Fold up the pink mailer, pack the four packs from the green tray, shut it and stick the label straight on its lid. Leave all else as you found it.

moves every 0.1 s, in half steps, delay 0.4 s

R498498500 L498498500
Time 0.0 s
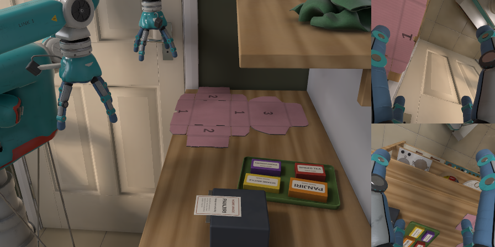C527 R448581436500600500550500587126t500427623i572500623m500572623r428500623e396538387 L476580545499600500450499413126t500573623i573500623m500427623r427500623e425531596

hold
R502500502502500498500
R507506505503500495500
R513514506505500493500
R517520507507500491500
R522524511508500489500
R526528514510500484500
R529532518513498482500e504522487
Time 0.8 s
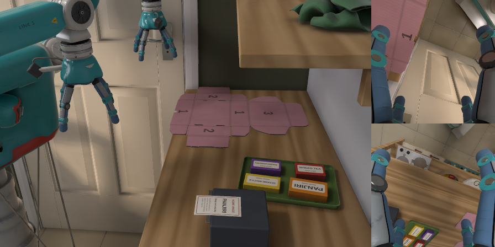C527 R449583437502600502550498587126t500427623i572500623m500572623r428500623e396539387 L476580545499600500450499413126t500573623i573500623m500427623r427500623e425531596

R533536519517498481500e504522487
R534538521519498479500e502524484
R534540527520496475500
R533538531522494474500
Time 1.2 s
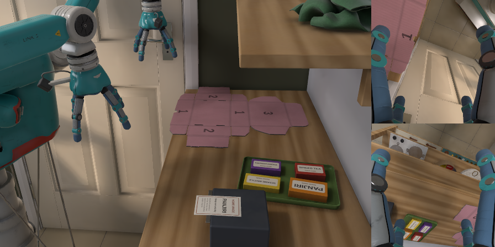C527 R455589440511599508549487586126t500427623i572500623m500572623r428500623e397543385 L476580545499600500450499413126t500573623i573500623m500427623r427500623e425531596

R532536536524492472500e503540481
R530528540525488468500e501538482
R529510546520482459500e500528486
R526488553512472446500e499512492
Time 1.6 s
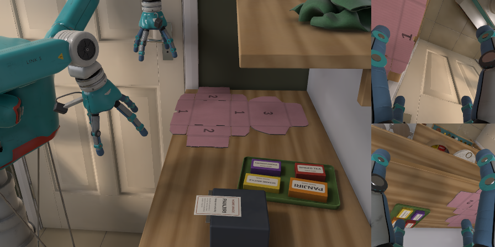C527 R463598445527594523543467584126t500427623i572500623m500572623r428500623e398549382 L476580545499600500450499413126t500573623i573500623m500427623r427500623e425531596

R519464562504462435500e498496498
R512450563502456431500e496484501
R505446558500456431500e496484501
R497450549498456434500e496484501
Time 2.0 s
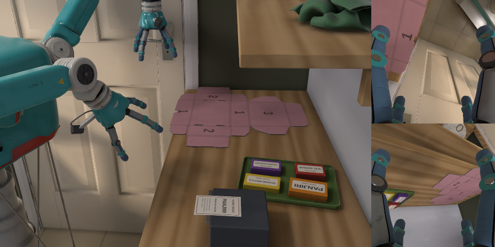C527 R470602455547578541521445581126t500427623i572500623m500572623r428500623e398556378 L476580545499600500450499413126t500573623i573500623m500427623r427500623e425531596

R485462545495452440500e496482503
R466472544492446445500e494482499
R444486543488440449500e496488501
R427504537483436456500e494482501
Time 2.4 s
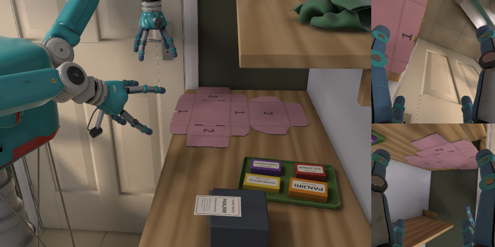C527 R473592468564549559467448579126t500427623i572500623m500572623r428500623e398554378 L476580545499600500450499413126t500573623i573500623m500427623r427500623e425531596

R413522527478432463500e494480503
R401538513473430470500e494482501
R394556494468428477500e494484501
R393562478464428479500e494482503
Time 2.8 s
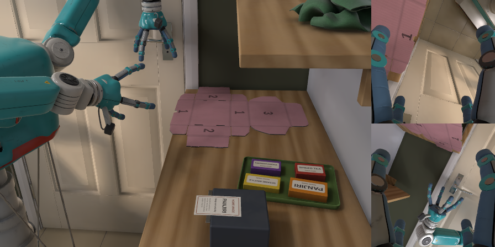C527 R464587477550531581422476557126t500427623i572500623m500572623r428500623e397550379 L476581545499600500450499413126t500573623i573500623m500427623r427500623e425531596

R400554471462430475500e492478503
R412532467465430467500e491474505
R426518467466430461500e491472507
R442512462465434459500e491472507
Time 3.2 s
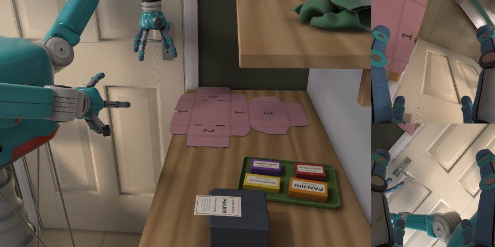C527 R442597479512542590401503512126t500427623i572500623m500572623r428500623e395546379 L476580545499600500450499413126t500573623i573500623m500427623r427500623e425531596

R455510456466438461500e489472506
R468510450466440463500e491476509
R482508446466446465500e491478507
R492506447467452469500e491478507
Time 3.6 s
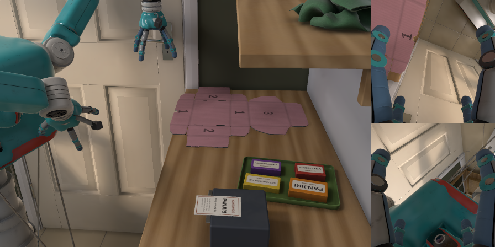C527 R424605471483566573412523458126t500427623i572500623m500572623r428500623e393541379 L476580545499600500450499413126t500573623i573500623m500427623r427500623e425531596

R498502448467458471500e491480507
R507498450468462473500e493482507
R511494454470468476500e493484505
R512490460472472478500e493486505
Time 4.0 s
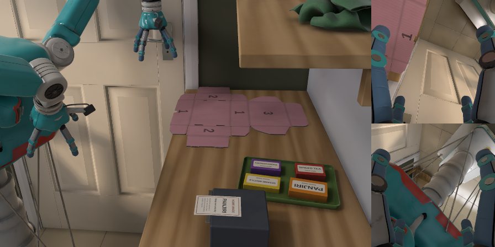C527 R418608459478587545446527421126t500427623i572500623m500572623r428500623e391536381 L476580545499600500450499413126t500573623i573500623m500427623r427500623e425531596

R513490466475476482500e495488505
R514490470480482485500e495488505
R513490476484486486500e496492503
R509490482488490490500e496494501
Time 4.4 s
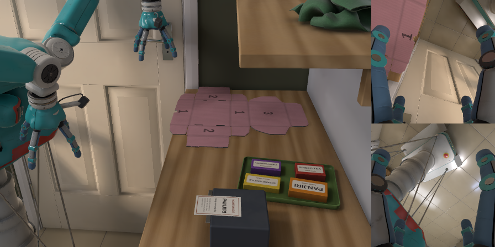C527 R419608448488598518474515405126t500427623i572500623m500572623r428500623e389532382 L476580545499600500450499413126t500573623i573500623m500427623r427500623e425531596

R504492489491492493500e498496502
R501494494
hold
hold
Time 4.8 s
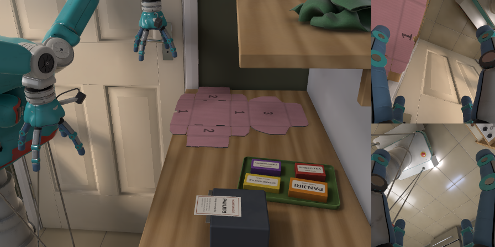C527 R423607442498600503488503401126t500427623i572500623m500572623r428500623e388529382 L476580545499600500450499413126t500573623i573500623m500427623r427500623e425531596

hold
hold
hold
R498496502
hold
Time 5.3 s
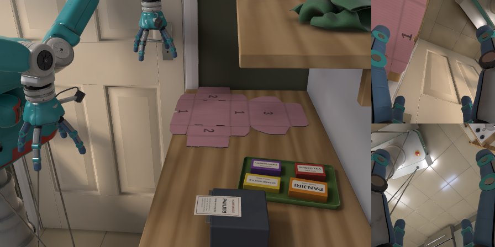C527 R423606440500600500490500400126t500427623i572500623m500572623r428500623e387529382 L476580545499600500450499413126t500573623i573500623m500427623r427500623e425531596

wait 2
B502500500
B512500500
B526500500
R506500497500500500500 B534500499
B532500499
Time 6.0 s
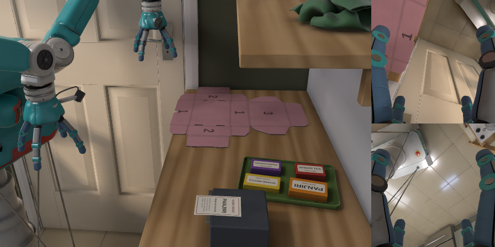C527 R423606441500600500490500400126t500427623i572500623m500572623r428500623e387529383 L476580545499600500450499413126t500573623i573500623m500427623r427500623e425531596

B521500499
hold
hold
hold
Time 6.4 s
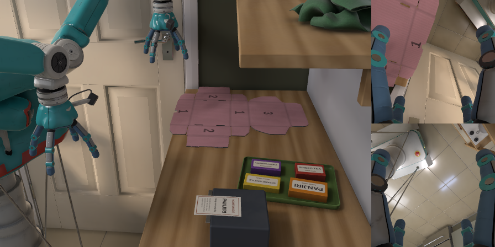C527 R434606435500600500490500400126t500427623i572500623m500572623r428500623e396528378 L487581539499600500450499413126t500573623i573500623m500427623r427500623e433531591

hold
hold
hold
hold
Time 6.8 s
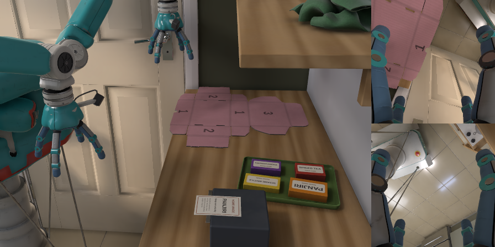C527 R436605434500600500490500400126t500427623i572500623m500572623r428500623e400528375 L489580538499600500450499413126t500573623i573500623m500427623r427500623e437531589

hold
B500500500
L500498500498500500500
L503500495494502501500
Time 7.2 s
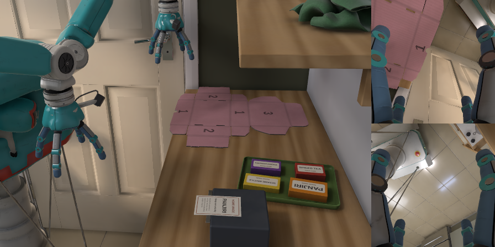C527 R436606433500600500490500400126t500427623i572500623m500572623r428500623e400528375 L489580538499600500450499413126t500573623i573500623m500427623r427500623e438531589

L507504491488504502500
L510508486482506503500e516524512
L515510480476506504500e524536514
L522512470473508506500e532542513
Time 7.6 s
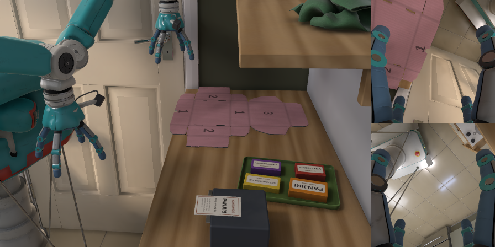C527 R436606433500600500490500400126t500427623i572500623m500572623r428500623e400528375 L490580537499600499450498413126t500573623i573500623m500427623r427500623e438531589

L525514462469512507500e540546510
L527516451465514507500e546552507
L529516439460516506500e551554500
L529516427458520506500
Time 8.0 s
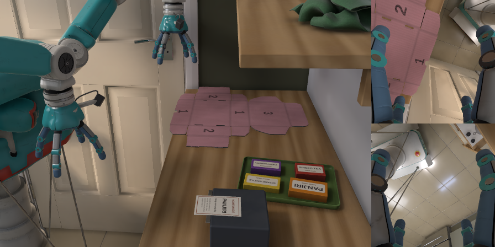C527 R436606433500600500490500400126t500427623i572500623m500572623r428500623e400528375 L492583533496599484447485417126t500573623i573500623m500427623r427500623e441536591

L529514413458522506500
L527512399461524508500e574554465
L523508385462526506500e577544448
L515504372466528503500e575534436
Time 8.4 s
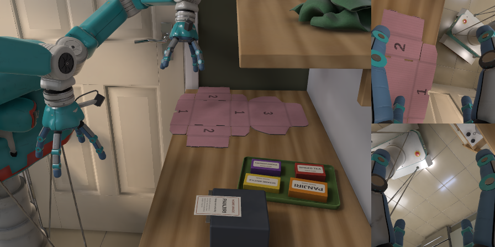C527 R436606433500600500490500400126t500427623i572500623m500572623r428500623e400528375 L498586520487591459439460431126t500573623i573500623m500427623r427500623e451547592

L506510366472530502500e575528422
L499520373482530501500e569514411
L492536384495530497500e559502406
L491546402506528489500e546484404
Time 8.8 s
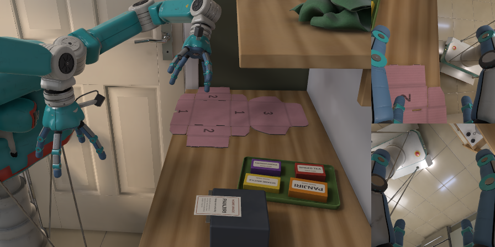C527 R436606433500600500490500400126t500427623i572500623m500572623r428500623e400528375 L503589497473575440431441458126t500573623i573500623m500427623r427500623e467558584

L489548417514526486500e536480405
L489546429517526481500e528472405
L491544439521526479500e518462404
L496538448522526474500e508456406
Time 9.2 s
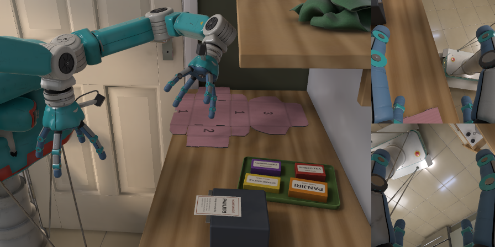C527 R436606433500600500490500400126t500427623i572500623m500572623r428500623e400528375 L502595470459569441424438480126t500573623i573500623m500427623r427500623e482562565

L501530455522524472500e499452411
L507522467522522472500e492454418
L513514476522520470500e487456425
L517506481522518470500e482458432
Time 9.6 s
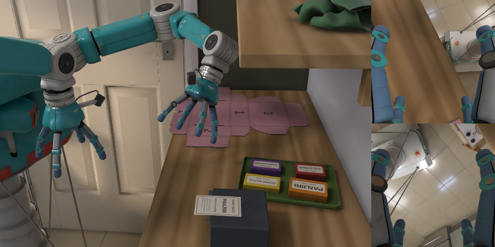C527 R436606433500600500490500400126t500427623i572500623m500572623r428500623e400528375 L500605455459582460413452489126t500573623i573500623m500427623r427500623e488556545

L520496487520516471500e477456439
L521490491518514473500e476460447
L521486495514512476500e475464457
L520484497513510478500e478470463
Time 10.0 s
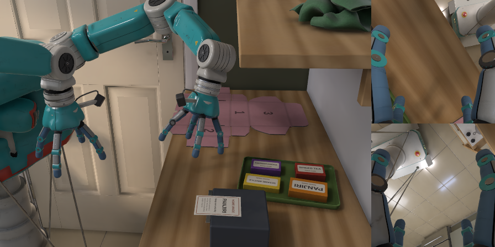C527 R436606433500600500490500400126t500427623i572500623m500572623r428500623e400528375 L503611449474594480404473499126t500573623i573500623m500427623r427500623e487546526

L518484499511508482500e481478470
L512486500508506487500e485482478
L506490501505504491500
L502492500
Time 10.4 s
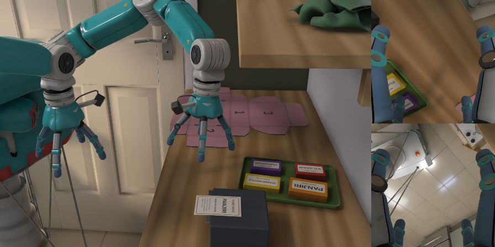C527 R436606433500600500490500400126t500427623i572500623m500572623r428500623e400528375 L508609448491599494401492506126t500573623i573500623m500427623r427500623e482537515

L500496500
hold
hold
hold
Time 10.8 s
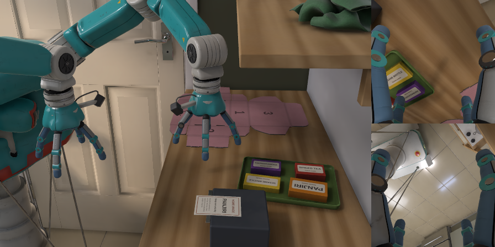C527 R436606433500600500490500400126t500427623i572500623m500572623r428500623e400528375 L511607447500600500401500510126t500573623i573500623m500427623r427500623e478533510

hold
hold
L496494503
hold
hold
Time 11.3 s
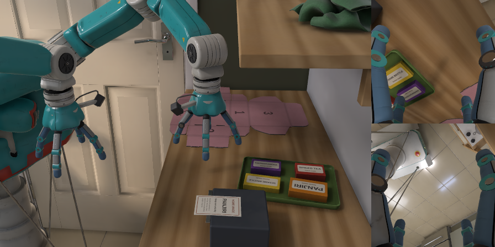C527 R436606433500600500490500400126t500427623i572500623m500572623r428500623e400528375 L511607447500600500401500510126t500573623i573500623m500427623r427500623e478533510

hold
B500500501
B502500507
B504500517
B507500530
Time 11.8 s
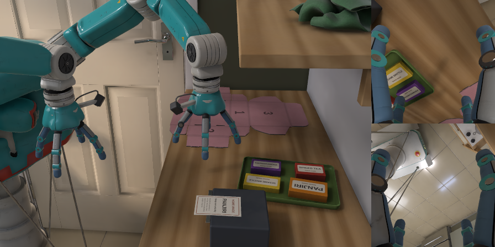C527 R436606433500600500490500400126t500427623i572500623m500572623r428500623e400528375 L511607448500600500401500510126t500573623i573500623m500427623r427500623e478533510

L499496504 B510501541
R500498502 L501498504 B512503550
B514505556
R500498502 B516507560
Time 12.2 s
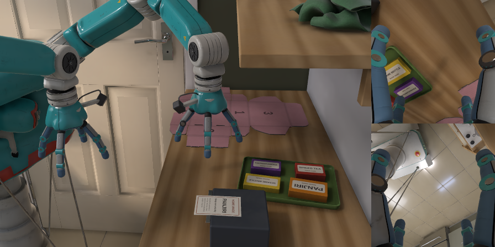C527 R438606434500600500493500400126t500427623i572500623m500572623r428500623e403528375 L513607451500600500400500507126t500573623i573500623m500427623r427500623e478533512

L500498502500498500500 B518509559
B519512557
B519514556
R500498500 B518517556
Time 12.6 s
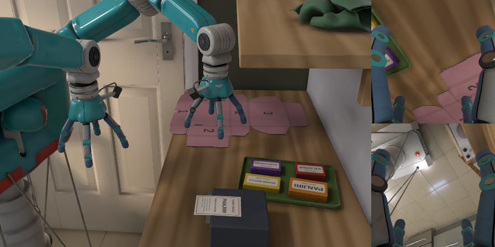C527 R449606444500600500511500401126t500427623i572500623m500572623r428500623e423528379 L519607474500600500401500489126t500573623i573500623m500427623r427500623e475533525

B517520554
B517522550
B516525545
B515527539
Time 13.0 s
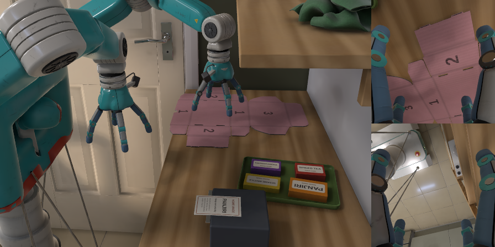C527 R462606458500600500534500406126t500427623i572500623m500572623r428500623e451528389 L523607504500600500406500465126t500573623i573500623m500427623r427500623e467533544

B514529531
B513531522
B512533512
L500496498500502500500 B510534501
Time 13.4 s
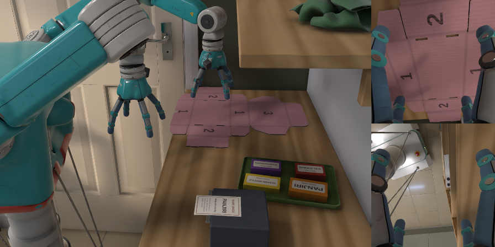C527 R470606473500600500554500416126t500427623i572500623m500572623r428500623e475528404 L520607531500600500416500446126t500573623i573500623m500427623r427500623e457533558

B508536491
hold
hold
hold
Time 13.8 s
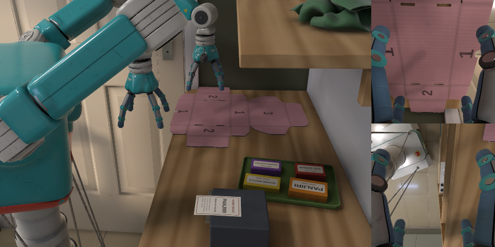C527 R473606482500600500563500423126t500427623i572500623m500572623r428500623e488528415 L516607545500600500423500436126t500573623i573500623m500427623r427500623e449533566

hold
hold
hold
hold
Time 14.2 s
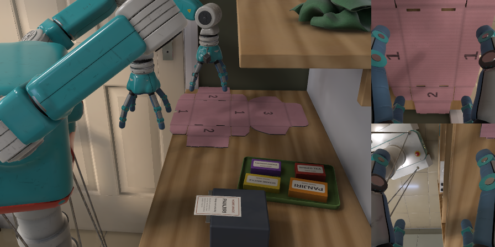C527 R474606480500600500561500421126t500427623i572500623m500572623r428500623e488528414 L519607542500600500421500439126t500573623i573500623m500427623r427500623e452533565

hold
hold
Rt500501500i499500500m500499500r501500500 L500500502t500499500i499500500m500501500r501500500 B500500500
Rt500509500i491500500m500491500r509500500 L514514512t500491500i491500500m500509500r509500500
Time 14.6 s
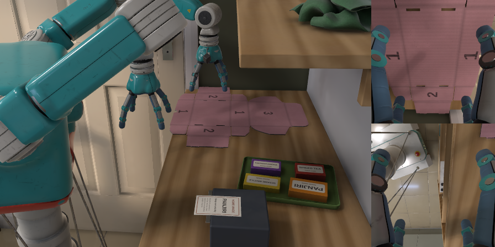C527 R474606481500600500561500421126t500427623i572500623m500572623r428500623e488528414 L519607542500600500421500439126t500573623i573500623m500427623r427500623e452533565

Rt500512500i488500500m500488500r512500500 L524528527t500488500i488500500m500512500r512500500
R502498498500502500500t500511499i489500499m500489499r511500499 L540538522500502500500t500489500i489500500m500511500r511500500
R505500493t500508499i490500499m500490499r510500499 L546542521t500492500i489500500m500511500r511500500
R497496496t500506500i489500500m500489500r511500500 L534534523t500494500i489500500m500511500r511500500
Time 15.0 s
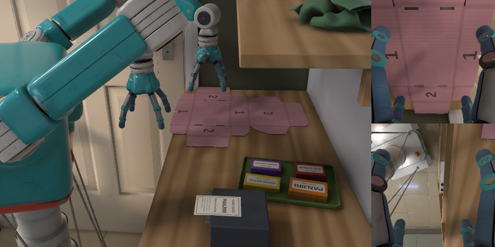C527 R473606481500600500563500422126t500428623i571500623m500571623r429500623e488528414 L518608544500600500422500438126t500572623i572500623m500428623r428500623e451533565

R494496503t500505500i490500500m500490500r510500500 L524534527t500495500i489500500m500511500r511500500
R499498504500498500500t500505500i495500500m500495500r505500500 L518536524t500495500i496500500m500504500r504500500
R500498502t500506500i496500500m500496500r504500500 L513536516502498500500t500494500i496500500m500504500r504500500
Rt500499501i494500500m500494500r506500500 L505530507t500501500i494500500m500506500r505500500
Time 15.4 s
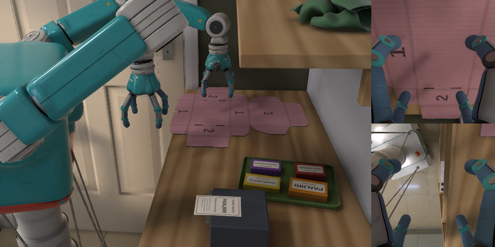C527 R474606480500600500561500420100t500443623i556500623m500556623r444500623e488528413 L528616548500600499420499439101t500558624i557500624m500443624r443500624e457543564

Rt500512500i475500496m500475496r525500496 L498528502t500488499i475500496m500525496r525500496
Rt500504500i499500500m500499500r501500500 L498526500t500497500i500500499m500500499r501500500
R498498500i506500500m500506500r494500500 L500526500t500498500i506500500m500494500r494500500
Ri512500501m500512501r488500501 L500520500t500502500
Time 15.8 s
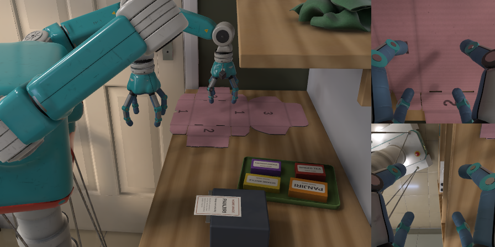C527 R474606481500600500561500421086t500449623i549500623m500549623r451500623e488529414 L532624552500600500421500439087t500551624i549500624m500451624r451500624e461551563

L498514500
L498512498r498500500
L498512498
hold
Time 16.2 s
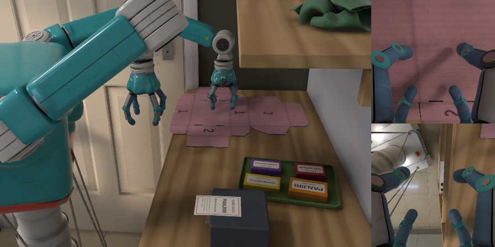C527 R474606481500600500561500421077t500453623i544500623m500544623r456500623e488529414 L532631552500600500421500439078t500547624i544500623m500456623r456500623e463555563

hold
L498498500
hold
hold
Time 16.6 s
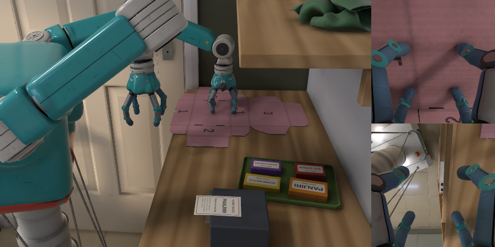C527 R474606481500600500561500421081t500453623i547500623m500547623r453500623e488529414 L532634552500600500421500439081t500547623i547500623m500453623r453500623e463557563

L498502500
L498504500
Lr499500500
L500504500
hold
L498504500
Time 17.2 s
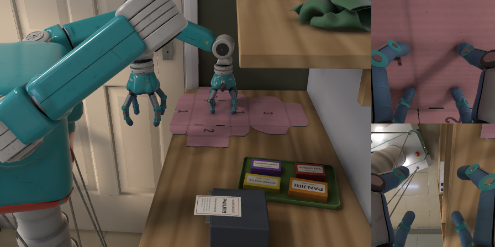C527 R474606481500600500561500421081t500453623i547500623m500547623r453500623e488529414 L532634552500600500421500439081t500547623i547500623m500453623r453500623e463557563

hold
Li501500500r499500501
hold
L495504495m500499500
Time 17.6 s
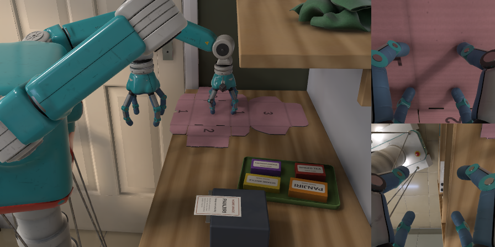C527 R474606481500600500561500421081t500453623i547500623m500547623r453500623e488529414 L532634552500600500421500439081t500547623i547500623m500453623r452500623e463558562

L490504487e498488498
L480504477
L473504466r500500501
L463504455r501500501
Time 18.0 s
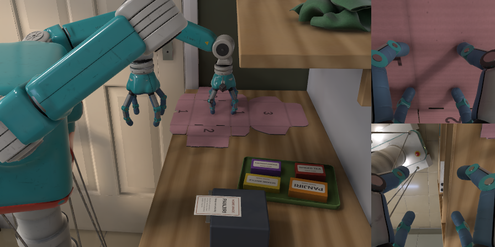C527 R474606481500600500561500421081t500453623i547500623m500547623r453500623e488529414 L532634552500600501421500439081t500547623i547500623m500453623r452500623e463557563

L457504446r502500501
L453504440r503500501
L452504437
L450504435r504500501
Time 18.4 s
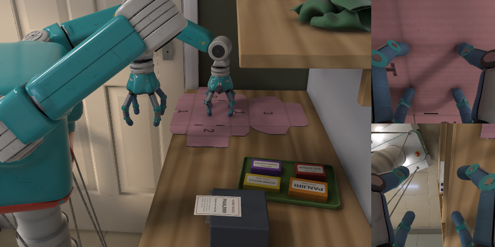C527 R474606481500600500561500421081t500453623i547500623m500547623r453500623e488528414 L528634547500600501421501439082t500547623i548500623m500452623r450500623e462553562

L450506437r505500500e493470483
L453506440e495472479
L455504444r505500500e497478480
L463504453t500501500r505500501e498482484
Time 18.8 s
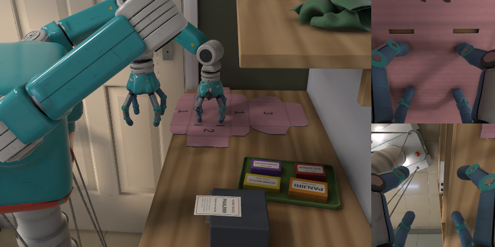C527 R474606481500600500561500421081t500453623i547500623m500547623r453500623e488528414 L519634535500600501421501439082t500547623i548500623m500452623r449500623e460546562

L470504462e500488486
L477504471e500492488
L483504480e499496494
L490504489e500500498
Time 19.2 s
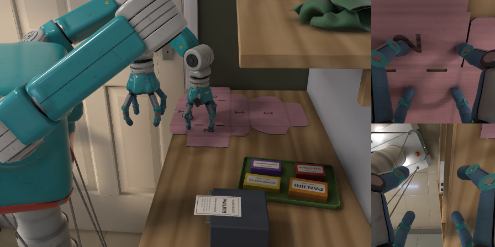C527 R474606481500600500561500421081t500453623i547500623m500547623r453500623e488529414 L509634524500600501421501439081t500547623i548500623m500452623r452500623e459539557

Lr502500500e500502502
hold
hold
Rt500504500i496500500m500496500r504500500 L495482497t500496500i496500500m500504500r506500500
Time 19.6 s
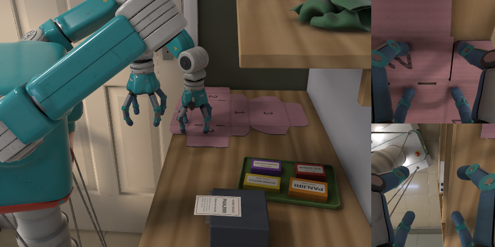C527 R474606481500600500561500421081t500453623i547500623m500547623r453500623e488529414 L506634520500600502421501439082t500548623i548500623m500452623r453500623e458537554

Rt500512500i488500500m500488500r512500500 L498460502498500498500t500488500i488500500m500512500r513500500
Rt500512500i488500500m500488500r512500500 L512452523501500494500t500488500i488500500m500512500r512500500
Rt500505500i495500500m500495500r505500500 L523462547505500491500t500490500i489500500m500511500r505500500
Rt500510498i485500497m500485497r515500497 L537474571508500489500i495500500m500505500r504500500e487492520
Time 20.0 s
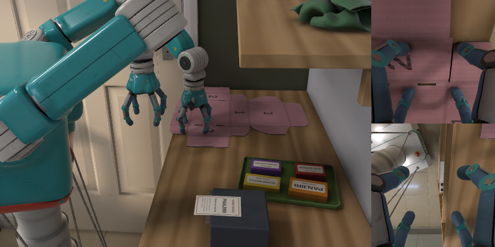C527 R474606481500600500561500421081t500453623i547500623m500547623r453500623e488528414 L506634519500600501421500439082t500547623i548500623m500452623r454500623e458537554

R506500501t500504500i497500500m500497500r503500500 L546482590512500486500t500499500i499500500m500502500r502500500e489504532
R540506510499500496500t500510497i487500497m500487497r513500497 L549484598514500484500t500486496i480500494m500520494r522500494e490516542
R578516521499500492500t500499500i502500501m500502501r498500501 L550486600514500484500t500499500i498500500m500502500r502500500e492522544
R595522524498500490500t500498501 L551486597514500484500r497500501e494526541
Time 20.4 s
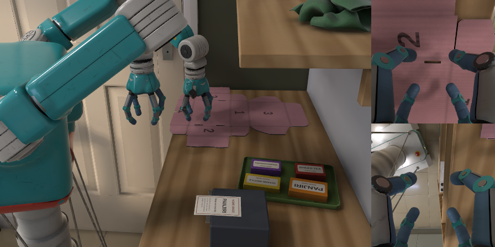C527 R474606481500600500561500421060t500464623i537500623m500537623r463500623e488528414 L509626526504600503421505439057t500535623i535500623m500464623r465500623e455533558

R599522523498500490500 L551486597514500484500e495522533
R597520524500500490500 L549486598514500484500e497520523
R597520524500500490500 L551484597514500484500e498526525
R597522524498500490500 L551486597514500484500e500534526
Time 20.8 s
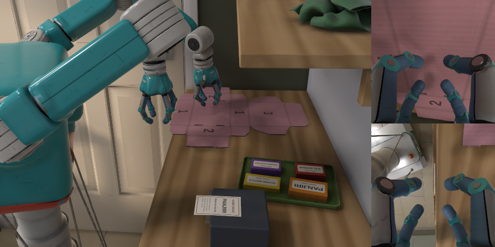C527 R486608484503600499561497421045t500470622i529500622m500529622r471500622e489531415 L521623547516598512422520440042t500528622i527500622m500473622r474500622e453536566

R597520524498500490500 L550486600512500484500
R597520524500500490500 L547488598512500484500
R595520524500500490500 L548488588512500484500
R588522521498500490500 L541500573510500488500
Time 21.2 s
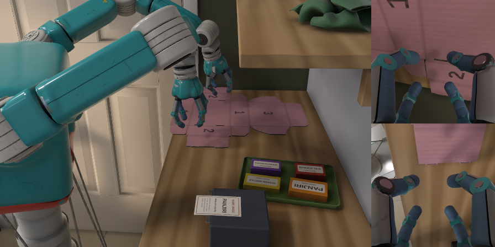C527 R507614489510599499561493421051t500468623i532500623m500532623r468500623e492539420 L533620568527594521425535443051t500532623i532500623m500468623r468500623e452541572

R576526519498502490500 L535514555507500491500
R552532512 L528524536
R528536508501500496500 L522528523
R510536502 L515528516502500500500
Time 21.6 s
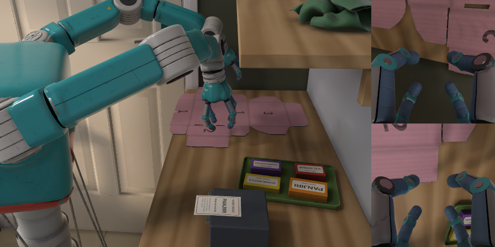C527 R529619494517599498560488421051t500468623i532500623m500532623r468500623e494548428 L544618588537588529430547446051t500532623i532500623m500468623r468500623e454549576

R502532500 L512526512
R500526500 L507522507
R498520500 L503518504
R498514500 L500514500
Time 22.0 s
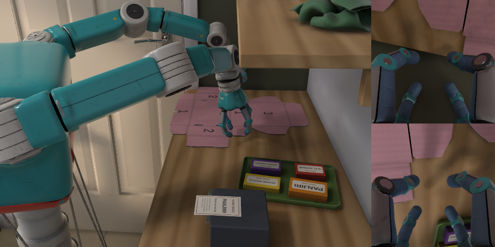C527 R539627496520598497559485421051t500468623i532500623m500532623r468500623e493558435 L551624596540587530431550447052t500532623i532500623m500468623r468500623e458559574

R498510500 L498514500
R498506500
Rt500499500
hold
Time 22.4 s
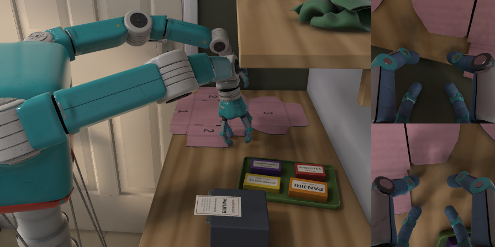C527 R539633496521598497559485421051t500468623i532500623m500532623r468500623e493562436 L552630597540587530431550448052t500532623i532500623m500468623r468500623e460566572

hold
R496500499 L497498490t500502500
R494498499t500498500r500500501 L495496483
R492498499r499500501 L493494481t500503501
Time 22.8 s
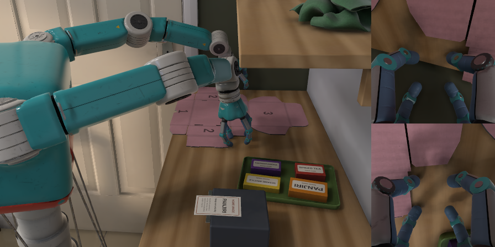C527 R539633496521598498559486421051t500468623i532500623m500532623r468500623e494563436 L552631597540587530431550448050t500531623i532500623m500468623r468500623e460567571

R491498497t500498501 L490496485t500503501
R491498495 L490496487
R491498491r498500501 L490498485
R485498482 L485498480
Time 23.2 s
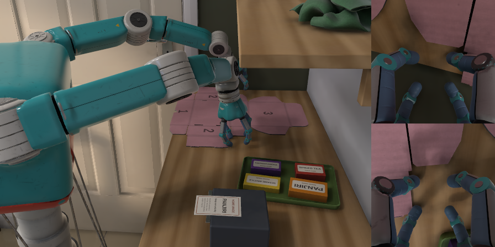C527 R538633496520598497559485421051t500468623i532500623m500532623r469500623e494563436 L552631595540587530431550448051t500532623i532500623m500468623r468500623e460566572

R478498473 L478498473
R472498464r498500500 L473498466
R467500456e508462456 L467498458
R462500451r498500500e507462454 L463498453t500503500e485466508
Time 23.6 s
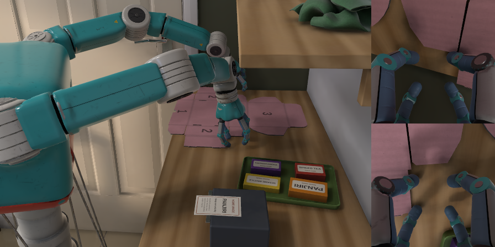C527 R537633495521598498559486421052t500467623i532500623m500532623r468500623e494561434 L549631592540586531431550448051t500532623i532500623m500468623r468500623e459562573

R460500449r498500500 L462498449e483470509
R460500449 L462498449498498500500t500504501e485478510
R460500447 L462498449e487484510
R460500447 L460498449e490478502
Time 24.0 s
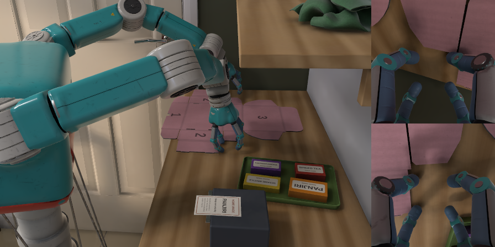C527 R531633487521598498559485421052t500467623i532500623m500532623r468500623e496555426 L543631584540586531431550448051t500532623i532500623m500468623r468500623e456554575

R460500449 L460498449
R462500451 L462498451
R465500455t500500499 L465500457t500504501
R470500462 L472500462
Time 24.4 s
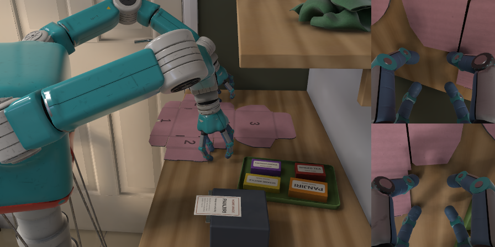C527 R522633476521598498559486421052t500467623i532500623m500532623r467500623e497548416 L535631574540586531432550447051t500532623i532500623m500468623r468500623e453549577

R475500469 L477500469
R485500478r498500501 L483500478t500505501
R490500487i499500500m500499500r500500501 L490500487
R495498493t500505499i492500498m500492498r507500498 L495500493
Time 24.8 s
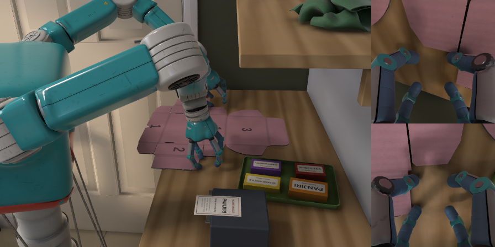C527 R514633467520598498559486421052t500467623i532500623m500532623r468500623e497543407 L527631564540586531432550447051t500532623i532500623m500468623r468500623e451544576

Rt500509498i485500496m500485496r513500496
R500498500t500510497i485500495m500485495r514500495 Lt500506501
Rt500496502i507500502m500507502r493500502
hold
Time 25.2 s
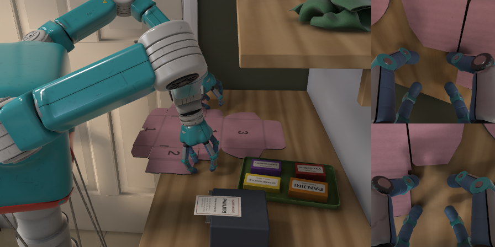C527 R511633463520598498559486421051t500468622i532500623m500532623r470500623e496542403 L524631560540586531432550447051t500531623i532500623m500468623r468500623e451542575

Lt500506501
Rt500495501 Lt500506501
Rt500495500r497500500 L500498502t500502501i498500500m500502500r503500500
R500482500t500486500i510500500m500510500r487500500 L502490502t500496500i495500500m500505500r505500500
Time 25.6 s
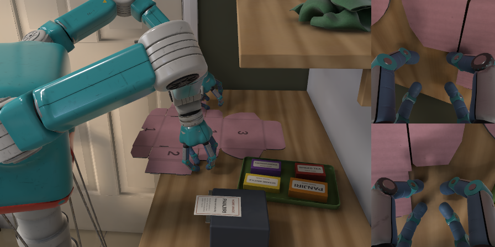C527 R511634463520598497559486421038t500473622i524500621m500524621r476500621e496542403 L524631560540586531432550447051t500532623i532500623m500468623r468500623e451542574

R500462500t500478500i515500500m500515500r479500500 L503478504r505500500
R495456509498490500500t500485500r484500500 L503470504496500501500t500494500i495500500m500505500r505500500
R487462520498478502500t500495500r493500500 L502470502492500503500t500497499i496500499m500504499r505500499
R478474540497460509500i504500500m500504500 L504478501483500507500t500487495i482500493m500519493r519500493
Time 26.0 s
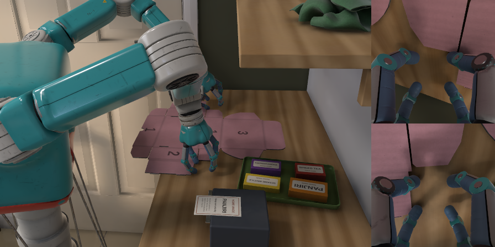C527 R511633463520598498559486421052t500467623i533500623m500533623r468500623e496542403 L524630560540587531432550447051t500532623i531500623m500468623r469500623e451542574

R468484555496444511500t500502500 L506482499473500510500t500496499i495500499m500505499r506500499
R459490565494436513500 L506488499464498514500t500502502i503500502m500497502r496500502
R458490567494434513500e502516552 L506492499458498515500
R460492567494432513500e500518553 L506494497454498515500
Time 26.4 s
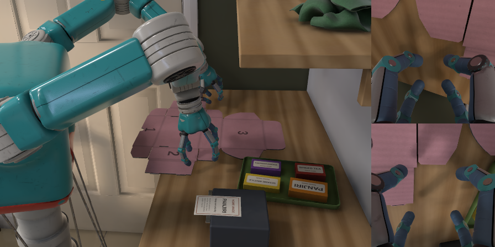C527 R510625466519598499568486428082t500451623i546500623m500546623r452500623e495539402 L525625560538589527431546445038t500526623i525500622m500475623r475500623e449540576

R460492567494432513500e499524557 L504494497454498517500t500501500r497500500
R461496565494432513500e498530555 L504496497454500517500
R465498562495432509500e495530559 L506496497456500517500i501500500m500499500
R469504559499430506500e492528556 L506496497454498517500
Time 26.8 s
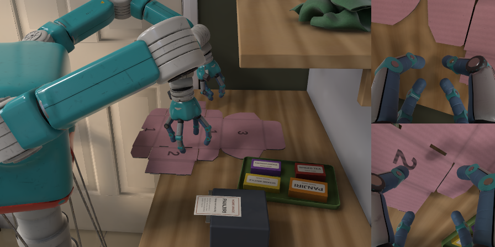C527 R502623480509600501594492468082t500452623i547500623m500547623r452500623e496541411 L526624559528596501428522434036t500525623i524500623m500476623r476500623e447545582

R476512556500432502500e491530550 L504496497454498517500
R483518547500440500500 L503498495456498517500
R485522537500450500500 L505498495458498515500
R491526522500468500500 L501496496469498511500
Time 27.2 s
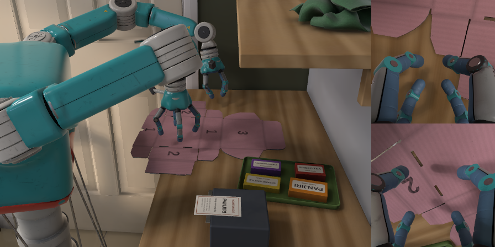C527 R494623494501600500598499519082t500452623i547500623m500547623r452500623e495547423 L527623558515594469428489432038t500526623i525500623m500475623r475500623e448556586

R496532511500486500500 L500496498486500504500
R496530503 L498496500
R498528498 L498498500
R500524498
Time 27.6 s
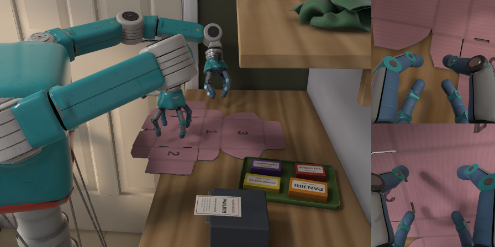C527 R490628503500600500582500557082t500452623i547500623m500547623r452500623e493554433 L528623556505580440432459439038t500526623i526500623m500474623r474500623e453568583

R498524498
R500526498
Rr501500501
R500526498498500500500
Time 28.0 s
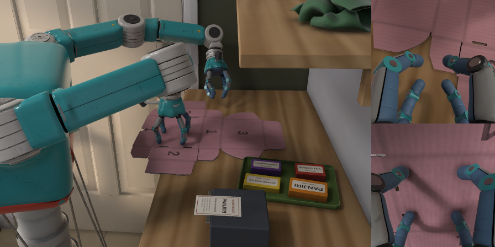C527 R490634504500600500580500559082t500452623i547500623m500547623r452500623e493558435 L528623556504578438433456440038t500526623i526500623m500474623r474500623e454570582

hold
hold
Rt500501501r502500502
L502498502
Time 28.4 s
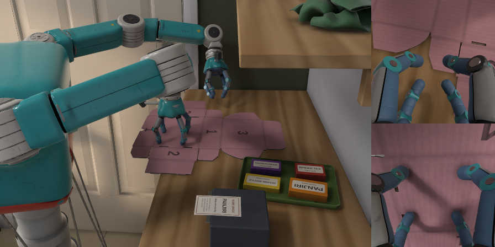C527 R490634504500600501581499559082t500452623i548500622m500547623r452500622e493558435 L528623556504579438432457440038t500526623i526500623m500474623r474500623e454570582

Ri500500502m500501501 L506500501
L506500501
R500526498
hold
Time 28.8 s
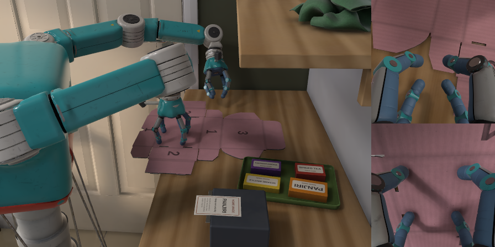C527 R490634504501600501581499559082t500452623i548500622m500547623r452500623e493558435 L528623556504579438432457440038t500526623i526500623m500474623r474500623e454570582

Rr502500501
R500526498498500498500i501500501 L500502502
R498526498496500486500 L502520500496500501500
R498524498494500477500t500501500i501500502m500502500r503500501 L504536497494500501500
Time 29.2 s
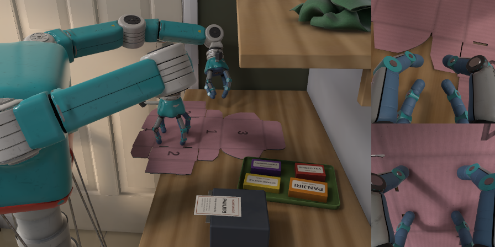C527 R490634504500600501581499559082t500452623i547500623m500547623r452500623e493558435 L529623556504579438432457440038t500526623i526500623m500474623r474500623e455571581

R498524498494500473500 L502542498492500499500
R500524498494500473500 L501536496492500499500
R502524498495500479500 L500520486
R503524495496500486500 L498506472498500500500
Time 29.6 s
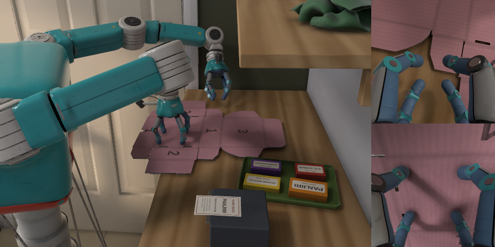C527 R490634504507600500580495559082t500452623i547500623m500547623r452500623e492557436 L529626556504578437433455441038t500526623i526500623m500474623r474500623e455572581

Ri502500502 L497500466
R507526495496500501500m500499500r504500501 L497498468
R509526495498500512500i503500502 L499496480
R509526495500500526500r505500501 L503492491
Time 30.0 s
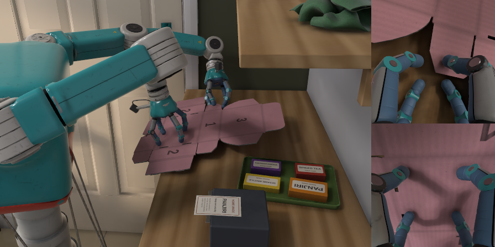C527 R489633504523597498578483560082t500453623i547500623m500548623r451500623e489552440 L528631553504575434432453443038t500526623i526500623m500474623r474500623e456578580

R509528495501500532500 L504486497504500499500
R507528495502500528500 L501478492508500501500
R504528497501500518500r505500501 L498468484510498502500
Rt500500499i503500501r505500501 L494464475512498502500r501500500e494454503
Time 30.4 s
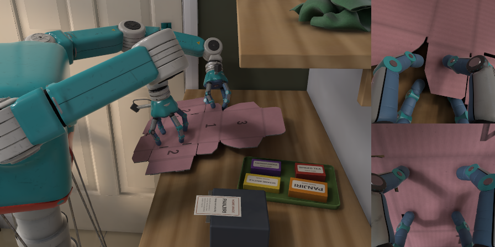C527 R489633504517599499579487560082t500453623i547500623m500548623r451500623e489553440 L527631547504575434432453443038t500525623i526500623m500474623r474500623e454576582

Ri503500501e499516506 L491466465512500500500e496452501
Rt500499500 L490472461508500501500
L489484457r502500500
L491492457
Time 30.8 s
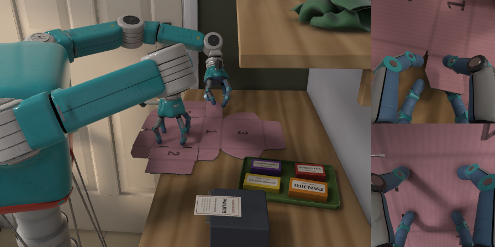C527 R490634504500600501580499559082t500453623i547500623m500548623r452500623e493558435 L527626545504579438433456440038t500526623i526500623m500474623r473500623e454571583

Rr506500501 L491502457
L493512456
Ri504500501 L496522460
L497528464
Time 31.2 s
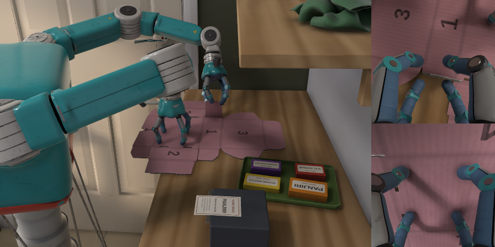C527 R490634504500600501580499559082t500452623i547500623m500548623r452500623e493558435 L525621536504582443433460438038t500526623i526500623m500474623r474500623e453563583

L498536472
L499534482502500500500
L502504498506500501500
Rt500501500m500499500 L502472510512500500500
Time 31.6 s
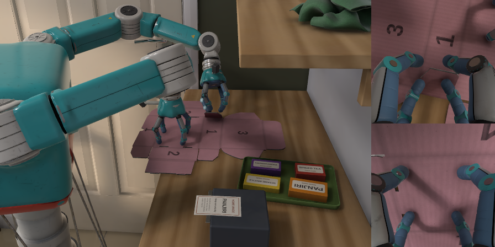C527 R490634504500600501580499559082t500452623i548500623m500548623r452500623e493558435 L523624527504582443433460438038t500526623i526500623m500474623r475500623e453563581

L504460524520500501500
Rr506500502 L505464534527500502500r499500500e503452481
L508472537529500504500e508456474
R498522498 L508476537529502504500
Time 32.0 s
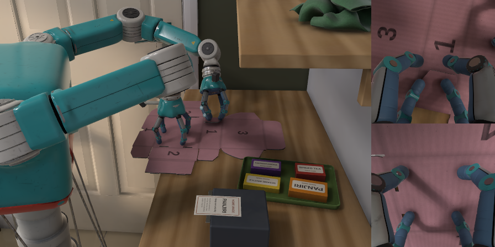C527 R490634504500600501580499559082t500452623i548500623m500548623r452500623e493558435 L523628524504584445433461436038t500526623i526500623m500474623r476500623e455565580

R498510498 L500474528527512502500
R500498498r506500501 L493468517524520498500
R502486498500506500500 L487466510524522498500
R508476499500514500500 L481466509522522497500
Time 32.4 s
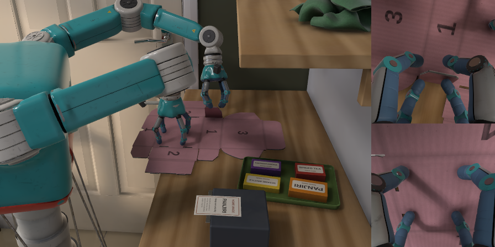C527 R490634504501600501580499559082t500453623i548500623m500548623r452500623e493558435 L524621532502593463433474430038t500526623i526500623m500474623r475500623e455555576

R516470498500522500500i498500499r498500499 L463472512521516493500
R524472496500530500500i497500499r495500499 L446480516520508487500
R526474496500534500500 L430488521519502481500
R528476496500534500500 L428492519517500479500e437446536
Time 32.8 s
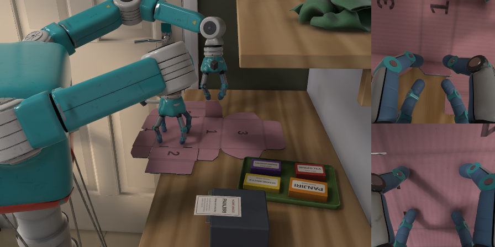C527 R491632504500600500582500557081t500453623i551500624m500547623r457500624e493557435 L522615536499598481424487436038t500526623i526500623m500474623r475500623e455549573

R528476496500534500500 L453496509510500486500
R526480496502532500500 L482498501
R516488498502520500500
R506494499
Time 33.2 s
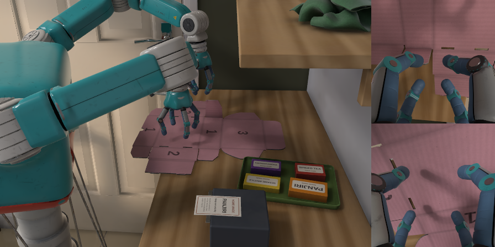C527 R496627503500600500593500537081t500453623i548500623m500547623r453500623e493555434 L511612541510599495420505440038t500526623i526500623m500474623r475500623e447538578

hold
hold
hold
hold
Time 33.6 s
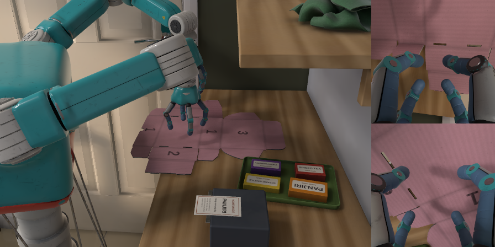C527 R501624502500600501598500519081t500453623i548500623m500547623r453500623e493553432 L507611542514599498420510440038t500526623i526500623m500474623r475500623e441534581

L496498499
hold
L496496499
hold
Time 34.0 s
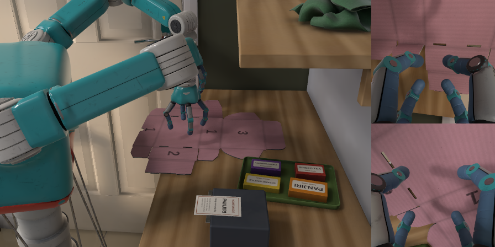C527 R501623502500600501598500520081t500453623i548500623m500547623r453500623e493553432 L507611542514599498420510440038t500526623i526500623m500474623r475500623e441534581

hold
hold
B495500504
B482500513
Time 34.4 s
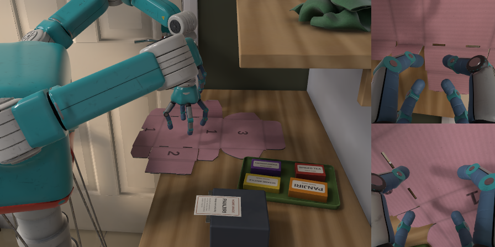C527 R501624502500600501598500520081t500453623i548500623m500547623r453500623e493553432 L506611541514599498420510440038t500526623i526500623m500474623r475500623e441534581

R494496499500500498500 L494496499 B469499523
L488492500 B463500528
B468501525
B482502520
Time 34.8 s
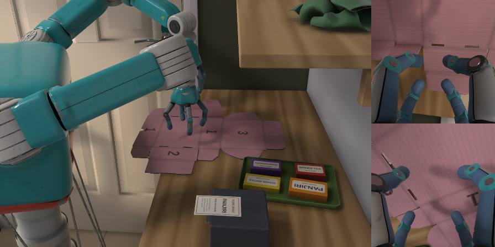C527 R500624503499600500598501520081t500453623i548500623m500547623r453500623e493553432 L505612542513599498421510440038t500526623i526500623m500474623r475500623e440534581

L506504501
hold
hold
hold
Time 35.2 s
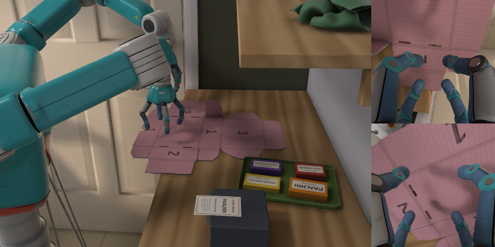C527 R483623504501600500597499526081t500453623i548500623m500547623r453500623e481553434 L485611543514599499424510435038t500526623i526500623m500474623r475500623e420534579

L498496500
hold
hold
hold
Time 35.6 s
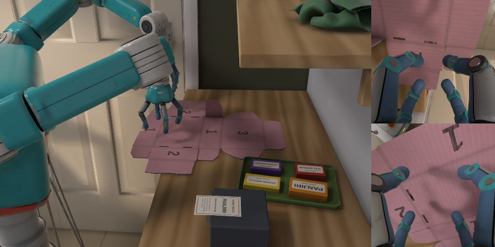C527 R482624506500600500596500528081t500453623i548500623m500547623r453500623e480553436 L484611545514599499425510434038t500526623i526500623m500474623r475500623e416534579

R535498493500486500500 Lt500506500i506500500m500494500r494500500 B500500500
R573502487500474500500 Lt500507500i507500500m500493500r493500500
R586504483500470500500
R584502483500468500500 L495500497500500498500
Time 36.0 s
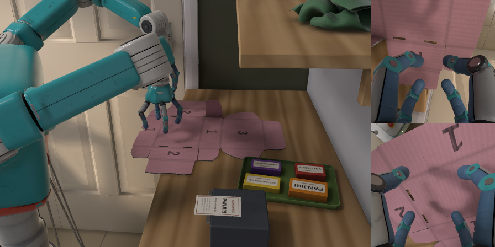C527 R482624506500600500596500528081t500453623i548500623m500547623r453500623e480553436 L485611545514599499425510434038t500526623i526500623m500474623r475500623e416534579

R580502484500470500500 L474516478500504486500
R573506485500472500500 L453534459498510474500r499500500
R545516491500480498500 L442540454497512470500
R522524497500490498500 L443540458498508472500
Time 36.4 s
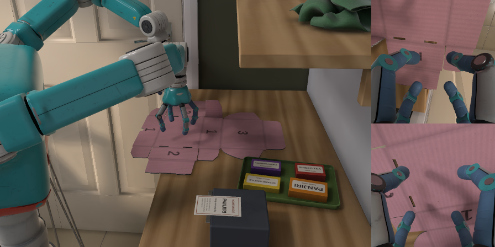C527 R497625503500600500590500545081t500453623i548500623m500547623r453500623e482557434 L485612545514599499425510434051t500532623i532500623m500468623r469500623e416534579

R506528499 L446542466497504478500
R502526500 L454542475497502482500
R498524500 L463540483498500486500
R498522500 L474540490499500492500
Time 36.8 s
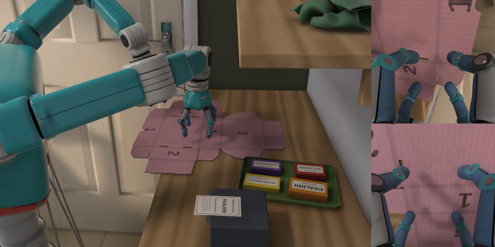C527 R510628501500600500580500559081t500453623i548500623m500547623r453500623e483563434 L476619538531595496424523439052t500532623i532500623m500468623r468500623e412532582

R498518500 L487540496499500496500
R498520500m500501500 L498538498e522528499
R500522500 L512526500
Rt500499500 L524514498
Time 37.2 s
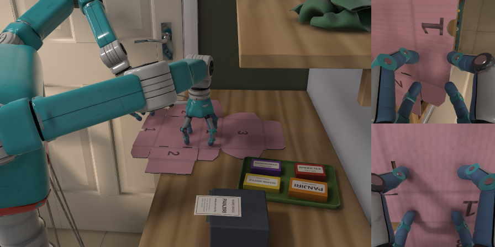C527 R511634501500600500580500560081t500453623i548500623m500547623r453500623e483567435 L467628532542590494427530439052t500532623i532500623m500468623r468500623e411535584

L530504497
L530496497
Ri499500501 L522480499
Rr500500501 L516464498
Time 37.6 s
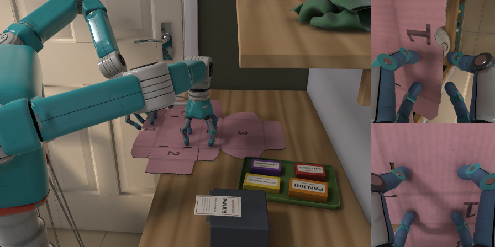C527 R511634501501600500580499560081t500453623i548500622m500547623r452500623e483567435 L467635532543590493427531439052t500532623i532500623m500468623r468500623e415541585

L516454498t500496500
R498522498i499500502 L517454495
Rr501500501 L521456495t500495499e492470487
Rt500499501 L527458494t500495499e496472484
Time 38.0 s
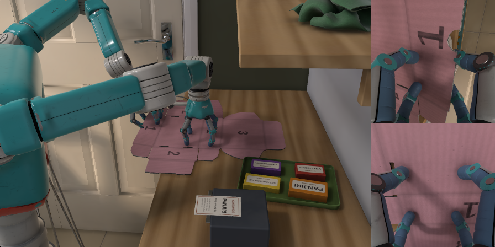C527 R511634501501600500580499559081t500453623i548500622m500547623r452500623e483567435 L471634531543590494426531440055t500536623i532500623m500468623r467500623e417541583

Ri500500502 L534462495e502480484
L538466494t500496499e506486485
L544474493e512492484
L545482493500500498500r502500499e517498481
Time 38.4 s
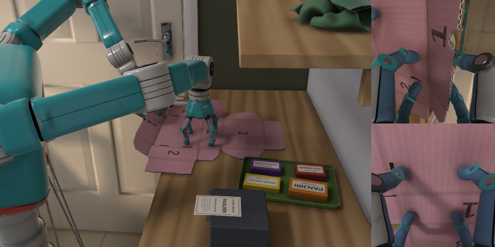C527 R511634501500600501580500559082t500452623i547500623m500548623r452500623e483567435 L474626531543590494426531440053t500534624i532500623m500468623r467500623e415535581

Rr502500501 L547490493t500496499
L547496493r503500499
Ri501500501 L544504495t500496499
L536508497r504500499
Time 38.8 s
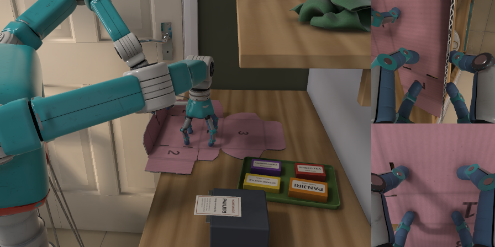C527 R511634501500600501581500559082t500452623i547500623m500548623r452500623e483567435 L481621530543590494427531439052t500533623i532500623m500468623r466500624e416532578

L510498500r505500499
L480484503
Rt500500499 L458480506
Rr503500501 L449484508500500500500t500499500
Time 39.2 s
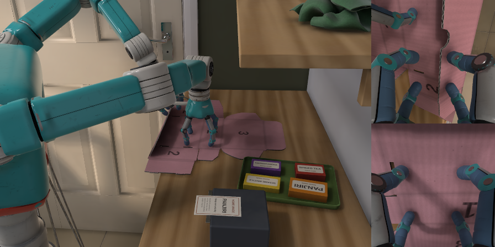C527 R511634501500600501581499559083t500452624i547500623m500548623r452500623e483567435 L490621528543590494427531439051t500532623i532500623m500468623r465500623e421534574

L446484506501500508500
L450486506502500514500t500501500r499500501e473480508
L470492505500500512500e484486502
Ri501500501 L490498503t500502501r498500501
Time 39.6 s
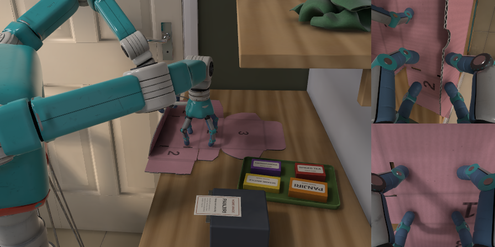C527 R511634501501600501581499559083t500452623i547500623m500548623r452500623e483567435 L484619529544590494427531439049t500530623i532500623m500468623r469500623e419533576

Lr499500500
Lt500501500
Ri501500501r503500501
hold
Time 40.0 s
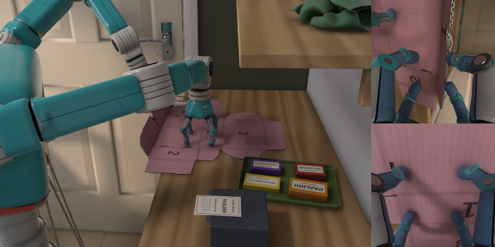C527 R511634501501600501581499559083t500452623i547500623m500548623r452500623e483567435 L476617530537593494425526440050t500531623i532500623m500468623r468500623e413529578

hold
L504500501
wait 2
Rr504500501
hold
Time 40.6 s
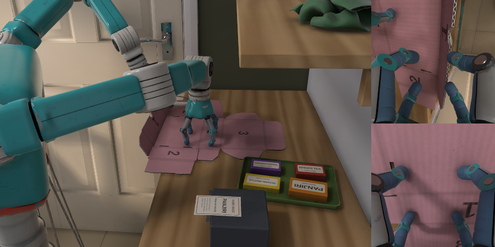C527 R511634501501600501581499559083t500452623i548500623m500548623r452500623e483567435 L476617530537593494425526440051t500532623i532500623m500468623r468500623e413529578

R496510499 L497496519501500504500t500496500i495500500m500505500r505500500
R496490499i501500501 L489494548502500510500
R486476502 L483494571502500516500t500496500i495500500m500506500r505500500
R471472506r501500500 L479492576503502518500t500497500i495500499m500505499r505500499
R455482511i499500499r498500499 L479492574503502518500t500486495i479500492m500521492r520500492
R448492516r497500499 L479494576503500520500t500496499i493500498m500507498r507500498e473510522
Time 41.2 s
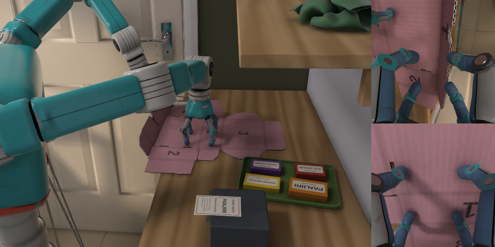C527 R511634501501600501581499559083t500452623i548500623m500548623r453500623e483567435 L476617532536593495424526440050t500531623i532500623m500468623r468500623e412529579

R444498517500502500500 L485494559502500516500t500488495i483500492m500517492r517500492
R442500515 L492494528t500506503i510500504m500490504r491500504
R449504512e492490511
R463512508 L498498498
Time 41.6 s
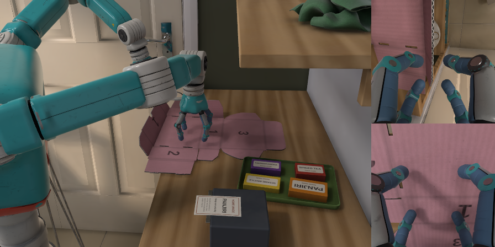C527 R505630502500600500580500560083t500452623i548500624m500548623r455500624e483564434 L472616548524597496421517441032t500524622i522500622m500478622r478500621e404533587

R476516504
R486520502
R494520501 Lm500499500
R498520500 Lr499500500
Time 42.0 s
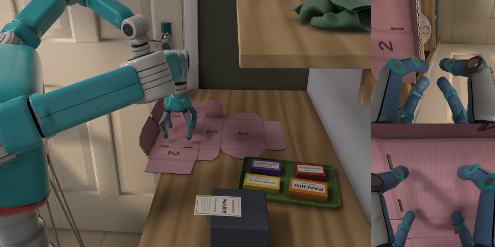C527 R494631506500600500581500559083t500452623i548500623m500548623r453500623e482561436 L470616556517598497420512441029t500523622i520500622m500480622r480500621e402534589

R500524498m500499500
Ri501500501r501500501
Rt500501501
hold
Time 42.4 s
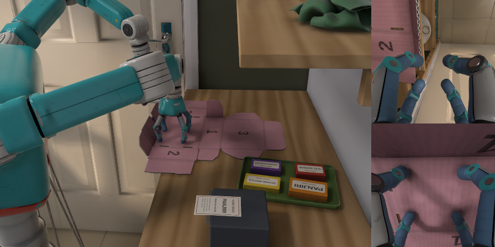C527 R491634506500600500581499559083t500452623i547500623m500548623r452500623e482562437 L470615555517598497420512441038t500526623i525500623m500475623r475500623e402533589

Ri501500502
Rm500499501r502500502 L499510506501500504500
L498528514502502512500
L495542521503502518500
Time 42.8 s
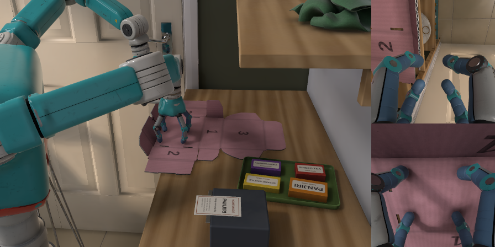C527 R491634506501600501581499559083t500452623i547500622m500548623r451500622e482563437 L470616555517598497420512441038t500526623i526500623m500475623r474500623e402533589

Ri502500501 L494548525503500520500
L502540524503500518500
Rm500498500 L519526517502500512500
L536510511501500506500e536510482
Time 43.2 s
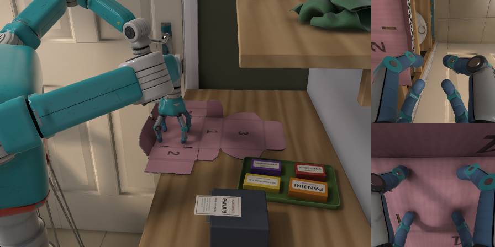C527 R491634506500600501581499559083t500452623i547500623m500548623r452500623e482563437 L469620557512599498419508442038t500526623i526500623m500475623r474500623e403535589

Rt500501500i503500501r503500501 L547496505
L555490500
L556488494
L555490488i501500500
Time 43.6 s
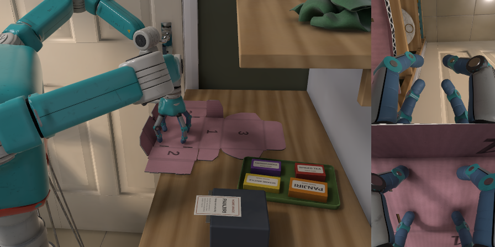C527 R491634506501600501581499559082t500452623i547500623m500548623r452500623e482563437 L471627561501600500419501442038t500526623i525500623m500475623r474500623e410540588

L554494482
L551496474496500501500i502500500
Ri504500502 L546496469492500501500
L539498464490500502500
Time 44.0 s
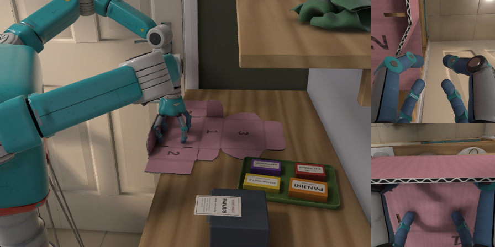C527 R491634506501600501581499559082t500452623i547500623m500548623r452500623e482562437 L482625561500600500419500442038t500526623i524500623m500475623r474500623e418542583

Rm500499500 L530500459486500502500
Rt500501500 L515500455482500503500i502500501
Ri504500501m500501500r503500501 L499498454480500503500i501500500e502504498
Rt500499500 L483500454482500503500i499500500
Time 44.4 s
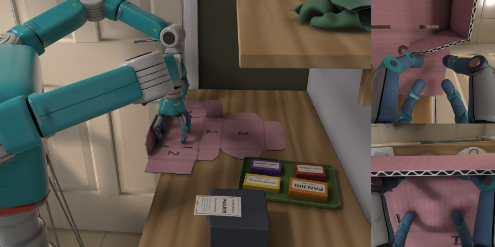C527 R491634506501600501581499559082t500452623i547500623m500547623r452500623e482562437 L492625554499600496419497442038t500526623i525500623m500475623r474500623e426546577

Rt500499500r504500501 L472504460482500503500i499500500
Ri504500501 L467510469486500502500
L471512480492500501500
L473512484t500501500
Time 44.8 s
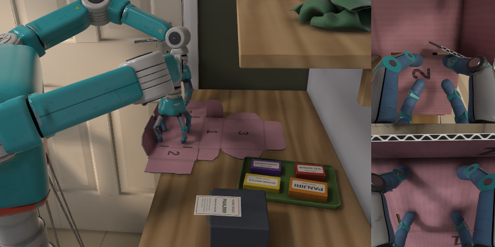C527 R491634506500600501581499559081t500453623i547500623m500547623r452500623e482562437 L494625544497599483419488443038t500525623i526500623m500475623r474500623e429549575

L474510488
L491502497
L523490517502500500500
L545484532508500499500
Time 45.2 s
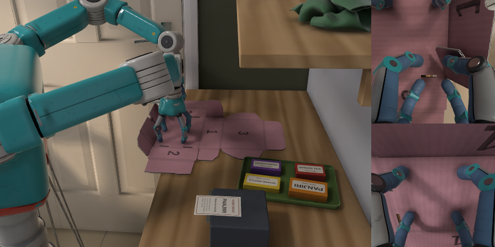C527 R491634506500600501581499559081t500452623i547500623m500547623r452500623e482562437 L487627537496597475419482444037t500525623i526500623m500475623r474500623e427549578

L549484541514500498500t500501500
Ri505500501 L540488549518500497500
Rr503500502 L525496555520500497500e508490485
L509486547518500497500
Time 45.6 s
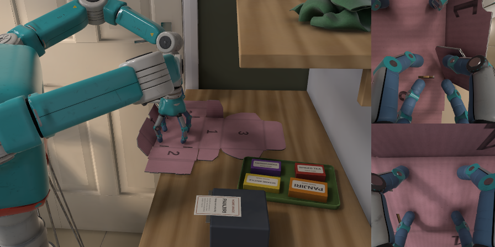C527 R491634506500600501581499559081t500452623i547500623m500547623r452500623e482563437 L488626539496597476419483444038t500525623i526500623m500475623r474500623e426549579

L494464525t500499500
L483450511504500499500
L481446505
L484458502502500500500
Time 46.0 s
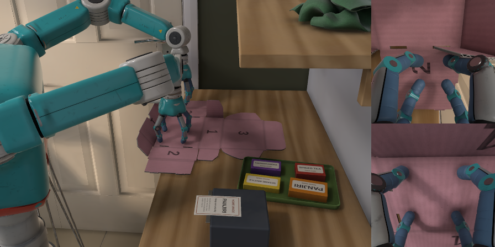C527 R491634506500600501581499559082t500452623i548500623m500547623r452500623e482562437 L495625549498599489419492442038t500526623i526500623m500475623r474500623e429549575

L492480501
Rr503500501
L502500502
hold
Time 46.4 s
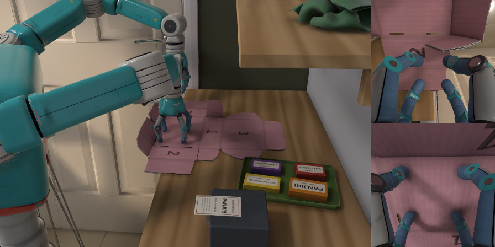C527 R491634506501600500581499559082t500452623i548500623m500547623r453500623e482562437 L492614552499600493419495442037t500525623i526500623m500475623r474500623e425542576

R496508499t500508500i493500501m500492500r509500500 Lt500509500i508500500m500491500r492500500
R494478499t500512500i488500500m500488500r512500500 Lt500517500i517500500m500483500r483500500
R490448498500502500500t500512500m500488500 L500496490502514500500t500520500i521500500m500479500r479500500
R487426494500506500500t500512500i488500500m500488500r512500500 L499492470508538497500t500514500
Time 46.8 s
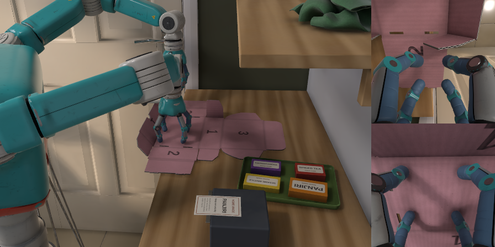C527 R491634506501600500581499559082t500452623i548500623m500547623r453500623e482562437 L491613552499600493419496442037t500525623i526500623m500475623r474500623e424541577

R482432489500514500500t500512500i488500500m500488500r512500500 L503494453512556496500
R481446485500528500500t500506500i489500500m500494500r506500500 L507502450510562497500e522498472
R475460482500542500500t500504500i494500500m500494500r506500500 L511506450506564497500r499500500e522504474
R468472475500554500500t500504499i495500499m500495499r505500499 L511508450502564500500e523512476
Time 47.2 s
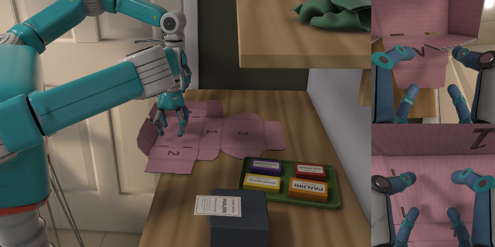C527 R490627506500600500582500558059t500464623i538500623m500537623r463500623e482559436 L492613551499600494415496448072t500543623i542500624m500458624r458500624e424541576

R465480471500560500500t500511496i488500495m500485495r515500495 L513514450500562500500e527520476
R465482471500562500500t500501500i499500500m500499500r501500500 L515518451500560500500e527522476
R462484473502564498500t500497501 L512528458500556500500
R458488474501564496500 L507542467502546498500
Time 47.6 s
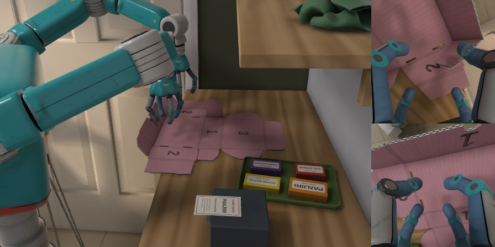C527 R485617503500600500593500537041t500473623i527500623m500527623r472500624e481551432 L493614540500600500400500492082t500547623i547500623m500452623r453500623e428540571

R454496475501562494500 L504550475500536498500
R454500477503562491500e479458497 L502550484500524500500
R450504479504562487500 L499544492500512500500
R448506480504564487500 L497536496
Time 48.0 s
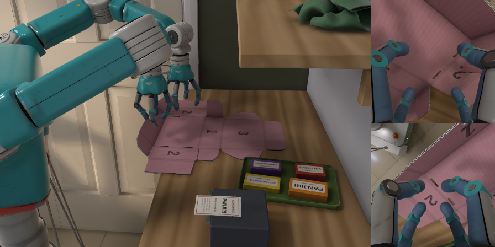C527 R477613497502600501600498491034t500476623i524500623m500524623r476500623e481543427 L496619530500600500406500535082t500547623i548500623m500452623r453500623e434545566

R446508480504564487500 L498530500
R446508480504562485500 L500526500
R459506484502548488500 L498524500
R481502493501524496500 L498524500
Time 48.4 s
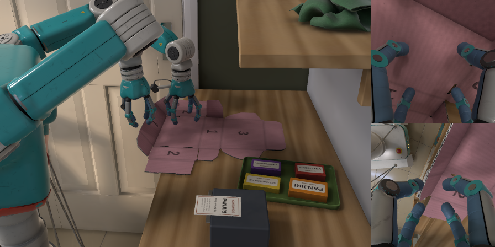C527 R467614492509600500585492448037t500475623i525500623m500525623r475500623e477534426 L497630527500600500413500549082t500547623i548500623m500452623r453500623e437552564

L498528500
L498528500
hold
hold
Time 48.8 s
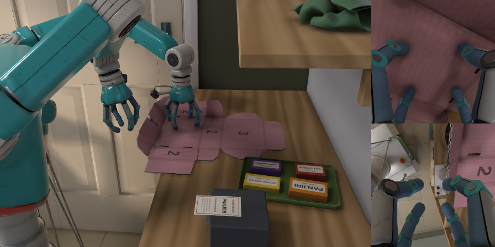C527 R458615488518598497558487420037t500475623i525500623m500525623r475500623e469526431 L497634527501600500413501549082t500547623i548500623m500452623r452500623e438555564

Lr500500501
L498528500
R504498501
R505498503
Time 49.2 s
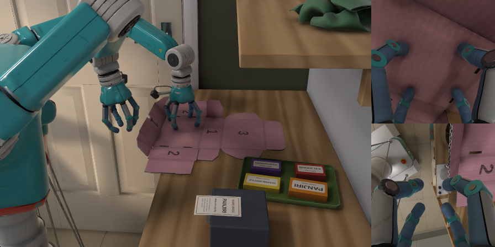C527 R458616488517598497557488419037t500475623i525500623m500525623r475500623e469527431 L497634527500600500413500549082t500548623i548500622m500452623r452500623e438555564

hold
hold
Lt500500501i500500502
R502502500 Lr500500502
R497518494501500506500
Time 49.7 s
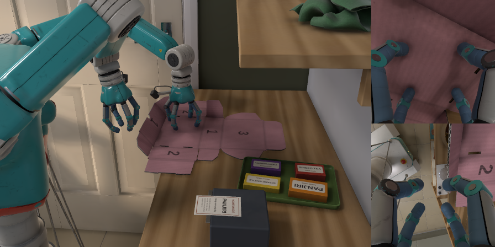C527 R458616489517598497557488419037t500475623i525500623m500525623r475500623e469527431 L497634527500600500413500549082t500548623i548500622m500452623r452500623e438555564

R492538487502500514500e517518493
R487548484503500520500
R487548484503500520500
R501538482502500516500
R517524479502500510500
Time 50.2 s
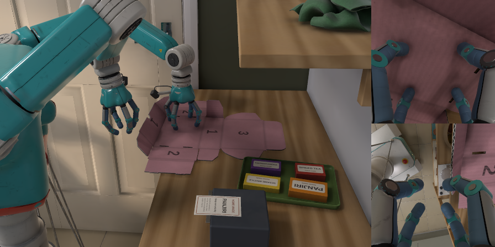C527 R457618488514599498558490419037t500475623i525500623m500525623r475500623e470528431 L497634527500600500413500549082t500547623i548500623m500452623r452500623e438555564

R535504480501500506500
R550490482
R559486487i501500500 Lt500501500
R559486491
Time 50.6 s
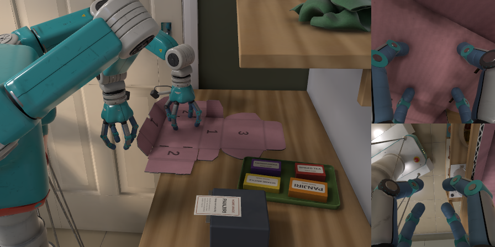C527 R455628484502600500558499419037t500475623i525500623m500525623r475500623e476534428 L497634527500600500413500549082t500547624i548500623m500452623r452500623e438555564

R560488497
R561492505i502500500
R560496511504500499500
R558496520508500499500i503500501 Lt500501500
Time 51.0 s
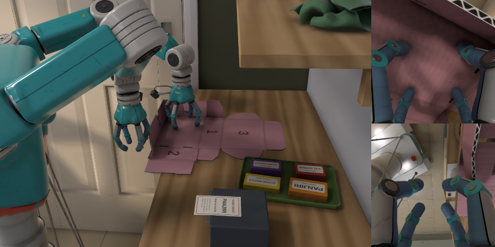C527 R465626480500600500559500419037t500475623i524500623m500525623r475500623e480536420 L497634527500600500413500549082t500548624i548500623m500452623r452500623e438555564

R553498528512500498500 Lt500501499
R544498538516500498500i503500501e505512503 Lr499500501
R525498547520500497500i503500500
R506498554520500497500i501500500
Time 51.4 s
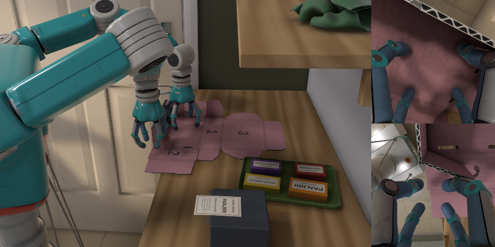C527 R478625481501600502558501419037t500475623i524500623m500525623r475500623e483539416 L497634527500600500413500549082t500548623i548500623m500452623r452500623e438555564

R488504552520500497500i499500500 Lt500499501r500500501
R479510548518500497500
R475514538512500498500
R478516530
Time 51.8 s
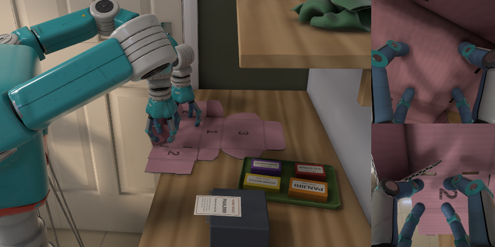C527 R485624490503599515559510420037t500475623i527500623m500525623r475500623e484542416 L497634527501600500413501549083t500548623i547500623m500452623r452500623e438555564

R480516525502500500500
R483512521t500498501 Lt500499500
R504498497498500500500t500499500
R528482471494500501500
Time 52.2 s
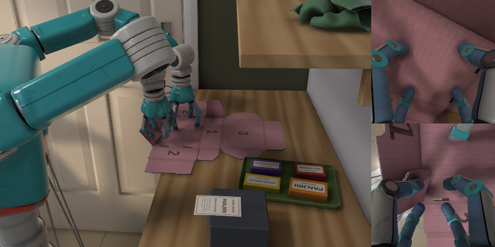C527 R481627499504597525559518421036t500475623i526500623m500525623r475500623e483543420 L497634527500600500413500549083t500548623i547500623m500452623r452500623e438555564

R539480452490500502500
R536484446486500504500
R522490442483500505500e503488469
R511496440480500503500e498482476
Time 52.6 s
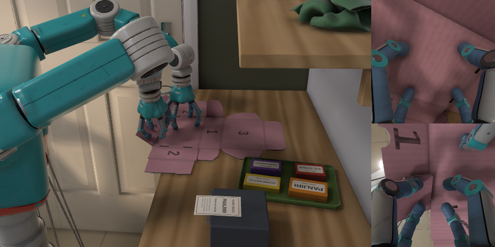C527 R479627500505597524559517421038t500474623i526500623m500525623r475500623e483544424 L497634527500600500413500549083t500548623i547500623m500452623r452500623e438555564

R512492435498500500500 Li501500502
R522486434520500497500
R548488444534500495500
R572492467538500494500
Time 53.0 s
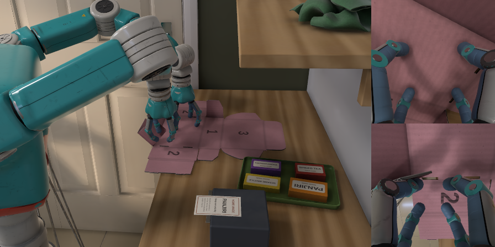C527 R485625488502599514559510420038t500474623i526500623m500525623r475500623e484542416 L497634527500600500413500549083t500548623i547500623m500452623r452500623e438555564

R586496479540500496500
R586500481538500496500
R586502481538500494500 Lt500499499
R578504484538500494500 Li502500501
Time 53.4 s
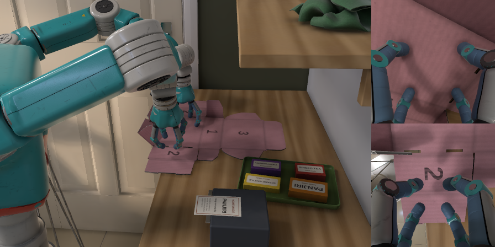C527 R492622476505596529559520422038t500474623i526500623m500525623r475500623e485540398 L497634527500600500413501549083t500548623i547500623m500452623r452500623e438555564

R553504488526500496500
Lt500501500
R504498501 Lt500501501
hold
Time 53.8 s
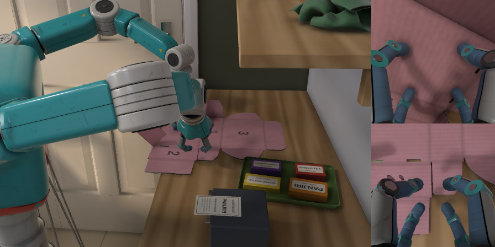C527 R510622472509583555560539431038t500474623i526500623m500525623r475500623e487550380 L497634527500600499413501549082t500547623i547500623m500452623r452500623e438555564

R502500502500500500500
R502502502 L498528500500500500500r500500501
R500516500502500500500 L498526500500500490500
R502534498506500499500e502514500 L496524501499500478500e487488520
R502542500510500498500 L496522501496500472500r500500501e482484525
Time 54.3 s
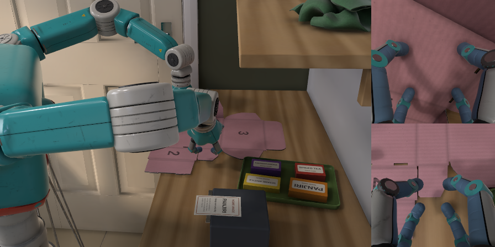C527 R514622471510579561561544434038t500474623i526500623m500525623r475500623e487555375 L497634527501600500413501549082t500548623i548500623m500452623r452500623e438555564

R503538504510500498500 L496524501496500472500
R504526514 L498524500497500478500
R506510527 L500526500498500484500
R508500537 L500528500498498490500
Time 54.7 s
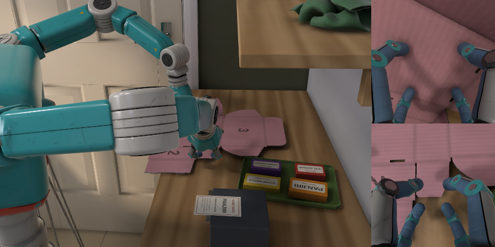C527 R514627471510577563561545435038t500474623i526500623m500525623r475500623e487557374 L497633527510599499413509549083t500548623i548500623m500452623r452500623e437553566

R508500537 L502528502t500498501r501500500
R504498526 L504532501501498508500i500500501
R502492510r499500500 L506534501503498522500
R500484510498502502500 L506534501504498528500r501500500
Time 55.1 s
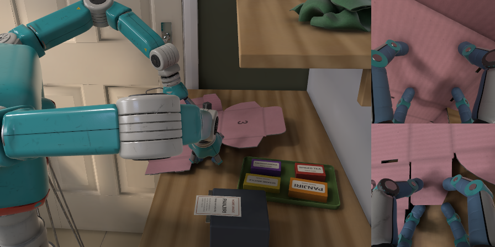C527 R515631474511574566562547437038t500474623i526500623m500525623r475500623e489560377 L496632527522597497415521549084t500549623i548500623m500452623r452500624e433549570

R500476514494502503500 L504534501504498528500t500497501r501500500
R497466523490502502500 L500532500503498518500
R499460531486500502500 Lr501500500
R501464536486500502500 Li499500501
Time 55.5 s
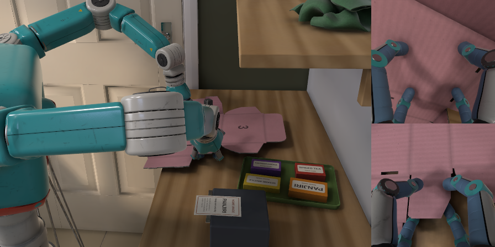C527 R516631478511575566562547437038t500474623i526500623m500525623r474500623e490561380 L497633527511599499414510549083t500549623i548500623m500452623r452500623e435551568

R502472542490502502500 Lt500497500m500501500
R503480546m500499499r501500499
R503488548
R505500546 Li498500502
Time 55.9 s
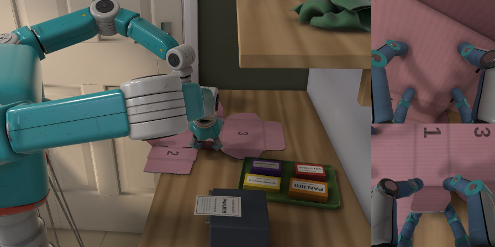C527 R516624482510580559561542433039t500474623i526500623m500526624r473500623e490556385 L497634527500600500413500549083t500548624i549500623m500452623r452500623e439555563

R507510545 Lr502500501
R508520541r501500500
R508526537
R507534531r501500500 Lt500496500i497500501
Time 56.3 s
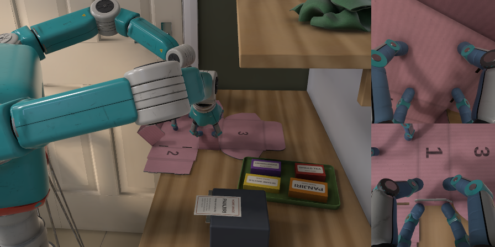C527 R516621492510582557561540431038t500474623i526500623m500526623r474500623e490554395 L497634527500600500413500549083t500548623i549500623m500452623r452500623e439555563

R506536523
R503512508494500501500r501500501
R499480494488500502500
R499462480482500503500r500500501
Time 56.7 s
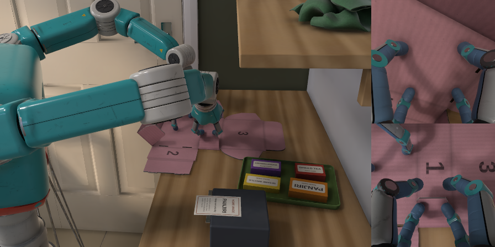C527 R517625501510582557561540431038t500474623i526500623m500525623r474500623e491559404 L497634527500600500413500549083t500548623i549500623m500452623r452500623e439555563

R497462470477500506500e491460505
R497468464471500506500r499500500 Lr503500501
R494478462468500505500 Lt500496499i496500501
R496488474480500503500
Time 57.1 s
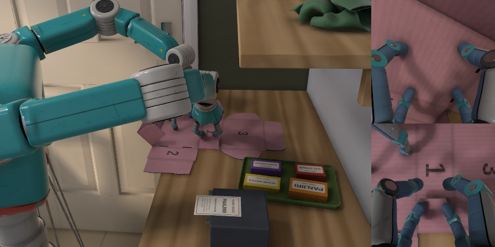C527 R517626501509585552560537429038t500474623i526500623m500525623r476500623e491560408 L497634527500600500413500549082t500548623i549500623m500452623r452500623e439555563

R500496490492500501500 Li496500502r503500502
Lt500499500
Lt500502501r504500502
Lt500503501
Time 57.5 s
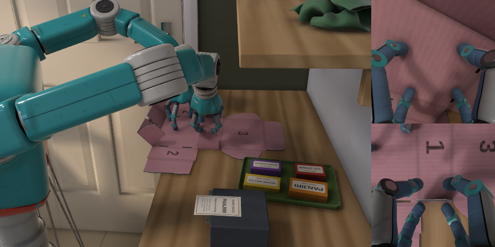C527 R516620493506594534559524423038t500474623i526500623m500525623r475500623e489552410 L497634527500600500413500549080t500546623i548500623m500453623r452500623e439555563

Lr504500501
Lt500502500
R500502502
Lt500502500r505500501
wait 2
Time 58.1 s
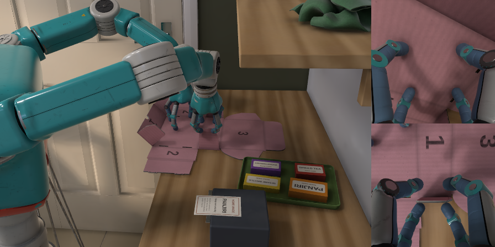C527 R516620492506594532559523423038t500474623i526500623m500525623r474500623e489551410 L497634527501600500413501549080t500546623i548500623m500453623r451500623e438555564

R498480488486488500500t500502499i495500498m500498499r504500498 L496508501500500502500i496500501
R494462477471474498500t500510496i485500494m500487495r515500494 L493488495
R495462479471456494500t500518492i474500487m500476488r526500487 L485486480i496500501r505500500e499480492
R496476484477440493500t500499502i503500502m500502502r497500502 L478490465i500500499r501500500
R500486490483430494500 L484504472i502500499r498500499
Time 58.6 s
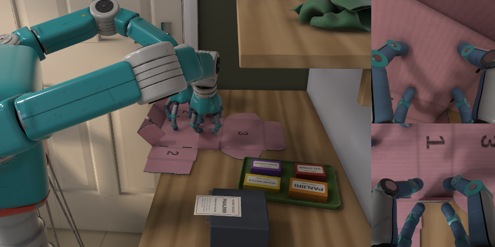C527 R516620493506594532559523423038t500474623i526500623m500525623r474500623e489551410 L497634527501600500413501549082t500548623i548500623m500453623r452500623e438555564

R505494493485424494500 L493520491i503500499r497500499
R505496495487422494500t500496501i507500502 L498526500
R505496495489422496500 L498528498r497500500
R506498499494422499500 L498528498t500499500
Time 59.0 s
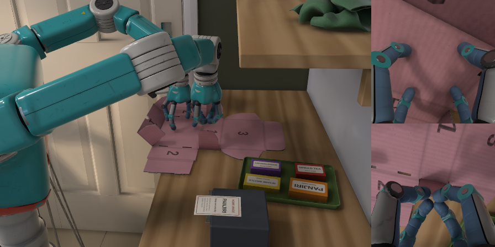C527 R515614488502599515581507442011t500486619i509500617m500510617r491500617e487548414 L494632523500600500413500549082t500548623i545500624m500453623r456500624e438552562

R506502501496422503500 Li502500501r497500501
R504504501497422507500 Lr496500501
R505504503499428506500
R505502503499454504500 Lr495500501
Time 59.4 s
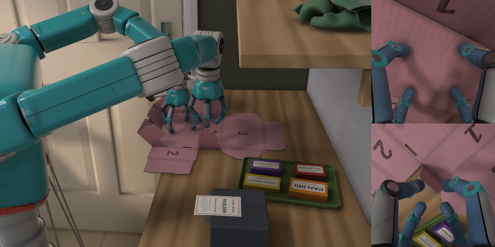C527 R516613486500600506600501494034t500476623i523500623m500523623r477500623e487551418 L494634522500600500413500549082t500548623i546500622m500453623r455500623e439553562

R502500502500482502500 Li503500502m500500501
R502498500
Lm500499501r494500502
L498528500i504500502
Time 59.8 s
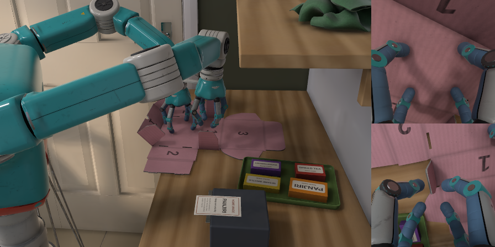C527 R517614487494600502588504548034t500476623i524500623m500523623r477500623e487555422 L494634522500600500413500549082t500548623i546500622m500453623r454500622e439553562

Lt500499501r494500502
R504510497 Lr493500501
R505526493e503504495 Li505500502
R507536491 Li506500502
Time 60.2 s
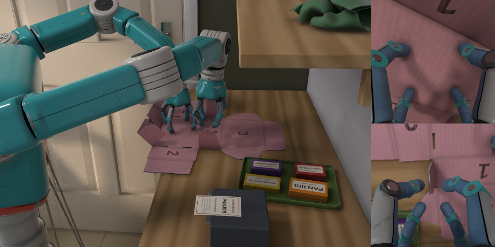C527 R517614487494600502583504555034t500476623i524500623m500523623r477500623e487556422 L494634522501600500413500549082t500548623i546500623m500452623r454500623e439553562

R505534495 Lt500498500r492500501
R504532499 Li507500501
R502528502
R502518502 Li508500501r491500501
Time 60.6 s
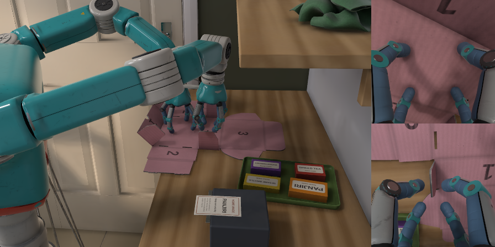C527 R517617485494600502583504555034t500476623i524500623m500523623r477500623e487557421 L494634522500600500413500549082t500548624i546500623m500452624r454500623e439553562

hold
R502502500 Li509500501m500500499
hold
Lr490500501
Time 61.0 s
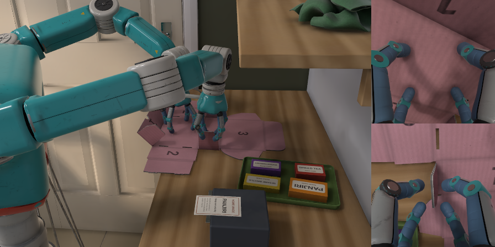C527 R517624485494600502583504555034t500476623i524500623m500523623r477500623e488560421 L494634522500600500413500549082t500548624i546500623m500452624r454500623e439553562

Lt500499499i510500501r490500500
Rt500504500i496500500m500496500r504500500
R502502502t500512500i488500500m500488500r512500500 Li511500500r489500500
Rt500512500i488500500m500488500r512500500 Lt500501500
Rt500503499i496500499m500496499r504500499 Li512500501r489500501
R502502500t500506497i490500495m500490495r510500495 Li512500501
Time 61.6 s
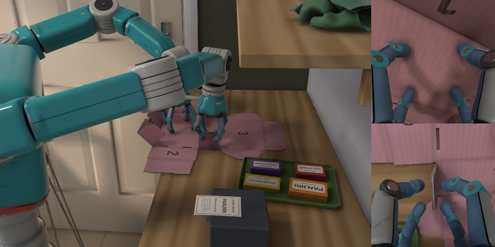C527 R517624485494600502583504555034t500476623i524500623m500523623r477500623e488560421 L494634522500600500413500549081t500547623i545500623m500452623r454500623e439553562

Rt500502499i498500499m500497499r503500499 Li513500501
Rt500506498i493500497m500493497r508500497 Lt500501501r488500501
Rt500508496i490500495m500489494r511500494
R500498502t500510495i487500493m500486492r514500492 Li514500501
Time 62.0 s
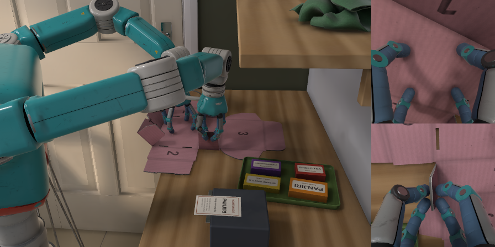C527 R517624485494600502583504555014t500486623i514500623m500514623r487500623e488560421 L494634522500600500413500549081t500547623i546500623m500452623r454500623e439553562

R494494503497500494500t500508496m500486492 Li514500501r488500501
R488490504496500488500r512500493 Lt500502501
R479486505498500484500 Lt500502500i514500501r487500501
R469484509497500478500 Li515500501
R463486510494500477500
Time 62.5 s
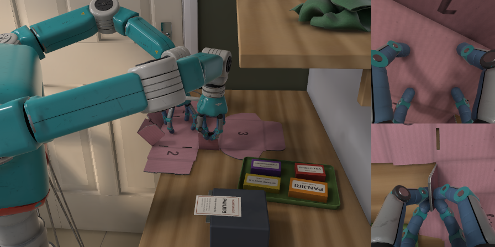C527 R517625485494600502583504555006t500490621i508500621m500510621r492500621e488561421 L494634522500600500413500549082t500547623i546500623m500452623r453500623e439553562

R457490511494500475500 Lt500500499i514500500
R459494512496500474500 Lt500499500r486500500
R458500515496500476500
R459506512497500478500 Li509500500r485500500
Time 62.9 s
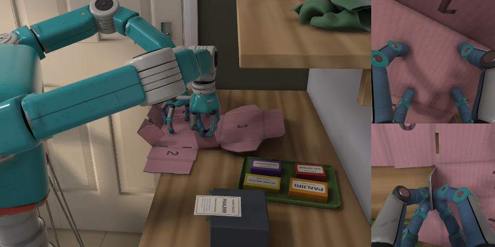C527 R514623486506600500583495555005t500490622i508500621m500509621r492500621e488555419 L494634522500600500413500549083t500548624i547500623m500452623r453500623e439553562

R459510510497498482500
R465516509 Li508500501
R469520509500500502500 Li507500501r484500500
R473522506499500506500
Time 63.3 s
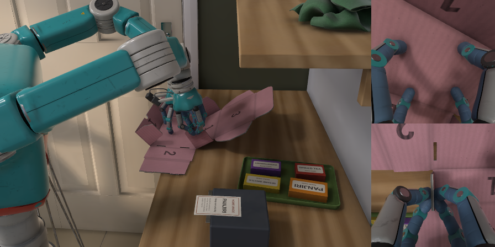C527 R507622488526597496581481555004t500491621i508500621m500508621r492500621e485548422 L494634522500600500413500549083t500548623i551500623m500452623r454500623e439553562

R477526506499500508500m500489494 Li506500500r484500499
R481530505
R484532504 Li506500500
R492526503 Lt500499500i505500501
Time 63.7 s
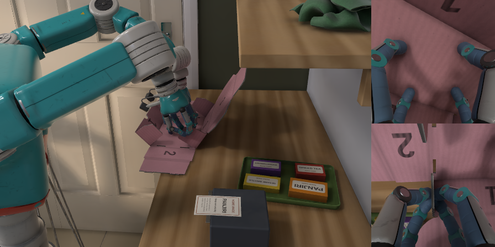C527 R500623489534594495579474555003t500491621i508500621m500508620r492500621e483546425 L493634522500600500413500549082t500548623i550500623m500452623r453500623e439553562

Lt500495500i495500501m500507500r506500501
Lt500488499i483500499m500517499r521500500
R502510500 Lt500481497i472500496m500527495r533500496
L499524504t500481497i471500495r533500496
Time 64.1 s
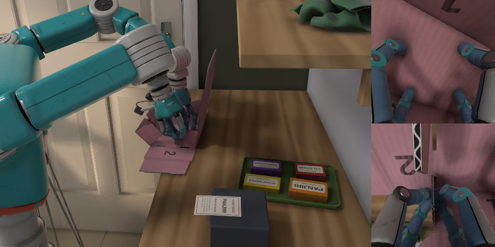C527 R496627490532595495580476555003t500491621i508500621m500508620r492500621e483548427 L493634521500600500413500550083t500548623i550500623m500452623r446500623e439553562

L497494509500498500500t500493499i483500498m500506499r523500498
L496458513498494500500t500503502i500500502m500492503r506500501
L499428518494490501500t500507503i512500504m500485504r491500503
L495422521490486503500t500513502i519500503m500480503r482500503
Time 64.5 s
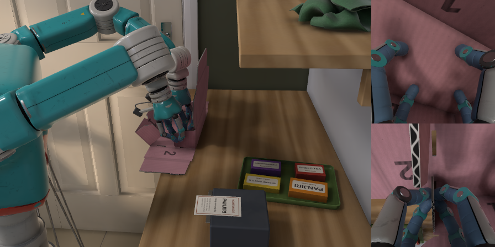C527 R495628490532595495580476555003t500491621i508500621m500508620r492500621e483549427 L494634522500600500413500549060t500540622i545500622m500467622r450500622e439553562

L497440521486482504500t500512500i516500501m500484501r485500501
Lt500508500r490500500
L500494502496496501500
Le499494496
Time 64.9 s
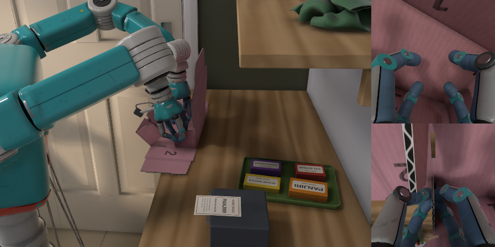C527 R495629490531595495580477555003t500491621i508500621m500508620r492500621e483549427 L493627524499600499411500546054t500536623i532500622m500469622r468500622e436549564

hold
hold
R500498500500500500500
hold
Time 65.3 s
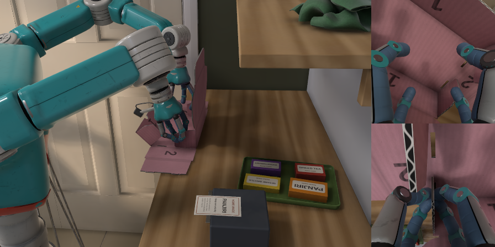C527 R495629490531595495580477555003t500491621i508500621m500508620r492500621e483549427 L493619527498600493408501538080t500547623i547500623m500454623r453500623e434547568

hold
hold
hold
Rt500507496i490501494m499490495r512501494 L496482511488490504500
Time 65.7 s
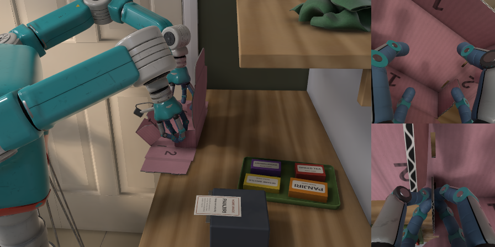C527 R495628490531595495580477555003t500491621i508500621m500508620r492500621e483548427 L493619527498600493408501538081t500548623i547500623m500453623r453500623e433546567

Ri490501494m499490495r512501494 L493466519477478510500
Ri490501494m499490494r511501493 L494460529466466515500
Ri490501494m499489494r512501493 L494466529459460522500
Ri490501494m499490494r512501493 L492476528458460529500
Ri490501494m499490494r511501493 L489486524457462535500
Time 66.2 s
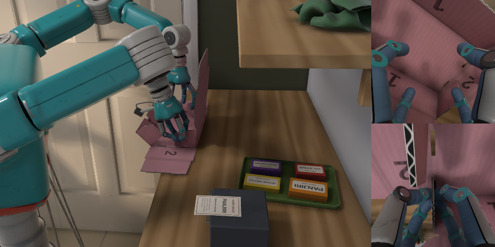C527 R496628490531595495580476555003t500491621i508500621m500508620r492500621e483548427 L493618527497599490407501536081t500548623i548500623m500453623r453500623e433546569

Ri490501494m499490494r512501493 L489490520457462539500
Ri490501494m499490495r511501494 L489492518457464539500
Ri490501494m499490495r511501494 L489492518457464539500e495544519
Ri490501494m499490495r512501494 L489492518457466539500e491542520
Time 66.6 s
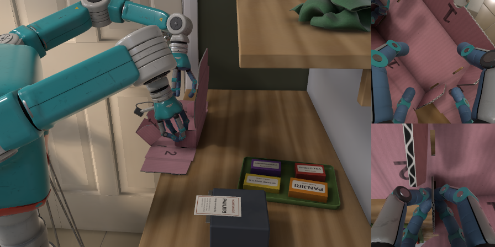C527 R496628490532595495580476555003t500491621i508500621m500508620r492500621e483548427 L491611533488591461401491510081t500548623i548500623m500453623r453500623e429551577

Rt500508495i490502494m499489494r512502493 L486494516457466539500e484546525
Ri490502494m499490494r512502493 L488498514459466537500e482544527
Ri490502494m499490495r512502494 L495502509475478522500
Ri490502494m499490495r512502494 L504512501491492507500
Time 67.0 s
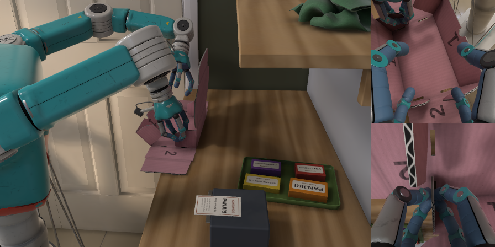C527 R496628490532595495580477555003t500491621i508500621m500508620r492500621e483548427 L489609536479569430408462490081t500548623i548500623m500453623r453500623e428561581

Ri490502494m498489494r512502493 L509516495
Ri490502494m498490494r512502493 L512512496
Ri490502494m498490494r512502493 L512508496
Ri490502494m498490495r512502493 L514510496
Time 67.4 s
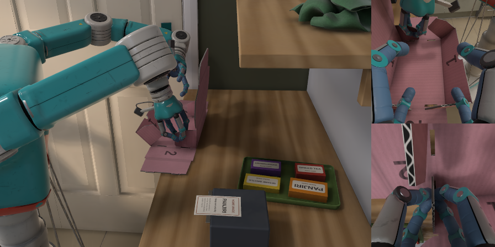C527 R496628491532595494580476555003t500492621i508500621m500508620r492500621e483548427 L487608539483543411424437484081t500548623i548500623m500453623r453500623e425569586

Ri490502494m498490495r512502494 L513510494r496500500
Ri490502494m498490495r512502494 L513512494r494500500
Ri490502494m498490495r512502493 L513514494r492500500
Ri490502494m498490495r512502493 L514514496r490500500
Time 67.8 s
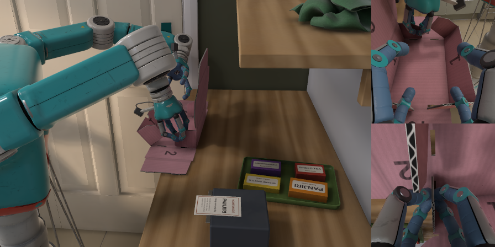C527 R496628490532595495580476555003t500492621i508500621m500508620r492500621e483548427 L490610538484542411424437484081t500548623i548500623m500453623r455500623e427572583

Ri490502494m498490495r512502493 L514514496r488500500
Ri490502494m498490495r512502493 L512514496r487500499
Ri490502494m498490495r512502493 L511516494r486500499
Ri490502494m498490495r512502493 L511516494r484500499
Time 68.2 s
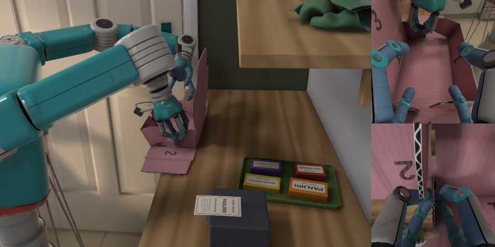C527 R495628490532595495580476555003t500492621i508500621m500508621r492500621e483548427 L493611537483542411424436484081t500548623i548500623m500453623r459500623e431573579

Ri490502494m498490495r512502493 L507518495r483500499
Rt500507496i490502494m498490495r512502493 L505520495r481500499
Ri490502494m498490495r512502493 L500520498m500499500r480500498
Ri490502494m498490495r512502493 Lr478500498
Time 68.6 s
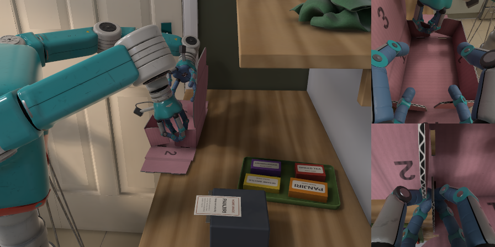C527 R495628490532595495580476555003t500492621i508500621m500508621r492500621e483548427 L497612536483542411424436484081t500548623i548500623m500453623r460500623e434575575

Ri490502494m498490495r512502493 Lm500497500r477500498
Ri490502494m498490495r512502493 Lm500496500r475500497
Rt500506497i492502496m499492496r509502495 Lr474500497
R498502500t500502499i497501499m500497499r503501499 Lm500495500r473500497
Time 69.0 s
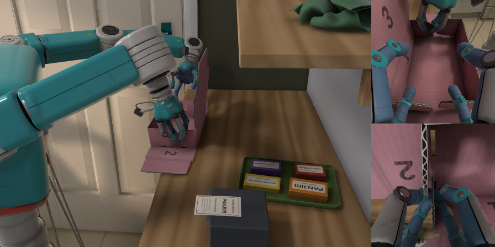C527 R496628490532595495580476555003t500492621i508500621m500508621r492500621e483548427 L499613535484542411424437484080t500548623i548500623m500455623r460500623e436577572

R498500500500500500500t500499500i501500500m500501500r499500500 Lr472500496
R498498502t500498500i502500500m500502500r498500500 Lm500494500r471500496
R500498502t500497500i503500500m500503500r497500500 Lr471500495
R500498502500500500500t500496500i504500500m500504500r496500500 Lm500493500r472500495
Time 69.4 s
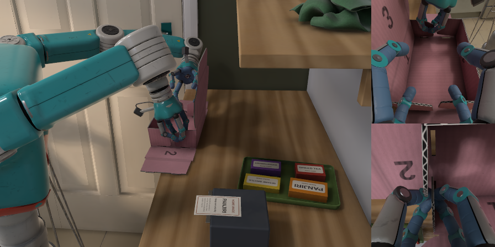C527 R496628490532595495580476555003t500491621i508500621m500508621r492500621e483548427 L499613535484542411424437484080t500548623i548500623m500455623r459500623e436577572

R500496502t500485500i515500501m500515501r485500501 Lr472500494
Rt500478501i523500502m500524502r476500502 Lm500493500
R500492502t500478501i524500502m500524502r476500502
R500486502t500486501 Lm500493499
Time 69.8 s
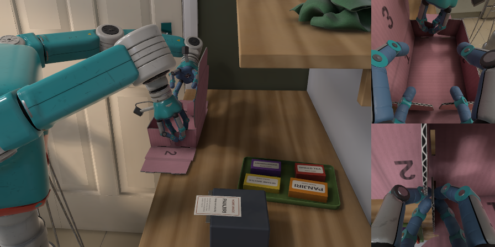C527 R495628490532595495580476555009t500488622i511500621m500511621r489500621e483548427 L499612535484543411424437484080t500548623i548500623m500454623r454500624e436577572

R500476502i509500500 Lm500493499
R498470500500502500500 Lm500492499r477500495
R494464499501504504500t500499500r498500500
R485450496504508514500 Lr478500495
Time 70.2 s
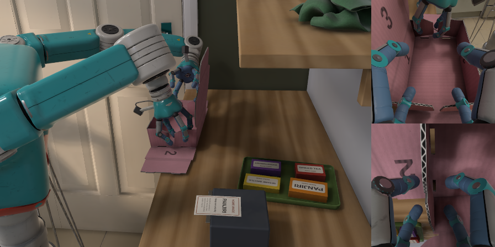C527 R496627490532595495580476555054t500466623i533500623m500533623r467500623e483548427 L499612535484543411423438484081t500548623i548500623m500454624r451500623e436576572

R479438493507516521500
R475446482512528526500
R475464471516538528500 Lm500492500r479500495
R478484459520546527500
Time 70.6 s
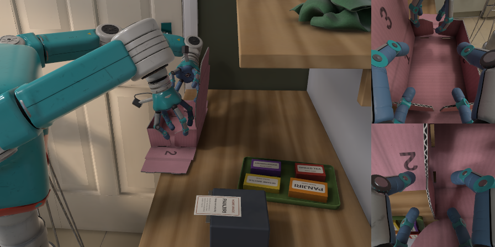C527 R495620490530595495582477553063t500462623i538500623m500538623r462500623e482545426 L499612535484543411423438484081t500548623i548500623m500453623r451500623e436576572

R477494455522550527500
R476498451522552527500e511502413 Lr479500496
R477500453522552527500e507504410 Lm500494499
R477500453523552529500e502508407
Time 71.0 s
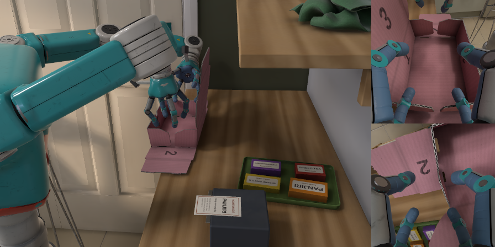C527 R489610486511599501594490531063t500461623i538500623m500538623r461500623e484542417 L499612535484543411423438484082t500548623i548500623m500452623r451500623e436576572

R477500453523552529500 Lm500495499
R476508461515554532500
R474516474508554537500
R473520480504554540500 Lr480500497
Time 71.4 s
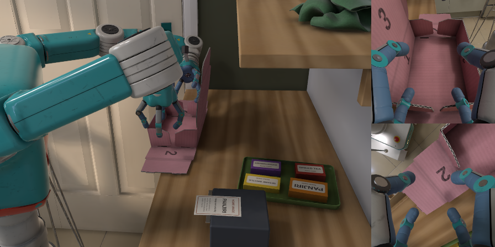C527 R483611475494598517599507492063t500461623i538500623m500538623r461500623e486542398 L499612535484543411423438484083t500548623i548500623m500451624r452500623e436576572

R470520478504554540500 Lm500495499
R470522478506552540500
R471528480505548536500e493522455
R471548484506532523500e496518472
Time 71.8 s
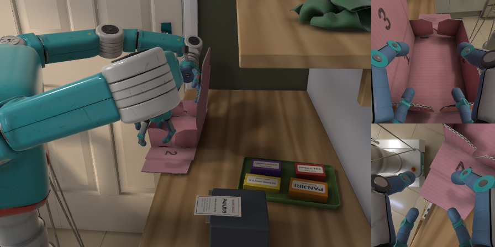C527 R478613468480592533584533456063t500461623i538500623m500538623r461500623e486546382 L499612535484543411423438484082t500548623i548500623m500452623r452500623e436576572

R472564488508516511500e502526486 Lr481500497
R483560494 Lm500494500
R494546501
R502530512
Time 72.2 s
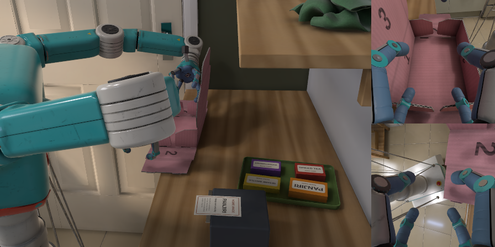C527 R471619464470584546551554433063t500461623i538500623m500538623r461500623e485551372 L499612535484543411423438484082t500548623i548500623m500452623r451500624e436576572

R504516524 Lm500495500
R507506531
R507498533
R508484527 Lr481500497
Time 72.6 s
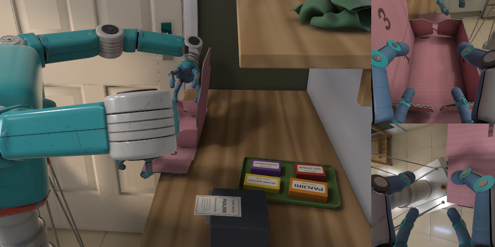C527 R468631463470582549546558433063t500461623i538500623m500538623r461500623e486556371 L499612535484543411423438484082t500548623i548500623m500452623r452500624e436576572

R511470521502500498500
R514462514500502488500 Lr481500496
R522458511499506478500
R526454512498508472500 Lm500496500
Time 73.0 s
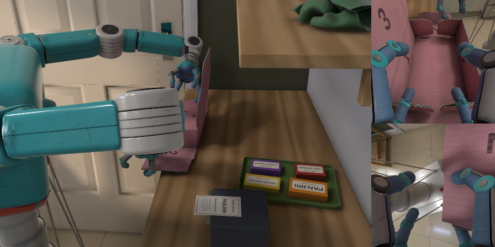C527 R469632469470582549546557433064t500461623i538500623m500539623r461500623e488558377 L499612535484543411423438484082t500548623i548500623m500452623r452500624e436576572

R526450514497508468500
R522448525495508468500e481430533
R515450534494508471500
R509454543490506475500 Lr479500497
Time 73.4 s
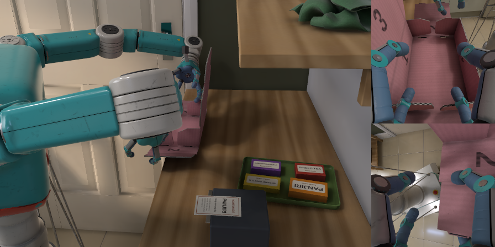C527 R474624472480585550550552431064t500461623i538500623m500539623r461500623e487552379 L499612535484543411423438484083t500548623i548500623m500452623r454500623e436576572

R508460551485504482500 Lm500497500
R511466559476502491500
R512472565470500501500
R510480567473500506500m500498501 Lm500497500
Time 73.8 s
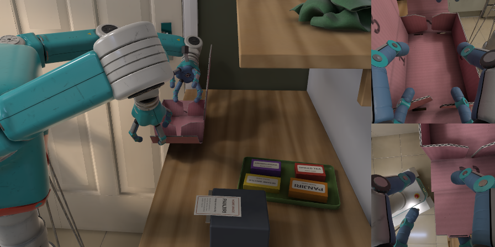C527 R478614477503588547556537426065t500461623i538500623m500540623r461500623e483538385 L499612535484543411423438484083t500548623i548500623m500452623r453500623e436576572

R510486567477500506500
R509490559484500502500 Lm500497500
R508494555492500501500m500497500
R510506551m500497499
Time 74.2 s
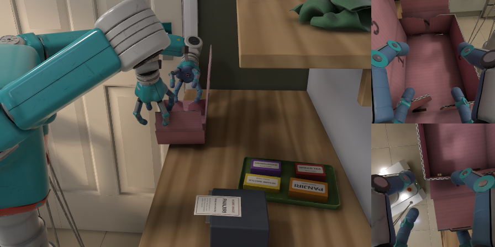C527 R481607490507595530557521420065t500461623i538500623m500540623r461500623e481532403 L499612535484543411423438484082t500548623i548500623m500452623r453500624e436576572

R509520549 Lr483500497
R509536543m500496499 Lr484500497
R505540530m500494499
R499504494502498502500e501494492 Lr485500497
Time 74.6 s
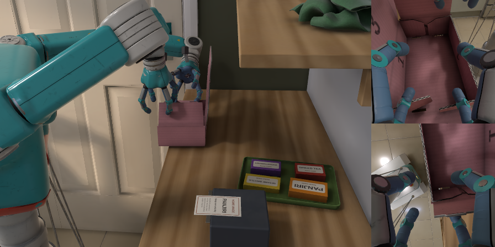C527 R483606502504598520556514418065t500461623i538500623m500540624r461500623e480535420 L499612535484543411423438484082t500548623i548500623m500452623r450500624e436577572

R494462458505498503500e505468451 Lm500498499
R490452433509498509500 Lr486500497
R488464421513498516500
R489478415515498520500m500499500 Lm500496500
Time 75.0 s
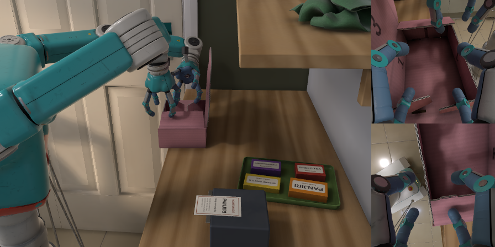C527 R484613509504598520556514418064t500461623i538500623m500539623r461500623e479541429 L499613535484543411424438484082t500548623i548500623m500452624r450500624e436577572

R491484412517498522500 Lr486500498
R495490414519498521500m500502500
R499494413519498521500
R501498413517496520500e495534385 Lr487500498
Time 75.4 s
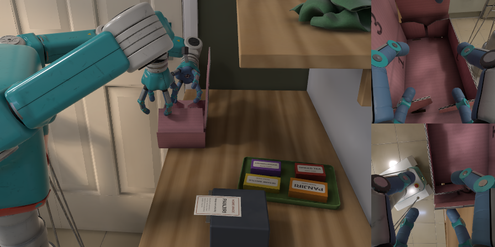C527 R482604494496596527556525421062t500461623i539500623m500536623r461500623e482536413 L499613535484543411424437484081t500548623i548500623m500454623r451500623e436577572

R504500419515496516500e485526399 Lm500495500
R502500449510498511500e488520437
hold
Lr488500499
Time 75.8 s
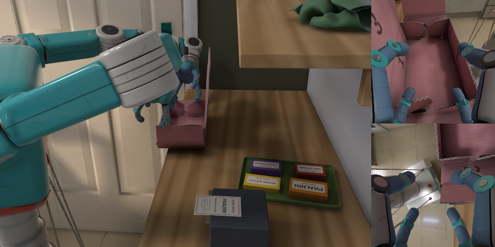C527 R481603475482589541551544426063t500461623i539500623m500538623r461500623e485541386 L499613535484543411424438484081t500548623i548500623m500453623r451500623e436577572

hold
hold
Lm500495500r488500499
R500496500 Lr489500499
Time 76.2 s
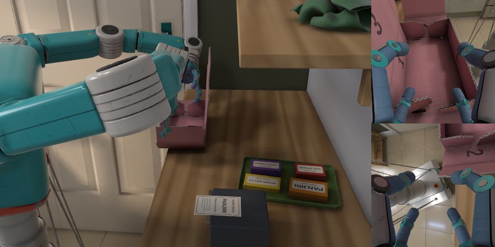C527 R481603466476585546549552430063t500461623i539500623m500538623r461500623e483545372 L499613535484543411424438484081t500548623i548500623m500453623r451500623e436577572

hold
R498496500
hold
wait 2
R525518490504494501500 Lr489500499
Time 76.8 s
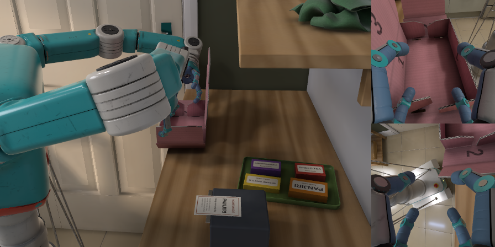C527 R481603466476586546549552430063t500461623i539500623m500538623r461500623e483545372 L499613535484543411423438484081t500548623i548500623m500453623r452500624e436577572

R548536481510486500500 Lm500494500
R551544478512486500500 Lr489500498
R542542485512488498500
R528540500511494494500
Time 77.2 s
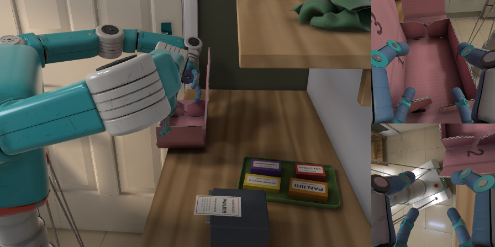C527 R481603466475585546550552431063t500461623i539500623m500538623r461500623e483545372 L498613535484543411423438484081t500548623i548500623m500453623r452500624e436577572

R516538512509500491500 Lr489500499
R508518529508504487500
R507498545507506483500 Lm500494499
R508488553509508482500 Lr490500499
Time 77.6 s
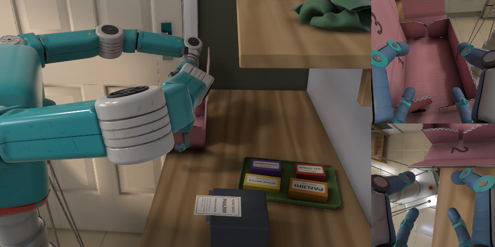C527 R491612462471581551556557440063t500461623i539500623m500538623r461500623e484555368 L498613535484543411423438484081t500548623i548500623m500453624r452500623e436577572

R508490553511508482500e507482531
R508496551513508482500e505480530
R508500553517508481500i501500500
R510508551520508483500
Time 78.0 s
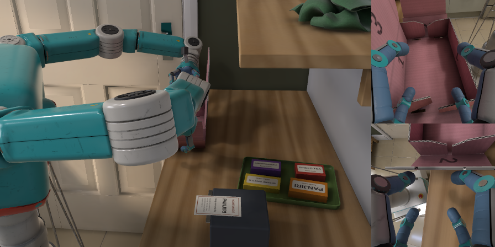C527 R493615470482581556561554442063t500461623i538500623m500538623r461500623e486557371 L498613535484543411423438484081t500548623i548500623m500453623r452500623e436577572

R510512551522506485500
R505516548518506487500 Lm500493500
R504518542510504488500
R503512530493502493500i502500501
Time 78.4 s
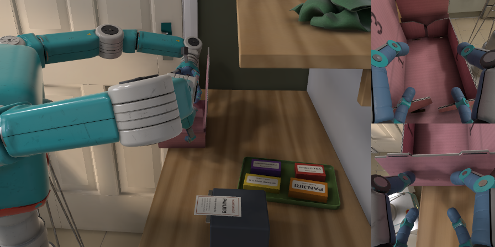C527 R496615481496575566564552444063t500461623i538500623m500538623r461500623e487554377 L498613535484543411423438484081t500548623i548500623m500453623r453500623e436577572

R501506520478502499500 Lm500493499
R502502514468502501500
R502502510462500502500i502500501e497476557
R499502508460500504500e495478559
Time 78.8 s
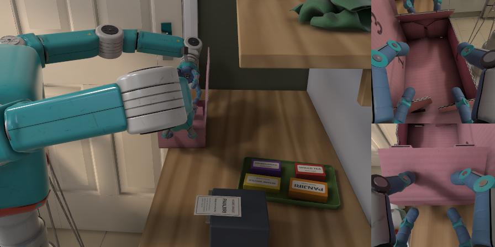C527 R497619491505568573567552447063t500461623i538500623m500538623r461500623e489553385 L498613535484543411423438484082t500548623i548500623m500453623r453500623e436577573

R499504508460500504500e493484564
R499508508460500504500e492490568
R499512508460500504500
R499514508460500504500i501500500
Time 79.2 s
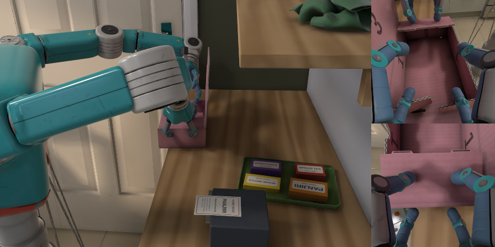C527 R497619493505584555567538436063t500461623i539500623m500538623r461500623e489549395 L498613535484543411423438484081t500548623i548500623m500453623r453500623e436577573

R499518508460500504500
R501520508460500502500
R501520506462500504500
R500514502474500504500i499500500
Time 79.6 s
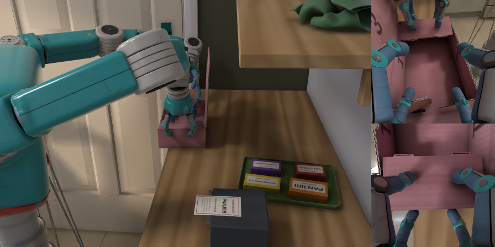C527 R497621494503596529566520427063t500461623i540500623m500538623r461500623e487546409 L498613535484543411423438484082t500548623i548500623m500453623r453500623e436577572

Ri498500500 Lm500493500
R502504498498500500500
Ri497500500
hold
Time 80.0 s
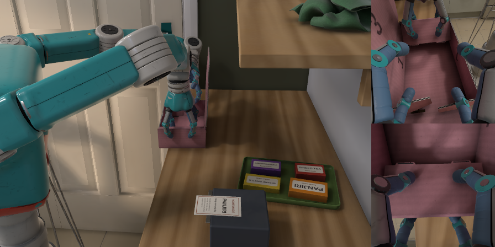C527 R497624495501600502566501424063t500461623i541500623m500538623r461500623e484548425 L498613535484543411424438484082t500548623i548500623m500452623r453500623e436577573

Ri497500500
Ri497500500
Ri496500500 Lm500494499
Rt500505500i494500500m500496500r505500500
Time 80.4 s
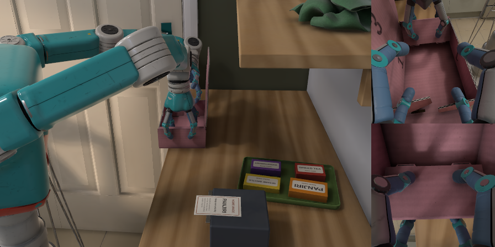C527 R497625495501600500566500425063t500461623i541500623m500538623r461500623e483549427 L498613535484543411424438484082t500548623i548500623m500452623r453500623e436577573

R502504500
R504510501t500505500m500495500r505500500
R506512499t500505500i494500500m500496500r505500500
R506510497t500505500i499500500m500496500r501500500
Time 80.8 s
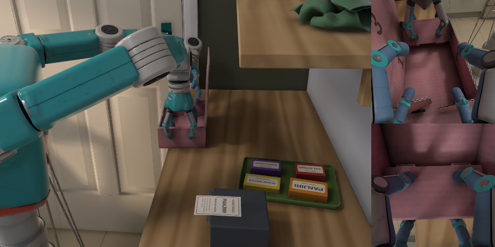C527 R497625494501600500566500425063t500462623i540500623m500538623r462500623e483549427 L498613535484543411424438484082t500548623i548500623m500452623r453500623e436577573

R505508495t500499500i501500500m500496500
R507510493m500496500r499500500
R507510493m500496500
R505508493m500496500
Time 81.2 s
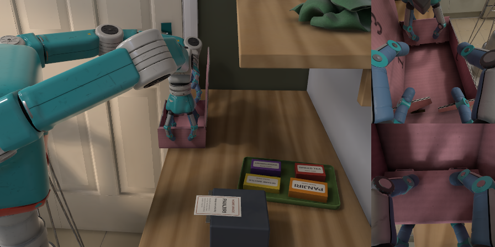C527 R498627494501600500566500425052t500468623i536500623m500533623r466500623e483550428 L498613535484543411424438484082t500548623i548500623m500452623r453500623e436577573

R505506495m500496500
R505506495m500496500
R505504495m500496500
R501502496m500496500 Lm500494500
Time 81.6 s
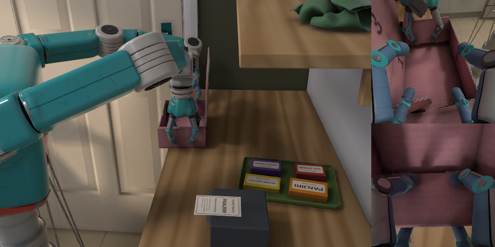C527 R499629493500600500566500425049t500466623i537500623m500528623r466500623e484551427 L498613535484543411424437484082t500548623i548500623m500452623r453500623e436577573

R501502496m500496500
R501504496m500496500
Rm500496500
R500502500m500496500
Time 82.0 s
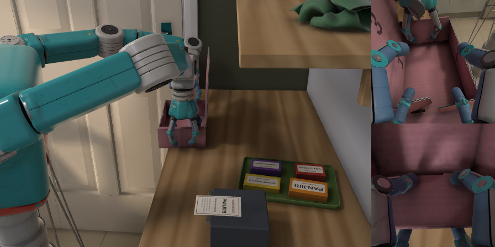C527 R500630492500600500566500425045t500465623i537500623m500524623r466500623e485552426 L498613535484543411424438484082t500548623i548500623m500452623r453500623e436577573

R500504500m500496500
R500504500m500495500
R500504500m500495500
R500504500m500495500
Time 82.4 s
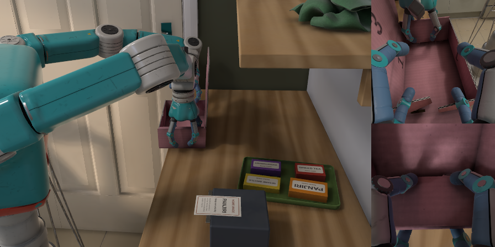C527 R500631491501600500566500424041t500465623i537500623m500520623r466500623e485552425 L498613535484543411424437484082t500548623i548500623m500452623r453500623e436577573

Ri498500500m500499500r502500500 Lr489500500
Rt500516495i477500493m500481488r523500492
Rt500529487i460500480m500467472r539500479
Rt500533482i456500472m500461461r542500471
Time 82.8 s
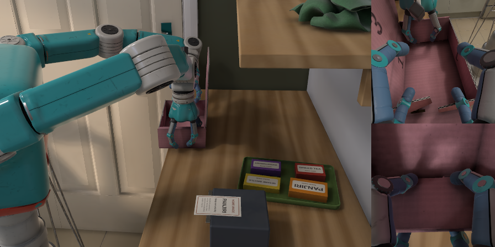C527 R500632491501600500565500424036t500465623i537500623m500515623r466500623e485552425 L498613535484543411424437484082t500548623i548500623m500452623r453500623e436577573

R499496506t500519488i472500482m500468468r525500482 Lm500495499
Rt500517489i471500480m500469469r516500489 Lr490500498
hold
L496514499
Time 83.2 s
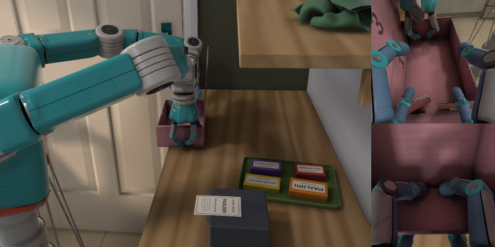C527 R500632490500600500565499424012t500481618i520500618m500506618r492500613e485553425 L498613535484543411424437484082t500548623i548500623m500452624r452500624e436577573

L496500499
L496484499
L489472494r492500499
L478466485500498498500m500501500r498500500
R499496494502498500500t500512494i478500487m500474477r510500495 L463476471500494498500m500503501r506500501
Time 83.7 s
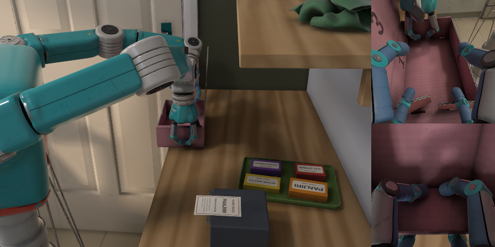C527 R500632490501600499565499424011t500482618i520500618m500506619r492500613e485553425 L498613535484543411424437484082t500548623i548500623m500453623r452500624e436577573

R503498491t500508496i482500491m500478482r506500498 L452488461499490496500m500504501r508500501e445462561
R506498483500496500500 L445494446499486496500r508500500
R508496472500494500500 L439492430500484498500m500502500
R511498464500492500500t500509495i482500490r506500496 L435494417502482498500
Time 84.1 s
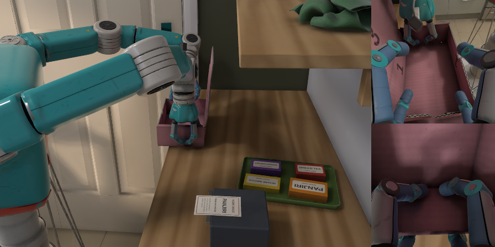C527 R500632491500600500566499425011t500482618i520500619m500506619r492500613e485553425 L496608534484543411424437483086t500548623i548500623m500448623r443500622e432573577

R514498459500490500500 L437492406501480496500
R512498462500490500500 L454494410497482496500e479482511
R510496470500492500500 L476496425494488499500e502494498
R509498476500494500500 L492500436492492501500e517506489
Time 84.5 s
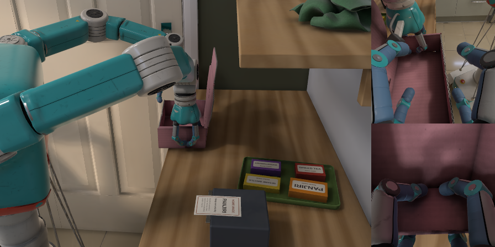C527 R501632488500600500568500427011t500481618i520500619m500506619r492500614e486552422 L485607523494543410425439476083t500548623i548500623m500452623r452500623e420565590

R507498479500496500500 L495500438492494499500
R505496479500496500500r507500496 L497498438492496499500
R505496481500496500500 L501498441490496500500
R506498483500496500500 L505500443490496498500
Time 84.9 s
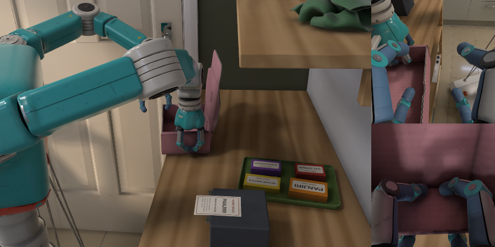C527 R504632480500600500573500431011t500481618i520500619m500506619r492500614e488551415 L476606505506542409427440467082t500548623i548500623m500452623r452500623e415561593

R506498485500496500500 L507502440490496498500
R504496485500496500500e499492492 L508502432486496498500
R502496486500496500500e498492490 L510502420482498499500
R500496490 L506500434486498498500
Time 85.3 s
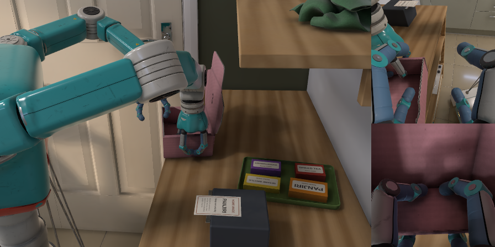C527 R506632476500600500575500434011t500481618i520500619m500506619r492500614e488551411 L476606492510536407428438469082t500548623i548500623m500452623r452500623e419565590

R501498496 L503498469
hold
L498498502
hold
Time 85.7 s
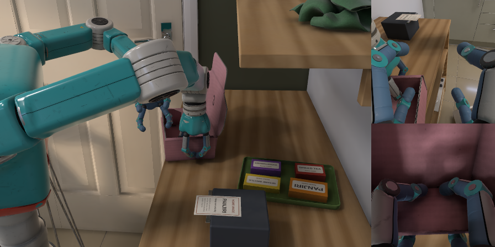C527 R507632473500600500577500436011t500481618i520500619m500506619r492500614e488550409 L478606477512525404428435474082t500548623i548500623m500452623r452500623e427574584

hold
R498496498t500509496
R496496499 L494496499
hold
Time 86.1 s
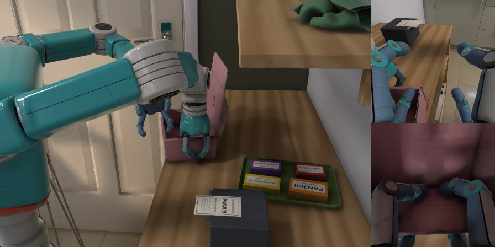C527 R507632472500600500577500436011t500481618i520500619m500506619r492500614e489550408 L478606473513523403428435475082t500548623i548500623m500452623r452500623e429577582

R498496498t500509495
hold
hold
L501500482494500499500
Rr507500495 L505502467488498500500
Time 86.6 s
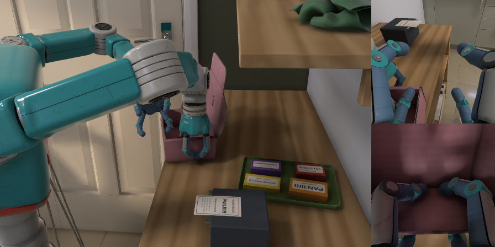C527 R507632472500600500577500436011t500481619i520500619m500506619r492500614e488550408 L478606473513523403428435475082t500548623i548500623m500452623r452500623e428577582

L507508469490498500500
L505510479494498499500
R498496500 L502512488
L501514492
L499514496
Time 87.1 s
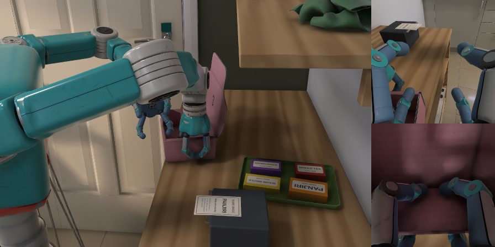C527 R507632472500600500577500436011t500482618i520500619m500506619r492500614e488550408 L478606469513518403428434478082t500548623i548500623m500452623r452500623e430581580

Rt500510494i480500488m500476479r509500494 L498512498
Rt500513492i476500485m500473475r512500491 L498512498m500496500
Rt500516490i473500482m500470470r516500488 L496516499m500493500
Rt500517489i471500480m500469468r517500487 L496518499m500491500
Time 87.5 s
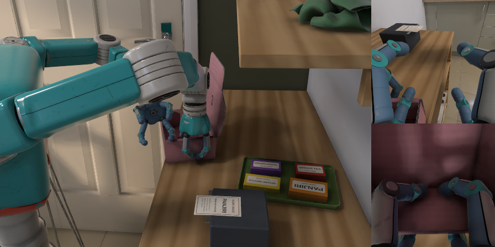C527 R507632472500600499577499436011t500482618i520500619m500506619r492500614e489550408 L480609466514515402428434479080t500548623i548500623m500454623r452500623e431586578

L493518497499502504500m500488500
Lm500485500
L493516497m500483500
Lm500481500
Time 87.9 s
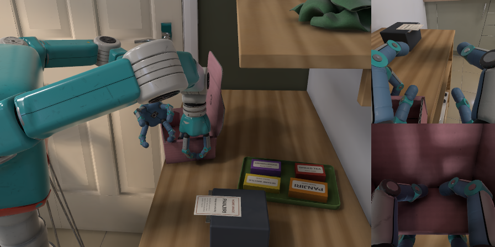C527 R507632472501600500577499437011t500482618i520500619m500506619r492500614e488550408 L480610466515515402427435478074t500548623i548500623m500460623r452500623e431587578

Lm500479500
Rm500469469 Lm500478499
Rt500510494i479500488m500479481r509500494 L495516495499500508500m500476499
Rt500496502i497500500m500504499r491500505 L495518493m500475498
Rt500486505i511500504m500524504r477500509 L495518493m500474497
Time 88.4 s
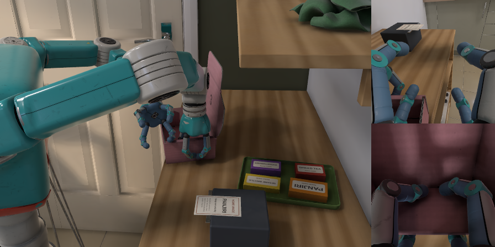C527 R507632472501600500577499437010t500483618i520500619m500506619r492500614e489550408 L480611466515515402426436479073t500548623i548500623m500461623r452500623e431588578

Rt500484505i514500504m500528504r474500508 Lm500473497
Ri515500503m500525503 Lm500474496
Rt500496501i507500501m500511501r492500501 Lm500474496
Ri502500500m500502500 L498522498m500473496
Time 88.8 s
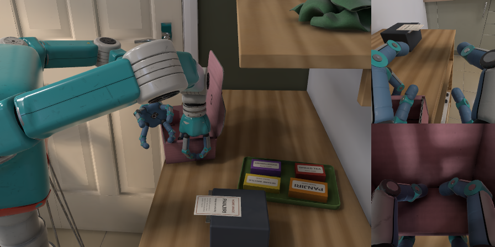C527 R507632472500600500577499437015t500481619i520500619m500509619r489500616e489550408 L480611466516515402426436478075t500548623i548500623m500459623r452500623e431588577

Ri499500500 Lm500473496
L498524500m500472496
L498526500m500472495
Rr501500500 Lm500471495e498512498
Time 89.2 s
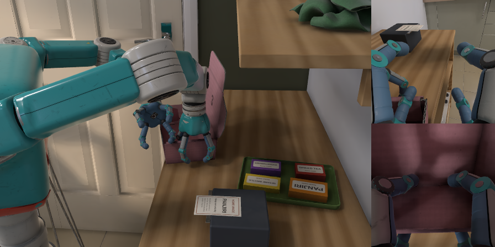C527 R507632472500600500577500436054t500467623i534500623m500534623r467500623e488550408 L480610465515515402426437479078t500548623i548500623m500456623r452500623e431588577

L498528500m500470495
L498530500m500469495
Lm500468494
L498532500
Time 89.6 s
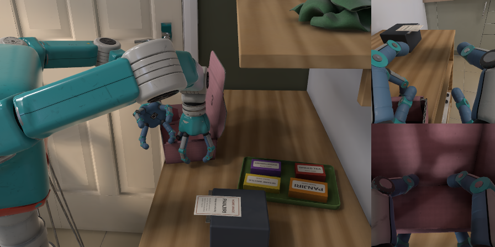C527 R506632472500600500577500436052t500467623i533500623m500533623r467500623e488550408 L480611465515515402425437479078t500548623i548500623m500456623r452500623e431588577

L498532500m500467494
L498534500m500466493
Lm500465493
L498534500
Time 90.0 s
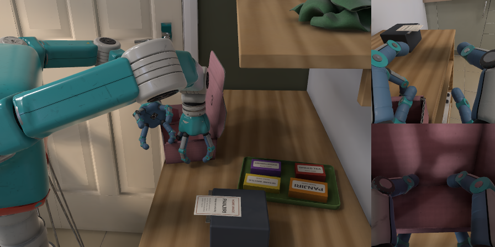C527 R506632472500600500577500436052t500467623i532500623m500533623r468500623e489550408 L480611465515515402425438479078t500548623i548500623m500457623r452500623e431588577

Lm500464492
Lm500463492
Lm500462492
Lm500461491
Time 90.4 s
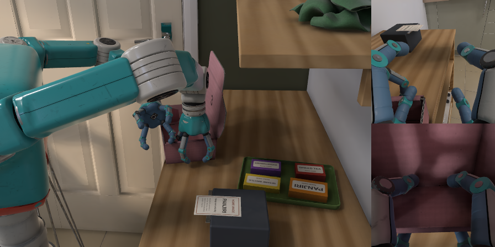C527 R506632472500600500577499436052t500467623i532500623m500533623r468500623e489550408 L480611465516515402424438479078t500548623i548500623m500457623r452500623e431589577

hold
R504500499 Lm500460490
R506502499
Lm500459490
Lm500458489
hold
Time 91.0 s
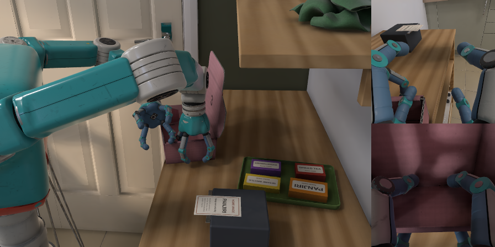C527 R506632472500600500577499436052t500467623i532500623m500533623r468500623e489550408 L480611465516515402424439479078t500548623i548500623m500456623r452500623e431589577

hold
L498534502m500458488
L499536506m500457488
L499536506
L499536506
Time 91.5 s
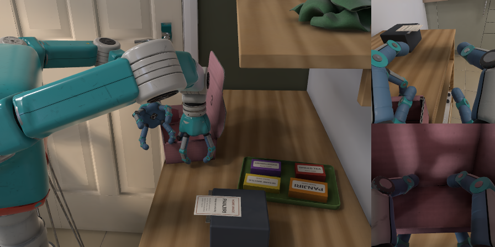C527 R507632472500600500577499436052t500467623i532500623m500533623r468500623e489550408 L480611465516515402424439479079t500548623i548500623m500456624r452500623e431588577

hold
L501536504
hold
hold
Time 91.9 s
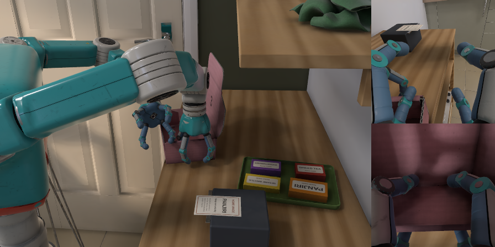C527 R507632472500600500577499436052t500467623i532500623m500533623r468500623e489550408 L479611466516515402424439479079t500548623i548500623m500455624r452500623e431589578

L498524502
L498514502
L499504504m500459487
L499496504
L501490506m500467488
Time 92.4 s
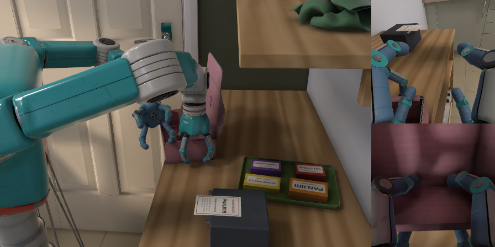C527 R507632472500600500577499436052t500467623i532500623m500533623r468500623e489550408 L479611466515515402424439479080t500548623i548500623m500455624r452500623e430589578

L503486506m500474490
R500498500 L501492504m500483493
Lm500492497
Lm500499500
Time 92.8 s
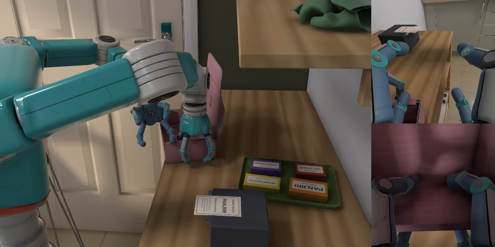C527 R507632472500600500577500436052t500467623i532500623m500533623r468500623e489550408 L478608466514515402426436480096t500548623i548500623m500438622r452500623e431587578

Lm500504502
Ri499500500 L498502502500498502500m500508503
Lm500511503
Lm500513503
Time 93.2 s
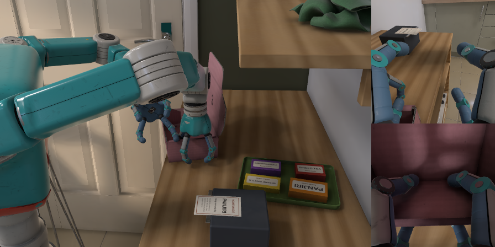C527 R507632472500600500577500436052t500467623i533500623m500533623r468500623e489550408 L478607466514515402427434479106t500547623i548500623m500428618r452500623e431585579

Lm500515502
Lm500513501
hold
hold
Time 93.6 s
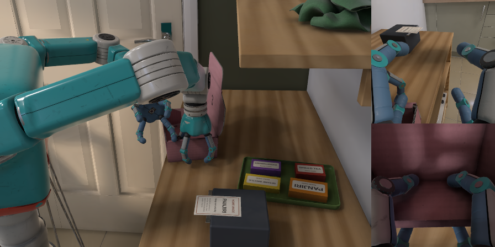C527 R507632472500600500577500436052t500467623i533500623m500533623r468500623e489550408 L479607467515515402428434479097t500547623i548500623m500437622r452500623e430585579

Rt500493500i508500500m500507500r492500500 L494486515504500501500t500496500i495500500m500506500r505500500
Rt500485500i515500500m500515500r485500500 L491476536511502504500t500491500e489438520
L495482563521504507500i495500500m500505500r505500500
R498492500m500509500r491500500 L501494585528504510500i495500500m500505500r505500500
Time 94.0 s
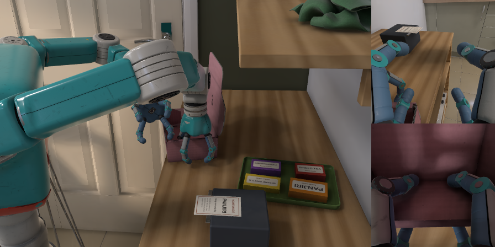C527 R507632472500600500577500436052t500467623i533500623m500533623r468500623e489550408 L479607467515515402428434479083t500548623i548500623m500451623r452500623e430585579

R498468500 L503502597530504512500i495500500m500505500r505500500
R498438500 L503502599532506511500t500496499i495500499m500505500r505500500
R496426499500498500500 L503502597532506511500t500490498i486500498m500514498r514500498e475428506
R494430501500492500500 L503502597532506511500t500501500i499500500m500501500r501500500
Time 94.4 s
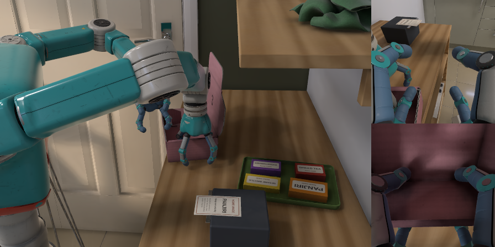C527 R507632472500600500577500436078t500454624i545500623m500545623r455500623e489550408 L478605477513527404430434472070t500540623i543500623m500456623r457500623e428573583

R492448511500474500500 L505502598532506513500i503500501
R489466524500458500500 L503504597532506513500m500495501r494500501
R484482531500444500500 L502508595531508518500
R482490531500436500500 L502512595532510522500e509478482
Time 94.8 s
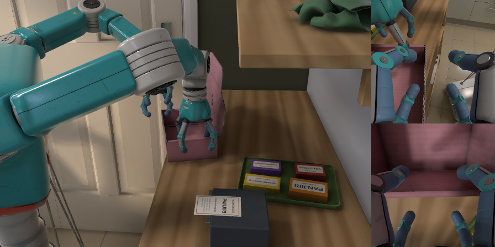C527 R507620472500600500578500437082t500452623i547500623m500547623r453500623e487545406 L479607498506549413435436459054t500533622i533500622m500466622r466500622e421557586

R484496527500432500500 L502514593532512523500e519486477
R487496520500432500500 L500514591530512524500e523494476
R491498509500432500500 L500514593530512524500e528502473
R494500501500432498500 L500516593530512522500e532510473
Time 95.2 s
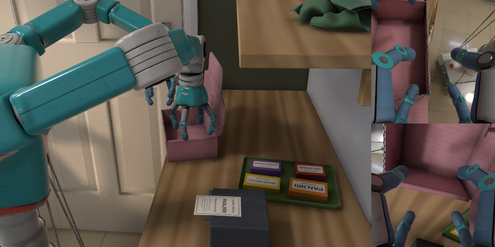C527 R505614477500600500594500467082t500452623i547500623m500547623r453500623e486543409 L480609520495568427439440448064t500539623i538500623m500462623r462500623e418549586

R498504490500432500500 L499530585523510521500e533528479
R500502486498432500500 L495546576515508518500e530542485
R500504484498432500500 L487562550506504511500
R500510486500436500500e506510485 L481568523
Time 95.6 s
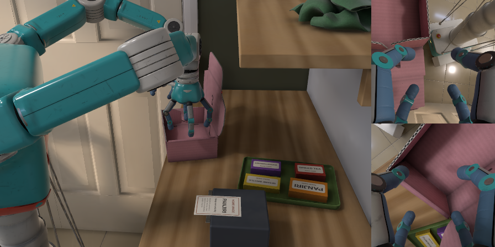C527 R503614481500600500598500517082t500452623i547500623m500547623r453500623e487546412 L480613541476581446445443439064t500539623i539500623m500462623r461500623e423547581

R500524488500452500500 L485558508498500500500
R499540492500468500500 L494544499
R499556496500484500500 L500528486
R500558498 L503512477
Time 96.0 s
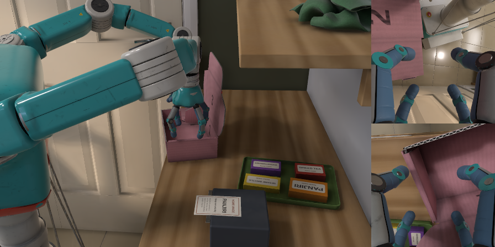C527 R503615478500600500578500563082t500452623i547500623m500547623r453500623e488549409 L479625555465582454448442437064t500539623i539500623m500462623r461500623e428555578

R498550498 L501502469
R498538500 L503496467
R498532500 L506484471
R498528500 L507470479500498498500
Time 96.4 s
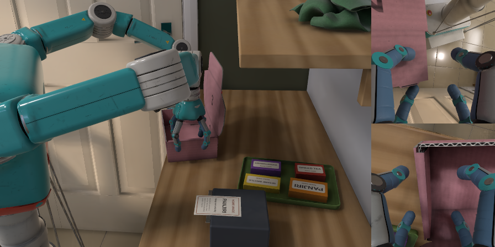C527 R503625477500600500563500578082t500452623i547500623m500547623r453500623e490553408 L478633554465581453448442438064t500539623i539500623m500462623r461500623e429560579

R500524500 L514460486500496488500
R500530498 L521456489499494478500
R499530496 L526454488500494472500e475458512
Ri501500502 L526450486499492470500e470456515
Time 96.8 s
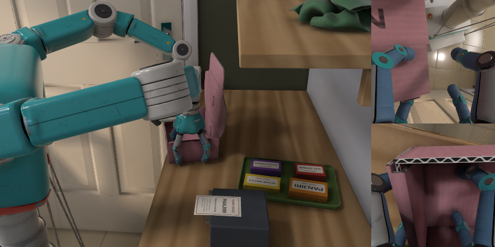C527 R503634477500600500563500577082t500452623i547500623m500547623r453500623e491559409 L479632548465581454448442437064t500539623i539500623m500461623r461500623e430560578

Rm500502502 L523446476501492469500m500501500e466452513
Ri501500503 L517448465503492469500e465450509
Rt500501500m500503502 L511454456508494474500
L506460448513496482500
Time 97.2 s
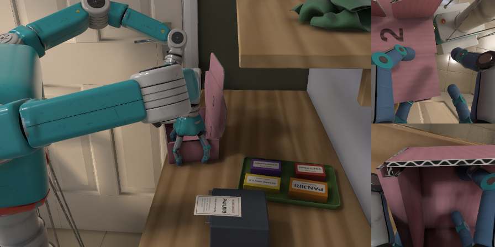C527 R503634477500600503563497577081t500452623i547500621m500546622r453500623e491560408 L484623545481586452442451435065t500539623i539500623m500461623r461500623e427553579

Ri501500503 L507466442521498493500
Rm500504502 L508474436528500500500
Ri501500503 L510482432529500504500m500502500e533454422
Rm500505501 L510486432523500505500e533464422
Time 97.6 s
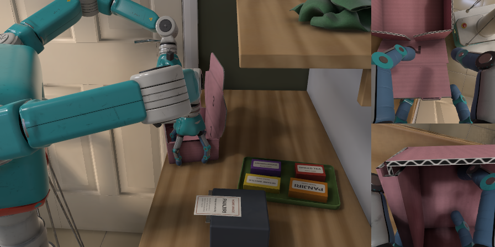C527 R503634477500600503563497577080t500452623i548500622m500546623r453500623e491560408 L487613537502590456437467430065t500539623i539500623m500461623r461500623e420542581

L509490438514500502500e525478438
Rm500506501e499506518 L508494444508500501500e519488453
L509508450e521500462
L509520452e523508468
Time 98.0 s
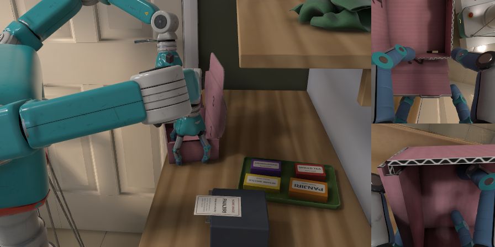C527 R503634477500600504563497577080t500452623i547500623m500546623r453500623e491560407 L488608524503597474437482425065t500539623i539500623m500461623r461500623e424531569

Rm500507501 L508536460m500503499e522516474
L506538473
Ri502500503 L501506508498502502500
Rm500508501 L496464543497502505500
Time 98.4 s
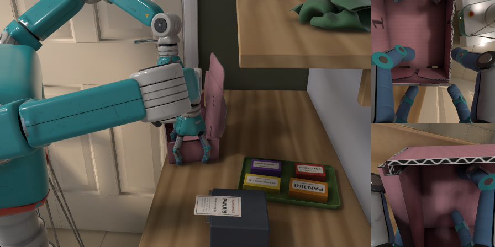C527 R503634477500600504563497577080t500453623i547500623m500546623r453500623e491559408 L489609513502598480437486423065t500539623i539500623m500460623r461500623e429528557

L495454572492502511500
Ri502500502m500508500 L496466581487502518500
Rm500508500 L499480587485502520500m500500501e493530548
L501486589483502521500e499534536
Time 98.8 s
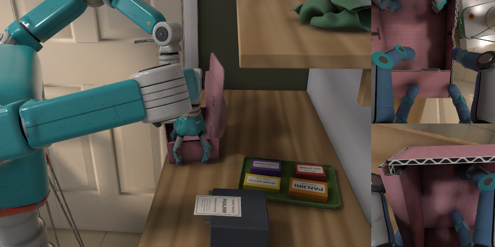C527 R503634477500600504563497577080t500453623i547500623m500546623r453500623e491559408 L490612510501598479437485424063t500539623i539500623m500463622r461500623e432531554

Ri503500502m500508500 L504492592483502523500m500499501
L506496592483502523500m500499500
L510500590483504521500
Ri503500501 L510502581486504516500
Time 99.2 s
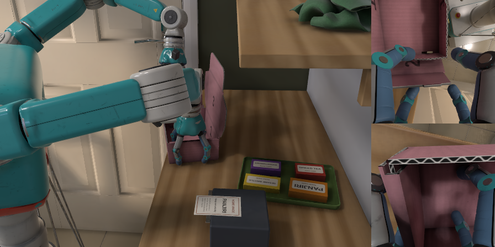C527 R503634477499600504564497577081t500453623i547500624m500547623r453500623e491559407 L489605527489595470439470427063t500539623i539500623m500462623r461500623e428534565

L508502551492502511500
Rm500505500 L503500518
hold
Rm500504500
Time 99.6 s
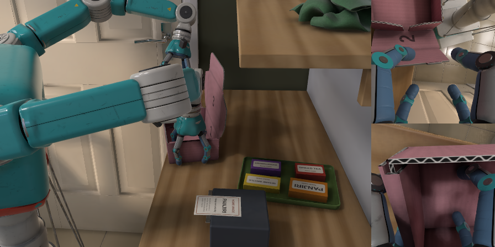C527 R503634477499600504564497577083t500453623i547500623m500549623r453500623e491560407 L490604546474587459444451433064t500539623i539500623m500462623r461500623e431545570

Ri503500502
hold
Rm500503501 L504500501
L506500501
hold
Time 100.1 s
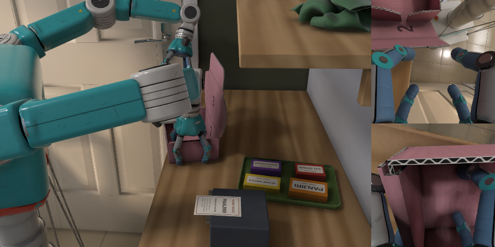C527 R503634477500600504563497577083t500453623i548500623m500549623r453500623e491559408 L490604551471585457445448435064t500539623i539500623m500461623r461500623e434551570

Rm500502501r499500501
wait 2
Rm500501501r499500500 L507530505490498500500
Ri504500503 L509558507482496499500
L510562502483496494500
Rm500500501 L511544490488496490500
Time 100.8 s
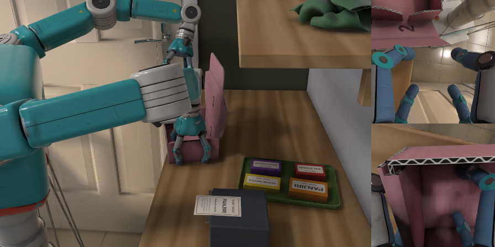C527 R503634477500600504563497577083t500453623i548500623m500549623r453500623e491559408 L491604551471585457445448435064t500539623i539500623m500461623r461500623e434551569

L512520472492496485500e488494516
L511500456493494483500e484472515
L513490450491492481500
Rm500499500 L513492450489492481500
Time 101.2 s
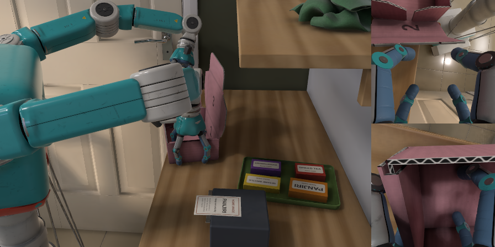C527 R503634477500600504563497577083t500453623i548500623m500549623r452500623e491559408 L492614551473581448445443439064t500539623i539500623m500461623r461500623e435559571

Ri504500502 L513496452485494482500
L513500450483494482500
L513508450481492483500
Rm500498500r501500500 L513512452479492483500i501500500
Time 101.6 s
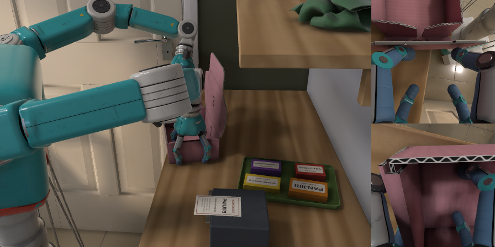C527 R503634477499600504563497577083t500453623i548500623m500549623r452500623e491559408 L494615542485580442441446440064t500539623i539500623m500461623r461500623e431555575

L510518456484494486500
L506520461490496489500i502500500
L504514471507498495500
Rm500497501 L503508481522500501500e510464474
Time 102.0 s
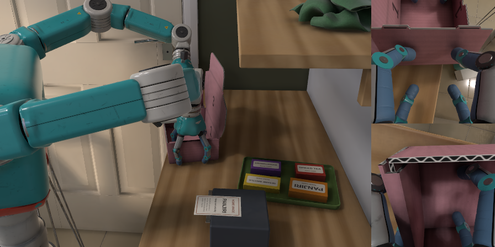C527 R503634477499600504563497577083t500453623i548500623m500549623r452500623e491560408 L497615531499574432437447443064t500539623i538500623m500461623r461500623e428556579

L504502485533500503500i502500500
L502502490537500504500
Ri504500501m500496500 L503502491539500506500
L503504491539500506500i500500501
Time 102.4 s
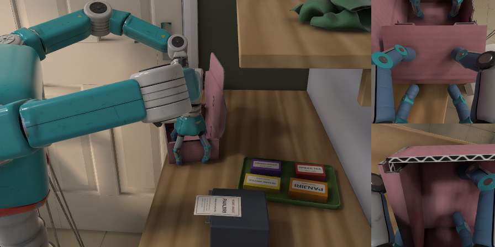C527 R503634477499600504563498577083t500453623i548500623m500549623r452500623e491560408 L498619523507569428435449444064t500539623i538500623m500461623r461500623e428558580

L503506491539500504500i499500500
L503510491539500504500
Ri504500502m500495501 L503512491539500504500e521468428
L503514491539500504500e521472424
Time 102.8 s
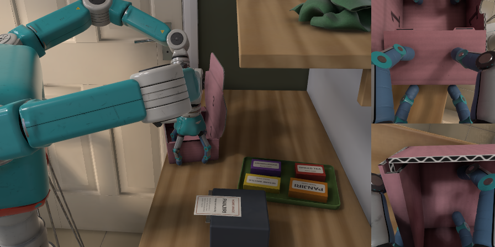C527 R503634477499600504563497577083t500453623i548500623m500549623r452500623e491560408 L498620521505586449436464433064t500539623i540500623m500461623r461500623e431547571

L501516492537500504500i500500501e521482424
Rm500494501 L501518494535500505500e518496434
L501512496523500503500e515506463
Rr500500501 L502506500
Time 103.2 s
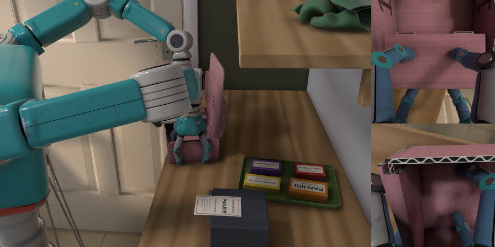C527 R503634477500600504563497577083t500453623i548500622m500549623r452500623e491559408 L499622520503597476436483425064t500539623i539500623m500461623r461500623e436540558

hold
Rm500493501
L502504502500498502500t500496500i495500500r504500500
Ri504500503r499500500 L505508503t500495500r505500500
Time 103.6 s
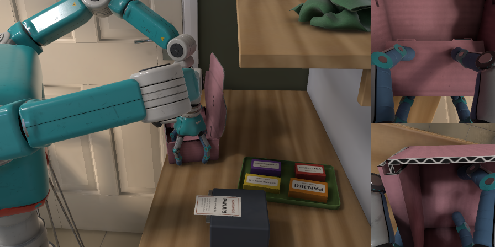C527 R503634477500600504563497577083t500453623i548500623m500549623r453500623e491559408 L499625519501600500436500423065t500539623i539500623m500461623r461500623e439537545

L505512505t500495500i494500500r501500500
L505512507t500495500i494500500r499500500
Rm500492500 L505512507t500495500i494500500
Rr499500499 L507512509t500495500i499500500
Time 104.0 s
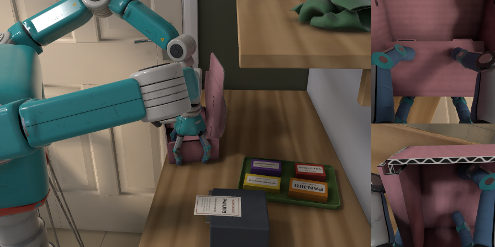C527 R503634477500600504563497577083t500453623i548500623m500549623r453500624e491559408 L499625519501600500437501423064t500538623i539500623m500461623r461500623e439538545

L507510509t500494498i490500497m500510498r510500498
L505508509e504516514
Rr501500500 L505508509t500494498i490500497m500509498r510500498e502516516
Rm500492500 L505508509
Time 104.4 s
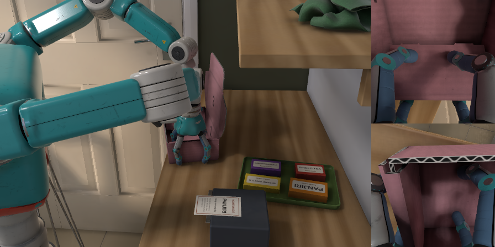C527 R503634477500600504563497578083t500453623i548500623m500549623r452500624e491559408 L499627520500600500437500422058t500532623i534500624m500461623r462500623e440539545

Ri504500502 L505506507
L505504507i496500499m500501500
L503504508t500498499i496500499m500502500r502500500
L501504508t500497499i495500499m500503500r503500500
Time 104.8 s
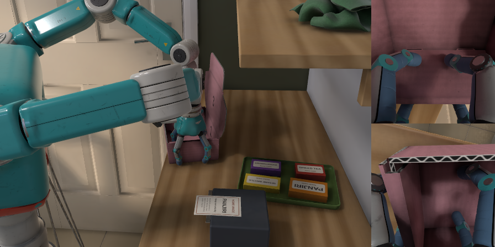C527 R503634477499600504563497578082t500453623i548500623m500548623r452500623e491560408 L500629522500600500437500423045t500528622i528500622m500470621r471500621e441542547

L502506510t500496499i494500498m500504499r504500499
Ri504500501 L502508510t500495499i492500498m500505499r505500499
Rm500493500 Li491500497m500505498r505500498
L502510510t500495498i490500497m500505498r505500498
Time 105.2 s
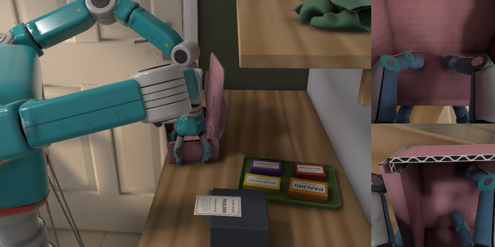C527 R503634477499600504563497577081t500453623i548500623m500547623r453500623e491560408 L501630522500600500437500423040t500525621i525500621m500472621r474500621e441543548

Lt500494498i489500497m500506498r506500498
Rr499500500 L500512510t500493497i488500496m500506498r507500497
L500514510t500493497i487500496m500507498r508500497
Ri504500502 Lt500492497i486500495m500508497r509500496
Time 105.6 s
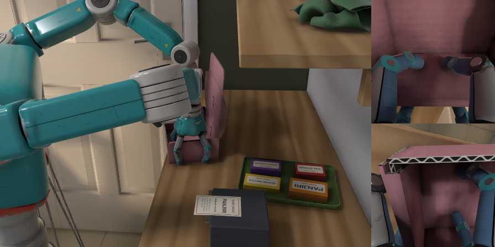C527 R503634477500600504563497577081t500453623i548500623m500547623r453500623e491560408 L501630522501600499437500423035t500524621i525500620m500476620r477500620e441543548

Lt500492497i485500494m500509496r510500496
Lt500491497i484500494m500510496r511500496
Lt500491496i483500493m500511495r512500495
Lt500490495i482500492m500512495
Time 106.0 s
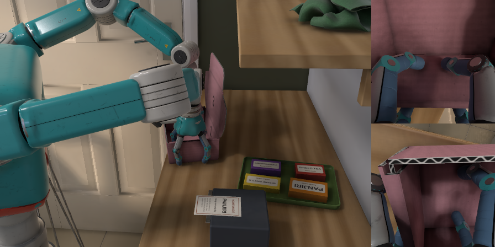C527 R503634477500600504563497577081t500453623i548500623m500547623r452500623e491559408 L501630522501600499437500423032t500522620i524500620m500477620r478500620e441544548

Lt500489495i481500491m500513494r514500494
Li480500491m500514494r515500493
Lt500488495i479500490m500515493r516500493
Lt500488494i478500489m500516493r517500492
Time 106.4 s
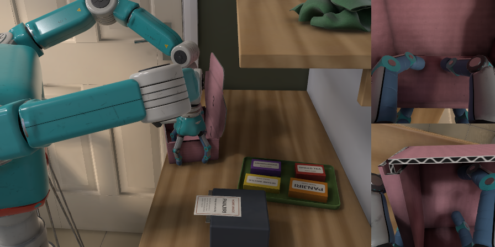C527 R503634477500600504563497577081t500453623i548500623m500547623r452500623e491560408 L501631522501600499437500423031t500522620i523500620m500478619r478500620e441544548

Ri504500503 Lt500487494i477500488m500517492r518500491
Lt500486493i476500487m500518491
Rm500494501 Li476500487m500518491r518500490
Lm500517491r518500490
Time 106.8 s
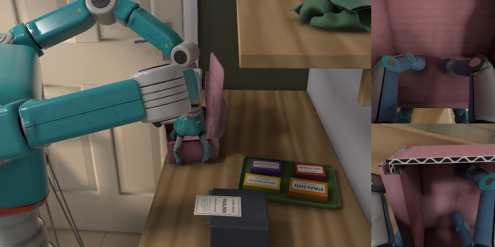C527 R503634477500600504563497577081t500453623i548500623m500547623r452500623e491560408 L501631523501600499437500423029t500521620i523500620m500479619r479500619e441544548

Ri504500502 Lm500516491r517500491
Rm500495500 Lt500493496i484500490
R497520494 Li483500490m500515492r516500491
R497490490 Lt500492495i482500489m500516491r516500490
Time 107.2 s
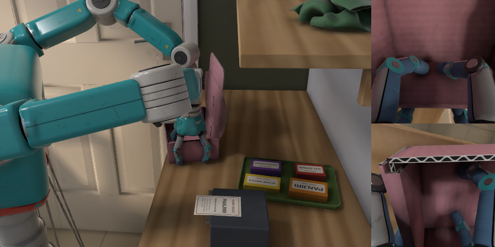C527 R503634477499600504563497577081t500453623i548500623m500547623r452500623e491560408 L501632524501600500437500422016t500514617i514500617m500485617r485500617e441544548

R496456488m500496500 Lt500491495i481500488m500517490r517500489
R499424492i501500500m500502500 Lt500491494i480500487m500517489r518500488
R499414492498502498500i497500499m500504500 Lt500490493i479500486m500518488r519500487
R497422496502506500500i496500498m500504500 L500502498500498500500i479500485m500519487r520500486
R492436503507516503500m500503500 L502502498t500489492i478500484m500520486r521500485
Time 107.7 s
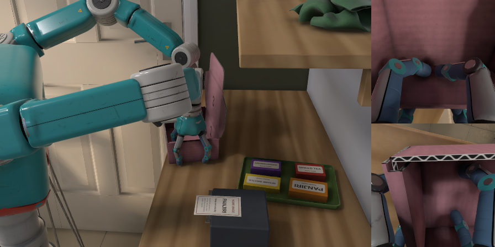C527 R503634476499600502563499577078t500453623i550500625m500544623r452500623e491559407 L501632524500600500437500422013t500512616i513500616m500486617r486500617e441544548

R482456515513532508500e494478487 L504502499498496500500i477500483m500521485
R473470524520544511500e495484483 L506502499498494500500t500488492m500522485r523500484
R472478527524550513500 L510502498500492500500t500487491i475500481m500523484r523500483
R474480526524552514500 L510502498500492502500
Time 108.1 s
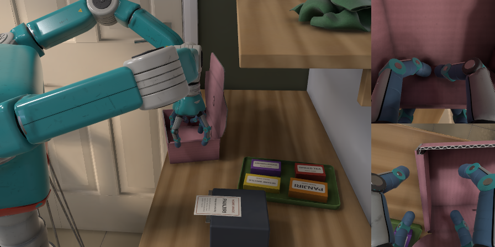C527 R503617475500600501565499576080t500453623i549500624m500546623r452500623e489551405 L501632524500600500437501422013t500512616i513500616m500486617r486500617e441544548

R478482526525550516500 L512502498498492502500
R482486527527546520500 L512502500498490500500
R488490530531542528500 L512502500498490500500
R493494531531538534500 L512502498500490500500
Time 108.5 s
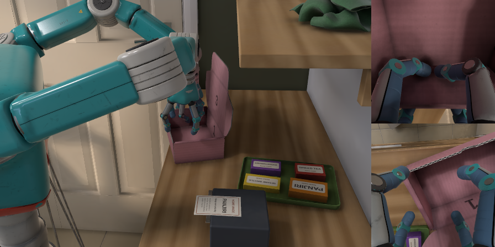C527 R498610480495599516585495553081t500453623i548500623m500547623r452500623e488547401 L503632524501600501440501420012t500511616i513500616m500486617r486500617e442545547

R495496533532536536500 L514502498500490500500
R493496533532534538500e509538478 L512502498498490500500
R491498532530534538500e507536479 L510502498498492500500
R487498532530534538500e505534481 L510502498498492500500
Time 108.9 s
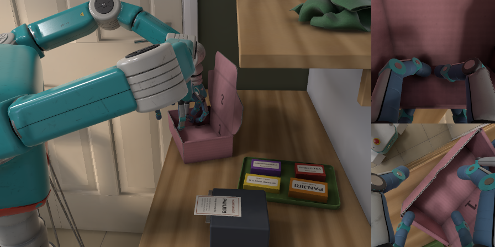C527 R494607487489592537598503521081t500453623i548500623m500547623r452500623e489549396 L506632524500600500446500416012t500511616i513500616m500486617r486500617e443547546

R483500533530536538500e505536479 L510502498498494500500
R481500537534534537500e508544485 L506502497500494502500
R479498550544520534500 L506502497500496500500
R483500549544508526500 Lt500490493i479500485m500519487r520500486
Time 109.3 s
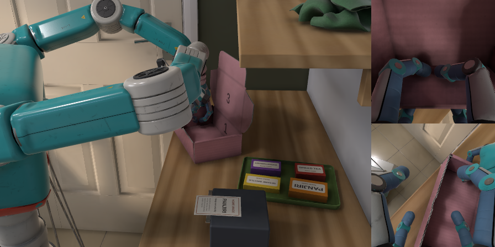C527 R493606494479576561596528498081t500453623i548500623m500547623r452500623e491557391 L508632524500600500452500412012t500511616i513500616m500486617r486500617e444550544

R494498529526504512500 L502502500t500488491i476500482m500522484r523500483
Lm500523484
R496496501502500500500
hold
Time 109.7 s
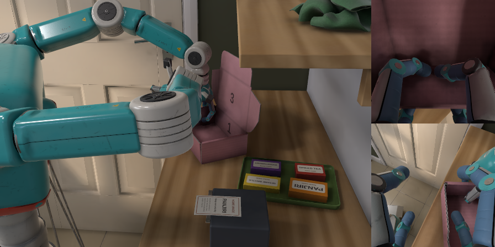C527 R489606504477551583583555489081t500453623i548500623m500547623r452500623e492568389 L510632523500600501455501410012t500511616i513500616m500486617r486500617e445551543

hold
hold
hold
R498498500
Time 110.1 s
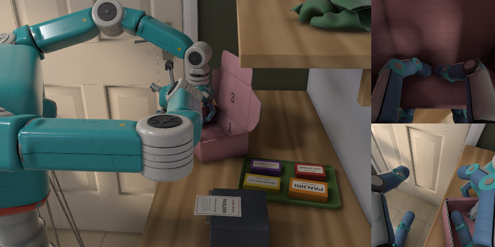C527 R488605508477539589579561494081t500453623i548500623m500547623r452500623e492576389 L510632524500600501456501410012t500511616i513500616m500486617r486500617e445552543

R496498501
hold
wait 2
Re500488502
Re501472504
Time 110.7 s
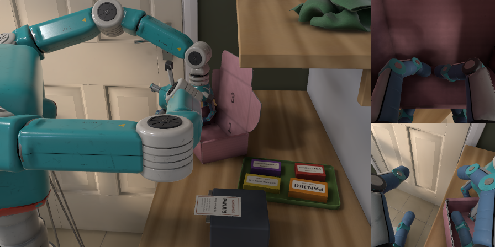C527 R488606508477539589579561494081t500453623i548500623m500547623r452500623e492576389 L510632524500600501456501410012t500511616i513500616m500486617r486500617e445552543

Re499460508
Re499464506
Re499470504
Re499472506 Lt500490493i479500485m500519487r520500486
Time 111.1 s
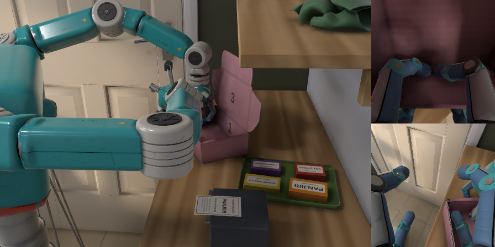C527 R488605508477539589579561494081t500453623i548500623m500547623r452500623e492575389 L510632524500600501456501410012t500511616i513500616m500486617r486500617e445552543

Re500470510 Lt500488491i476500482m500522484r523500483
Re497472509 Le500502500
Re497474509 Le500502500
Re497480509
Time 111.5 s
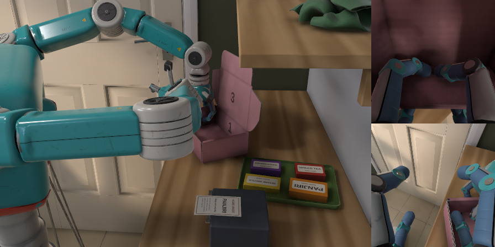C527 R488606508477539589579561494081t500453623i548500623m500547623r452500623e492568390 L511632524500600501456501410012t500511616i513500616m500486617r486500617e445552543

Re498482510
hold
hold
hold
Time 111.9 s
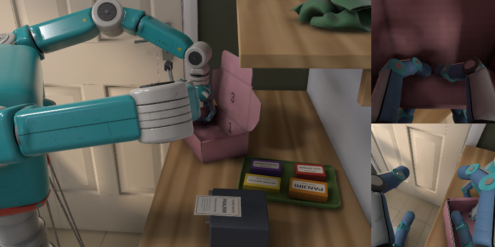C527 R488605508477539589579561494081t500453623i548500623m500547623r452500623e492561392 L511632524501600501456501410012t500511616i513500616m500486617r486500617e445552543

R498502516513498506500
R499504533528496510500
R497508537528498510500
R496506537523498507500
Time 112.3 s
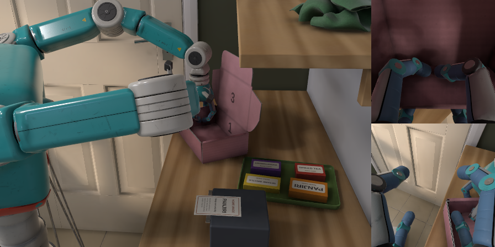C527 R488606508477539589579561494081t500453623i548500623m500547623r452500623e491559393 L511632524500600501456501410012t500511616i513500616m500486617r486500617e445551542

R493506533517500506500
R496508527511500504500
R498512516
R499514508502500500500
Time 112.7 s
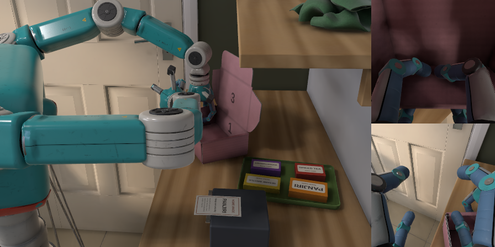C527 R487607514473523594576565506081t500453623i548500623m500547623r452500623e493574394 L511632524500600501456501410012t500511616i513500616m500486617r486500617e445551543

R498512502
R498510500
R498510500
R498512500
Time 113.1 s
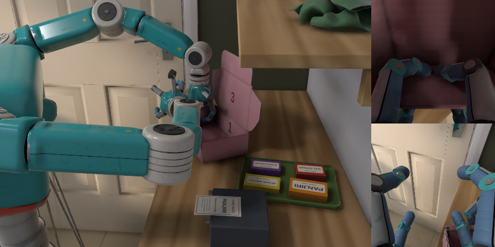C527 R487609519472516595574566510081t500453623i548500623m500547623r452500623e492585399 L511632524500600500456501410012t500511616i513500616m500486617r486500617e445551542

R498512500m500503500
R498512498m500505500
R496512499m500507500
Rm500509500
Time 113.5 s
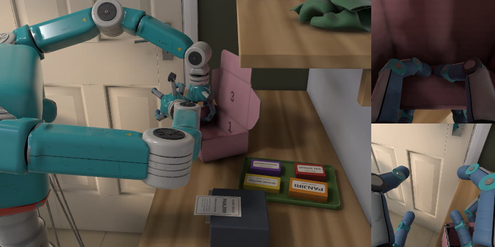C527 R487611519473515595575565511078t500453623i548500623m500544623r452500623e492587399 L511632524501600501456501410012t500511616i513500616m500486617r486500617e445551543

Rm500510499
Rm500512499
Rm500513499 Lt500488492
Rm500514499 Lt500495497i484500490m500515491r515500491
Rm500514499 Lt500509504i503500502m500497502r497500502
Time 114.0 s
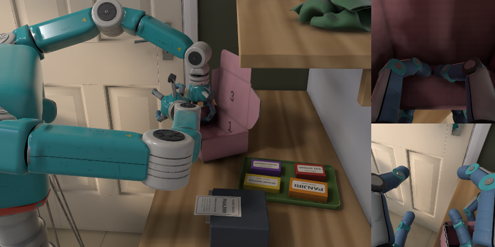C527 R487612519473515595576564511076t500453623i548500623m500542623r452500623e492588399 L510632524501600501455501410012t500511616i513500616m500486617r486500617e445552543

Rm500515499 Lt500520507i518500506m500483506r483500506
R498512500m500515499 Lt500521507i521500507m500480507r480500507
Rm500516499 Li518500505m500483505r483500505
Lt500505501i508500502m500493502r493500502
Rm500517499 Li502500500m500499500r498500500
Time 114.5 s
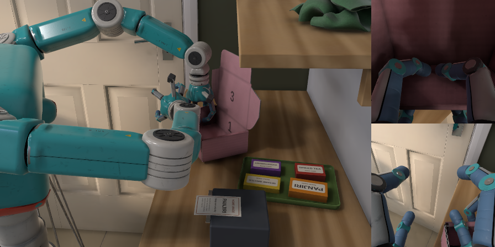C527 R487611519473515595576564511077t500453623i548500623m500544623r452500623e492588399 L510632524500600501455501410018t500516618i514500617m500485617r485500617e445552543

Rm500517499
Rm500518499 Lt500499500
Rm500518498
hold
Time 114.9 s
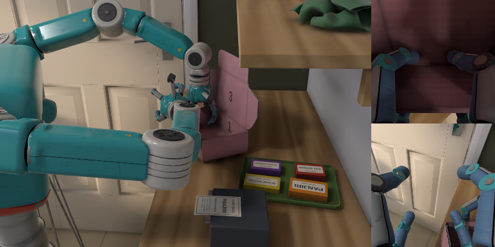C527 R487611519473515595576564511078t500453623i548500623m500544623r452500623e492588399 L510632523500600500455500410053t500533624i533500624m500467624r467500624e445552543

Rm500518498
R502516498
R502518498m500518497
Rm500519497
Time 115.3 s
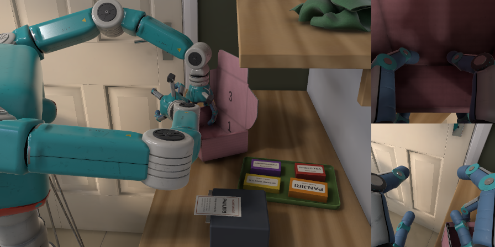C527 R487611519473515595576564511080t500453623i548500623m500546624r452500623e492588399 L510632523500600500455500410052t500532623i533500623m500467623r467500623e445552543

R502520500
R500520500m500520497
R500522498
R502522498m500521497
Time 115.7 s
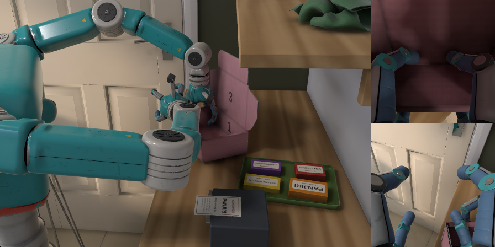C527 R487612519473515595576564511079t500453623i548500623m500545624r452500623e492588399 L510632523500600500455500410051t500532623i533500623m500467623r467500623e445552543

R502524498m500522497
hold
R500526500m500523496
R500528500m500524496
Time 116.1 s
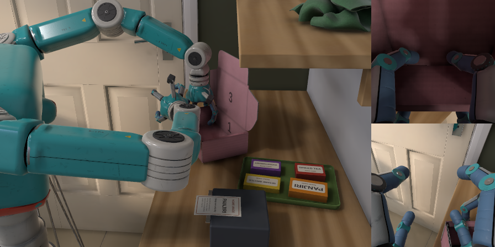C527 R487612519473515595576564511078t500453623i548500623m500545623r452500623e492588399 L510632523500600500455500410051t500532623i533500623m500467623r467500623e445552543

R500528498m500525496
R500528498m500527496
hold
Rm500528496
Rm500529495
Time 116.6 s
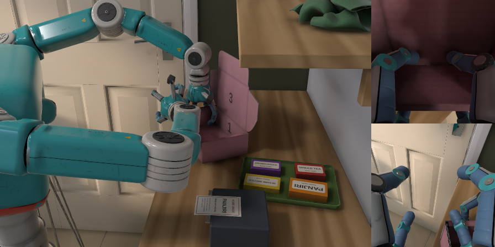C527 R487612519473515595577563511077t500453623i548500623m500543623r452500623e492589399 L510632523500600500455500410051t500532623i533500623m500467623r467500623e445552543

R500526500m500530495 L500492502t500495500i496500500m500505500r505500500
R500518500m500531495 L500456502t500487500i488500500m500512500r512500500
R500510500 L500418502498498500500i488500500m500512500r512500500
R500508500m500531494 L499402504496496503500t500491496i487500495m500513495r513500495
R504512499 L495410509491490505500t500498500i497500500m500503500r503500500
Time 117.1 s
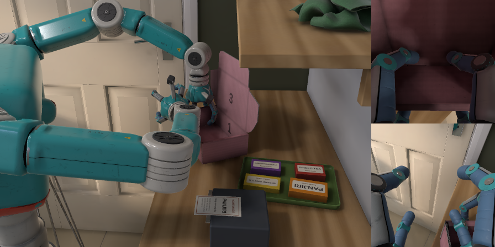C527 R487612519473515595577563512077t500453623i548500623m500543623r452500623e492589399 L510632523500600500455500410051t500532623i532500623m500468623r467500623e445552543

L489432524475476512500t500492497i489500496m500511496r511500496
Rm500525494 L481452537463462520500t500482491i476500487m500524487r524500487
R506516499m500524494 L477464546455456523500t500498499i497500499m500503499r503500499
Rm500523494 L476464544453454523500t500509504i510500505m500490505r490500505
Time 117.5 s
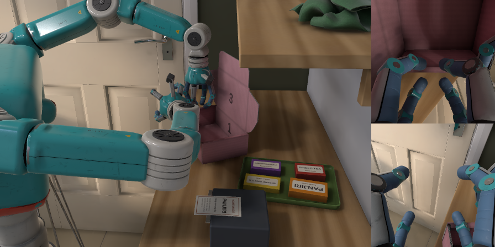C527 R486611519473516595576564511084t500453623i548500623m500550624r452500623e492588399 L510616524499600498458498409024t500519622i519500621m500481621r481500621e443545544

L476464542453454523500e481514562
Rm500522494 L480464539455454523500e480514558
L489460534455454523500e480520554
Rm500522495 L500456526453454523500e484524543
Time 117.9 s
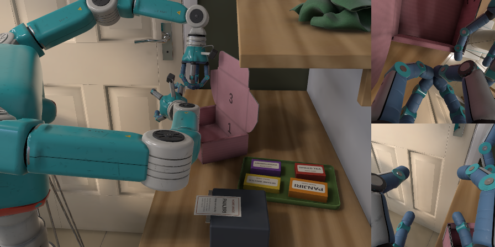C527 R486611519472515595576564512084t500453623i548500623m500550624r452500623e492588399 L505605531490595469487468406007t500511619i509500618m500491618r491500618e440545554

L509454519453454523500
Rm500521495 L516454514455454523500
Rm500521496 L522452511455454523500
Rm500520496 L524456509455456523500
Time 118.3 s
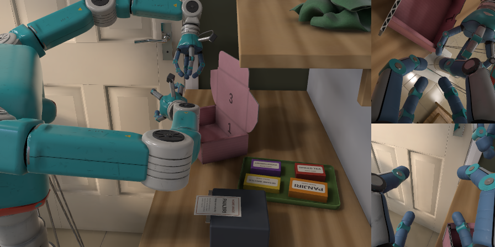C527 R486611519472515595576564512083t500453623i548500623m500550623r452500623e492588399 L502596538492577436525440424026t500520623i519500623m500481623r481500623e435548567

L533462501461460520500
Rm500520496 L542468494466466517500
Rm500519496 L552476484470470515500
Rm500519497 L559484477474474512500
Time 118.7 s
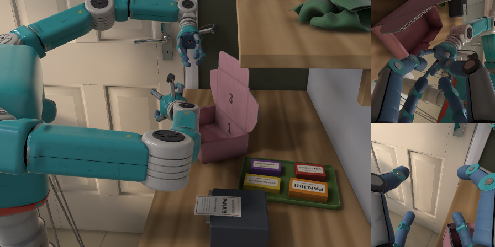C527 R486611519472515595576564512083t500453623i548500623m500549623r452500623e492588399 L506585540507551414558428462026t500520623i520500623m500481623r480500623e431552574

Rm500519497 L556490467481480509500
L547492463487486506500
Rm500519497 L527494476
L509498493498498500500
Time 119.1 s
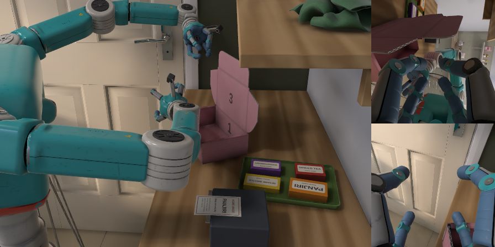C527 R486611519472515595576564512083t500453623i548500623m500549623r452500623e492588399 L516579537524531408572431496026t500520623i520500623m500481623r480500623e431556576

hold
Rm500518497
hold
hold
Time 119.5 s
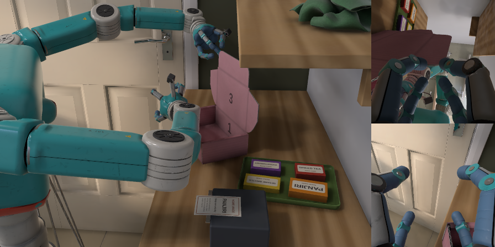C527 R487611519472515595576564512082t500453623i548500623m500548623r452500623e492588399 L524577531530524408575434507026t500520623i520500623m500481623r480500623e436560570

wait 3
Rm500517497 L504502487
L508506474
Rm500517498 L511508468e506498485
L511508468e508498485
L510506472503500493500e506496489
L509504478509502482500
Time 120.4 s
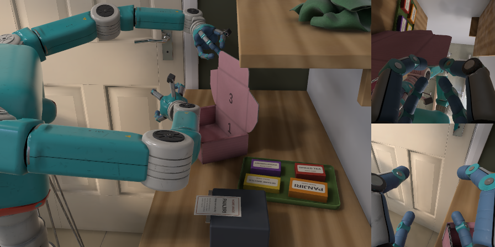C527 R487611519473515595576564511082t500453623i548500623m500548623r452500623e492588398 L524578530531524408575434507026t500520623i520500623m500481623r480500623e436560570

L504502487517504467500
L501498496524506456500
Rm500518497 L500500502531506451500
L500500502533506450500
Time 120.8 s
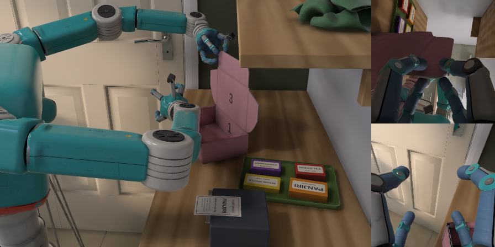C527 R487611519473515595576564511081t500453623i548500623m500548624r452500623e492588398 L526580524531525408574433507026t500520623i520500623m500481623r480500623e438559567

L502502500535504450500
L504504501535500450500
L507508503537496452500t500499500
L511514504537494454500
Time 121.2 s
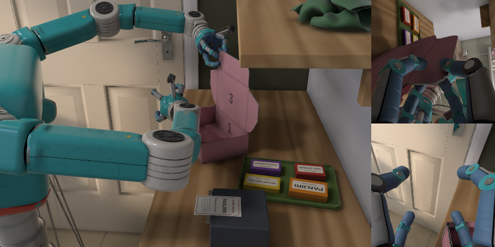C527 R487612519473515595576564511081t500453623i548500623m500547624r452500623e492588398 L527580522535530411550414491026t500520623i520500623m500481623r480500623e436557570

L517522507537490452500e481492519
L524530509537488452500e487508518
L526536510535488450500t500497499e489530522
L526542510531488449500m500499500
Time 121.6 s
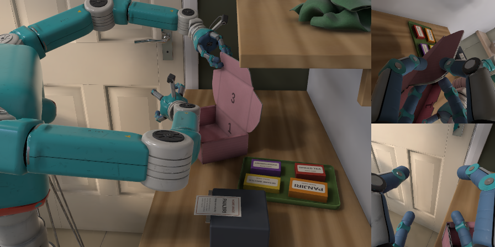C527 R487611519473515595576564511081t500453623i548500623m500548624r452500623e492588398 L528581522547536419516407468027t500521623i520500623m500480624r480500623e431553575

L524548511528488447500m500498500
Rm500517496 L519550507528490447500t500495498
L513550504526492445500t500494498m500497501
L506540501521492452500t500494498m500495501
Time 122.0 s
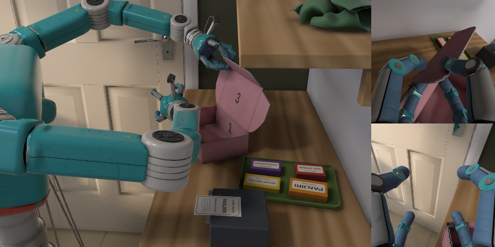C527 R487611519473515595576564511081t500453623i548500623m500548624r452500623e492588399 L532586523565534432487417446027t500522624i520500623m500482623r480500623e428554579

L494514501500496490500m500494502
L485486496480504529500m500492503
Rm500518498 L481470495469506547500m500492503
L479468497465504550500
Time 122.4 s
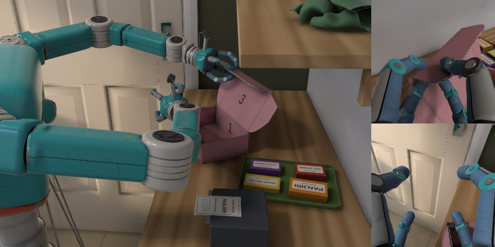C527 R487611519473515595576564511081t500453623i548500623m500547623r452500623e492588399 L536592525581515443461440430023t500521623i520500623m500484622r480500623e427575584

Rm500518498 L481470497465502550500m500498500
L481474495465500548500t500498499
L481476495464500546500m500501500
L479476497468500543500t500500501
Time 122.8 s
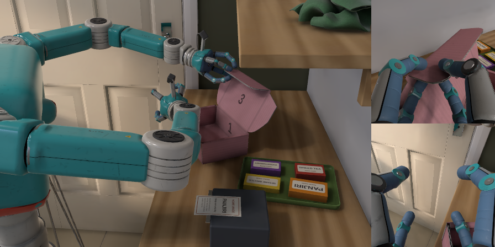C527 R487611519473515595576564512081t500453623i548500623m500547623r452500623e492588399 L533591524579518441468431435026t500519623i520500623m500479624r480500623e425570585

L475476510478500530500t500502501m500502500
Rm500518498 L469478523488500516500t500503501m500502499
L464480532495500507500m500502499e467474519
L466480531499500504500
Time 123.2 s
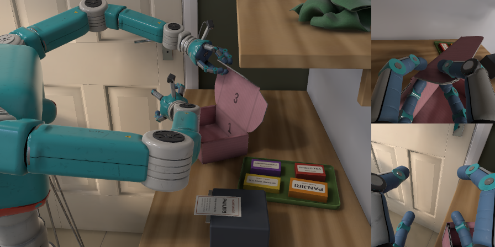C527 R487611519472515595576564512081t500453623i548500623m500547623r452500623e492588399 L529586523570530435497410456026t500517622i520500623m500477624r480500623e424555583

L479486519
hold
hold
hold
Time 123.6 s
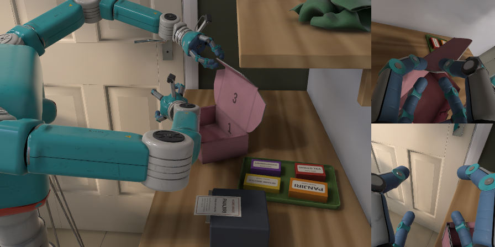C527 R487611519473515595576564511081t500453623i548500623m500547623r452500623e492588398 L522582527565533432512407466027t500519623i520500623m500480623r480500623e419547585

L500498502
hold
R500502498t500503500i496500500m500501500r505500500 L482504517
R495480497t500510499i485500499m500487499r515500499 L452516544500502500500
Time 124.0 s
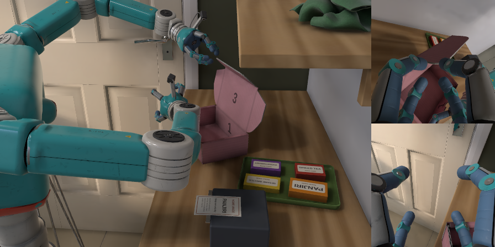C527 R487611519473515595576564511081t500453623i548500623m500547623r452500623e492588398 L519580529565534431513407466027t500520623i520500623m500480623r480500623e416545586

R496464486494500503500t500518497i474500495m500474495r526500495 L432524557508508499500
R499458468488500500500t500498500i503500500m500500499r497500500e507424477 L430524543520520497500
R513470439477500495500m500509501 L439522521532530495500
R530486415464500491500 L449524508542540496500
R537496397456498489500 L452524503546544495500e504470485
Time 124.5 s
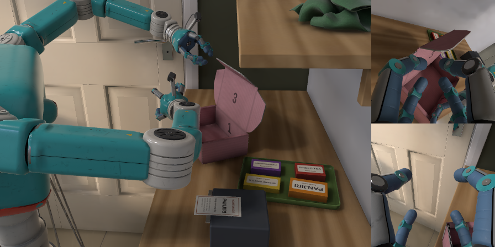C527 R487609518473516595575566510069t500459623i539500623m500542623r461500622e492587398 L513583536564534431512407465026t500520623i520500623m500480623r480500623e412546590

R538498393453498487500 L453524499548546495500
R540496391453500487500 L451524499550546494500
R538498393454500489500e459400482 L453526499548546497500
R540498393452500489500 L453526497548546497500
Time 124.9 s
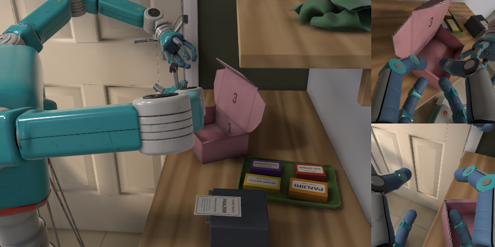C527 R491605504474536590578563497075t500455623i544500623m500544623r456500623e492566390 L501589541548550428497419442026t500520623i520500623m500480623r480500623e405544593

R541498395452498487500 L451524497548546495500
R530498417462498490500 L461518498538536494500
R514498461481500495500 L482508499518518497500
R503500491
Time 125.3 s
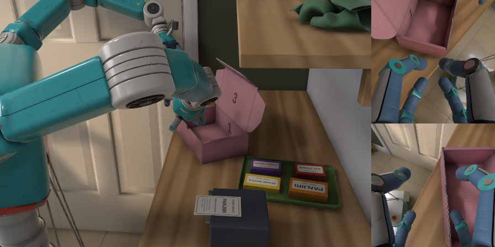C527 R499606480478566572583552478077t500455623i546500623m500545623r455500623e484541383 L490595541527573437470444423026t500520623i520500623m500480623r480500623e406538589

hold
hold
R498496500
L498496498
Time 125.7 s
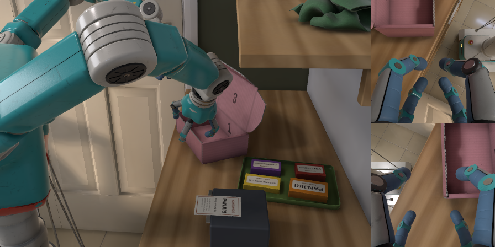C527 R505606466481581556585542468077t500455623i546500623m500545623r454500623e478531382 L484599542517585450452463421026t500520623i520500623m500480623r480500623e406533586

L497496496
L495494497
hold
hold
hold
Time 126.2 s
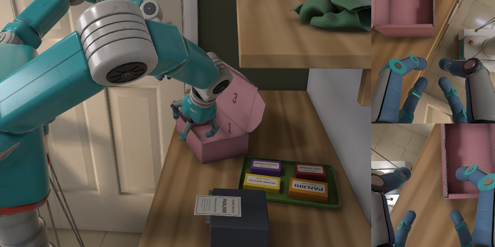C527 R505606466481581556585541468077t500455623i546500623m500545623r454500623e478531382 L484599542517585449452462421026t500520623i520500623m500480623r480500623e406533586

Rt500506500i511500500m500485500r506500500
Rm500492503
Rm500483498
Rm500481495
Ri501500500m500481494
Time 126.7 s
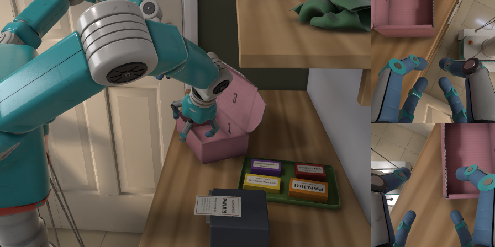C527 R505606466481581556585541468077t500455623i546500623m500545623r454500623e478531382 L483599541517585449452462421026t500520623i520500623m500480623r480500623e406533586

Rm500482492
Rm500483491
Rm500484490
Rm500485489
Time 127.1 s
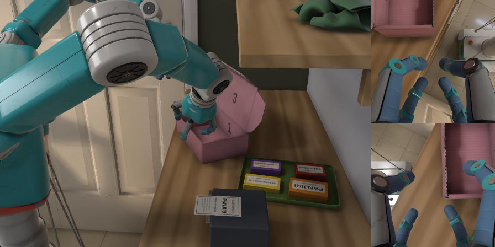C527 R505606466481581556585541468054t500460623i556500623m500528623r460500623e478531382 L483599541517585449452462421026t500520623i520500623m500480623r480500623e406533587

Rm500486488
Rm500488487
Rm500489486
Rm500490485
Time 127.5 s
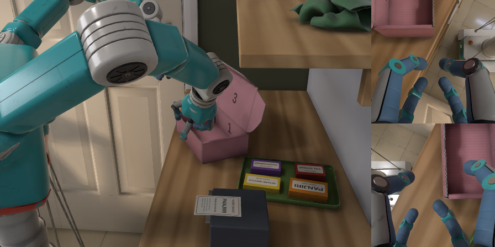C527 R505606466481581556585541468033t500461623i556500623m500507613r460500623e478531382 L483599541517585449452462421026t500520623i520500623m500480623r480500623e406533587

Rm500492485e505512491
R496498501m500494487e511528480
Rm500497490e514538474
Re516544473
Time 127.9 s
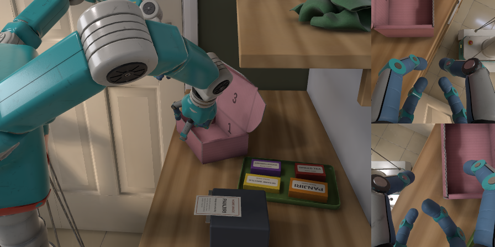C527 R505606466481581556585541468017t500461623i556500623m500491598r460500623e478531382 L483599541517585449452462421026t500520623i520500623m500480623r480500623e406533587

Re514544474
Rm500500499e515548478
Re513548480
Re513548482 Le503492493
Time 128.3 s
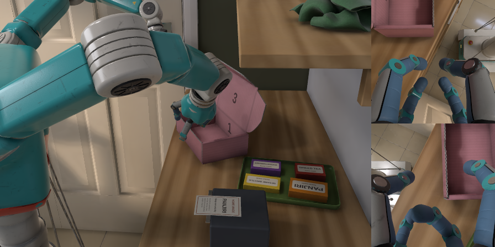C527 R505606466481581556585541468009t500461623i556500623m500483582r460500623e480535379 L483599541517585449452462421026t500520623i520500623m500480623r480500623e406533586

Re511550482
Re512554486 L500496498502500500500
Re511552490
Re509552491
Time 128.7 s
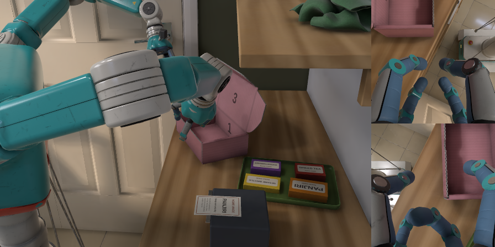C527 R505606466481581556585541468009t500461623i556500623m500483579r460500623e483545374 L483599541517585449452462421026t500520623i520500623m500480623r480500623e406533587

R498496500e509560493
Re510560498 Le500500500
Re506560499 L498498500
Re507562507
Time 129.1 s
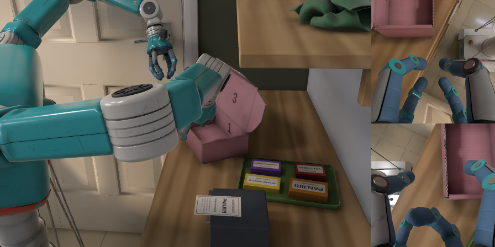C527 R505606466482581556585541468009t500461623i556500623m500483579r460500623e486556370 L483599541517585450452463420026t500520623i520500623m500480623r480500623e406532585

hold
Re500520500
hold
R498498498
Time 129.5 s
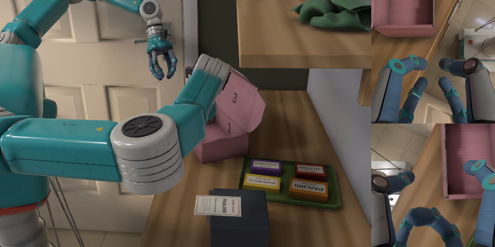C527 R505606466481581555585541468009t500461623i556500623m500483579r460500623e488569370 L483599541517585450452463420026t500520623i520500623m500480623r480500623e406532585

hold
Rt500506500
Rt500517502
Rt500519501
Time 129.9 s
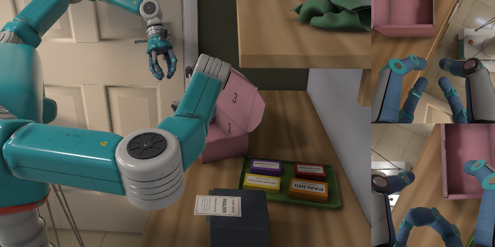C527 R505606466482581556585541468009t500461623i556500623m500483579r460500623e488574371 L483599541517585450452463420026t500520623i520500623m500480623r480500623e406531585

Rt500524495
Rt500526490
Rt500525488
Rt500522488
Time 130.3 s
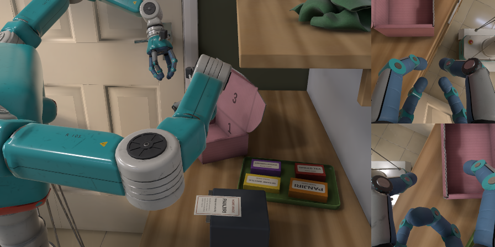C527 R505606466482581555585541468002t500467624i556500623m500483579r460500623e488575371 L483599541517585450452463420026t500520623i520500623m500480623r480500623e406532585

hold
hold
hold
hold
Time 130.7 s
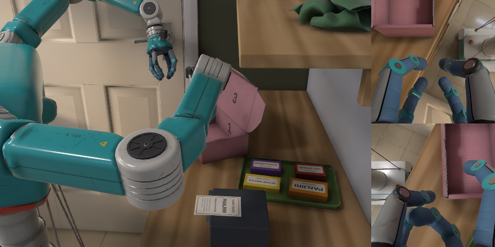C527 R505606466481581555585541468000t500499616i556500623m500483579r460500623e488575371 L483599541517585450452463420026t500520623i520500623m500480623r480500623e406532585

hold
Rt500502498
hold
B509500500
B523500500
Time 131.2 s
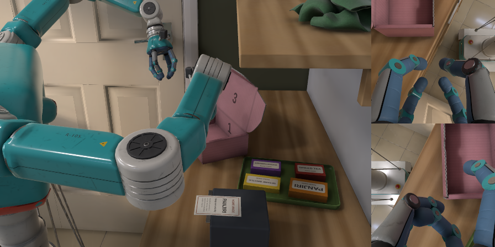C527 R505606466482581556585541468000t500510610i556500623m500484579r460500623e488575371 L483599541517585450452463420026t500520623i520500623m500480623r480500623e406532585

B535500501
B539500501
B533500501
B519500501
hold
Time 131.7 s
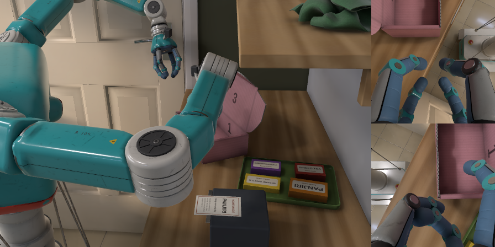C527 R511606468482581556585541468000t500510609i556500623m500484579r460500623e492574372 L489599543517585450452463420026t500520623i520500623m500480623r480500623e411532587

hold
hold
hold
hold
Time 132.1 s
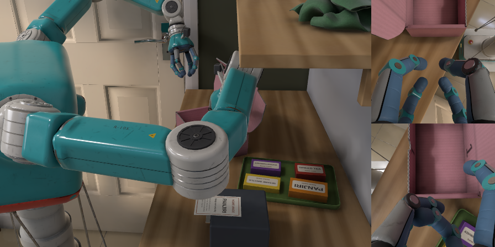C527 R522606472481581555585542468000t500510609i556500623m500484579r460500623e505574376 L501599547517585450453462420026t500520623i520500623m500480623r480500623e423532591

hold
hold
hold
R508500474482522503500
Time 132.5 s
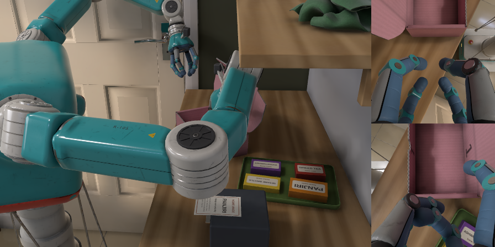C527 R522606472481581555585541468000t500510609i556500623m500484579r460500623e505575376 L501599547517585450453463420026t500520623i520500623m500480623r480500623e423532591

R517502451467542507500
R521500440461550508500
R521502440459550508500
R524502446461552508500
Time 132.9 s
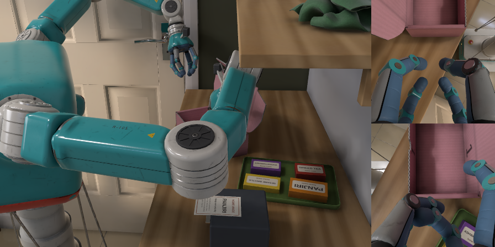C527 R522606471482582555585541466000t500510609i556500623m500484579r460500623e505575376 L500599547517585450453463420026t500520623i520500623m500480623r480500623e423532591

R530502455465554507500
R535502466473554506500
R540502482481556507500
R548502499489560506500
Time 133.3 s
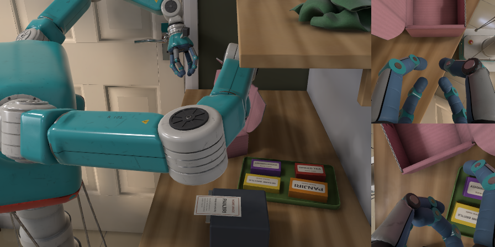C527 R527608458493594533562530428000t500510609i556500623m500484579r460500623e504567374 L500599547517585450453463420026t500520623i520500623m500480623r480500623e423532591

R556502512494564503500
R558502520500562502500
R554510522502558502500
R537538515502540500500
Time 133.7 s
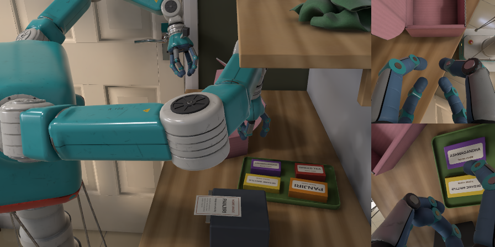C527 R536609452497599517525517405000t500510609i556500623m500484579r460500623e505563378 L500599547517585450453463420026t500520623i520500623m500480623r480500623e423532591

R519560507502520498500
R506544501502508500500
R500514500
hold
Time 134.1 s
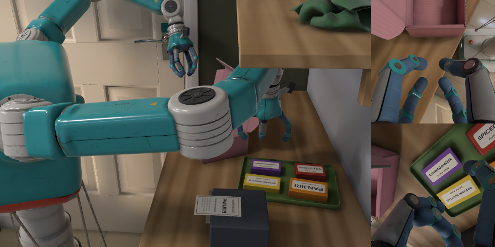C527 R548611456503599516481517403000t500510609i556500623m500484579r460500623e507563386 L500599547517585450453463420026t500520623i520500623m500480623r480500623e423532591

hold
hold
hold
hold
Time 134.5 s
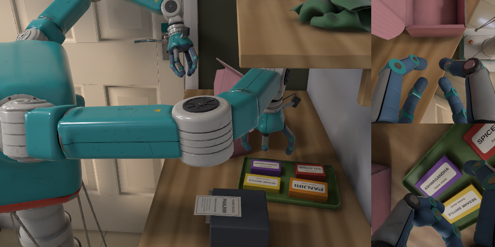C527 R550620456504598517476517405000t500510609i556500623m500484579r460500623e508568387 L500599547517585450453463420026t500520623i520500623m500480623r480500623e423532591

R498494500
hold
hold
hold
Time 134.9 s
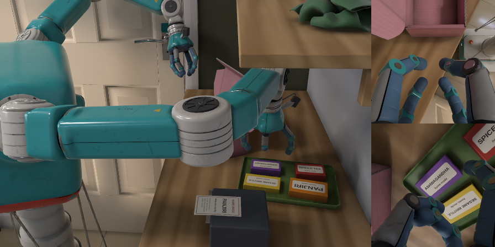C527 R550620456504598517476517404000t500510609i556500623m500484579r460500623e508568387 L500599547517585450453463420026t500520623i520500623m500480623r480500623e423532591

R498518502t500502498
R497538505500498500500
R495544505
R494538503500498498500t500502498
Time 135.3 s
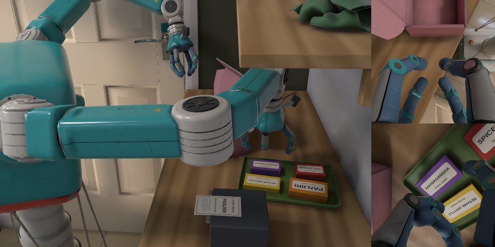C527 R550619456504598517476517404000t500510609i556500623m500484579r460500623e508567387 L500599547517585450453463420026t500520623i520500623m500480623r480500623e423532591

R496528501
R498520500
R498514500
R498512500
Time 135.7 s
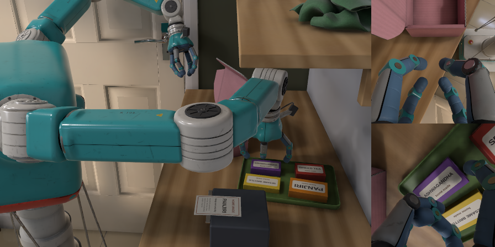C527 R549627458504598517477517404000t500510609i556500623m500484579r460500623e508571388 L500599547517585450453463420026t500520623i520500623m500480623r480500623e423532591

R498506500
hold
Rt500503496
Rt500504494
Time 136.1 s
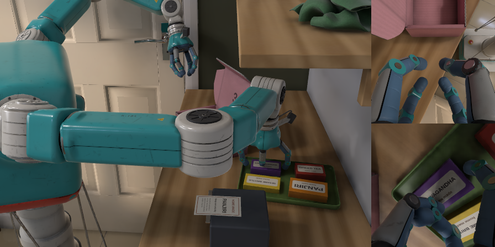C527 R549632458504598517478517404000t500510608i556500623m500484579r460500623e508573388 L500599547517585450453463420026t500520623i520500623m500480623r480500623e423532591

Rt500504495i491500501r506500501
Rt500502499i489500501r504500502
Rt500501500i489500500r504500501
Rt500501500i489500500r505500501
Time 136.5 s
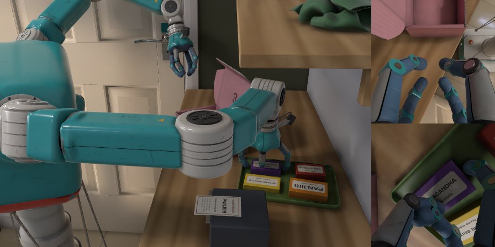C527 R549633458504598517478517404000t500511607i556500623m500484579r460500623e508574388 L500599547517585450453463420026t500520623i520500623m500480623r480500623e423532591

Ri489500499r505500501
Ri489500499r504500501
Rr505500501
Ri489500499r507500500
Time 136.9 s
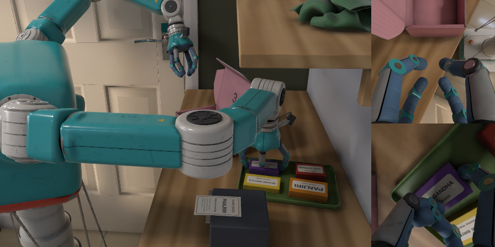C527 R549633458504598517478517404000t500511608i548500624m500484579r463500624e508574388 L500599547517585450453463420026t500520623i520500623m500480623r480500623e423532591

hold
Ri489500499
hold
hold
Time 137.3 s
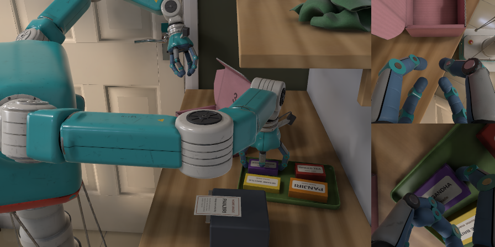C527 R549632458504598517478517404000t500510608i545500623m500484579r461500626e508574388 L500599547517585450453463420026t500520623i520500623m500480623r480500623e423532591

R498478498
R498454498
R502428500
R502414498500498500500e499454504
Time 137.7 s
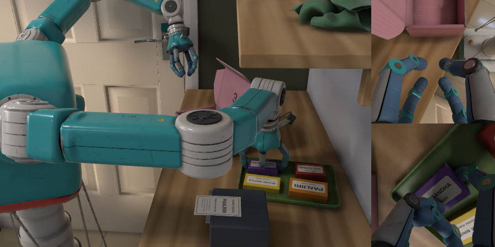C527 R549632458504598517478517404000t500510608i545500623m500484579r461500626e508574388 L500599547517585450453463420026t500520623i520500623m500480623r480500623e423532591

R495416495498488500500
R484428490496476499500
R470456486491456497500
R457480482487438496500
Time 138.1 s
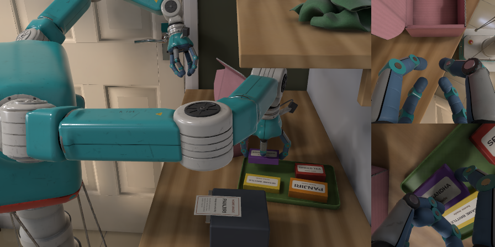C527 R549622458504598517478517404000t500510608i544500623m500484579r460500627e508570388 L500599547517585450453463420026t500520623i520500623m500480623r480500623e423532591

R451492481487430496500
R449496482488428498500
R452498487488428498500
R453498497490426498500
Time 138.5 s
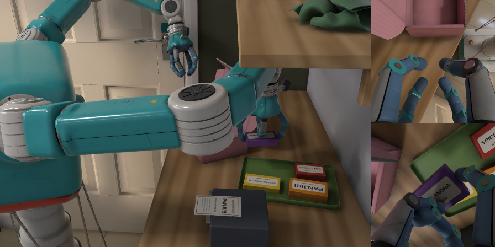C527 R545610455501599513502513401000t500510608i544500623m500484579r460500627e507562387 L500599547517585450453463420026t500520623i520500623m500480623r480500623e423532591

R457498513491428497500
R461500526493428497500
R466500542496426499500
R470498553498426500500
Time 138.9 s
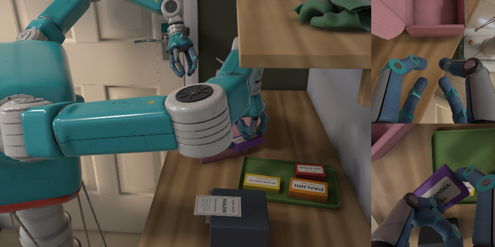C527 R535610452499600504553504415000t500510608i544500623m500484579r460500627e507561384 L500599547517585450453463420026t500520623i520500623m500480623r480500623e423532591

R473498561500426500500
R471500565500426500500e507502558
R473500565500428500500e505500558
R472500567500432500500e503502562
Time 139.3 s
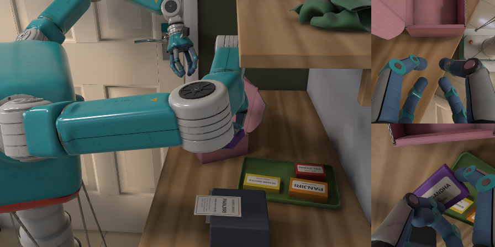C527 R527610459500600500590500456000t500510608i544500623m500484579r460500627e508562389 L500599547517585450453463420026t500520623i520500623m500480623r480500623e423532591

R469502576500446502500e499504573
R466506584500462502500
R462508593501482504500
R461510589499494504500
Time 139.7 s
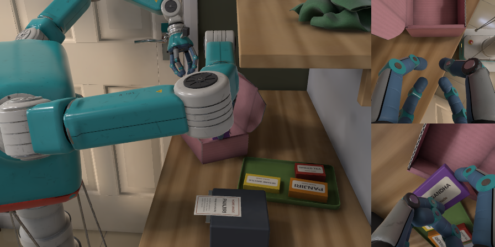C527 R521610473500600499600500509000t500510608i544500623m500484579r460500627e509562401 L500599547517585450453463420026t500520623i520500623m500480623r480500623e423531591

R474506557
R489500520
hold
hold
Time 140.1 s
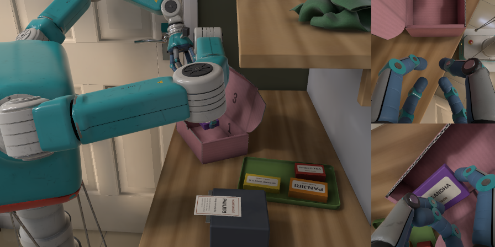C527 R514613492497600499595503532000t500510608i544500623m500484579r460500627e508563418 L500599547517585450453463420026t500520623i520500623m500480623r480500623e423531591

R500518500501500504500
R502542500497500509500
R502552500496500511500
R500548502498500510500
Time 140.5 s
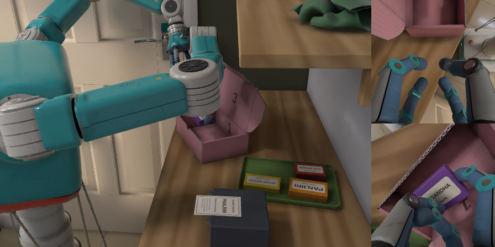C527 R512613497497600499595503532000t500510608i544500623m500484579r460500627e506564426 L500599547517585450453463420026t500520623i520500623m500480623r480500623e423531591

R500544502497500509500
R500538500499500506500
R500526500
R498516500500500500500
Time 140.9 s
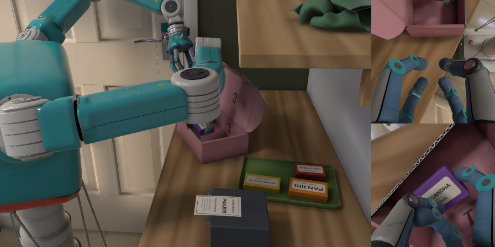C527 R512622497491600497594510532000t500510608i544500623m500484579r460500627e506569427 L500599547517585450453463420026t500520623i520500623m500480623r480500623e423532591

R498514500
R498512500
R500506498
hold
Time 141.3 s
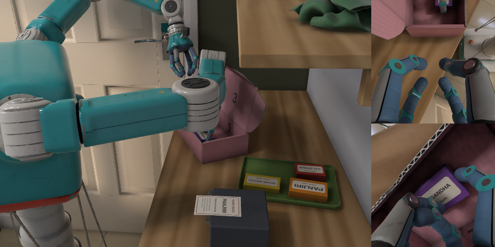C527 R513630497487599496594514532000t500510608i544500623m500484579r460500627e506574428 L500599547517585450453463420026t500520623i520500623m500480623r480500623e423531591

hold
Rt500502499i511500500r491500500
Rr489500500
Ri511500499r489500500
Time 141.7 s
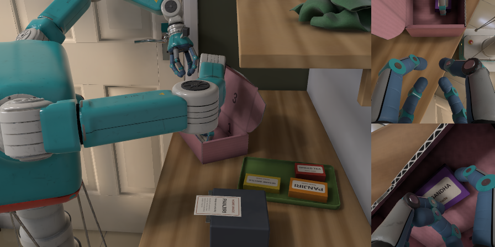C527 R512632497487599496594514532000t500510608i544500623m500484579r460500627e506576429 L500599547517585450453463420026t500520623i520500623m500480623r480500623e423531591

Ri510500499r496500499
Rr498500498
hold
Ri503500500r500500498
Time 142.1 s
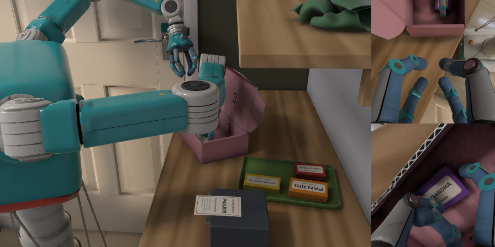C527 R513632497487599496594514532000t500510609i552500624m500484579r453500627e506576429 L500599547517585450453463420026t500520623i520500623m500480623r480500623e423531591

Ri503500500r501500499
Rt500502498i503500500r502500499
R498498500t500502497i503500500r503500499
Ri503500500
Rt500502497i503500500
R498492498
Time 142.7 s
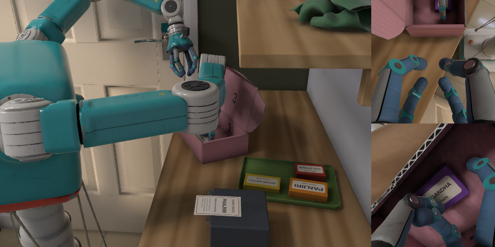C527 R513632497487599496594514532000t500510609i562500623m500484579r451500624e506576429 L500599547517585450453463420026t500520623i520500623m500480623r480500623e423531591

R498462498501500496500t500502498
R498432498502500490500
R497420494504500487500
R502422486504500489500
R514438457503500491500
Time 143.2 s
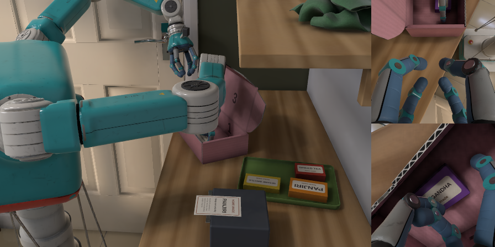C527 R512631497487599496594513532000t500511607i566500623m500484579r454500623e506575429 L500599547517585450453463420026t500520623i520500623m500480623r480500623e423531591

R523456428503502491500
R532472406503514493500
R537482395501528496500
R537490395500548498500
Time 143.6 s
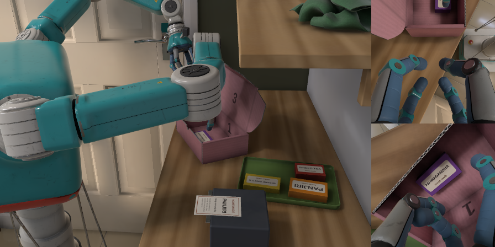C527 R513616495496600499595505532000t500511607i566500623m500484579r454500623e507566425 L500599547517585450453463420026t500520623i520500623m500480623r480500623e423531591

R535492400500566500500
R534494404500576502500
R534494406500578500500
R537496409498578500500
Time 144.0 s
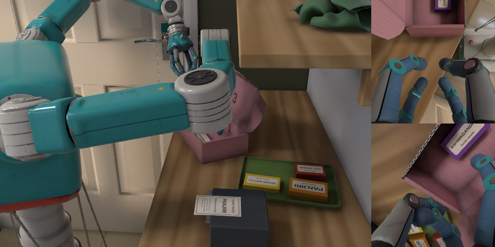C527 R521611474500600500598500518000t500511607i566500623m500484579r454500623e509563406 L500599547517585450453463420026t500520623i520500623m500480623r480500623e423532591

R542496419498576500500
R553496435498578500500
R563496450498578498500
R572496465498578498500
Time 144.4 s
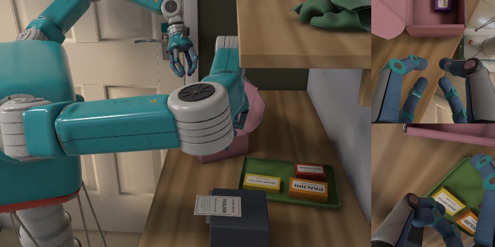C527 R529610453500600500593500462000t500511607i566500623m500484579r454500623e507562387 L500599547517585450453463420026t500520623i520500623m500480623r480500623e423532591

R575496476498578498500
R578496480496576499500
R580496480496576499500
R578498480496578499500
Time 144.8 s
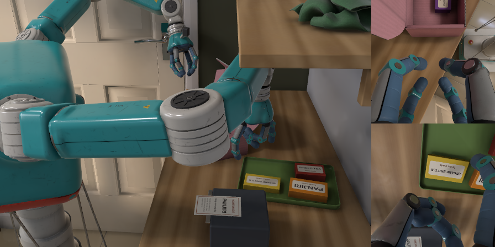C527 R541610440500600499556499417000t500511607i566500623m500484579r454500623e505561378 L500599547517585450453463420026t500520623i520500623m500480623r480500623e423532591

R574504481496572499500
R554536486498552498500
R529566492500530498500
R511552494500514498500
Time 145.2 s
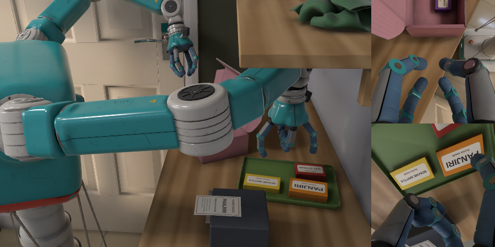C527 R558610435499600496502496400000t500511607i566500623m500484579r454500623e507562386 L500599547517585450453463420026t500520623i520500623m500480623r480500623e423531591

R504516497
hold
hold
Ri499500500r505500500
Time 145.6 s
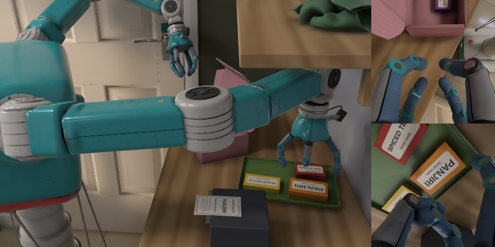C527 R568619433497600495468495405000t500511607i566500623m500484579r454500623e509566395 L500599547517585450453463420026t500520623i520500623m500480623r480500623e423531591

R498496500
hold
hold
hold
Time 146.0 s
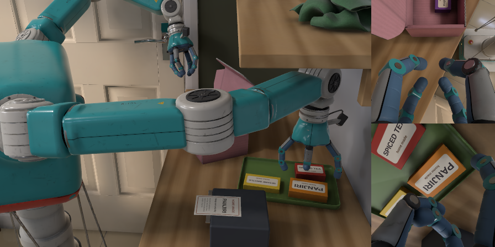C527 R569620433498600495467495406000t500511607i566500623m500484579r454500623e509567395 L500599547517585450453463420026t500520623i520500623m500480623r480500623e423531591

hold
hold
hold
hold
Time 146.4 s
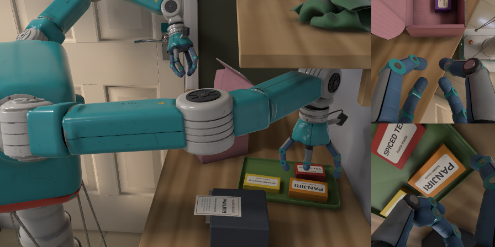C527 R569620433498600495468495406000t500511607i565500623m500484579r458500623e509567395 L500599547517585450453463420026t500520623i520500623m500480623r480500623e423531591

R496518501500498500500
R494536503500496500500
R494542503
R494536503500498498500
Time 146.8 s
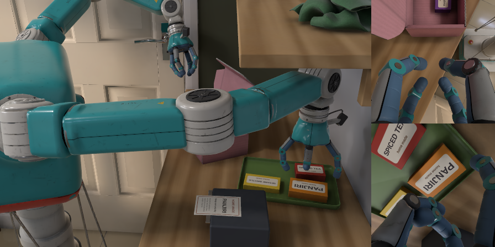C527 R569620433498600495468495406000t500511607i565500623m500484579r458500623e509567395 L500599547517585450453463420026t500520623i520500623m500480623r480500623e423531591

R496526503
R498518498
R498514498
R498512500
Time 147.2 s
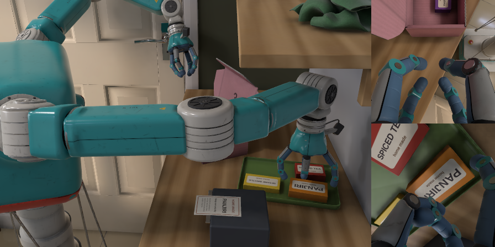C527 R568627433498600495469495405000t500511607i565500623m500484579r458500623e509570395 L500599547517585450453463420026t500520623i520500623m500480623r480500623e423531591

R498508500
hold
Rr499500499
hold
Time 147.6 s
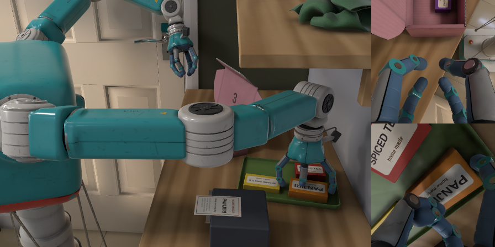C527 R568632433499600495470495405000t500511607i565500623m500484579r459500623e509573394 L500599547517585450453463420026t500520623i520500623m500480623r480500623e423531591

Ri495500500r507500499
Ri489500502r504500502
Rt500502498i489500502r504500502
Ri489500501r504500501
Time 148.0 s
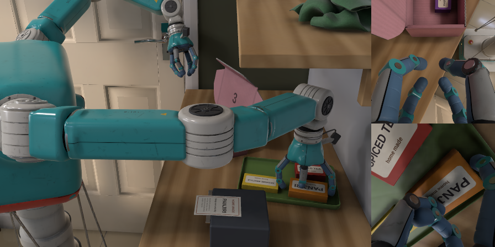C527 R568633434499600495470495405000t500511607i565500623m500484579r459500623e509574394 L500599547517585450453463420026t500520623i520500623m500480623r480500623e423531591

Ri489500501r505500501
Rt500502499i489500501
Ri489500501r506500501
Rt500501500r508500500
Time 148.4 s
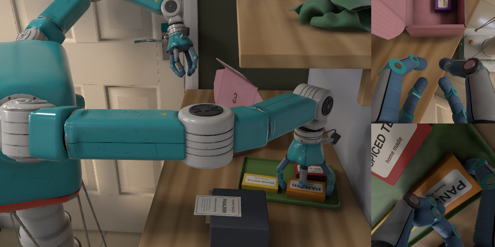C527 R568633434499600495470495405000t500511606i558500624m500484579r462500624e509574394 L500599547517585450453463420026t500520623i520500623m500480623r480500623e423531591

hold
hold
R500476500
R500450500
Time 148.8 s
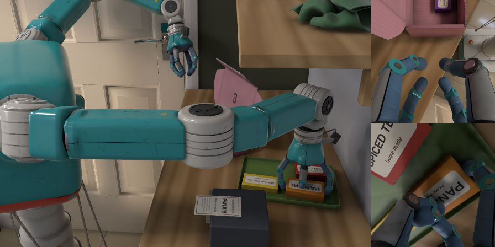C527 R568633433499600495470495405000t500511607i555500625m500484579r461500626e509574394 L500599547517585450453463420026t500520623i520500623m500480623r480500623e423531591

R502424498500500500500
R500410498500498500500
R488412502500486500500
R471428506500470500500
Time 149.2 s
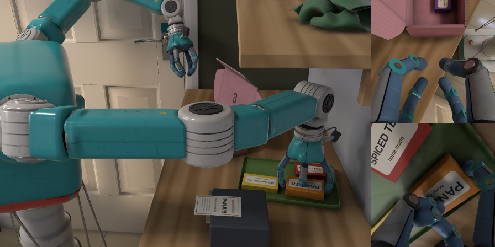C527 R568630434499600495470495405000t500510608i555500625m500484579r461500626e509573395 L500599547517585450453463420026t500520623i520500623m500480623r480500623e423532591

R449456510502452500500e490468459
R429482515502436502500e486482446
R420494516502426502500
R418496519504424501500
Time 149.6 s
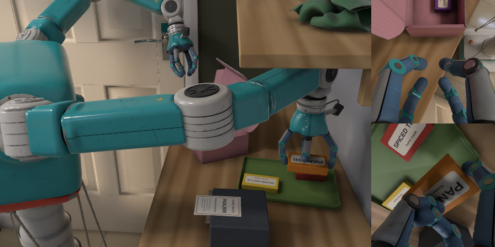C527 R566613434499600495477495403000t500510608i554500625m500484579r460500626e509565395 L500599547517585450453463420026t500520623i520500623m500480623r480500623e423531591

R418498519504424501500
R418498521502424502500
R426498531502424502500
R432498545502424502500
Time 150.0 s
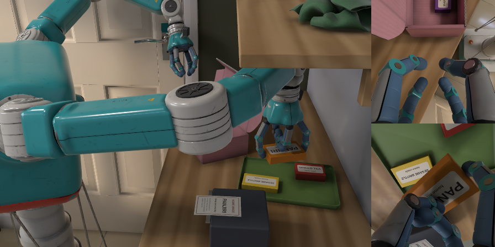C527 R552609437501600497525497403000t500511608i554500625m500484579r460500626e506560385 L500599547517585450453463420026t500520623i520500623m500480623r480500623e423532591

R443498561500424502500
R451500576500424502500
R459500587500424502500
R462498593500426500500
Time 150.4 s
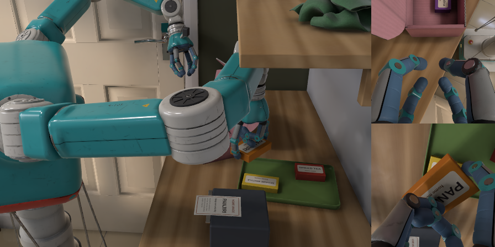C527 R535609444501600499574499432000t500510608i554500625m500484579r460500626e505561378 L500599547517585450453463420026t500520623i520500623m500480623r480500623e423532591

R464498596500428498500
R468500598502432498500e505502588
R481504598503446491500e501498589
R495506600504464485500
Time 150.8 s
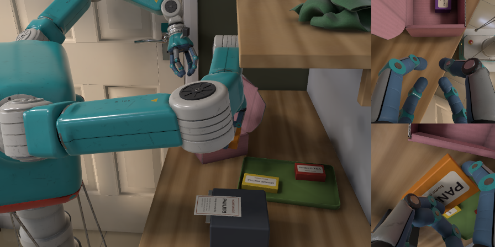C527 R526610461500600500599500483000t500510608i554500625m500484579r460500626e508562389 L500599547517585450453463420026t500520623i520500623m500480623r480500623e423532591

R506508606507482479500
R514510603509494476500
R510504563506500485500
hold
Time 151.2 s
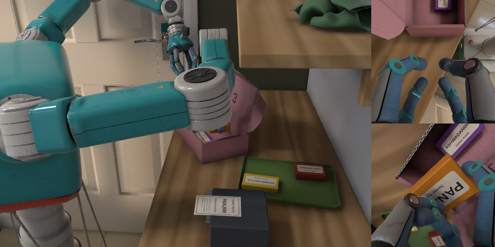C527 R521611482504600501596496527000t500511608i554500625m500484579r460500626e509562408 L500599547517585450453463420026t500520623i520500623m500480623r480500623e423532591

R500496500
hold
R500502500
R504520499
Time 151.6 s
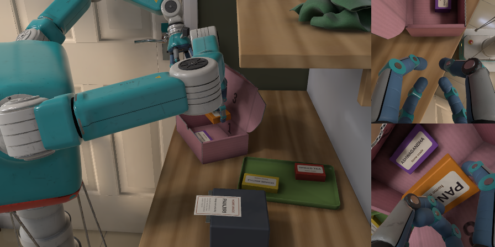C527 R523613499516599505593483532000t500510608i554500625m500484579r460500626e506563425 L500599547517585450453463420026t500520623i520500623m500480623r480500623e423532591

R508538501
R509548505
R509550505
R509546505
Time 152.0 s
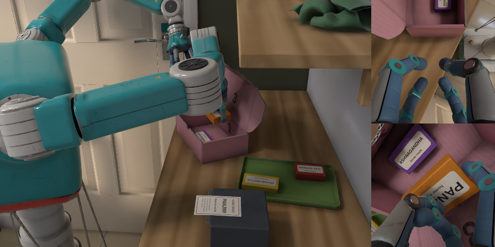C527 R524614499516599506593483532000t500510608i554500625m500484579r460500626e506563425 L500599547517585450453463420026t500520623i520500623m500480623r480500623e423532591

R507540503
R502528502
R500520500
R498514500
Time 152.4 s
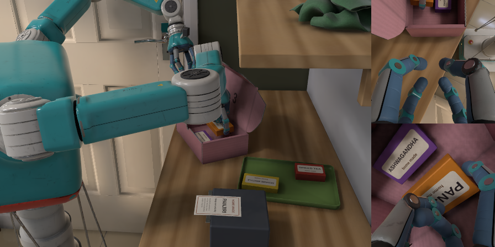C527 R526625500516599505593483532000t500511608i554500625m500484579r460500626e507569426 L500599547517585450453463420026t500520623i520500623m500480623r480500623e423532591

R498512498
R498506498
hold
hold
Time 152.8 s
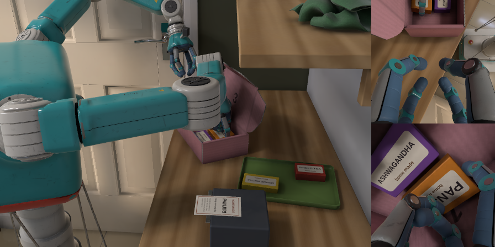C527 R527632501516599506593483532000t500510608i554500625m500484579r460500626e506573427 L500599547517585450453463420026t500520623i520500623m500480623r480500623e423532591

Rt500502497i501500501r491500500
Rt500502498i499500501r489500500
Ri498500502r489500500
Ri500500501r490500499
Rt500503496i503500500r495500499
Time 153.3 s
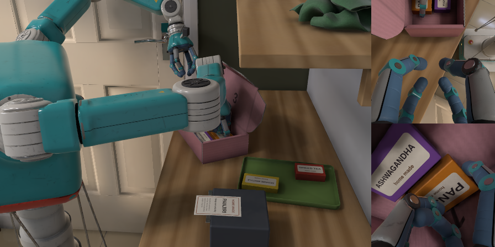C527 R527633501516599506593483532000t500511608i554500625m500484579r460500626e506574427 L500599547517585450453463420026t500520623i520500623m500480623r480500623e423532591

Ri505500500r501500500
Ri506500499r506500500
Ri507500499r504500500
Ri507500498r502500499
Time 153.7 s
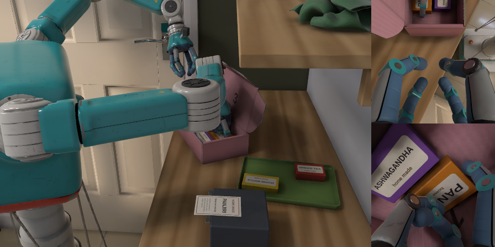C527 R526633501516599505593483532000t500511608i555500626m500484579r450500626e506574427 L500599547517585450453463420026t500520623i520500623m500480623r480500623e423532591

Rt500501499i506500499r502500499
Ri506500499r501500499
Ri505500499r501500499
R498492500t500502499i504500499r501500499
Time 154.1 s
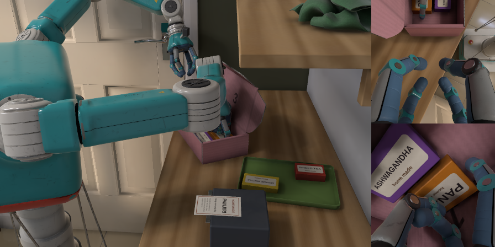C527 R527633500516599506593483532000t500512605i561500626m500484579r452500626e506574427 L500599547517585450453463420026t500520623i520500623m500480623r480500623e423532591

R494464499r500500499
R489434496r500500499
R486420490
R485424482498500502500
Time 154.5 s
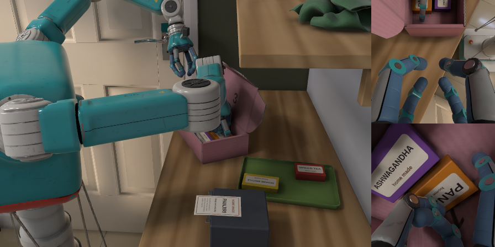C527 R527633500516599506593483532000t500511606i568500624m500484579r453500625e506574427 L500599547517585450453463420026t500520623i520500623m500480623r480500623e423532591

R482438460497500509500
R482452434494502515500
R486468407495508519500
R494482392495518519500
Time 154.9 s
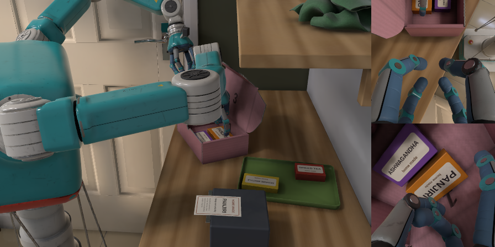C527 R525622500516598506593483532000t500511607i570500624m500484579r454500623e507568425 L500599547517585450453463420026t500520623i520500623m500480623r480500623e423532591

R509488385496538515500
R522492389497558509500
R530494394499570504500
R537494397500576502500
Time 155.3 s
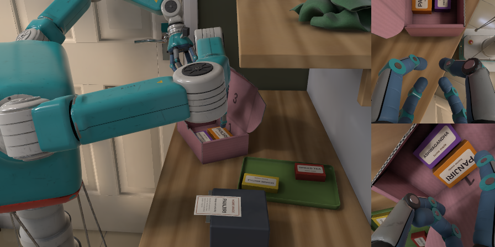C527 R521612487507600503595492530000t500511607i571500624m500484579r454500623e509563414 L500599547517585450453463420026t500520623i520500623m500480623r480500623e423532591

R542494407500576500500
R549496420500576500500
R559496447502578500500
R571496475502578502500
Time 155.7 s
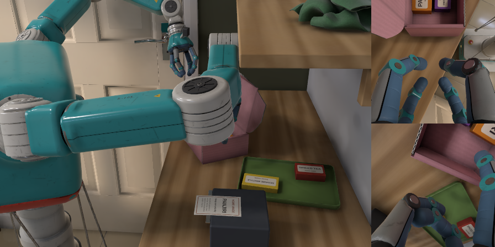C527 R525610462500600500600500491000t500511607i571500624m500484579r454500623e508562393 L500599547517585450453463420026t500520623i520500623m500480623r480500623e423532591

R581496500504576501500
R585496513504576501500
R586496519504576501500
R586496519504574501500
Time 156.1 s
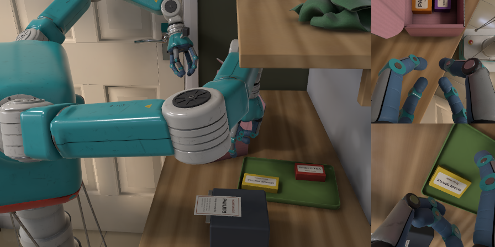C527 R536610446500600501579501438000t500511607i571500624m500484579r454500623e505562380 L500599547517585450453463420026t500520623i520500623m500480623r480500623e423532591

R580496518504568499500
R571498515504562499500
R557516514502550500500
R538554508502534500500
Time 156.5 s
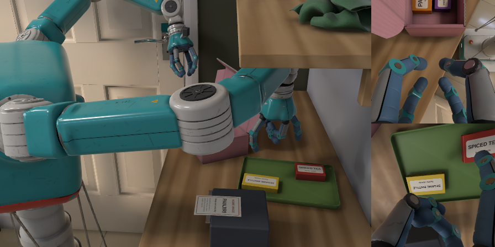C527 R555610447499600504532504405000t500511607i571500624m500484579r454500623e508563390 L500599547517585450453463420026t500520623i520500623m500480623r480500623e423532591

R521566503502518498500
R510538498
R500506500
R498496500500500500500
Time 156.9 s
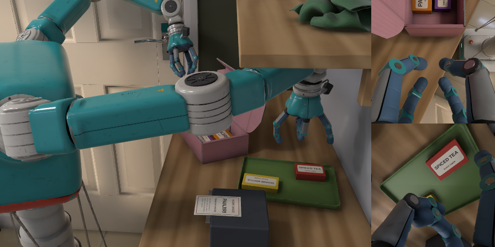C527 R570611451500600507487507401000t500511607i571500624m500484579r454500623e509564408 L500599547517585450453463420026t500520623i520500623m500480623r480500623e423532591

hold
hold
hold
R492514499500498500500
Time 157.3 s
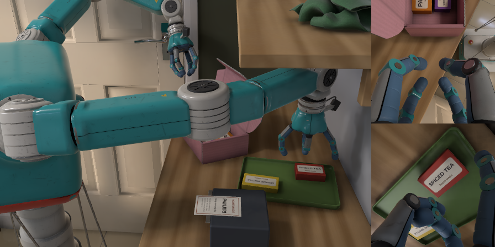C527 R573621451502600507479507403000t500511607i571500624m500484579r454500623e509569411 L500599547517585450453463420026t500520623i520500623m500480623r480500623e423532591

R486534502500496500500
R486542502
R488536502500498500500
R494526501
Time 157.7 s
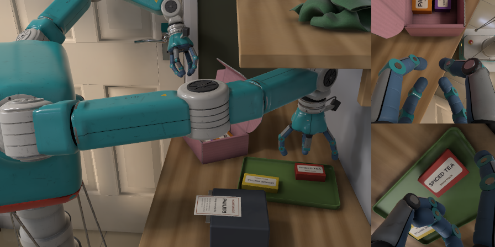C527 R573621451501600507479507403000t500511607i571500624m500484579r454500623e509569411 L500599547517585450453463420026t500520623i520500623m500480623r480500623e423532591

R498518498
R498514498
R498512500
R498506500
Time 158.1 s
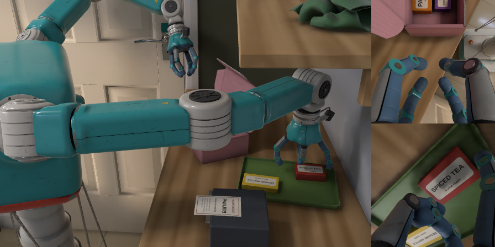C527 R571629452501600507481507402000t500511607i571500624m500484579r454500623e510573408 L500599547517585450453463420026t500520623i520500623m500480623r480500623e423532591

hold
R498498498t500503496
Rt500504495
Rt500504495
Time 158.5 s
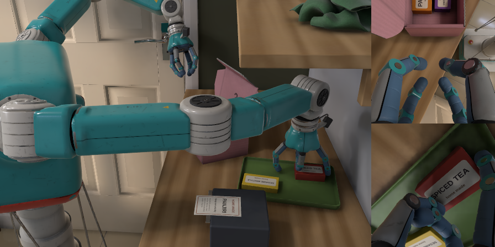C527 R570633452501600507481507402000t500511607i571500624m500484579r454500623e510575408 L500599547517585450453463420026t500520623i520500623m500480623r480500623e423532591

Rt500502498
Rt500502499i497500500r508500500
Rt500501499i489500503r504500502
Rt500501499i489500503r504500502
Rt500503497i489500503r504500502
Rt500503497i489500502
Rt500502499i489500502r504500502
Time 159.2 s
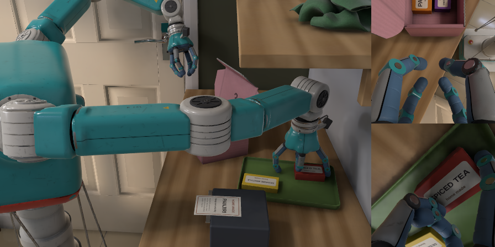C527 R570633452501600507481507402000t500512605i570500624m500484578r455500623e510576408 L500599547517585450453463420026t500520623i520500623m500480623r480500623e423532591

Ri489500501r504500501
Ri489500501r505500501
Ri490500501r506500501
Rt500502496i491500500
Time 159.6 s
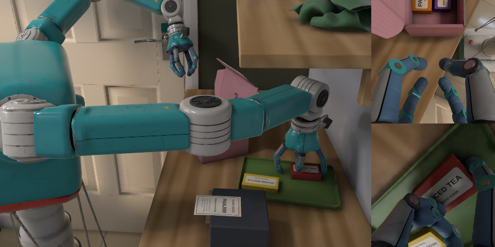C527 R570633452501600507481507402000t500512605i559500627m500484579r460500626e510575408 L500599547517585450453463420026t500520623i520500623m500480623r480500623e423532591

Rt500502497i494500500
Rt500502497i498500500r503500500
hold
Rt500502497i503500498r511500498
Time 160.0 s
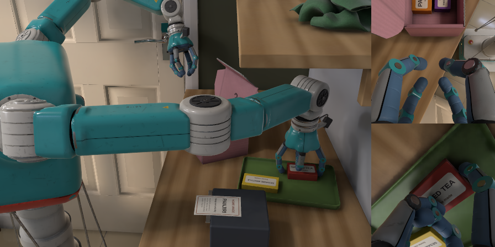C527 R570633452501600507481507402000t500511606i550500628m500484579r463500627e510575408 L500599547517585450453463420026t500520623i520500623m500480623r480500623e423532591

hold
Rt500502498r509500498
Ri498500500r503500500
R500502498500500498500t500502499i496500499r500500501
Ri497500499
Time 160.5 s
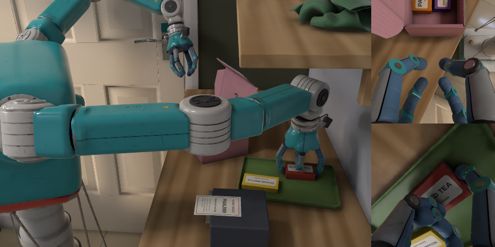C527 R570633452501600507481507402000t500512604i547500627m500484579r465500627e510575408 L500599547517585450453463420026t500520623i520500623m500480623r480500623e423532591

Rt500501499i499500499
Rt500501499
Rt500502500
Rt500502500i498500499r499500500
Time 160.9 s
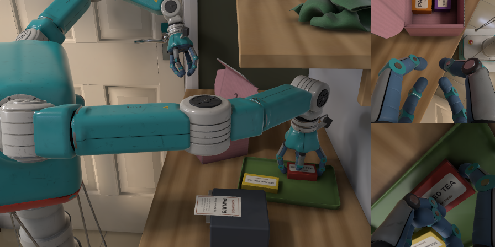C527 R570633452501600507481507402000t500512604i550500626m500484578r469500627e510575407 L500599547517585450453463420026t500520623i520500623m500480623r480500623e423532591

Rt500502500
Rt500502500i499500499
Rt500504497
R500490500t500504494
R500468498t500503495i499500499
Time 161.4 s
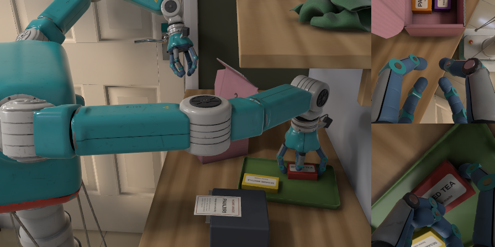C527 R570633452501600507481507402000t500511607i550500625m500483578r469500627e510575407 L500599547517585450453463420026t500520623i520500623m500480623r480500623e423532591

R504436499i502500498r507500498
R510412497t500501499r509500498
R503408493500492500500t500501500
R489418492498478500500t500501500i499500499r505500499
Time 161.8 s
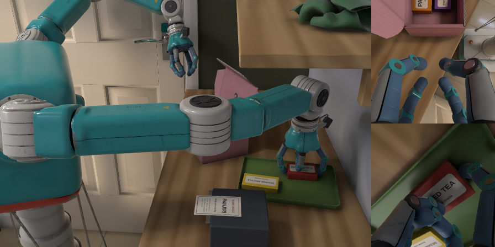C527 R571633452501600507481507402000t500512606i550500624m500484579r468500627e510575408 L500599547517585450453463420026t500520623i520500623m500480623r480500623e423532591

R464442487498460498500t500501500i497500499
R437470483495444497500t500501500r504500499
R420490480496434499500r505500499
R410498481496428499500i498500499
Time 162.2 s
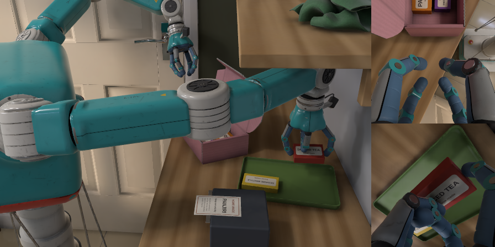C527 R572617451501600507483507402000t500511606i554500622m500483578r473500626e509567410 L500599547517585450453463420026t500520623i520500623m500480623r480500623e423532591

R402498482496424499500e487492425
R400498481496422499500e484488434
R403498488496420499500
R413498511496420499500
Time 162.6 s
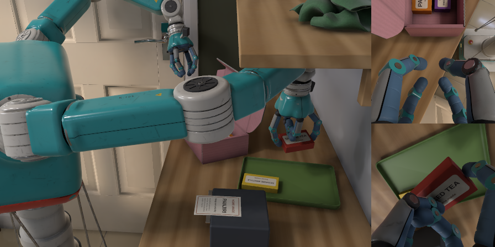C527 R561609448501600505521504402000t500510608i554500621m500483578r473500626e509563395 L500599547517585450453463420026t500520623i520500623m500480623r480500623e423532591

R425500540496420501500
R440500572496420501500
R450500595498420500500
R454500608500422500500
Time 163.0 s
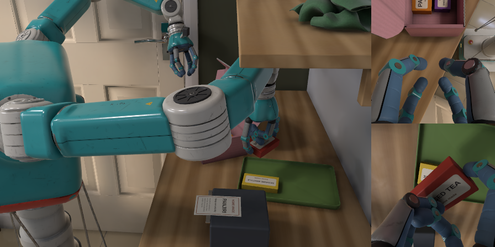C527 R540609444501600502571501430000t500510608i555500620m500483578r474500626e505561380 L500599547517585450453463420026t500520623i520500623m500480623r480500623e423532591

R456500610500426502500
R456504610500438502500
R456506610500454502500
R454510610499474504500
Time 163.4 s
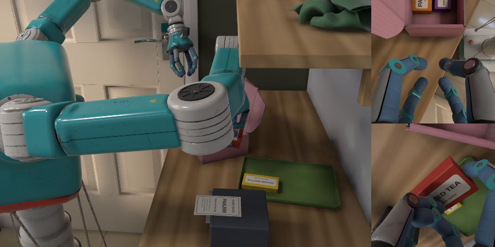C527 R527610458501600500598499482000t500510608i555500620m500483578r474500626e508562389 L500599547517585450453463420026t500520623i520500623m500480623r480500623e423532591

R460510595499492504500
R476506554
hold
hold
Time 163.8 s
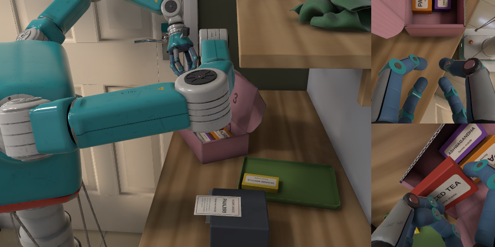C527 R518611482499600500596501528000t500510608i555500620m500483578r475500626e509564411 L500599547517585450453463420026t500520623i520500623m500480623r480500623e423532591

hold
R498498500
R498498498
R499514496499500504500
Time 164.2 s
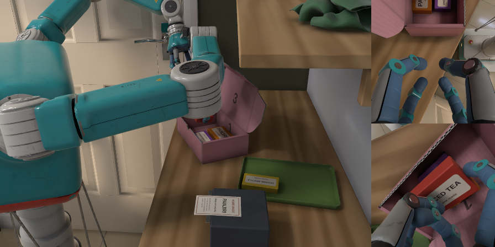C527 R512613495497600499595503532000t500510608i555500620m500483578r475500626e507564425 L500599547517585450453463420026t500520623i520500623m500480623r480500623e423532591

R501536494497500509500
R501550492498500510500
R499550492498502510500
R499538494
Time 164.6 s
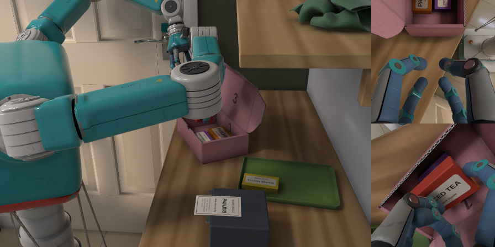C527 R512613495497600499595503532000t500510608i555500620m500483578r475500626e507565424 L500599547517585450453463420026t500520623i520500623m500480623r480500623e423532591

R498524498498500502500
R498516500
R498516498
R500510498
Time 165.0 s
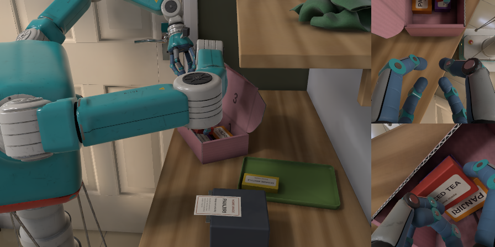C527 R513623494490599497594511531000t500510608i555500620m500483578r475500626e507571424 L500599547517585450453463420026t500520623i520500623m500480623r480500623e423532591

Rt500503498r504500499
Rt500505495r506500499
Rt500506493r507500498
Ri503500500r500500499
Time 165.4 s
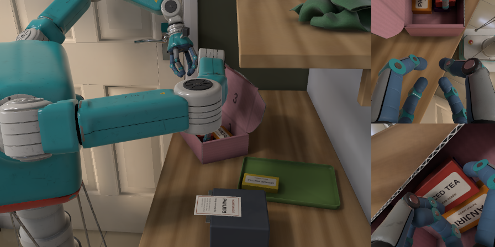C527 R512628493489599496594512531000t500511608i555500620m500483578r475500626e507574424 L500599547517585450453463420026t500520623i520500623m500480623r480500623e423532591

Ri505500500r491500501
Rt500502499i505500500r489500502
Rt500501501i503500501r489500502
Ri500500501r493500500
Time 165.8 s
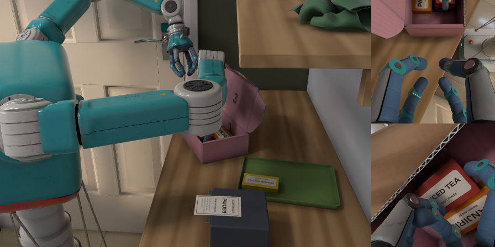C527 R513629493489599496594512531000t500512606i556500620m500484578r476500625e507574424 L500599547517585450453463420026t500520623i520500623m500480623r480500623e423532591

Rt500502498i500500501r495500499
Rt500503495i500500501r495500499
Rt500504495i500500501r494500499
Rt500504495r493500499
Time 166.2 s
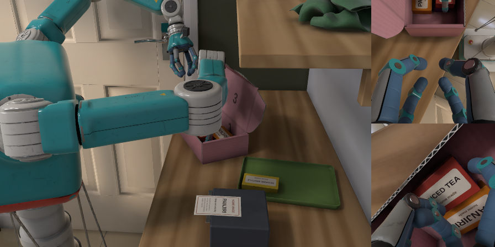C527 R513629493489599496594512531000t500512607i561500620m500484578r465500627e507574424 L500599547517585450453463420026t500520623i520500623m500480623r480500623e423532591

Rt500502499i500500501
Rt500501500i500500501r495500498
Rt500501500i500500501r495500498
Rt500502498r495500498
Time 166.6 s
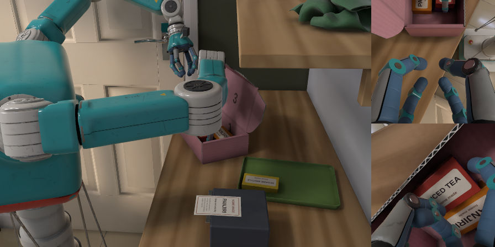C527 R513629493489599496594512531000t500512606i561500621m500484578r459500626e507574424 L500599547517585450453463420026t500520623i520500623m500480623r480500623e423532591

Rt500504496r496500499
R498474498502500498500t500505494
R496440499503500491500t500504496
R500424488504500487500t500502498
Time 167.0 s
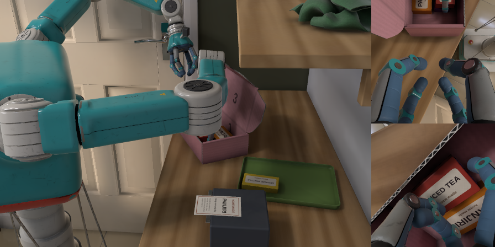C527 R513629493489599496594512531000t500511607i561500622m500484578r453500624e507574424 L500599547517585450453463420026t500520623i520500623m500480623r480500623e423532591

R508428472504500487500t500501499
R522446444503504491500t500501499i500500501
R534464418501512494500
R537480409501532496500e507484412
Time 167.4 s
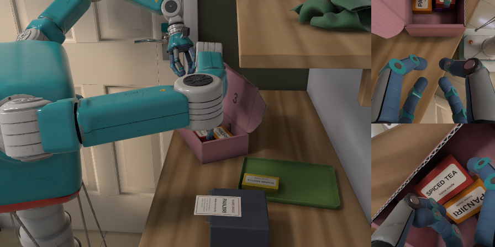C527 R512621493493600498595507531000t500512605i561500623m500484578r451500623e507571423 L500599547517585450453463420026t500520623i520500623m500480623r480500623e423532591

R530490419502554498500
R525494427500568500500
R524496432500576500500
R522496434500578500500
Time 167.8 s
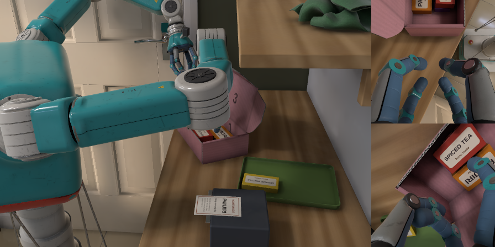C527 R518611480499600500597501524000t500511606i561500623m500484578r451500623e509564411 L500599547517585450453463420026t500520623i520500623m500480623r480500623e423532591

R522494434500580500500
R522494434500580500500
R524496432500580500500
R525496438498578500500
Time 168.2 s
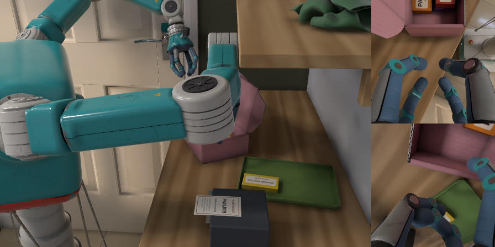C527 R524610464500600500596500473000t500511606i561500623m500484578r451500623e509562395 L500599547517585450453463420026t500520623i520500623m500480623r480500623e423531591

R526496447498578500500
R533496463498580500500e491488481
R539496474496580499500
R542496485494580499500
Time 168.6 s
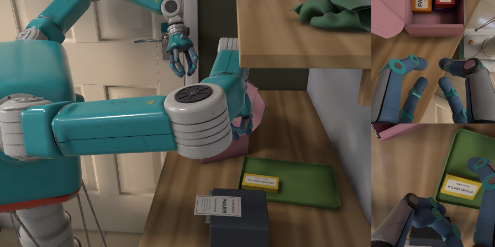C527 R530610450500600500565500424000t500511606i561500623m500484578r451500623e506561383 L500599547517585450453463420026t500520623i520500623m500480623r480500623e423531591

R542498496494576499500
R534526499496560499500
R522562499498538498500
R510560498500518500500
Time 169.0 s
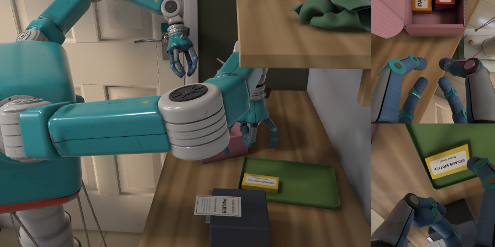C527 R537610442500600498511498401000t500511606i561500623m500484578r451500623e505559379 L500599547517585450453463420026t500520623i520500623m500480623r480500623e423532591

R502526500
R498500500500500498500
hold
hold
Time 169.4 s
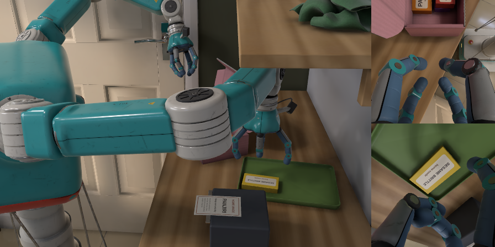C527 R544619441498600495473495404000t500511606i561500623m500484578r451500623e506562383 L500599547517585450453463420026t500520623i520500623m500480623r480500623e423532591

R498512500
R498532500500498500500
R500544500
R500540500
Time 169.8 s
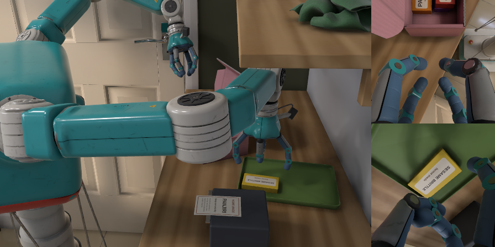C527 R544620442499600495472495404000t500511606i561500623m500484578r451500623e507564383 L500599547517585450453463420026t500520623i520500623m500480623r480500623e423532591

R500530498
R502516498
R506506497
R510500497
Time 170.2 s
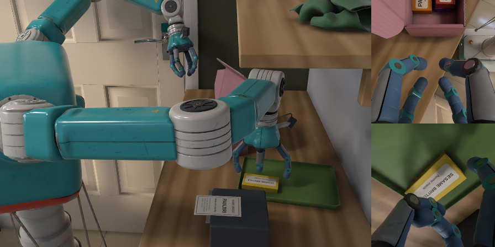C527 R544627442499600495473495404000t500511606i561500623m500484578r451500623e507567383 L500599547517585450453463420026t500520623i520500623m500480623r480500623e423532591

R512498496
R512498496
R510498497r501500500
R508500497
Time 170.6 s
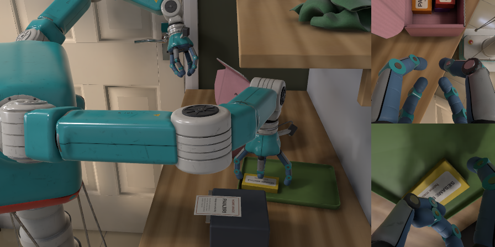C527 R545631441499600495473495404000t500511606i561500623m500484578r450500623e507569384 L500599547517585450453463420026t500520623i520500623m500480623r480500623e423532591

R502506498r502500500
R498512498
R496508501r501500500
R496502501
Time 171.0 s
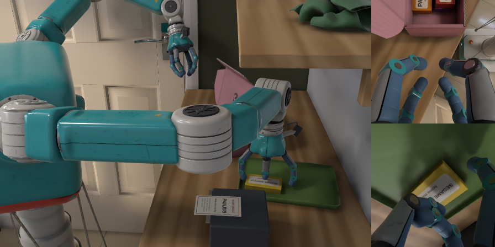C527 R548631441499600495473495404000t500511606i561500623m500484578r450500623e508570384 L500599547517585450453463420026t500520623i520500623m500480623r480500623e423532591

Rr499500500
hold
Ri497500500r502500500
Ri489500502r499500500
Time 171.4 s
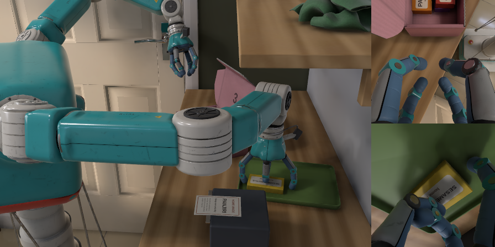C527 R548633440499600495473495404000t500511606i561500623m500484578r451500623e508571384 L500599547517585450453463420026t500520623i520500623m500480623r480500623e423532591

Ri489500501r509500500
Ri489500501
Ri489500501r508500501
Ri489500500r507500501
Rr508500500
Rt500501500r509500500
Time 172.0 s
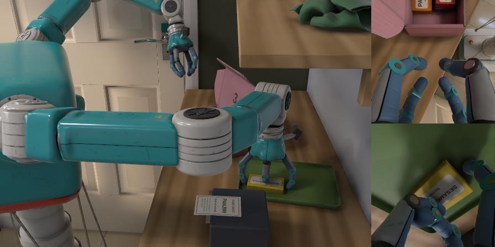C527 R548633440499600495473495404000t500511606i555500624m500484578r452500623e508571384 L500599547517585450453463420026t500520623i520500623m500480623r480500623e423532591

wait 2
R498478500t500502500
R496452501
R490424502
R482412503500498500500
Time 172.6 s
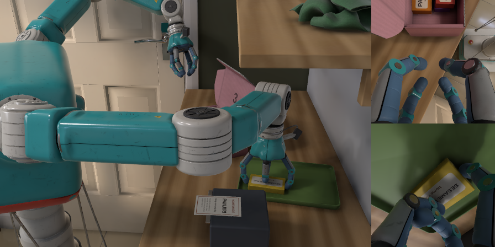C527 R548633440499600495473495404000t500511607i551500625m500484578r457500624e508571384 L500599547517585450453463420026t500520623i520500623m500480623r480500623e423532591

R474414504502488500500
R466426505502474500500
R460452502502454500500
R456478503504436501500
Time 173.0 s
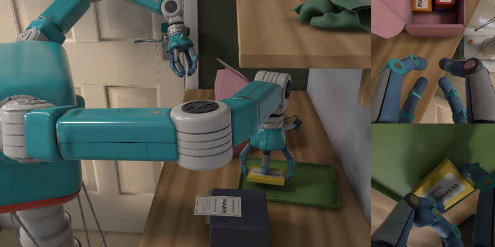C527 R547625441499600495473495404000t500510609i551500625m500484578r457500625e507567384 L500599547517585450453463420026t500520623i520500623m500480623r480500623e423532591

R455494509504428501500
R458496516504426501500e497498490
R462498528504424499500e501496504
R466498540502422500500
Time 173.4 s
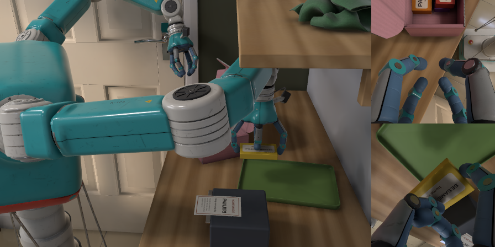C527 R541610442500600496492496400000t500510609i551500625m500484578r457500625e505560381 L500599547517585450453463420026t500520623i520500623m500480623r480500623e423532591

R472500553500424502500
R475498562500424502500
R475498564500424500500
R475498562500424500500
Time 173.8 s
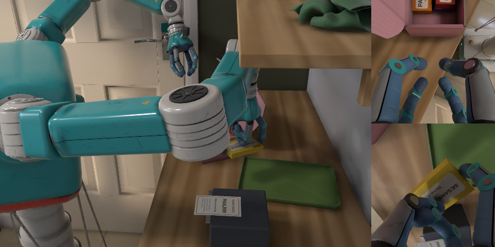C527 R532609446501600500546499411000t500510609i551500625m500484578r457500625e505559379 L500599547517585450453463420026t500520623i520500623m500480623r480500623e423532591

R475498564500424500500
R475498564500424500500
R476500566502428498500
R480500570501434496500
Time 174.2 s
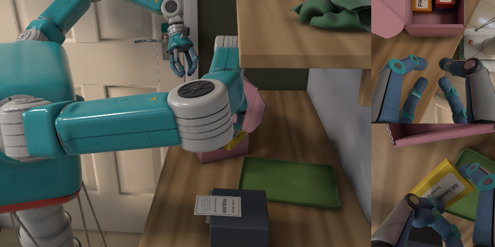C527 R526610458500600500587500450000t500510609i551500625m500484578r457500625e508561389 L500599547517585450453463420026t500520623i520500623m500480623r480500623e423532591

R490502580502448490500
R500506591504466485500
R507508600505484481500
R513508597507496479500
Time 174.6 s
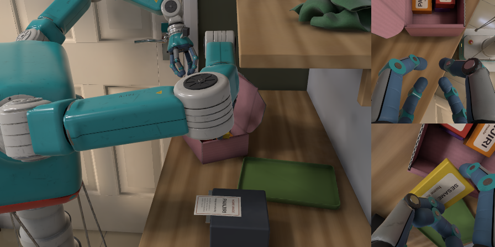C527 R521611472500600500600500504000t500510609i551500625m500484578r457500625e509563402 L500599547517585450453463420026t500520623i520500623m500480623r480500623e423532591

R510504563506500485500
R503500522
R500496500502500498500
hold
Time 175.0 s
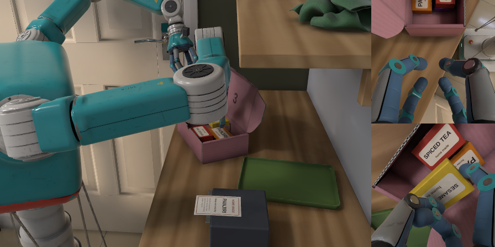C527 R522612492510599503595490531000t500510609i551500625m500484578r457500625e508563419 L500599547517585450453463420026t500520623i520500623m500480623r480500623e423532591

R500500500
R506522501
R512544502
R513550504
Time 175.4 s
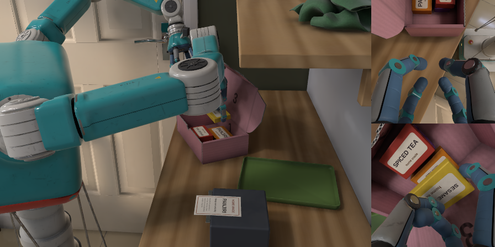C527 R523613500516599505594483531000t500510609i551500625m500484578r457500625e506563426 L500599547517585450453463420026t500520623i520500623m500480623r480500623e423532591

R510546502
R506534501
R502524500
R500516500
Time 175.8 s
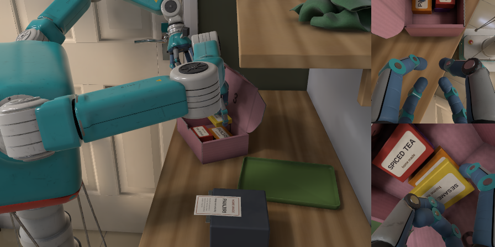C527 R525618501516598506594483531000t500510609i551500625m500484578r457500625e506566426 L500599547517585450453463420026t500520623i520500623m500480623r480500623e423532591

R498514500
hold
hold
hold
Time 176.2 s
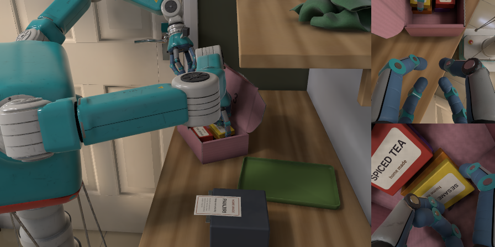C527 R527627501516598506594483531000t500510609i551500625m500484578r457500625e506571427 L500599547517585450453463420026t500520623i520500623m500480623r480500623e423532591

Rt500502498i506500500r494500500
Ri509500500r489500500
Ri510500499
Ri505500499r495500499
Ri499500499r501500499
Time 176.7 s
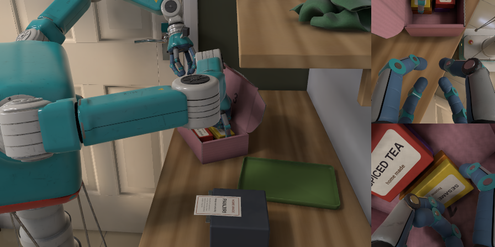C527 R527629501517598505593483531000t500510609i551500625m500484578r456500625e506572427 L500599547517585450453463420026t500520623i520500623m500480623r480500623e423532591

hold
Rt500502498r503500499
Ri499500499
Rt500502497
hold
Rt500502497
hold
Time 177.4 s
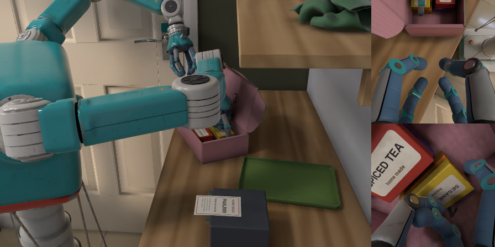C527 R527629501516598506594483531000t500511608i557500624m500484579r451500623e506572427 L500599547517585450453463420026t500520623i520500623m500480623r480500623e423532591

R495494497
R486474490497500507500t500502499
R473450482496500511500
R466440477496500513500
R466438475496500515500t500502499
R468440477494500515500
R470444478494500515500
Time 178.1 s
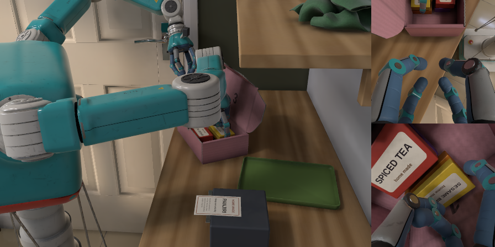C527 R525626500513599504594486531000t500511607i556500623m500484578r451500623e506571427 L500599547517585450453463420026t500520623i520500623m500480623r480500623e423532591

R480462487
hold
R498496498
hold
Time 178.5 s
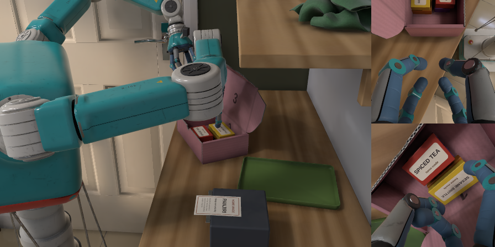C527 R518613495503600501595497531000t500511608i556500623m500484578r451500623e507565423 L500599547517585450453463420026t500520623i520500623m500480623r480500623e423532591

R499496496498504502500t500489507i495500500m500509524r504500500 L500496500500498502500
R503492481497526509500t500470515i487500500m500536545r512500500 L504496499500486510500
R509486466496548515500r512500500 L512498500497472521500
R512482458495558519500t500483506i487500500r512500500 L516498502498466525500
R511482456493560521500i488500500r512500500 L514500502498464527500
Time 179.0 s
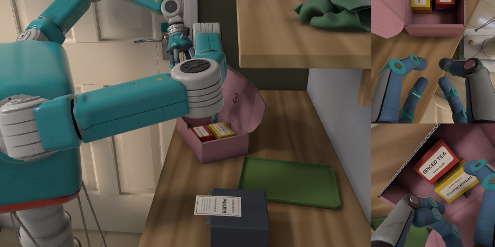C527 R516610494500600500595500531000t500511608i556500623m500484578r451500623e507563422 L500599547517585450453463420026t500520623i520500623m500480623r480500623e423532591

R510482456493560521500i488500500r512500500 L514498502498464525500
R511482454495558521500i488500500r513500499 L514498502498464525500
R511482456495558521500i488500500r511500500 L516498502498464527500e524504484
R511482456495560521500i488500500r505500500 L514498502498466527500
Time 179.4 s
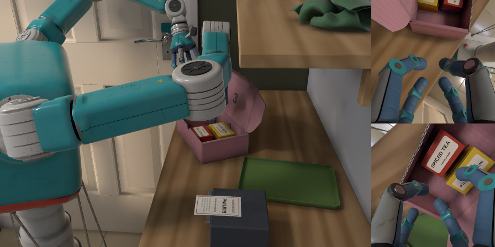C527 R518608488490600499600510502018t500482623i544500623m500514621r462500623e508563418 L503599548515587452472457414026t500520623i520500623m500480623r480500623e426531588

R510482456493558519500i494500500m500499500r501500500 L515500504498466525500e523512488
R509482454493558519500t500507498i493500497m500490496r509500496 L514500502498464525500e523514488
R510482456493558521500t500500501i497500500m500501500r502500500 L514498502498464525500
R511482456495560521500t500503499i494500498m500496498r506500498 L516496502498466525500
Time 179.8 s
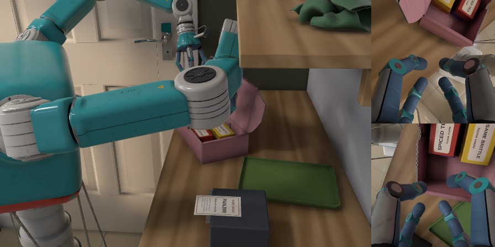C527 R520605478474597502588524459025t500480623i530500623m500519623r477500623e509563410 L506599548510588454505454411026t500520623i520500623m500480623r480500623e431530584

R518486459495560519500t500497501i498500502m500505502r498500502e494494448 L516498502498466525500e526516486
R523488464495558519500i499500501r498500501 L514500502498464527500e525522490
R532492471493558521500m500504501 L515500504498464527500e524518484
R543496475493558521500 L515498504498466525500
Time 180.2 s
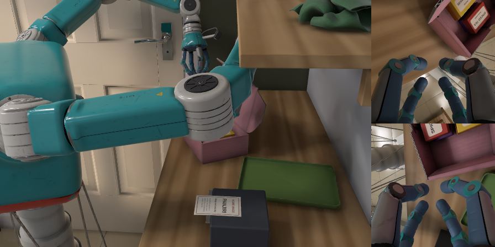C527 R522601469463592512557532425018t500484622i521500622m500515622r483500622e509563399 L510600549505589455536457418026t500520623i520500623m500480623r480500623e436532581

R554500482495558519500 L514498502498466525500e524522486
R563504488495560519500 L515500504498464525500e525526488
R570508493493560521500 L515500504498464525500
R571506499495556519500 L518498499498468525500
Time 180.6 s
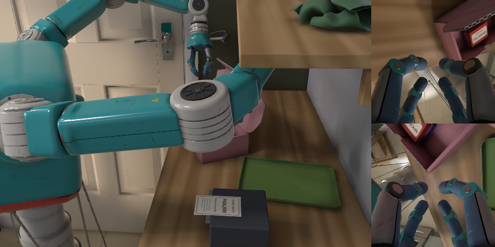C527 R527599461458587526514534407024t500481623i519500623m500519623r481500623e508563390 L513600549500589455564466432026t500520623i520500623m500480623r480500623e442536578

R562502519496546515500 L528494488499476518500
R550496537498532510500 L537490476500486510500
R527494530499516504500 L526492482
L509496493
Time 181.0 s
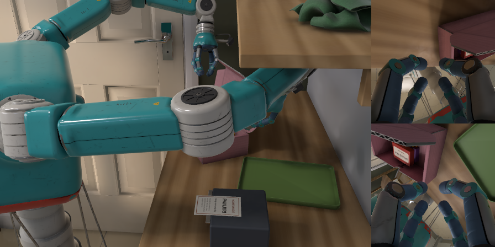C527 R541600459459582541467528410025t500481623i519500623m500520623r481500623e508565390 L517601550495588453585479452026t500520623i520500623m500480623r480500623e447541574

R498496498
R498496498500500500500
hold
R498498500
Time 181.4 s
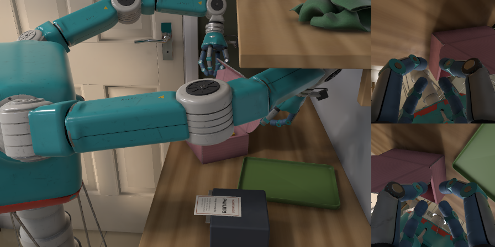C527 R552601464464579549443523421025t500481623i519500623m500520623r481500623e509565401 L523600547493587452592487463026t500520623i520500623m500480623r480500623e454547567

R496498501 L497496496
R494496513 L502496484
R490496528500500498500 L508496471500498498500
R487496534 L511496464
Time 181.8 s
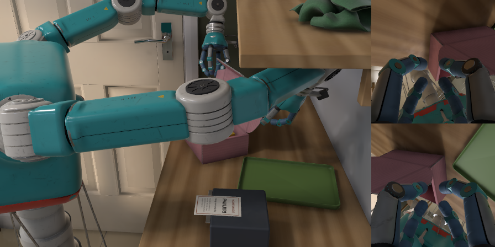C527 R552601464464579549443523421025t500481623i519500623m500520623r481500623e509565401 L524600546493587452592487463026t500520623i520500623m500480623r480500623e455547566

R485496535 L508496462
R485498533 L509496464500496500500
R486498530498504500500 L507496469501490504500
R491496522493518509500 L503496479502474514500
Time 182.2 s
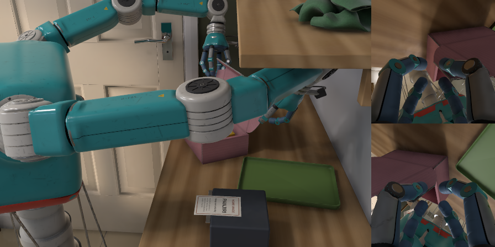C527 R551601467464580549443523421025t500481623i519500623m500520623r481500623e510565403 L524600543494587452592487463026t500520623i520500623m500480623r480500623e455547565

R494496511487532520500 L499496492502456524500
R496496503482542527500 L498498498503448530500
R496496501480546527500 L498496498503446530500
R496496501480548527500 L497494496504444528500
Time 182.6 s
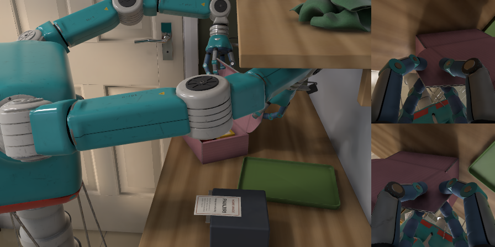C527 R549601474465580548442522421025t500481623i519500623m500520623r481500623e509565406 L526600536494587452593488467026t500520623i520500623m500480623r480500623e457547561

R494496501480550527500 L495494495504442526500e490486514
R492494503484552527500 L495496493503442522500i499500500
R492494503486554524500 L495494493503440518500
R488494504489556520500 L494492489502438512500e471460523
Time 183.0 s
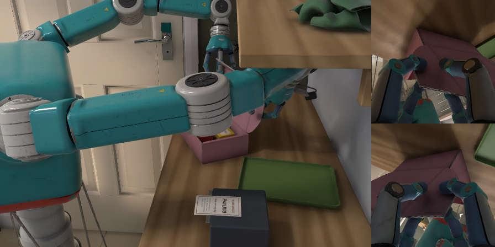C527 R548601476465580549420502440025t500481623i520500623m500520623r481500623e509564406 L527600535494588452600508501026t500520623i520500623m500480623r480500623e457546560

R485492506494556513500 L492492485499438504500
R481492509501558508500 L489492481493440493500i499500500
R477494510506560501500i497500499 L487494480488442486500r501500499
R473496510512560496500 L485494478480448477500
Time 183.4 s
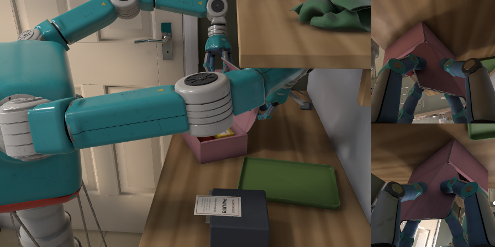C527 R547601477468580552406479475025t500481623i521500623m500520623r481500623e509563402 L526599534500589454587522544026t500520623i520500623m500480623r480500623e453541563

R470496513517558493500i496500499e475460439 L484498476473454470500i498500499
R470498517525552502500e479470455 L486500474466458473500
R474498516530538510500e485484468 L488502477465466483500i497500499
R491498505512506500500i496500499r503500499e496502486 L497498492493496491500
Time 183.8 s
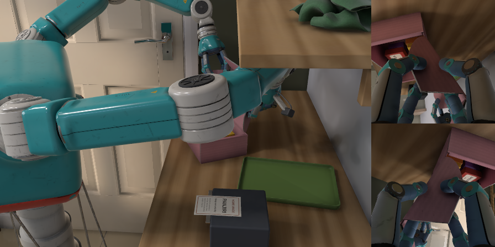C527 R544600478488579560405473516025t500481623i522500623m500520623r480500623e507558388 L525598531524586456561523576026t500520623i521500624m500480623r480500623e444530569

R505494491489474483500r505500499 L499496508524524496500r503500499
R510494486482458476500i496500500m500498500r506500498 L500494514538540496500r504500499
R508494487484454474500m500499500r506500498 L498496514538544496500
R506496489488450474500 L498496512536548495500i497500500r501500500
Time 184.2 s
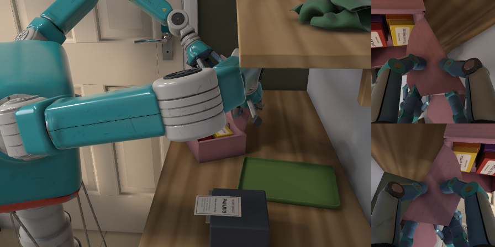C527 R539600482512569572416468544026t500481623i521500623m500520623r476500624e503552378 L523598525552569450540532586026t500520623i521500623m500480623r478500623e435527577

R504498489492450475500i497500499r501500500 L498496510534548495500r499500501
R502498488494452477500r499500500 L495496509530548495500
R498496484495456479500i501500500r498500501 L489494510526544496500i499500499r499500500
R488492474496470484500i503500501 L476486514518530497500i501500500
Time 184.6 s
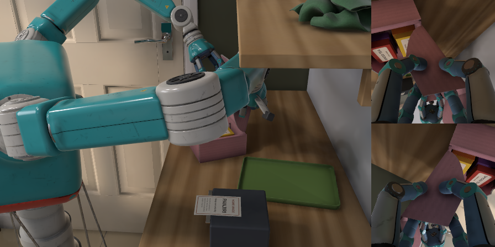C527 R541599479505574567404486523026t500481623i519500623m500520623r481500623e504555380 L522598528542578454562513578026t500520623i520500623m500480623r481500623e437526575

R478488461497484492500 L462480516508516499500i502500500
R473484454500492498500i502500500 L452474517502508500500
R471486458500496500500 L454476517502504502500
R482492474 L472484512
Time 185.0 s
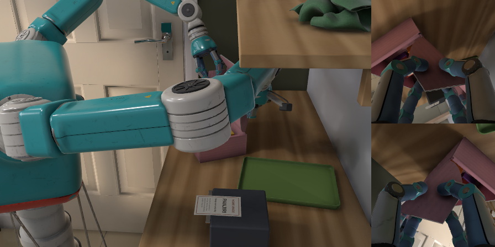C527 R541599476495578563401503488026t500481623i517500623m500520623r482500623e505558382 L521598530530587460585495552026t500520623i517500623m500480623r480500623e439528573

hold
L498498500
hold
R500496498500500502500t500496500i504500500m500504500r496500500 L500498500498500500500t500504500i505500500m500496500r496500500
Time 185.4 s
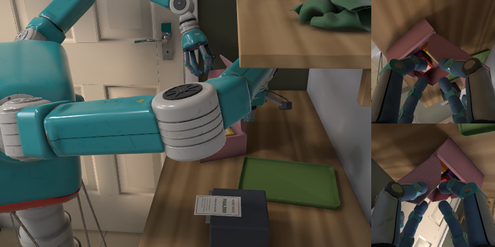C527 R536597468492579561402506480026t500481623i519500623m500520623r481500623e502557374 L513594534526588461589493545027t500520623i519500623m500480623r480500623e432524577

R511496490502502510500t500487500i512500500m500512500r487500500 L506500515491498505500t500513500i513500500m500488500r488500500
R524498484501506520500t500483500i516500500m500516500r483500500 L515502532482498513500t500516500i517500500m500484500r484500500
R530498485500508526500m500513500 L520506537476498516500i513500500
R530498487500508528500i508500500 L521506533474498516500
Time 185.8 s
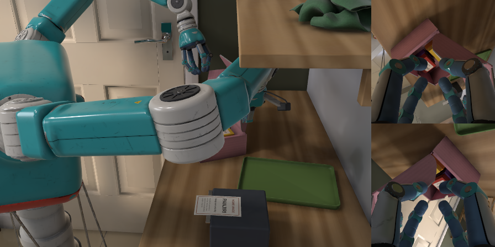C527 R536597467492579561402506480026t500481623i520500623m500520623r481500623e502557373 L512593535526588461589493545027t500520623i519500623m500480623r480500623e431523578

R529498490502508528500t500498500 L523504529474498518500
R529498492502508528500 L524504527474498518500
R529500494503508530500 L527506528474498518500
R528500496500508528500 L526508526474498518500
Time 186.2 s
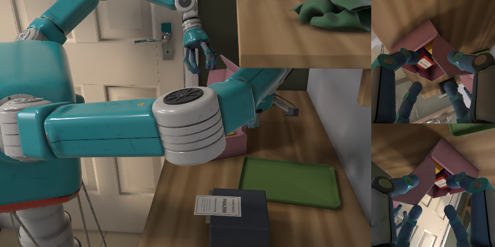C527 R540597464484577562402493484055t500465623i533500623m500533623r466500624e503559375 L515594540520585452589506546055t500535623i534500623m500467623r467500623e434531582

R524500500500508524500 L525508520474498516500
R519500507501506520500 L524506513478498513500
R513504516502504512500 L522508499487498508500
R506506523501502504500 L520508483
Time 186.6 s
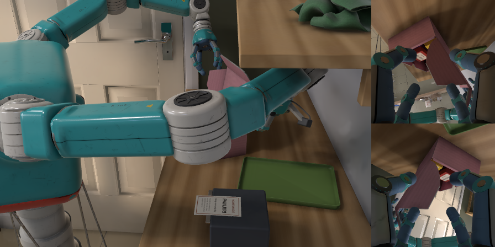C527 R546597462472571564405472489060t500463623i536500623m500536623r463500623e506563381 L520596546509576436586527544060t500537623i536500623m500464623r464500623e442543582

R501502518 L512502484
L503498493500500500500
hold
R498498498500500500500
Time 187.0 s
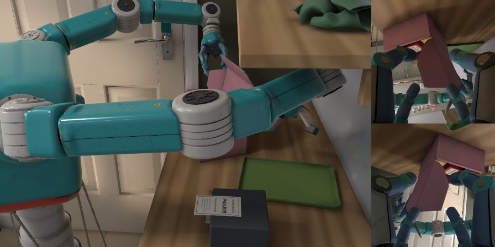C527 R551598464465566566409458493060t500463623i536500623m500536623r463500623e508566390 L526598548503566425581542540060t500537623i537500623m500464623r464500623e452556576

hold
hold
hold
L500496500
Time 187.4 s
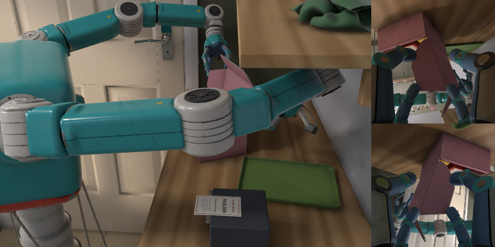C527 R551599466465566566409458494060t500463623i536500623m500536623r463500623e509566392 L527599546503566425581542540060t500537623i537500623m500464623r464500623e454558573

hold
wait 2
R495498519 L502498484
R493500535500498500500 L507500467500498500500
R489500536 L506500463
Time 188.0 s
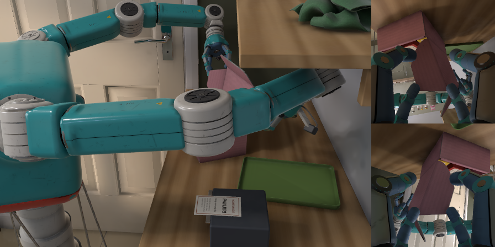C527 R551599466465566566410458494060t500463623i536500623m500536623r463500623e509566392 L528599546503566425581542540060t500537623i537500623m500464623r464500623e454559573

R486500526 L501500469
R481498523502500498500 L498496472501500496500
R481498521501500496500m500501500 L496496472501500494500e489476506
R481498519501502492500 L494498473501500494500
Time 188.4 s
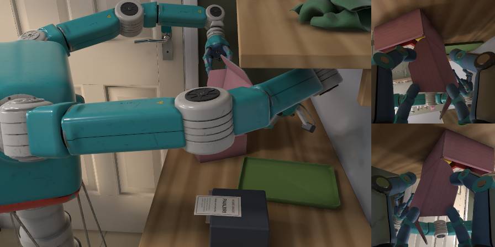C527 R550599470464566566410458493060t500463623i536500623m500536623r463500623e509566395 L528599543503566425581542540060t500537623i537500623m500464623r464500623e455558572

R478500517502502490500 L492500473503500491500
R476500514504500485500 L487498478504500485500m500499500
R473500508505500481500 L481498481507500479500
R472498500508500474500m500502501e490486449 L476498486508498472500m500498501
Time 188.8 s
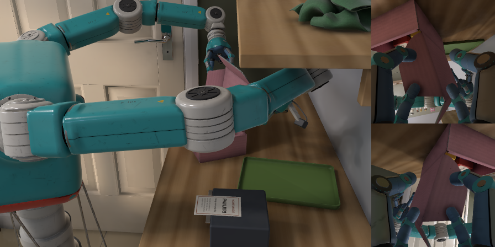C527 R547600476465566566409459492059t500463623i536500623m500536623r463500623e509566396 L529599536505566425582540541059t500537623i537500623m500464623r464500623e453555573

R469498493509500468500 L470498488509498468500
R469498493509500466500 L468498491509500468500
R471502492509500466500 L470502490509500468500m500497501
R472504492509500468500m500502500 L472504490509500468500
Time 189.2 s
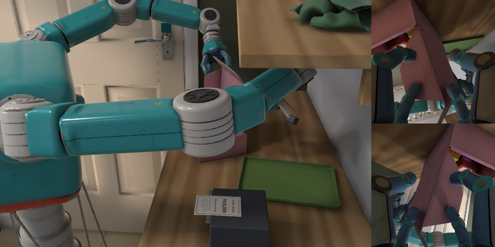C527 R543600479472568568405469492059t500463623i536500623m500536623r463500623e508565390 L526600532511567427586530542059t500537623i537500623m500464623r464500623e448548577

R471508492510500470500 L472508490510500470500
R469512493508500474500 L470512488508500474500
R469516493505500479500 L470514490507500479500
R473518494504500483500 L474518492506500485500
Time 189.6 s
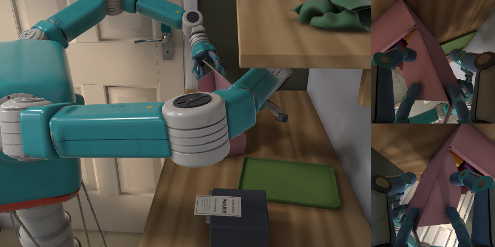C527 R538601477489568573401494490060t500463623i536500623m500537623r463500623e505562378 L521600530528567431590507543059t500537623i537500623m500464623r464500623e438542586

R477518495502500490500r502500499 L479520493502500490500
R483520494501500496500 L483520494
R485522494m500502501 L486520498
R487522494r503500500 L486522498m500498500
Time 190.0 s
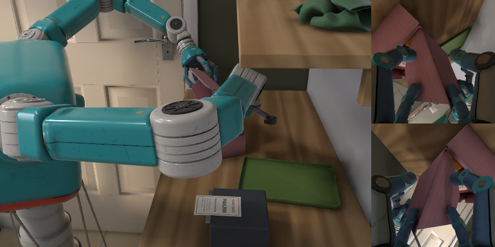C527 R532603476502564577401514491060t500463623i536500623m500537623r462500623e501561369 L515603528541564435589486543060t500537623i537500623m500464623r463500623e431540591

R489522494 L488520498
R491522493r504500500 L488520500
R493522493 L488522502
R493522493r505500500 L490522502m500498500
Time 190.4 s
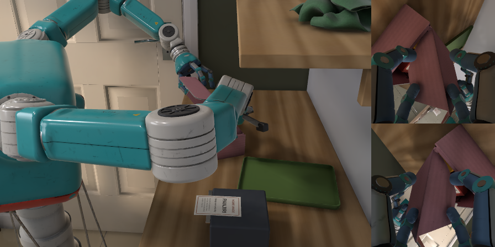C527 R528608475505563577402519491060t500463623i536500623m500537623r462500623e500562367 L511607527544563436589481542060t500537623i537500623m500463624r463500623e429542594

R493520493m500501500 L492520501
R495514495r506500499 L494512503m500501500
Rr507500499
L498498500
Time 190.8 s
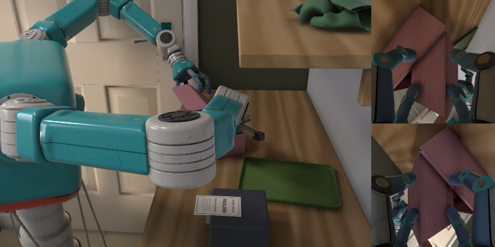C527 R526613473505563577402519491061t500463623i536500623m500537624r461500623e500563366 L509612527544563436589482542060t500537623i537500623m500463623r463500623e429545595

Rr508500499 Lr502500500
hold
Rr509500499
R504498501m500500499r509500498 L498480500t500497499i496500499m500505499r505500499
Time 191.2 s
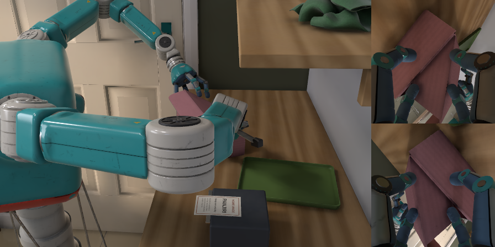C527 R525616472505563578402519491061t500463623i536500623m500538624r461500623e499565365 L508615528544563436589482542061t500537623i537500623m500463623r462500623e429547596

R511500504r510500498 L498448502t500489497i485500496m500515496r515500496
R515500506 L496426501508504497500t500481494i474500491m500526491r525500491
R515500506m500499500 L493426495517514491500t500502501i503500501m500497501r497500501
R511502504 L490440485530530483500
R505508503r503500500 L487454478545546477500
R502510500 L483460470556556471500e506436446
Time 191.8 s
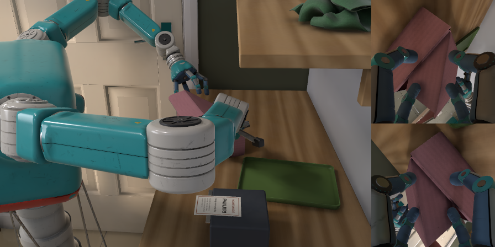C527 R526616473505563577402519491061t500463623i536500623m500538623r464500623e500565366 L508611528544563436589482542051t500533622i532500622m500468622r468500622e428544595

R500512498m500499501r502500500e503498504 L483462468562558468500e503434441
R498512498r501500500e503496504 L483464466562560466500e499438441
L483466468562560468500e498444444
R500512498498500498500r500500501 L485468466560560471500e498450444
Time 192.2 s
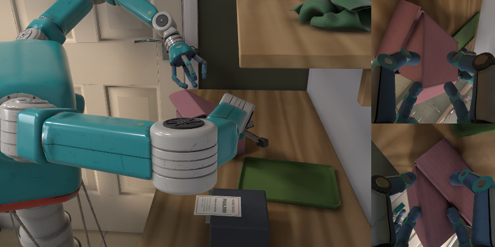C527 R529617474505563578402519491061t500463623i536500623m500537623r467500622e501567367 L506599526539571442592464517052t500533623i532500623m500468623r467500623e426532590

L486472464559562475500e501458443
Rr500500501 L488480461558566481500e509470442
Rr499500500 L493486456557568487500
L497492452555570492500
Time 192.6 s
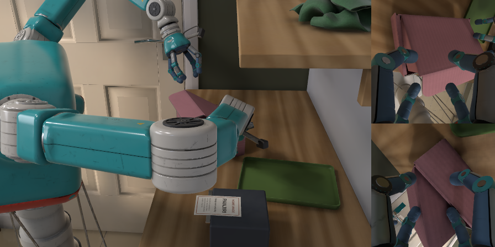C527 R529617474505562578402518491060t500463623i536500623m500536623r466500622e501566367 L502592520536585461575449458056t500534623i534500623m500465623r465500623e426519577

L498498450556572498500
Rm500501501r499500500 L498502448555570500500
L502504447551564500500e533498426
Rr499500500 L506506446541554502500e529502427
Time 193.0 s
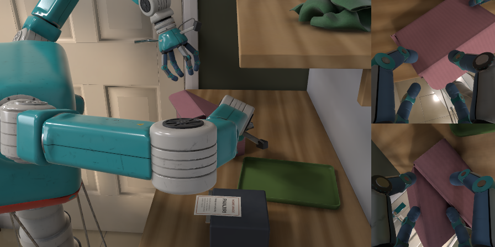C527 R529617474505562578402518491060t500463623i536500623m500536623r465500623e501567367 L500588513536592482534469411056t500534623i534500623m500465623r465500623e428512565

L511510442529544502500
L515514441518534501500
Rm500502502 L520514442512526500500
L515510455506516501500
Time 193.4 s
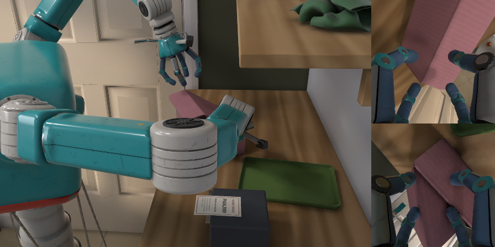C527 R529617474504562578402518491059t500463623i536500623m500536623r464500623e501566367 L499589502533595503484508402056t500534623i534500623m500465623r465500623e435511551

L509504476502508502500
Rm500503501
hold
hold
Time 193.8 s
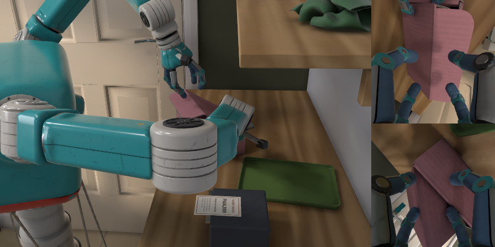C527 R529617474504562578402518491059t500463623i536500623m500536623r463500623e501566367 L502591490533594509458524413056t500534623i534500623m500465623r465500623e442514538

hold
Rm500503501
L502500502
hold
Rm500504501
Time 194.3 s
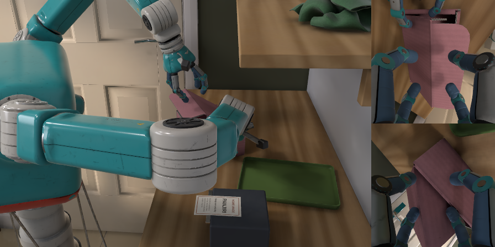C527 R529617474504562578402518491060t500463623i536500623m500536623r463500623e501566367 L503592487533594509454524414056t500534623i534500623m500465623r465500623e443516536

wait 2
L502512500
L502526502500500498500
L503530504501500496500
L502526502502500490500
L500524498505500481500
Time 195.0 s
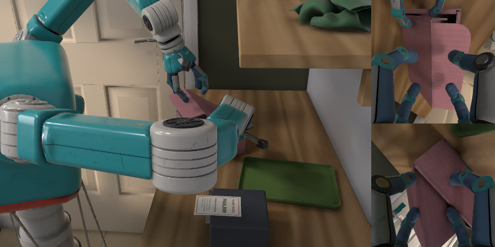C527 R529617474504562578402518491060t500463623i536500623m500536623r463500623e501566367 L504592487533594509454524414056t500534623i534500623m500465623r465500623e443516536

L500522498508500474500
L504520499508500474500e478480451
Rm500504502r500500501 L510518502505500479500
L515516504502500488500
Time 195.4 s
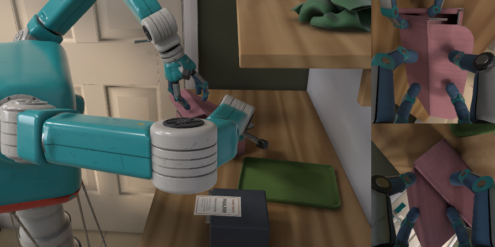C527 R529617474504562578402518491060t500463623i536500623m500536623r463500623e501566367 L504598488536593510455527414056t500534623i534500623m500465623r465500623e444517535

L519516505
Rm500505501 L523516507500500502500r501500501
L524514509499500506500
L515508506
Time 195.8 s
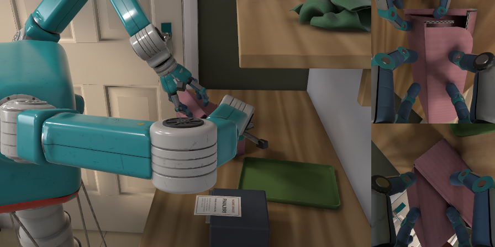C527 R529617474505562578402518491060t500463623i536500623m500536623r463500623e501566367 L505603488552584514461538416056t500534623i534500623m500465623r465500623e441514526

Rm500506501r500500499
L504500501r502500500
hold
L504502501r503500500
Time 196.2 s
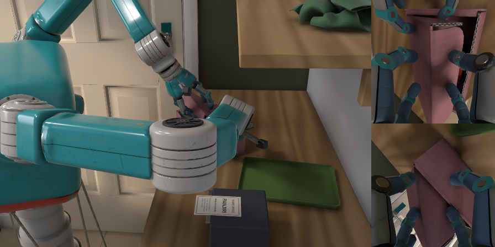C527 R529617474505562578402518491059t500463623i536500623m500536623r463500624e501566367 L509606489551585514461538416056t500534623i534500623m500465623r464500623e444517526

L502508502498500502500
Rr501500500 L500514502499500504500
L496516501r503500500
Rm500506501 L494518499501500496500r503500500
L491518497503500491500
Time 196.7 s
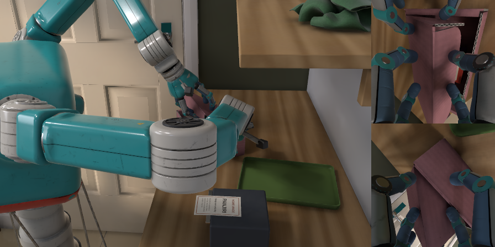C527 R529617474505562578402518491060t500463623i536500623m500536623r463500623e501566367 L509607489551585514461537416056t500534623i534500623m500465623r464500623e444517526

Rm500507502 L491518495502500490500m500501500
L489518496502500490500
L487516496503502491500m500502500r504500499
L486512502499502504500m500503500e498498498
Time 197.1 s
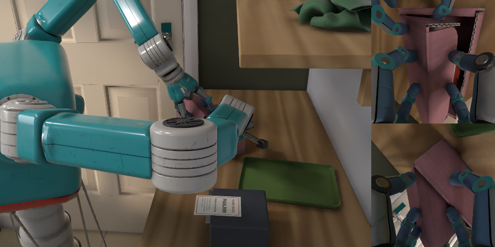C527 R529617474504562578402518491060t500463623i536500623m500536623r463500623e501566367 L508610489550585514461537416057t500534623i535500623m500465623r465500623e445518525

L485506510495500519500i498500500r505500499e511504533
L488504516492500528500i497500500m500505499e521512556
L488508514493500531500r502500499
Rm500507501 L491508507491500532500m500505499r499500500
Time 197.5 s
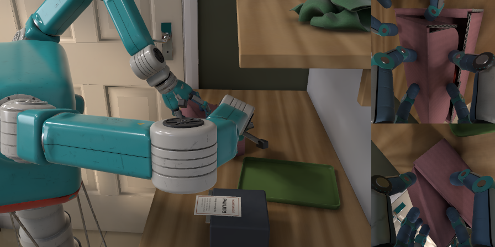C527 R529617474504562578402518491060t500463623i536500623m500536623r464500623e501566367 L507613488557581516464542417059t500534623i536500623m500463624r464500624e443517519

L492506503491500532500r497500500
L492508503491500532500
Rm500508501 L492510501491500532500
L492512499492500528500m500504500
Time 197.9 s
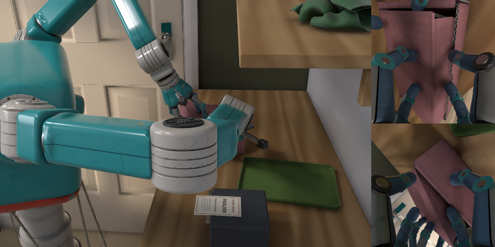C527 R529617474504562578402518491060t500463623i536500623m500536623r464500623e501566367 L504614490543589512458532415057t500534623i535500623m500464623r468500623e446519528

L492514499494500525500
L492516499495500521500
L490520500495500519500
Rm500507502 L490524500494500515500
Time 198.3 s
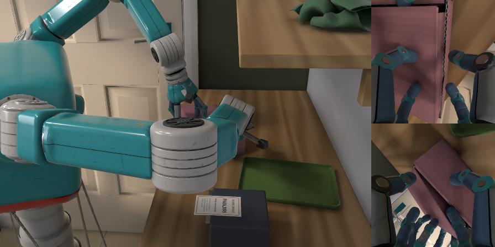C527 R529617474504562578402518491060t500463623i536500623m500537623r464500623e501566367 L503615490523597506452517414056t500534623i535500623m500465623r466500623e451526537

L488526500496500513500i497500500m500505501
L488526498
hold
hold
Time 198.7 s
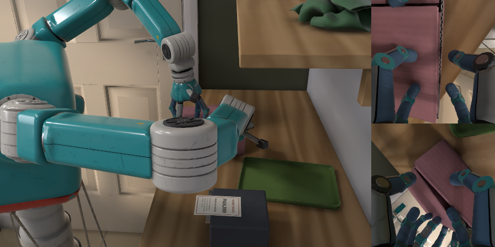C527 R529617474505563578402518491060t500463623i536500623m500537623r464500623e501566367 L502616490511599503451508413057t500534623i536500623m500465622r465500623e455531540

Li496500500
R500508498
R499502496m500508501 Lm500506502
R500498490
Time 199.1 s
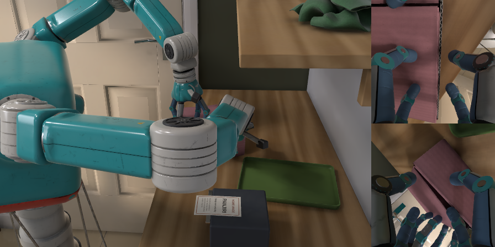C527 R529617474505563578402518491060t500463623i536500623m500536623r464500623e501566367 L502616490509600502451506413057t500534623i536500623m500464622r465500623e455532540

R502494484
R501486478 Li496500500
R500476476m500504500
R501472480m500500499 Lm500500503
Rm500495499 Lm500496504
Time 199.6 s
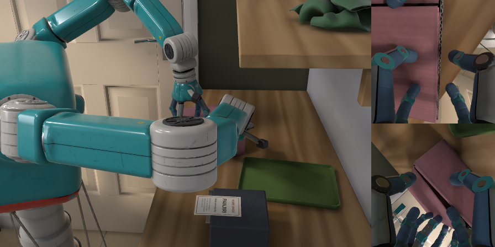C527 R529617473505563577402518492061t500463623i536500623m500537624r464500623e501566367 L502616490509600502451506413056t500534623i535500623m500465622r465500623e455532540

Rm500491498 L493522505i500500501m500491505
Rm500488498 Li501500501m500488505
Rm500485497 Lm500485505
R504480497m500484496 L492518503i502500501m500482506
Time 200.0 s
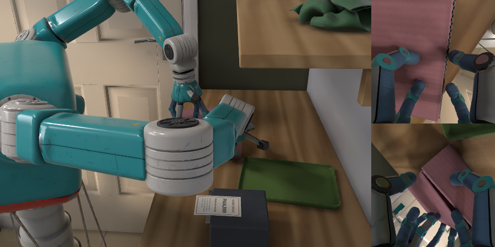C527 R528616469505564577402519491072t500463623i536500623m500549625r464500623e499565364 L502617489508600502450506413046t500534623i532500622m500476621r465500623e455532540

R504484499m500482496 L493512505i503500502m500480506
R506490499m500480495 L493506505m500478506
R504494499m500481495 L495502505i503500501m500477504
R498502500m500499500 L500486500i500500499m500487500
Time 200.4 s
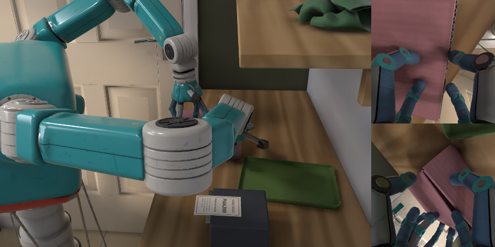C527 R528616469506564577402520491072t500463623i536500623m500548625r464500623e498564364 L502617490508600501451505413045t500534623i532500622m500477620r465500623e455532540

Rm500506503 L500480498m500501498
Rm500507503 L498478498m500509498
L498480500m500511498
R500500498m500502500 L498486500
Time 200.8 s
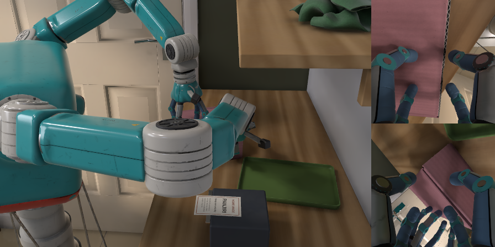C527 R529615469505563577402519491052t500463623i537500623m500529620r464500623e498565363 L501617490506600502450504413065t500534623i535500624m500456626r465500623e455533541

R501504492 L498492498
R500502488m500501500 L498496498
R502498484
R501490480
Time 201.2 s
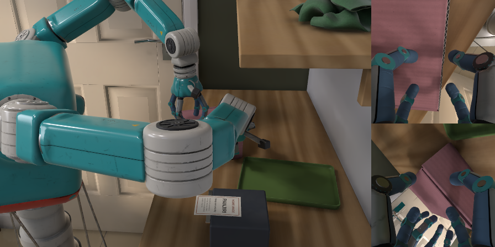C527 R529615470505563577402519491059t500463623i537500623m500535623r464500623e499565364 L501613490505600501451504413058t500534623i534500623m500463624r465500623e455532542

R500480476
R499478480
hold
hold
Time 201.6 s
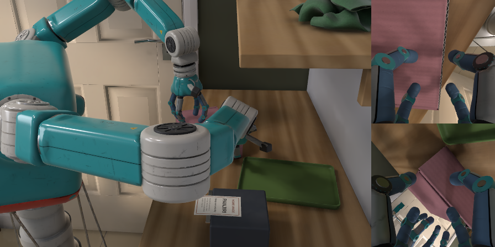C527 R530616467505563577402519491060t500463623i537500623m500536623r464500623e498566362 L501613490505600501451504413056t500534623i534500623m500465623r465500623e454532542

hold
hold
hold
L496498499
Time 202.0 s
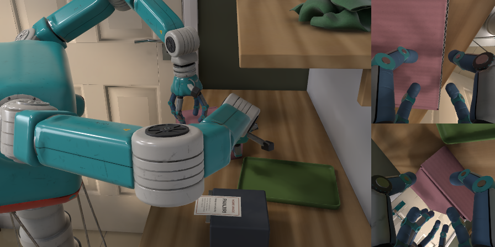C527 R530613464505563577402519491060t500463623i537500623m500536623r464500623e495565359 L501613490505600501451504413056t500534623i534500623m500465623r465500623e455532542

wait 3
L493506497500502500500
L487514496500506500500e501500494
L485518494500506500500
R498496498 L487518494500506500500
L491516497
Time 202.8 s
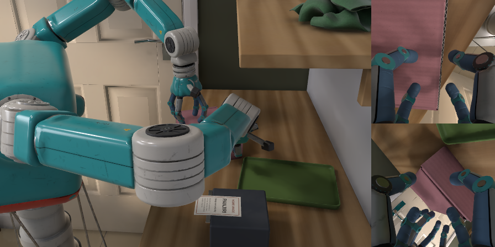C527 R530613464505563577402519491060t500463623i537500623m500536623r464500623e496565359 L501613490505600501451504413056t500534623i534500623m500465623r465500623e454531542

L496512499
L496508499
L496510499
hold
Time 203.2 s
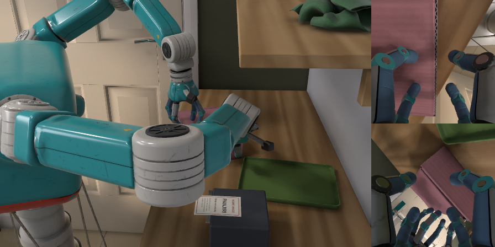C527 R530613463505563577402519491060t500463623i537500623m500536623r464500623e495565359 L499617489505600501447504415056t500534623i534500623m500465623r465500623e455532541

hold
Lm500501500
hold
R498494498t500505500i496500500m500496500r504500500 L498496500t500496500i496500500m500505500r504500500
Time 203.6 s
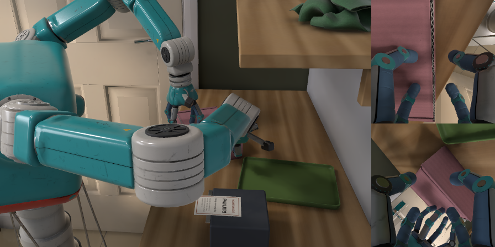C527 R530613463505563577402519491060t500463623i537500623m500536623r464500623e495565359 L498619489505600501446504416057t500534623i534500623m500465623r465500623e455533541

R497474492500500498500t500513500i488500500m500488500r512500500 L498482500t500488500i488500500m500512500r511500500
R496454486497498494500t500513500i488500500r512500500 L500464502498500500500t500488500m500512500r511500500
R497458490491492483500t500504499i495500499m500495499r505500499 L511460517488500500500t500488500i488500500m500512500r511500500
R500474498487484470500t500515493i479500491m500479491r521500491 L522468537476500502500t500489500i488500500m500513500r512500500
R503488506482480458500t500503499i496500499m500497499r504500499 L535476559464500503500t500495500i495500500m500506500r510500500
R503492510479478453500t500514494i482500492m500482492r518500492 L543482572456500503500t500495500i494500500m500506500r505500500
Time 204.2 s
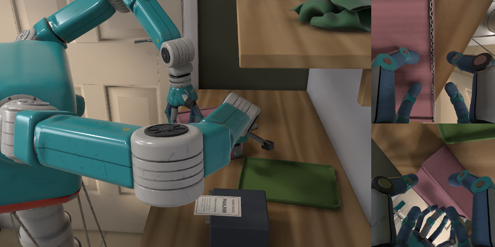C527 R530611463505563577402519491051t500468624i533500623m500533623r468500623e495564358 L498619489505600501446504416047t500530623i531500623m500469623r469500623e455532541

R502494510478476451500t500495503i506500504m500506504r494500504 L544484576452500501500t500497499i495500498m500505498r504500498
R502496510478476451500t500505498i492500497m500491497r508500497 L544484576452502501500t500488494i482500491m500518491r515500492
R501496508478476451500t500492504i510500505m500509505r490500505 L546484574452502503500t500496498i494500497m500507497r506500498e490570568
R503496508478476451500 L543486570456500503500t500491495i488500493m500513493r513500493e493568550
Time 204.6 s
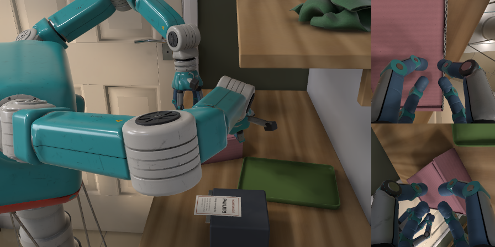C527 R530606462511568572410537479021t500482620i517500619m500517619r484500619e494559358 L503612496504599485447489416020t500516623i518500623m500483624r482500623e453534555

R503494508478478451500 L525490543472500500500t500505503i506500504m500494504r495500504
R501494508478478451500 L506496515
R501496508480476450500 Lm500494503
R503496508480476450500m500501500e506494513 Lr497500501
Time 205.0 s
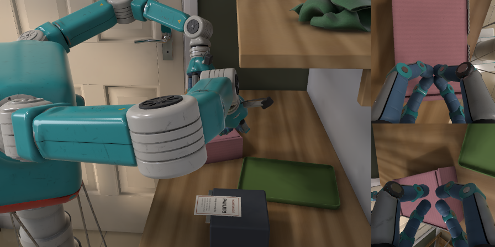C527 R531605464525573564434561456017t500484620i514500620m500514620r486500620e496555362 L513608511501587450447458426003t500508620i508500619m500493620r492500619e450549575

R503496510478476451500
R503496510478476451500
R503496508478476451500
R503496506481480454500
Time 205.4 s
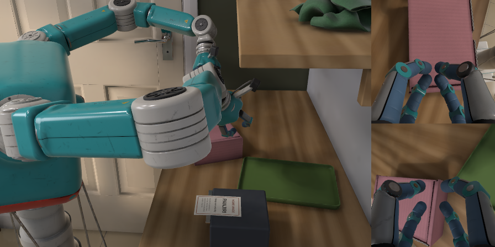C527 R532605466541570558469571437031t500477623i522500623m500522623r478500623e497554365 L517607516501580440447449432012t500513623i513500623m500488623r488500623e450555579

R501496504488488472500
hold
hold
L498496500
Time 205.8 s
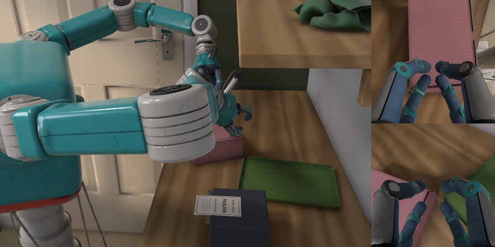C527 R534604468555562556507564423032t500477623i523500623m500522623r478500623e499554368 L517607516501580440447449432013t500513623i513500623m500487623r486500623e450555579

R498498498 L500496502 B500500499
R497498496 L501496504 B499500497
R499498494 L501498504500498500500 B498500494
R498496490 L501496504 B497500492
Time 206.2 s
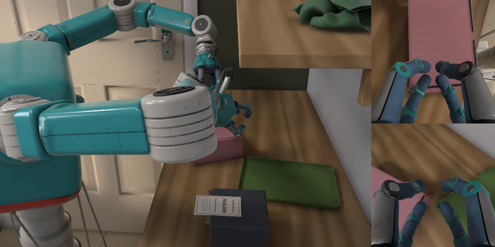C527 R534604468560557556519558420032t500477623i523500623m500522623r478500623e499555369 L516607516501580440447449432014t500513623i513500623m500487623r486500623e450555579

R496496488500502500500 L503496508 B496500490
R496496488 L504496512500498500500 B495499488
R498496490500502500500 L504498516500496500500 B494499486
R498496490 L505498517500496500500 B493499484
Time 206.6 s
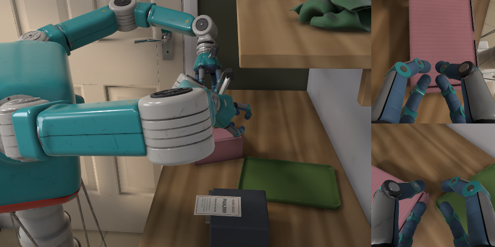C527 R534604466560558555518558420032t500477623i523500623m500522623r478500623e498555367 L517607516500580440447449432014t500513623i513500623m500487623r486500623e450555578

R498496490500502498500 L503498522500496500500 B492498483
R498498490 L504496526500494500500 B491497482
R498498490500502500500 L505496530500494498500 B491497479
R498496488 L506496527500494500500 B491496476
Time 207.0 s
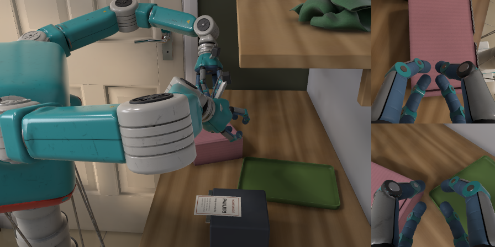C527 R531604459563558552514558420032t500477623i523500623m500522623r478500623e492555362 L518607514499580440446449433014t500513623i513500623m500487623r486500623e451555577

R498496486500502500500 L508498527500494500500 B490496474
R498498486500502500500 L506498529500494500500 B489495471
R496496484500504500500e493496493 L507496531502494500500 B488494468
R496496484e490492489 L507496531502492500500 B488494466
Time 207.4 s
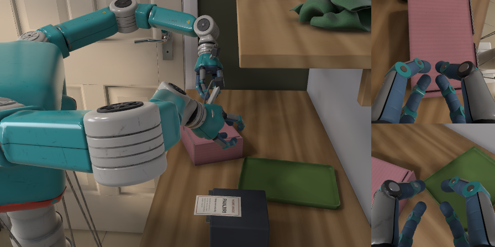C527 R527604451566557549510557419032t500477623i523500623m500522623r478500623e483555356 L518607514499580440446449433014t500513623i513500623m500487623r486500623e451556576

R498498486500502500500 L507498533500492500500 B488493464
R498498486500502500500 L507498533500492500500 B487492464
R498498490 L508496539500492500500 B486491463
R495496491 L502496540500492498500 B486491460
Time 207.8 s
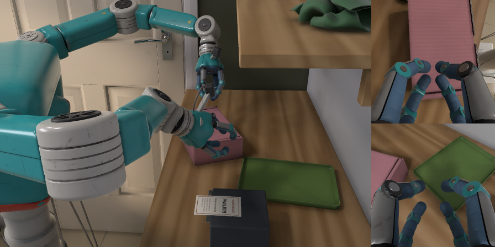C527 R521604440569558544504558418032t500477623i523500623m500522623r478500623e471555349 L518607513499580440445449433014t500513623i513500623m500487623r486500623e451557574

R497496490500502500500 L504498538500492500500 B486490460
R499498492 L506498538500492500500e490494514 B485489460
R499498494 L506496540500490500500 B485488460
R495496493 L502494538500490500500 B486487457
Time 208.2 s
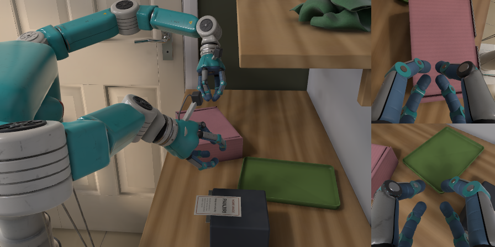C527 R514604429572558538497557418032t500477623i523500623m500522623r478500623e456554343 L519607512498580440445449434014t500513623i513500623m500487623r486500623e452557573

R497498490 L503498534500492500500 B487486458
L506500538500492500500 B487485460
L502498540500492500500 B487485461
R498496502 L498496541500492500500 B488484462
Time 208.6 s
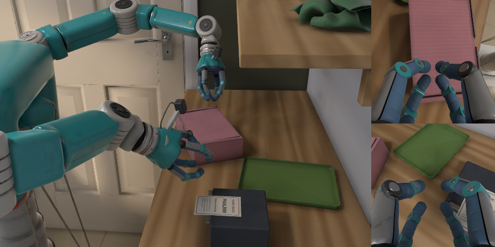C527 R506604419575558533491557419032t500477623i523500623m500522623r478500623e442554337 L519607512499580440445449434014t500513623i513500623m500487623r486500623e452556573

L497496537500492500500 B489483462
L501498534500492500500 B489482466
R501496504500498500500 L499498536500492500500 B490481468
R499494504 L495494533500494498500 B491481468
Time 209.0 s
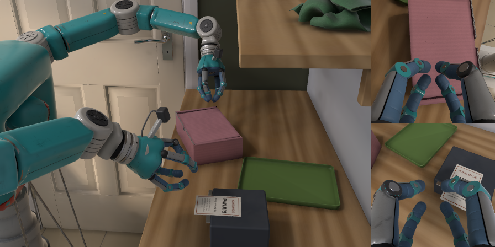C527 R499604410577558528486557419032t500477623i523500623m500522623r478500623e428554333 L519607511498580440445449434014t500513623i513500623m500487623r486500623e452557572

R502496502 L498496525500494500500 B492480472
R505498507500498500500 L496498529500494500500 B494479475
R503496510 L494496525500494500500 B495479477
R506498511500496500500 L494496525500494500500 B496478485
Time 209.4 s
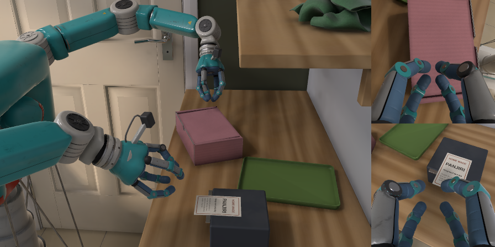C527 R492604405578558524482557420032t500477623i523500623m500522623r478500623e417554332 L518607512499580440445449434014t500513623i513500623m500487623r486500623e452557574

R504498516500494500500 L490498528500494500500 B497477487
R504496514 L491498524
R506496513500498498500 L493498517500498500500
R506498511500498498500 L492496515500496500500
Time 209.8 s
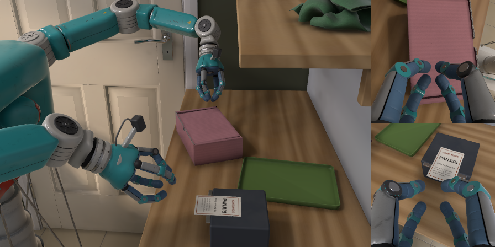C527 R489604402579558522480557421032t500477623i523500623m500522623r478500623e410554331 L518607512499580440446449433014t500513623i513500623m500487623r486500623e452556575

R504498512500496500500 L492496515
R503496508 L494496511e493490505
R503498506 L497498505e498494500
L498498502
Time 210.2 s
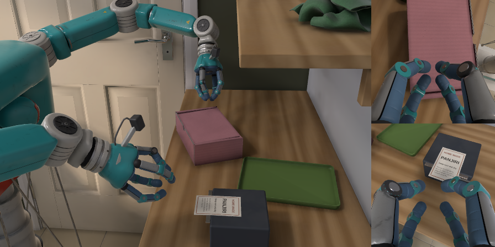C527 R489604403579557523481558420032t500477623i523500623m500522623r478500623e409554332 L517607514500580440446449433014t500513623i513500623m500487623r486500623e451556577

L498498502500498500500
hold
R498496500
hold
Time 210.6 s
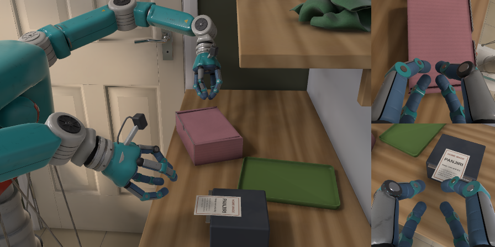C527 R490604404578558524482558420032t500477623i523500623m500522623r478500623e411555333 L516607516500580440447449432014t500513623i513500623m500487623r486500623e450555579

R506512499500502500500 B500500500
R518538497500506500500
R527552494500508500500
R532550497502506500500
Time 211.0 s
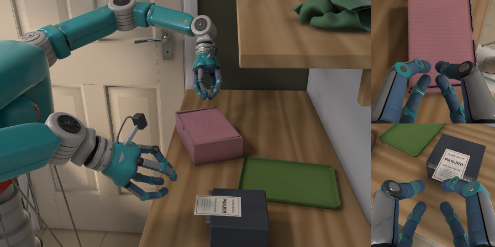C527 R490604404578557524482558420032t500477623i523500623m500522623r478500623e411555333 L516607516501580440447449432014t500513623i513500623m500487623r486500623e450555579

R532538497
R532526497
R530516495e516506512
R528508496
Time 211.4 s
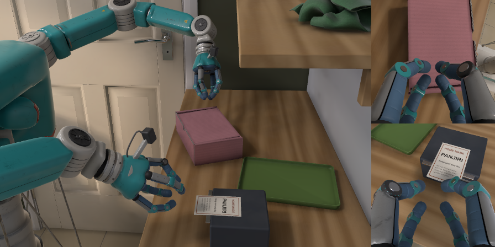C527 R494613403579558521479558421032t500477623i523500623m500522623r478500623e414560334 L516607516501580440447449432014t500513623i513500623m500487623r486500623e450555579

R526500498
R526496498
R518496497
R508496499
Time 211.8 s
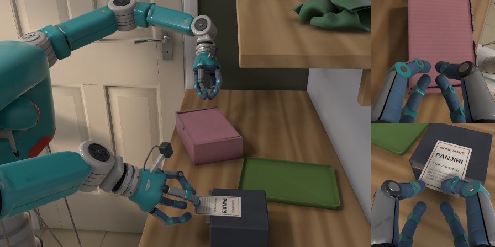C527 R502619402579557520478558422032t500477623i523500623m500522623r478500623e419564336 L516607516501580440447449432014t500513623i513500623m500487623r486500623e450555579

R500496500
hold
hold
hold
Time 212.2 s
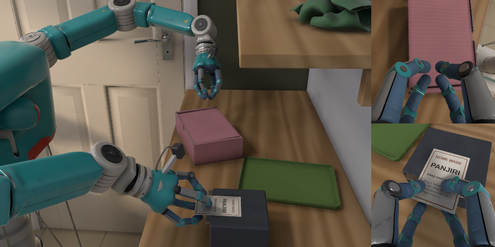C527 R507619402579557520478558422032t500477623i523500623m500522623r478500623e421565338 L516607516501580440447449432014t500513623i513500623m500487623r486500623e450555579

Rt500504500i496500500m500496500r504500500
Rt500505500i495500500m500495500r505500500
Rt500505500i495500500m500495500r505500500
Rt500505500i495500500m500495500r505500500
Rt500505500i495500500m500495500r505500500
Rt500505500i494500500m500495500r505500500
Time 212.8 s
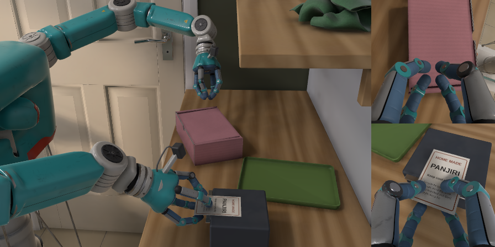C527 R507619402579557520478558422028t500479623i521500623m500521623r479500623e421565338 L516607516501580440447449432014t500513623i513500623m500487623r486500623e450555579

Rt500505500i499500500m500495500r506500500
Rt500505500i500500499m500495500r506500500
Rt500505500m500495500r506500500
Rt500500499m500494500r506500500
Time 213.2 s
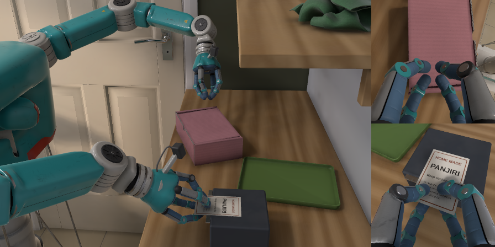C527 R507619402579557520478558422016t500486623i516500624m500515623r485500623e421565338 L516607516501580440447449432014t500513623i513500623m500487623r486500623e450555579

Rt500502499i499500500m500498499r503500499
Rt500508496i491500496m500491495r510500494
Rt500513493i484500492m500485490r516500489
Rt500516491i482500489m500481487r520500486
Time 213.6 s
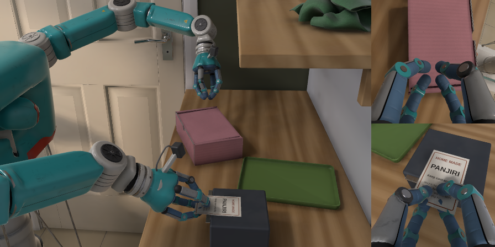C527 R506618402579557520478558422008t500489624i516500623m500511624r489500624e421564338 L516607516501580440447449432014t500513623i513500623m500487623r486500623e450555579

Ri484500491
hold
Ri486500492
R496506499498502502500
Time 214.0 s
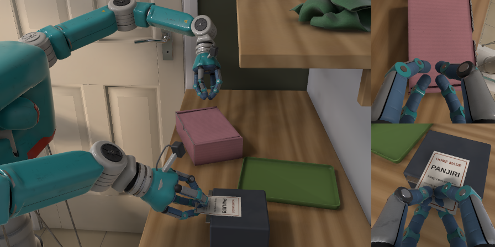C527 R507618402580557521479558422004t500490623i510500621m500508622r493500623e421565338 L516607516501580440447449432014t500513623i513500623m500487623r486500623e450555579

hold
hold
R492502499
R488496498
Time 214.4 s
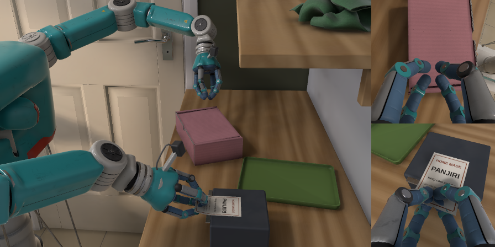C527 R507617402580556521479559422003t500491623i509500620m500507622r494500622e421564338 L516607516501580440447449432014t500513623i513500623m500487623r486500623e450555579

R480490499
R472486500
R464478503
R466472503t500509495i492500495m500486492r514500492
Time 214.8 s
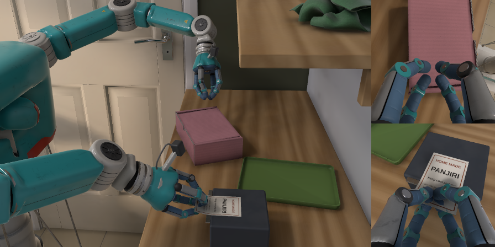C527 R507617402580556520478558422003t500491623i509500620m500507622r494500622e421564338 L517607516501580440447449432014t500513623i513500623m500487623r486500623e450555579

R468472503t500507496i495500497m500489493r511500493
R464472503
R464474503e485480494
R464474505r513500492
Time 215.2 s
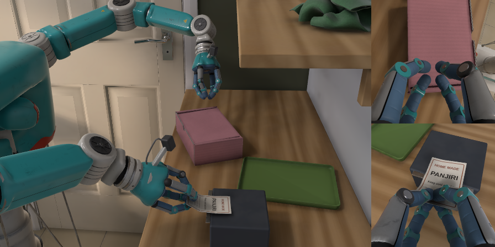C527 R501614403580557520478558422000t500493622i507500620m500507622r494500622e419563337 L516607516501580440447449432014t500513623i513500623m500487623r486500623e450555579

R466472505
R466476503
R478482501
hold
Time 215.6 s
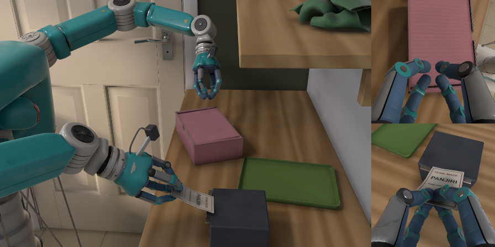C527 R494609403580557520478558422000t500493622i507500620m500507622r494500622e415559334 L516607516501580440447449432014t500513623i513500623m500487623r486500623e450555579

hold
hold
R509496545503496504500
R518494590505492505500e569498552
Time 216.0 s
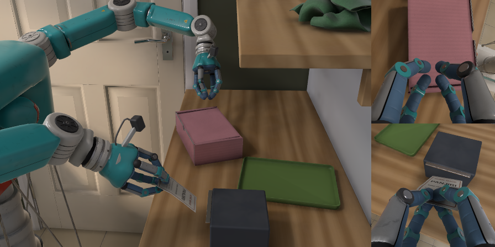C527 R489605404580557520478558422000t500493622i507500620m500507622r494500622e412556333 L516607516501580440447449432014t500513623i513500623m500487623r486500623e450555579

R523494612505490507500e579498567
R523494610505490507500e571496568
R520494606505490507500
R520492606505490507500
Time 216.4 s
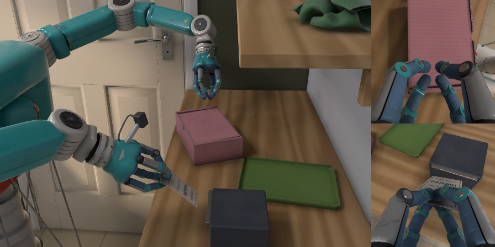C527 R490605410578558522478559422000t500493622i507500620m500507622r494500622e414556335 L516607516501580440447449432014t500513623i513500623m500487623r486500623e450555579

R522492608505490507500e552500577
R522494608505490505500e547498582
R522494606505490505500
R522492606505490507500
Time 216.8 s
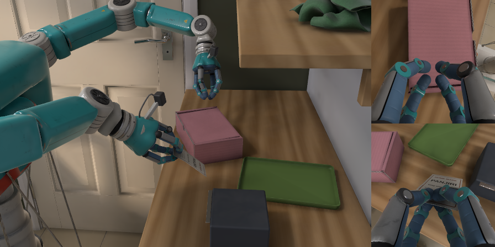C527 R496604434573562530481560423000t500493622i507500620m500507622r494500622e430555350 L516607516501580440447449432014t500513623i513500623m500487623r486500623e450555579

R520492608505488507500
R520494608505488507500t499507496i495501497r513501491e524504589 L500498498
R522494606505490507500t499507496i495501497r513501491 L504500485
R522494604505492505500t499507496i495501497r513501491 L508504472500502500500
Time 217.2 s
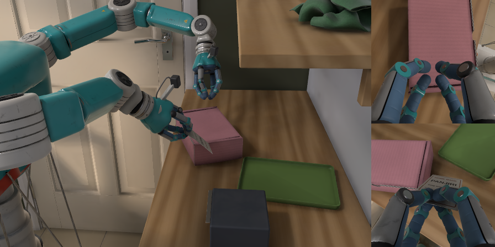C527 R501603457567564537483562424000t500493622i507500620m500507622r494500622e441556368 L516607516501580440447449432014t500513623i513500623m500487623r486500623e450555579

R521498596507492505500t499507496i495501497r513501492 L511508464
R518506578505492505500t499508495i493501496m500487492r515501490 L509506466
R511516547t499506497i495501498m500489494r513501492 L505500479
R505526517t499506497i495502498r513501492
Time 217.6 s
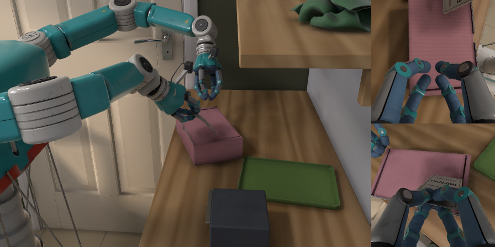C527 R506603481560566545485564425000t500493622i507500620m500507622r494500622e447557388 L517607514501580440447449432014t500513623i513500623m500487623r486500623e450555578

R500530502t499506497i495502498r513502492
R496526499t499507496i495502497r513502492
R492522499t499507496i495502497r514502492
R491520497t499507496i495502497r514502491
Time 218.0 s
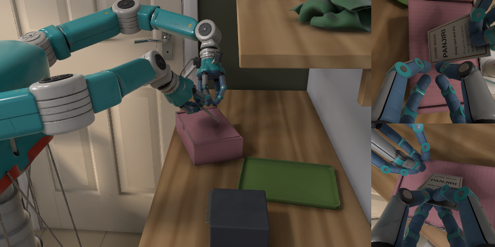C527 R510606495556567549487565426001t500493622i507500620m500507622r494500622e448562404 L519609508500580440447449432014t500513623i513500623m500487623r486500623e454556573

R494512499t499507496i495502497r514502491
Rt499507496i495502497m500489493r514502491
R498496500t499507496i495502497r514502491
Rt499506496i495502497r514502491
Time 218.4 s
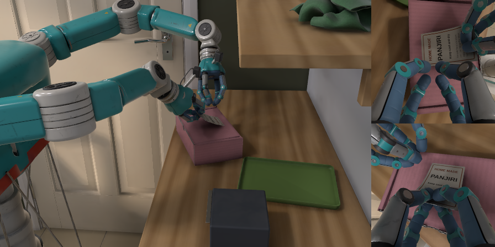C527 R509612495556567549487566426001t500493622i507500620m500507622r494500622e448565405 L519609508500580440447449432014t500513623i513500623m500487623r486500623e454556573

Rt499506496i495502497r514502491 L499498496
Rt499506496i495502497r514502491 L503504479
Rt499506497i495502498r514502491 L506510463
Rt499506497i495502498r514502491 L507512454
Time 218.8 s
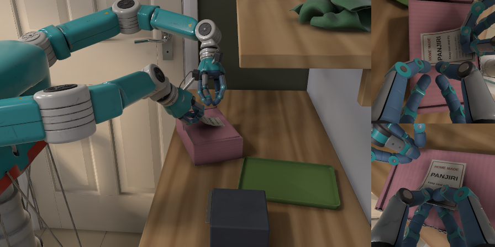C527 R509613495556567549487566426001t500493622i507500620m500507622r494500622e448566404 L519609508500580440447449432014t500513623i513500623m500487623r486500623e454556574

Rt499506497i495502498r514502491 L508510456
Rt499506497i495502498r514502491 L505512465
Rt499506497i495502497r514502491 L503516477
Rt499506497i495502497r514502491 L502518488
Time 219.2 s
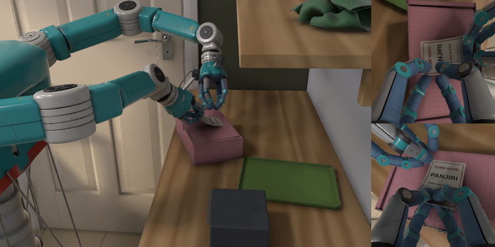C527 R509613495556567549487566426001t500493622i508500620m500507622r494500622e448566404 L520611503500580440447449432014t500513623i513500623m500487623r486500623e455557571

Rt499506496i495502497r514502490 L501518492
Rt499506497i495502498r514502491 L499516496
Rt499506497i495502498r514502491 L498512498
Rt499506497i495502498r514502491 L498512500m500498501
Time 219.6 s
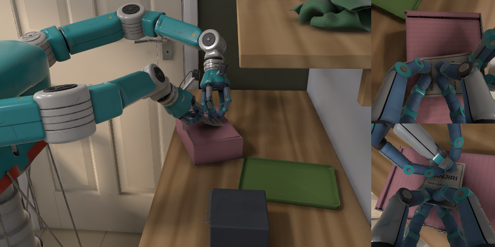C527 R509613495556567549487566426001t500493622i507500620m500507622r494500622e448566404 L521614496500580440447449432014t500513623i513500623m500487623r486500623e458559566

Rt499506497i495502497r515502491 L498512500
Rt498506497i495502497r515502491 L498512500m500495503r499500501
Rt498508496i493502496m500487492r516502489 Lm500493503
Rt498509495i491502495m500485491r518502488 Lm500492504r497500502
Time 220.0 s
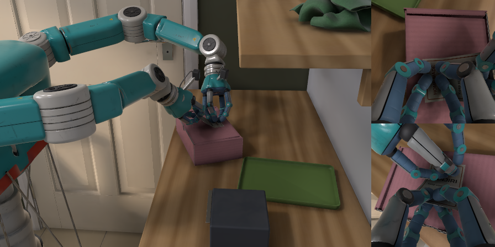C527 R509613495556567549487566426001t500493622i508500620m500507622r494500622e448566404 L522617496501580439447449432010t500513623i513500623m500490622r487500623e459561565

Rt498510493i489502493m500484489r519502486 Lm500491504
Rt499508495i492502495m500487492r515502490 Lm500490504r496500502
Rt500502499i497501499m500496498r505501497 Lm500488505
Rt500499500i501500500m500501500r499500500 Lm500487505r495500503
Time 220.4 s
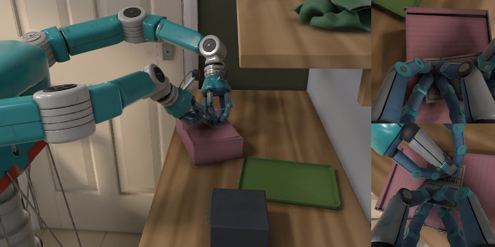C527 R509613495556567549487566426000t500493623i507500620m500507622r494500622e448566404 L522618496501579439447449432009t500513623i513500623m500491621r489500622e459562565

Rt500498500i503500500m500502500r498500500 Lm500486506
Rt500497500i504500500m500503500r497500500 Lm500485506r494500503
Rt500497500r496500500 Lm500484506r493500503
Lm500483506
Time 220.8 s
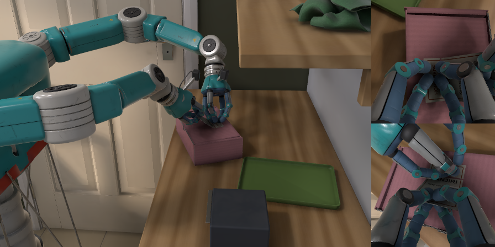C527 R509613495556567549487566426002t500492623i508500620m500507622r494500622e448566404 L522618496501580439447449432009t500513623i513500623m500491621r489500622e459562565

Ri499500500 Lm500482506r492500503
Ri497500500r497500501 Lm500482507
R496500501r497500500 Lm500481507r492500503
R496504499 Lm500481507
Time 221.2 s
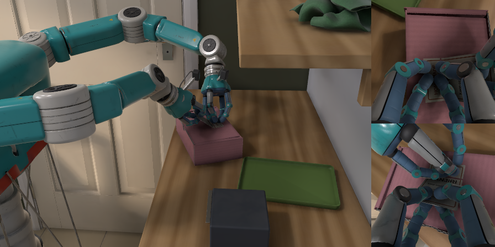C527 R509613495556567549487566426008t500489623i511500620m500510622r492500622e448566404 L522618496501580439447449432009t500513623i513500623m500491621r489500622e459562565

R494506499 Lm500480507
R490506498 Lm500480507r493500503
R488504498 Lm500479507
R483502496 Lm500478507
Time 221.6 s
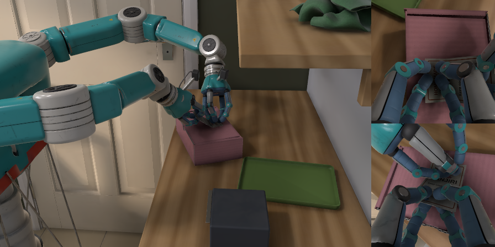C527 R508613495556567549487566426009t500488623i509500620m500511622r490500622e448566404 L522617495501579439447449433010t500513623i513500623m500490622r487500623e459562565

R475500496r499500500
R467496493 Lm500477507r493500503
R462490490r500500499e498482476 L499514504
R469484482 Lm500477506r495500502
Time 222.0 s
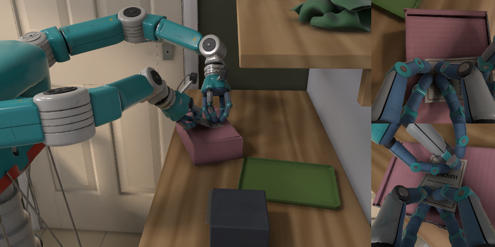C527 R507615494556567549487566426009t500488623i508500620m500511622r488500622e448567403 L522617495501579439447449433011t500513623i513500623m500489622r486500623e459561565

R481478468
R491474455 L499514504r497500501
R496468450r501500501 L499504504
R498466448 L499494504m500477505r498500501
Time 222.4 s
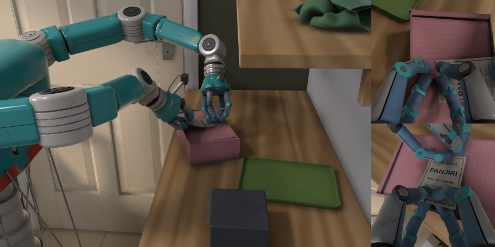C527 R500614492556566549487566426009t500488623i509500620m500511622r488500622e448566400 L521617495501579439447449433013t500513623i513500623m500487623r484500624e459561565

R498468434 L499486504504502499500r501500500
R496474420r501500500 L497482505506506497500r503500499
R495478412e476482419 L494484501512514496500m500487503r504500498
R494478410e469480418 L490488500517522493500m500494501e505482477
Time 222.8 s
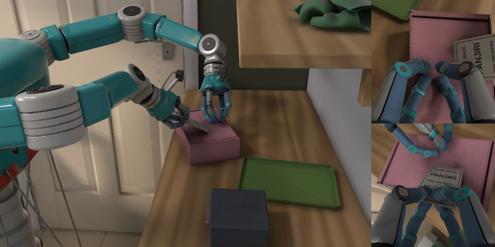C527 R498609483556567549487566426009t500488623i509500620m500511622r488500622e448561390 L521616495500580439447449433015t500513623i513500623m500485624r482500625e459561565

R496478408e463482417 L486492498523526492500m500501500
R495476414r501500499e463484427 L485490496523528490500m500506499
R494486448e475490455 L485492494523530490500m500515497
R497496482 L485494496523528490500m500515496
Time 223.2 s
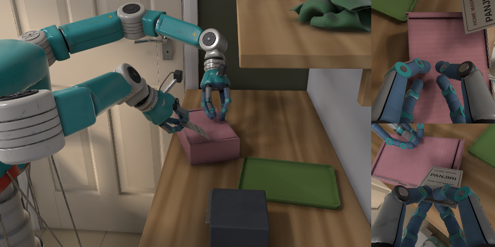C527 R498604466556567549487566426009t500488623i509500620m500511622r489500623e444557375 L521614495498583444441454434031t500513623i513500623m500469628r485500624e459558564

R500498500 L486494498523528490500
L484494498523528490500m500506498
Rr499500500 L483492494525528490500
L485494496525528492500
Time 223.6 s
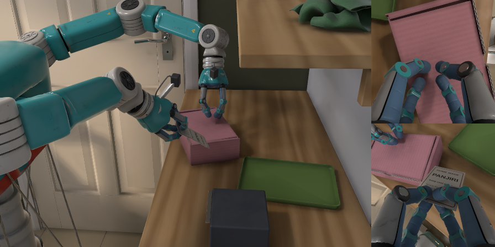C527 R497600451556567549487566426009t500488623i509500620m500511622r490500622e437554360 L518613495494592460424470442022t500513623i513500623m500478626r486500623e460554558

L485492496523528492500
L485494496523528490500
L483494496523528490500
L483494496521526491500
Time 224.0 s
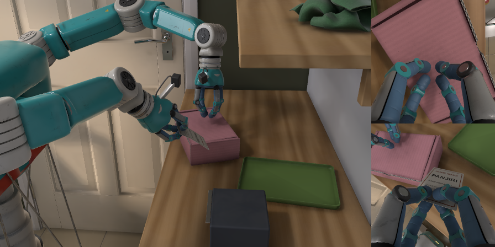C527 R497601451556567549487566426009t500488623i509500620m500511622r490500622e437554360 L515612495495598478412485455014t500513623i513500623m500486624r486500623e461550553

L491494497513516494500
Rr500500501
hold
L498498500500500500500
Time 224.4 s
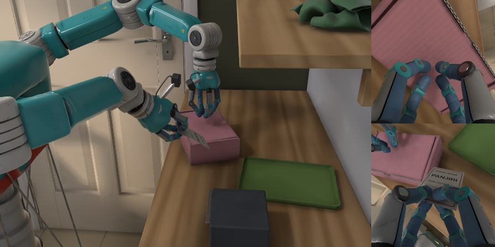C527 R497600451556567549487566426009t500488623i509500620m500511622r489500622e437554360 L512611495499600496404498473014t500513623i513500623m500486624r486500623e461546548

hold
hold
L498496500
hold
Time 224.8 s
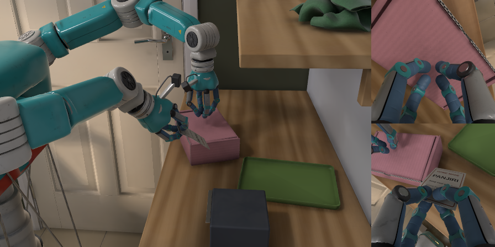C527 R497601451556567549487566426009t500488623i509500620m500511622r489500623e437554360 L512611495500600500403500478014t500513623i513500623m500486624r486500623e460545546

Rr500500499 L498496502498498500500
L502496510490490503500
R499498506 L505494519481478509500
R503498530 L508492523477472510500
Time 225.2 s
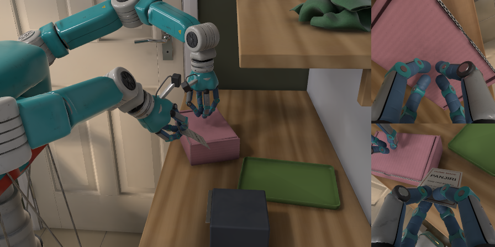C527 R497601451556567549487566426009t500488623i509500620m500511622r489500623e437554360 L511611495500600500402500478014t500513623i513500623m500486624r486500623e460545546

R505496558 L508494523475472510500
R505496572500502500500 L508494523477474510500
R507498574 L506492525477472510500
R507498572e523498569 L506492523477472510500
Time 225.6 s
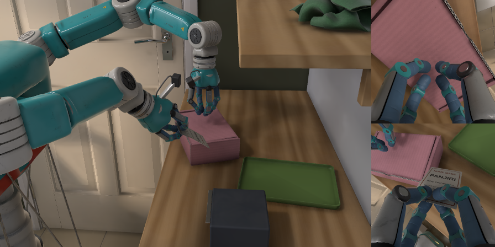C527 R497601452556567549486566426009t500488623i509500620m500511622r489500622e437554361 L512611497496600491406494468014t500513623i513500623m500486624r486500623e460546549

R505498570500502500500 L505494521477472510500
R505496572 L506494523477472510500
R507498572500504498500 L506494523475474508500e487508536
R507498572 L506492523475474508500e487510536
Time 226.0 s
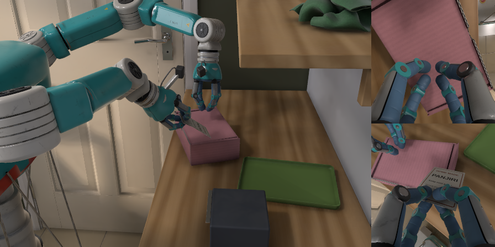C527 R499601467556567548486566426009t500488623i509500620m500511622r489500622e443555373 L514610501493596473415480451014t500513623i513500623m500486624r486500623e459549558

R506498568 L505492521477472510500
R514502554502502500500r500500501 L505494521477472510500
R524508541 L505494521479474509500
R528514524 L504496514487484506500
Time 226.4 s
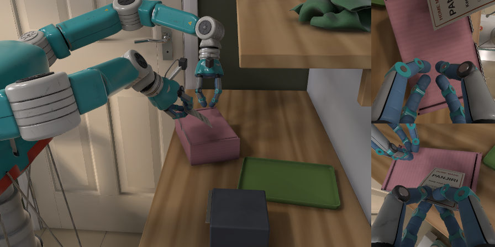C527 R501601483557567547484566426009t500488623i509500620m500511622r489500622e446555388 L516609506494589455428465440014t500513623i513500623m500486624r486500623e456552566

R526520510 L501496504
R516524502
R506526501
R498524502
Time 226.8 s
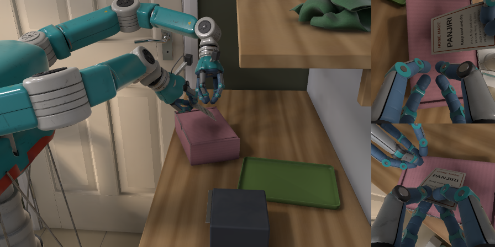C527 R505602494558567547484566427009t500488623i509500620m500511622r489500623e447558401 L517608510498580441444450434014t500513623i513500623m500486624r486500623e453555573

R494522499r500500499
R492520499
R492516499
R494508499
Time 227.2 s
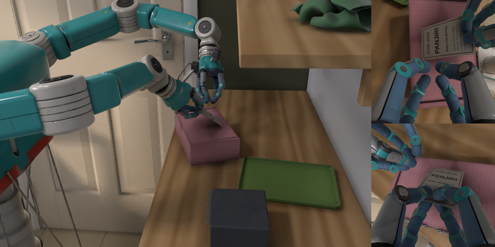C527 R508608494558567547484566427009t500488623i509500620m500511622r489500623e448562404 L518608510498580440445449434014t500513623i513500623m500486624r486500623e453555574

R498502498
hold
hold
L502504484
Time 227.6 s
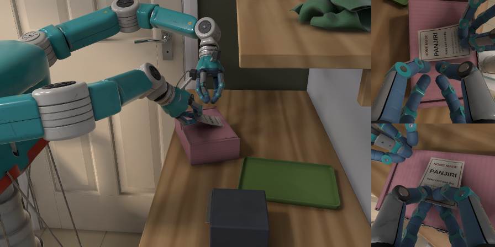C527 R507613494558566547484566427009t500488623i509500620m500511622r489500622e448565404 L518608510498580440444449434014t500513623i513500623m500486624r486500623e453555574

R498496500 L505510467
L506512459
L506510461
L506510463
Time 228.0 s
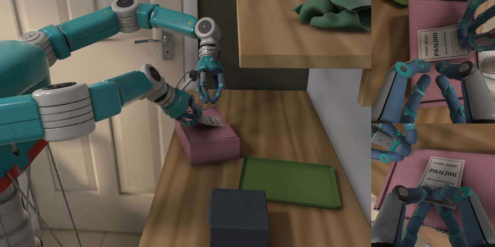C527 R507613494558566547484566427009t500488623i509500620m500511622r489500622e448565404 L518608510498580440444449434014t500513623i513500623m500486624r486500623e453555574

L507512465
L504514473
Rr500500501 L502514486
L501514492
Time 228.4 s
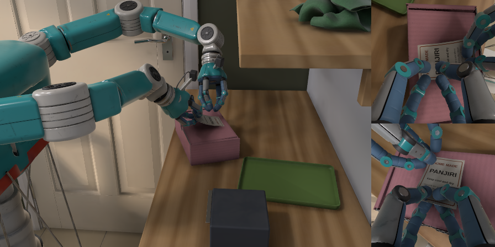C527 R507613494558566547484566427009t500488623i509500620m500511622r489500622e448565404 L519611501498580440444449434014t500513623i513500623m500486624r486500623e456557569

L499514494
L497514496
L498512498
L498512498
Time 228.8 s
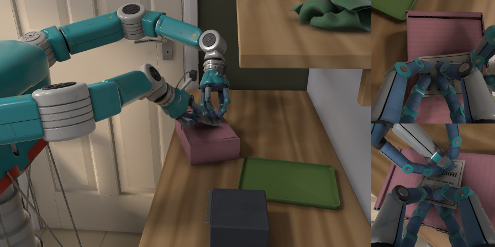C527 R507613494558566547484566427009t500488623i509500620m500511622r489500622e448565404 L520615496498580440444449434014t500513623i513500623m500486624r486500623e459559565

Rr500500499 L498512500m500496501
L498514500m500495502
Lm500493503
Lm500491504r497500502
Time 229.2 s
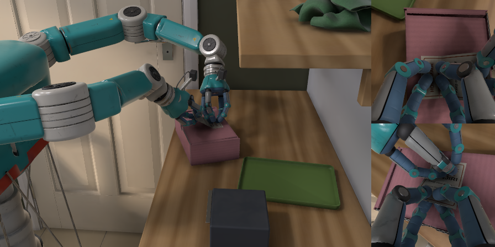C527 R507613494558566547484566427009t500488623i509500620m500511622r489500623e448565404 L520617495498580440444449434010t500513623i513500623m500490622r487500623e459561564

Rt500498500i501500500m500501500r499500500 Lm500490504r496500502
Ri503500502m500502501r498500501 Lm500489505r495500503
Ri504500502r497500501 Lm500488505
Ri504500502m500502500 Lm500487506r494500503
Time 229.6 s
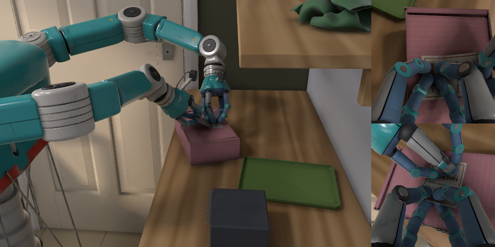C527 R507613494558566547484566427009t500488623i509500620m500511622r489500622e448565404 L520618495499580440444449434008t500513623i513500623m500492620r489500621e459561564

Rm500502500 Lm500486506
Rt500487500i511500500 Lm500485507r493500504
Ri510500500 Lm500484507
Ri511500500 Lm500482507r492500504
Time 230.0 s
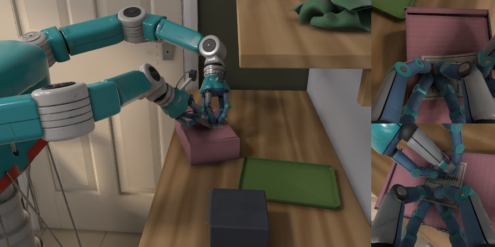C527 R507613494558566547484566427012t500487623i511500622m500512623r487500622e448565404 L520618495499580440444449434009t500513623i513500623m500491620r489500622e459561564

Ri508500501 Lm500481507r491500504
Lm500481507
Lm500480507r490500504
Lm500479507
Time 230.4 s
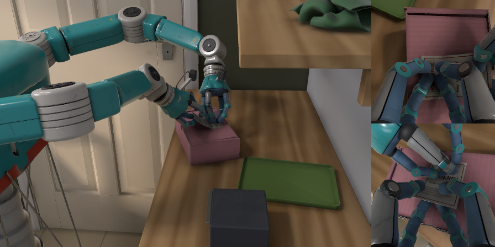C527 R507613494558566547484566427025t500476623i520500622m500514623r486500623e448565404 L520618495499580440444449434009t500513623i513500623m500491621r489500622e459561564

Lm500478507r490500504
Lm500477507r489500504
Lm500476507
Lm500476507
Lm500475507r489500503
Lm500475507
Lm500474507
Lm500474507
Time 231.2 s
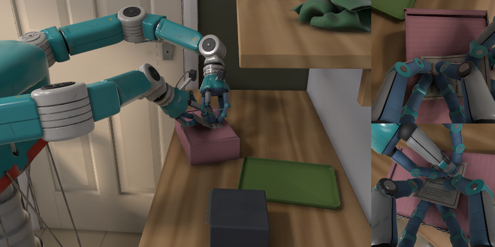C527 R507613494558566547484566427027t500474623i526500623m500514623r486500623e448565404 L520617495499580440444449434011t500513623i513500623m500489622r487500623e459561565

R502500502 Lm500473507
hold
Lm500472507
R502500500 Lr492500503
Lm500471507
Lr493500503
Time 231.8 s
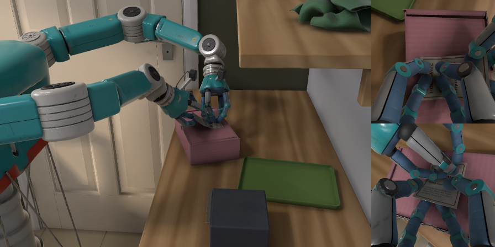C527 R507613494558566547484566427027t500474623i526500623m500514623r486500623e448565404 L520617495499580440444449434011t500513623i513500623m500489622r485500623e459561564

Lm500471507
R500502500 Lm500470507r494500503
R498504500
R496506499
R494508499 Lm500469507r495500503
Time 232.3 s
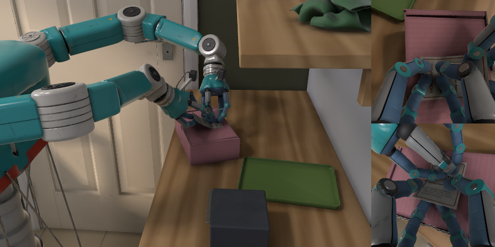C527 R507613494558566547484566427027t500474623i526500623m500514623r486500623e448565404 L520617495499580440444449434012t500513623i513500623m500488622r485500623e459561564

R490506498 Lm500469506
R488504498 Lr495500502
R483502496 Lm500469506r495500502
R477502497 Lm500469506r496500501
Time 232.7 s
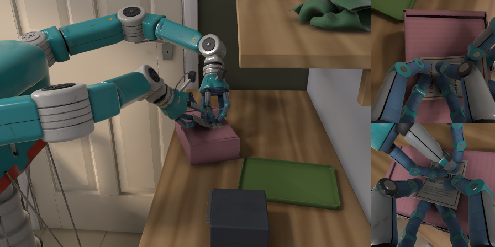C527 R506614494558566547484566427027t500474623i526500623m500514623r486500623e448566404 L520617495499580440444449434012t500513623i513500623m500488623r485500624e459561564

R477498493
R476496491
R485496494e498486488 Lm500468506r497500501
Re500492498
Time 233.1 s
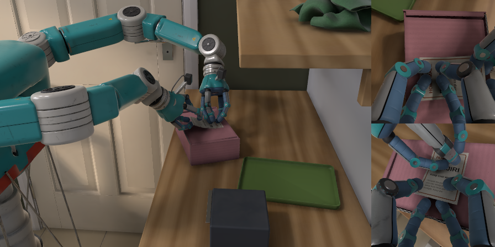C527 R503615493558566547484566427027t500474623i526500623m500514623r486500623e448566402 L520617495499580439444449435013t500513623i513500623m500487623r485500624e459561564

Le500502498
Lr498500501
Lm500468507
Lm500468507r499500500
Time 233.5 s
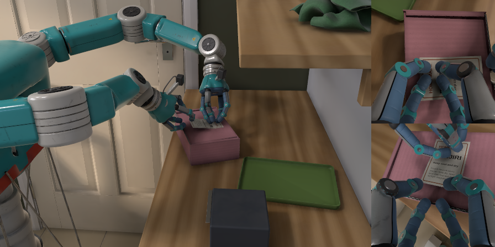C527 R498615492558566547484566427027t500474623i526500623m500514623r486500623e448564399 L520617495499580440444449434013t500513623i513500623m500487623r485500624e459561564

hold
R499494492t500497500i503500500m500516500r484500500 L501516506
R496480472t500488500i512500500m500524500r475500500 L501504506m500467507r501500500
R493468455t500485500i515500500m500525500r475500500 L501494504r502500499
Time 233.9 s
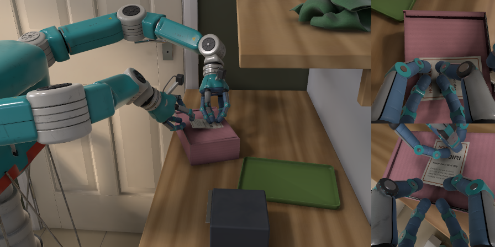C527 R498615492558566547484566427027t500474623i526500623m500514623r486500623e448564399 L520617495499580439444449434013t500513623i513500623m500487623r484500624e459560564

R492464447 L501486504
R491466443t500495500 L499484504504504499500m500474503
R491470430 L497488505512512496500m500480502
R492474418i501500500 L490492500517522493500m500489501
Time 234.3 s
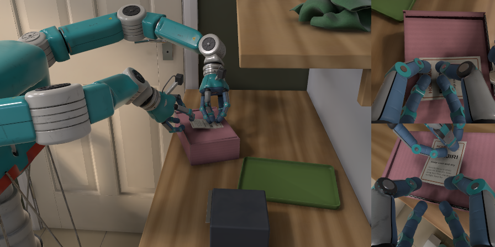C527 R498613489558566547484566427042t500469623i530500623m500525623r475500623e448563396 L520616495498580440444449434015t500513623i513500623m500485624r484500624e459560564

R492476410e473480415 L488494498523528490500m500499500
R492478408e467478418 L488494498525528488500m500507499
R492478406e461480417 L485492496525530488500m500516497
R492482420 L485492496523530490500m500519495
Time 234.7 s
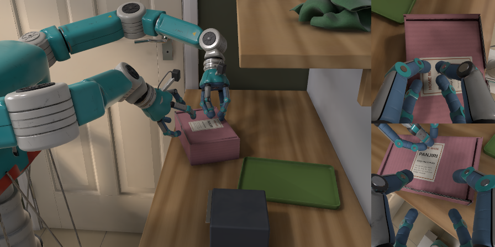C527 R496606476558566547484566427069t500459623i541500623m500541623r459500623e446558383 L520613495497582443441452435034t500513623i513500623m500467629r486500623e459558563

R495490456 L485494496523530490500m500516495
L486496498525530490500
L486494498525530490500
R498496502 L485492496523528488500
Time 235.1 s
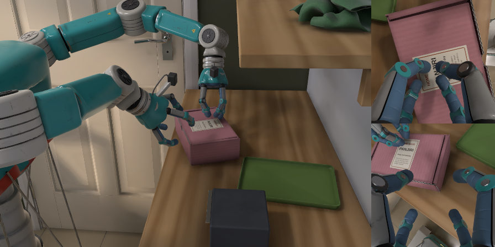C527 R495602456558566547484566427070t500459623i541500623m500542623r459500623e439554365 L517612495493591459425468442030t500513623i513500623m500470628r486500623e460554558

L485494496523528488500
L485496496525530490500e498478472
L485494496525530490500e498478472
L487494496521524491500e497482480
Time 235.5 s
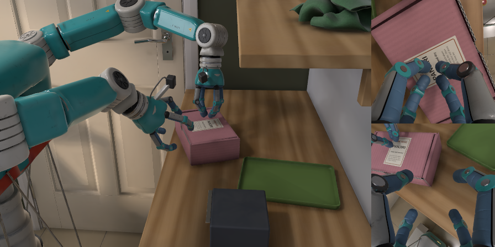C527 R495601451558566547484566427070t500459623i541500623m500542623r459500623e436553360 L515612495493597477411483457015t500513623i513500623m500485623r486500623e461550552

L492496499509512495500e500492490
L496498501502504500500e499496496
Le500500498
hold
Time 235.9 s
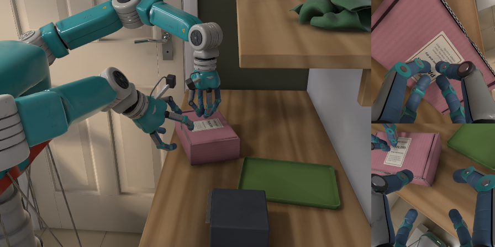C527 R495601451558566547484566427070t500459623i541500623m500542623r459500623e436553360 L512611495498600495403497476014t500513623i513500623m500486623r486500623e460545547

hold
hold
hold
R496496499
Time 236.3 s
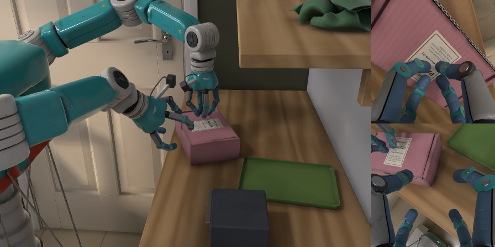C527 R495601451558566547484566427070t500459623i541500623m500542623r459500623e436553360 L511611495500600500402500482014t500513623i513500623m500486623r486500623e460544546

hold
hold
hold
L498508498t500506500i506500500m500494500r495500500
L495520495
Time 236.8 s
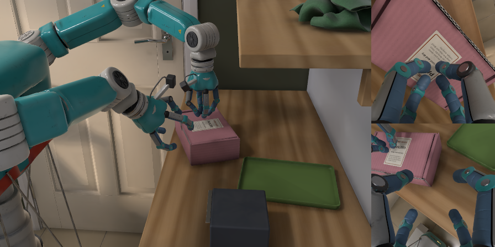C527 R494601451558566547484566427070t500459623i541500623m500542623r459500623e436553360 L511611495500600500402500481014t500513623i513500623m500486623r486500623e460544546

L495526497m500495500
L498524500
L500518500
L498516500
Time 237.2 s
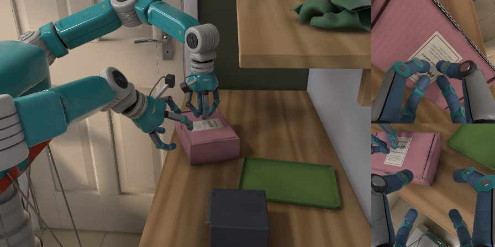C527 R494601451558566547484566427070t500459623i541500623m500542623r459500623e436553360 L511613494500600500402500481019t500516623i516500623m500484623r484500623e460544546

L498514500
L498512500
L498512500
hold
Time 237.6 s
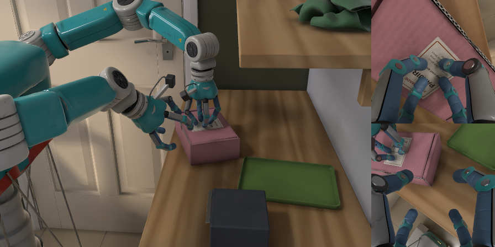C527 R494601451558566547484566427070t500459623i541500623m500542623r459500623e436553360 L511618494500600500402500481026t500519623i519500623m500480623r481500623e461547545

Li501500500m500500501r499500501
hold
L498510500t500505500i506500500m500495501r494500501
L498500500t500512500i514500500m500486501r486500501
L498488500500496502500i514500500m500484501r483500500
L500482502500472500500m500484502r484500501
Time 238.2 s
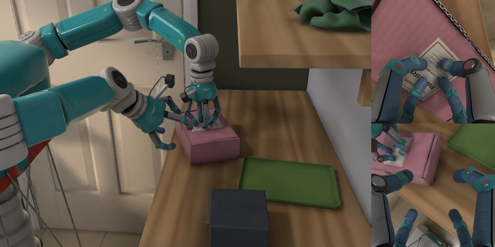C527 R494601451558566547484566427070t500459623i541500623m500542623r459500623e436553360 L511619494501600500402501481025t500519623i519500623m500481622r481500623e461547545

L502482502498444500500t500502500i502500500m500493500r495500500
L504488501498432500500m500501500r502500500
L508494501500430500500m500504500
L506500501500430500500m500504500r503500500e500492486
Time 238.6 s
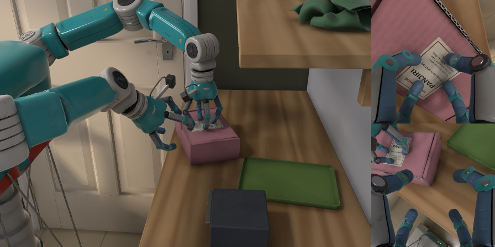C527 R494601451558567547484566427070t500459623i541500623m500542623r459500623e436553360 L511618494500600500403500478047t500530623i531500623m500469623r469500623e461547545

L504504501500434500500
L502508502500458500500
L500514502
L500514500
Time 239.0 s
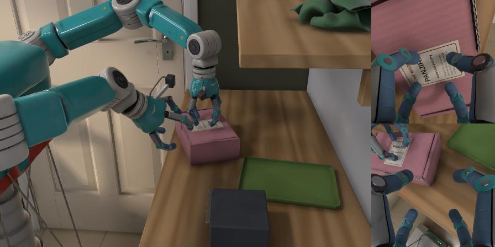C527 R494601451558566547484566427070t500459623i541500623m500542623r459500623e436553360 L513616494500600500425500434050t500531623i532500623m500468623r468500623e461545544

L498514498
hold
hold
L498484498t500504500i504500501m500494501r495500500
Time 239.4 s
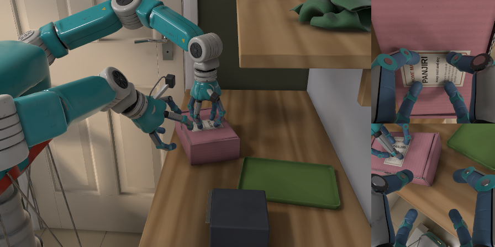C527 R494601451558566547484566427070t500459623i541500623m500542623r459500623e436553360 L514618495500600500444500417048t500531623i531500623m500470623r469500623e461545542

L496456501498502502500t500511500i512500501m500486501r488500500
L495436509498502500500t500510500m500488500r490500500
L487436522497504496500i507500500m500494500
L479452548495510493500
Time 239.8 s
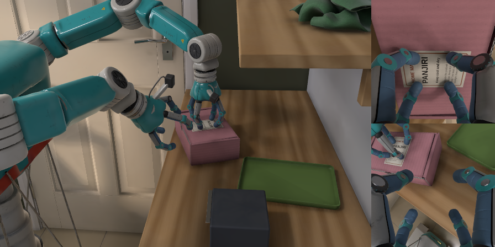C527 R494601451558566547484566427070t500459623i541500623m500542623r459500623e436553360 L513618495501600501444501417049t500531623i531500623m500469623r469500623e461545542

L471464575494514489500e459462589
L463470593494516487500e447466603
L458472597494516487500e438478609
L458476599494516487500e433492607
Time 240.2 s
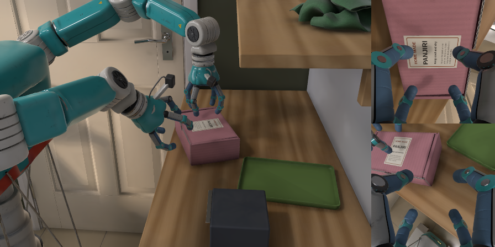C527 R494601451558566547484566427070t500459623i541500623m500542623r459500623e436553360 L512607498502600499442501418070t500541623i542500624m500458623r459500623e459540545

L461476601492516485500
L462476599492516485500
L463476593494516487500
L476484558497510492500
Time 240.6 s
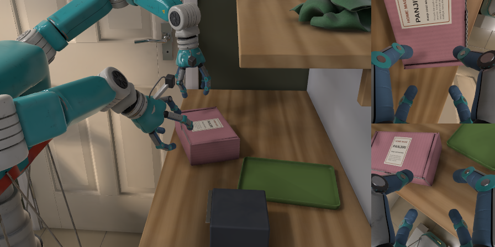C527 R494601451558566547484566427070t500459623i541500623m500542623r459500623e436553360 L505601517511599494433503426070t500542623i542500623m500458623r458500623e448534567

hold
hold
hold
hold
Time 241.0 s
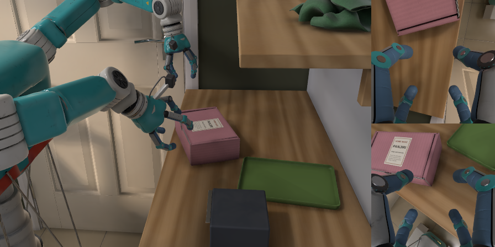C527 R494601451558566547484566427070t500459623i541500623m500542623r459500623e436553360 L498596538520597486425506434070t500542623i542500623m500458623r458500623e431536588

hold
L498498500
hold
hold
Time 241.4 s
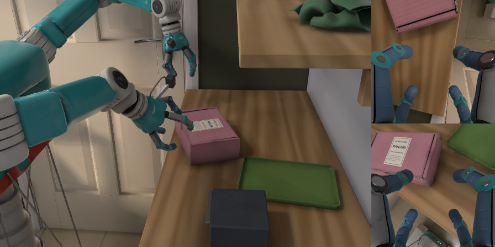C527 R494601451558566547484566427070t500459623i541500623m500542623r459500623e436553360 L498596538520597486425506434070t500542623i542500623m500458623r458500623e429537590

hold
hold
hold
hold
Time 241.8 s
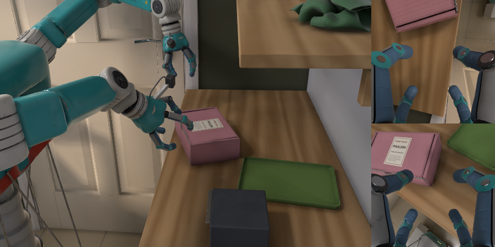C527 R494601451558566547484566427070t500459623i541500623m500542623r459500623e436553360 L498596538520597486425506434070t500542623i542500623m500458623r458500623e429537590

hold
hold
hold
hold
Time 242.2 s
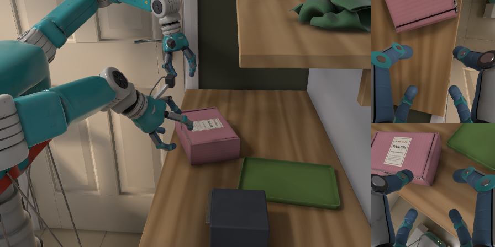C527 R494601451558566547484566427070t500459623i541500623m500542623r459500623e436553360 L498596538520597486425506434070t500542623i542500623m500458623r458500623e429537590

done
